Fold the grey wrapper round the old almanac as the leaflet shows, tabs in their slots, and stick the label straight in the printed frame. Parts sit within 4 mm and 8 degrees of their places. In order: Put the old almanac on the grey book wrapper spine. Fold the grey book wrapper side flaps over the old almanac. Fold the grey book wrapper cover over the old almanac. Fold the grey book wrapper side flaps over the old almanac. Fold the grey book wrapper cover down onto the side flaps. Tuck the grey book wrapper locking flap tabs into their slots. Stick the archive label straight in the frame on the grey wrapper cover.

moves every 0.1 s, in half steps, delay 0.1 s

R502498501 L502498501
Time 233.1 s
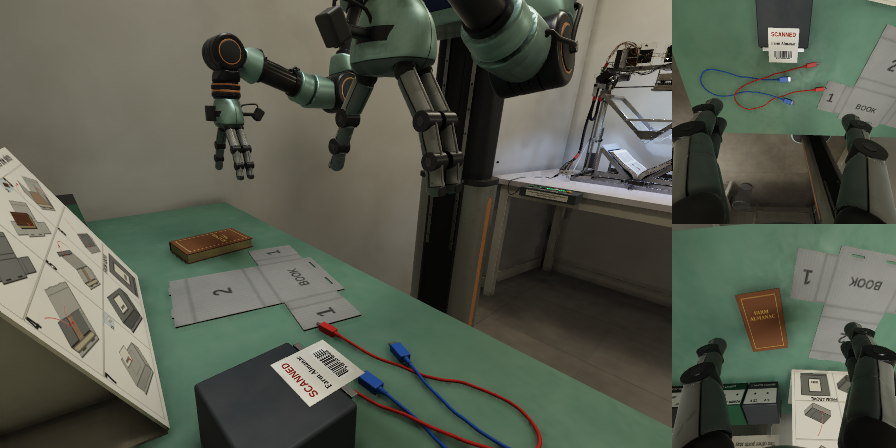C518 R443532451500600500563500422126t500425646i512574647m488574647e503489500 L514514343500600500437500578126t500575645i512426647m488426647e571480392

B499503506
B495510520
L504498501 B490519537
B486526551
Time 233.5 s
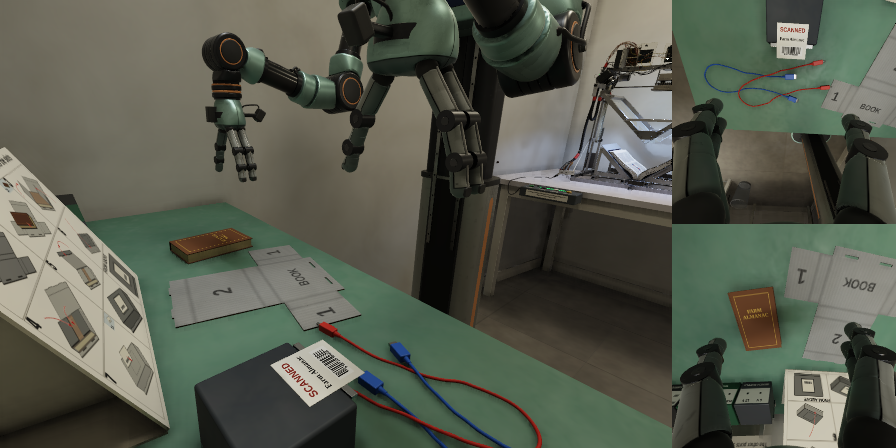C518 R446533445501600500566499425126t500425646i512574647m488574647e505489498 L521513340501600500434501575126t500575645i512426647m488426647e576480391

B484530560
B483531563
B485527555
B489521544
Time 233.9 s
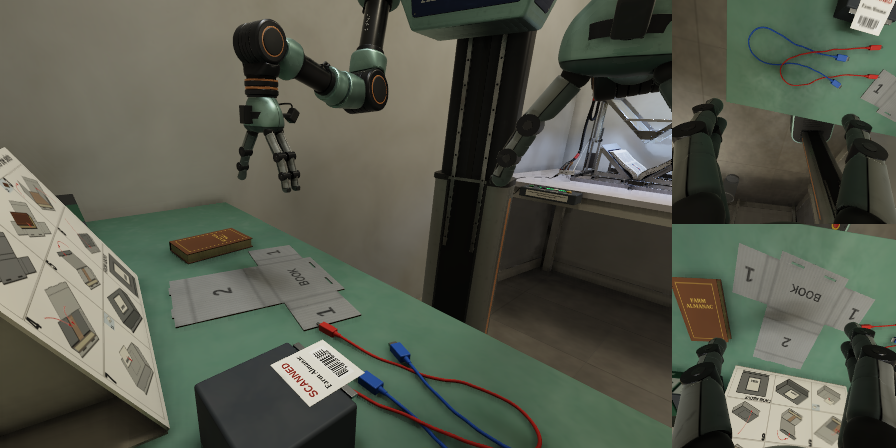C518 R471532418500600500578500437126t500425646i512574647m488574647e517489482 L564514328500600500422500563126t500575645i512426647m488426647e605480389

R489502509 B494512526
hold
hold
hold
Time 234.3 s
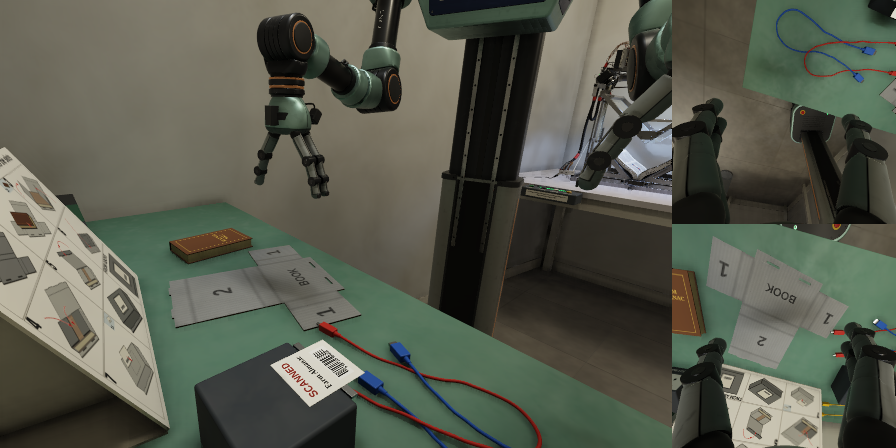C518 R480532411500600500582500442126t500425646i512574647m488574647e523489475 L578514327500600500418500557126t500575645i512426647m488426647e619480390

hold
hold
hold
hold
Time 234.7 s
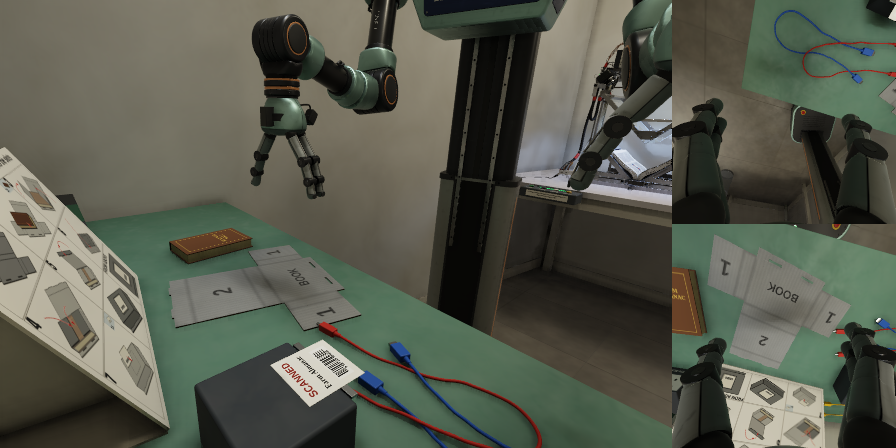C518 R479532411500600500582500442126t500425646i512574647m488574647e523489475 L577514327500600500418500557126t500575645i512426647m488426647e619480390

hold
hold
hold
E500493
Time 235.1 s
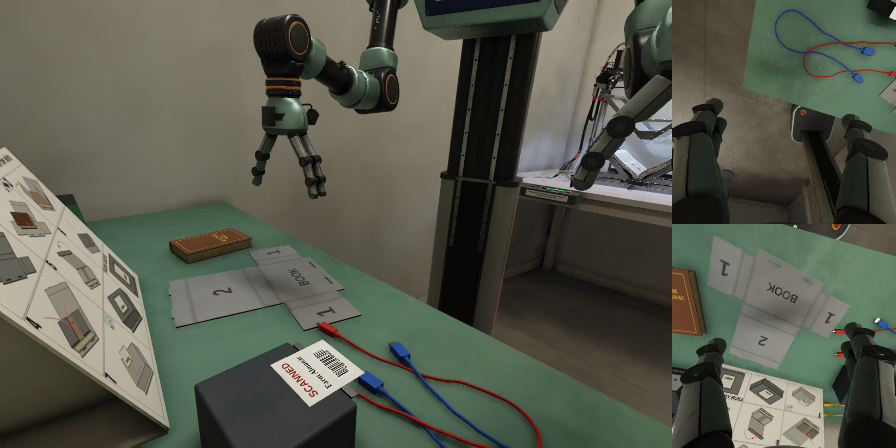C518 R479532411500600500582500442126t500425646i512574647m488574647e524489475 L577514327500600500418500558126t500575645i512426647m488426647e619480390

E502473
E504450
E504437
E503448
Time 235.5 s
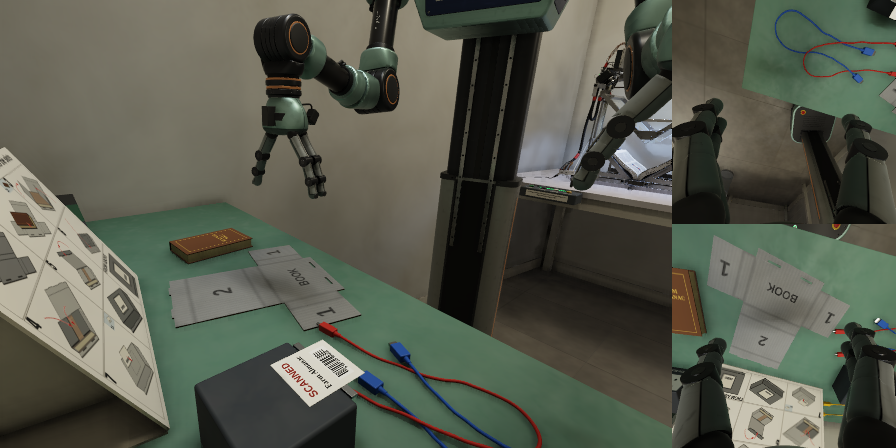C518 R479532411500600500582500442126t500425646i512574647m488574647e524489475 L577514327500600500418500558126t500575645i512426647m488426647e619480390

hold
hold
hold
hold
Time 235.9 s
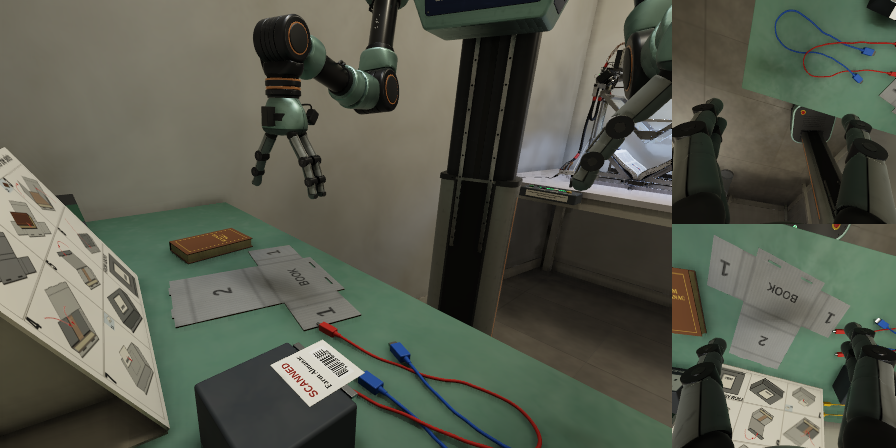C518 R479532411500600500582500442126t500425646i512574647m488574647e524489475 L577514327500600500418500558126t500575645i512426647m488426647e619480390

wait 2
R498500504500504500500 L501498504498504501500t500499500i500501500m500501500
R488508514499524498500 L498494511492522506500t500491500i500509500m500509500
R474516526498546497500 L495492518486542512500t500488500i500512500m500512500
R470518534495558496500 L493490522482552515500t500489500i500511500m500511500
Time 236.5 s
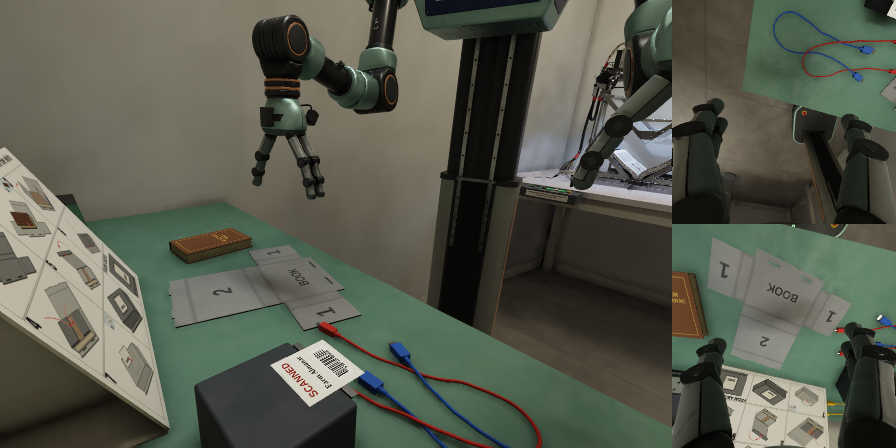C518 R478533411500600500577500437126t500425646i512574647m488574647e522489476 L577513327499600498422500563126t500572646i512429647m488429647e620481391

R470518534495558496500 L493490522482552515500t500492500i500511500m500511500
R469520532497558495500 L494490519482552515500t500493500i500511500m500511500
R469520529497558495500 L494490519482552515500t500494500i500511500m500511500
R469520529498560497500 L494492519482554515500t500494500i500511500m500511500
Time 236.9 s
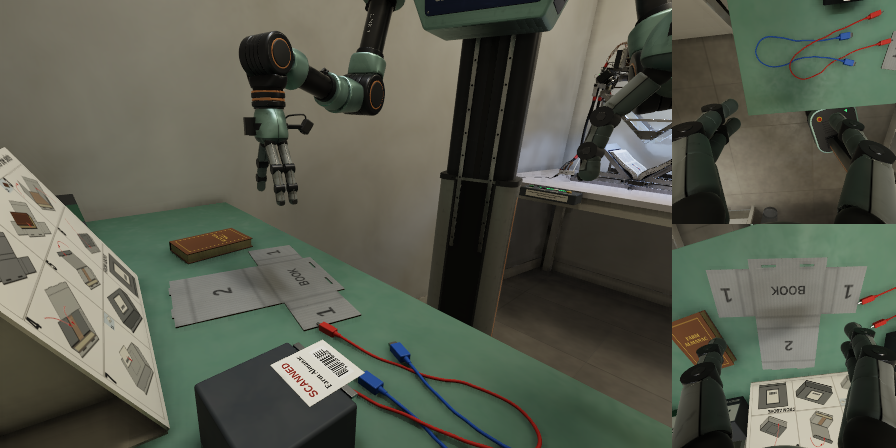C518 R471537418503600497544496410126t500425646i512574647m488574647e515490484 L575512331484598488452503587098t500559646i512444647m488444647e628485397

R470518531496560498500 L494492519482552515500t500494500i500511500m500511500
R470518531495558496500 L495492518482552515500t500493500i500511500m500511500
R470520531495558496500 L494490519482552515500t500492500i500511500m500511500
R469520532497560495500 L494490519482554515500t500491500i500510500m500510500
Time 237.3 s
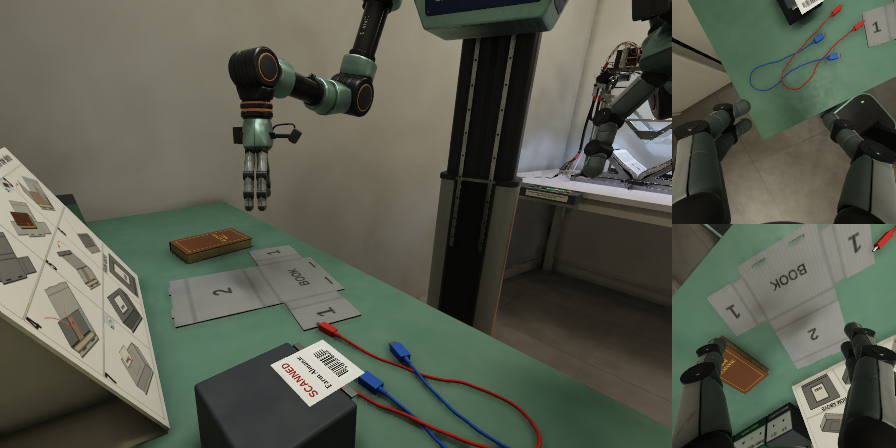C518 R464542424503600493501493400126t500425646i512574647m488574647e509490493 L573510335468593484488513598078t500552646i512457647m488457647e640486401

R470520531497558495500 L493492517482552515500t500491500i500505500m500505500
R469520532498558497500 L494494516483552514500t500491500i500504500m500504500
R470520531496558498500 L494492516483552514500t500490500
R469518529496560498500 L494490516482554515500t500495499i500507499m500507499
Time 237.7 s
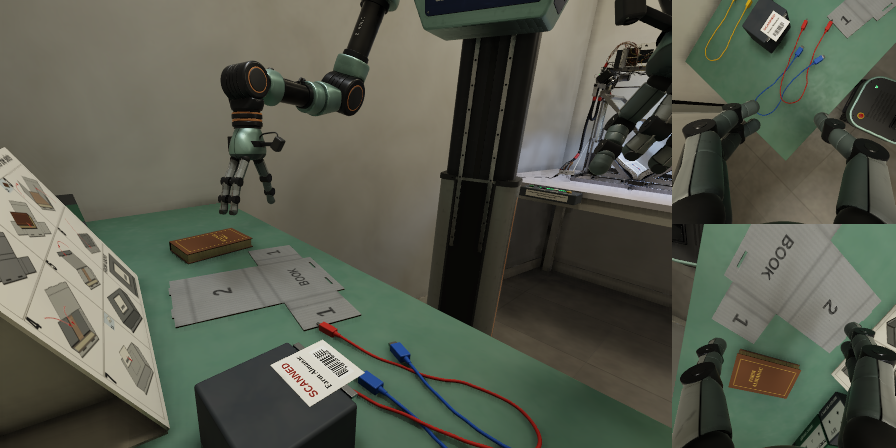C518 R457547430502599489458491410126t500425646i512574647m488574647e504489500 L571508338452587487525527593059t500541646i512465647m488465647e650483401

R470518531495558496500 L494492516482554515500i500501500m500501500
R470520531497560495500 L494492516482554515500t500498500
R469520532497560495500 L493492517482554515500t500498500
R469518529496558498500 L492492516482552515500
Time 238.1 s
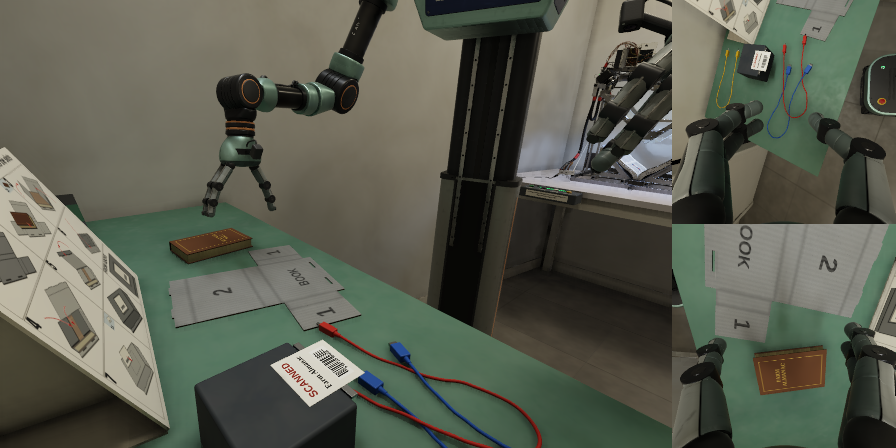C518 R451551436500599486423491437126t500425646i512574647m488574647e500487507 L569507342440580498555543572050t500536645i512468647m488468647e657480399

R470520531496558498500 L492490516482552515500
R470520531496558498500 L492490516482554515500
R469518529497558495500 L493492517482554515500
R469518529497558495500 L492492516483552514500
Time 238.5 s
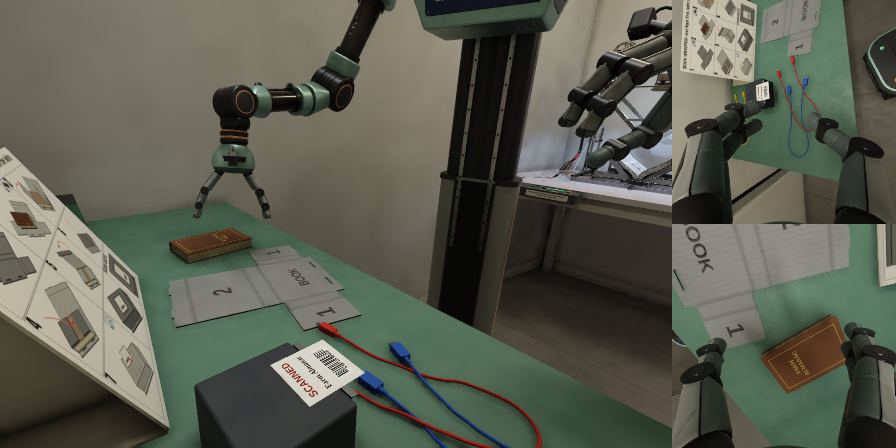C518 R444556443496599485403492476126t500425646i512574647m488574647e497485511 L567505345433573513571558540050t500534645i512468647m488468647e657479397

R471518528496558498500 L492490516483552514500
R472520530496558498500 L492490516482554515500
R470520531498560497500 L492492516480554514500
R470520531497560495500 L490492517480554514500
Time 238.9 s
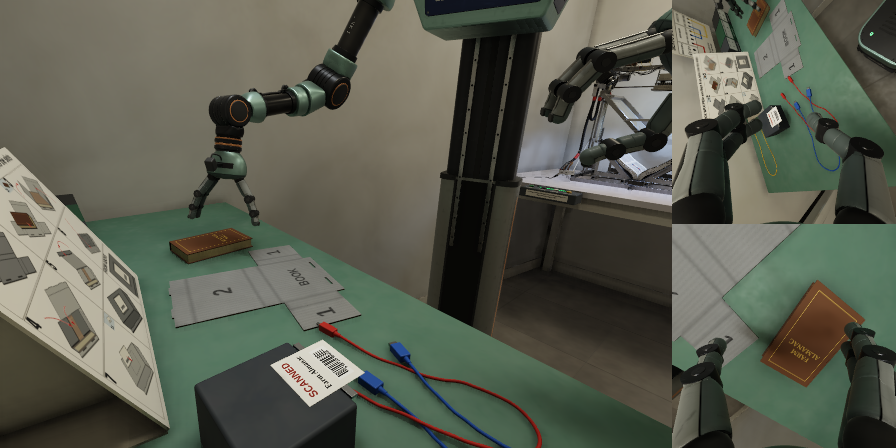C518 R437560448492598485402495519126t500425646i512574647m488574647e495484514 L565503349434568530572569503050t500534645i512468647m488468647e650480394

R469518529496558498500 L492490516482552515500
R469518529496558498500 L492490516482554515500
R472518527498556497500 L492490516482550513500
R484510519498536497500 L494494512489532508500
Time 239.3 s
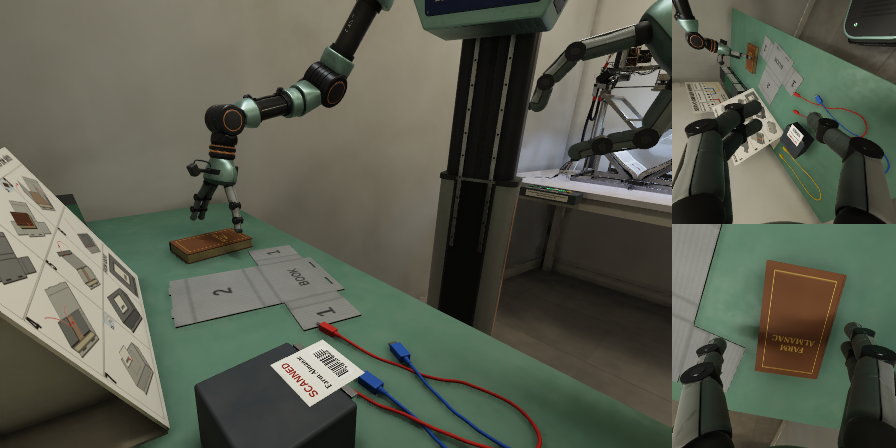C518 R430565455489598487419499559126t500425646i512574647m488574647e492483514 L563502352441567546558574466050t500534645i512468647m488468647e640480390

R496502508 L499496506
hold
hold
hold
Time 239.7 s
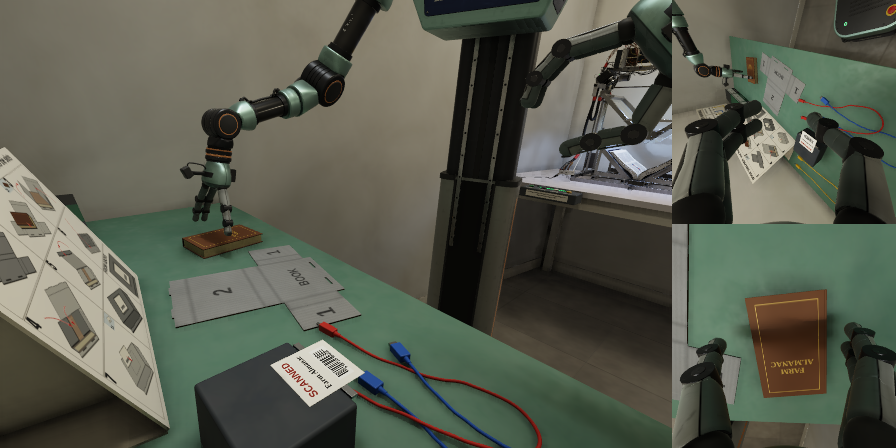C518 R428566457488599488430501571126t500425646i512574647m488574647e491482514 L562501354445567550550574455050t500534645i512468647m488468647e636480389

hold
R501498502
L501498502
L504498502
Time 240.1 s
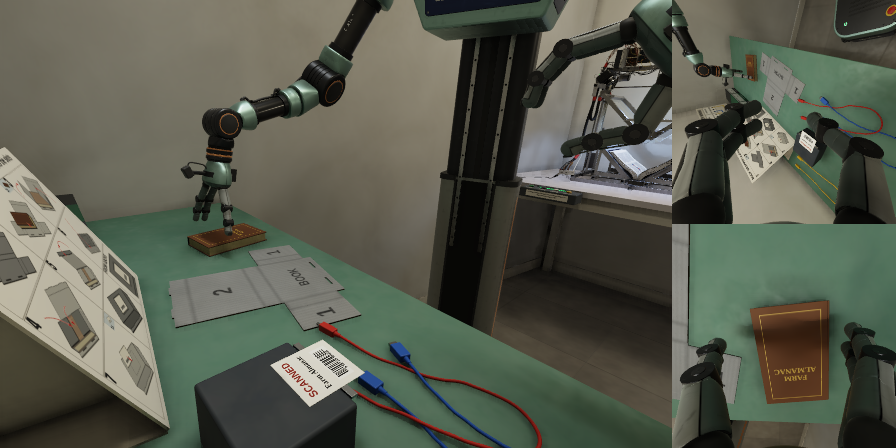C518 R428566457488598488430500571126t500425646i512574647m488574647e491482514 L562501354445567550550574455050t500534645i512468647m488468647e636480389

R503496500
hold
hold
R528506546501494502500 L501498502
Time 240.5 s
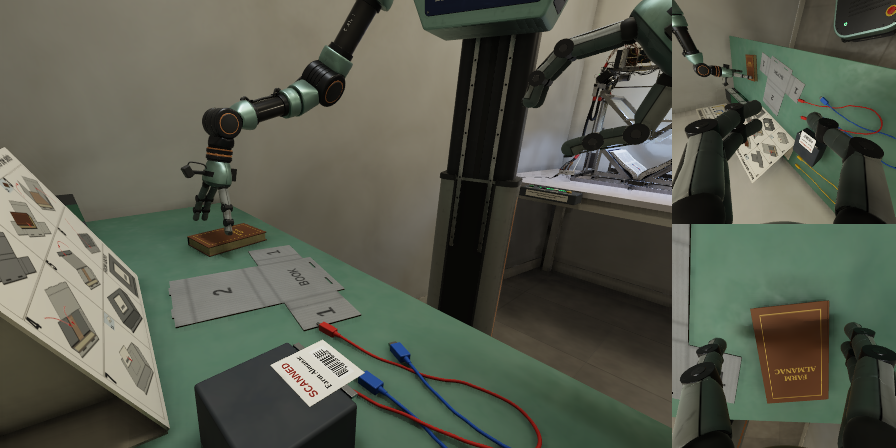C518 R428566457488598488430500571126t500425646i512574647m488574647e491482514 L563501354445567550550574455050t500534645i512468647m488468647e636480389

R549512583501490502500
R540510567500492500500
R517502527
hold
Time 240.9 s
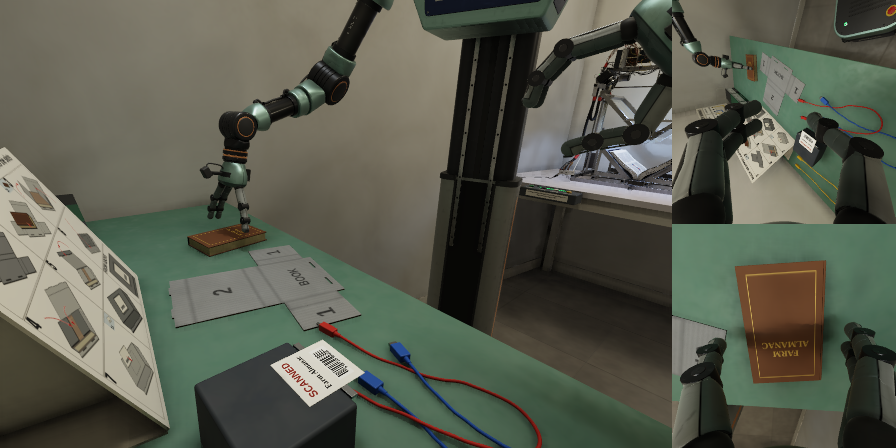C518 R435568468488598488426499568126t500425646i512574647m488574647e495480527 L562501354445567550550574455050t500534645i512468647m488468647e636480389

hold
hold
hold
R502516503t500508500i500492500m500492500
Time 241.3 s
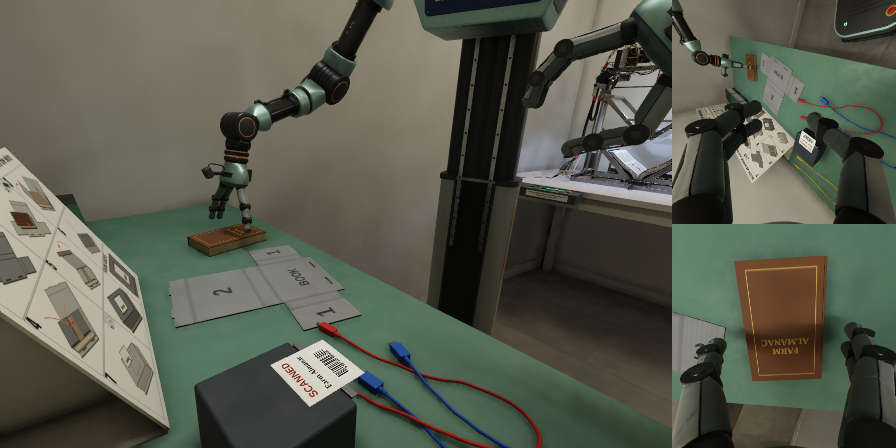C518 R435568468488599488426500567126t500425646i512574647m488574647e495480527 L562501353445567550550574455050t500534645i512468647m488468647e636480389

R502536503t500512500i500488500m500488500
R503542500t500511500i500489500m500489500
R500536500t500509499i500490499m500490499
R500524500t500507500i500490500m500490500
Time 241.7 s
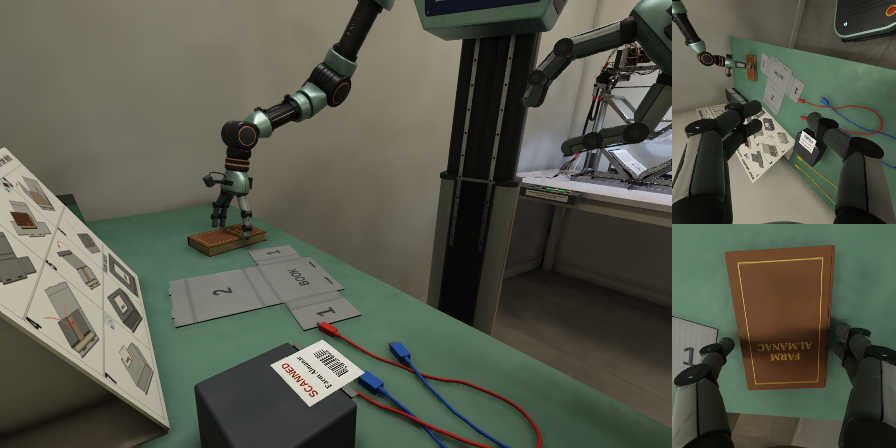C518 R435575468489599487426500567110t500436646i512563647m488563647e496482523 L563501354445567550550574455050t500534645i512468647m488468647e636480389

R501512502t500501500i500501500m500501500
Rt500503503i500495502m500496502
Rt500513503i500489502m500489502
Rt500519503i500482502m500482502
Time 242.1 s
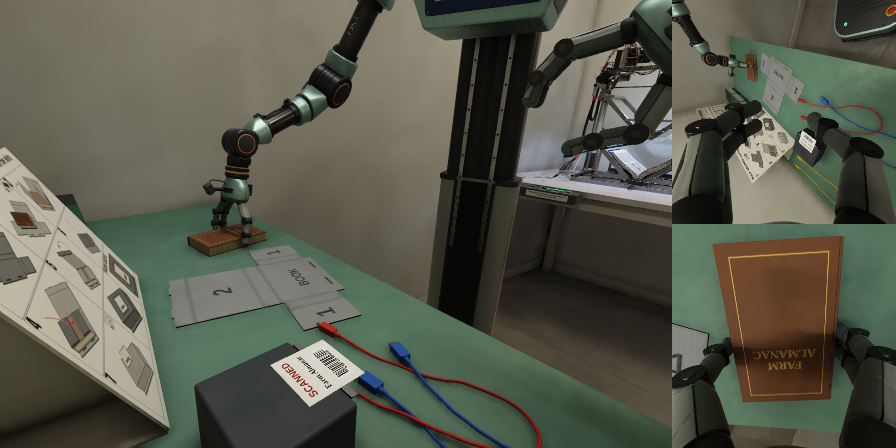C518 R435578468488599487426500567106t500438646i512561647m488561647e496483520 L562501354445567550550574455050t500534645i512468647m488468647e636480389

R503500500t500519502i500484501m500484501
Rt500522501i500481501m500481501
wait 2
R503476500
R503454498500498500500
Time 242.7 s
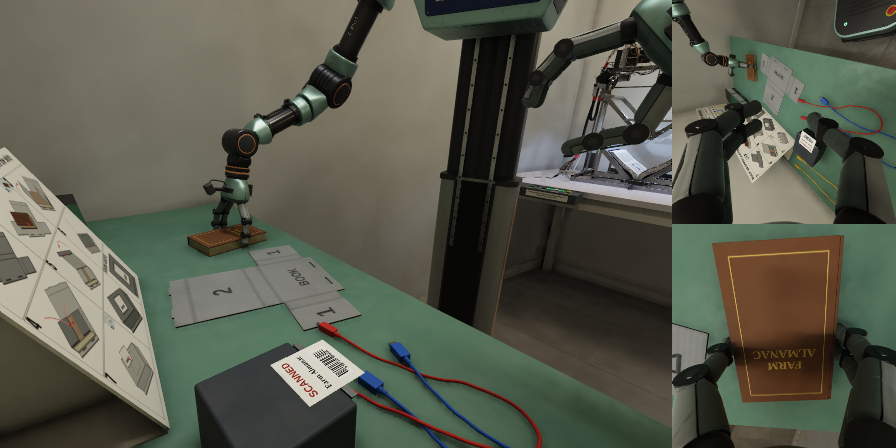C518 R435578468488599488426500567103t500439647i512559647m488559647e496483520 L562501354445567550550574455050t500534645i512468647m488468647e636480389

R509446489498490501500
R525456477498482501500
R541472461500470500500
R552484446500462500500
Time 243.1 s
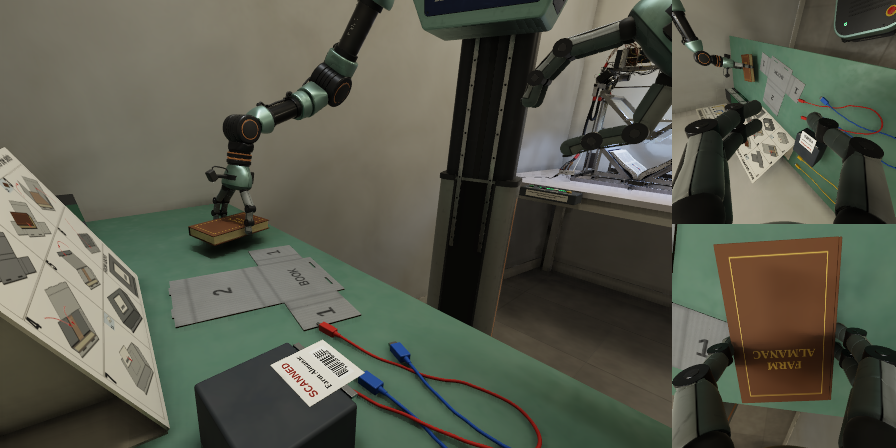C518 R438569465489598486420500560103t500439647i512559647m488559647e497482525 L562501354445567550550574455050t500534645i512468647m488468647e636480389

R558492440500458500500
R559494438500456500500
R559496438500454500500
R559496441500456500500
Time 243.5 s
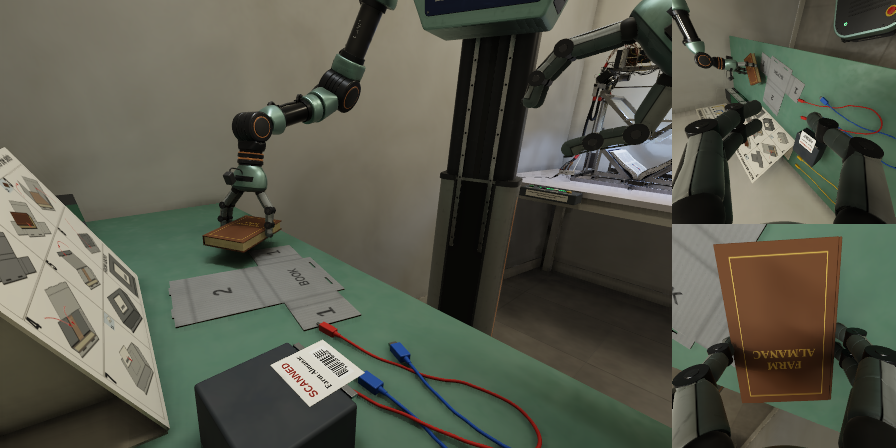C518 R450568452494599484405500532103t500439647i512559647m488559647e503486520 L562501353445567550550574455050t500534645i512468647m488468647e636480389

R561494437499454498500
R559494438499456498500
R559496438500456500500
R558496440500456500500
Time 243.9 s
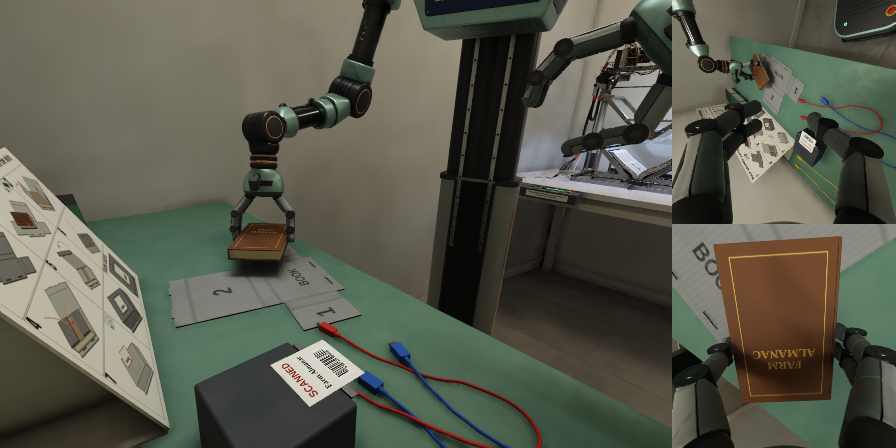C518 R463568438500599483400500498103t500439647i512559647m488559647e510490510 L562501354445567550550574455050t500534645i512468647m488468647e636480389

R559494441499456498500
R559496441497456500500
R554502448498460501500
R544510454500468500500
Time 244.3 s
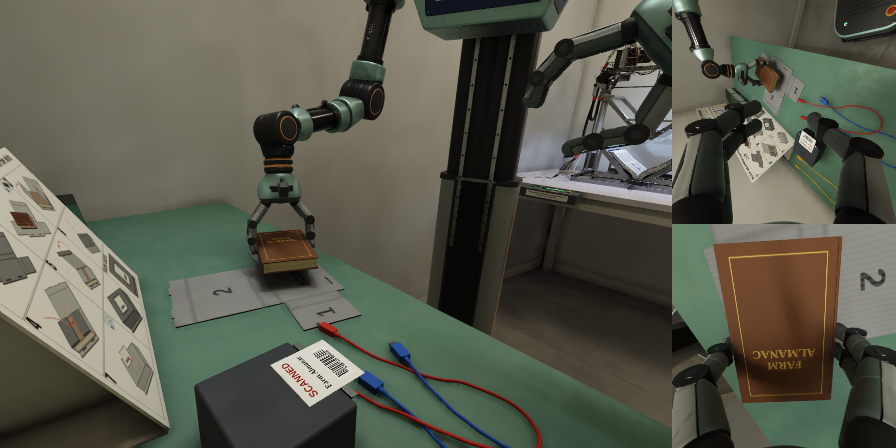C518 R476568425506598483406500465103t500439647i512559647m488558647e518492499 L562501353445567550550574455050t500534645i512468647m488468647e636480389

R528526473500480500500
R512538489500492500500
R503528500
R500508503
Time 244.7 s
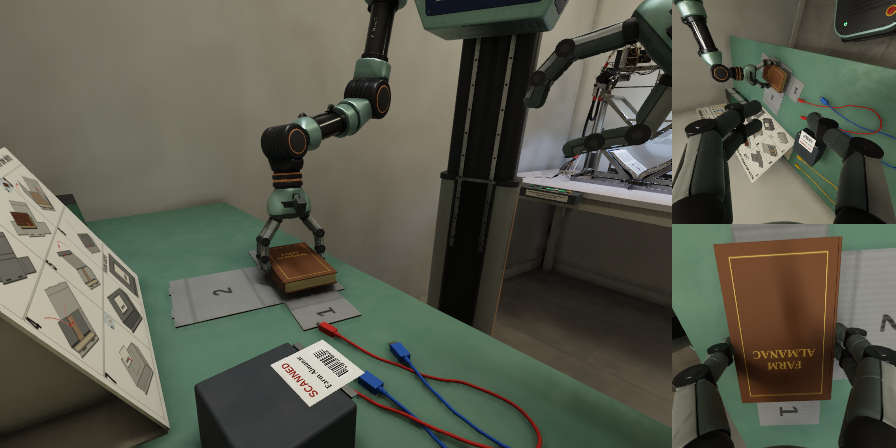C518 R481574419508599485411500454103t500439647i512559647m488558647e521492491 L563501353445567550550574455050t500534645i512468647m488468647e636480389

hold
R502496503
R501496502
R500506503
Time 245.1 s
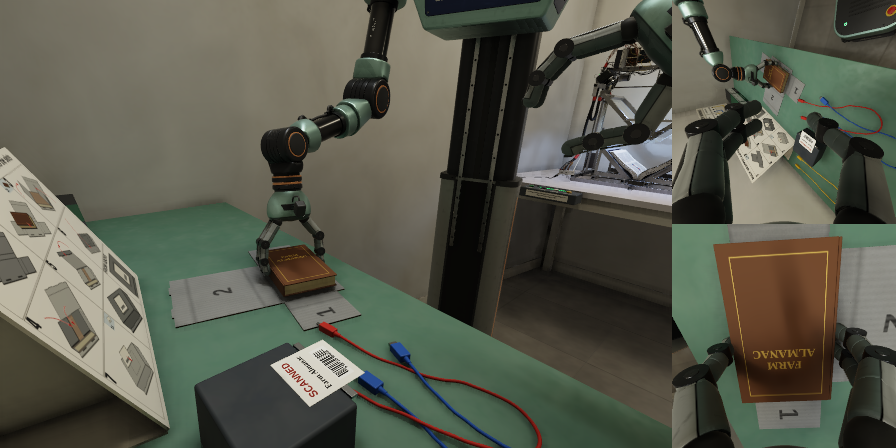C518 R481575420508599485411500454103t500439647i512559647m488558647e520492490 L563501354445567550550574455050t500534645i512468647m488468647e636480389

R498514501500498500500
R498512501
R498506501
hold
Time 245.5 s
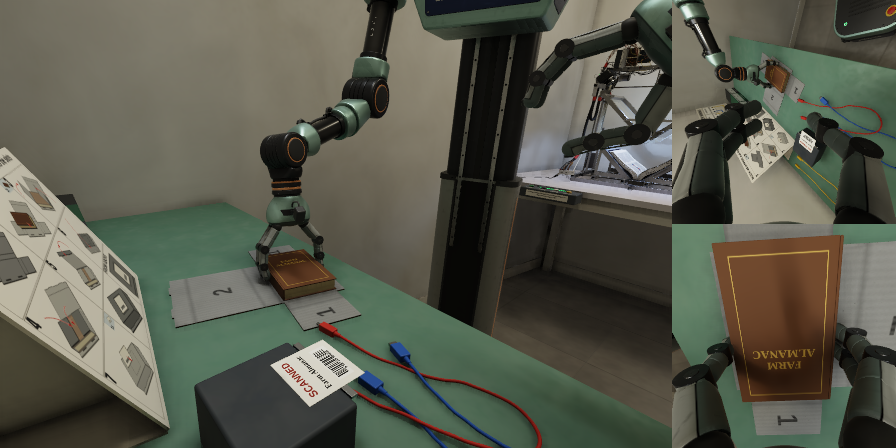C518 R480577420508599485412500453103t500439647i512558647m488558647e520492489 L563501353445567550550574455050t500534645i512468647m488468647e636480389

hold
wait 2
R500498503
hold
hold
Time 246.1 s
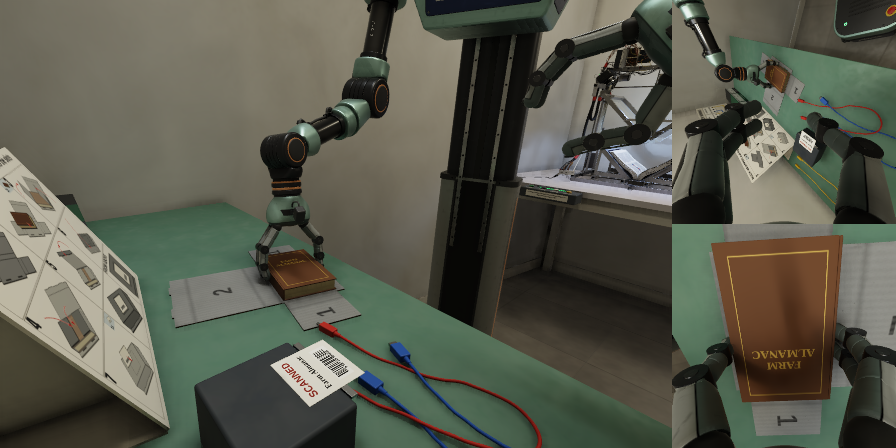C518 R480577420508599485412500453103t500438646i512558647m488558647e519492489 L563501353445567550550574455050t500534645i512468647m488468647e636480389

hold
R501500502t500513501i500489501m500489501
Rt500502500i500498500m500498500
R501502502t500499500i500501500m500501500
Rt500498500i500502500m500503500
Rt500497500i500503500m500503500
Rt500495500i500506500m500506500
Rt500495500i500507500m500506500
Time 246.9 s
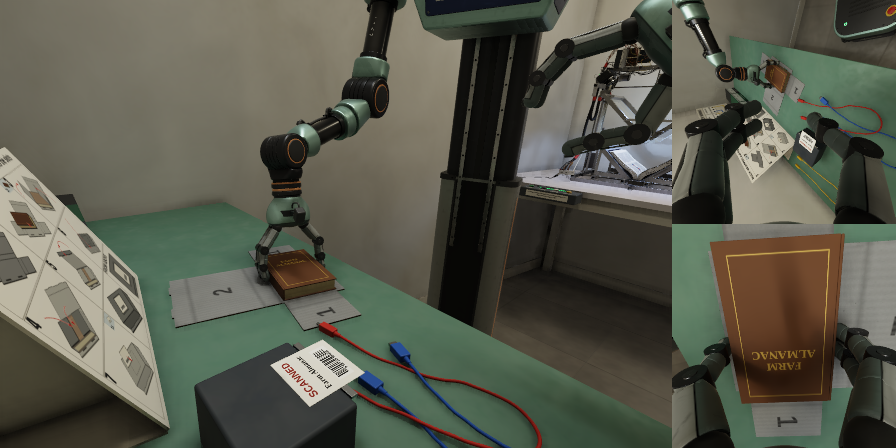C518 R480578420508599485412500453109t500435646i512561647m488561647e519492489 L563501353445567550550574455050t500534645i512468647m488468647e636480389

Rt500497500m500505500
hold
hold
R501496502
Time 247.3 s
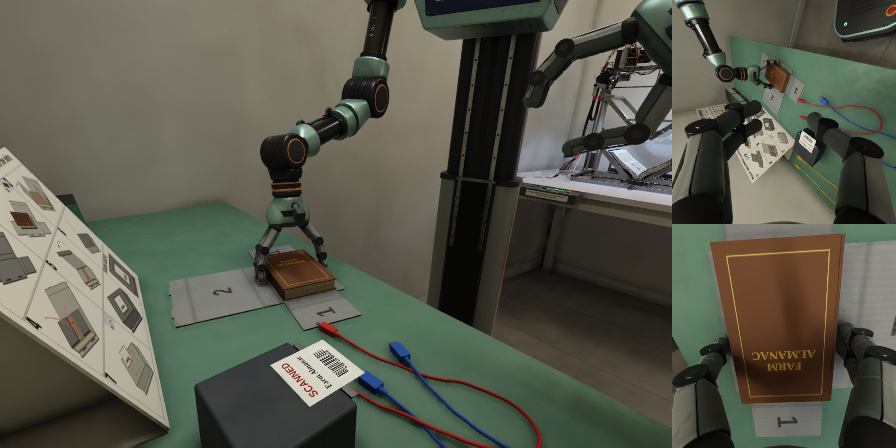C518 R480578420508599485412500453120t500430646i512568647m488568647e519492489 L563501353445567550550574455050t500534645i512468647m488468647e636480389

R501488502
R502470503
R500438503
R500428503
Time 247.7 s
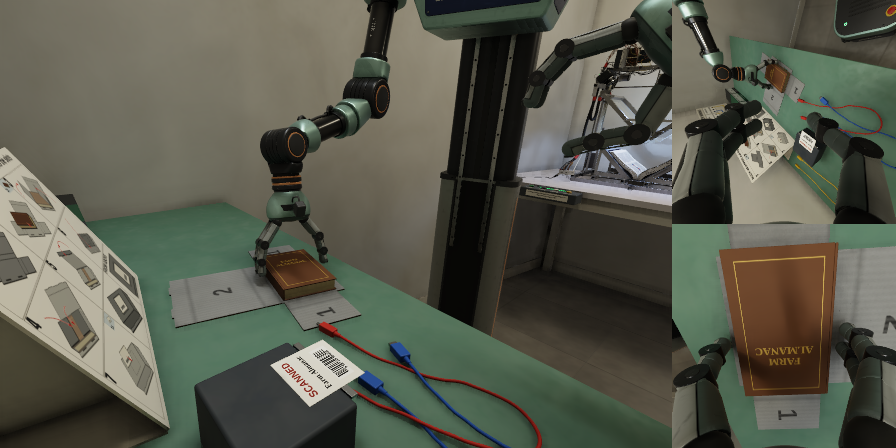C518 R481573420508599485412500453121t500430646i512568647m488568647e520492490 L563501353445567550550574455050t500534645i512468647m488468647e636480389

R501456502
R501486502
hold
hold
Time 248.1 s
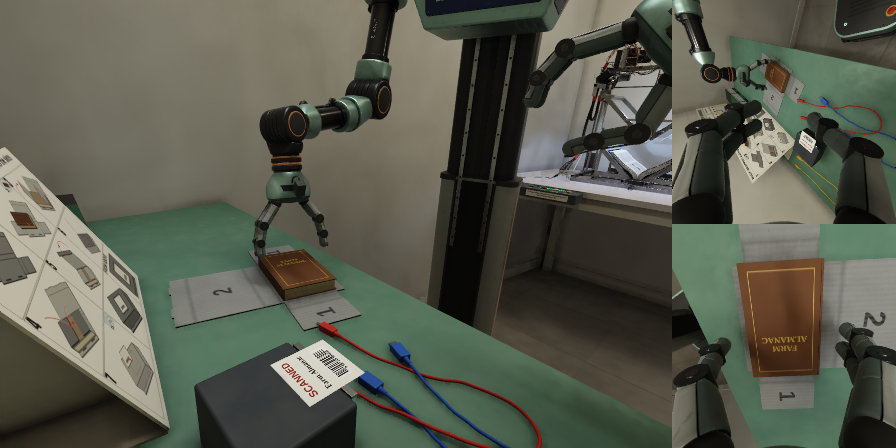C518 R481565420508599485412500453121t500430646i512568647m488568647e521492492 L563501354445567550550574455050t500534645i512468647m488468647e636480389

hold
hold
R501498504
hold
hold
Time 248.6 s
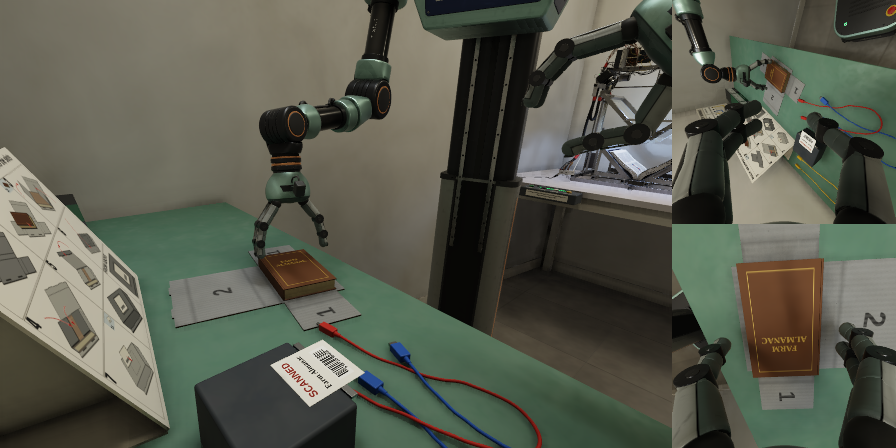C518 R480565420508599485412500453121t500430646i512568647m488568647e521492492 L563501354445567550550574455050t500534645i512468647m488468647e636480389

hold
R507470503487480506500t500507500i500494500m500494500
R517440503476458512500t500512500i500489500m500489500
R521428505470450514500t500511500i500489500m500489500
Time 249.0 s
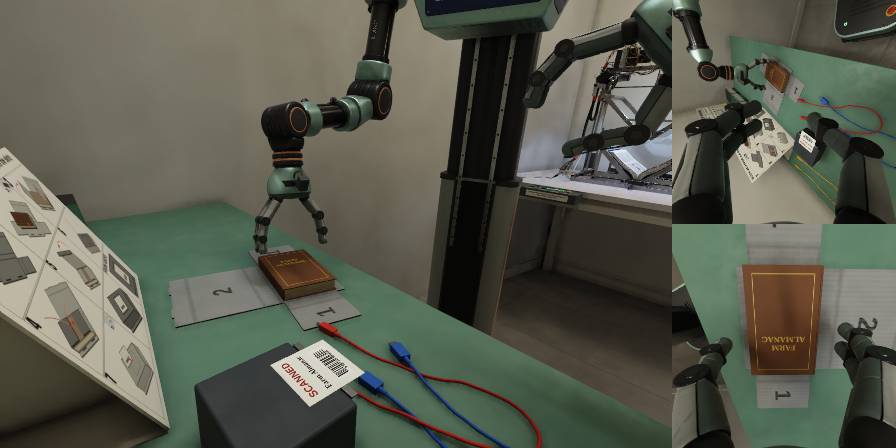C518 R481562420507598480417495445113t500434646i512564647m488564647e522493494 L562501353445567550550574455050t500534645i512468647m488468647e636480389

R521428505470448514500t500508500i500489500m500489500
R520430503472448512500t500505500i500489500m500489500
R518430502472450512500t500504500i500489500m500489500
R516430501471450511500t500505500i500489500m500489500
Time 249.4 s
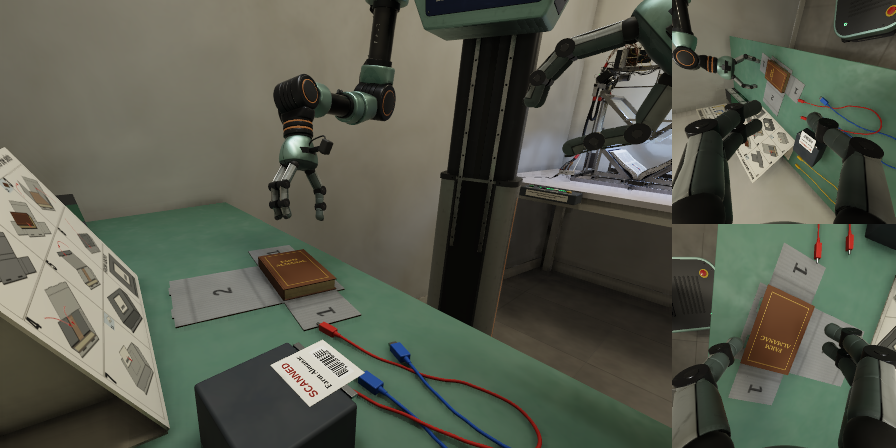C518 R486546420508592463444473421089t500445646i512550647m488550647e526493506 L563501354445567550550574455050t500534645i512468647m488468647e636480389

R518430502469448512500t500507500i500489500m500489500
R518432502472450512500t500509500i500488500m500489500
R518430502472450512500t500509500i500495500m500495500
R518430502472450512500t500509500i500495500m500495500
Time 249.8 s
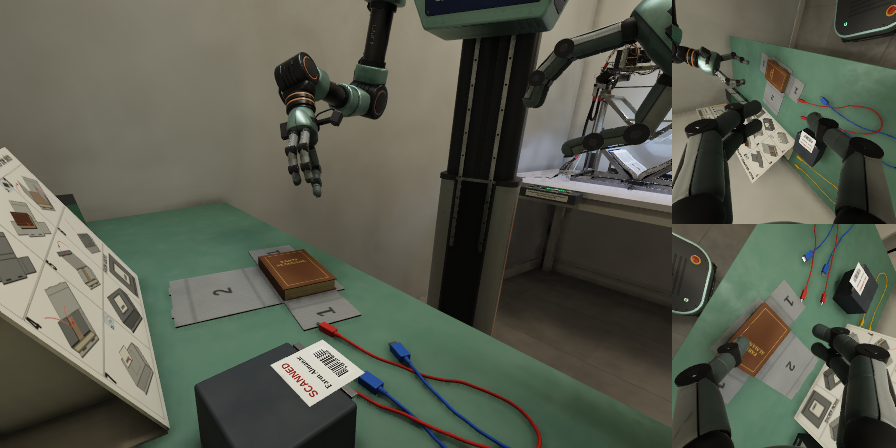C518 R490531419516584448479452415068t500453646i512537647m488538647e522492516 L562501354445567550550574455050t500534645i512468647m488468647e636480389

R518430502469450512500t500508500i500496500m500496500
R516432501471450511500t500501500i500499500m500499500
R516430501472448512500t500505499i500494499m500494499
R517430500470450514500i500499500m500499500
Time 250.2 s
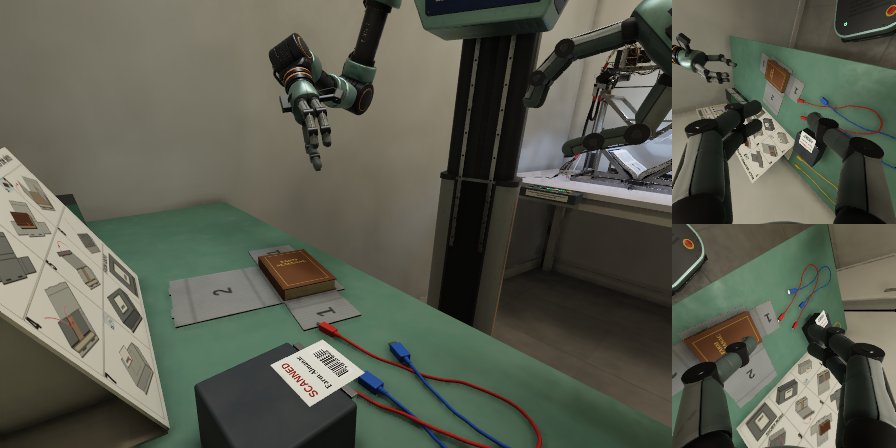C518 R494516419530574440516434426057t500460646i512534647m488534647e512488524 L563501354445567550550574455050t500534645i512468647m488468647e636480389

R517436500474454511500t500505500m500499500
R513458501483470507500t500505499i500497499m500497499
R506484501t500502500i500501500m500501500
Ri500501500m500501500
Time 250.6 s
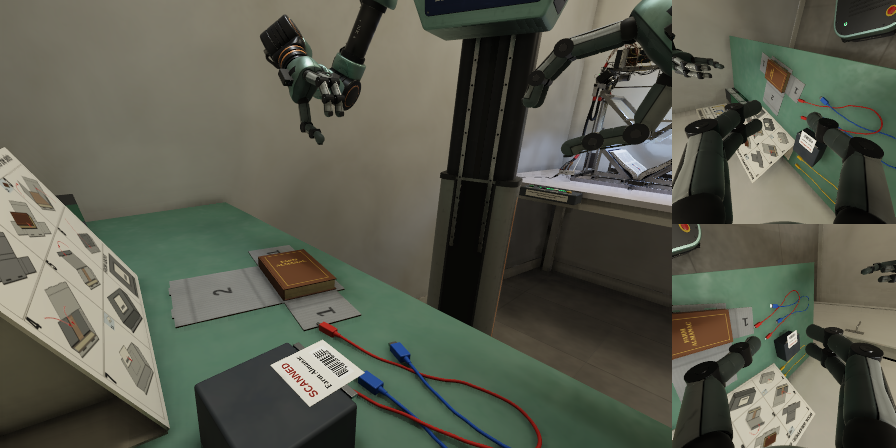C518 R497505419541568439538426444048t500466645i512531646m488531646e503485526 L562501354445567550550574455050t500534645i512468647m488468647e636480389

R501498502499500498500
hold
hold
B500499499
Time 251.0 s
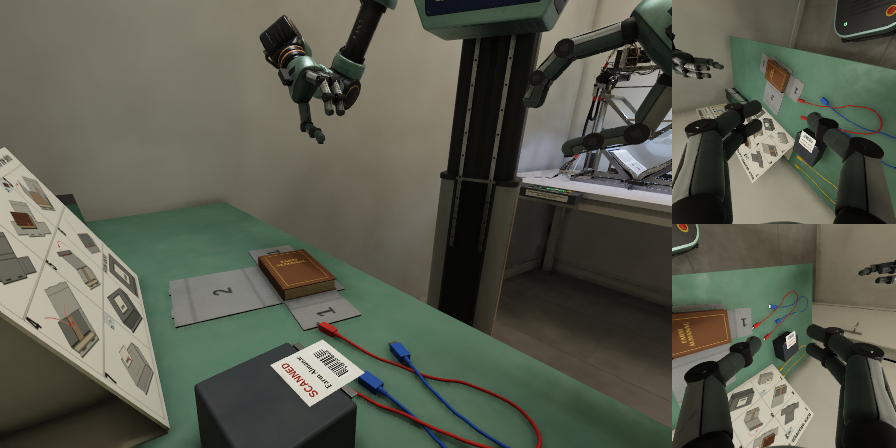C518 R497505419542567439538426445050t500466645i512533647m488533647e503484526 L563501354445567550550574455050t500534645i512468647m488468647e636480389

B502491492
B504477480
B506462468
B507451459
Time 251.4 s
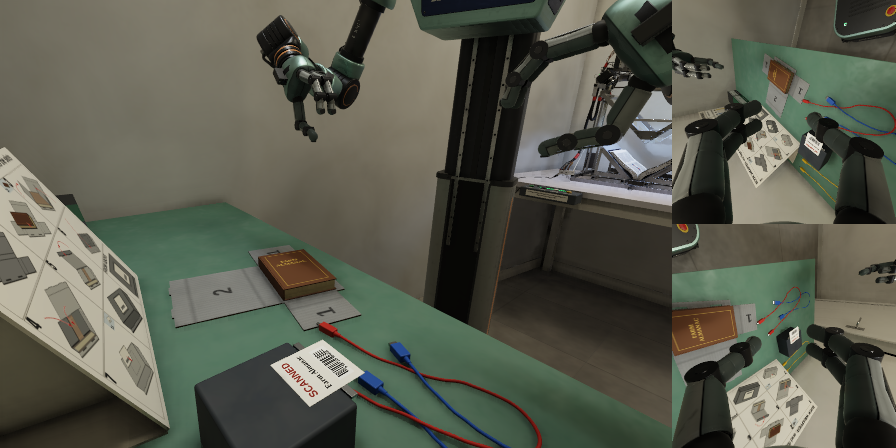C518 R491505424539567437536426443050t500466645i512533647m488533647e500484530 L554501356447566553547575454050t500534645i512468647m488468647e630480390

B508445453
B508448456
B507456462
B505469473
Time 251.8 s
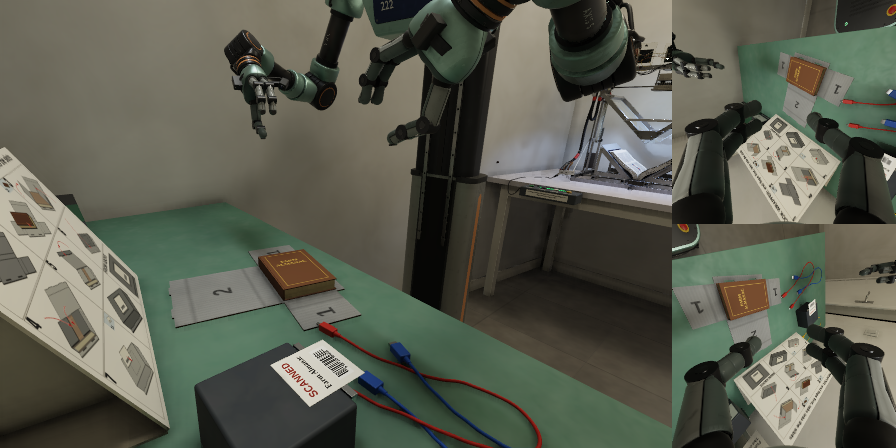C518 R460506451531566432527425439050t500466645i512533647m488533647e487484552 L514501375455567559542574447050t500534645i512468647m488468647e598480396

B502487487
hold
hold
hold
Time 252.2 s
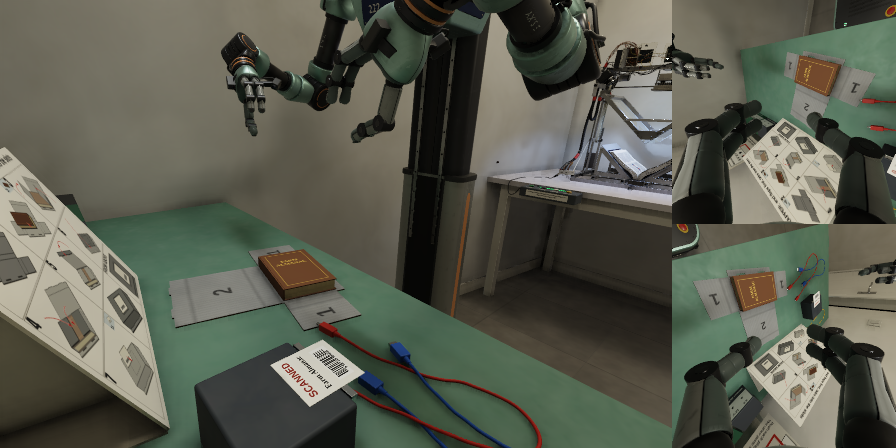C518 R456505457528567431526426438050t500466645i512533647m488533647e485485560 L507501379457567560539574446050t500534645i512468647m488468647e587480399

hold
hold
hold
hold
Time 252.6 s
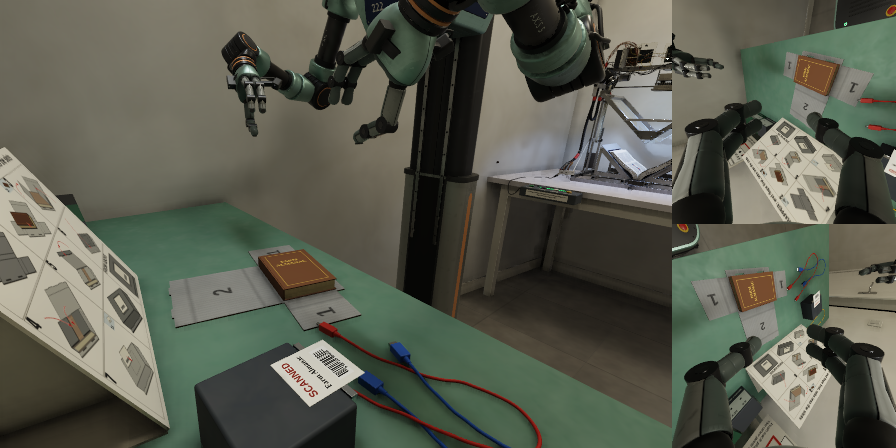C518 R456505457529567431526426438050t500466645i512533647m488533647e484484560 L507501379457567560539574446050t500534645i512468647m488468647e587480399

hold
hold
hold
R500504503 L500502503
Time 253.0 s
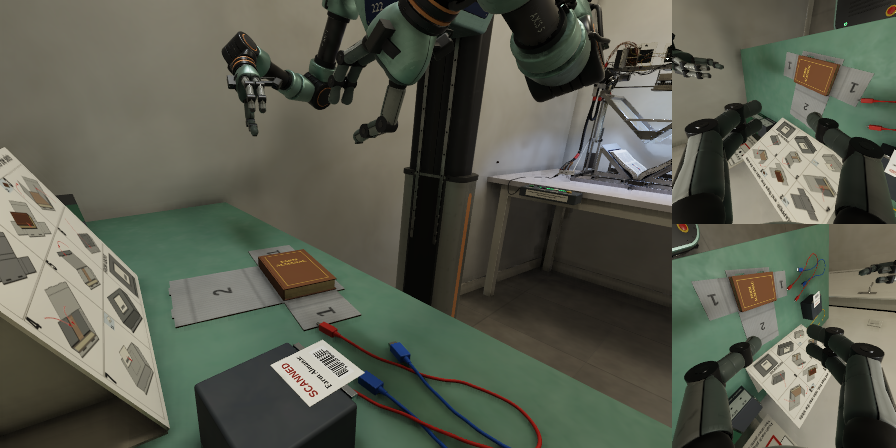C518 R456505456528567431526426438050t500466645i512533647m488533647e484484560 L507501379457567560539574446050t500534645i512468647m488468647e587480399

R499512504e500514497 L499510504e497512500
R500522503e499526499 L500522503e497526500
R501532501e497538497 L501534501e499538499
R503540500e500542497 L503540500e497540500
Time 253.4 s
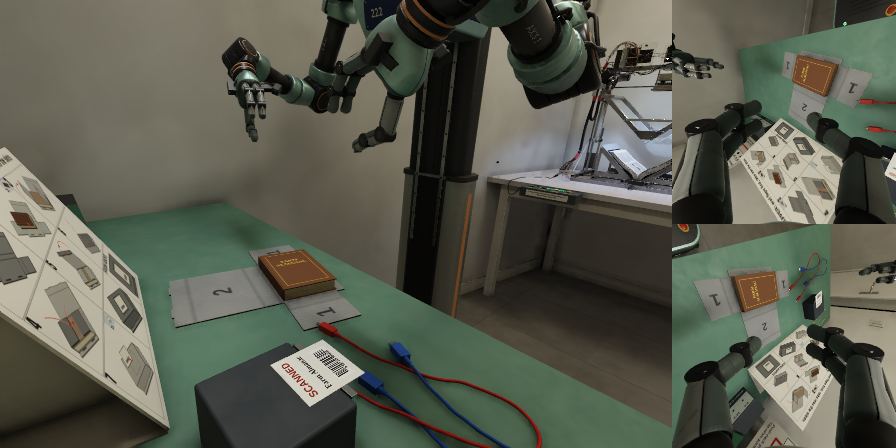C518 R456509457529567431526426438050t500466645i512533647m488533647e484487560 L507505379457567560539574446050t500534645i512468647m488468647e587483399

R503548500e504544496 L503548500e497542503
R501550501e506544497 L501550501e497544503
R501542501e501542499 L500542503e499542501
R500540503e500542497 L502538504e497542500
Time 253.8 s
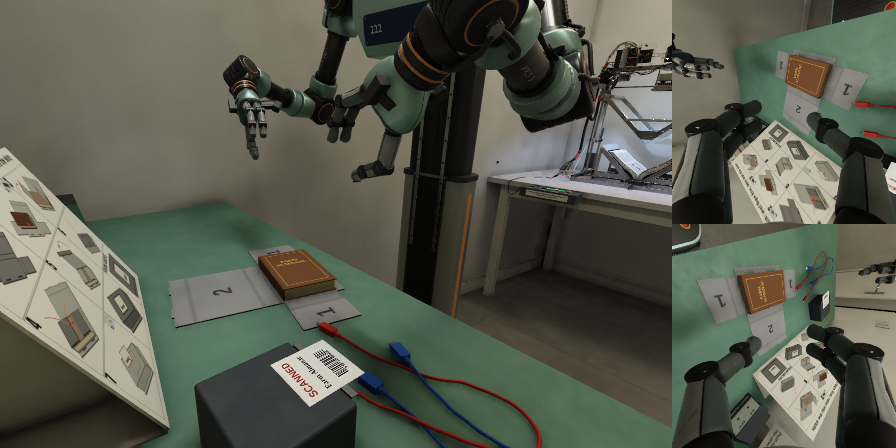C518 R456520456529567431526426438050t500466645i512533647m488533647e485496560 L507515379457567561539574446050t500534645i512468647m488468647e586492400

R501540501e500542497 L503540503e499542499
R501536501e499540499 L501536501e499540499
R501538501e499542499 L503538500e499540499
R501542501e500542497 L501540501e497542500
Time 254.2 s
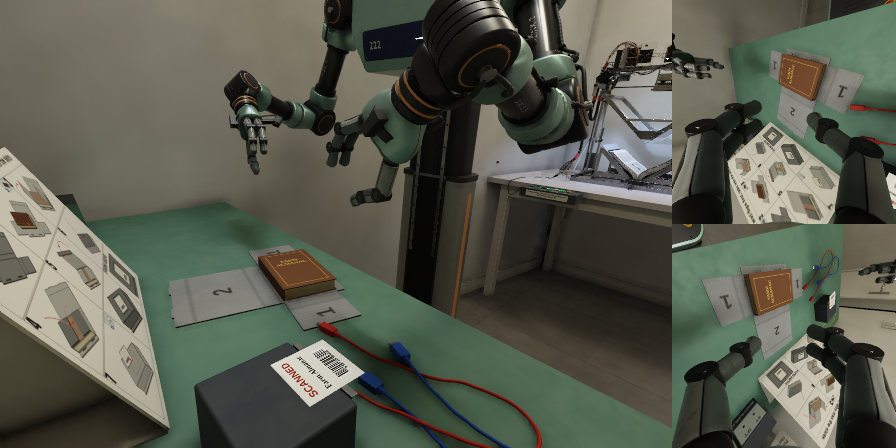C518 R456528456529567431526426438050t500466645i512533647m488533647e485505560 L507524379457567560539574446050t500534645i512468647m488468647e587501400

R501538501e500542497 L501538501e497540500
R501538501e499540499 L501538501e497540500
R501536501e499540499 L501536501e499540499
R501538501e499540499 L501538501e499540499
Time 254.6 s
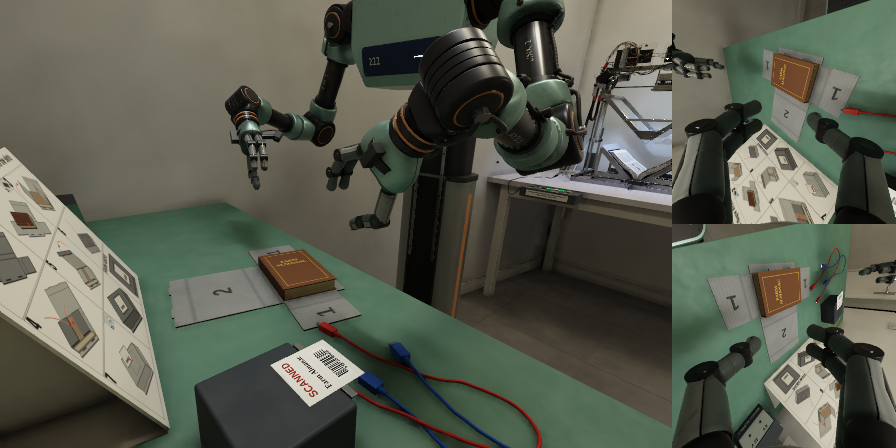C518 R456537456529567431526426438050t500466645i512533647m488533647e485514560 L507533379457567560539574446050t500534645i512468647m488468647e586510400

R501538501e499542499 L501538501e499540499
R501540501e499542499 L501540501e497542500
R501538501e499542499 L501538501e499540499
R501540501e499542499 L501540501e497542500
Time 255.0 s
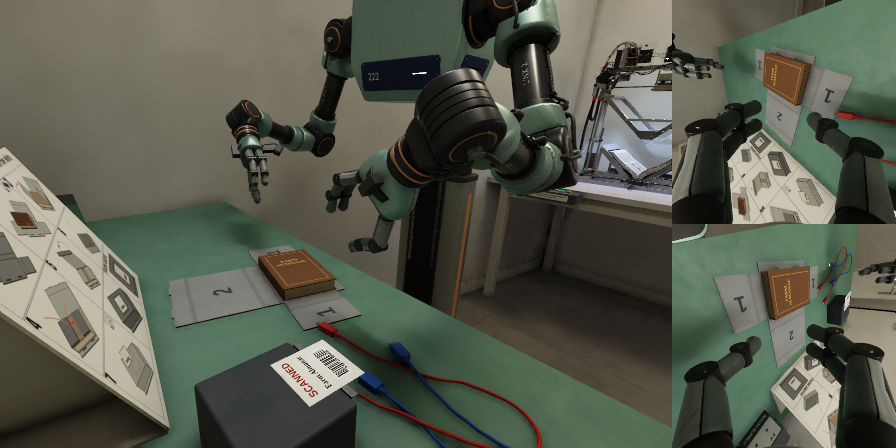C518 R456546456529567431526426438050t500466645i512533647m488533647e485523560 L507542379457567560539574446050t500534645i512468647m488468647e586518400

R501540501e499542499 L501540501e497542500
R501536501e499540499 L501536501e499540499
R501532501e494540500 L501530501e499540499
R501520501e493532502 L501520501e498532496
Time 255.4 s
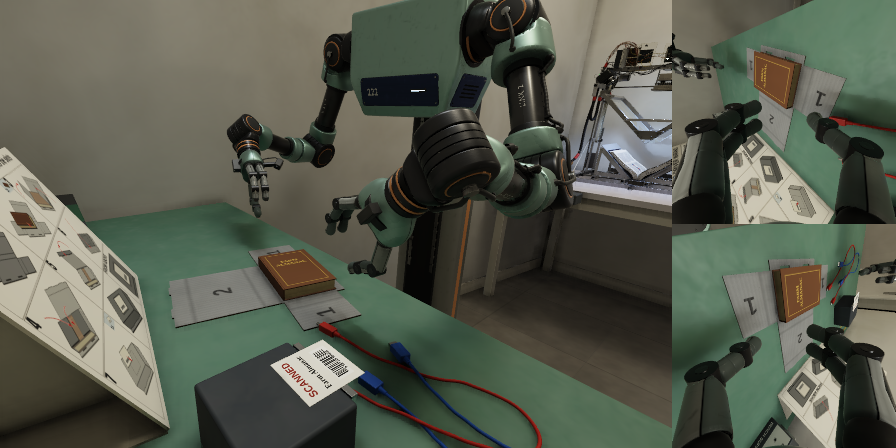C518 R456555456529567431526426438050t500466645i512533647m488533647e485532560 L507551379457567560539574446050t500534645i512468647m488468647e586527400

R501508501 L501508501
hold
hold
hold
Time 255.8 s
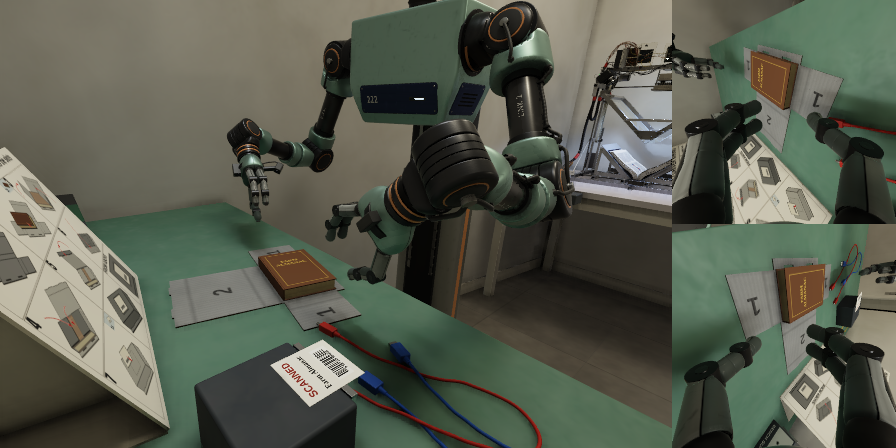C518 R456557456529567431526426438050t500466645i512533647m488533647e484536560 L507552379457567560539574446050t500534645i512468647m488468647e587532399

hold
R499536504 L491544497500506500500
R496566507 L484582493500510500500
R496560504 L487578496500508500500
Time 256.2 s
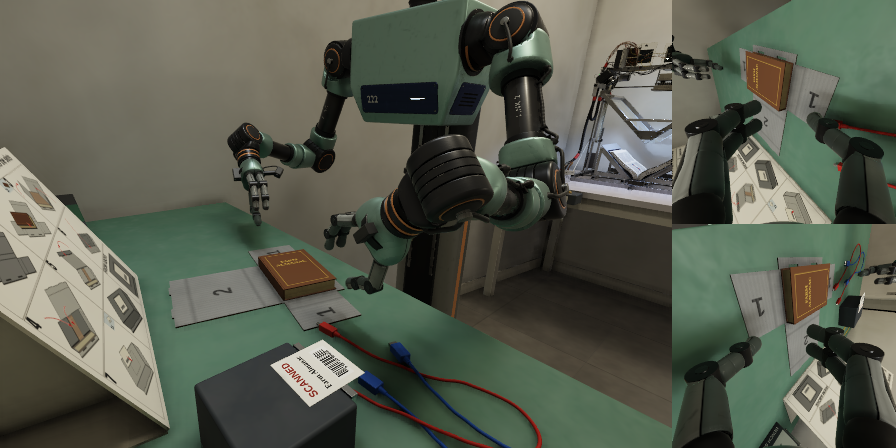C518 R456562457529567431526426438050t500466645i512533647m488533647e485536560 L506559379459567562538574445050t500534645i512468647m488468647e585532400

R500538500 L494554500
R504526498 L497536503
R504524498 L502528504
R504524498 L500526506
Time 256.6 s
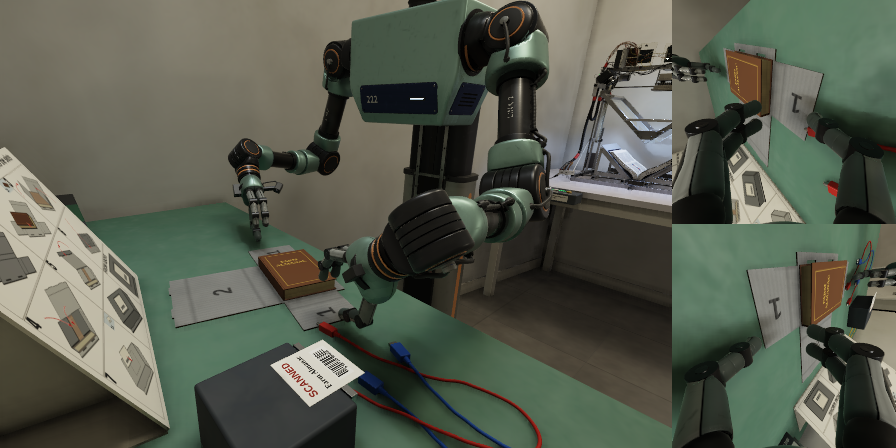C518 R455570457529567431526426438050t500466645i512533647m488533647e490538558 L504570378460567563536575444050t500534645i512468647m488468647e580533402

R501524499 L499526507
R503514497 L495514512
R503504494 L493504516
R504500496 L491502519
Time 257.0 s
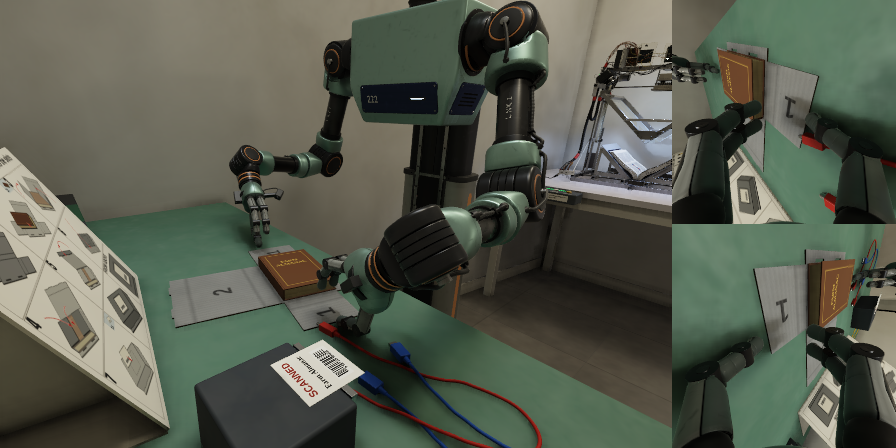C518 R456574456529567431526426438048t500468645i512533647m488533647e492539556 L503574380460567563536574444048t500533645i512468647m488468647e579534403

R504500496t500497501 L492500517
Rt500496501 L495500514t500503501
R501500499
Lt500503501
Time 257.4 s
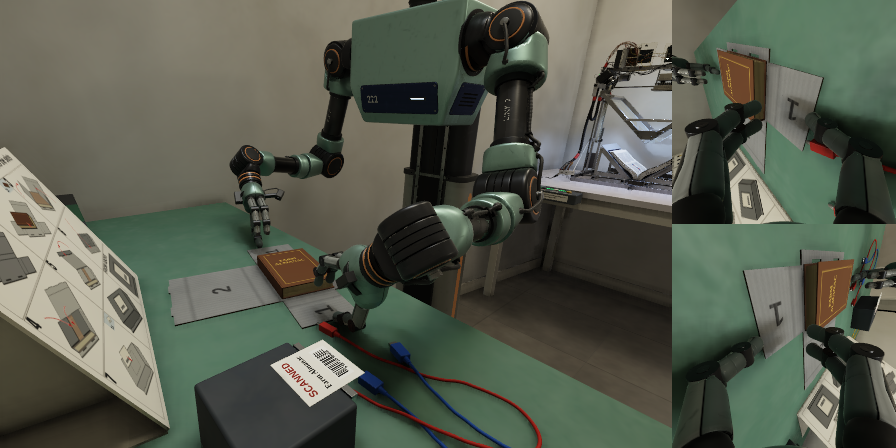C518 R456574455528567431526426438048t500468645i512533647m488533647e493540554 L502574383460567562537574444048t500532645i512468647m488468647e578535406

Rt500495501 Lt500504501
hold
R501502496 L499500501501500501500
R503502491t500494501
R504502490 L499502504t500505501
R505500491 L497500506
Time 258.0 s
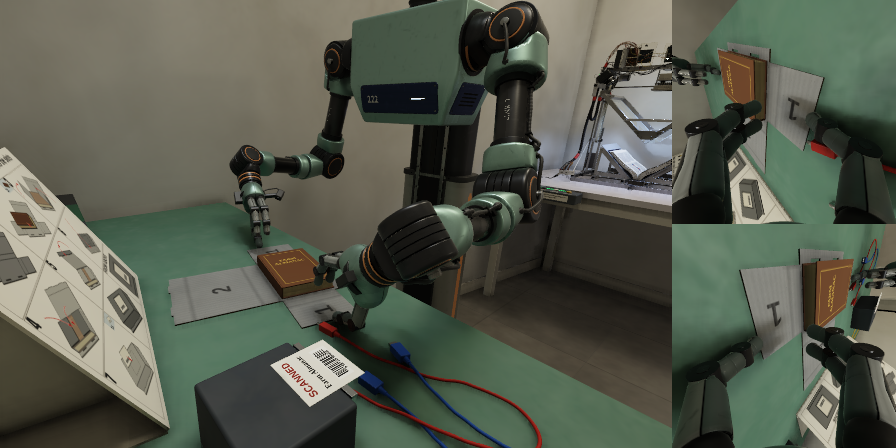C518 R457574454528567431526426438048t500468645i512533647m488533647e493541553 L502574383460567562536574444048t500533645i512468647m488468647e578535406

R504492493t500493501 L496492507
R504482496499500499500 L496480507
R505466494493500496500 L497466509506500505500
R507454493487500493500t500501500 L498456511512500508500
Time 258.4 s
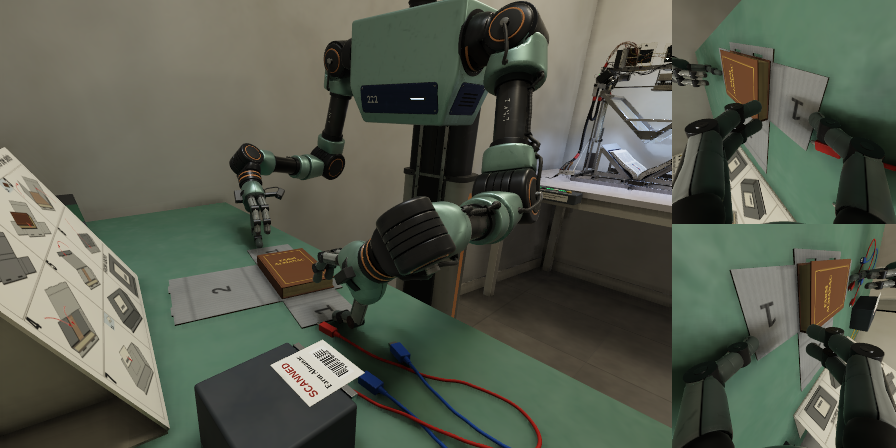C518 R457572453529567432526426438054t500462646i512533647m488533647e494541551 L501572383460567562536574444053t500538646i512468647m488468647e578535406

R509454487484500493500t500505499 L495454517516502509500t500497500
R513458480484500493500t500508499 L491458524516502509500t500494500
R515466475486500495500t500511499 L488468527513500509500t500490500
R513478477t500514499 L490482526t500487499
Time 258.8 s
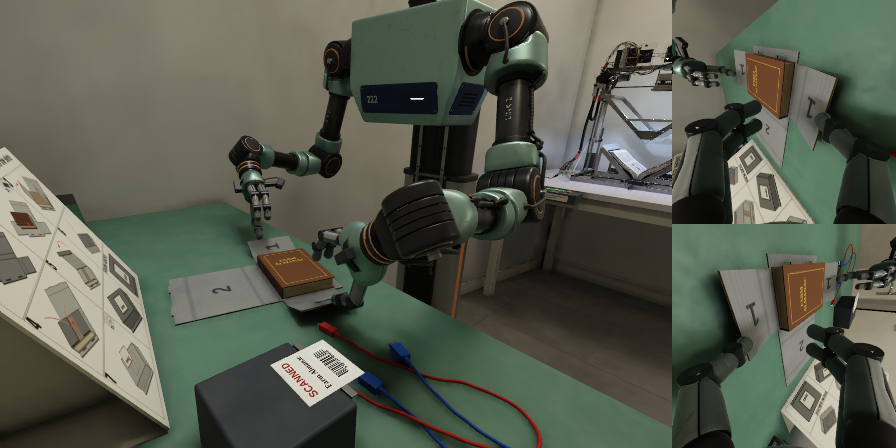C518 R458563451531561427523420444061t500455646i512533647m488533647e491540554 L501563385457560567532580449060t500544646i512468647m488468647e579534404

R501502499497500497500t500512500 L500504503503500500500t500489499
R487526526507500501500t500507500 L510526477496500496500t500494499
R480554539514500505500 L517554464488500492500
R486572533516500507500t500499501 L517572470484500491500t500501500
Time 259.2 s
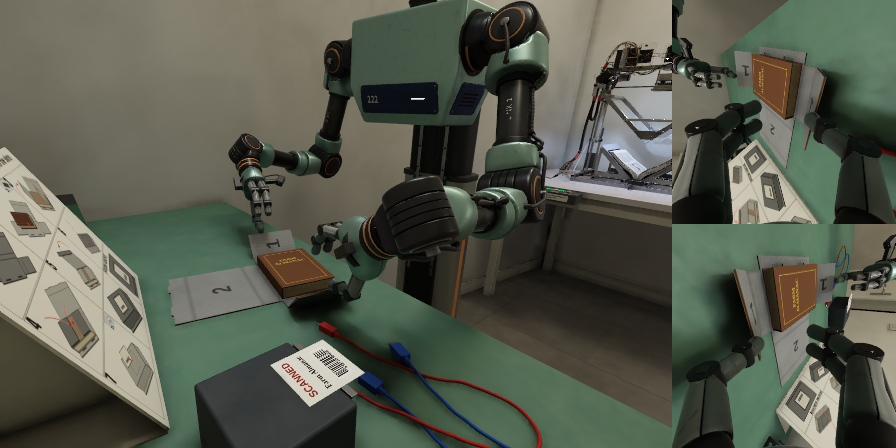C518 R458563451531560427523420444046t500470645i512533647m488533647e490540554 L501563385457560568532580450046t500531645i512468647m488468647e579534404

R503550500509500505500t500496501 L502548504t500503501
R521516465503500503500t500495500 L484516537496500499500t500504501
R531494447t500496500 L474496555
R532486442 L471486560
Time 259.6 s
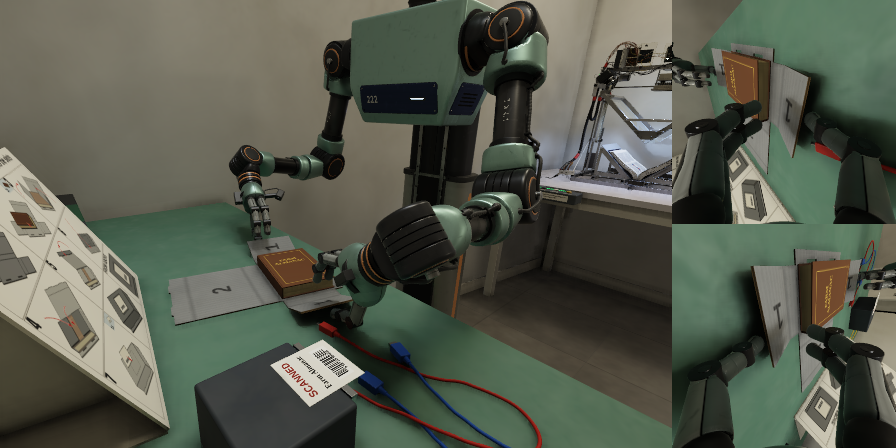C518 R458574451529566431526425439048t500468646i512533647m488533647e495542550 L501574385460566563535575444048t500533646i512468647m488468647e578535407

R532482442 L470482562
R532480442 L471480560
R529482448 L474482555
R525486458t500504500 L478486545
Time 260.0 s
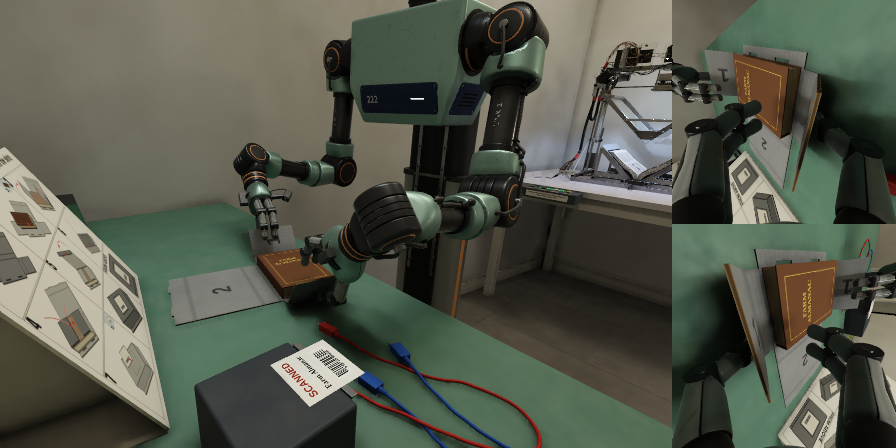C518 R464571439529567432526426438053t500462646i512533647m488533647e504545533 L494571397460567562536574444053t500537646i512468647m488468647e574539416

R516492474499500499500t500505500 L487494532504500501500t500496499
R507496490497500497500t500506500 L495492514506500503500t500496499
L499476504509500505500t500496500
R500498503 L501458501510500507500t500496500
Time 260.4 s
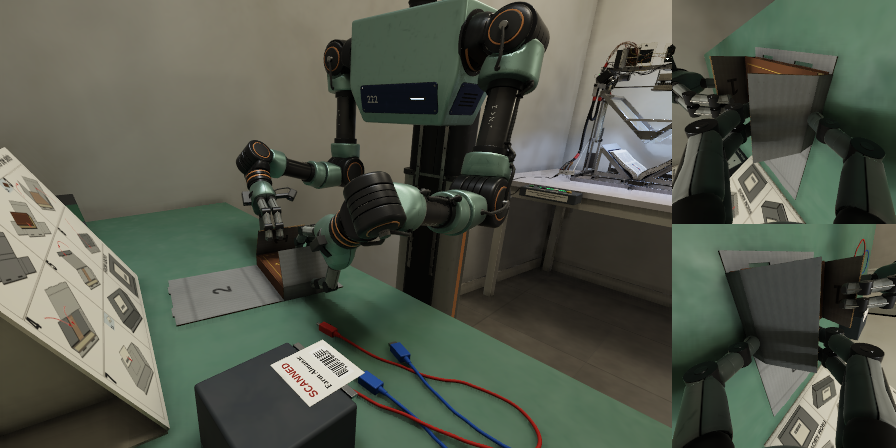C518 R467569433529567431526425439052t500464646i512533647m488533647e508545526 L491569403459566563535575445051t500536645i512468647m488468647e572540421

Rt500505499 L499458510512500508500t500496500
R501496501497500500500 L492470520512500508500
R501494501496500499500 L487492529512500508500
R500488503496500499500 L484512535509500505500
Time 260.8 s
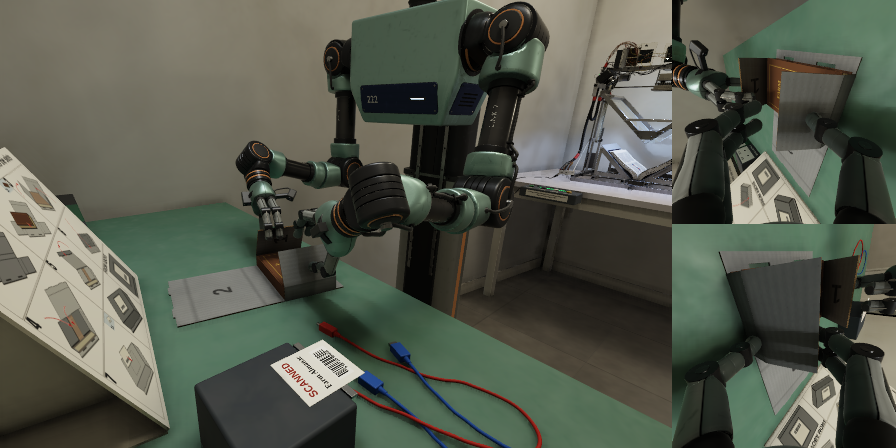C518 R467569433530566431525425439050t500466646i512533647m488533647e508545526 L490561405456558568531581451048t500533646i512468647m488468647e573540419

R500476503494500497500 L487526532506500503500
R503466500491500497500 L491532522
R507464490488500495500 L496530513500500500500t500502500
R512472481488500495500t500501500 L499518504499500499500t500503500
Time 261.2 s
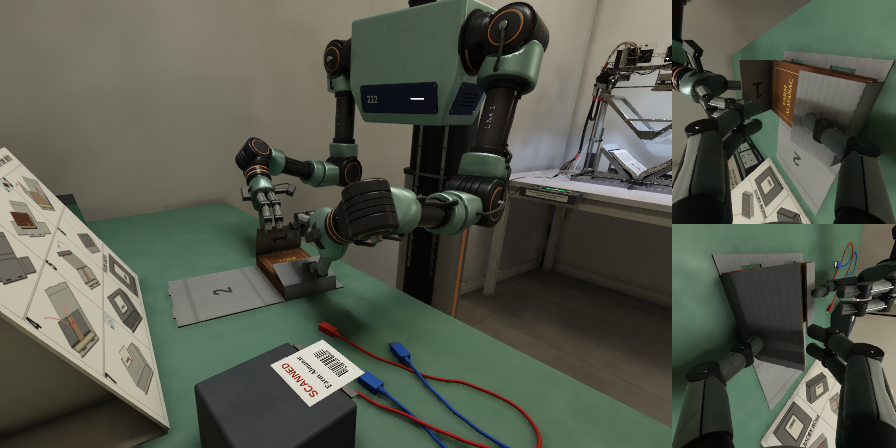C518 R467564433530562428524422443048t500468645i512533647m488533647e507545528 L487565411455554571529584454046t500530645i512468647m488468647e571541424

R517490472488500495500 L501508501499500499500t500504501
R520512467490500496500 Lt500507501
R516528471t500500501 Lt500508502
R512534478t500499500 Lt500510502
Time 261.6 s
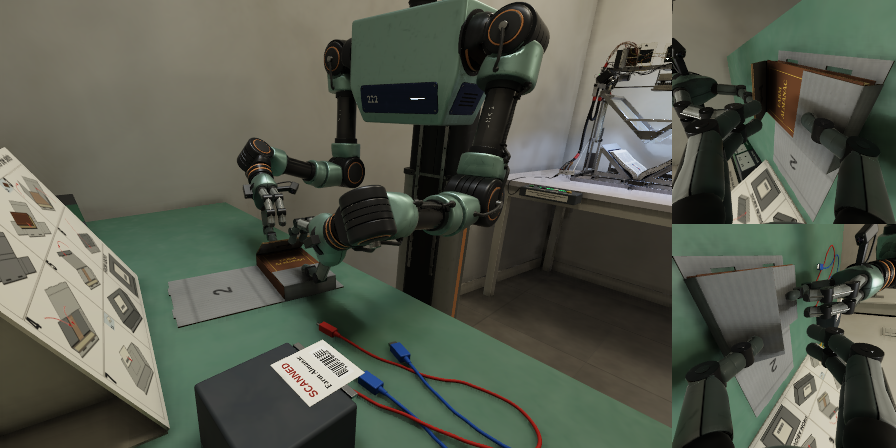C518 R470562428533555423522417449048t500468645i512533647m488533647e509545525 L487567411455555570530583453043t500528644i512468647m488468647e571541425

R507524490 Lt500511502
Rt500497500 Lt500512502
R501504501t500496501 Lt500513502
Rt500495501 Lt500514502
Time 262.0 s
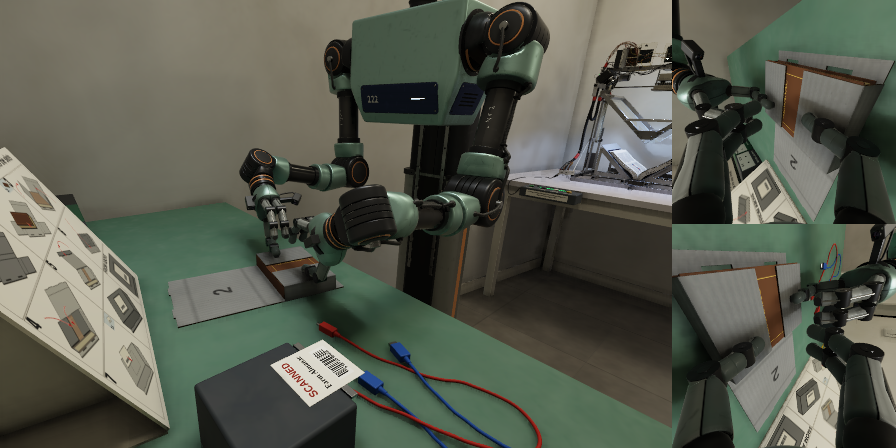C518 R472566425533555423521416450046t500470645i512533647m488533647e512544522 L487567411455555570529583453044t500529644i512468647m488468647e571541425

Rt500494501 Lt500515502
Rt500493501 Lt500515502
Rt500492501 Lt500503502i500505500m500505500
L504502507503492500500t500498501i500506500m500506500
Rt500491502 L508500515507486504500t500497501
Rt500490502 L506496522512484508500t500495500i500506500m500506500
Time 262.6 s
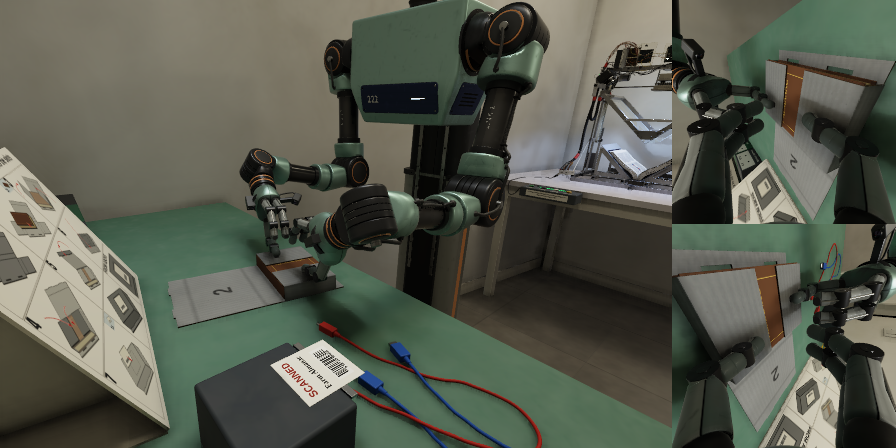C518 R472566425533555423521416450047t500469645i512533647m488533647e512544522 L487567412453555569531584454040t500528645i512471647m488471647e572541425

L504492525515486511500t500495500i500506500m500506500
Rt500489501 L500492530517492514500t500495500i500506500m500506500
Rt500489501 L498492534522498518500t500495500i500506500m500506500
L497490535523504519500t500496501i500506500m500506500
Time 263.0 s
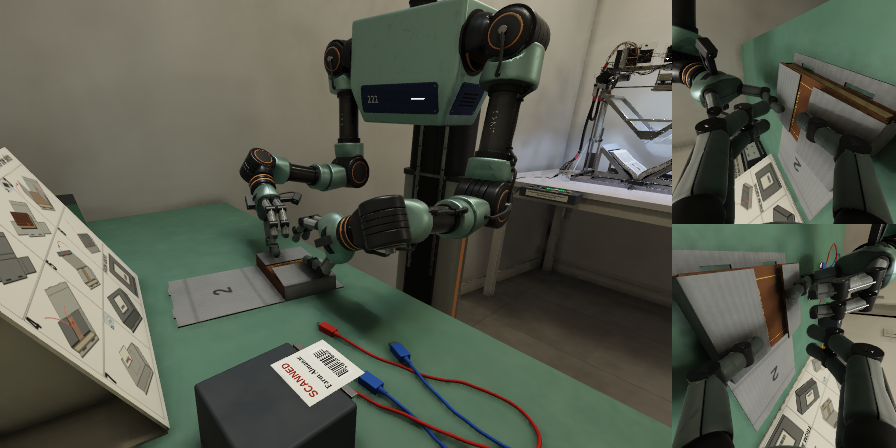C518 R472566425533555423521416450048t500468645i512533647m488533647e512544522 L488566417443544570528590466027t500522645i512477647m488477647e579543431

Rt500489501 L497488533525508520500t500496500i500506500m500506500
R500506503t500488501 L495490528529510522500t500495500i500506500m500506500
L494490527531512523500t500494500i500506500m500506500
L483492536526510519500t500495500i500506500m500506500
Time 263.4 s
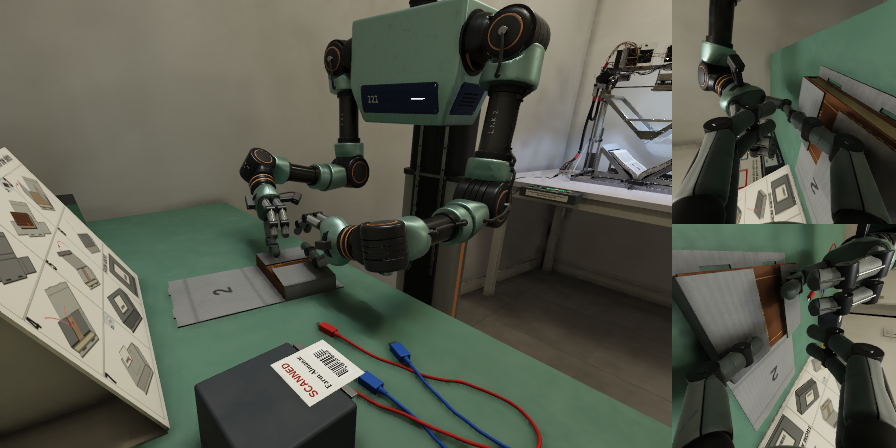C518 R472566425533555423521416450048t500468645i512533647m488533647e512544522 L487563424442521578513598483015t500516646i512484647m488484647e578544432

Rt500487501 L472494548520506513500t500495500i500506500m500506500
L467498559513504509500t500495500i500506500m500506500
R493502502 L468504558t500495500i500506500m500506500
R459482494t500487501 L481520532501500501500t500497499i500503499m500503499
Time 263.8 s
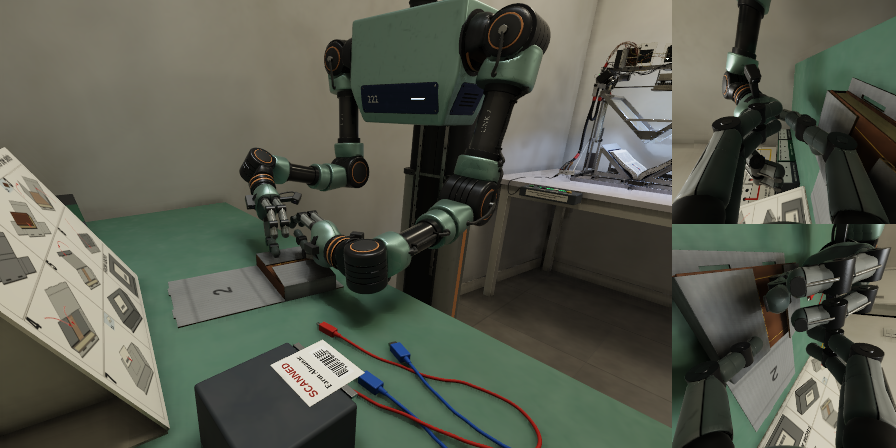C518 R472566425533555423521416450049t500467645i512533647m488533647e512544522 L482562434445502583501600498001t500510646i512491647m488491647e572543437

R420462480t500487501 L497528506t500489495i500510496m500510496
R405468458503500503500 L503522494t500480489i500517492m500517492
R409486440506500503500t500506500 L503516494t500481488i500518491m500518491
R414502422509498503500t500510499 Lt500491495i500511495m500511495
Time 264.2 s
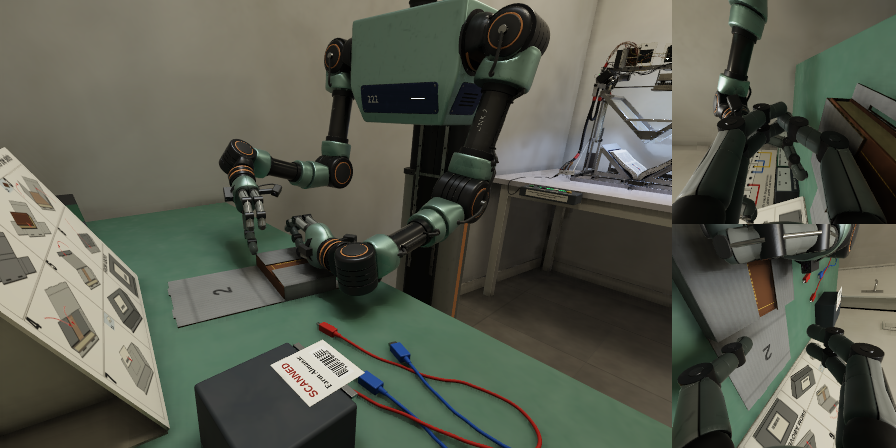C518 R459561420533556423522417449061t500455646i512533647m488533647e497543518 L479565438445502583500600498000t500500643i512496646m488496646e570543439

R421514418510498504500t500510499 Lt500501500i500504499m500504499
R426516421510498507500 Lt500505502i500501500m500501500
R429516423510500507500 Lt500506502i500500501m500500501
R438518434509500505500 Lt500506501
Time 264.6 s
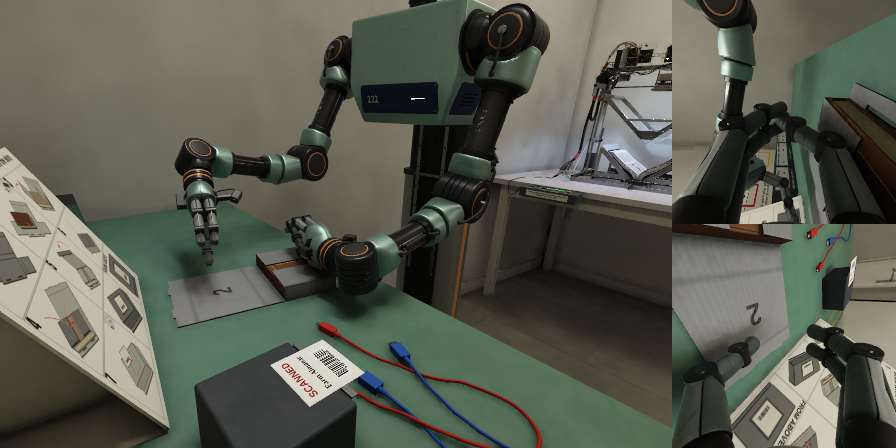C518 R441563404533561428525421444051t500465645i512533647m488533647e479534500 L479565438445502583501600498000t500500643i512495647m488495647e570543439

R448520444507500504500 Lt500506501i500500499m500500499
R457522452506500503500 Lt500507501i500500499m500500499
R472524468504500504500 Lt500506501i500501499m500501499
R484528482 Lt500505500i500502499m500502499
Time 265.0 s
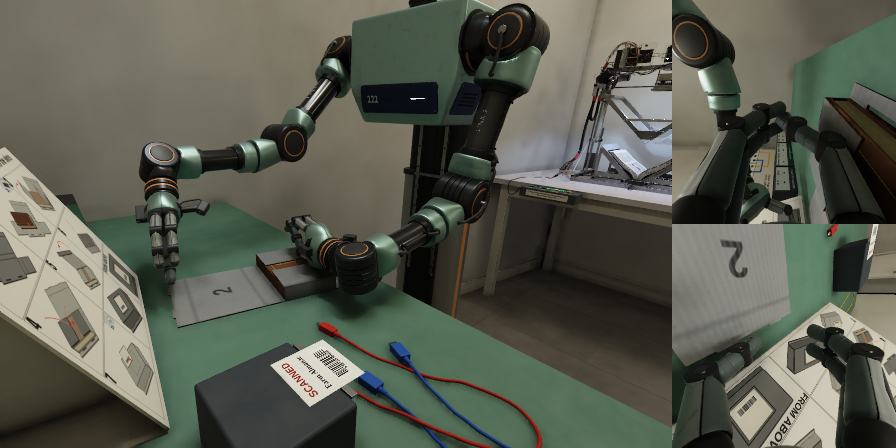C518 R429567391532565432527424440051t500465645i512533647m488533647e466519487 L479565438445502583501600498000t500500643i512494647m488494647e570543439

R497534494
R501530499 Lt500505501
R503518500 Lt500504501i500503499m500503499
hold
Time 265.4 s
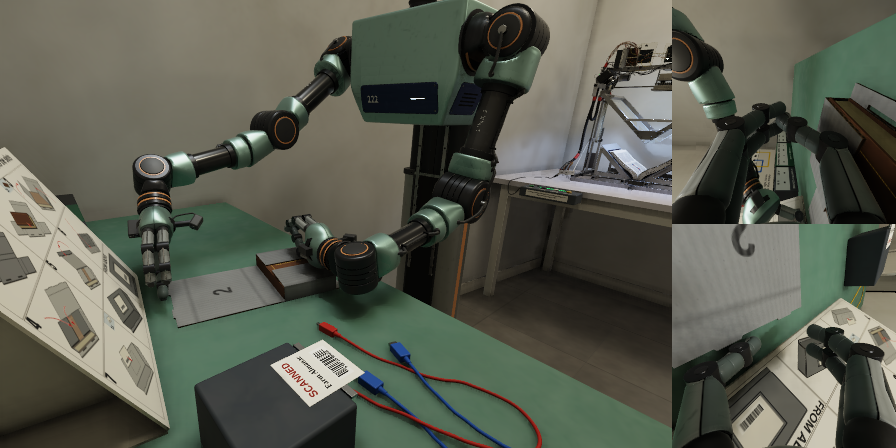C518 R427574389531566432528425440049t500467645i512533647m488533647e462512483 L479565438445503583501600498000t500500643i512494647m488494647e570543439

Rt500498501 Lt500504501
Rt500497501 Lt500505501i500502500m500502500
Rt500496501 Li500501500
Lm500501500
Rt500495501 Lt500506501
hold
Rt500494501
hold
Rt500493501
R507504501
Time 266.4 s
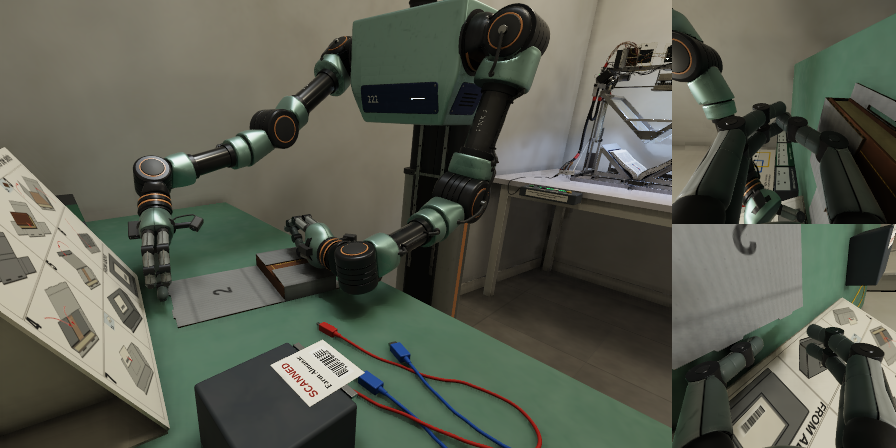C518 R427574389531567432528425439048t500468645i512533647m488533647e462512483 L479565438445502583501600498000t500500643i512494647m488494647e570543439

R514504505
R516506507501498499500t500493501 L504510496
R513506507
R510500504t500493502
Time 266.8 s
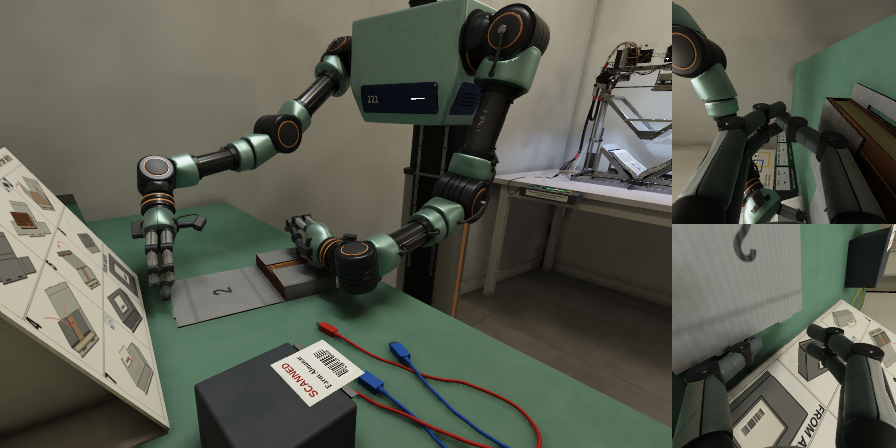C518 R429574389531567432528426440049t500467645i512533647m488533647e464515484 L479565438445503583501600498000t500500643i512494647m488494647e570543439

R507494504501500499500
R507486504t500494501
R507476504
R510468504 Li500500499m500500499
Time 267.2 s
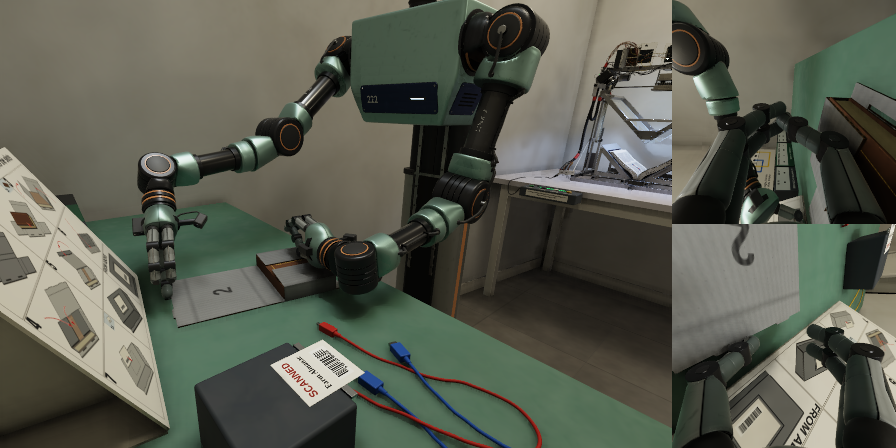C518 R429572390531567432529426440053t500463647i512533647m488533647e465517485 L479564437445502583501600498000t500501643i512494647m488494647e570543439

R510466507t500499499
R514464508 Lt500505500
R516464509t500500499 Li500501500m500501500
R519464509
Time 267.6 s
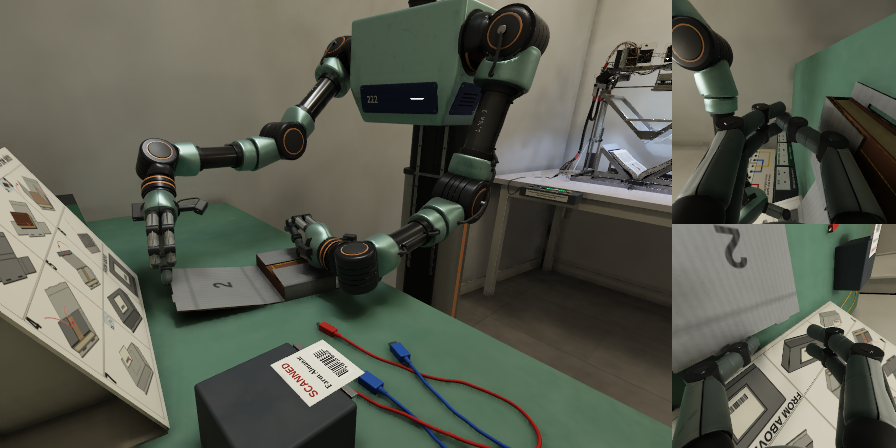C518 R430565390531567432529426440053t500463646i512533647m488533647e467520487 L479564437445502583501600498000t500500642i512494646m488494647e570543439

R520464511t500499500 L503512497
R523466510t500499500
R524466512t500499500
R527468515
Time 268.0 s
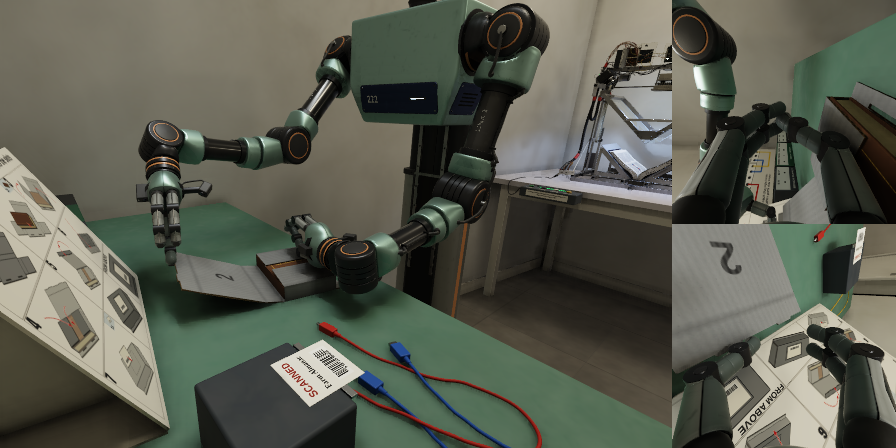C518 R432556392530567432529426440051t500465645i512533647m488533647e470522488 L479564437445503583501600498000t500500642i512494647m488494647e570543439

R532470516t500499501
R533472517
R535474516 Lt500506501
R533480514
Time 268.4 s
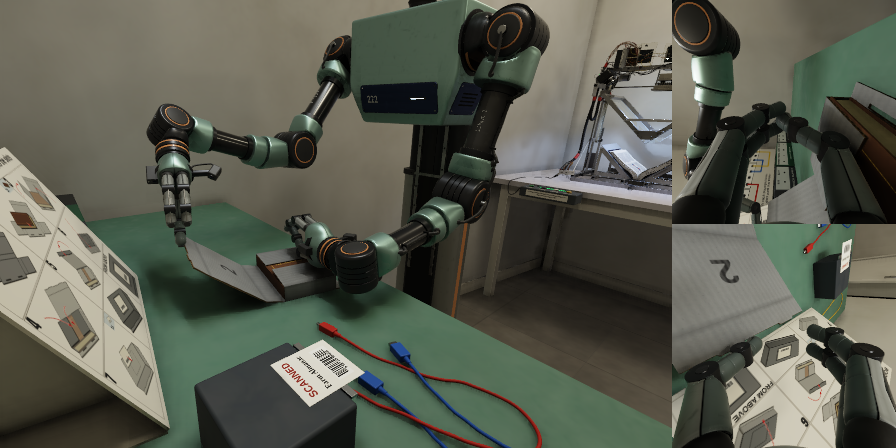C518 R437549394530567432529426440049t500468645i512533647m488533647e474526489 L479564437444503583501600498000t500500642i512494647m488494647e570543439

R533484514t500496501
hold
R507506501t500495501
R485526489
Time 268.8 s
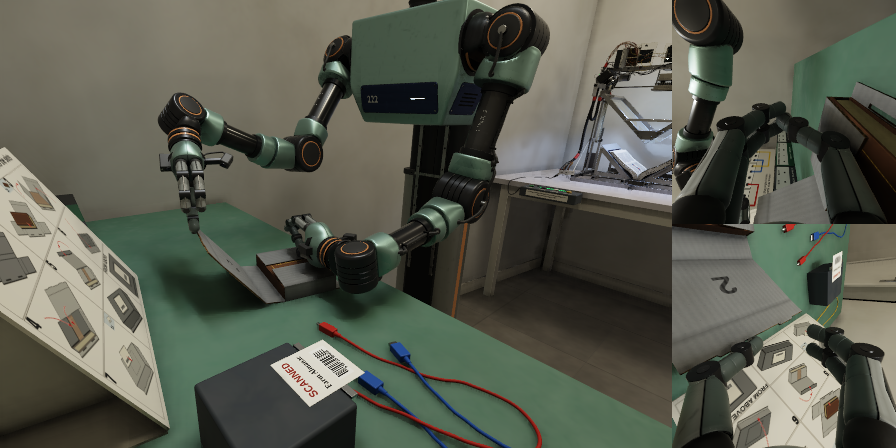C518 R441544397530567432529426440048t500468645i512533647m488533647e477528490 L479564437444503583501600497000t500500642i512494647m488494647e570543439

R465546476t500494501
R455564472
R452572472t500499500
R460562479t500502499
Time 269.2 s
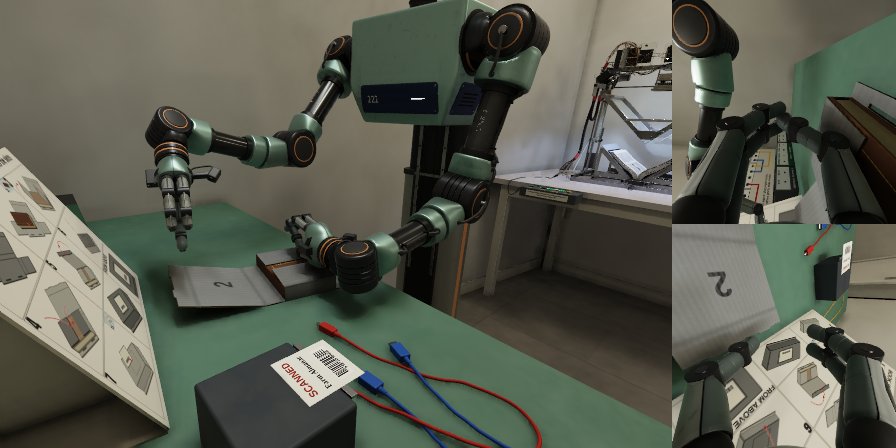C518 R435553393532567433528426439053t500463646i512533647m488533647e472524488 L479564437444503583501600497000t500500642i512494647m488494647e570543439

R477534490t500503499
hold
R500500500
hold
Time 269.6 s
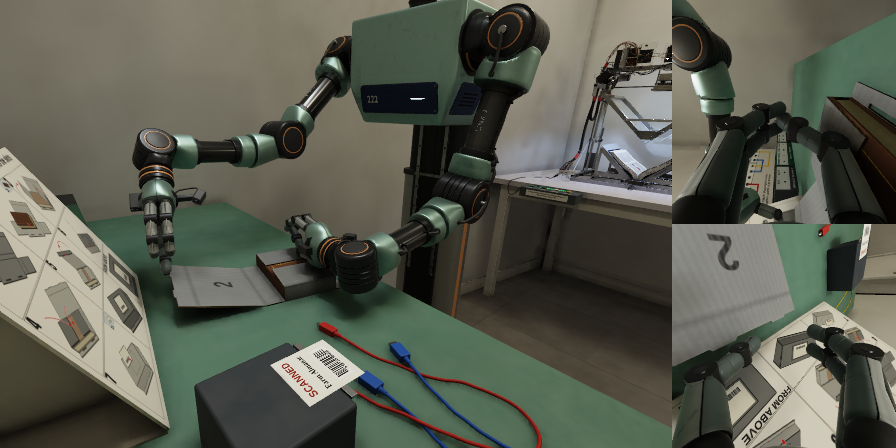C518 R430561390532567433528426439051t500465645i512533647m488533647e467519486 L479564437444503583501600497000t500500642i512494647m488494647e570543439

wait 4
R499500499
hold
hold
R500500500
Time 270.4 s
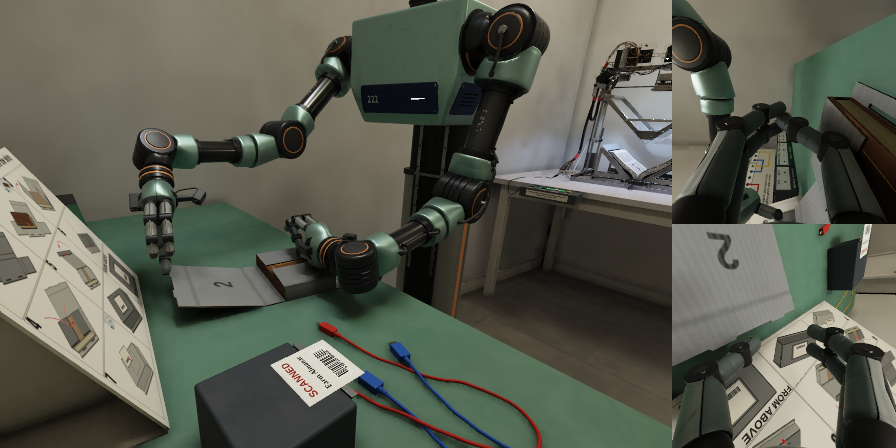C518 R430561390531567433528426439051t500465645i512533647m488533647e466518486 L479564437445503583501600497000t500500642i512494647m488494647e570543439

R500502500t500498500i500503500m500503500
R487514505487500493500t500489500i500511500m500511500
R469530512470500486500t500483500i500517500m500517500
R459538530470500486500
R466534545484502493500
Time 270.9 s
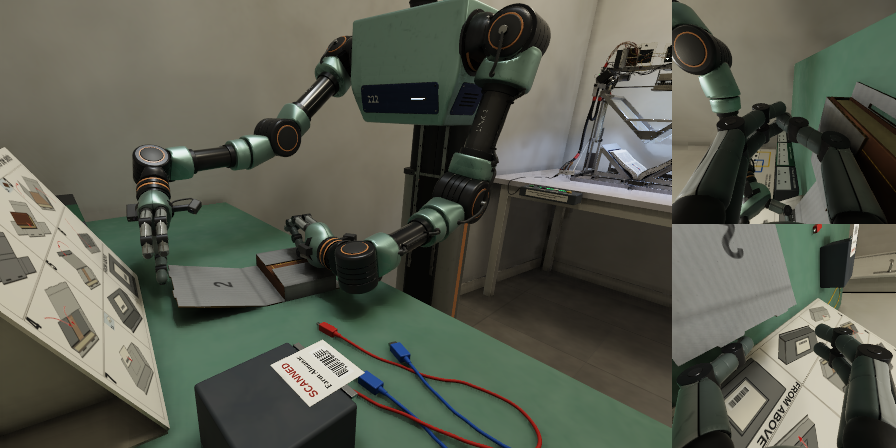C518 R426565391536555425523417450075t500453646i512545647m488545647e463517488 L479564437445503583501600498000t500500642i512494647m488494647e570543439

R495524547496500499500
R531512540500496500500
R555500535500494500500
R569490537500492500500
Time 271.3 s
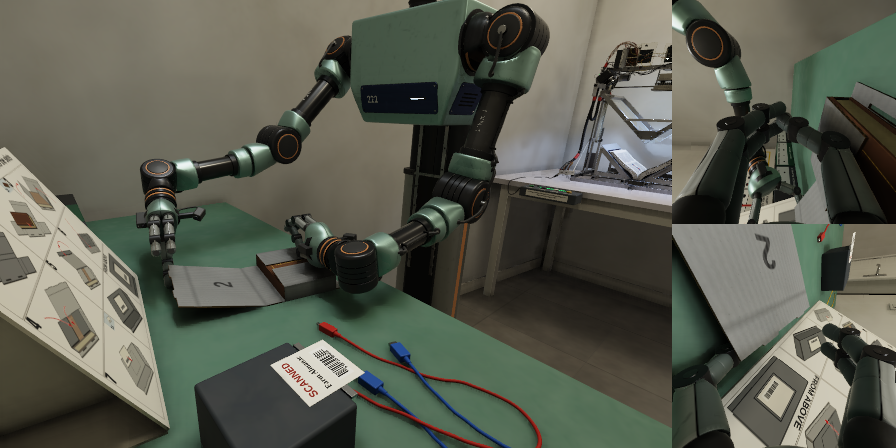C518 R427569401537552423522414453084t500449645i512550647m488550647e463522495 L479564437444503583501600497000t500500642i512494647m488494647e570543439

R569472540497492497500
R561452540491490495500 Lt500506501i500501500
R552440535490490493500 Li500501500
R545438531490490493500 Li500500499
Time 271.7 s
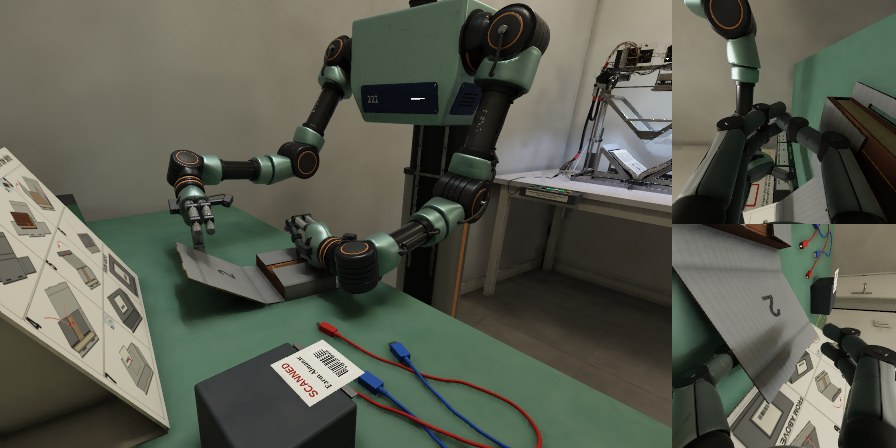C518 R441562409543548423524412458085t500448645i512550647m488550647e474534506 L479564437445503583501600497000t500500642i512494647m488494647e570543439

R548442531490490493500t500501500 L506512500500500506500i500500499
R549448532490490493500 L508514500495500514500i500499500
R555456535491490492500 L511514502491502522500i500500501
R562466536491490492500 L511514502490502523500
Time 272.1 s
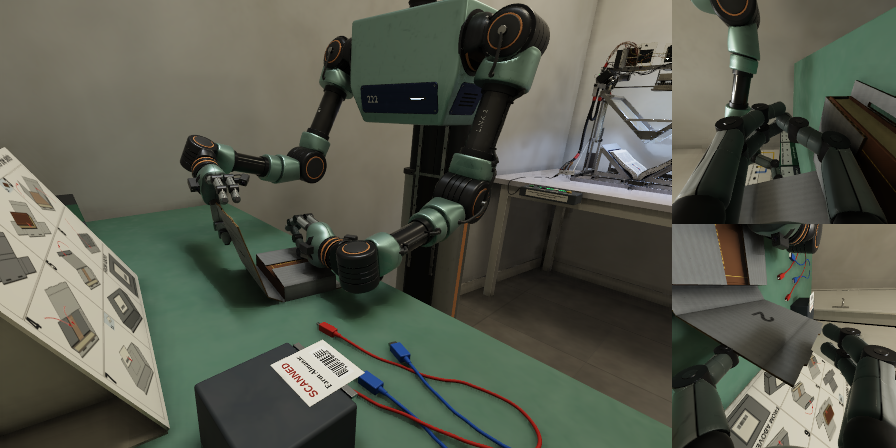C518 R451549416550541423522409466085t500448645i512550647m488550647e479538513 L480564438444503583495600493000t500500642i512493646m488494647e570543439

R565480530494490495500 L510514501490502523500i500501500
R569490523497490497500t500502501 L510514501490502523500
R569498517500490497500 L510514501490502523500
R564504510500490497500 L510512501490502523500
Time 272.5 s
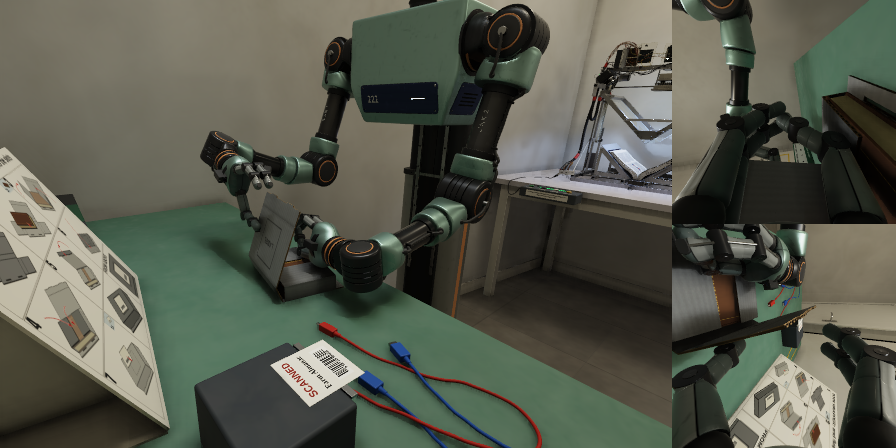C518 R465546423556537426522407471085t500448646i512550647m488550647e487542519 L482565439445503583480597484000t500500642i512494647m488494647e572543440

R558500511500492497500t500501500 L510512501492500517500
R551492512500496500500
R537490510500498500500
Rt500499500
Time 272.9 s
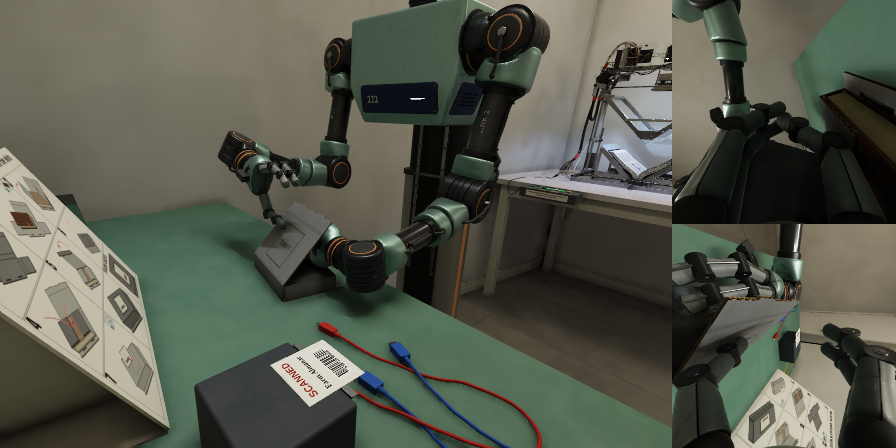C518 R477545425559536428523407472083t500451646i512550647m488550647e498544519 L483565439444503583471593478000t500501642i512494647m488494647e573544441

Rt500498500
hold
Rt500497499
R504500501 L504510498501502501500
R509496503t500496499 L506506500500502506500
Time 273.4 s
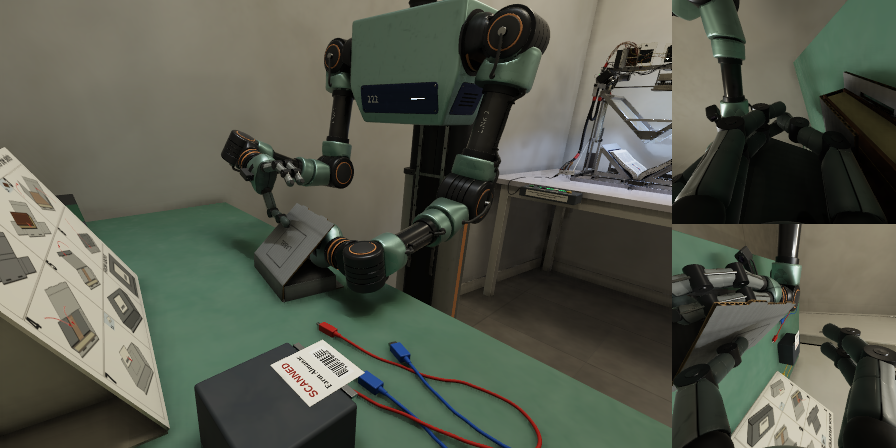C518 R478544426560536428523407472082t500451646i512550647m488550647e500544519 L483565439444502583471593478000t500501642i512494647m488494647e573544441

R512498505t500496500 L508502500500500506500
R512502505 L511496502
R513508507 L527490509503500497500
R516514509 L550486519507500493500i500501500
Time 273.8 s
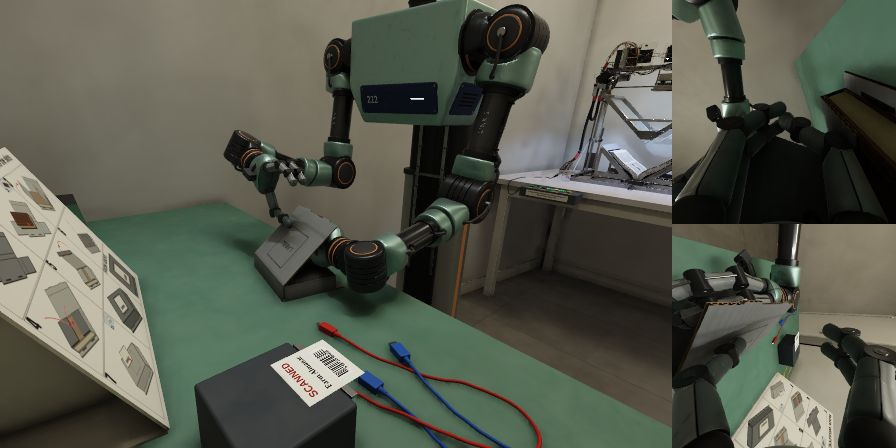C518 R480545426560536428523407472085t500448645i512550647m488550647e502544520 L483564440444502583468592477000t500503642i512494647m488495647e574544442

R519520509t500497500 L569484523511500485500t500491496i500509496m500508496
R520526511 L580484517516500474500t500487494i500512495m500511495
R517530511 L574484503518498460500t500485493i500513494m500512494
R514532508 L558484491522498444500t500484492i500514493m500514493
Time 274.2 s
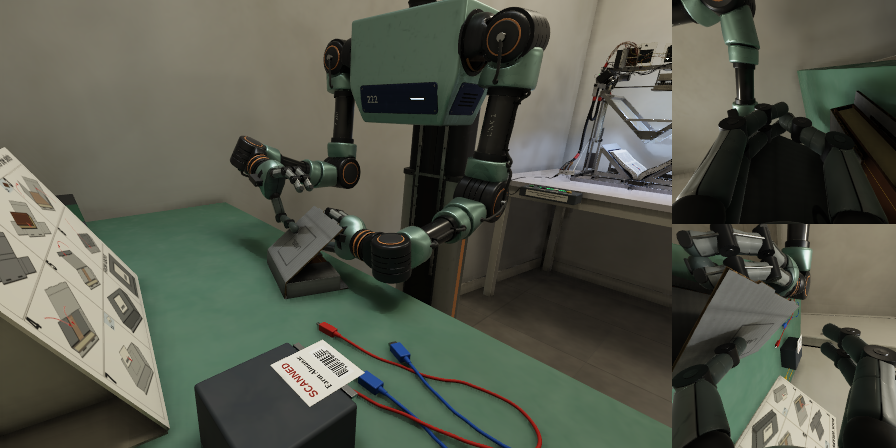C518 R483549428560536428523407472084t500449645i512550647m488550647e506545522 L497562443444503583480597483000t500503642i512497646m488497646e586545448

R513534507 L542484476523494431500t500482490i500516491m500516491
R512532505 L524486462523490423500t500481488i500518490m500518490
R510532507t500492500 L510488454521488421500t500480487i500519489m500518489
R509532505t500486500 L498488449520484423500t500483489i500516491m500515491
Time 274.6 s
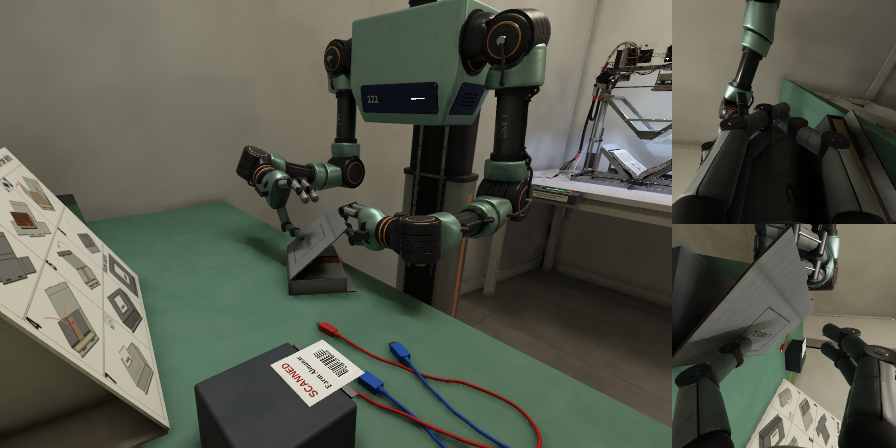C518 R485554429560536428523407473076t500457645i512550647m488550647e509545524 L506559439445517582528596499000t500500641i512498645m488499645e597544444

R510534507t500481500 L488492445518480424500t500489494i500511495m500510495
R512538508t500473500 L481496444517476426500t500495498i500505498m500505498
R512536508t500468500 L482498458512480446500t500501500i500501499m500499500
Rt500488499 L494498483505492474500t500504502i500498501m500498501
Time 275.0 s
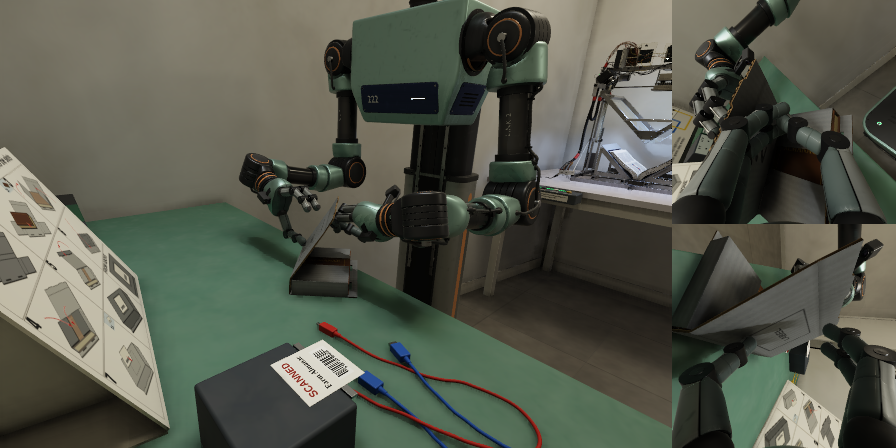C518 R486560431560537429524407472082t500451646i512550647m488550647e510545526 L505558427448536577573566519000t500500642i512498646m488498646e595544435

R502498504t500505500 L501498499t500504501i500499500
Rt500510501 Lm500499500
hold
Rt500504500
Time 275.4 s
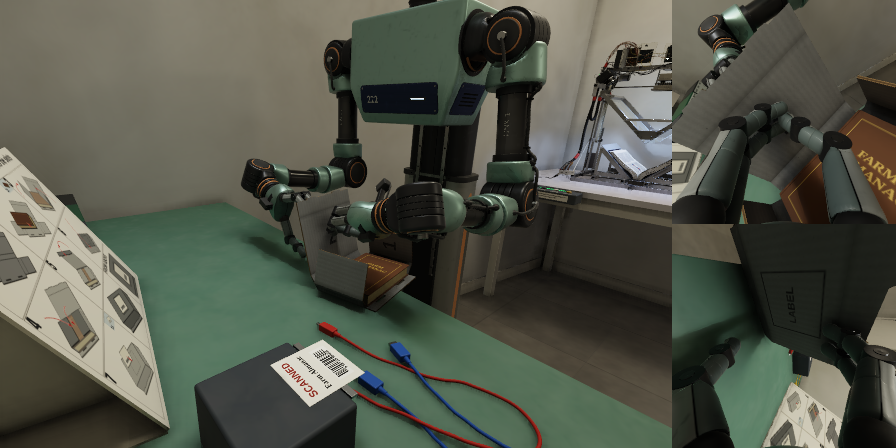C518 R487562431560536428523407472089t500444645i512550647m488550647e511545526 L504558425449540576579556523000t500503642i512496646m488496647e593544433

Rt500502500 L499500501
L497500503
hold
hold
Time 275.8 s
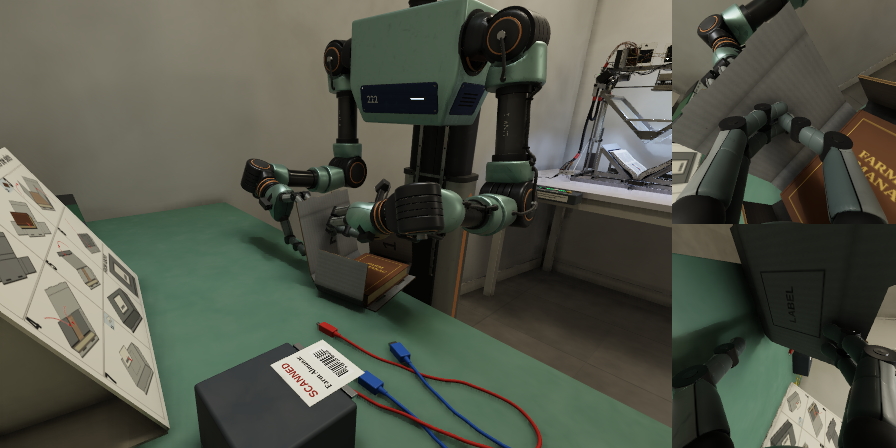C518 R487562431560536428523407472085t500448645i512550647m488550647e510545526 L504558425449540576579556523000t500503642i512496646m488496646e592544433

R500498503i500499500m500499500 L506496497497502503500t500503501
R493498513t500509500i500491500m500491500 L524478471482516513500t500506502i500497501m500496501
R484496523t500512500i500488500m500488500 L540462445464530524500t500515503i500487502m500487502
R478496529i500488500m500488500 L531468449454534531500t500524502i500478501m500478501
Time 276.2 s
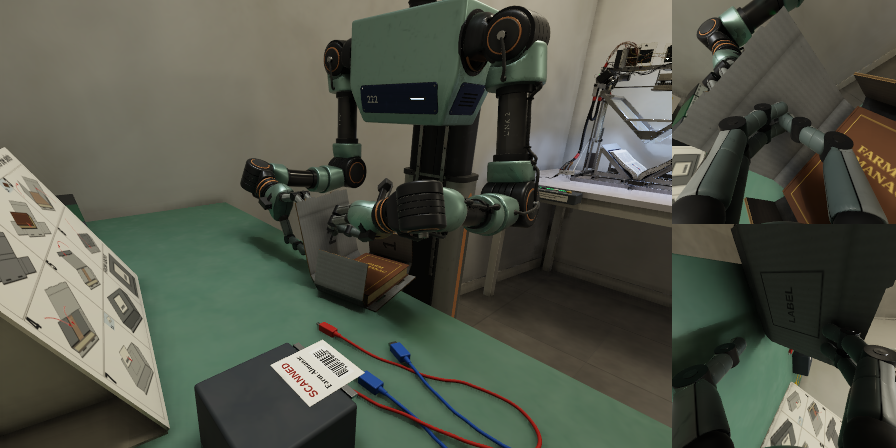C518 R486562432560536428523407472081t500450646i512548647m488548647e510545527 L506556423451542576578561516000t500504642i512496646m488496646e594543430

R477496528t500507500i500490500m500490500 L512482470452534534500t500522501i500479500m500479500
R476496529t500504500i500495500m500495500 L502488483450532536500t500513500m500486500
R476496529501500501500t500504500i500496500m500496500 L501490484450532539500i500494500m500494500
R475498526503502503500t500505500 L502492483450532539500t500501500i500498500
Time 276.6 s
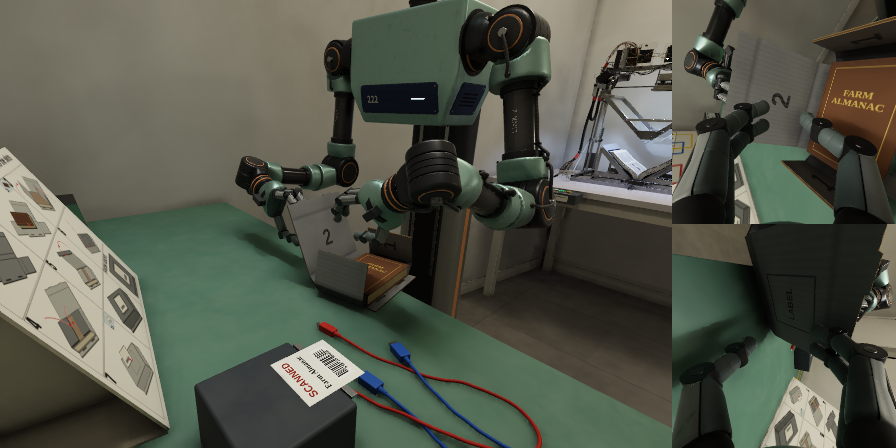C518 R481561437560536428523407472058t500461646i512535647m488535647e504545534 L510552414457557570559576474037t500528645i512474647m488474647e594541421

R474498519503504503500t500503500i500497500m500497500 L502492480449534537500t500499500
R472500515506504503500t500511498i500491498m500491498 L501494482452534534500i500500499m500500499
R471502514507504504500t500503500i500497500m500497500 L499494480452534534500i500501499m500501499
R469502512507506504500t500499500i500502500m500502500 L501498479450536530500
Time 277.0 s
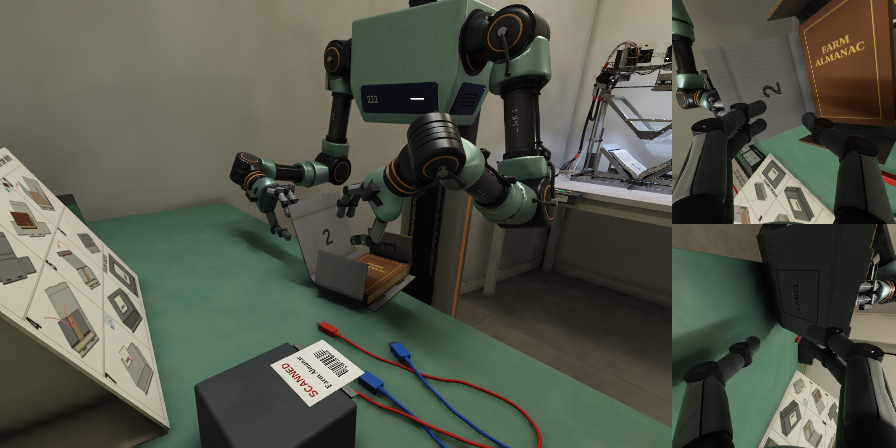C518 R475561442558540428524408469048t500467645i512531646m488531646e498544540 L510551409456569557526571435039t500528645i512473647m488473647e594541420

R469502510507506507500i500504501 L505502477450538527500t500499501i500501500m500501500
R468502508509506508500 L505506477451540523500
R466504507510508507500 L505508474448542520500
R466504504510508507500 L503510473448544517500
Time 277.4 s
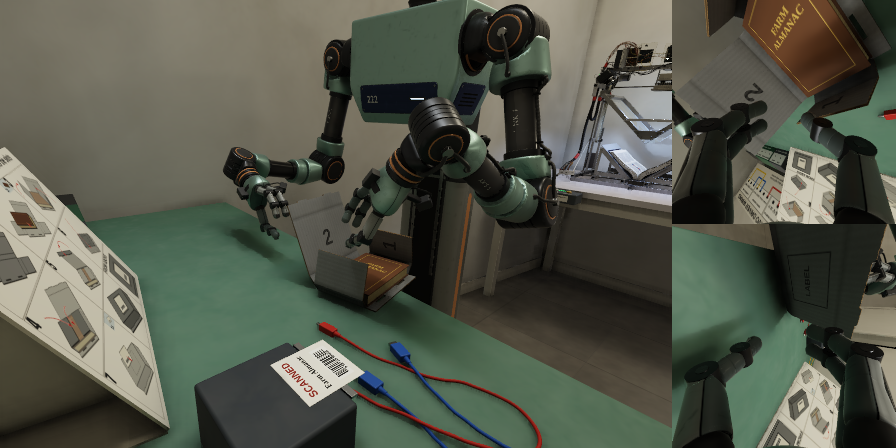C518 R468562444553546429527411462049t500466645i512532647m488533646e493543542 L510552404455578543491544411037t500527646i512474647m488474647e595541420

R468504505510508507500 L505510474448542515500
R466502507510508507500 L505512474450540516500
R466502507510506507500 L505514477452540516500
R468504505510506507500 L501518482462532511500
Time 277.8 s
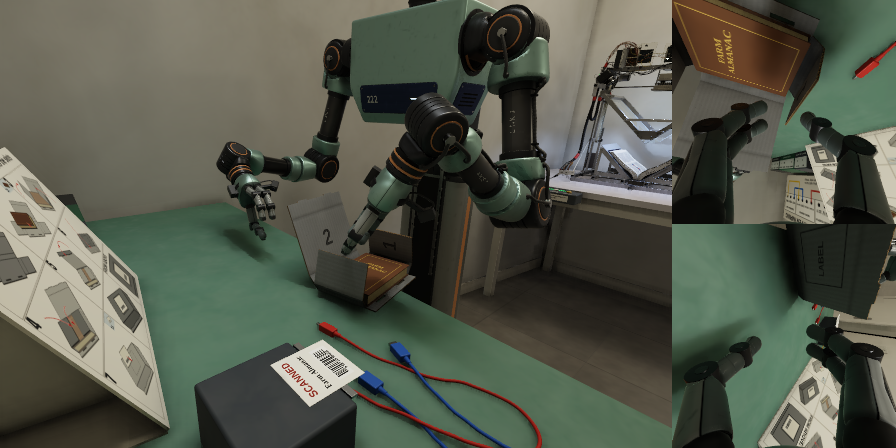C518 R460563445546554430528416454050t500466645i512532647m488533646e488542543 L511555397455586525459506409036t500527646i512474647m488474647e594542423

R468504505510508507500 L497520489471522508500
R466502507509508508500 L491524495480514506500
R466502507509508508500 L487528502489508503500
R468504505510508507500 L485530505
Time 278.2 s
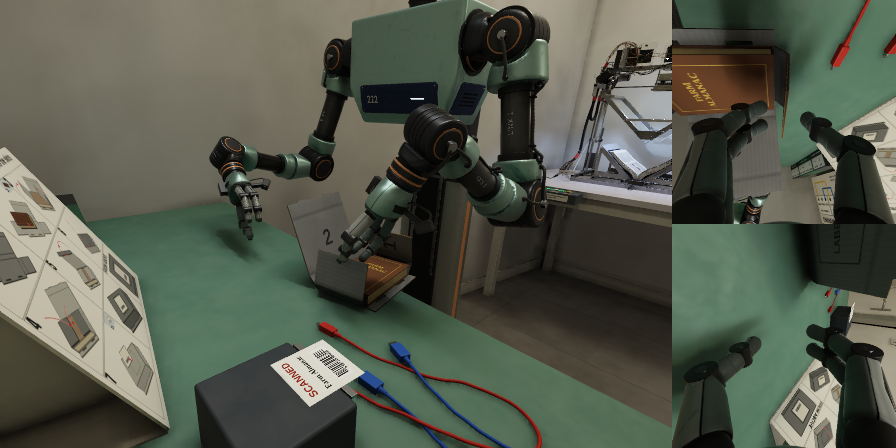C518 R452564446540561432530421446050t500466645i512532647m488533646e484541542 L510559394453587514443483420036t500527646i512474647m488474647e594543429

R469502504509506505500 L485528505
R480502504507504504500 L492516503
hold
hold
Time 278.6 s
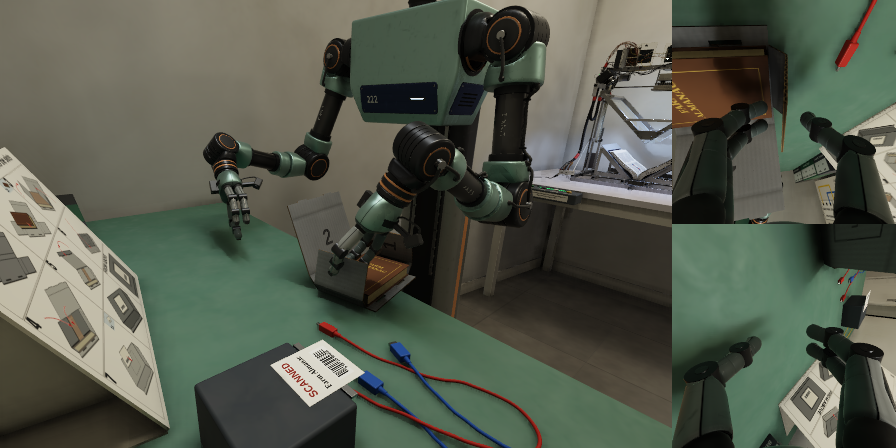C518 R446566447534567434530426440050t500466645i512532647m488533646e481540541 L507565395453587514442481421036t500527646i512474647m488474647e591544434

R504496501
L501500501
hold
hold
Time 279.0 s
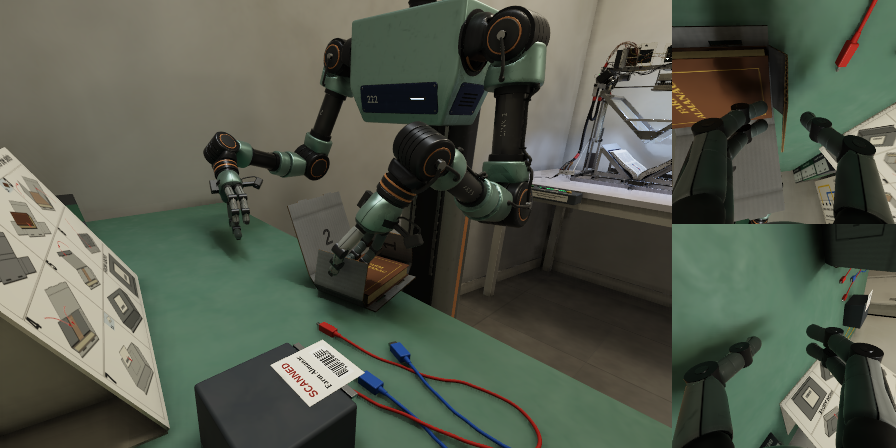C518 R446565447534567434530426440050t500466645i512532647m488533646e481540542 L507565395453587513442481421036t500527646i512474647m488474647e591544434

R503498503
hold
hold
hold
L504496498t500494500i500505500m500505500
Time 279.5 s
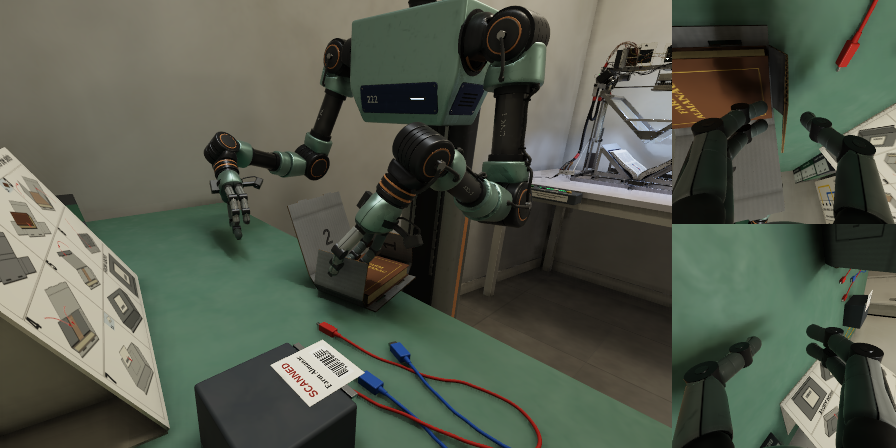C518 R446565447534567434530426440050t500466645i512532647m488533646e481540542 L507565395453587513442481420036t500527646i512474647m488474647e590544434

L506492497
L506494497t500494500i500505500m500505500
Lt500494500i500505500m500505500
Lt500494500i500505500m500505500
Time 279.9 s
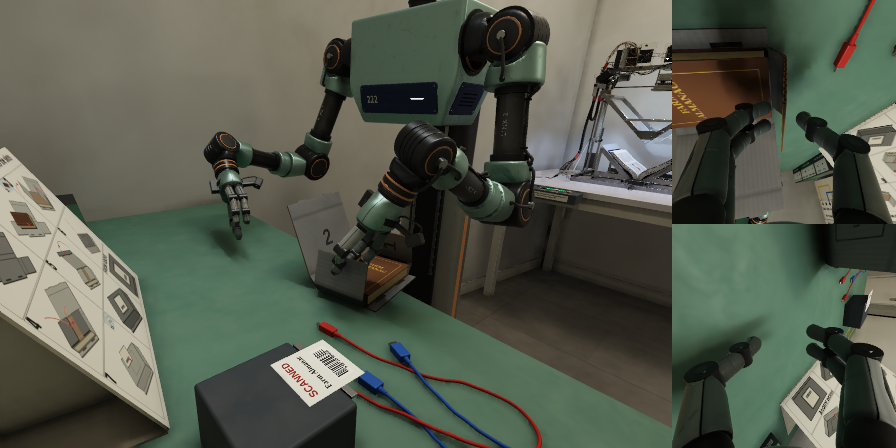C518 R446565447534567434530426440050t500466645i512532647m488533646e481540542 L508564394453587513442481420026t500522646i512478647m488478647e591544433

Lt500494500i500505500m500505500
Lt500494500i500505500m500505500
Lt500494500i500505500m500505500
Lt500494500i500505500m500505500
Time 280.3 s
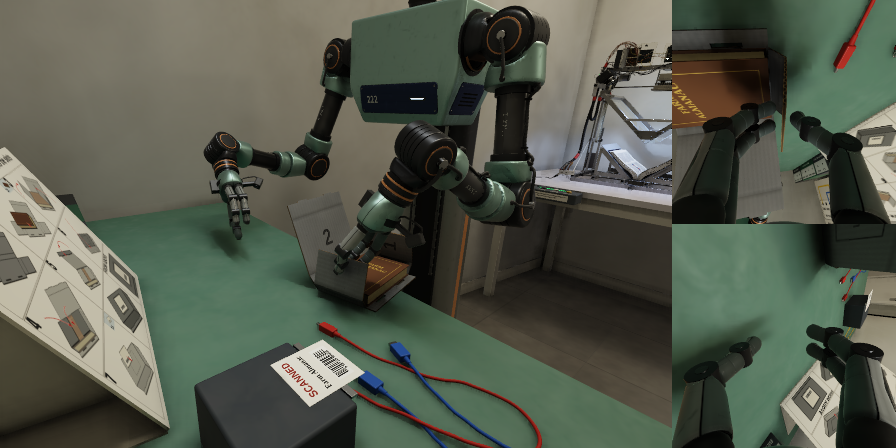C518 R446565447534567434530426440050t500466645i512532647m488533646e481540542 L508565394453587513442481420013t500514646i512484647m488484647e592544433

Lt500494500i500505500m500505500
Lt500494500i500505500m500505500
Li500505500m500505500
Lt500499500i500503500m500506500
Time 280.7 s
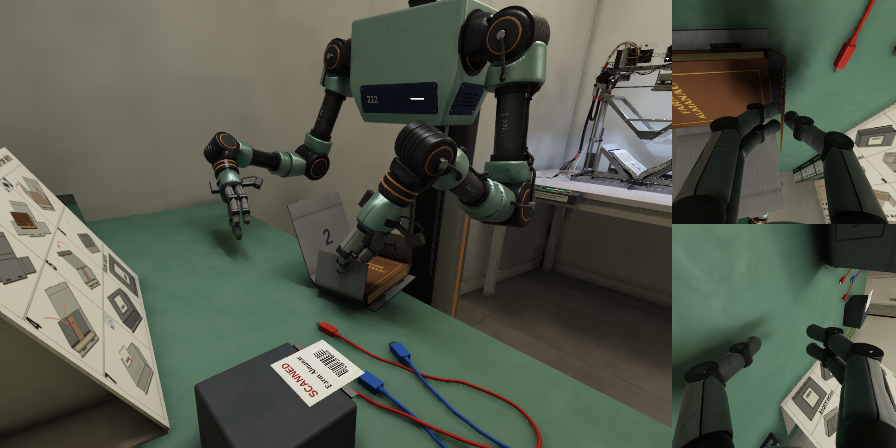C518 R446565447534567434530426440050t500466645i512532647m488533646e481540542 L508565394453587513442481420001t500508646i512489647m488489647e592544433

Lt500489494i500508496m500508496
Lt500479487i500515492m500515492
Lt500471481i500521489m500520488
hold
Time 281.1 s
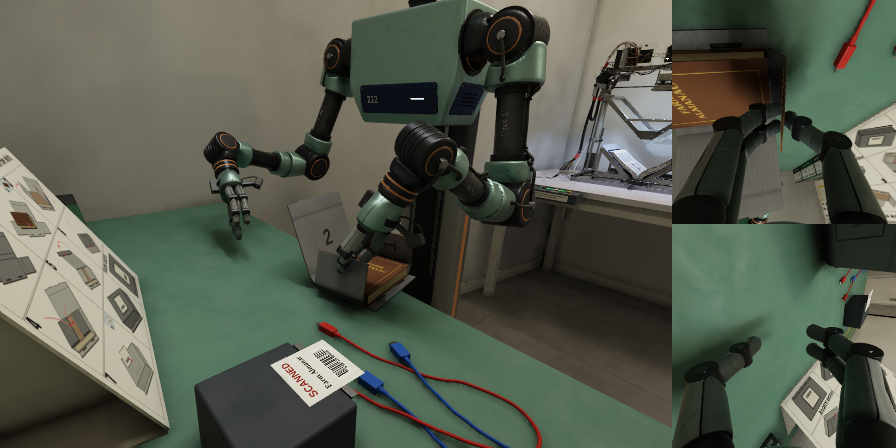C518 R446565447534567434530426440050t500466645i512532647m488533646e481540542 L508565394453587513442481420000t500506645i512491646m488491646e592544433

Lt500474483
L503496500
hold
L503496500
hold
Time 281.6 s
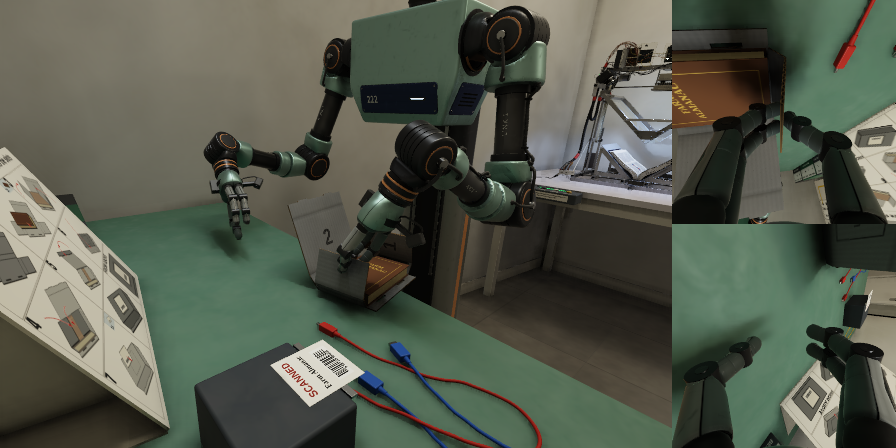C518 R446565447534567434530426440050t500466645i512532647m488533646e481540542 L508564394453587513442481420000t500505645i512491646m488492646e592544433

hold
L501498501
L500498503500498500500
L497498503501494499500
L493498502506488497500
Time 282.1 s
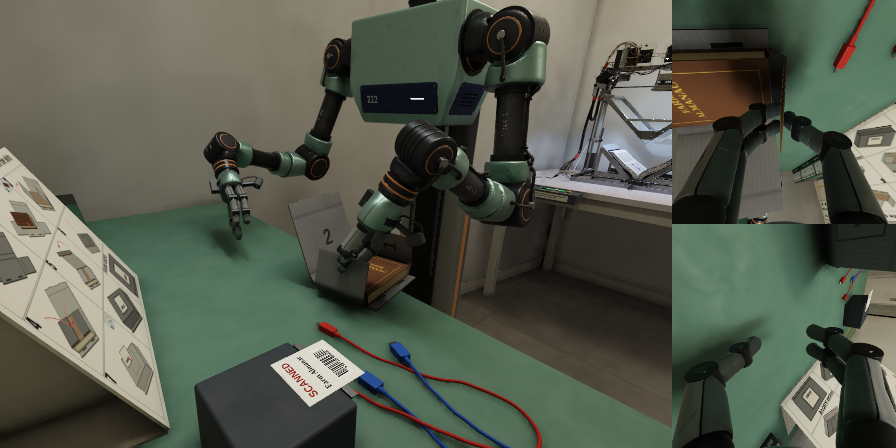C518 R446565447534567434530426440050t500466645i512532647m488533646e481540542 L508564394453587513443482420000t500505645i512492646m488491646e591544433

L490498502508482494500
L487498502511478494500
L486498501514474494500i500519490m500522489
L484498499515472492500
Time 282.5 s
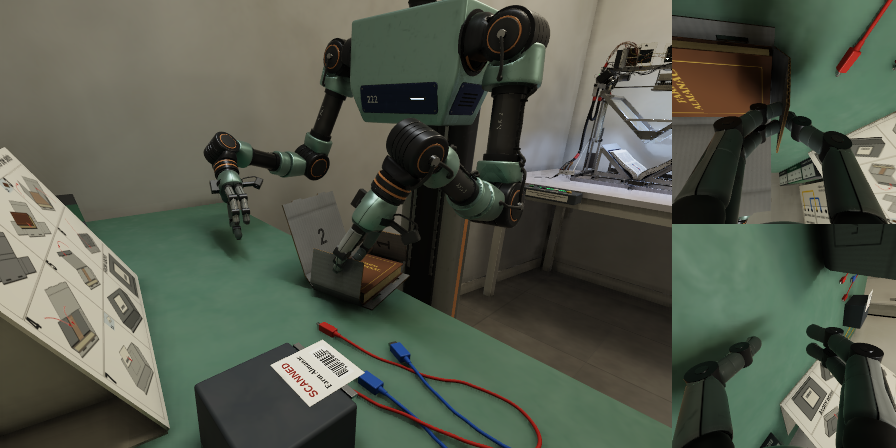C518 R446565447534567434530426440050t500466645i512532647m488533646e481540542 L505564394455588513454489412000t500505645i512492646m488491646e587544435

L486496498514470494500
L486498498514470494500
L487498496515470495500
L487498496515472498500
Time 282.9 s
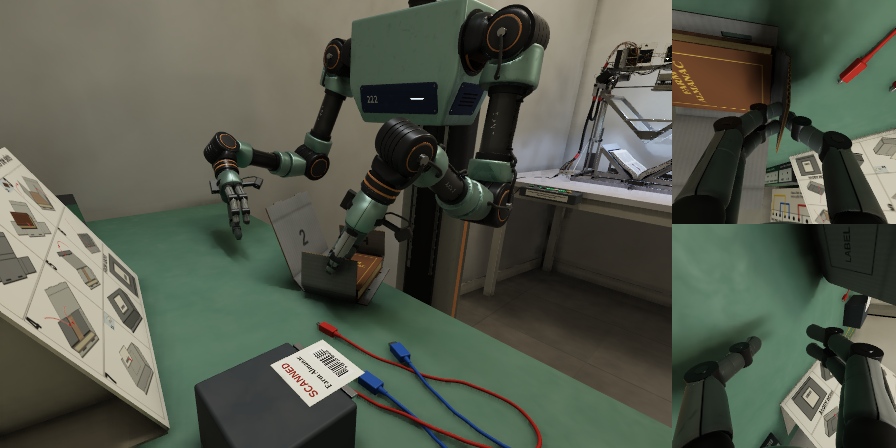C518 R446565447534567434530426440050t500466645i512532647m488533646e481540542 L502564394457589513474502403000t500505645i512493646m488491646e581544435

L491500495515472498500
L491500495515472498500
L491498492515470498500
L491500492516470501500
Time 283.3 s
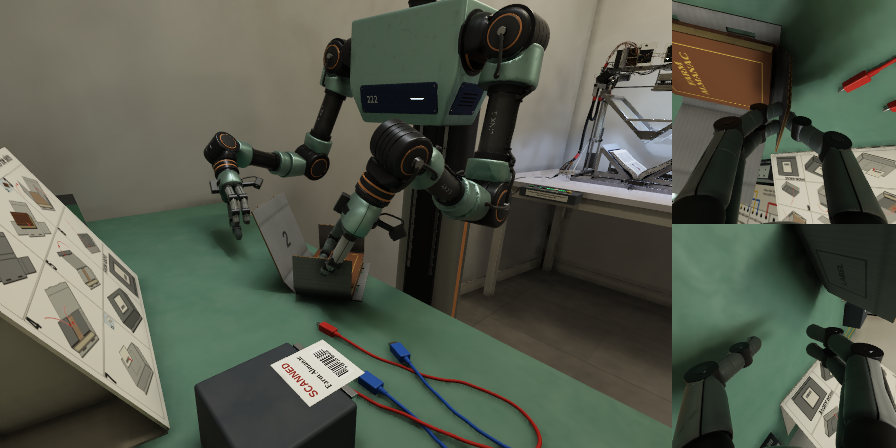C518 R446565447534567434530426440050t500466645i512532647m488533646e481540542 L499565392455588515494514401000t500505645i512493646m488490646e579544434

L493500493516472501500
L493500493516472501500
L494500492516470504500
L497502492516470504500
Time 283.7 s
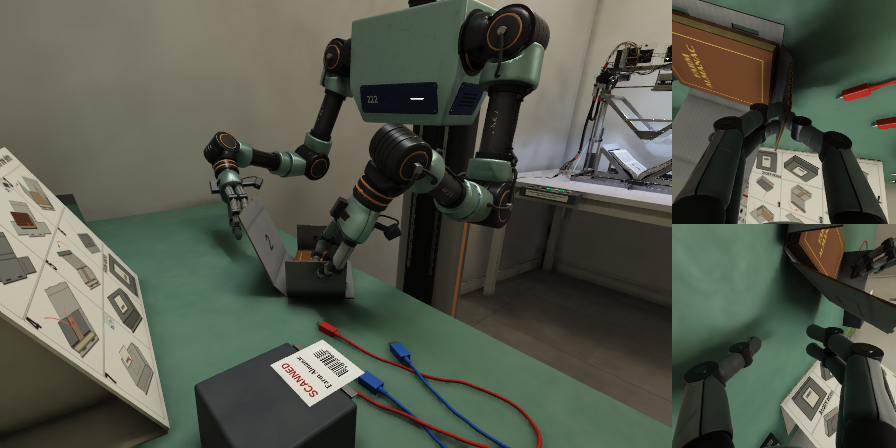C518 R446565447534567434530426440050t500466645i512532647m488533646e481540542 L497565390452586515515525404000t500505645i512493646m488490647e580544432

L498502490516472504500
L497502492514472505500
L498502493514472505500t500474484m500523488
L498502493513474507500
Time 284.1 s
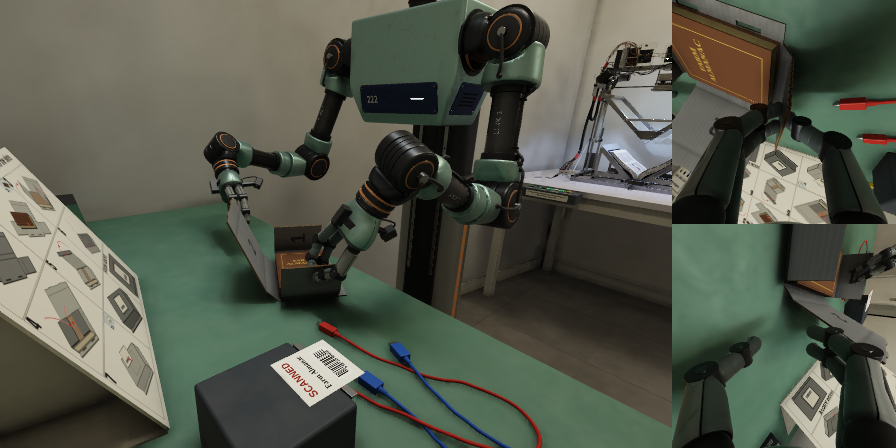C518 R446565447534567434530426440050t500466645i512532647m488533646e481540542 L496566388446583514534536413000t500505645i512493646m488490647e583544430

L500502492513476507500
L501502496509480505500
L503500497506486503500
L501498499503492503500
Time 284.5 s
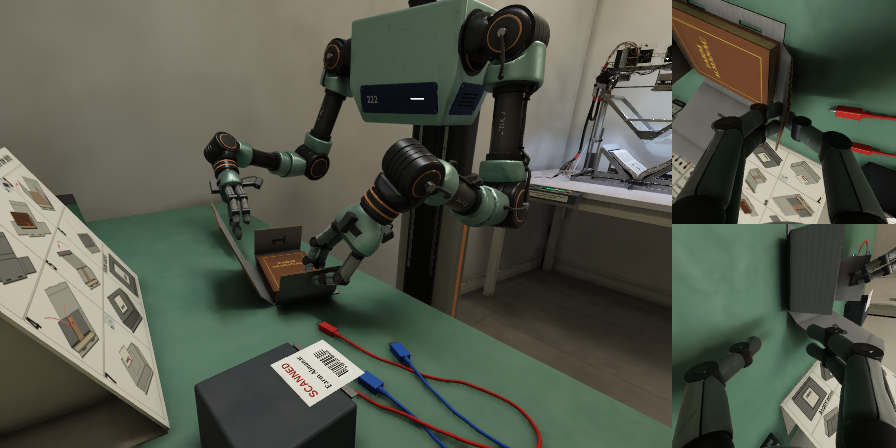C518 R446565447534567434530426440050t500466645i512532647m488533646e481540542 L495567387441580511545544423000t500505645i512493646m488490647e587544430

hold
hold
R510500493 Lt500480489i500514494m500518492
R518502487499502501500 L501498501t500493497i500505498m500506498
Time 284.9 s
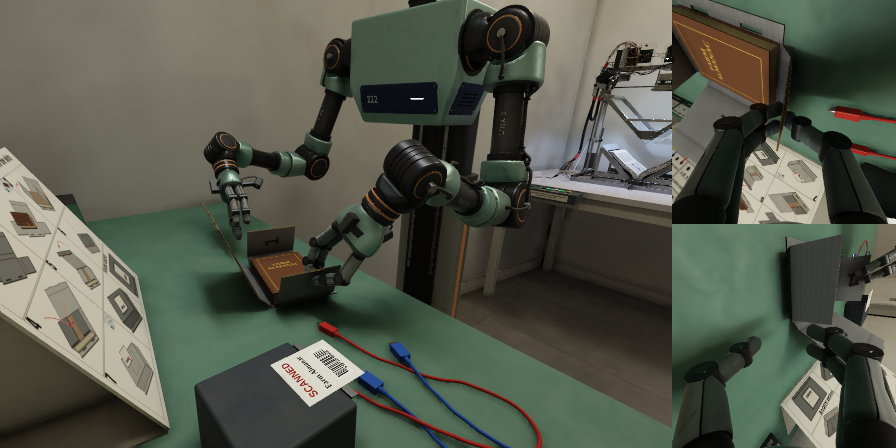C518 R446566447534567434530426440050t500466645i512532647m488533646e481540542 L495567387440579510547545424000t500505645i512493646m488491646e588544430

R521504484499504501500 Lt500501500i500499500m500499500
R521504484500504500500 L501500501503500500500t500502500i500498500m500498500
R521504484 L497500503511506497500t500503499i500497499m500497499
R519504485500502500500 L494502503520512494500t500504499i500496499m500496499
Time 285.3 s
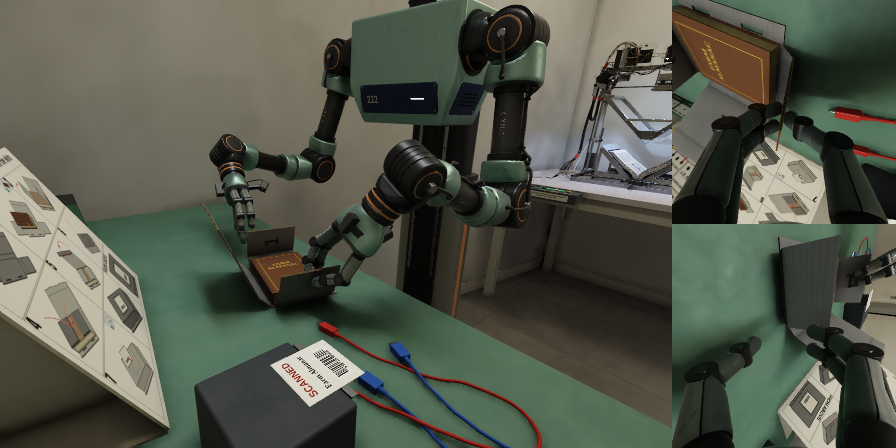C518 R450567443532567433529426439050t500466645i512532647m488533646e486542539 L495567387440579512546546425002t500508645i512490646m488488647e588544430

R518506484500504500500 L493504504524514492500t500515500i500488501m500488500
R519504482 L493502504527514492500t500521500i500480501m500481500
R521504484500502500500 L493502504527516492500t500521501i500481501m500482500
R522504485500502500500 L493502504527516492500m500489500
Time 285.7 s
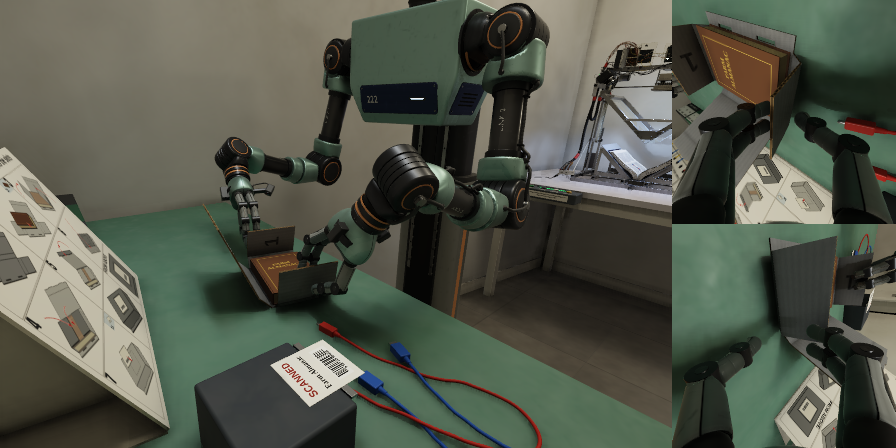C518 R454568440531567433528426439050t500466645i512532647m488533646e491543535 L494568388447578532542557430032t500524645i512476647m488474647e583542422

R519504485500504500500 L493502507524514492500
R519504485 L493502507524514492500
R519504485500504500500 L492502506527516492500
R519504485 L492502506524514492500
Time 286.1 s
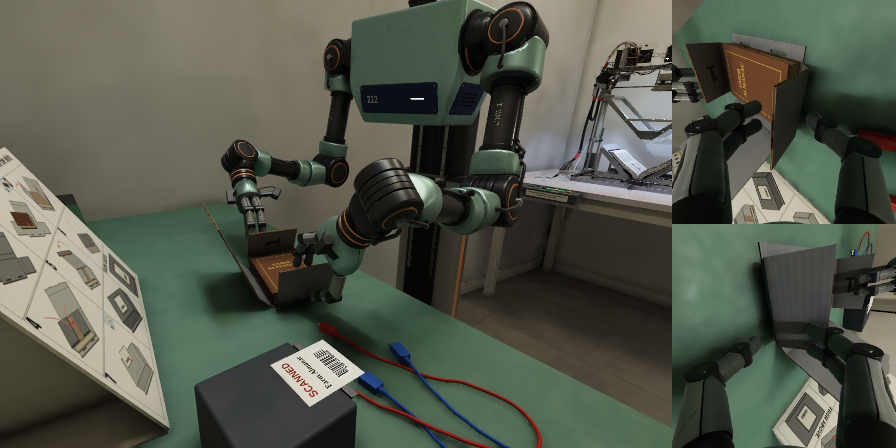C518 R458569436530567432526426438050t500466645i512532647m488533646e497544531 L492569390457573552538568437049t500533646i512468647m488467647e575539415

Ri500501500 L496500504513508495500
L500498503504502498500
R503498503
hold
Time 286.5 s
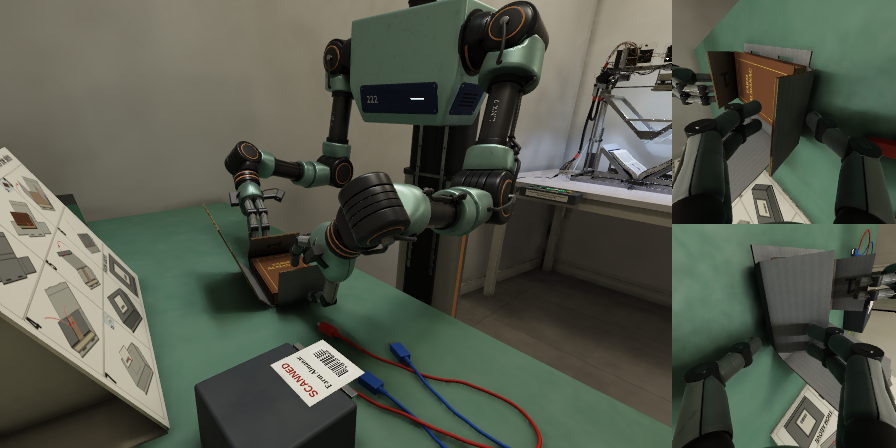C518 R460570434529567432526426438050t500466645i512533647m488533646e500545528 L491569390461569561537572441049t500534646i512468647m488467647e569536411

hold
R505500488 L496500510503500503500
R512498476 L491502522507500504500
R517494467 L486498533
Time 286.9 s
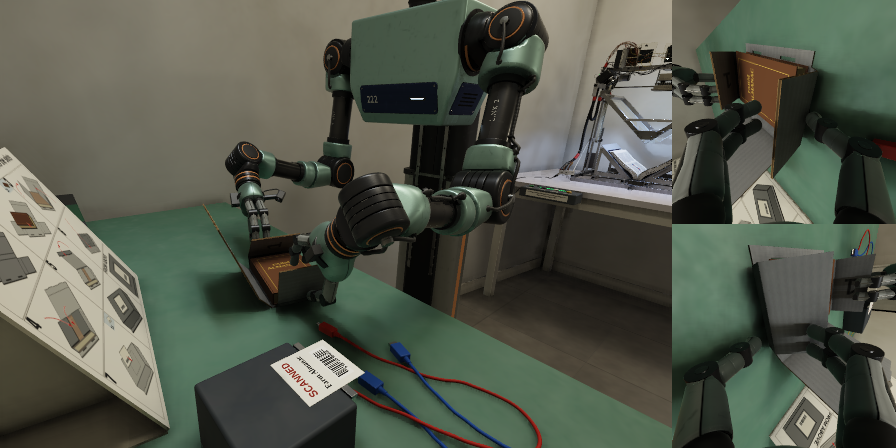C518 R461570433529567432525426438050t500466645i512533647m488533646e501545527 L490569392461568562536573442049t500534646i512468647m488467647e569536411

R519492465 L483492536
R513494477497500500500 L490492526501500501500
R507494493496500499500 L496492513503500503500
L500476506509500505500
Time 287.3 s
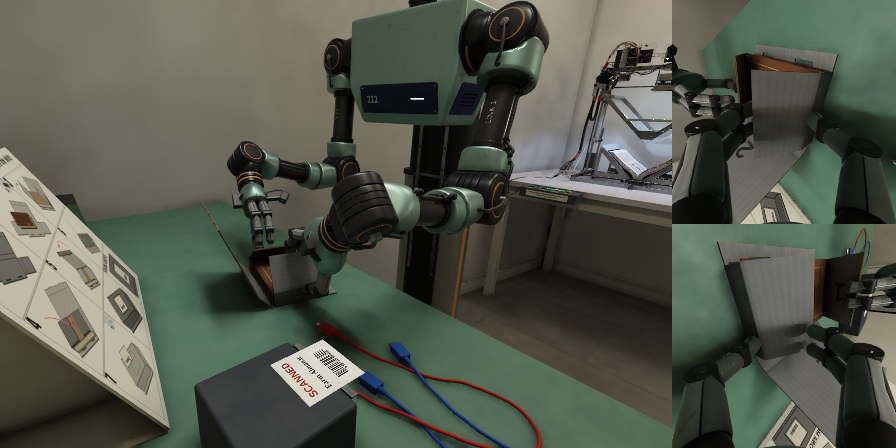C518 R464569427529567431526425439052t500465645i512533647m488533646e505544520 L488568397460566563535575444050t500535646i512467647m488467647e568537415

R500498503t500502500 L500460503512500508500t500499499
L497458509512500508500
Rt500503500 L492468520512500508500
R501494501499500499500 L487490532510500507500
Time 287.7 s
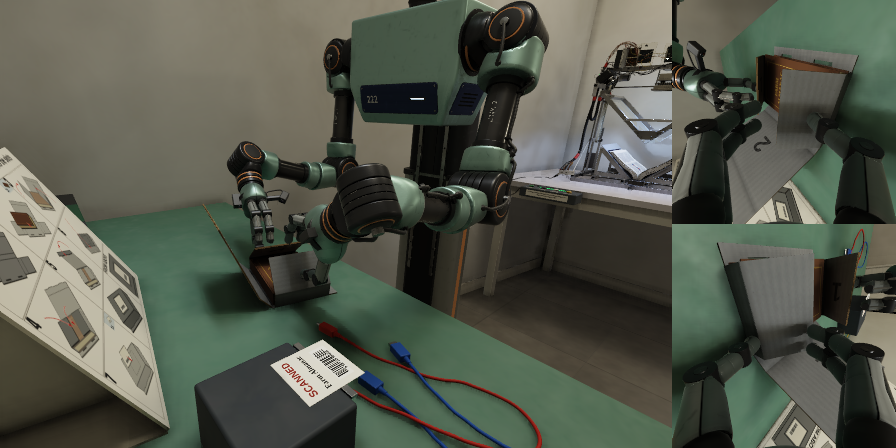C518 R464569427529566431525425439052t500464645i512533647m488533646e504544520 L487561398457559568532580450050t500534645i512467647m488467647e569537414

R500488503496500499500 L484512535509500505500
R501474501491500497500t500503500 L487526529
R504464498490500496500t500503500 L491532522
R507464490488500495500 L496528513t500500501
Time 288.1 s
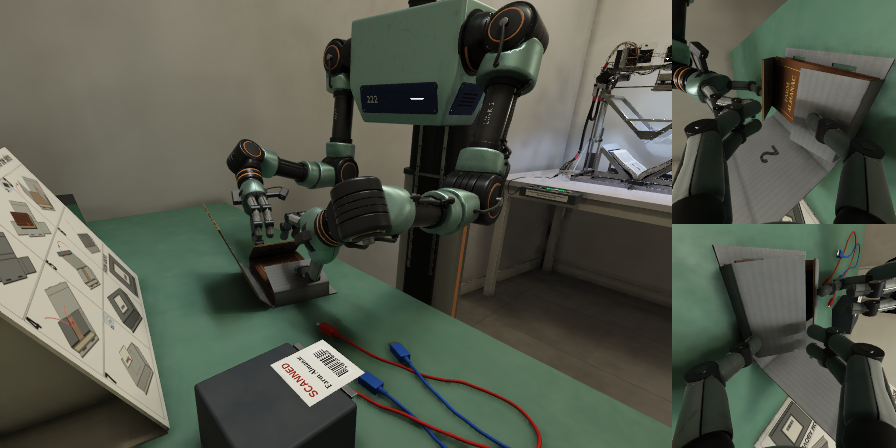C518 R464565427530563428524422442050t500466646i512533647m488533646e504544522 L484564404455555571529584454049t500534645i512467647m488467647e568538418

R512472481488500495500 L500516503499500499500
R517490472488500495500 L501508499
R519512468491500497500 L501504501
R515528473494500497500t500499500 Lt500505501
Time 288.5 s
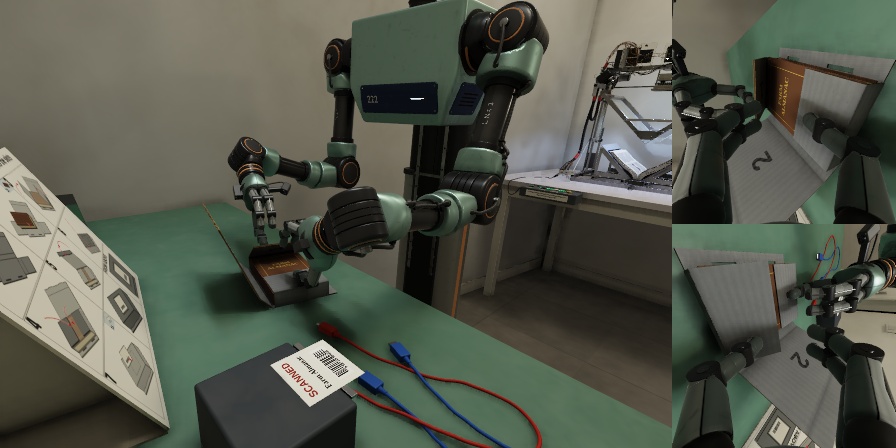C518 R466561422532556424521417448049t500468645i512533647m488533646e505544520 L484567405455555570530583453045t500530645i512467647m488467647e567538419

R512532481 Lt500507501
R505522491500500500500
R503512500 Lt500508502
Rt500497501 Lt500509502
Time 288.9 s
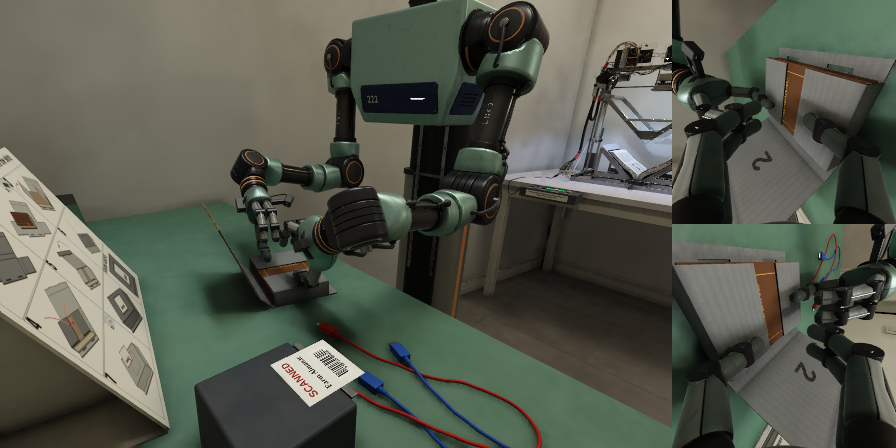C518 R468566419533555423521416450047t500469645i512533647m488533646e507544517 L484567405455555570530583453046t500530645i512467647m488467647e567538419

Rt500495501 L501502501500500500500
R500502500t500494501 Lt500510501
Rt500493501 Lt500510501
Rt500492501 Lt500500501i500504500m500504500
Rt500492501 L507502510504496501500t500496500i500505500m500505500
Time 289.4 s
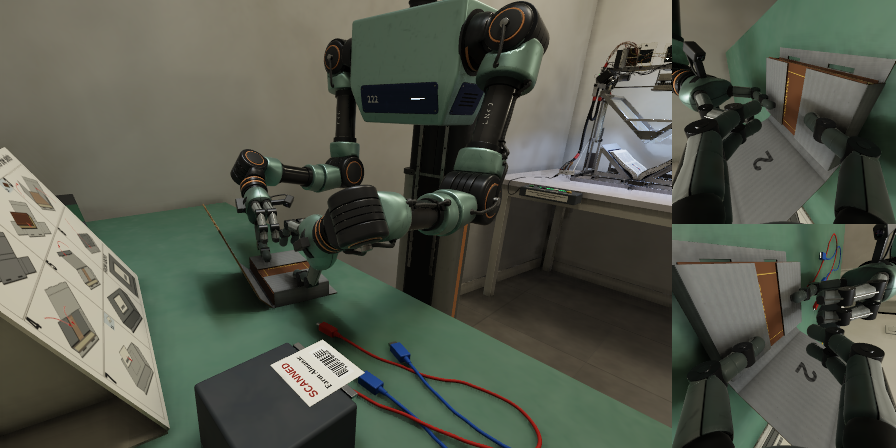C518 R468566419533555423521416450047t500470645i512533647m488533646e507544517 L484566405455556570529583453047t500531645i512468647m488467647e567538419

Rt500491501 L513498518507490504500t500495500i500505500m500505500
Rt500490501 L512494522510488507500t500495500i500505500m500505500
L507492525515488511500t500495500i500505500m500505500
Rt500490501 L501492531519492515500t500495500i500505500m500505500
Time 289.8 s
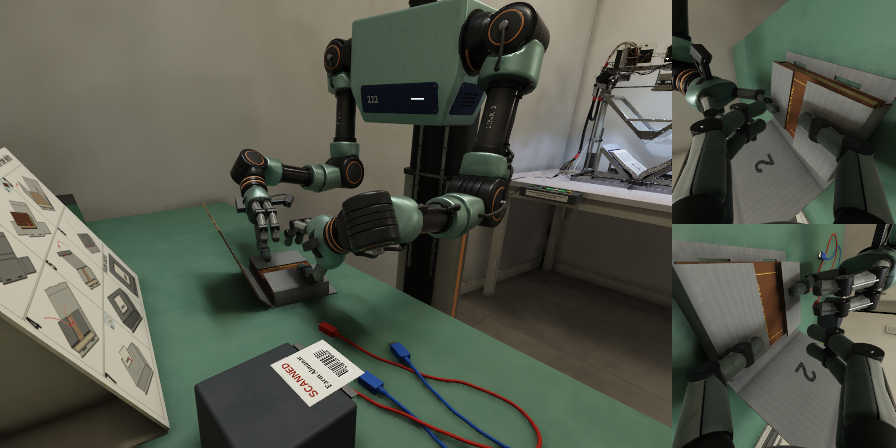C518 R468566419533555423521416450048t500469645i512533647m488533646e507544517 L485566409449550570529587460035t500525645i512473647m488473647e572540422

Rt500489502 L497490535522498518500t500495500i500505500m500505500
L497490535525504518500t500496500i500505500m500505500
Rt500489502 L497488533526508519500t500496500i500505500m500505500
L498490528528510520500t500496500i500505500m500505500
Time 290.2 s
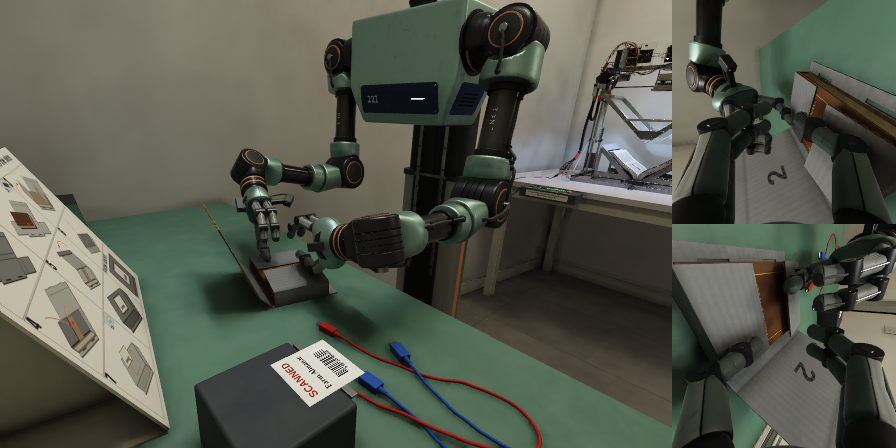C518 R468566419533554423521416450049t500468645i512533647m488533646e507544517 L485564416443531576518595475023t500519645i512479647m488479647e575542426

Rt500489501 L495490526530512520500t500496500i500505500m500505500
Rt500488501 L486492536528510517500t500496500i500505500m500505500
L473494549520506513500t500496500i500505500m500505500
L467498559513504509500t500496501i500505500m500505500
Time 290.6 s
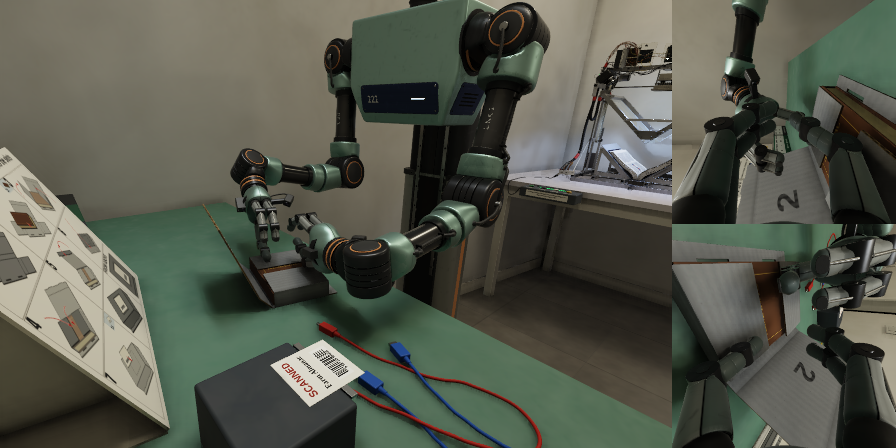C518 R468566419533555423521416450049t500467645i512533647m488533646e507544517 L483561423447507584504600494012t500514645i512485647m488484647e571541426

R499506507501502496500t500488501 L468504558t500496501i500506500m500505500
R488494524509508476500t500487501 L483520533501500501500t500495500i500506500m500505500
R477482542517516456500 L499530504t500494500i500506500m500506500
R471476546521520445500 L504520496i500506500m500506500
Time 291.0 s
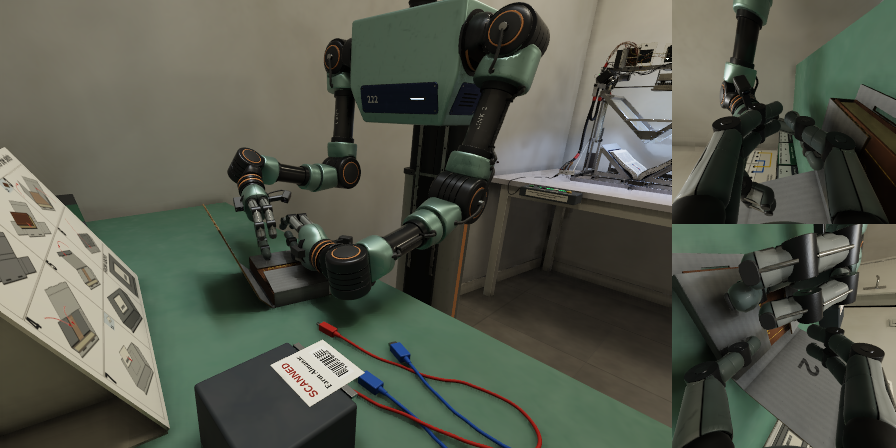C518 R466565422536554424509417445054t500463646i512533647m488533646e505544519 L478564432448501585500600499000t500507645i512491647m488490647e566541433

R469474542521520443500t500495500 L503512497t500501500i500502499m500501499
R467478532522520441500t500505499 Lt500498498i500506498m500505498
R465486522522520441500t500509499 Lt500501500i500504499m500503499
R465492511521520443500t500509499 Lt500500499i500505499m500504499
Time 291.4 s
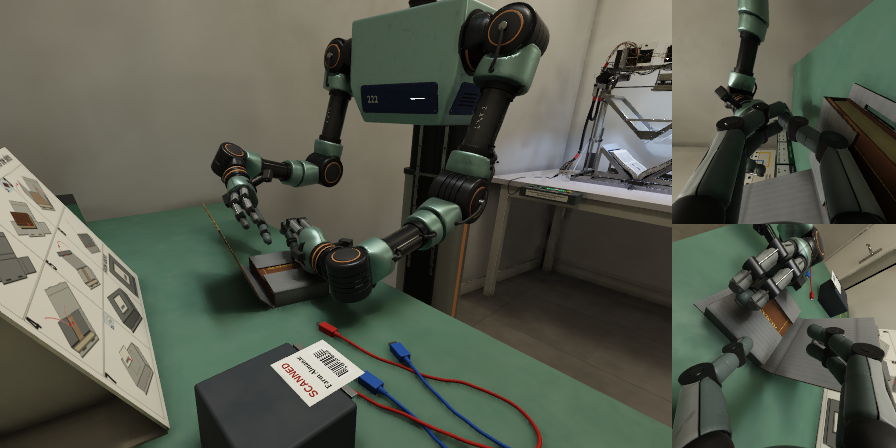C518 R460560430546548426467432435058t500458646i512533647m488533646e492543527 L478565432447503585501600497000t500502644i512494647m488493646e566541432

R463496507521522443500t500506500 Lt500501500i500504499m500503499
R463498504521522443500 Lt500501500i500503498m500502499
R466498504522520444500
R467498500522520444500 Li500503499
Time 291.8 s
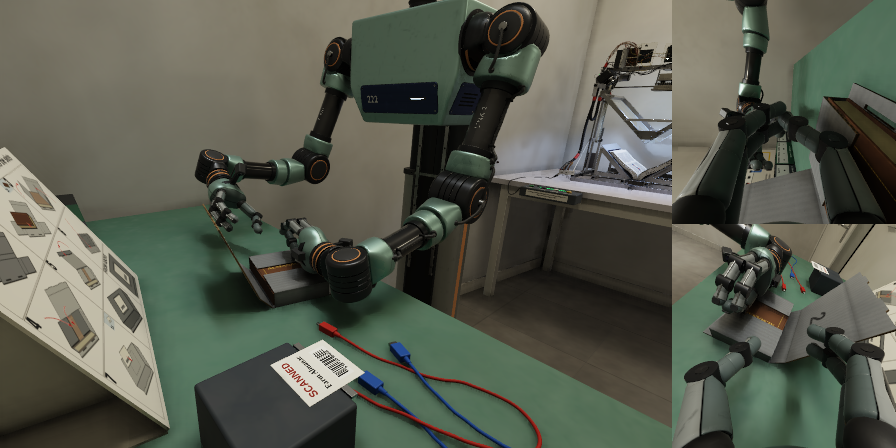C518 R452559431553539425433464435051t500466646i512533647m488533646e481541528 L478565432447503585501600497000t500502645i512494647m488493647e566541432

R469500493522522444500 Li500503499
R473500485521522443500 Lm500503499
R475500480519520444500
R481502474519518447500
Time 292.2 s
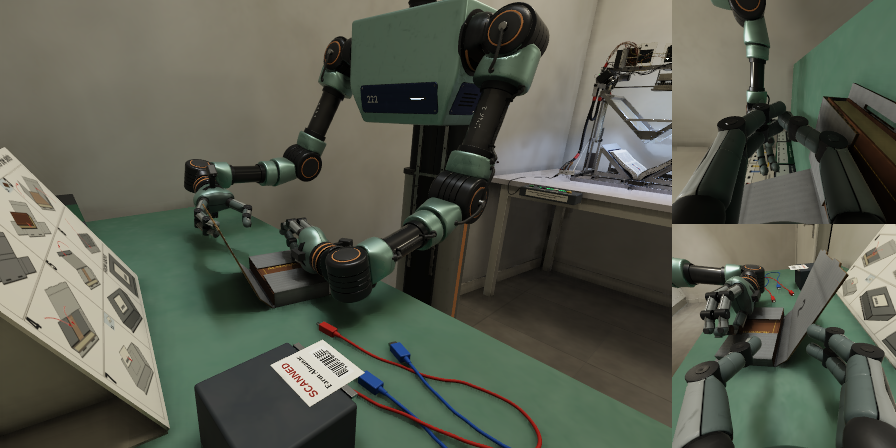C518 R446559429556527421417507444050t500466646i512533647m488533646e475539526 L478565432447503585501600497000t500502645i512494647m488493647e566541432

R486502471518518454500 Lm500502499
R496500466513514466500
R504500466508508480500
R513500463504504490500
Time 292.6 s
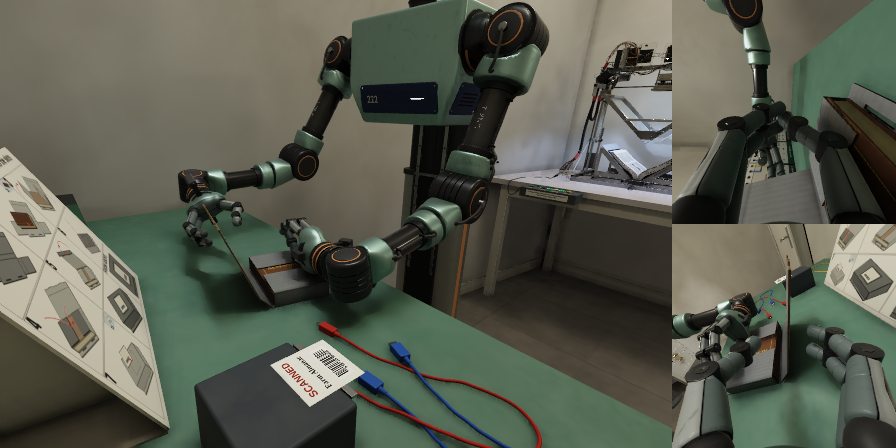C518 R443559423554519418419538456050t500466646i512533647m488533646e473537520 L478565432447503585501600497000t500502645i512494647m488493647e566541432

R519500465
R513498477
hold
hold
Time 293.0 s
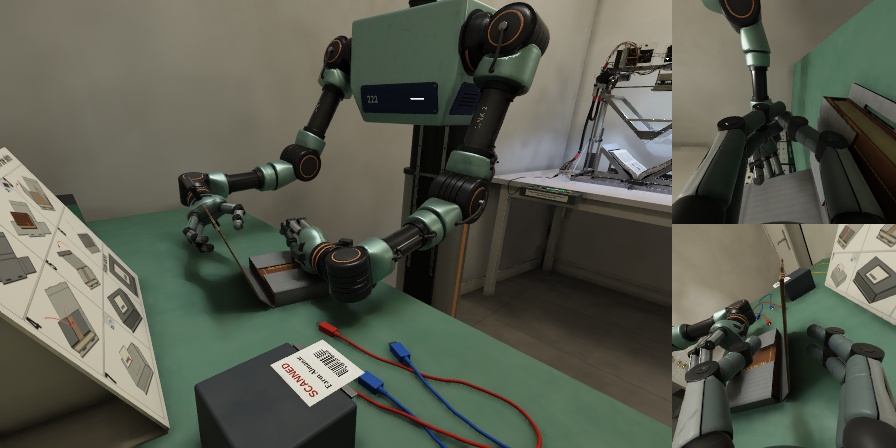C518 R446559417554519418420541457050t500466646i512533647m488533646e475537515 L478565432447503585501600497000t500502645i512494647m488493647e566541432

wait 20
Rt500505500i500495500m500496500
hold
Rt500505500i500495500m500495500
Rt500506500i500495500m500496500
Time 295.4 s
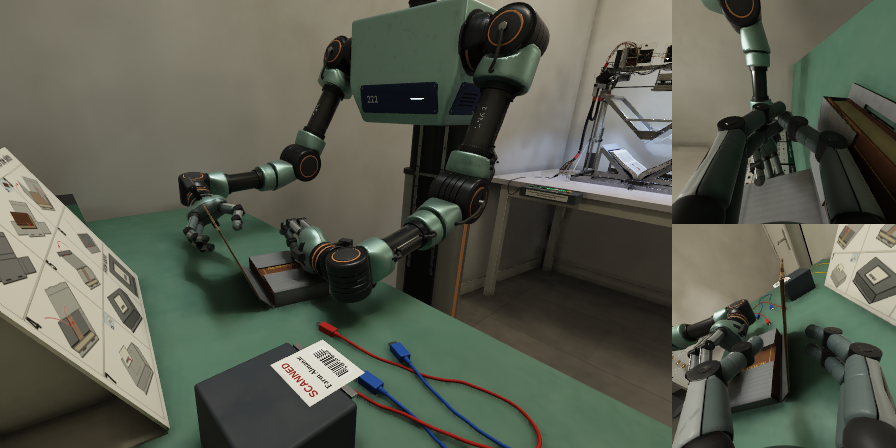C518 R446559417554519418420541457044t500469646i512530647m488531646e475537515 L478565432447503585501600497000t500502645i512494647m488493647e566541432

Rt500506500i500495500m500496500
Rt500506500i500495500m500496500
Rt500506500i500495500m500496500
Rt500506500i500495500m500496500
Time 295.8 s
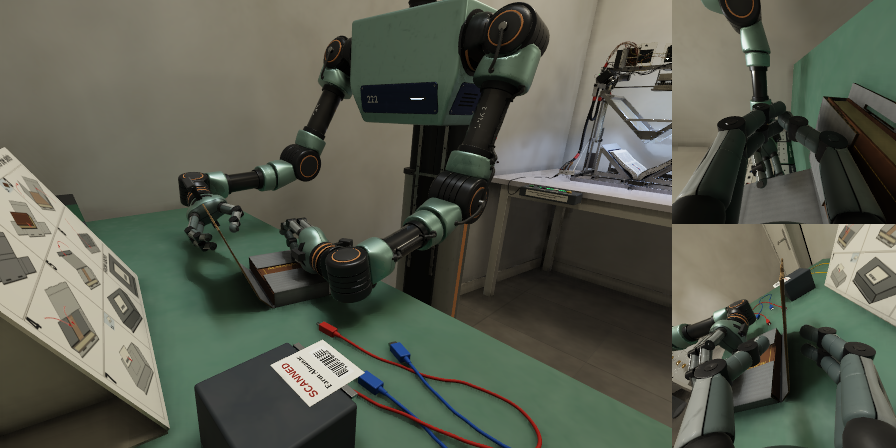C518 R446559417554519418420541457033t500476646i512525647m488526646e475537515 L478565432447503585501600497000t500502645i512494647m488493647e566541432

Rt500506500i500495500m500496500
Rt500506500i500495500m500496500
Rt500506500i500495500m500496500
Rt500506500i500495500m500496500
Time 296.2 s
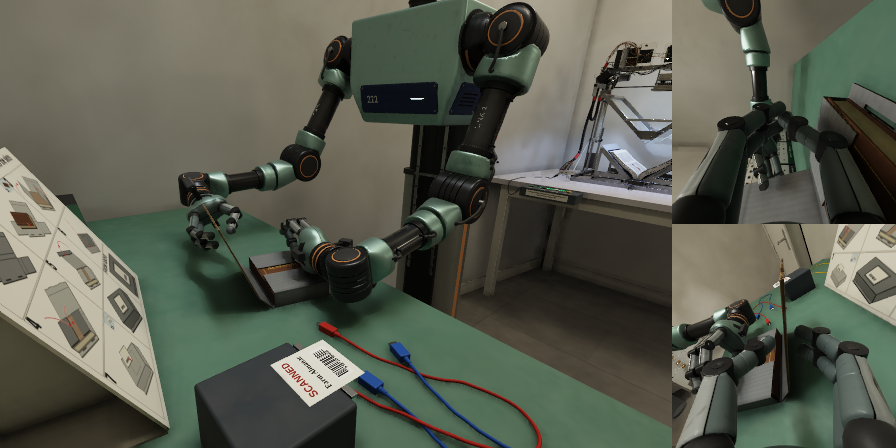C518 R446559417554519418420541457020t500483646i512519647m488521646e475537515 L478565432447503585501600497000t500502645i512494647m488493647e566541432

Rt500506500i500495500m500496500
Rt500506500i500495500m500496500
Rt500506500i500495500m500496500
Rt500505500i500495500m500496501
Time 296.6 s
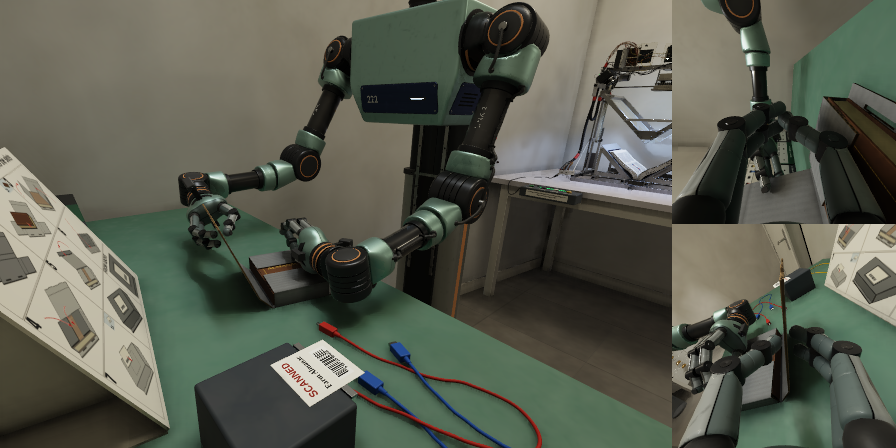C518 R446559417554519418420541457008t500490646i512513647m488517646e475537515 L478565432447503585501600497000t500502645i512494647m488493647e566541432

Ri500495500m500496501
Rt500501499i500500499m500495500
Rt500500499i500500499m500494499
Rm500494499
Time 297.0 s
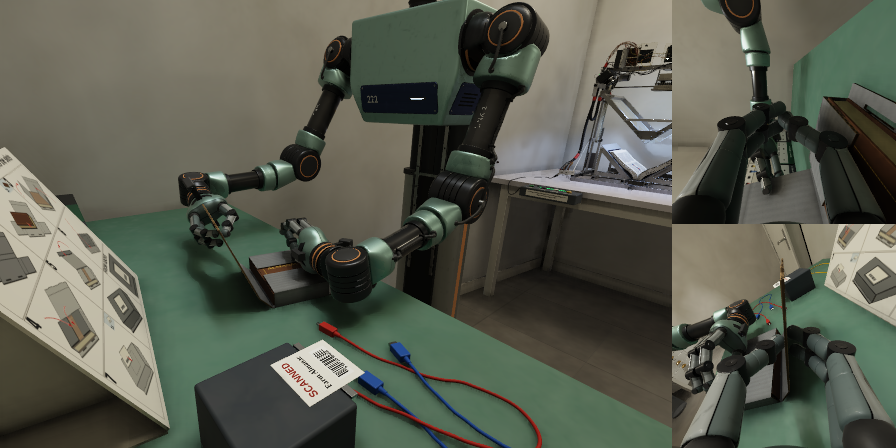C518 R446559417554519418420541457001t500493646i512511647m488512647e475537515 L478565432447503585501600497000t500502645i512494647m488493647e566541432

Rt500503499i500498499m500499499
Rt500507497i500495498m500497498
Rt500511495i500492497m500494497
Rt500511495i500491497m500492497
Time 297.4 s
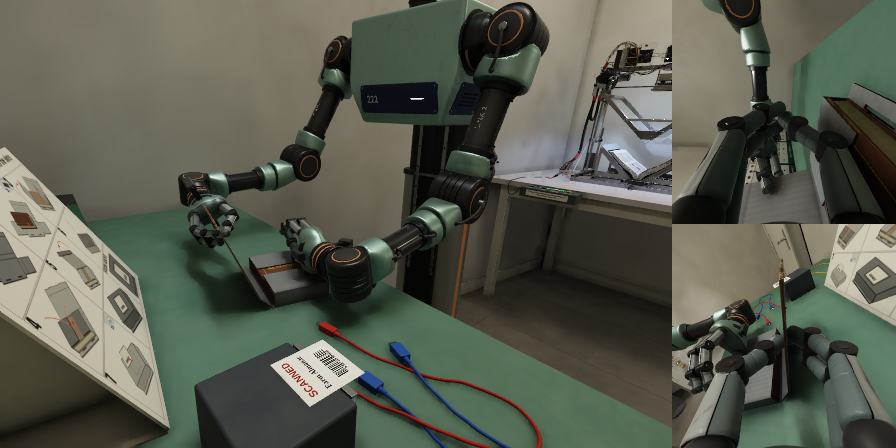C518 R446559417554519418420541457000t500494645i512510646m488511646e475537515 L478565432447503585501600497000t500502645i512494647m488493647e566541432

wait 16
R510494507493500513500
R522488512487500526500
R533486517480496536500
R539488520476492543500 L504506498
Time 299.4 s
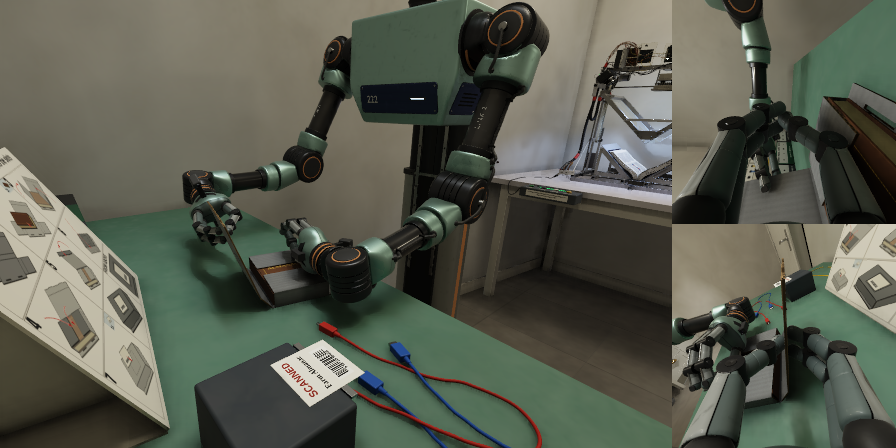C518 R448558418552520417416532455000t500494645i512510646m488510646e478539518 L478565432447503585501600497000t500502645i512494647m488493647e566541432

R543492524473490549500 L506506500497500509500
R545496525472490551500 L510506501492500517500
R546500524474488552500 L511506502490500523500
R545504522476486552500 L511506502490502523500
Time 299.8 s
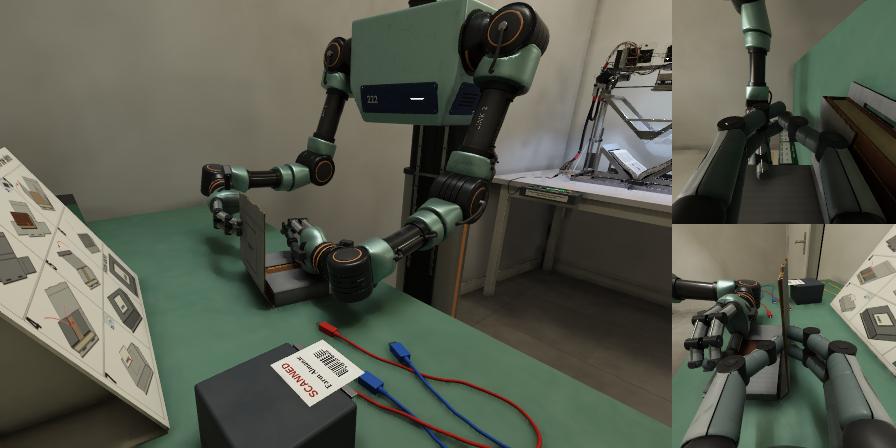C518 R456556423550522416415492448000t500494645i512510646m488510646e487542525 L478565432447503585495600494000t500502645i512494647m488493647e567541433

R540510521478486550500 L511506502488502522500
R536512520480486547500 L511506502488500522500
R532514516483488542500 L511506502490500523500
R526514513486492536500 L510504501489500520500
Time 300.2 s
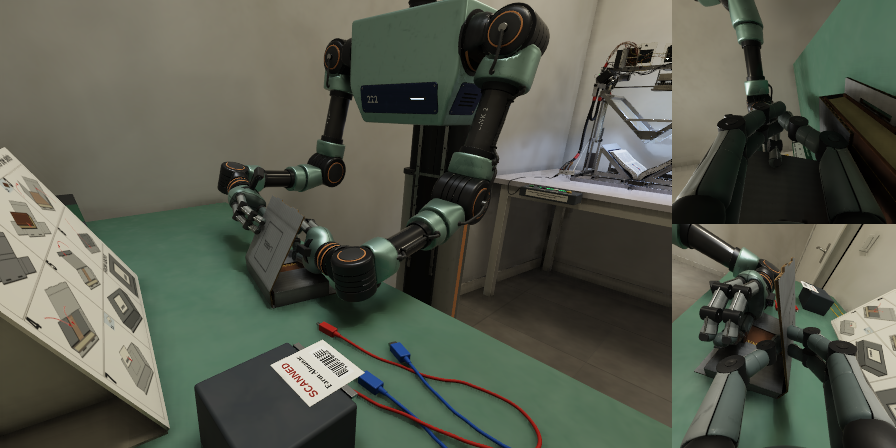C518 R465558427549526417431454445000t500494645i512510646m488510646e495544530 L480565433447503585480597485000t500502645i512494647m488493647e568542434

R520512511491494527500 L507504501493500513500
R512508505495496517500
R506502503
R501500501500498503500
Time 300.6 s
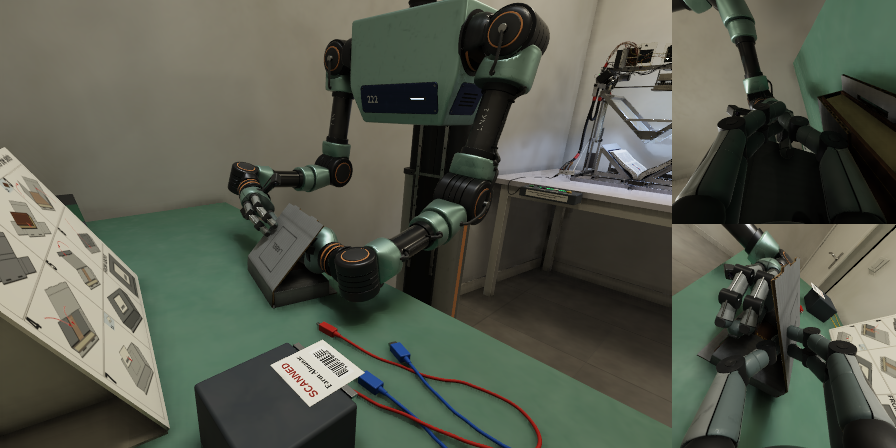C518 R469561429547530417444436446000t500494645i512510646m488510646e500545532 L481565434447502585471593479000t500503645i512494647m488493647e569542434

hold
hold
hold
Ri500491496m500494498
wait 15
L504500498499500504500
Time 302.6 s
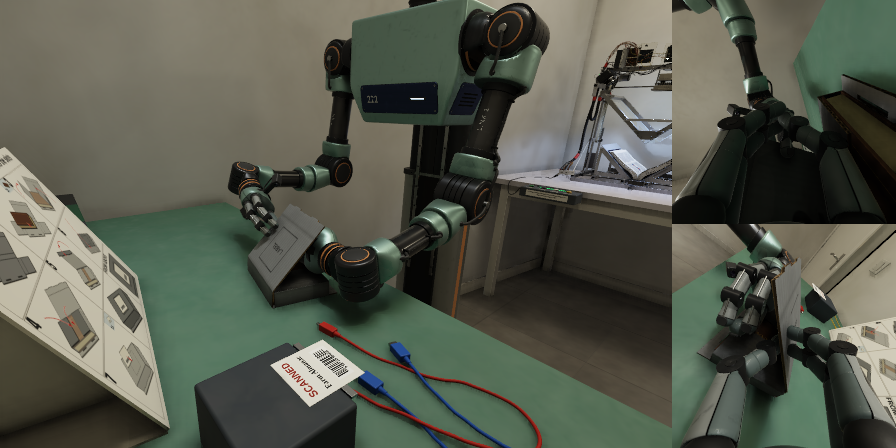C518 R469561429547530417446436446000t500494646i512510646m488510646e499545532 L481565434447502585471593479000t500503645i512494647m488493647e569542435

L506498500496500507500
R504500501 L509492503
R506502503499500504500 L516486507501500501500t500499499m500503499
R507506504496500513500 L536482514504500496500
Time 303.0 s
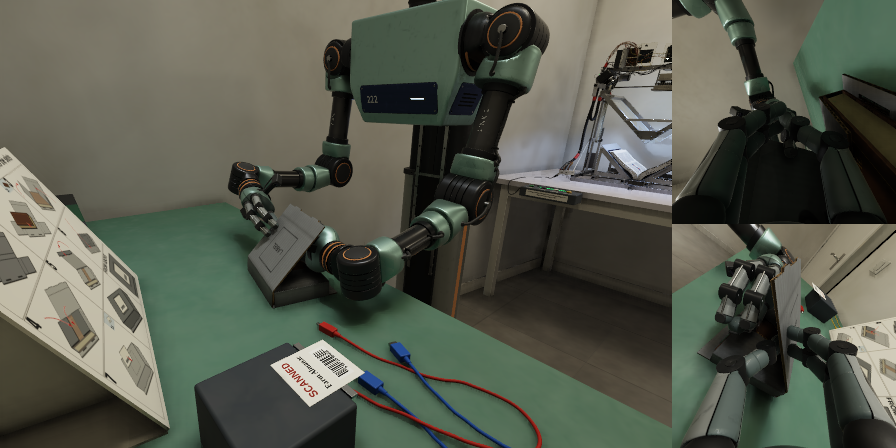C518 R469561429547530417446436446000t500494646i512510646m488510646e500545533 L482564434447502585468592477000t500504645i512495647m488494646e570543435

R512510505492498520500 L557484521507500490500i500503498
R514514508490496526500 L573484519512500481500
R514518508488496530500 L578484510516500468500t500498499i500503499
R514520508488498533500 L565484495518498454500
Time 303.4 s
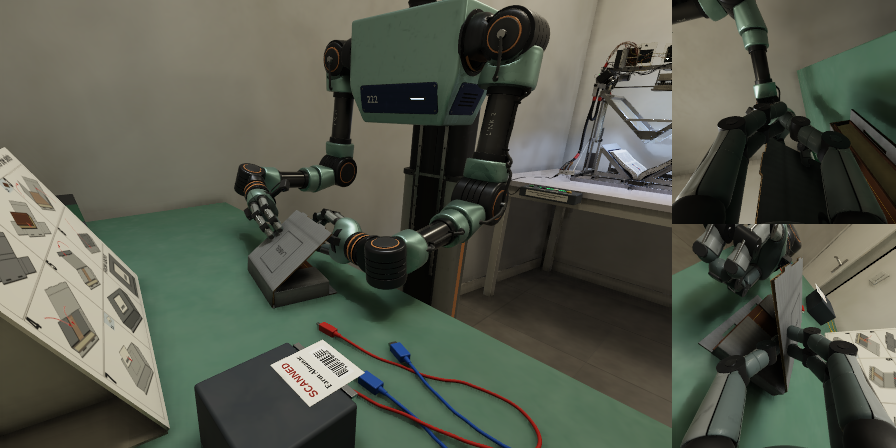C518 R471564430543532416458425450000t500494646i512510646m488510646e503545534 L495561437447503585479596483000t500504645i512495646m488495646e581545441

R513518507490498532500 L552484483520496440500
R512518505491498527500 L534486469521492427500
R507514504492498523500 L518486460518490421500
R506512503494498519500 L503488453517486423500
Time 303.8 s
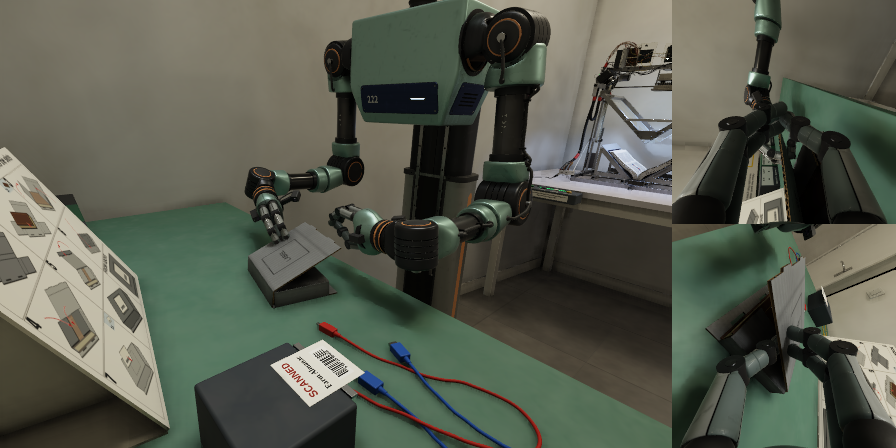C518 R473568432537534414476414456000t500494646i512510646m488510646e509545536 L504558433447516583527596498000t500504645i512495647m488495646e593545439

R504510501498498514500 L494490451517482423500
R504508501498498511500 L488492448516478424500
R504506501497500509500 L485498451513476430500
R503504500497500506500 L492500471508484456500
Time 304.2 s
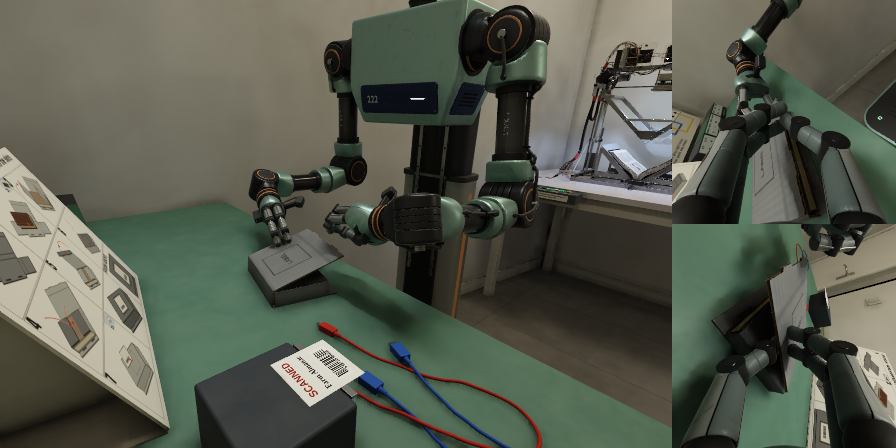C518 R474570432535535413486410458000t500494646i512510646m488510646e511544537 L503557421451536579573567515000t500504645i512495647m488494646e591544429

R501500501 L498498493
L501498501500498497500
hold
hold
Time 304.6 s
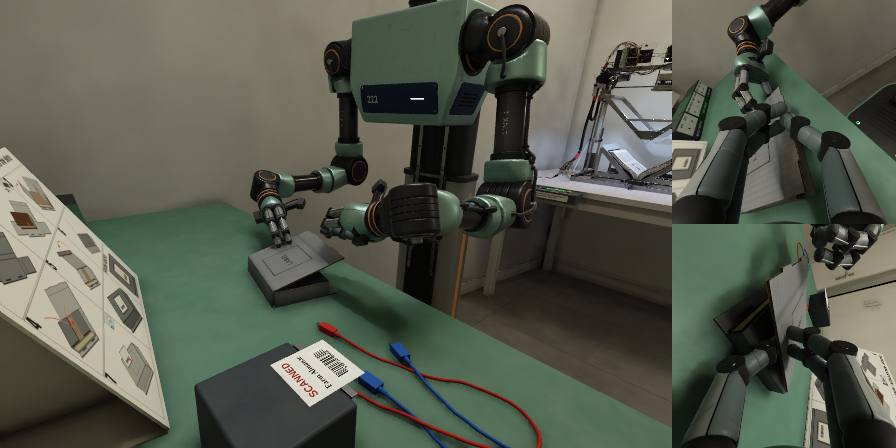C518 R474570432534535413487410459000t500494646i512510646m488510646e512544537 L502557419452541578580556521000t500504645i512495647m488494646e589543426

hold
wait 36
L488498483505496491500t500501501i500499500m500499501
L473498467511492480500t500523507i500477506m500477506
L466496457513490474500t500555506i500452505m500453505
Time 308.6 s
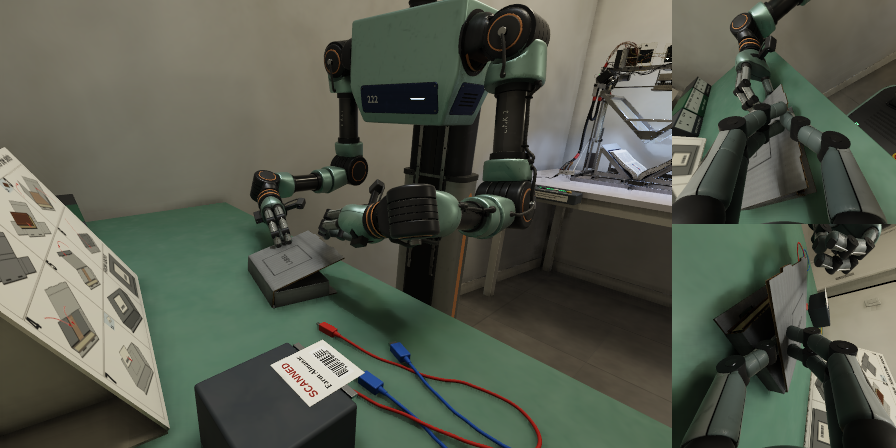C518 R474570432534535413487410459000t500494646i512510646m488510646e512544537 L500557416452541578582552524000t500505645i512494647m488493647e587543425

L466498457513490477500t500559502i500442501m500437499
L467498459513490477500t500546495i500456497m500452495
L469498460512490476500t500527492i500471493
L469496460512490476500t500514495m500490496
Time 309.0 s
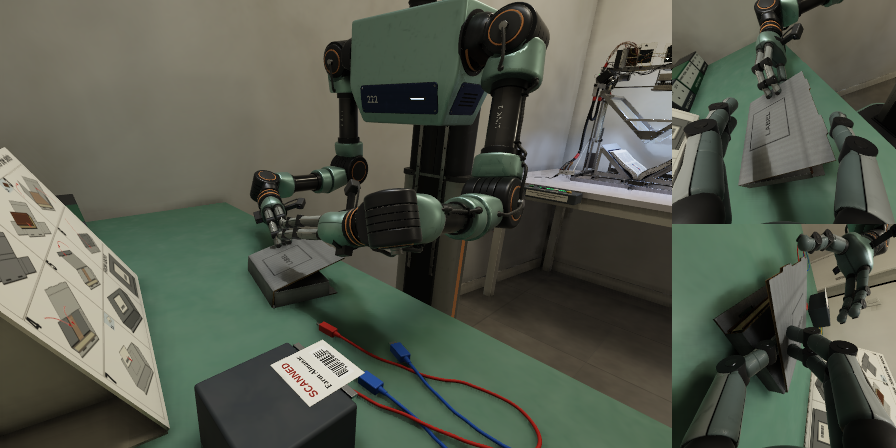C518 R474570432534535413487410459000t500494646i512510646m488510646e512544537 L493557407454541579588533534115t500566649i512436651m488432649e577540417

L467496459512488476500
L470500461510490477500
L473502467511492480500t500499500
L478506474508492486500t500499500
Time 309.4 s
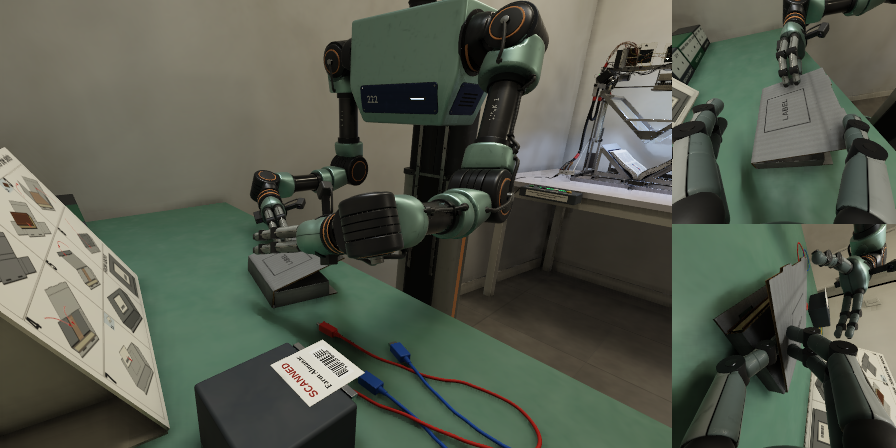C518 R474570432534535413487410459000t500494646i512510646m488510646e512544537 L486557398456542579589514543126t500576645i512426646m488427646e568535410

L482510478505494488500
L487514485
L490516493500498497500
L491518497
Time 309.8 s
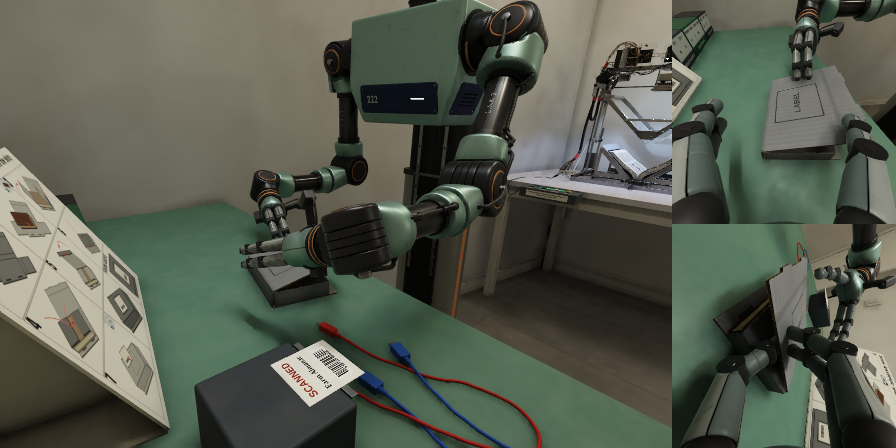C518 R474570432534535413487410459000t500494646i512510646m488510646e512544537 L482560394456542580589506546126t500575645i512426646m488426646e562531406

L494516497
L496510499
hold
hold
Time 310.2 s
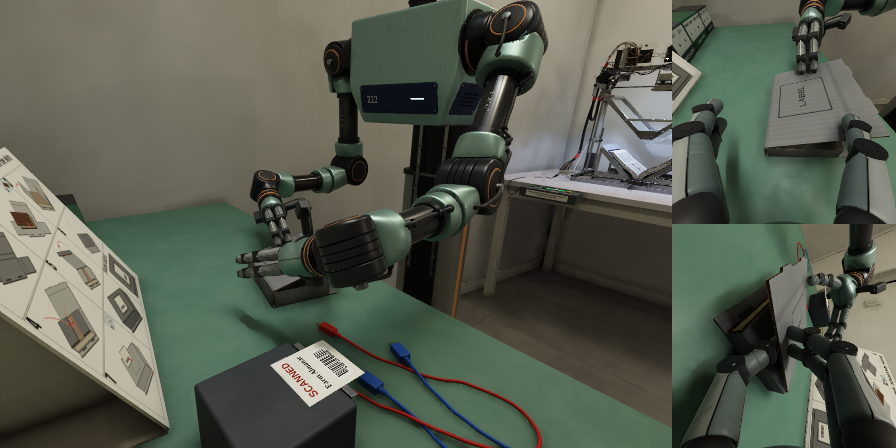C518 R474570432534535413487410459000t500494646i512510646m488510646e512544537 L481563393456542579588506546126t500575645i512426646m488426646e561530405

hold
Rt500506497i500496498m500497499
R501498501t500499500i500499500m500499500
Rt500498500i500501500m500502500
Rt500497500i500503500m500503500
R503498500t500497500i500504500m500504500
Rt500493500i500506500m500505500
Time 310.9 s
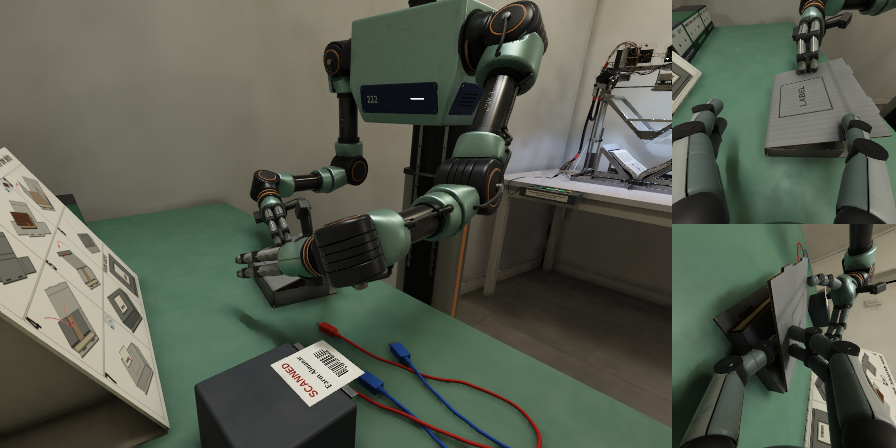C518 R474570432534535413487410459004t500491646i512512646m488512646e512544538 L481563393456542579588506547126t500575645i512426646m488426646e561530405

Rt500492500i500505500
Rt500492500i500502501m500501500
Rt500492500i500498500m500499500
Rt500492501i500497500
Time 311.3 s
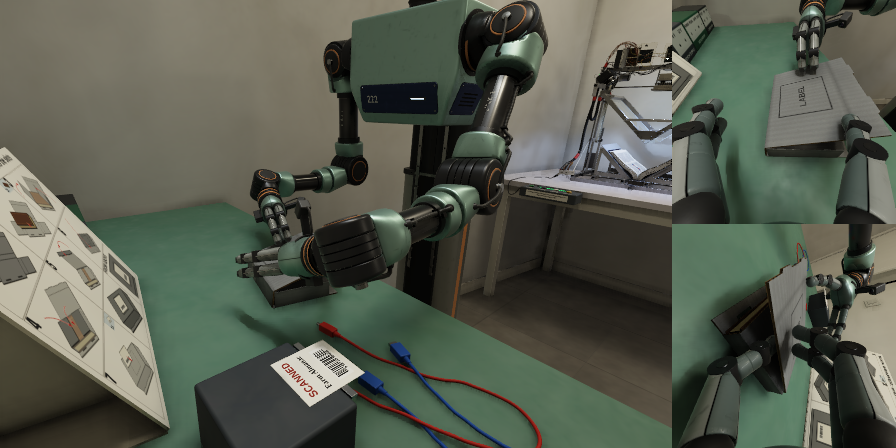C518 R474569432534535413487410459012t500488644i512516647m488516646e512544537 L481563393456542579588505547126t500575646i512426646m488426646e561530405

R500500503t500492502i500498500
R501498501t500492502
R499498504t500492502
R497500509t500493502
R492500517
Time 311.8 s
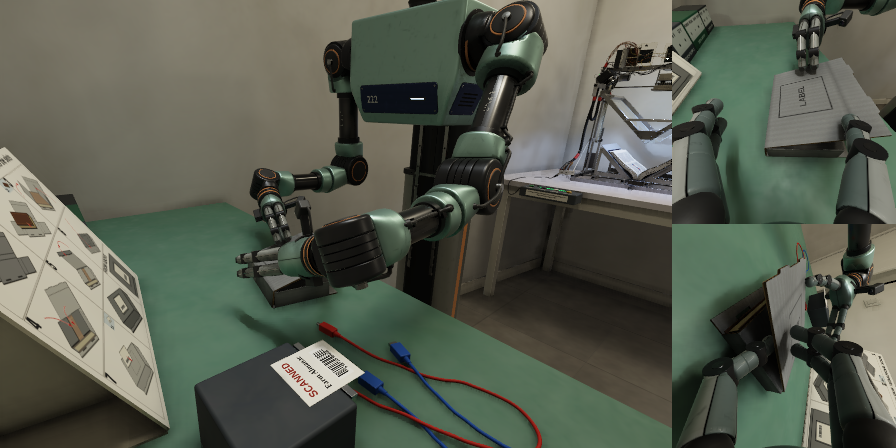C518 R474569432534535413487410459014t500484644i512515646m488515646e512544537 L481563393456542579588505547126t500575646i512426646m488426646e561530405

R488500527t500495502 Lt500501500
R484500535t500496502
R482498537t500497502
R486496530t500499501
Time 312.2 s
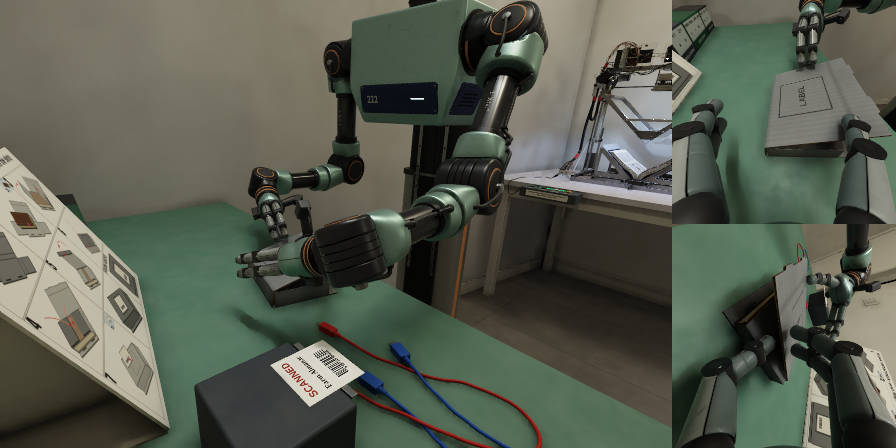C518 R472569437534535413487410459017t500481646i512515646m488515646e509544543 L481563393456542579588505547126t500575646i512426646m488426646e561530405

R493494516t500503499
Rt500505499 Lt500501499
hold
Rt500503499
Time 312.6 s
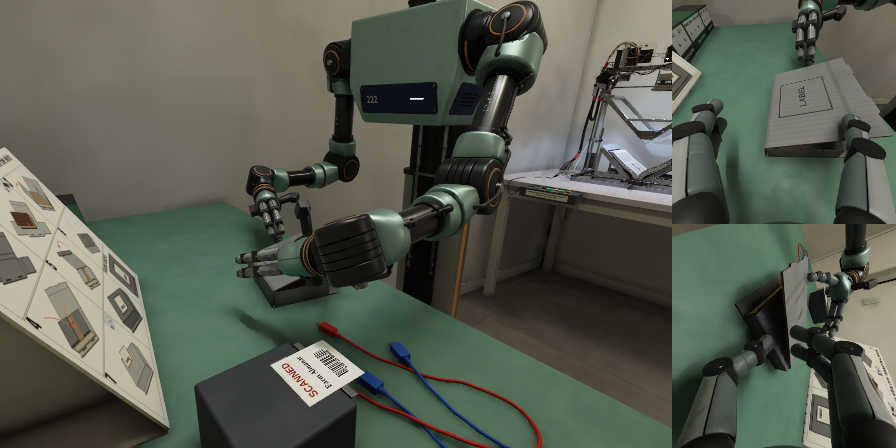C518 R469568441534535413487410459016t500482646i512515646m488515646e506543548 L481563393456542579588505547126t500575646i512426646m488426646e561530405

R506492500497494503500t500492499i500509500m500509500 L503504503
R511482497495482509500t500483499i500517500m500517500 L503512503
R514472494493474516500t500476500i500524500m500524500 L504518501499500499500
R515470492491472519500t500474500i500527500m500527500 L504518501
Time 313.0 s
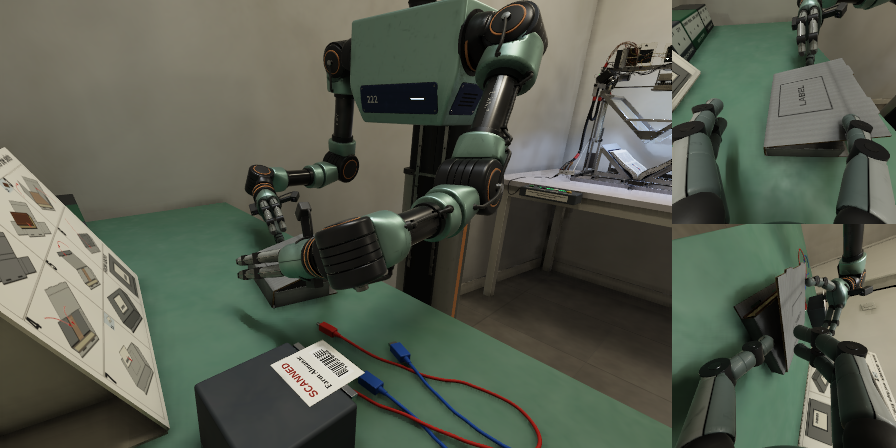C518 R471567440538535414492409460028t500477645i512522647m488522647e505543547 L481564394456542579588505547126t500576645i512426646m488426646e561530405

R517470494491472516500t500480500i500522500m500521500 L504518501
R518470492491470516500 L504520504497500500500
R519472488492472514500 L503514503t500499500
R523476478493478513500t500498500 L503506503
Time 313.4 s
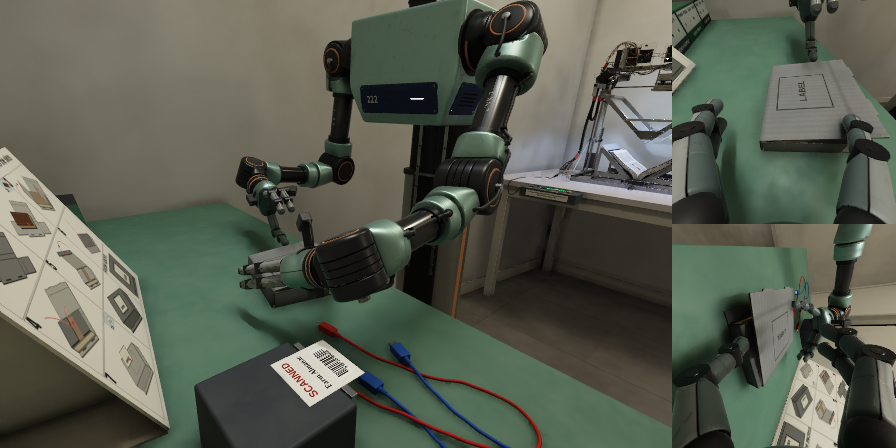C518 R474561439551535421512407466081t500451645i512549647m488548647e501544541 L482569394456543579588505547126t500576645i512426646m488426646e561530406

R530482468495486509500 Lt500499501
R535490459499492504500m500501500
R534498458
R527506462
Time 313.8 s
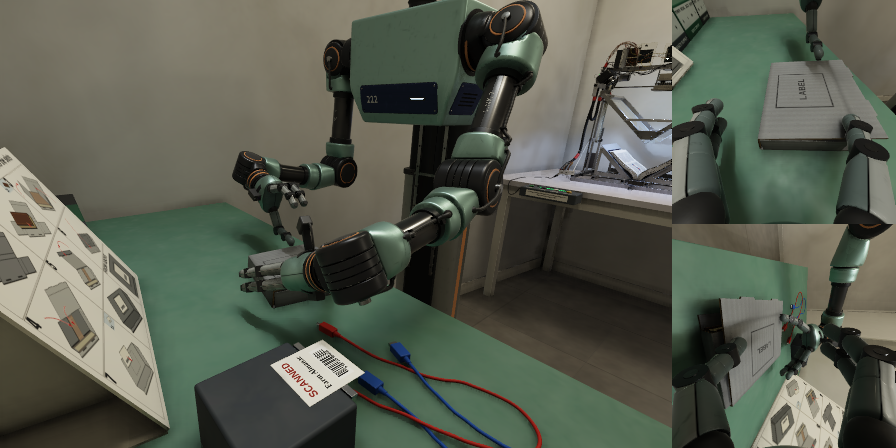C518 R480557432558536426522407471084t500449646i512551647m488550647e504545529 L482570394456544579588505547126t500575645i512426646m488426646e561530406

R519514474
R511520485
R505520494
hold
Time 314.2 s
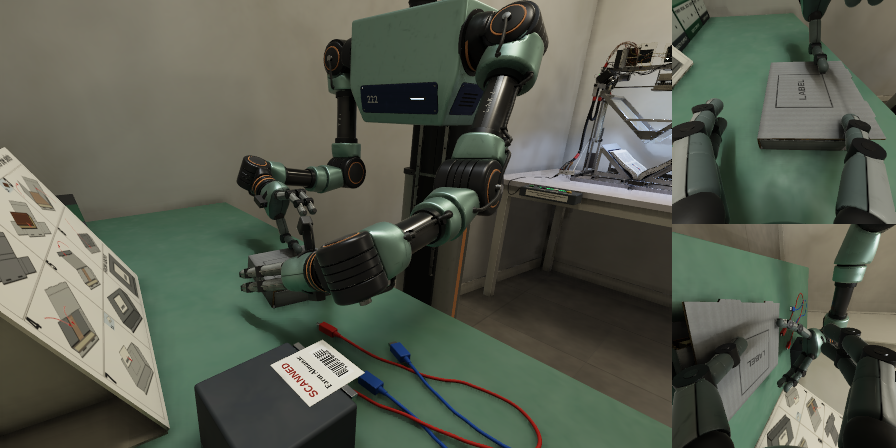C518 R485560426558536427522407471084t500450646i512551647m488550647e509544522 L482570394456544579588505547126t500575646i512426646m488426646e561530406

Rt500496500
Rt500494500
Rt500493500
Rt500492500 L516490507501500501500
L542472520
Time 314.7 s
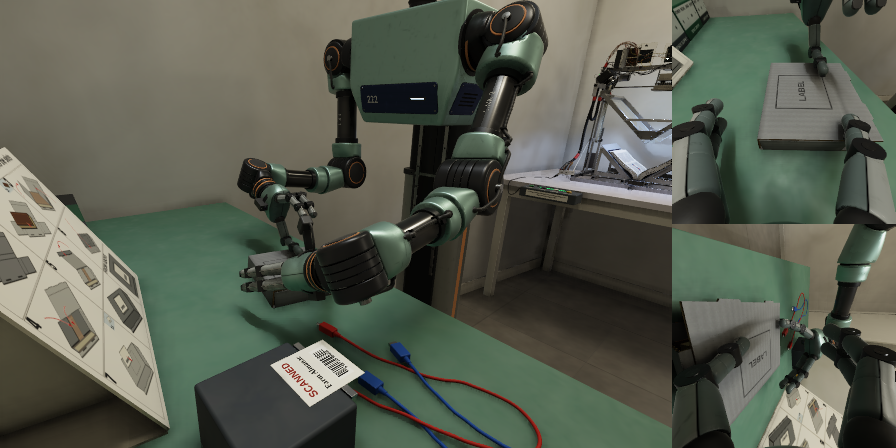C518 R485561426558536427522407471081t500452646i512551647m488550647e510544522 L482570394456543579588505547126t500575646i512426646m488426646e561530406

Rt500491500 L548480525
Rt500490499 L526510516499500499500
L507532504496500499500
R501506501t500490499 L499532501494500497500
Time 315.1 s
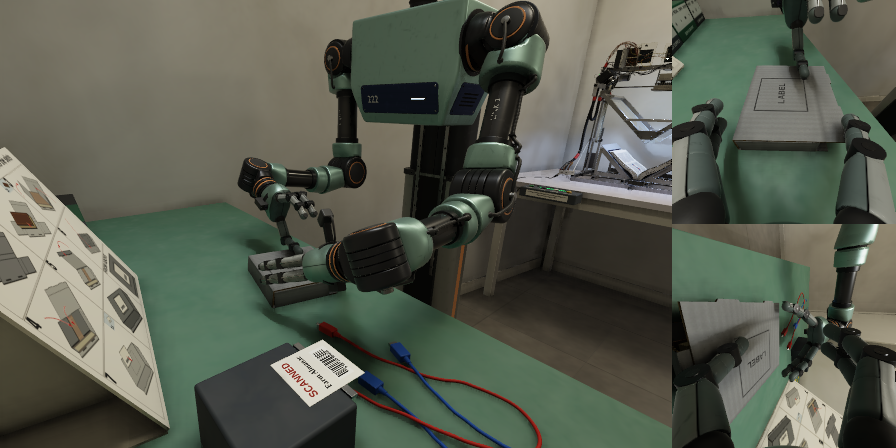C518 R485561426558536427522407471082t500451646i512551647m488550647e510544522 L489569398456544578588506547126t500575646i512426646m488426646e569535410

L499524501496500499500
Rt500489499 L500522500
R501502501t500489499 L500524500
R501496501t500488499 L500526500497500503500t500499500
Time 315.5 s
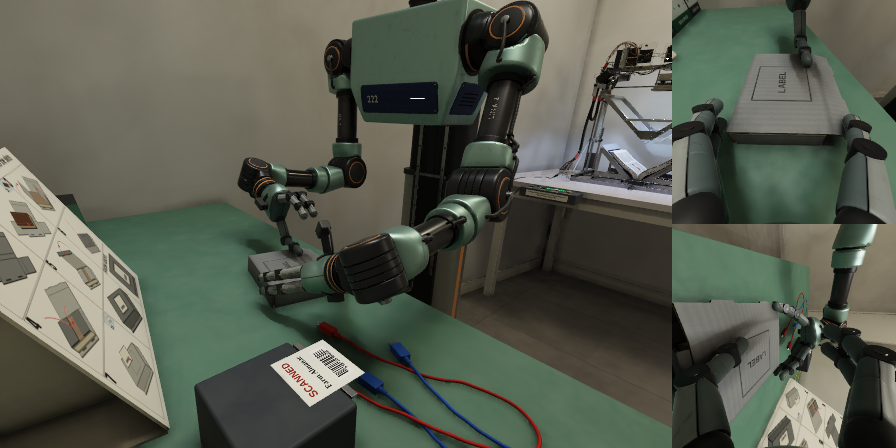C518 R485561426558536427522407471083t500451646i512551647m488550647e510544522 L489574397457546578588505547126t500576645i512426646m488426646e568535410

R503494503 L500524500495500506500
R504494504 L500518500492500509500
L499512499492500509500t500496501
R503498506 Lt500495502
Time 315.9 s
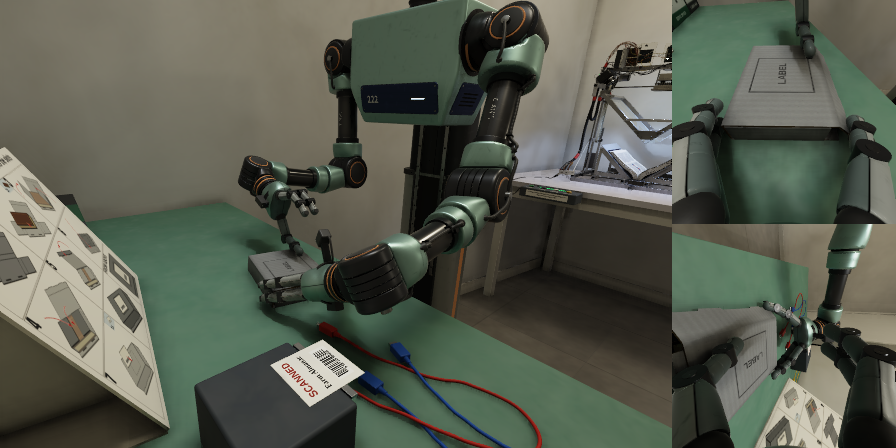C518 R485559425558536427522407472089t500445646i512551647m488550647e510544522 L489577397456546577588507546126t500579644i512426646m488426646e567535410

R502500504t500495499 Lt500494503
Rt500497499 Lt500493503
Rt500498499
Rt500499500 L499502501t500492503
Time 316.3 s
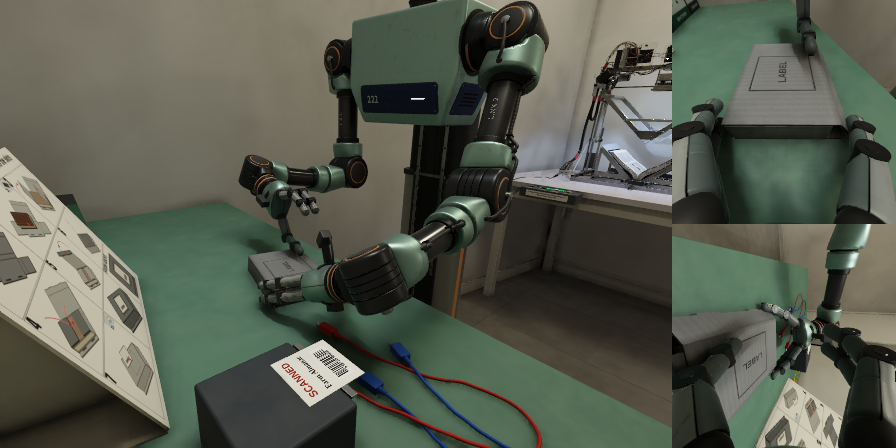C518 R486559426558536427522407471090t500444645i512551647m488550647e511544522 L489578397456547576588508546126t500578644i512426646m488426646e567535410

Rt500500499 Lt500492503
Rt500501500 Lt500494502i500505500m500505500
Rt500501500 L497500500t500497501i500506500
Rt500501501 L496500499t500498501i500505500m500505500
Rt500502501 L496500499500498503500m500499500
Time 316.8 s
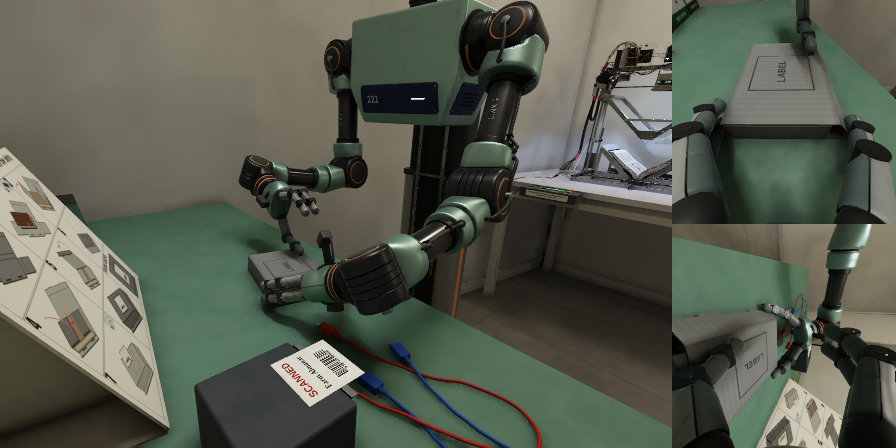C518 R486559426558536427522407471088t500445645i512551647m488550647e511544522 L489578397456547576588508546126t500577644i512430647m488430646e567535410

Rt500503501 Lt500492503i500501501m500502501
Lt500488505i500504502m500505502
R501500501 L499500501497500503500t500487505i500506502m500507502
R501504501 Li500508502m500508502
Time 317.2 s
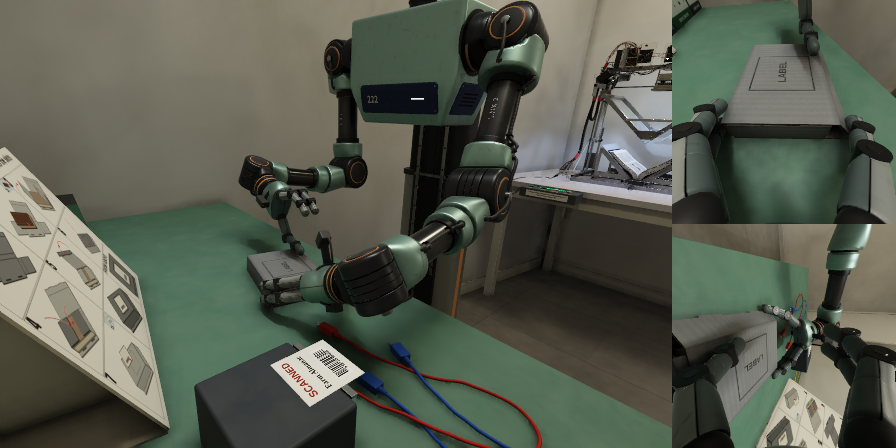C518 R486559426558536427522407471086t500448646i512551647m488550647e511544522 L488577397455546576588508547126t500577644i512431647m488430646e567535410

R501508501
R499510501
R500510503
R501508501t500497499
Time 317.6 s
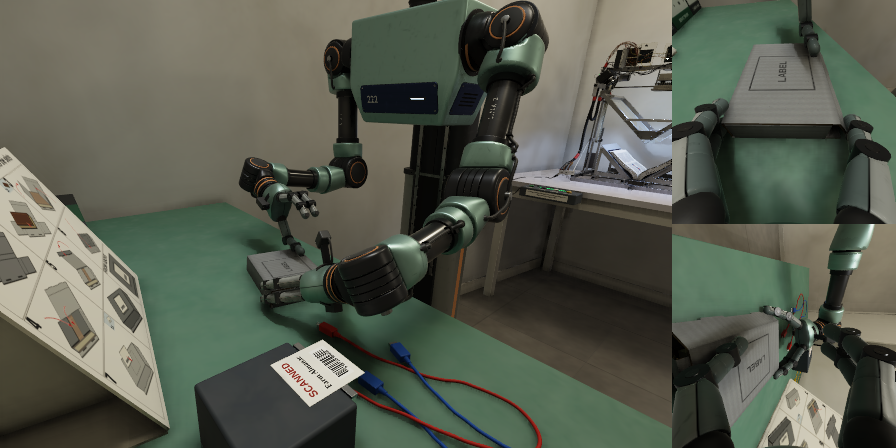C518 R486561426558536427522407471082t500451646i512551647m488550647e510544522 L488577397455546576588509547126t500576645i512432647m488431647e567535410

Rt500495499
Rt500493499
Rt500491500
Rt500490500 Lt500487504i500509502m500510503
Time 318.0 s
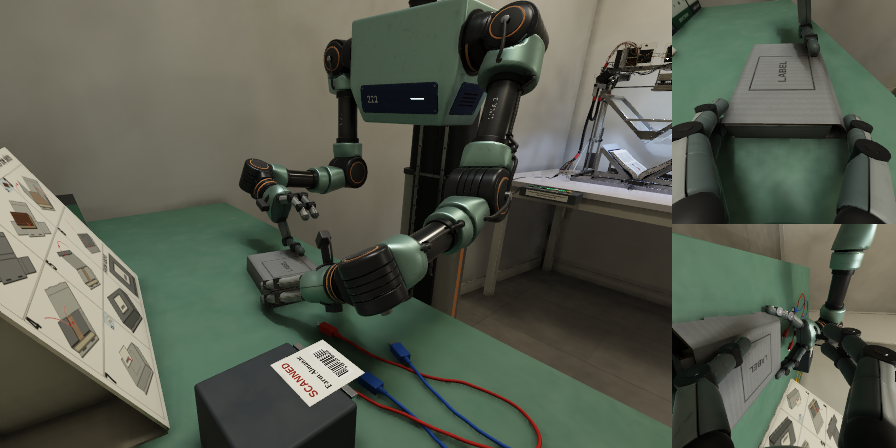C518 R486561426558536427522407471080t500454645i512551647m488550647e510544522 L488578397455546576588509547126t500576645i512432647m488431647e567535410

Rt500489500 Lt500477506i500518504m500518504
Lt500465506i500527504m500528504
Rt500488499 Lt500466506i500527504m500528504
R500506500t500488499 Lt500469504i500528503m500528503
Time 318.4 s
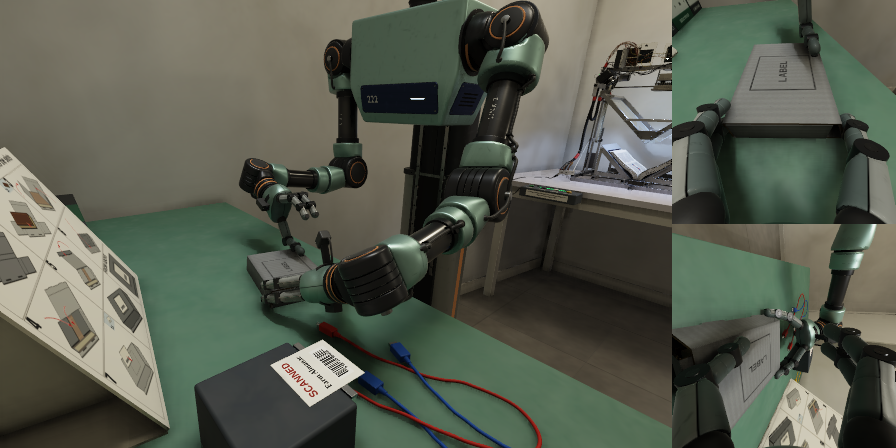C518 R486561426558536427522407471081t500453646i512551647m488550647e511544522 L488577397455546576588509547120t500571647i512434648m488433647e567535410

R500508500t500487499 Lm500528503
Rt500486499
R501510501t500485499 L502504504
R501512501t500484499
Rt500483498
Rt500482498
Rt500481498
Rt500480498
Rt500479497 L500500500
Rt500478497
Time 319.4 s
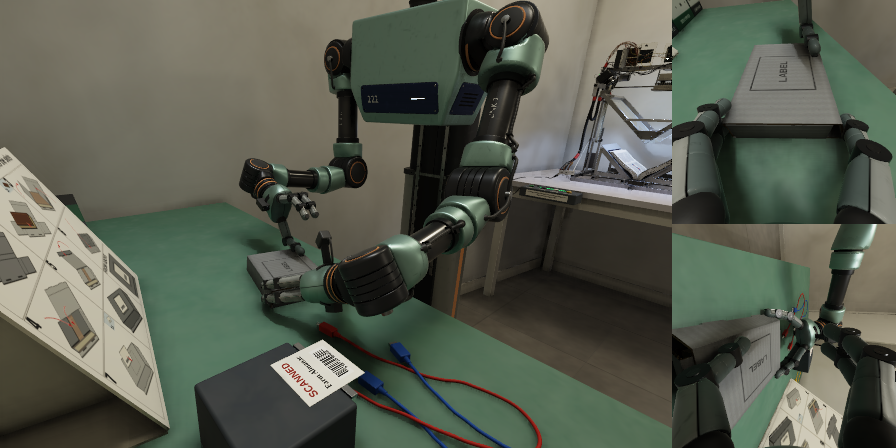C518 R486561426558536427522407471081t500453646i512551647m488550647e510544522 L488577397455546576588509547120t500571646i512435648m488433647e567534410

Rt500477497
hold
Rt500476496 L500500500500500500500
R500514500500500500500t500476496
Rt500475496
Rt500475495
Rt500474495
R501510501 Lt500477505i500519503m500521504
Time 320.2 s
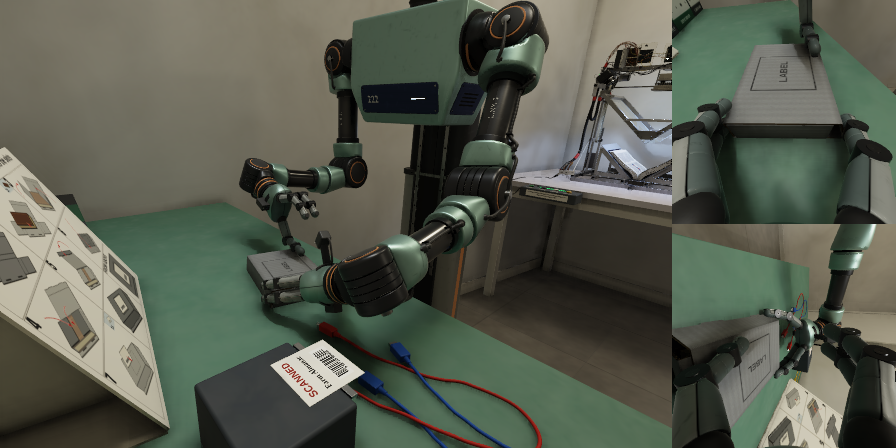C518 R486561426558536427522407471082t500451646i512551647m488550647e510544522 L488577397455546576588509547120t500571646i512435648m488434647e567534409

R501502501t500474495 Lt500482504i500516503m500518503
R500494503t500474495 Lt500485503i500513502m500515503
R499490504 Lt500488503i500511502m500513503
R499492504 L501500501t500489503m500512503
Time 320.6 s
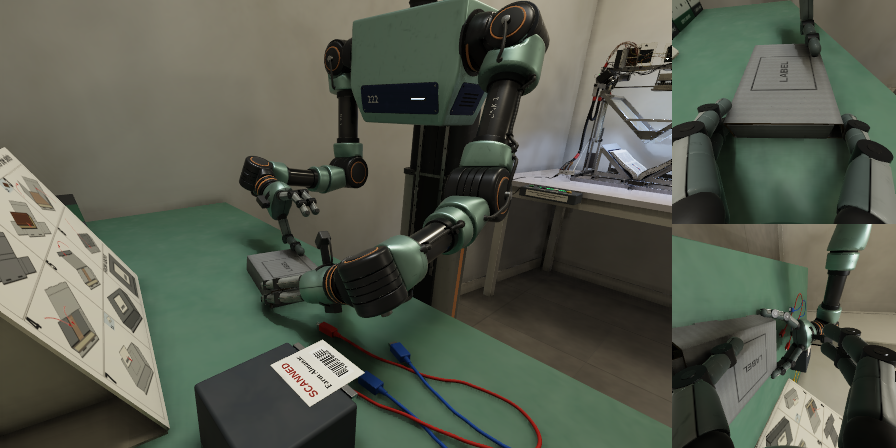C518 R486559425558536426522407472090t500443645i512551647m488550647e511544522 L488577397454546576588509547121t500572646i512435648m488434647e567534409

R499498504t500484496 L502500504500500497500t500490503i500510502m500511502
Rt500488497 L503498506501500496500t500491503i500509502m500510502
Rt500491498 L503496506503502494500t500492503i500508502
Rt500493498 L502496504501502496500
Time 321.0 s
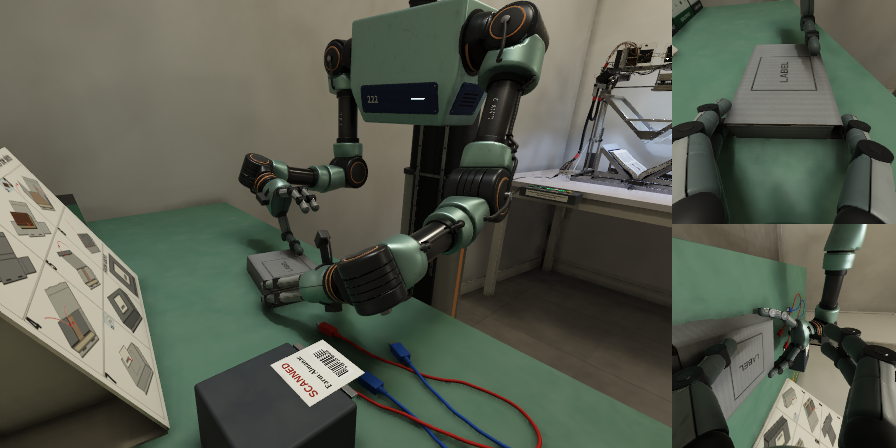C518 R486558426558536427521407472096t500438644i512551647m488550647e511544522 L488577397455546576588508547122t500573645i512435647m488433647e567535410

Rt500495499
Rt500497499 Lt500492502m500510502
Rt500499499
Rt500500499
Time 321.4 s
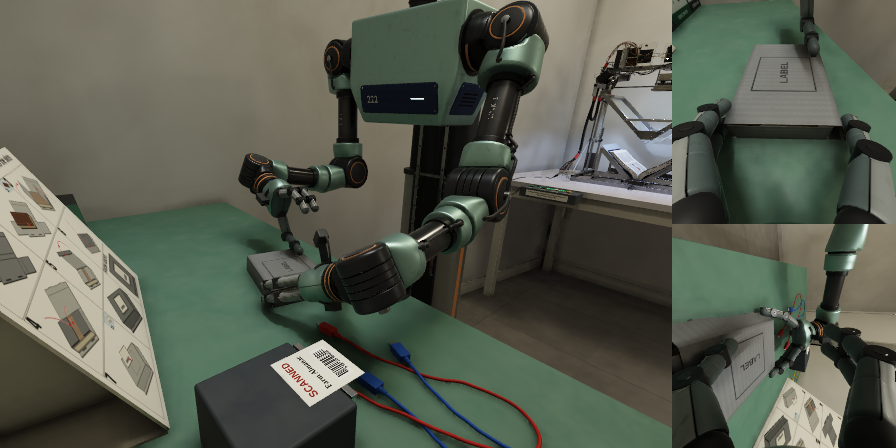C518 R486558426558536427522407471094t500439644i512551647m488550647e511544522 L488577397456547577588506547122t500573645i512435647m488433647e566534410

Rt500501500 Lt500487504i500512502m500514503
Rt500503501 Lt500484504i500514502m500516503
Rt500504501 Lt500483504i500515502m500517503
Rt500505501
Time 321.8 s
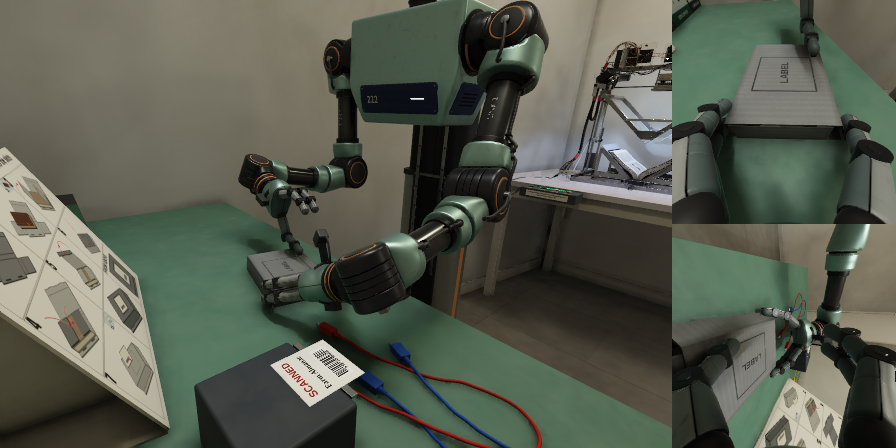C518 R485558426558536427522407471092t500442644i512551647m488550647e511544522 L488577397456547577588506547120t500573645i512436648m488434647e567534410

Rt500505501
Rt500504501
hold
hold
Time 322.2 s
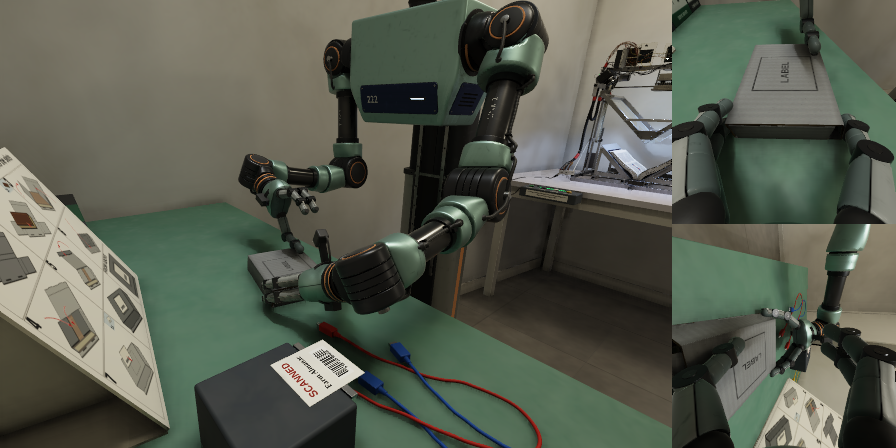C518 R485558426558536427522407471086t500447646i512551647m488550647e511544522 L488577397456547577588506547118t500571646i512436647m488435647e567534410

R501506501t500501500 L503500503499500501500
R501514501 L503502503
R501516501 L503504503497500503500
R500514503 L501504501497500506500
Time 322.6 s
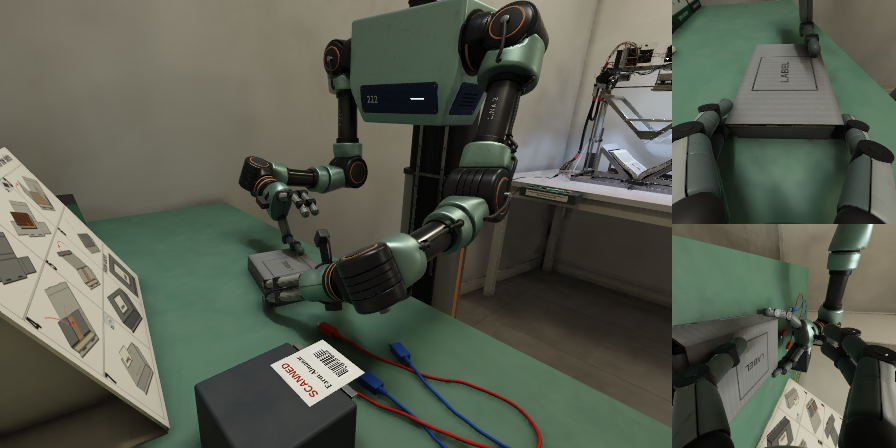C518 R486560426558536427522407471083t500450646i512551647m488550647e511544522 L488577397455547576588507547118t500571646i512436647m488435647e567535410

R501510501
Rt500494500
Rt500492500
Rt500490500
Rt500489499 Lt500481504i500516503m500519503
Rt500488499 Lt500471505i500524503m500527503
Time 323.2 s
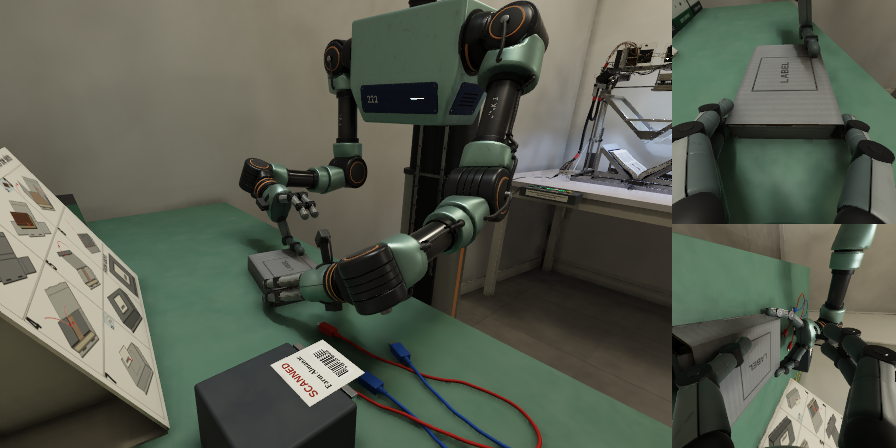C518 R485561426557536427522407471080t500454646i512551647m488550647e510544522 L488577397455546576588508547118t500571646i512437648m488435648e567534410

R503506500t500487499 Lt500470505i500525503m500528503
Rt500487499 Lt500468504i500526502m500530502
R503508500t500486499 Lt500468503
R503510500t500485499
Rt500484499
R503512500t500483498 L501508501
R503514500t500482498 L501510501
Rt500481498 L501510501497502500500t500469504i500523502m500528502
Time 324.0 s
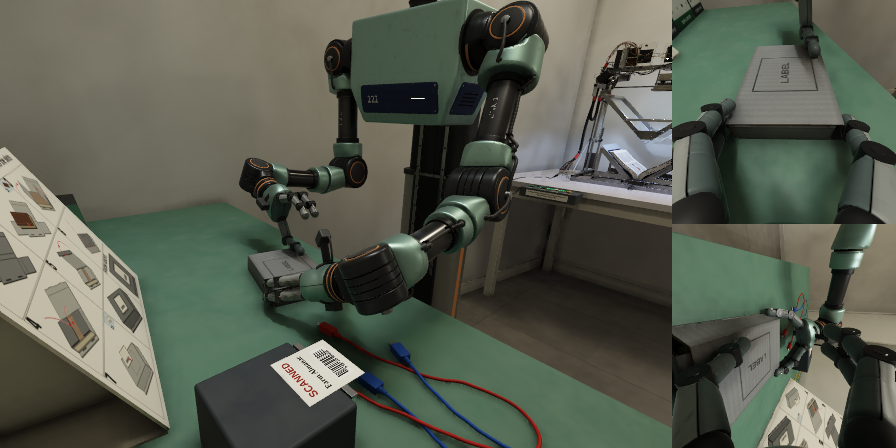C518 R485561426557536427522407471080t500453646i512551647m488550647e510544522 L488577397454546576588509547116t500571645i512439648m488436648e567534410

Rt500480498
Rt500479498 Lt500471504i500522502m500527502
Rt500478497
Rt500477497
R503506500t500476497 L501506501499502499500t500468504i500524502m500529502
R501496501t500475496 L501502501501502496500
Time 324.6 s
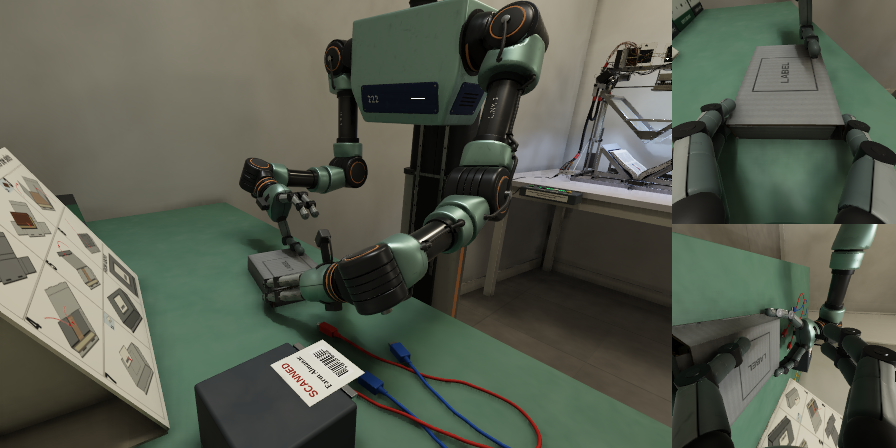C518 R485561426557536427522407472080t500453646i512551647m488550647e510544522 L488577397454546576588509547116t500571645i512439648m488436648e567534410

R501494501t500476496
R500496503 L503502503
R500500506 Lt500468503i500526501m500530501
Rt500484496
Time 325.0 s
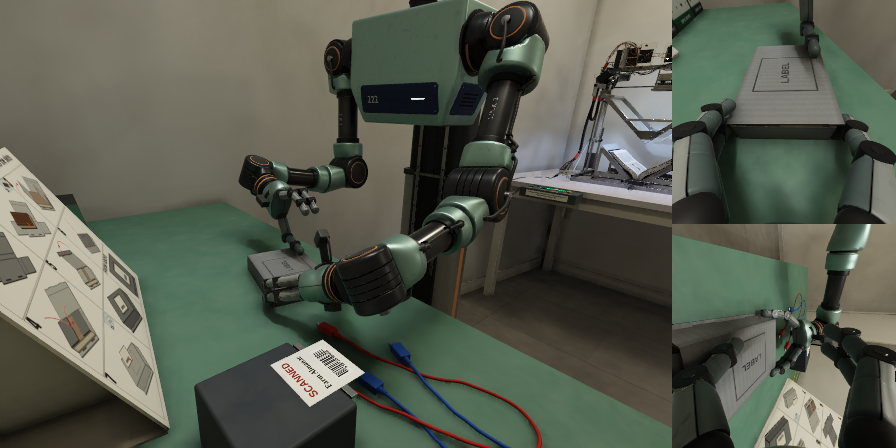C518 R486559425558536426522407472089t500444645i512551647m488550647e511544522 L488577397455546577588508547114t500569646i512439648m488437648e567534410

Rt500486497
Rt500487497
Rt500489498
Rt500490498 L503500503500502494500
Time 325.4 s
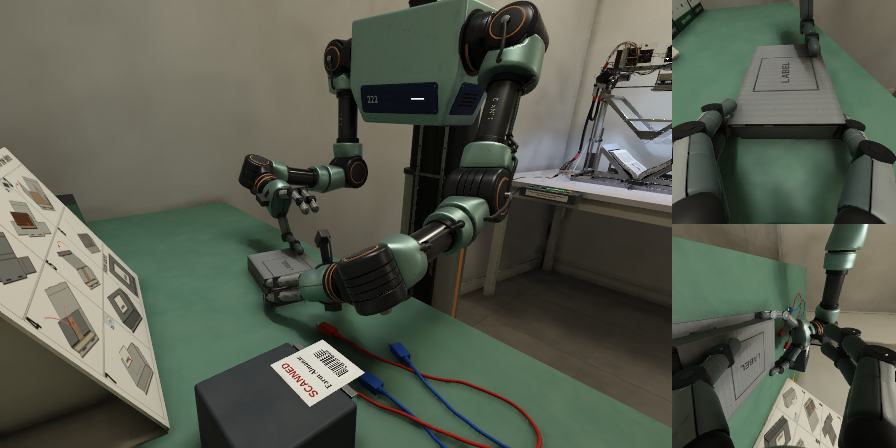C518 R486558425558535426522406472091t500442645i512551647m488550647e511544522 L488577397454546576588509547109t500565646i512440648m488438648e567535410

Rt500491498
Rt500492498 Lt500474502
Rt500493499 Lt500475502i500524501m500528501
R500510503t500494499
R500516503t500495499 Lt500477502i500523501
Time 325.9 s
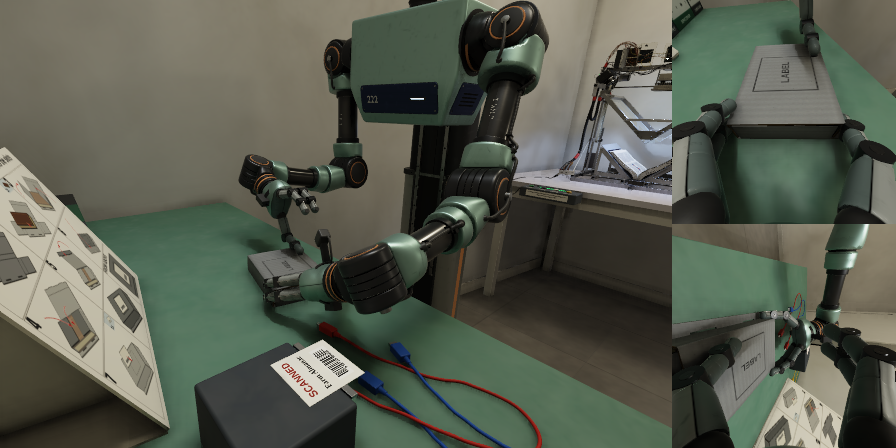C518 R486558426558536426522407472090t500443645i512551647m488550647e511544522 L488577397454546576588509547109t500565646i512440648m488438648e567535410

R500518503t500495499 L504502501500502497500m500527502
R501520501 Lt500479503i500522502m500526502
R503518500 L503504503500502497500t500480503i500521502m500525502
R503516500 Lt500481503i500520502m500524502
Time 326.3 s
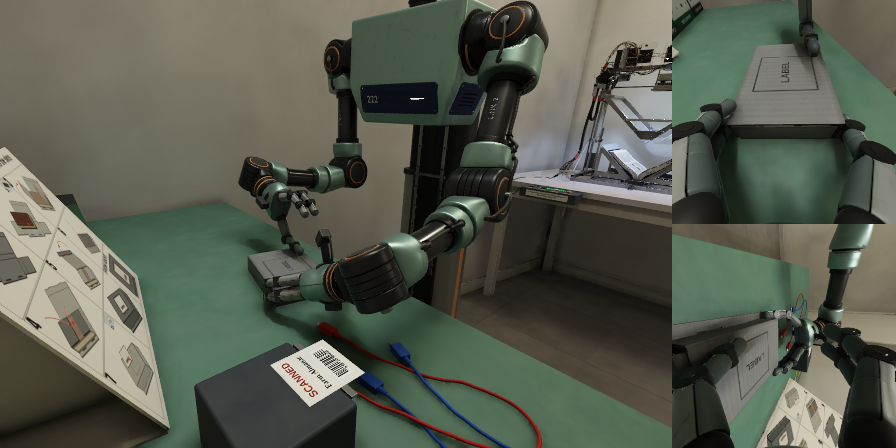C518 R485560426558536427522407471084t500450645i512551647m488550647e510544522 L488577397454546576588510547109t500565646i512440647m488438648e567535410

R503514500t500488500 L501504501t500482503
R503514500 L501506501
Rt500486500 Li500519502m500523502
Rt500484499
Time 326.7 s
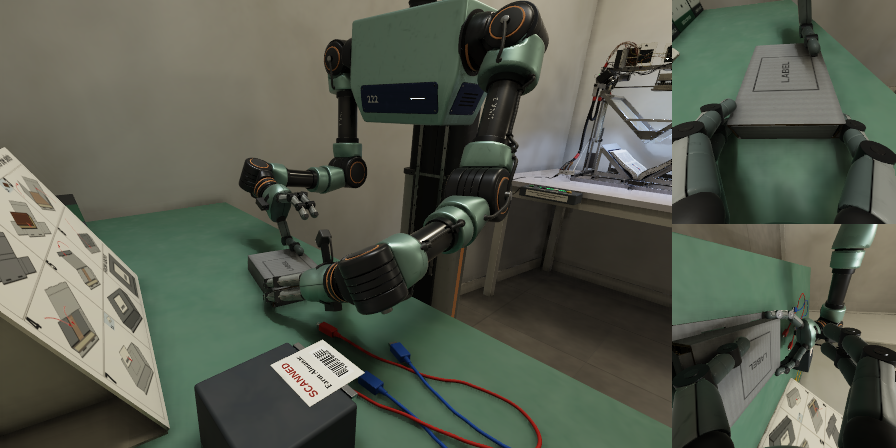C518 R485561426557537427522407471080t500453645i512551647m488550647e510544522 L488577397454546576588511547110t500566646i512440647m488438648e567535410

Rt500483499
Rt500482499
R504510496t500481498
R504498496t500480498
R497484500500502500500
R461480518504514504500t500482498
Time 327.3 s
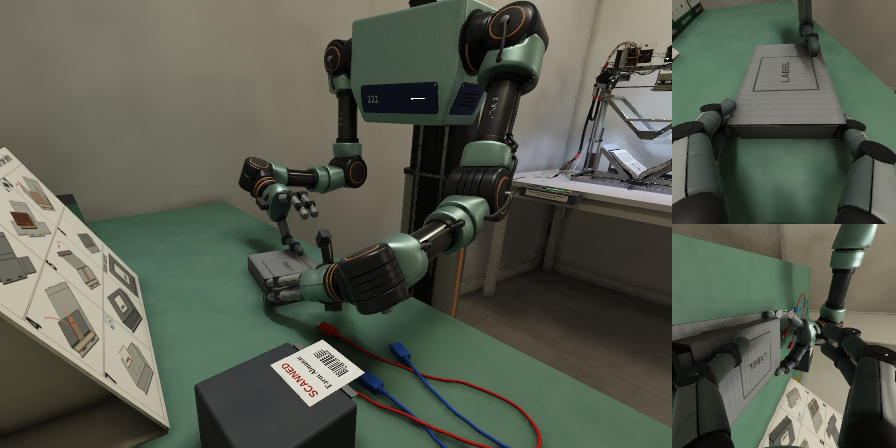C518 R485561426557537427522407471083t500450646i512551647m488550647e510544522 L488577397454546576588510547110t500566646i512440647m488438648e567535410

R425486539510526507500
R428498556507520504500t500492498
R453512557t500496499
R480532536500502500500t500504500
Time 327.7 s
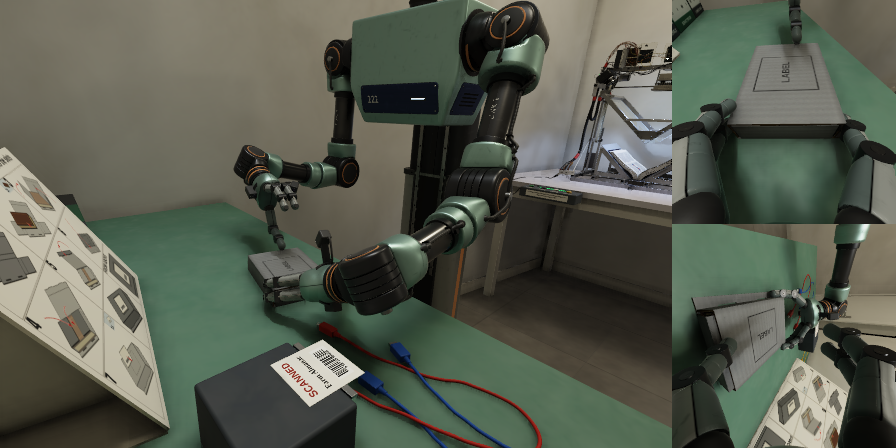C518 R474558433547542423521409463097t500436645i512551647m488550647e503545532 L488577397454546576588510547110t500566646i512440648m488438648e567535410

R496544513t500512502
R508532488t500512501
R513512477t500509501
R512502478t500504500
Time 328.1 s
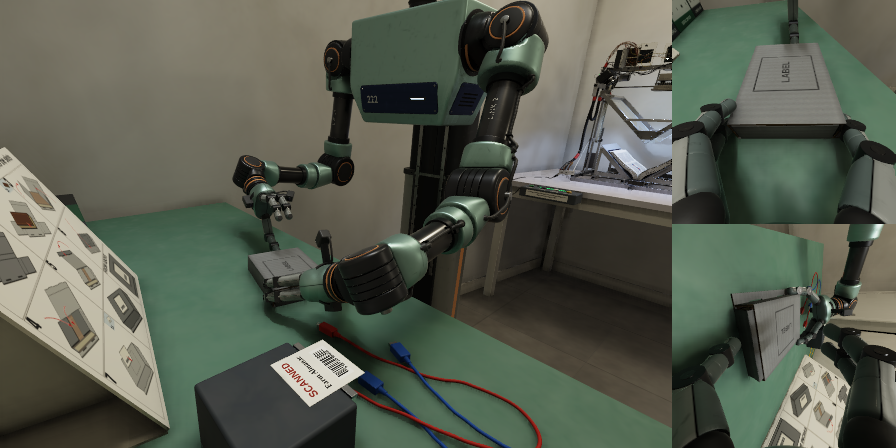C518 R472565436546542422521409463089t500444645i512551647m488550647e502545537 L488577397454546576588510547110t500566646i512440648m488438648e567535410

R509500484
R507498490t500501500
R504498493
hold
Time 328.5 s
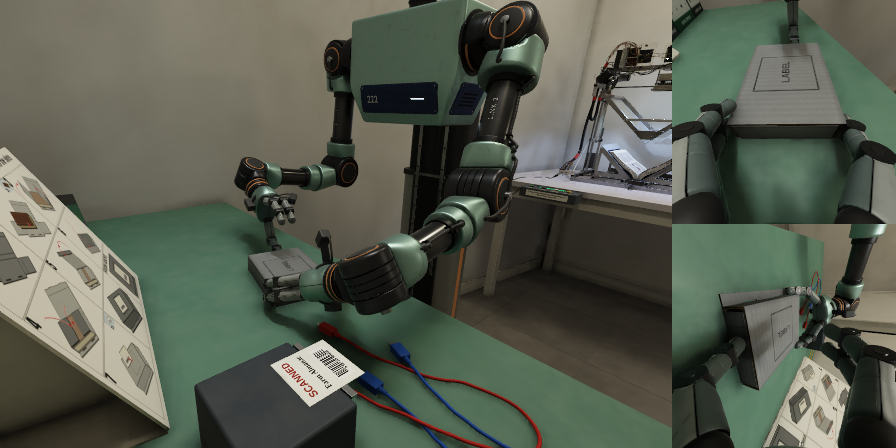C518 R473566433546543422521410463086t500447645i512551647m488550647e504545533 L488577397454546576588510547110t500566646i512440648m488438648e567535410

R501498499t500502501
R495496512
R490492523
R492494520
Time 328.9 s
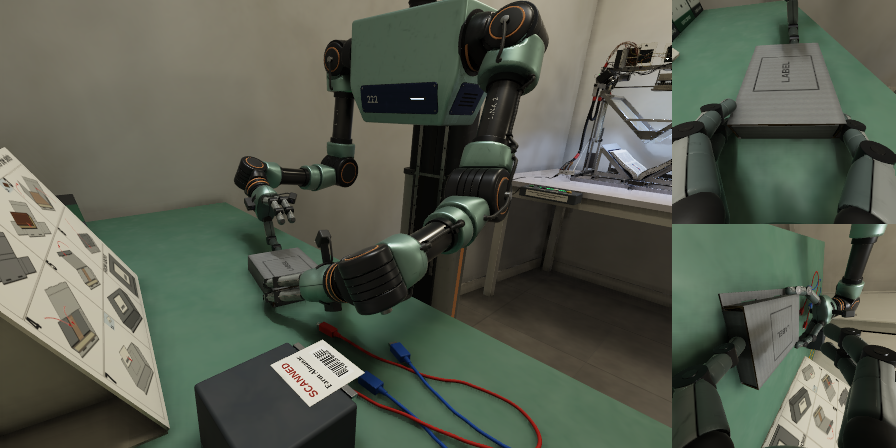C518 R473565433546543422521410463086t500448646i512551647m488550647e504545534 L488577397454546576588510547110t500566646i512440648m488438648e567535410

hold
Rt500499500
hold
R500496500
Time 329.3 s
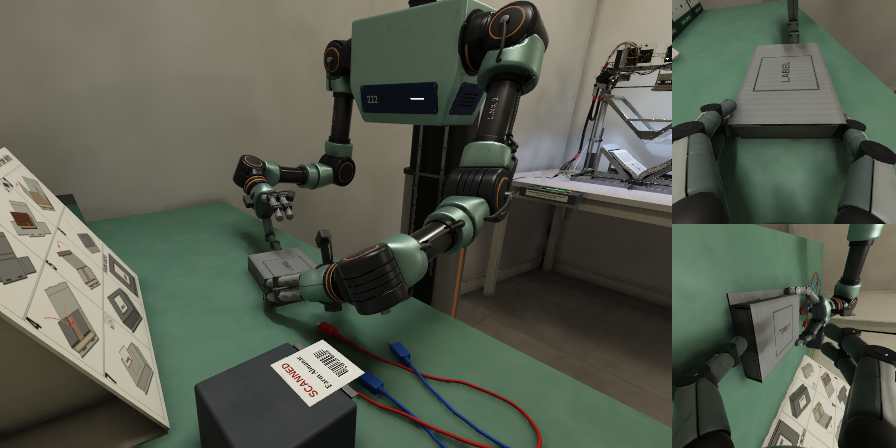C518 R472565436546543422521409463085t500449646i512551647m488550647e502545536 L488577397454546576588510547110t500566646i512440648m488438648e567535410

R500476500
R506456497497498500500 Li500520502m500523502
R536462479493486496500
R565480459488474492500
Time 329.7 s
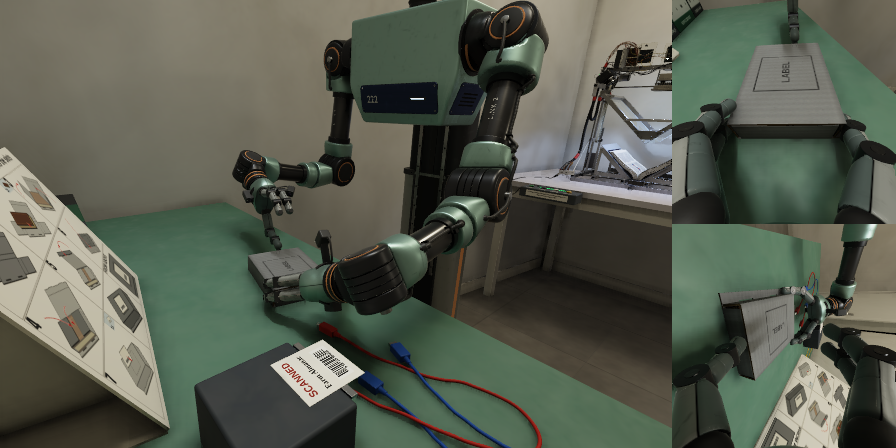C518 R472560435546542422521409464085t500448646i512551647m488550647e502545536 L488577397454546576588510547110t500566646i512440648m488438648e567535410

R563500455491478495500 L504506501
R547514464
R525520482
R508518497
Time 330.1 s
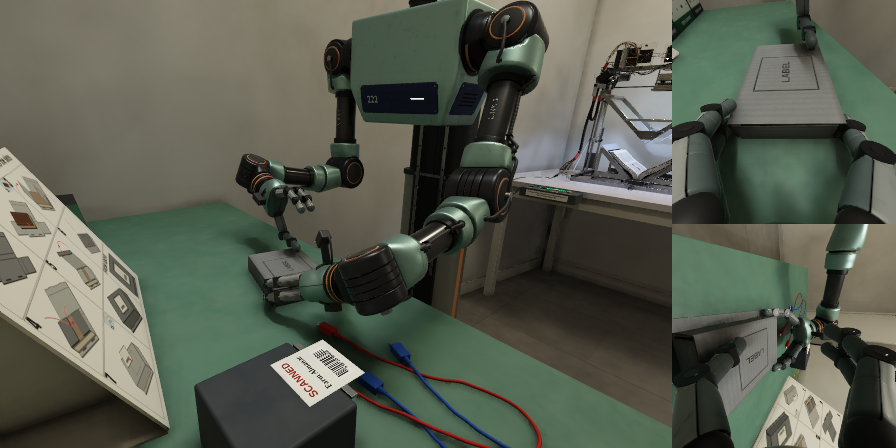C518 R484559427558536427522407472085t500448646i512551647m488550647e509545524 L488577397454546576588510547110t500566646i512440648m488438648e567535410

R501514501t500499499
R500514500
Rt500494499
Rt500491500 L503506503501500496500
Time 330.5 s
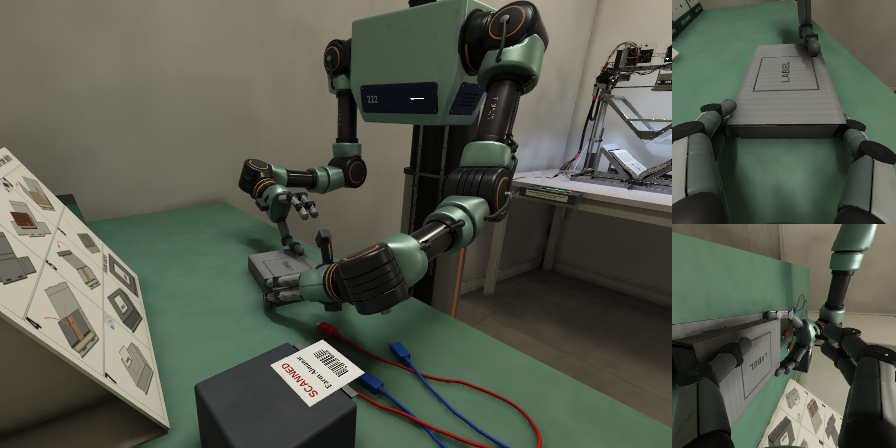C518 R485562427558536427523407472078t500455645i512551647m488550647e510544523 L488577397454546576588510547110t500566646i512440648m488438648e567535410

R501506501t500489500
Rt500487500
Rt500486500 Lt500486502i500515502m500518502
R501508501t500485499 L503504506500500497500t500495501i500505501m500506501
R501510501t500483499 L504502507t500501500i500499500m500499500
Rt500482499 L503494506t500502500i500498500m500498500
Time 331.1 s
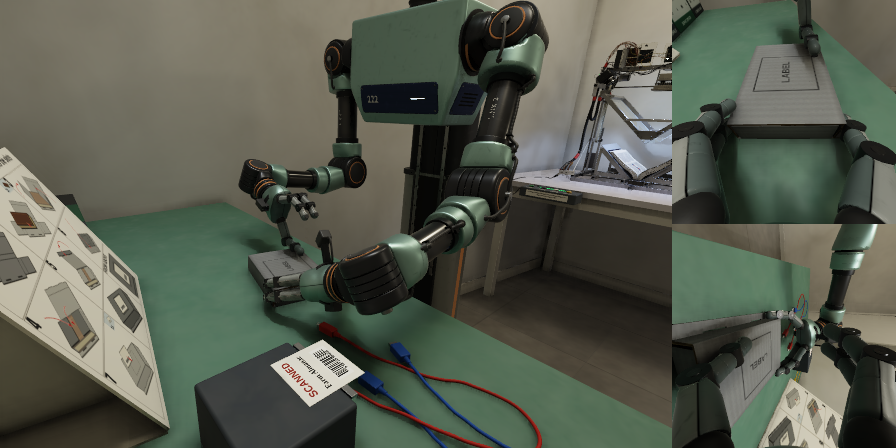C518 R485562426558536427523407472079t500455646i512551647m488550647e510544523 L488577397454546576588511547111t500566646i512439647m488438647e567535410

R501506501t500481499 L503484503t500504500i500498501m500498501
R500492503t500480498 L507468496501500496500t500505500i500498501m500498501
R497476509t500480498 L512454484503500494500t500507500i500491500m500493500
R490454523t500482497 L517442472504500493500i500491499m500493499
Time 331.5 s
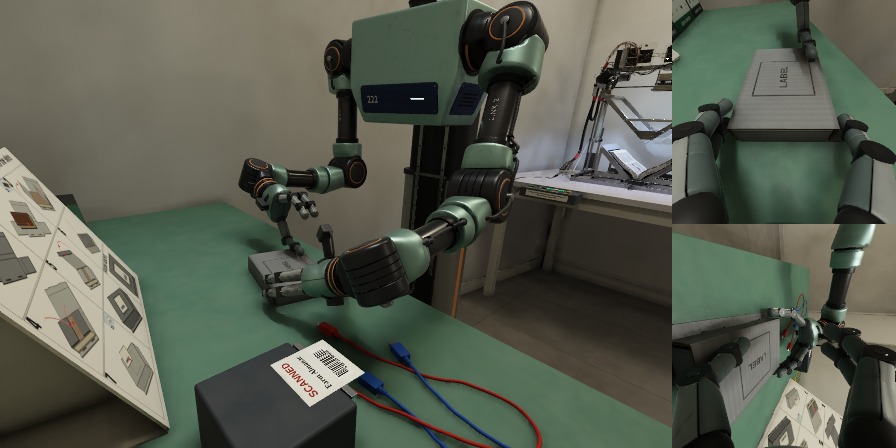C518 R485561426558536427522407472083t500451646i512551647m488550647e510544523 L489574397455547576588509547119t500570646i512435648m488432647e569535411

R484442535 L520440470504500493500
R488456527t500505501 L515460481m500499500
Rt500512502 L505484494
Rt500513502
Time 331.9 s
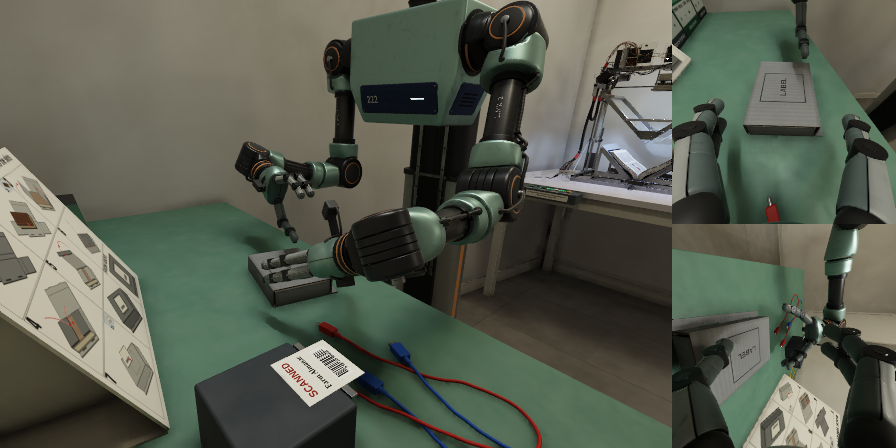C518 R483551431558536427522407471098t500435644i512551647m488550647e507545527 L492564391457547577588504547126t500575646i512427647m488426647e571534406

hold
Rt500504500
hold
L509498487490498507500t500491500i500508500m500508500
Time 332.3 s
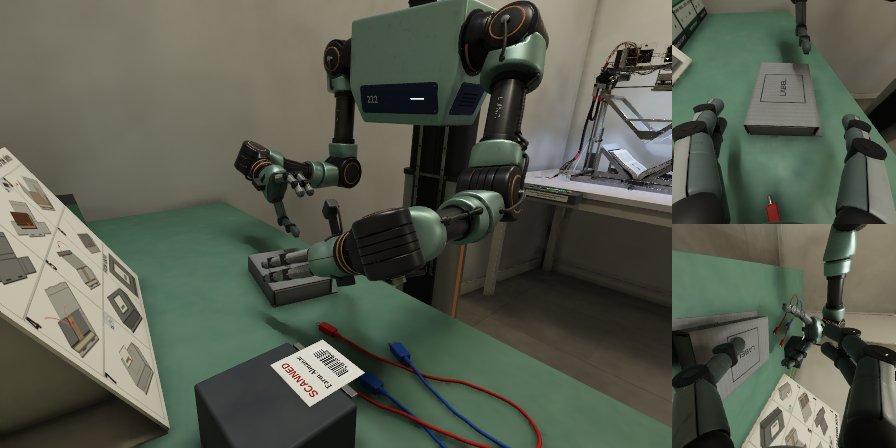C518 R483551431558536427522407472086t500448646i512551647m488550647e506545527 L492564391457547577588504547126t500575646i512427647m488426647e571533406

L522498455474492522500t500488500i500511500m500512500
L533498435461488530500t500489499i500511499
L537498428457488534500t500491499i500510499m500510499
L537498428456486536500t500493500i500511500m500510500
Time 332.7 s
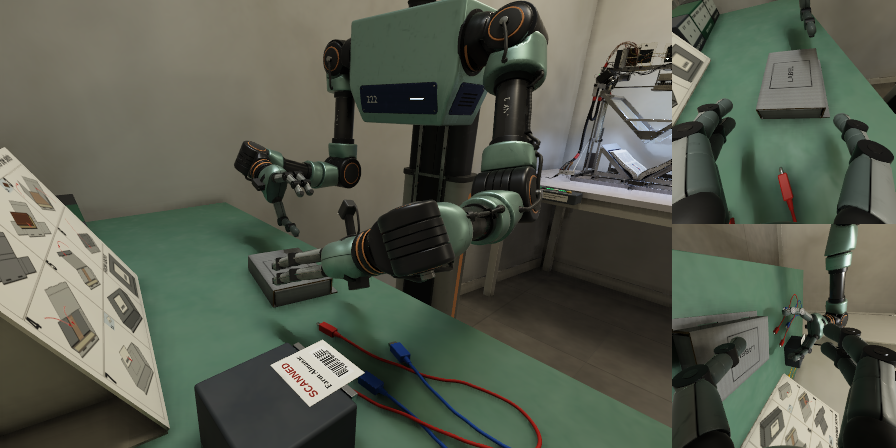C518 R483551431558536427522407472085t500448646i512551647m488550647e506545527 L496564383447553566584523549110t500564646i512438647m488437647e579534404

L533500429457486534500t500494500i500512500m500511500
L533500429456486533500t500494500i500512500m500511500
L534500431459486533500t500493500i500512500m500511500
L536502429457486534500t500493500i500512500m500511500
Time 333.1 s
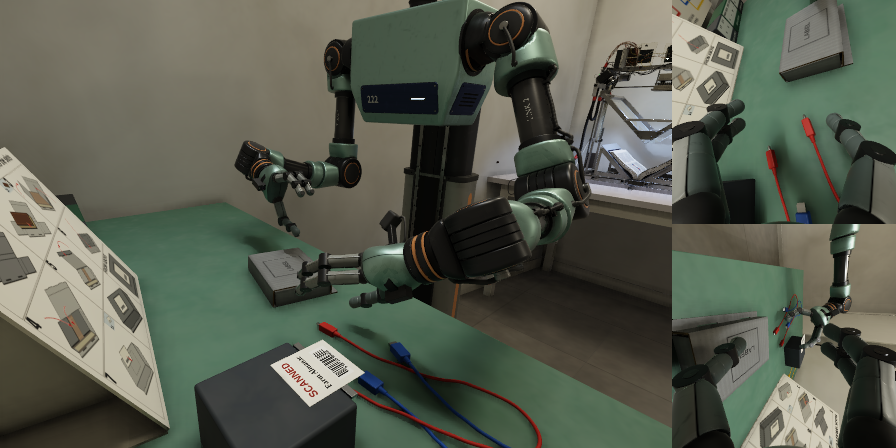C518 R483551431558536427522407472085t500448646i512551647m488550647e506545527 L502564366428555543569558543089t500556646i512451647m488449647e597532401

L533502429456486536500t500492500i500512500m500511500
L533502429456488536500t500491500i500512500m500512500
L534502428456486533500t500491500i500512500m500512500
L534502428456486533500t500491500i500506500m500512500
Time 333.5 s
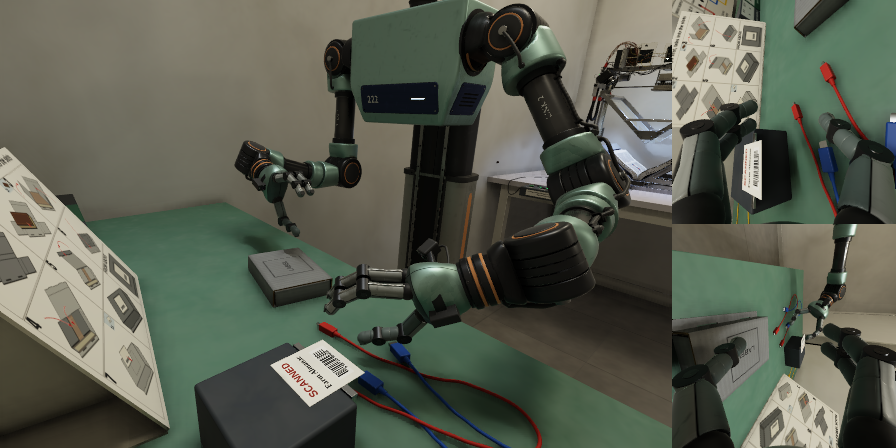C518 R483551431558536427522407472085t500448646i512551647m488550647e506545527 L509564350412544519548584526066t500547646i512465647m488463647e610529401

L531502431457486534500t500489500i500505500m500506500
L525502444464488527500t500488500i500504500m500505500
L513500474482494513500t500488500
Lt500494499i500507499m500508499
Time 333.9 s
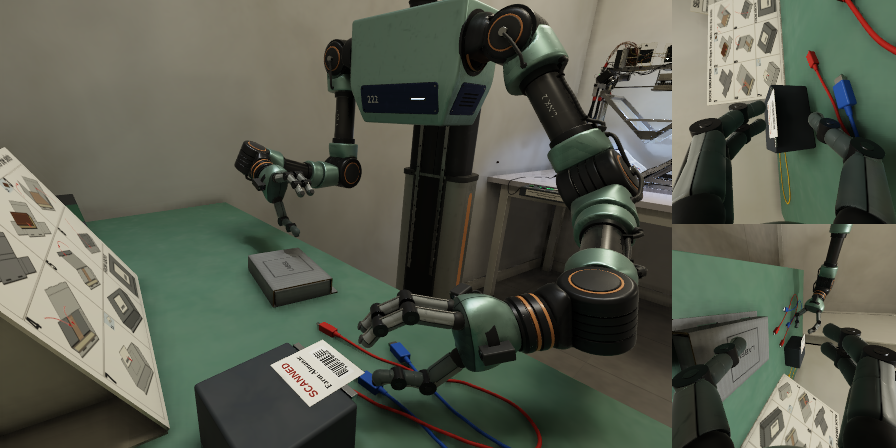C518 R483551431558536427522407472085t500448646i512551647m488550647e506545527 L516565335403525500525597503045t500534646i512473647m488473647e612527400

Lt500497500i500501500m500501500
Lt500498500
Lm500498500
hold
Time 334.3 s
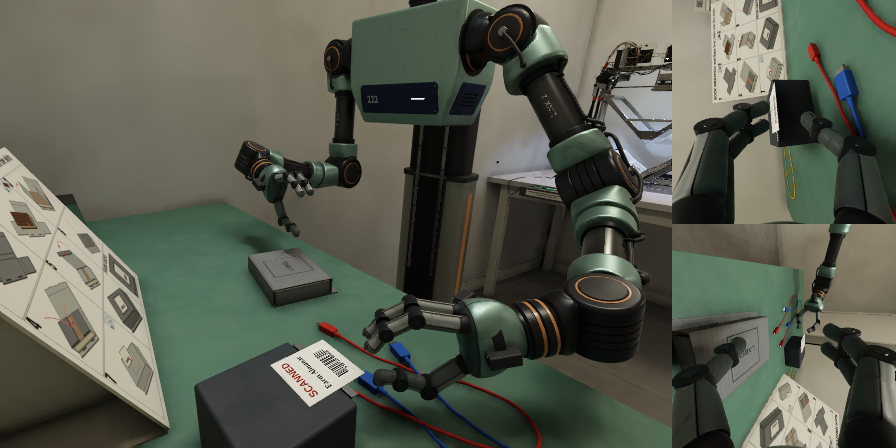C518 R483551431558536427522407472085t500448646i512551647m488550647e506545527 L516565334403524499524597501034t500527646i512475647m488475647e612527400

L499498504
hold
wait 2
L480496487497500500500t500495500i500505500m500505500
L464494472
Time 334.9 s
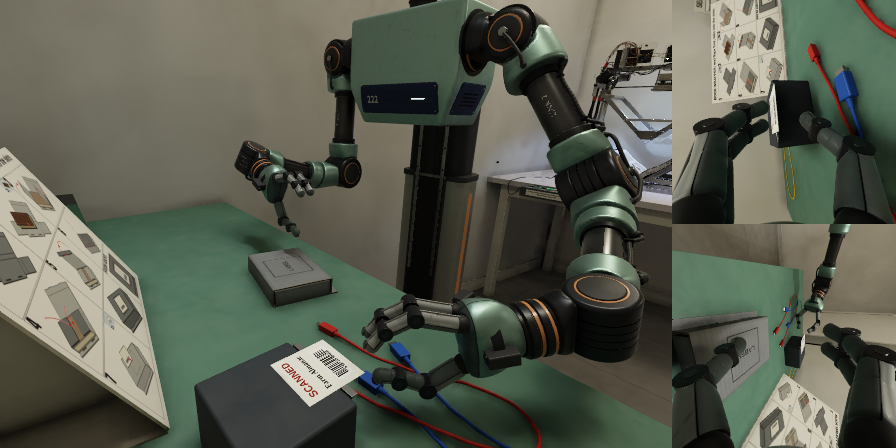C518 R483551431558536427522407472085t500448646i512551647m488550647e506545527 L516565334403524499524597501034t500526646i512475647m488475647e612528400

L462494470t500495500i500505500m500505500
L472496480t500495500i500505500m500505500
L486496492t500495500i500505500m500505500
Lt500495500i500505500m500505500
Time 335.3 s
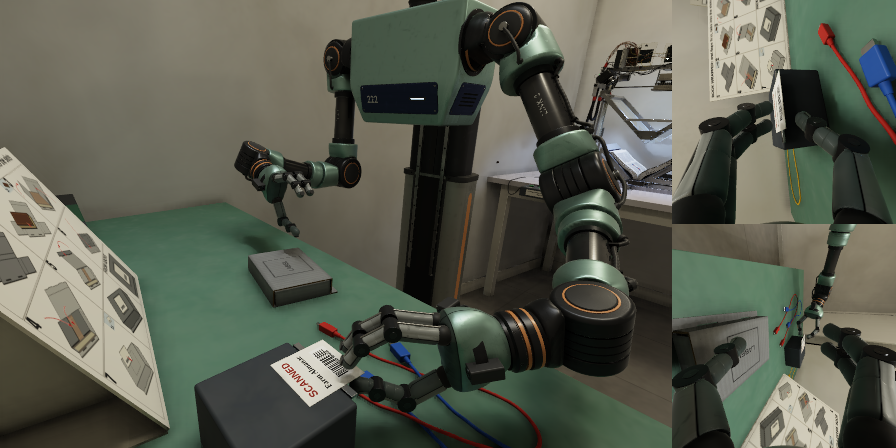C518 R483551431558536427522407472085t500448646i512551647m488550647e506545527 L509564328403524499524597500023t500521646i512481647m488481647e602528397

Lt500495500i500505500m500505500
L501498501t500495500i500505500m500505500
Lt500495500i500505500m500505500
Lt500495500i500505500m500505500
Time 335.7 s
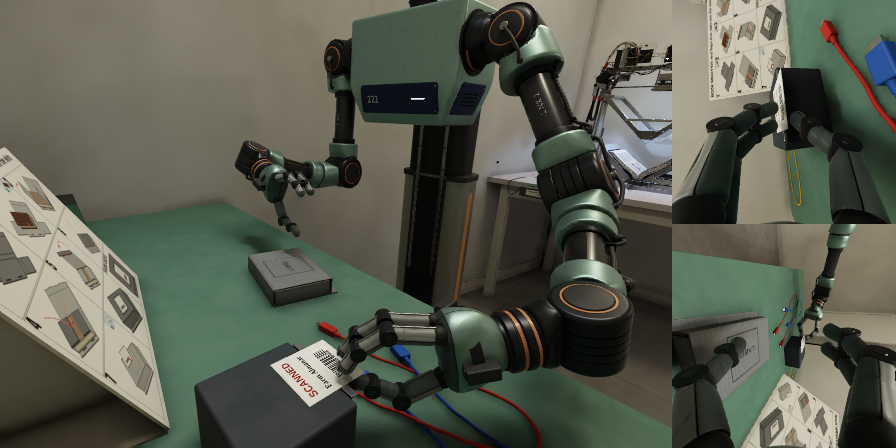C518 R483551431558536427522407472085t500448646i512551647m488550647e506545527 L509564328403524499524597500011t500514646i512487647m488487647e602528396

Lt500495500i500505500m500505500
Lt500495500i500505500m500506500
Lt500499500i500501500m500501500
Lt500490495i500508496m500508496
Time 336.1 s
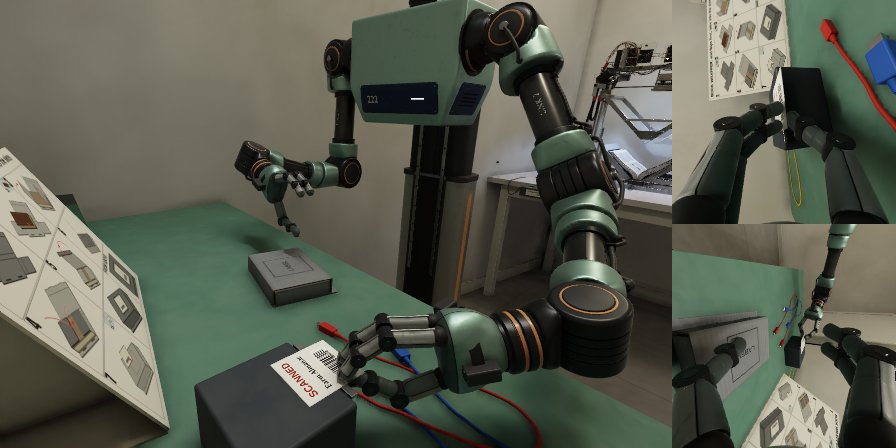C518 R483551431558536427522407472085t500448646i512551647m488550647e506545527 L509564328403524499524597500000t500509646i512492647m488492647e602528396

Lt500480489i500516492m500516492
Lt500474483i500521488m500521488
L500496503500500497500t500476485m500520489
L499490501499500483500i500521489m500520489
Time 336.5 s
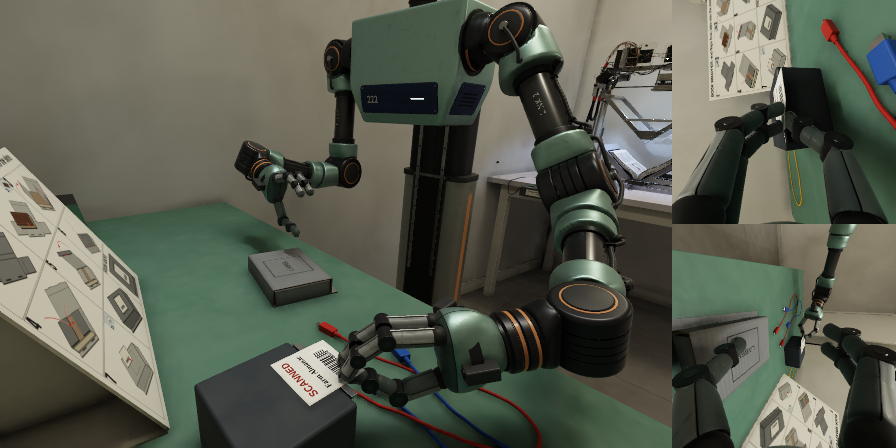C518 R483551431558536427522407472085t500448646i512551647m488550647e506545527 L508564328403524499524597500000t500506644i512493646m488494646e601528396

L497482500500500470500
L494476497500500462500
L491476495500500465500
L493482493499500477500
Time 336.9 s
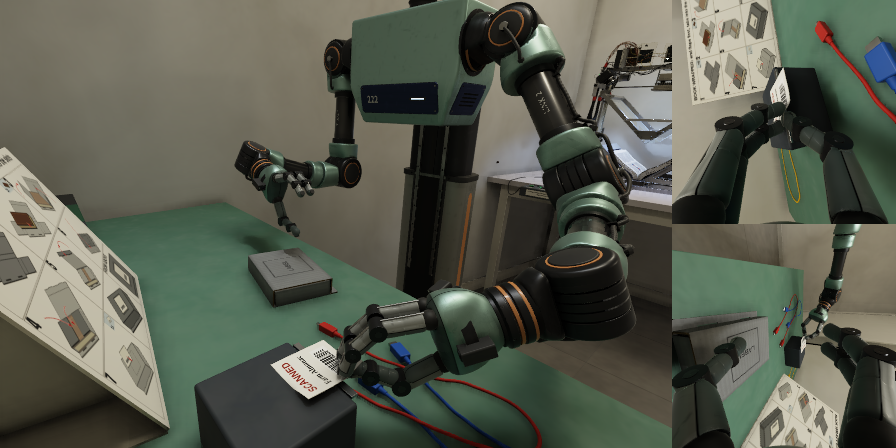C518 R483551431558536427522407472085t500448646i512551647m488550647e506545527 L508562328409541499541591500000t500505644i512493646m488494646e604526395

hold
hold
hold
L506468508500500503500
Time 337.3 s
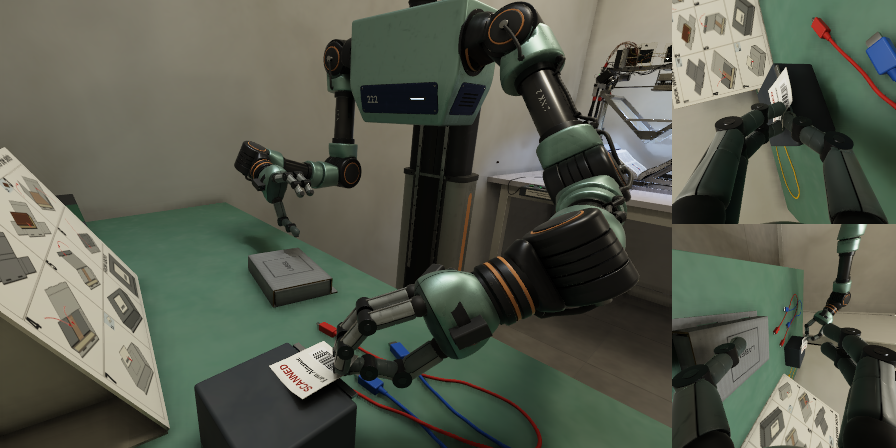C518 R483551431558536427522407472085t500448646i512551647m488550647e506545527 L507560327414550499550586500000t500505644i512494646m488494646e602525393

L515440514500498506500
L536424528499498513500
L553424543499500518500
L538450535501502514500
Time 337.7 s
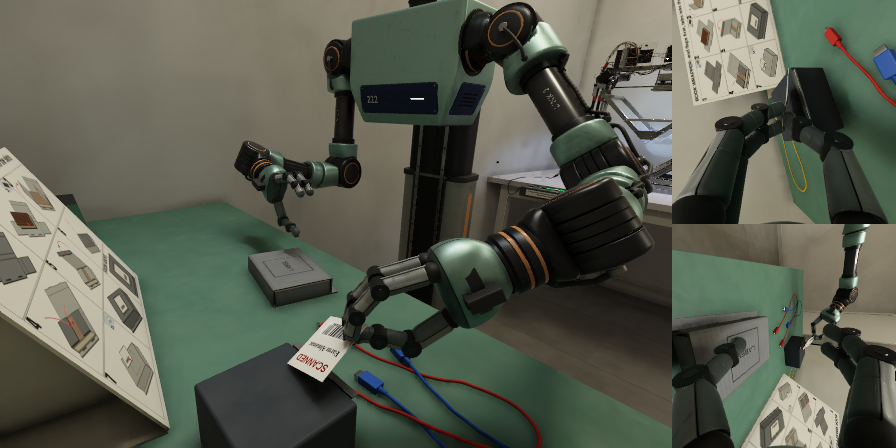C518 R483551431558536427522407472085t500448646i512551647m488550647e506545527 L511550330411546498546589500000t500505644i512494646m488494646e612522393

hold
L497496503
hold
hold
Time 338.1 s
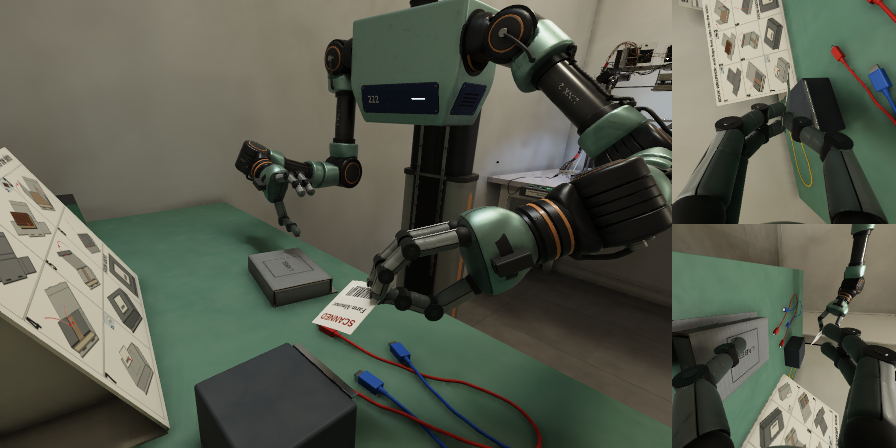C518 R483551431558536427522407472085t500448646i512551647m488550647e506545527 L515544334409541499541591500000t500505644i512494646m488494646e622517393

B494496507
B482488518
B470479530
B460472540
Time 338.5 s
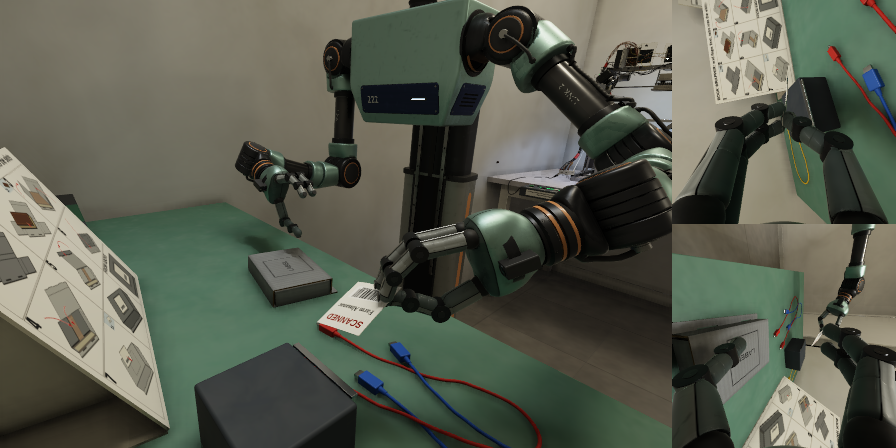C518 R485551432560536428523407472085t500448646i512551647m488550647e507545529 L519545335409541497541591502000t500505644i512494646m488494646e626516398

B455468546
B452466549
B451465551
B457469546
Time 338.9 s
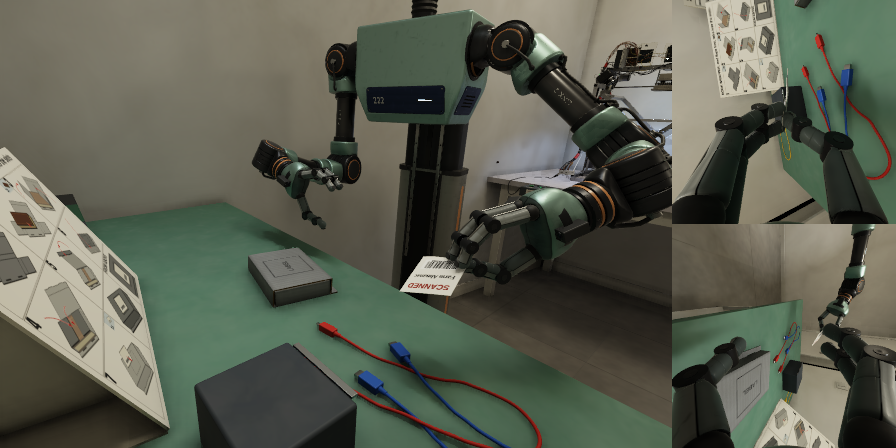C518 R499551447569536437526407476085t500448646i512551647m488550647e507545545 L546544356410541485540591506000t500505644i512494646m488494646e643516431

B463474539
B472481529
B483488518
hold
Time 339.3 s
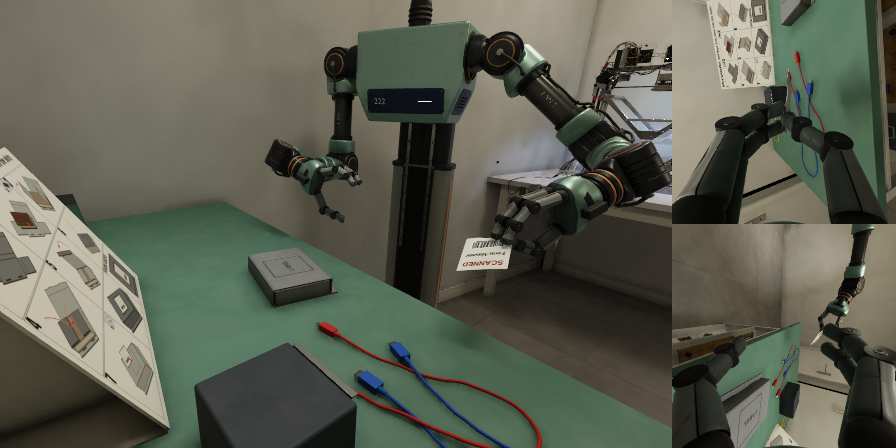C518 R509551460576536445529407479085t500448646i512551647m488550647e506545558 L567543375412541474539591511000t500505644i512494646m488494646e653517460

hold
hold
hold
R501496506500500500500
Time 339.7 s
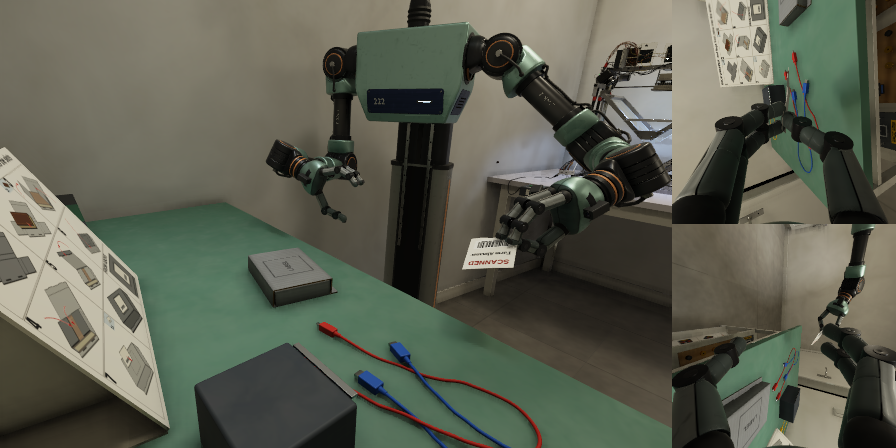C518 R510551460576536446529407479085t500448646i512551647m488550647e505545559 L568544376413541473539591512000t500505644i512494646m488494646e654517463

hold
hold
hold
hold
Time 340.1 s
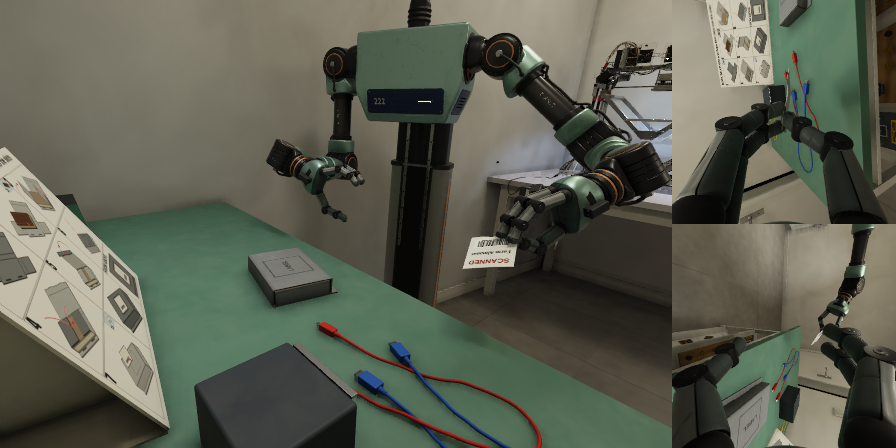C518 R510551460576536446529407479085t500448646i512551647m488550647e505545559 L568544376413541473539591512000t500505644i512494646m488494646e654517463

hold
R481500488501502502500t500505500i500494500m500494500 L452504524500508500500i500522488
R461502474502504503500t500511500i500488500m500488500 L404510545500514500500
R452504466505506504500 L380514553498516501500
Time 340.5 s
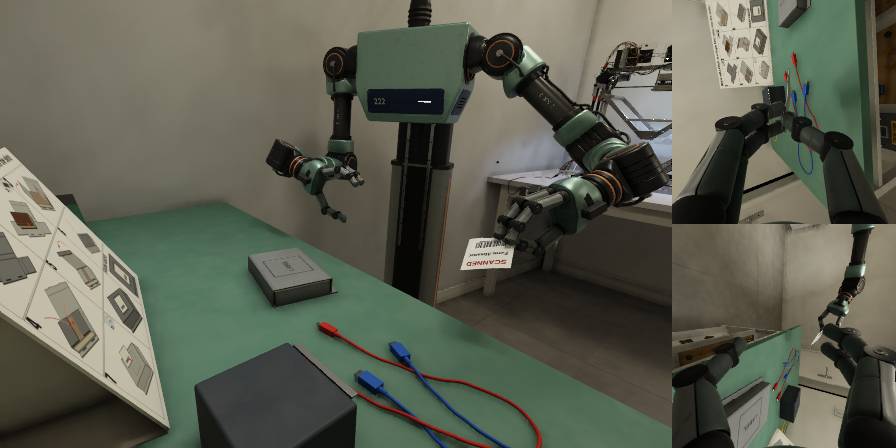C518 R509551459576537446530407478083t500449646i512550647m488549647e504545558 L565544378412541475539591511000t500505644i512494646m488494646e651519463

R452506466505508504500t500508500i500495500m500495500 L378514554499518503500
R455504466503506505500t500494500 L385512554501518502500
R456502468503506505500t500504499i500492499m500492499 L385512554500518500500
R456502468503506505500t500503500i500498500m500498500 L385512554500518500500
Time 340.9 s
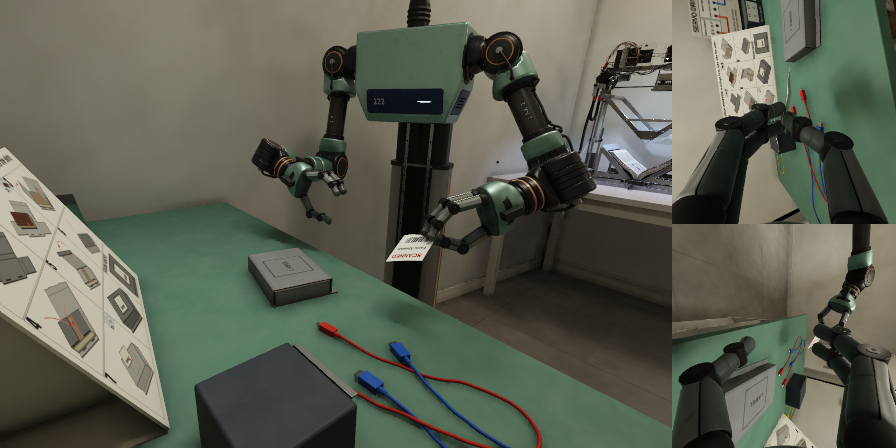C518 R498553451572541444531409474065t500458646i512540647m488540647e496544551 L539548389409539486539592506000t500505644i512494646m488494646e631533466

R456504468503506505500t500510499i500494499m500494499 L384514552501518502500
R455504466503508505500t500501500i500502500m500502500 L384514552501518502500
R454504465503508505500 L384514552498518501500
R456502465503506505500 L387514553498516501500
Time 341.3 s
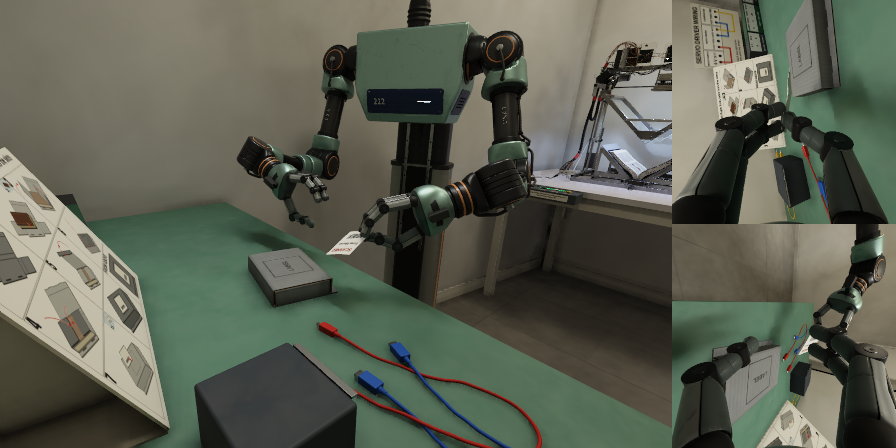C518 R489554443568544442533410470055t500463645i512535646m488535646e489542545 L514551400408538499538592501000t500505644i512494646m488494646e606538470

R457502467503506505500 L391514551500516500500
R456502465503506505500 L402520546501516497500
R457504467503506505500 L427530534499512494500
R456502465503508505500 L460542519498506489500
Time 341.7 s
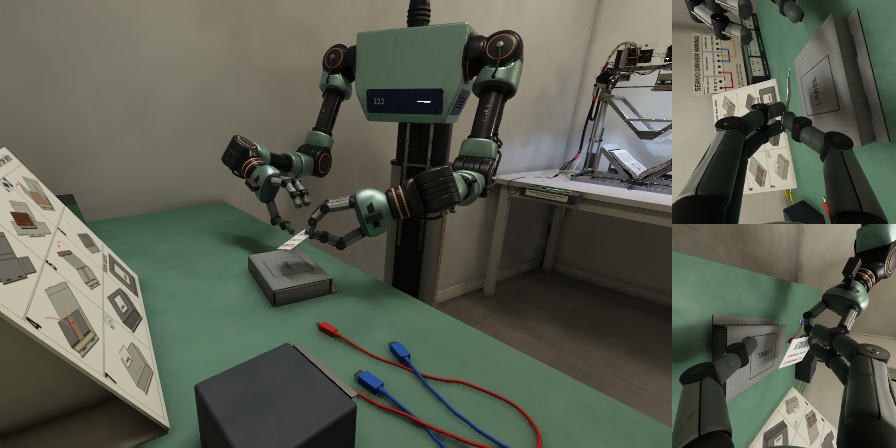C518 R479555436564548440535412467060t500461645i512538646m488537646e482538538 L491555411408539510538592496000t500505644i512494646m488494646e586537473

R459502466505508504500 L490548506497502483500
R459502466503506505500 L505544501498500480500
R460502468503506505500 L509536499498500480500
R474500480 L506520499
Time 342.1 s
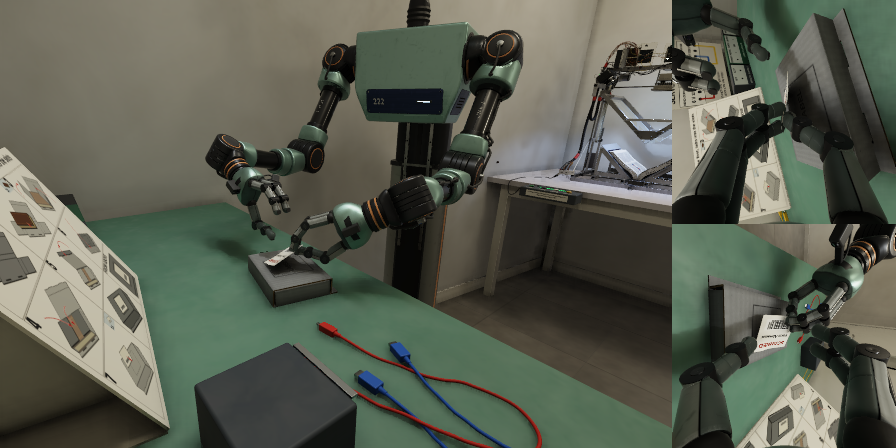C518 R469556428560552439536414463060t500461645i512538646m488537646e477533531 L485566413413548512548588493000t500505644i512494646m488494646e580535473

L503506501500500496500
hold
hold
hold
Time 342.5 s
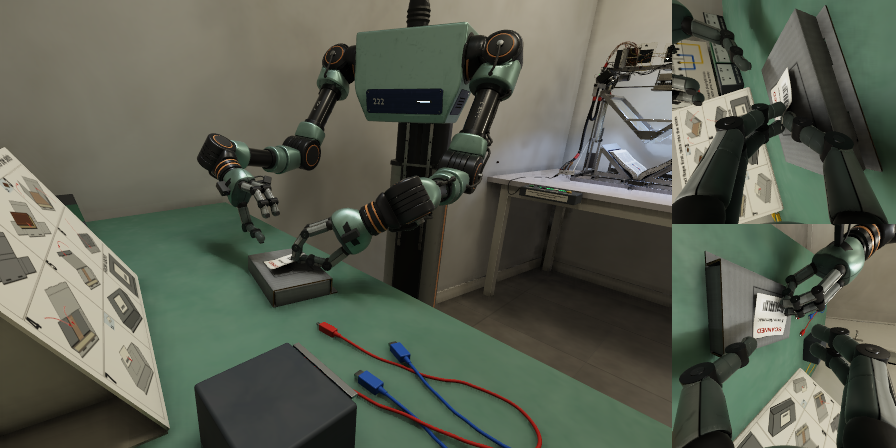C518 R465556425558553438536415461060t500461645i512538646m488537646e475531528 L486569413416553512553585493000t500505644i512494646m488494646e579534473

hold
L503498501
R503498501
hold
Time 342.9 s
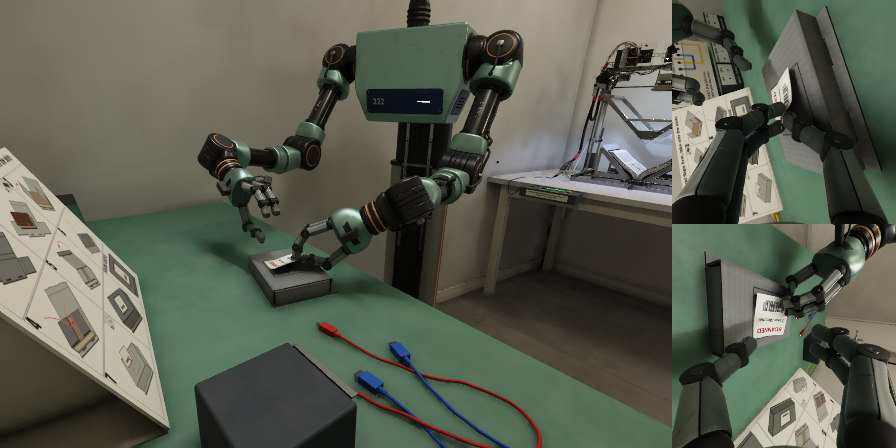C518 R466556425558553438536415461060t500461645i512538646m488537646e475531528 L486569413416553512553585493000t500505644i512494646m488494646e579534473

L503498501
Lt500478487
hold
R514504485
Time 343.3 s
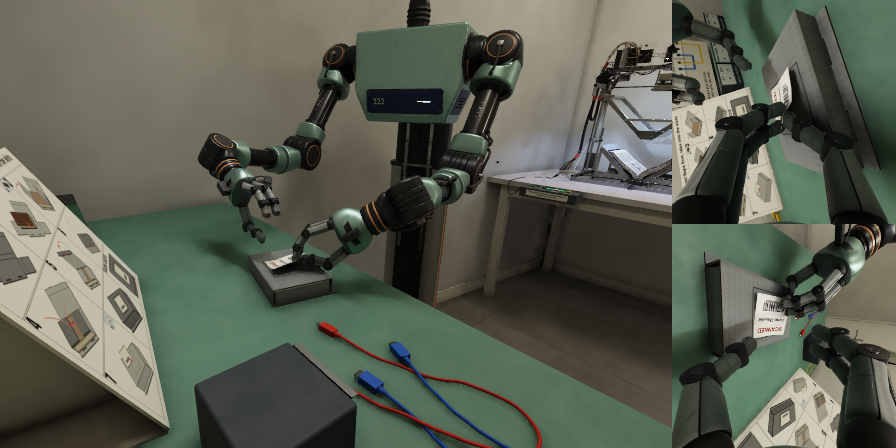C518 R466556425558553438536415461060t500461645i512538646m488537646e475531528 L486569413416553512553585493000t500505644i512494646m488494646e579534472

R539516456 L503498501500504500500
R546524445 L504498500
R535528456
R516524476
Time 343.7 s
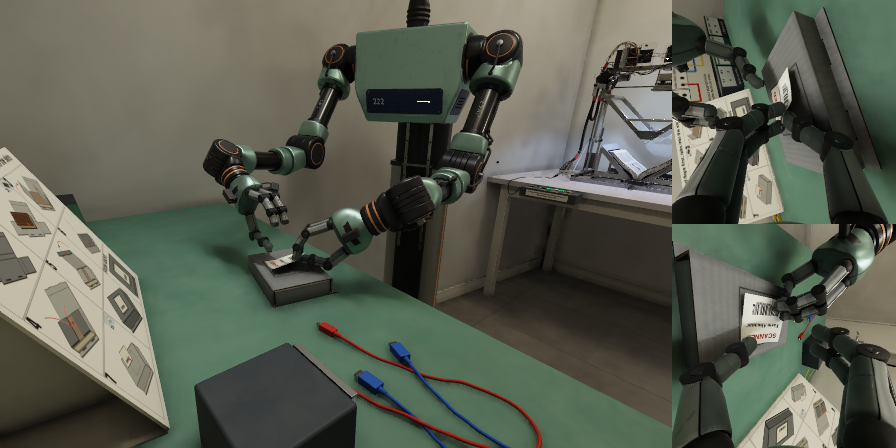C518 R472560417558553438536415462060t500461645i512538646m488537646e479529522 L487569412416553513552585492000t500505644i512494646m488494646e579534471

R507518491
R503514498
R503514501
R503514501t500497501
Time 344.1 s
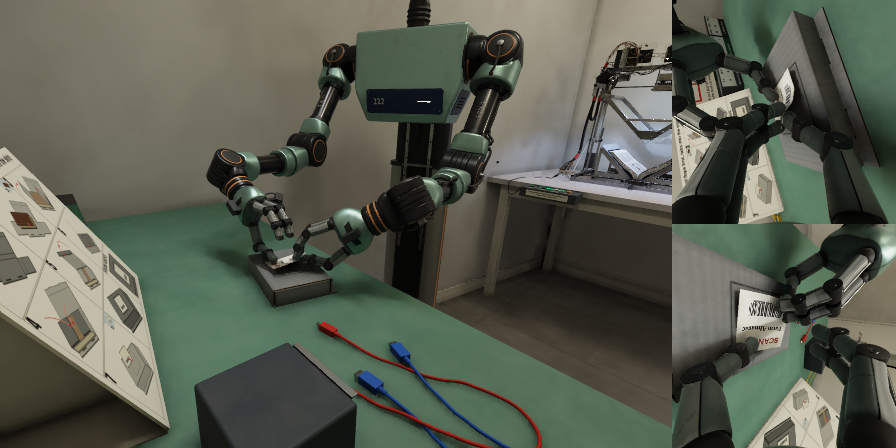C518 R474564414558553438536415462057t500464645i512538646m488537646e480528519 L487568413416553513552585492000t500505644i512494646m488494646e579534471

Rt500494501
Rt500492501
Rt500490502
Rt500488502
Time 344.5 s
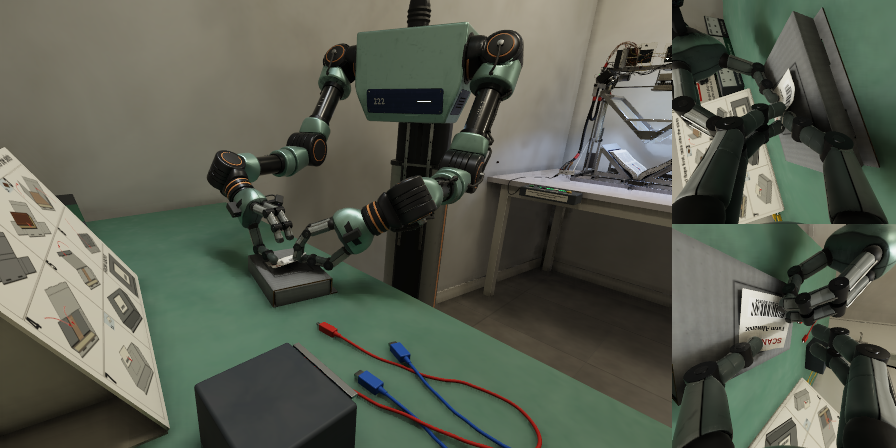C518 R474565414558553438537415461053t500468644i512538646m488537646e480527519 L487568413416553513552585492000t500505644i512494646m488494646e579534471

Rt500487502 Lt500488494i500512494m500510495
Rt500486501 Lt500499500i500501500m500501500
Rt500485501 Lt500502500i500499500m500499500
Rt500484501 Lt500503500i500497500m500497500
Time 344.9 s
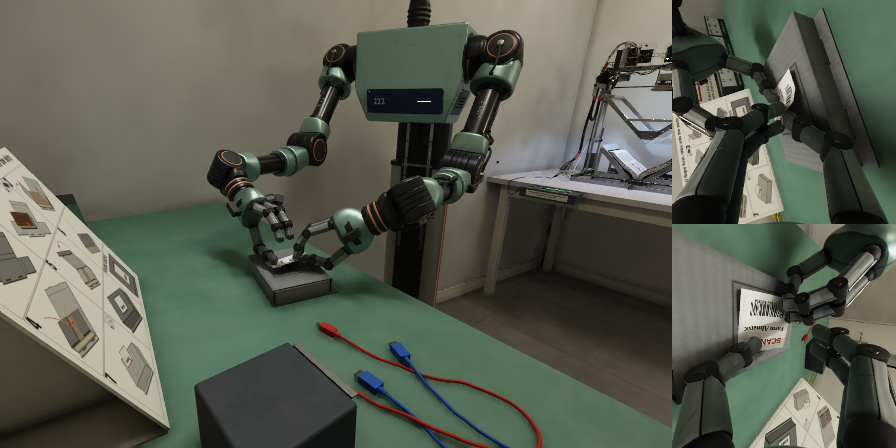C518 R474565414558553438537415461054t500466645i512538646m488537646e480527518 L487568413416553513552585492000t500506644i512493646m488494646e579534471

Rt500484501 Lt500504500i500496500m500496500
Rt500483501 Lt500506500i500494500m500494500
Rt500482501 Lt500507501
Rt500481501 Lt500507501m500496500
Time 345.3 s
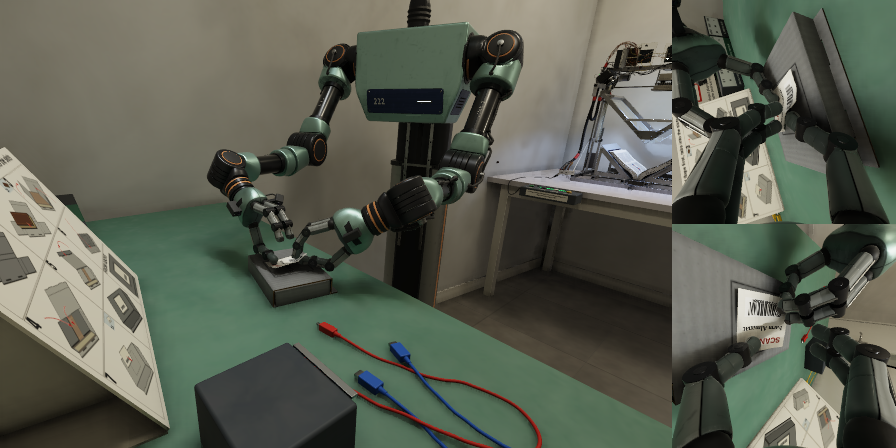C518 R474564414558553438537415462056t500465645i512538646m488537646e480527518 L487568413416553513552585492004t500510644i512489646m488490646e579534471

Rt500481501 Lt500506501i500498500
Rt500481500 Lt500505501
Rt500480500 L502500499
Rt500480500 Lm500499501
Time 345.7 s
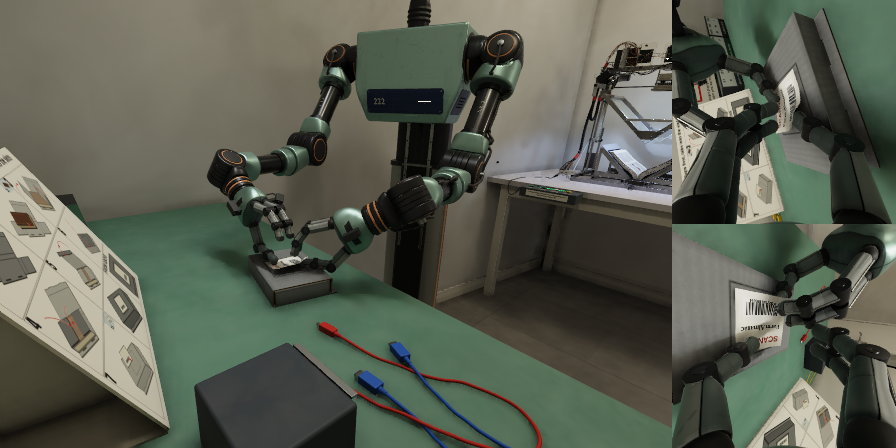C518 R474564413558553438537415462057t500464645i512538646m488537646e480527518 L487568413416553513552585492014t500517645i512486646m488486646e579534471

R500516504t500480500 L504498500t500501500
Rt500480500
Rt500479500 L504498500
Lt500499500
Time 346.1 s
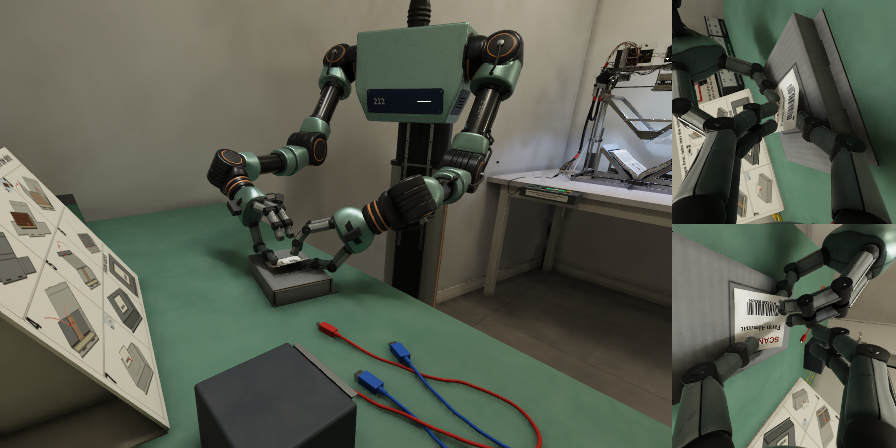C518 R474564413558553438536415462058t500463645i512538646m488537646e480527518 L487568413416553513552585492015t500518646i512486646m488485647e579534471

Rt500478500 L506498499
L506496499t500498500
L506496499
L506496499
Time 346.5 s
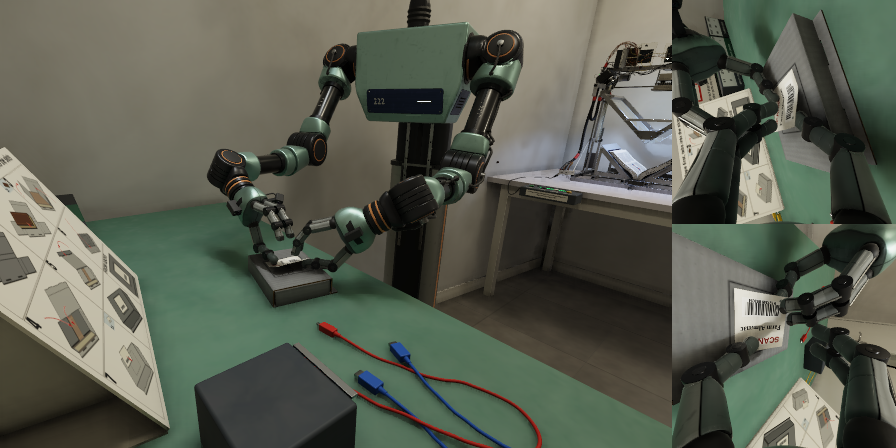C518 R474564413558553438536415462058t500463645i512538646m488537646e480527518 L488568413416553513552585492015t500518646i512486646m488485647e580534471

L506496499t500498499
Rt500478499 L505496497t500498499
L507496496t500497499
L508496498
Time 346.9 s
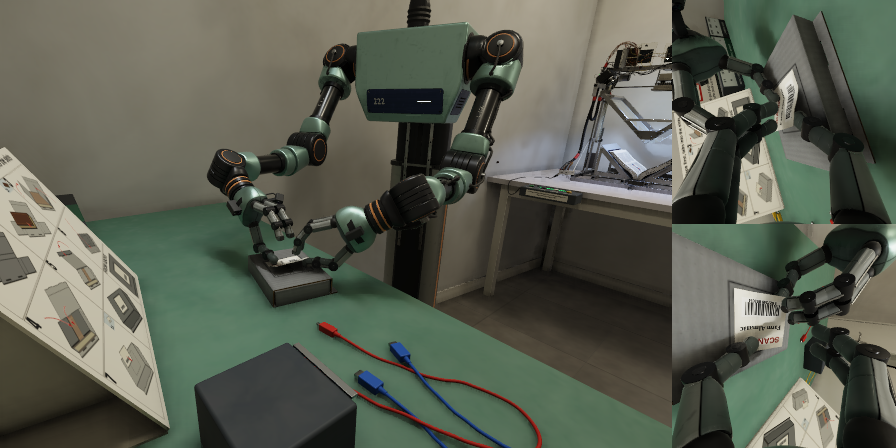C518 R474564413558553438536415462058t500463645i512538646m488537646e480527518 L488568413416553513552585492014t500517646i512486646m488485647e580534471

L508496498
L508496498t500497498
hold
L508496498
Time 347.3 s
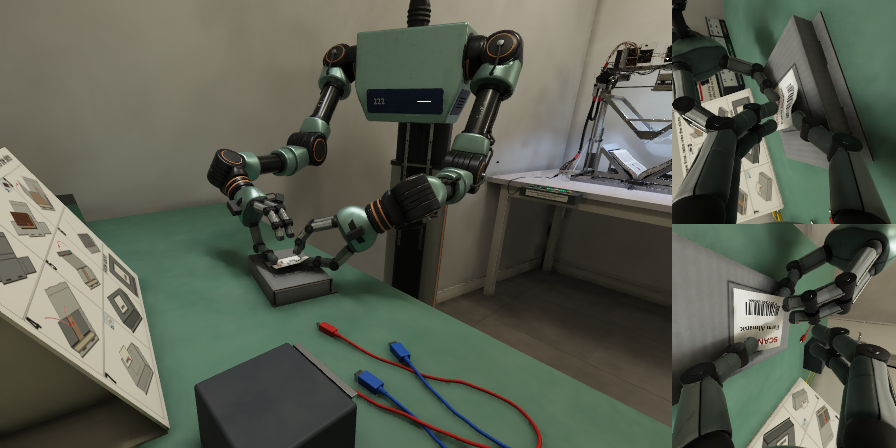C518 R474564413558553438536415462058t500462645i512538646m488537646e480527518 L488567412416553513552585492013t500516646i512486646m488485647e580534471

hold
hold
hold
hold
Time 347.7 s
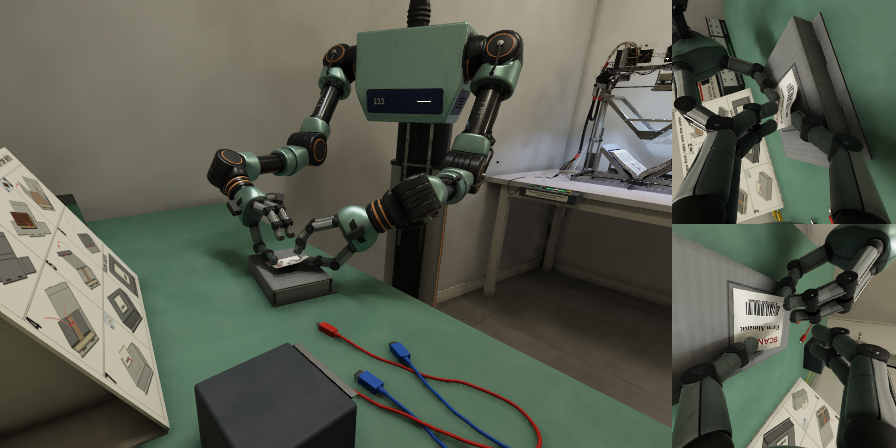C518 R474564413558553438536415462058t500462645i512538646m488537646e480527518 L489567412416553513552585492013t500515646i512486646m488485647e581534471

hold
L505496497
L506496499t500499499
Rt500479500
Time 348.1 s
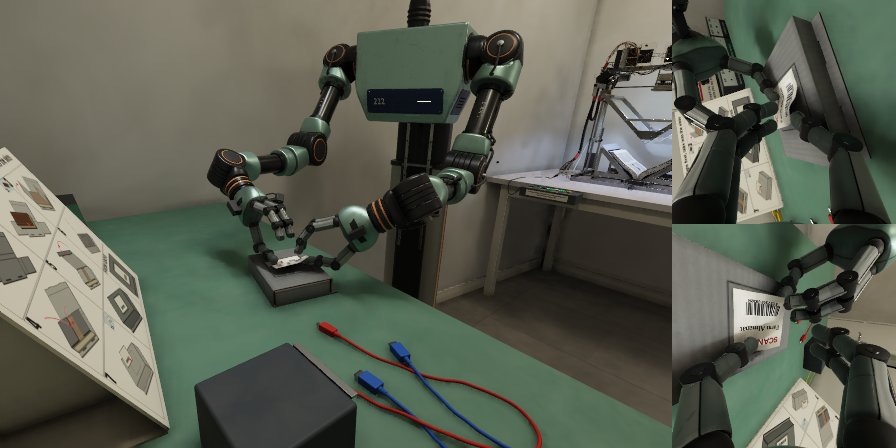C518 R474564413558553438536415462059t500462645i512538646m488537646e480527518 L489567412416553513552585492012t500515645i512486646m488485647e581534471

hold
L503496498
hold
hold
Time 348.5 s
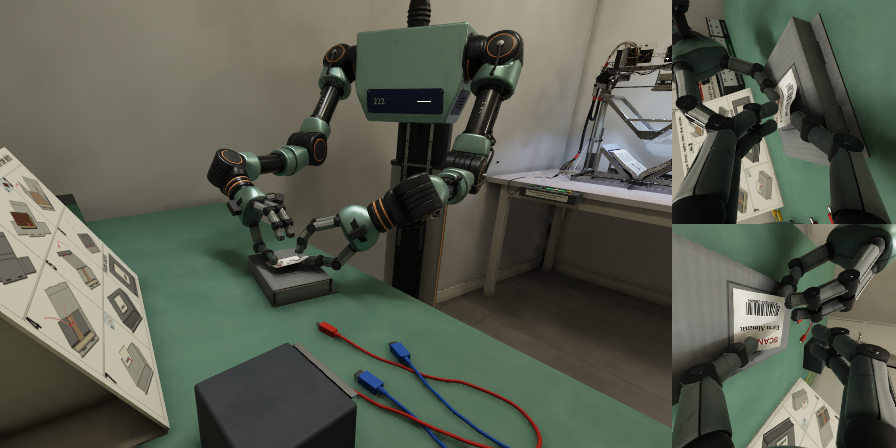C518 R474564413558553438536415462059t500462645i512538646m488537646e480527518 L489567412416553513552585492013t500515645i512486646m488485647e581534472

hold
Rt500480500 L503498498
L503496498
hold
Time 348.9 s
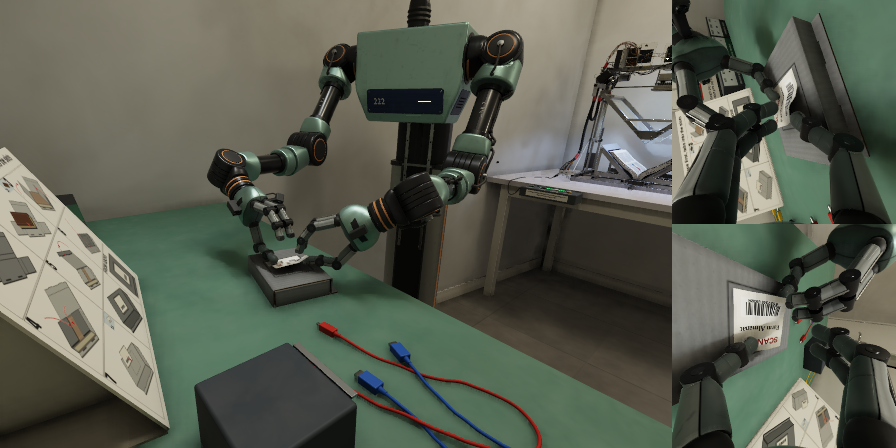C518 R474564413558553438536415462059t500462645i512538646m488537646e480527518 L490567412416553513552585492013t500515645i512486646m488485647e581534471

Lt500499500
hold
hold
hold
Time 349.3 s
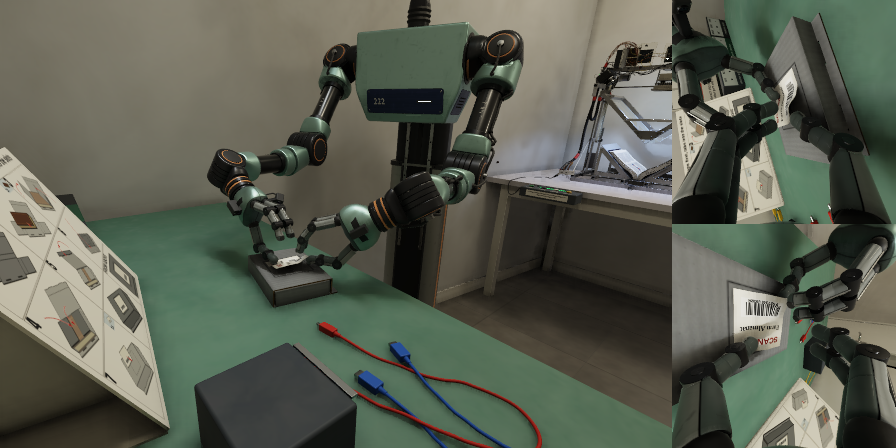C518 R474564413558553438536415462059t500462645i512538646m488537646e480527518 L490566412416553513552585492013t500515645i512486646m488485647e581534471

L504498500
hold
Lt500500499
Lt500501500
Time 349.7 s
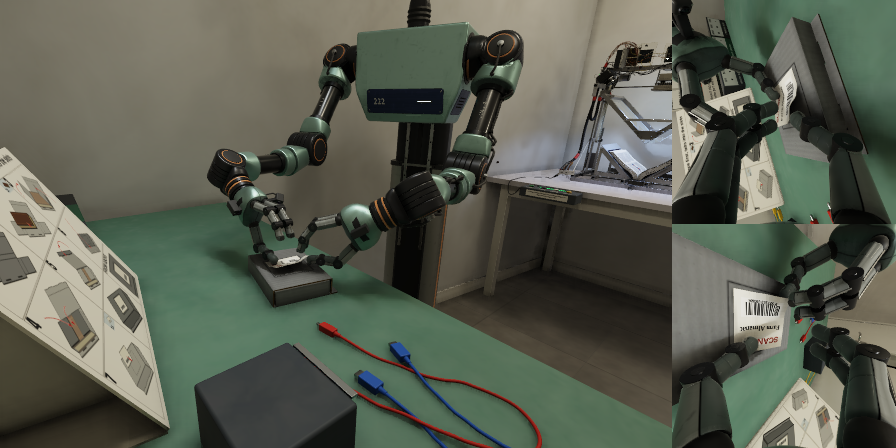C518 R474564413558553438536415462059t500462645i512538646m488537646e480527518 L490566412416553513552585492012t500515645i512486646m488485647e582535471

hold
hold
hold
hold
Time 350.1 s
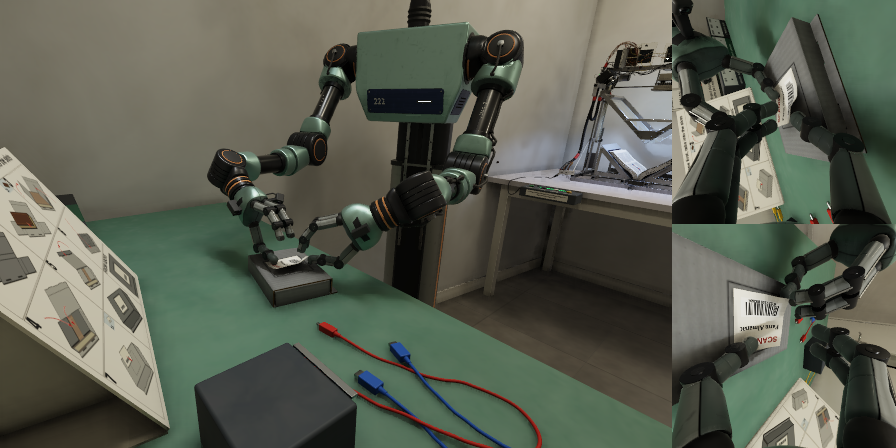C518 R474564413558553438536415462058t500462645i512538646m488537646e480527518 L491566412416553513552585492013t500516645i512486646m488485647e582535471

L497500499
hold
Rt500481500
hold
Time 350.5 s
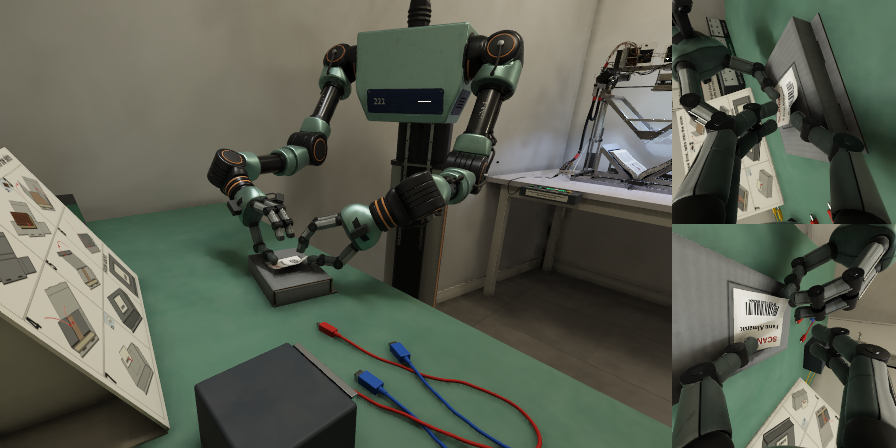C518 R474564413558553438536415462058t500462645i512538646m488537646e480527518 L490566412416553513552585492013t500516645i512486646m488485647e581535471

hold
R499514505 L506500499
R499512505 L517496497
R499506505 L532488495
R499502505 L544478492
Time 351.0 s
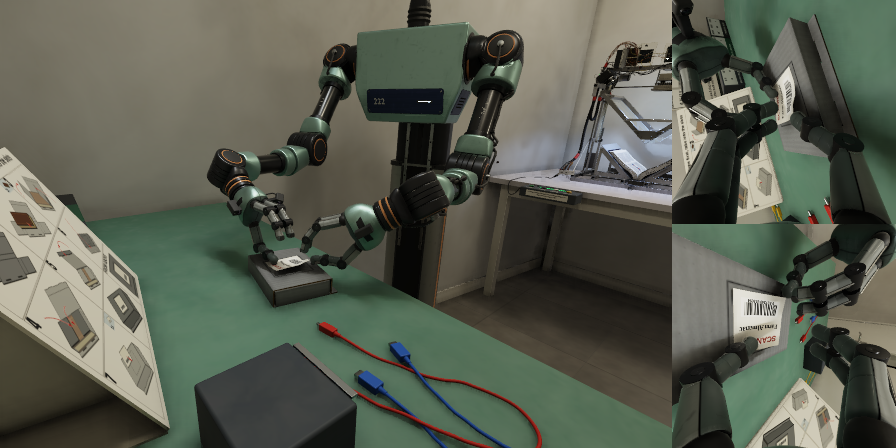C518 R474564413558553438536415462059t500462645i512538646m488537646e480527518 L493566411416553513552585492013t500516645i512486646m488485647e583535471

R500496507 L553468492
R504492507t500485500 L554460493
R515494502t500488500 L546454496
R528498497t500492500 L536456497500502500500
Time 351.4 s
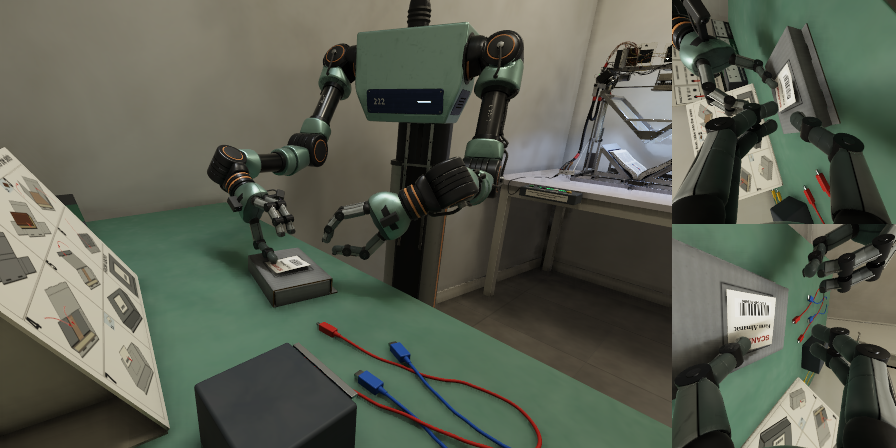C518 R475561413558553438536415462068t500453646i512538646m488537646e480528519 L504559409416553513553585492013t500516645i512486646m488485647e591537471

R535508496t500496500 L521472499
R532516495t500499500
R520520498t500500501
R510520501t500499500
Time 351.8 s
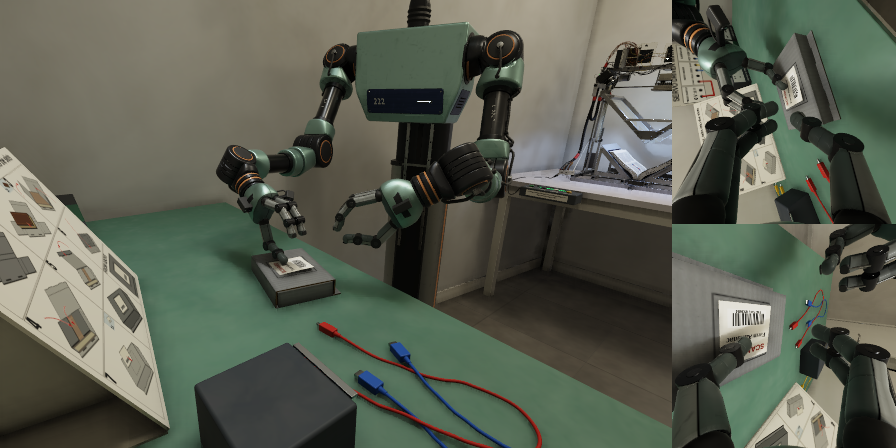C518 R480562412558553438537415462065t500456645i512538646m488537646e484529518 L507554409416553514552585492013t500516645i512486646m488485647e595537469

Rt500498500
hold
R505508501t500495501
hold
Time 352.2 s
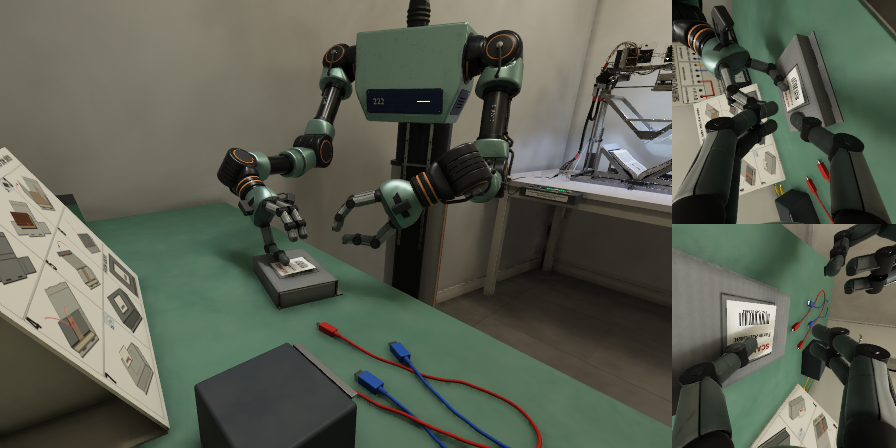C518 R480564412558553438537416461059t500462645i512538646m488537646e485529518 L507554409416553514552585492013t500516645i512486646m488485647e595537469

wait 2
L502498499
Rt500493501 L503498498
hold
L503500501
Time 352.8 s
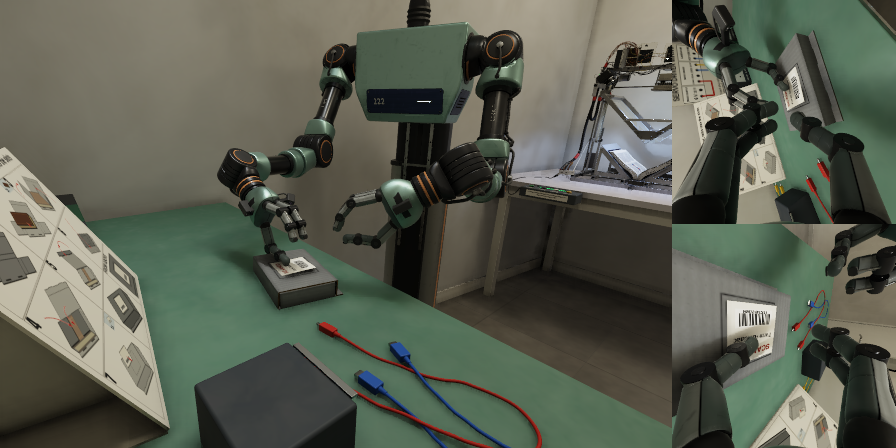C518 R480564412558553438537415461058t500462645i512538646m488537646e485529518 L507554409416553514552585492013t500516645i512486646m488485647e595537469

Rt500492501
hold
R498506515 Lt500509500i500491500m500491500
R485504541 Lt500517500i500483500m500483500
R493504555 Lt500522500i500478500m500478500
R521504551
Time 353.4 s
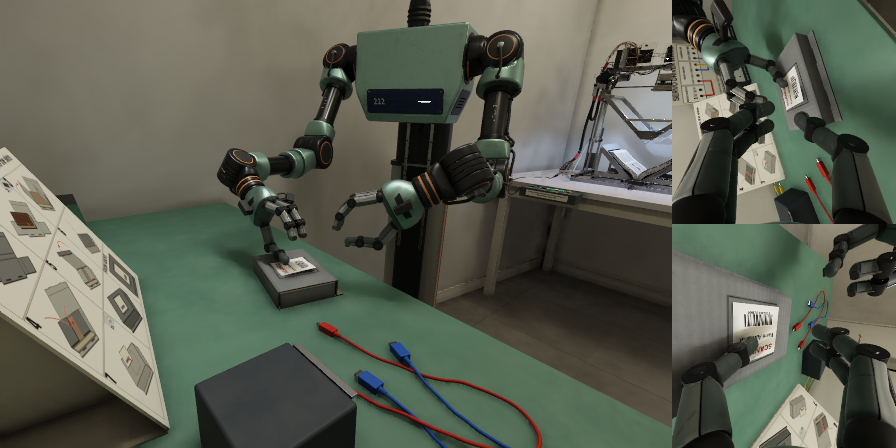C518 R479564415558553438537415462058t500462645i512538646m488537646e484531521 L508554409416553514552585492028t500523645i512479646m488478647e595537469

R543504521t500492501
R544504481
R539504452
R535506442
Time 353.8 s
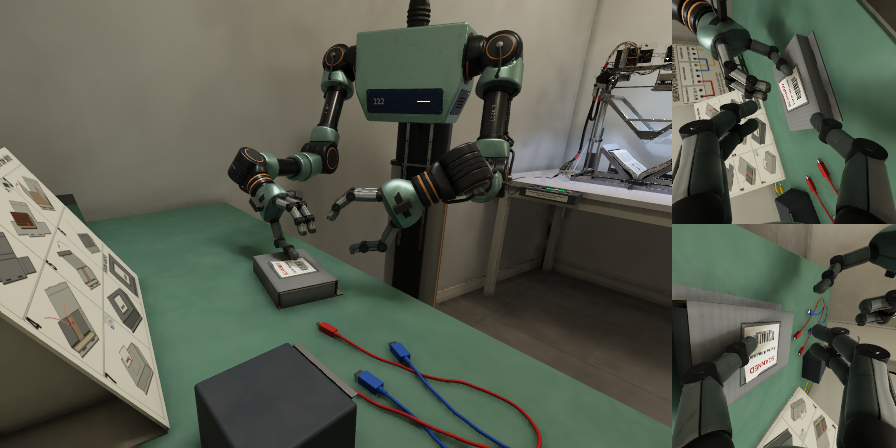C518 R485563419558553438536415462060t500461646i512538646m488537646e489534525 L508554409416553514552585492059t500539645i512463646m488463647e595537469

R513506448t500493500
R478506462
R449504470
R440504473
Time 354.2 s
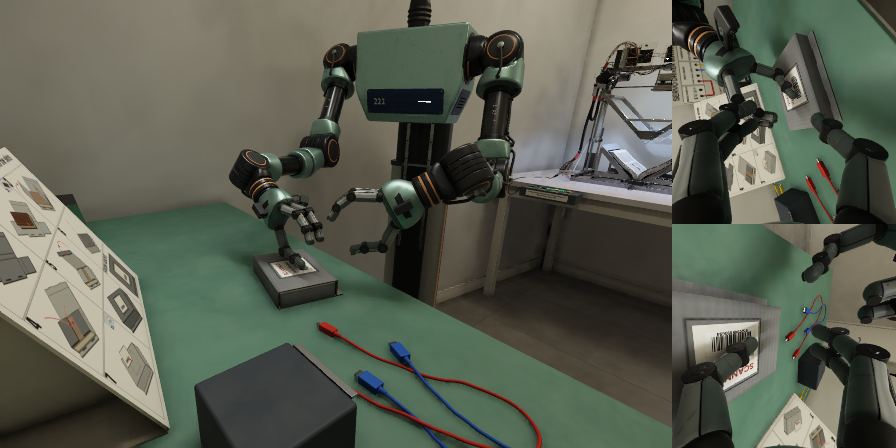C518 R487564407558553438536415461059t500462646i512538646m488537646e488528515 L508554409416553514552585492059t500539645i512463646m488462647e595537469

R445504493
R455504527
R464504554
R469504565
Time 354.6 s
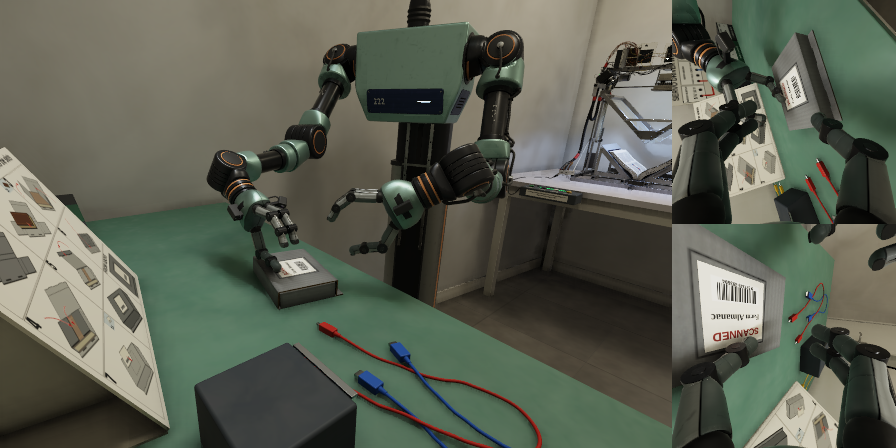C518 R476564405558553438536415462059t500462645i512538646m488537646e480522512 L508554409416553514552585492059t500539645i512463646m488462647e595537469

R472490566
R477462563
R481442562t500497500
R483438566t500504500
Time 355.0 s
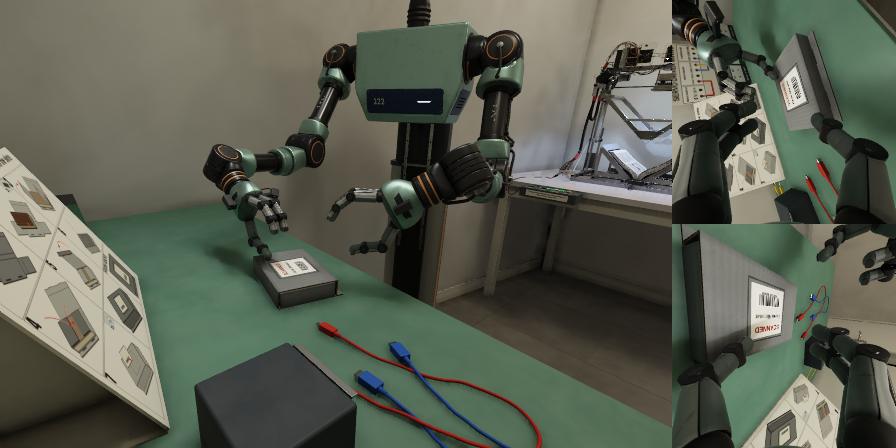C518 R470560418558553438536415461065t500455646i512538646m488537646e478530523 L508554409416553514552585492059t500539645i512463646m488462647e595537469

R484442570t500505499
R482442571t500505499
R486456555t500503500
R495478526
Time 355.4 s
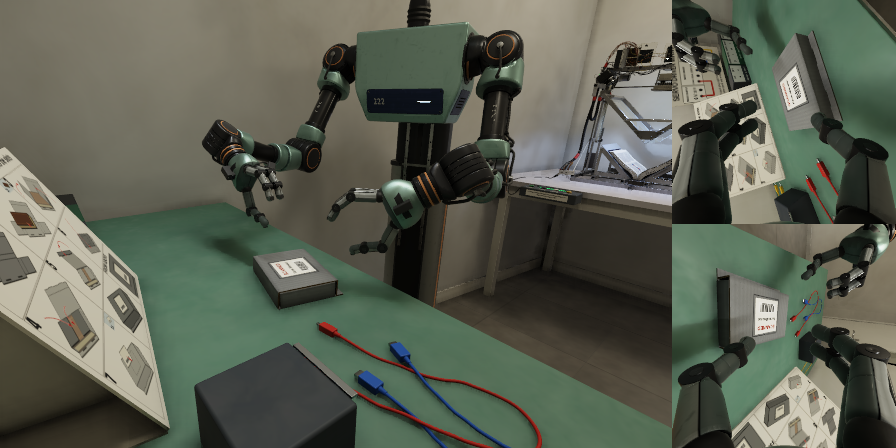C518 R466548433558553438536415461061t500460645i512538646m488537646e474534535 L508554409416553514552585492059t500539645i512463646m488462647e595537469

hold
R503498501
hold
R497492507 L510482501
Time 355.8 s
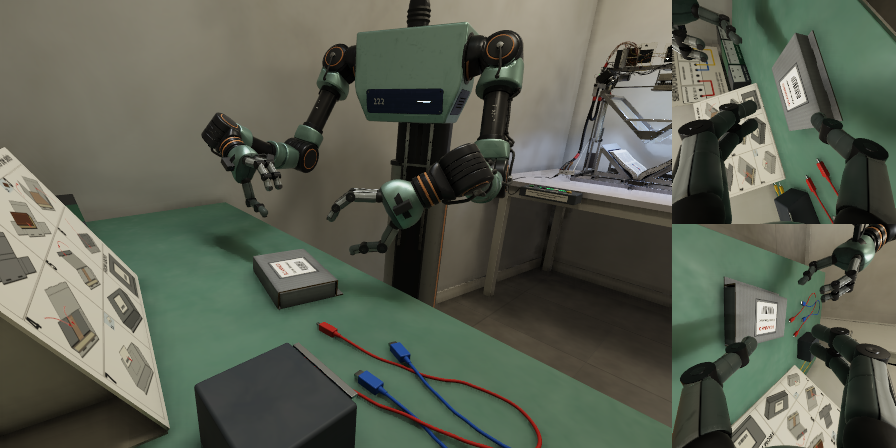C518 R465545436558553438536415461060t500461646i512538646m488537646e472534537 L508554409416553514552585492059t500539645i512463646m488462647e595537469

R489482513 L525456499
R485472518 L537438496
R485470518 L542434496
R489478516 L531448498
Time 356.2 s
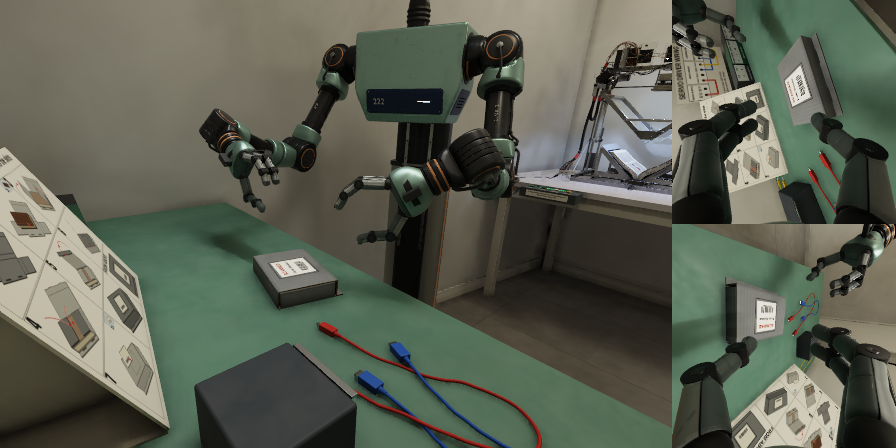C518 R463542438558553438536415461060t500461646i512538646m488537646e470533539 L512546408416553514553585492059t500539645i512463646m488462647e599537467

L513476499
R499496503 L503492501
hold
hold
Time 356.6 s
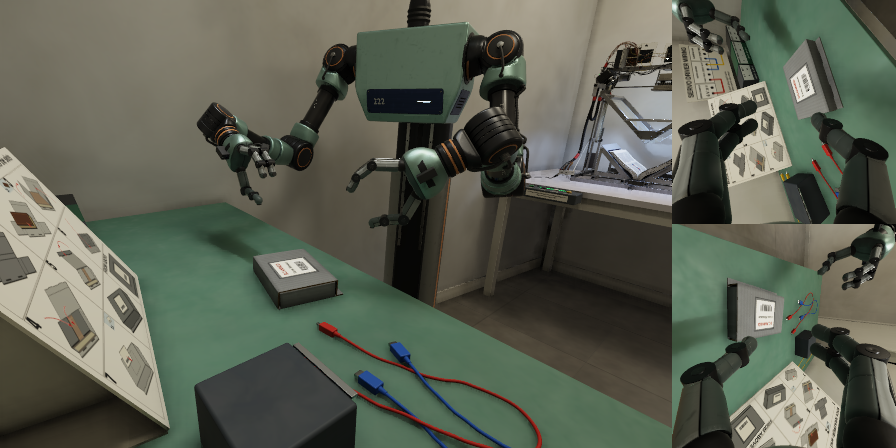C518 R462539440558553438536415461060t500461646i512538646m488537646e468533540 L516540408416553514553585492059t500539645i512463646m488462647e603536464

hold
hold
hold
hold
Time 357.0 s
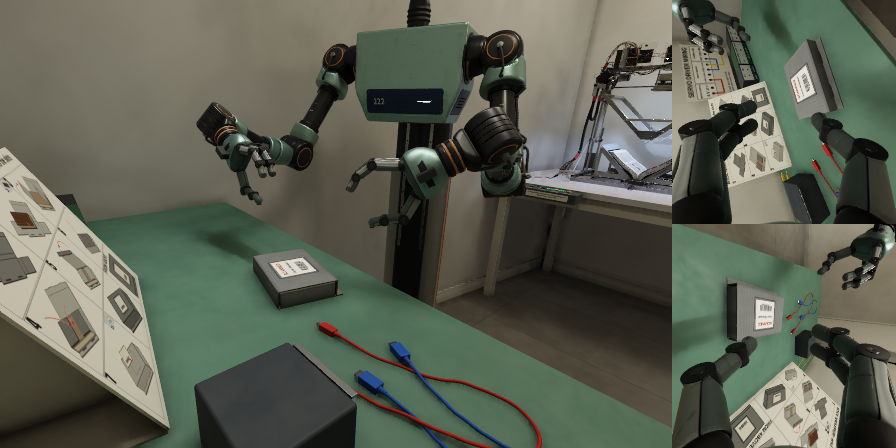C518 R462539440558553438536415461060t500461646i512538646m488537646e468533540 L516540408416553514552585492059t500539645i512463646m488462647e603535464

hold
hold
hold
hold
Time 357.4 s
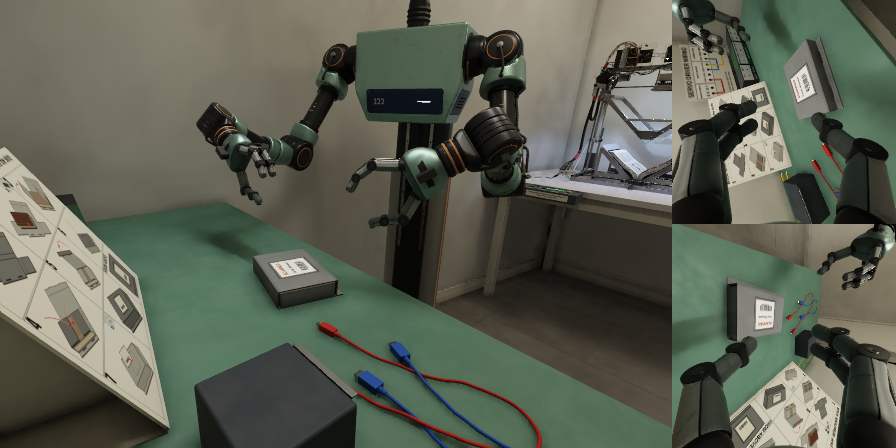C518 R462539440558553438536415461060t500461646i512538646m488537646e468533540 L516540408416553514552585492059t500539645i512463646m488462647e603536464

done
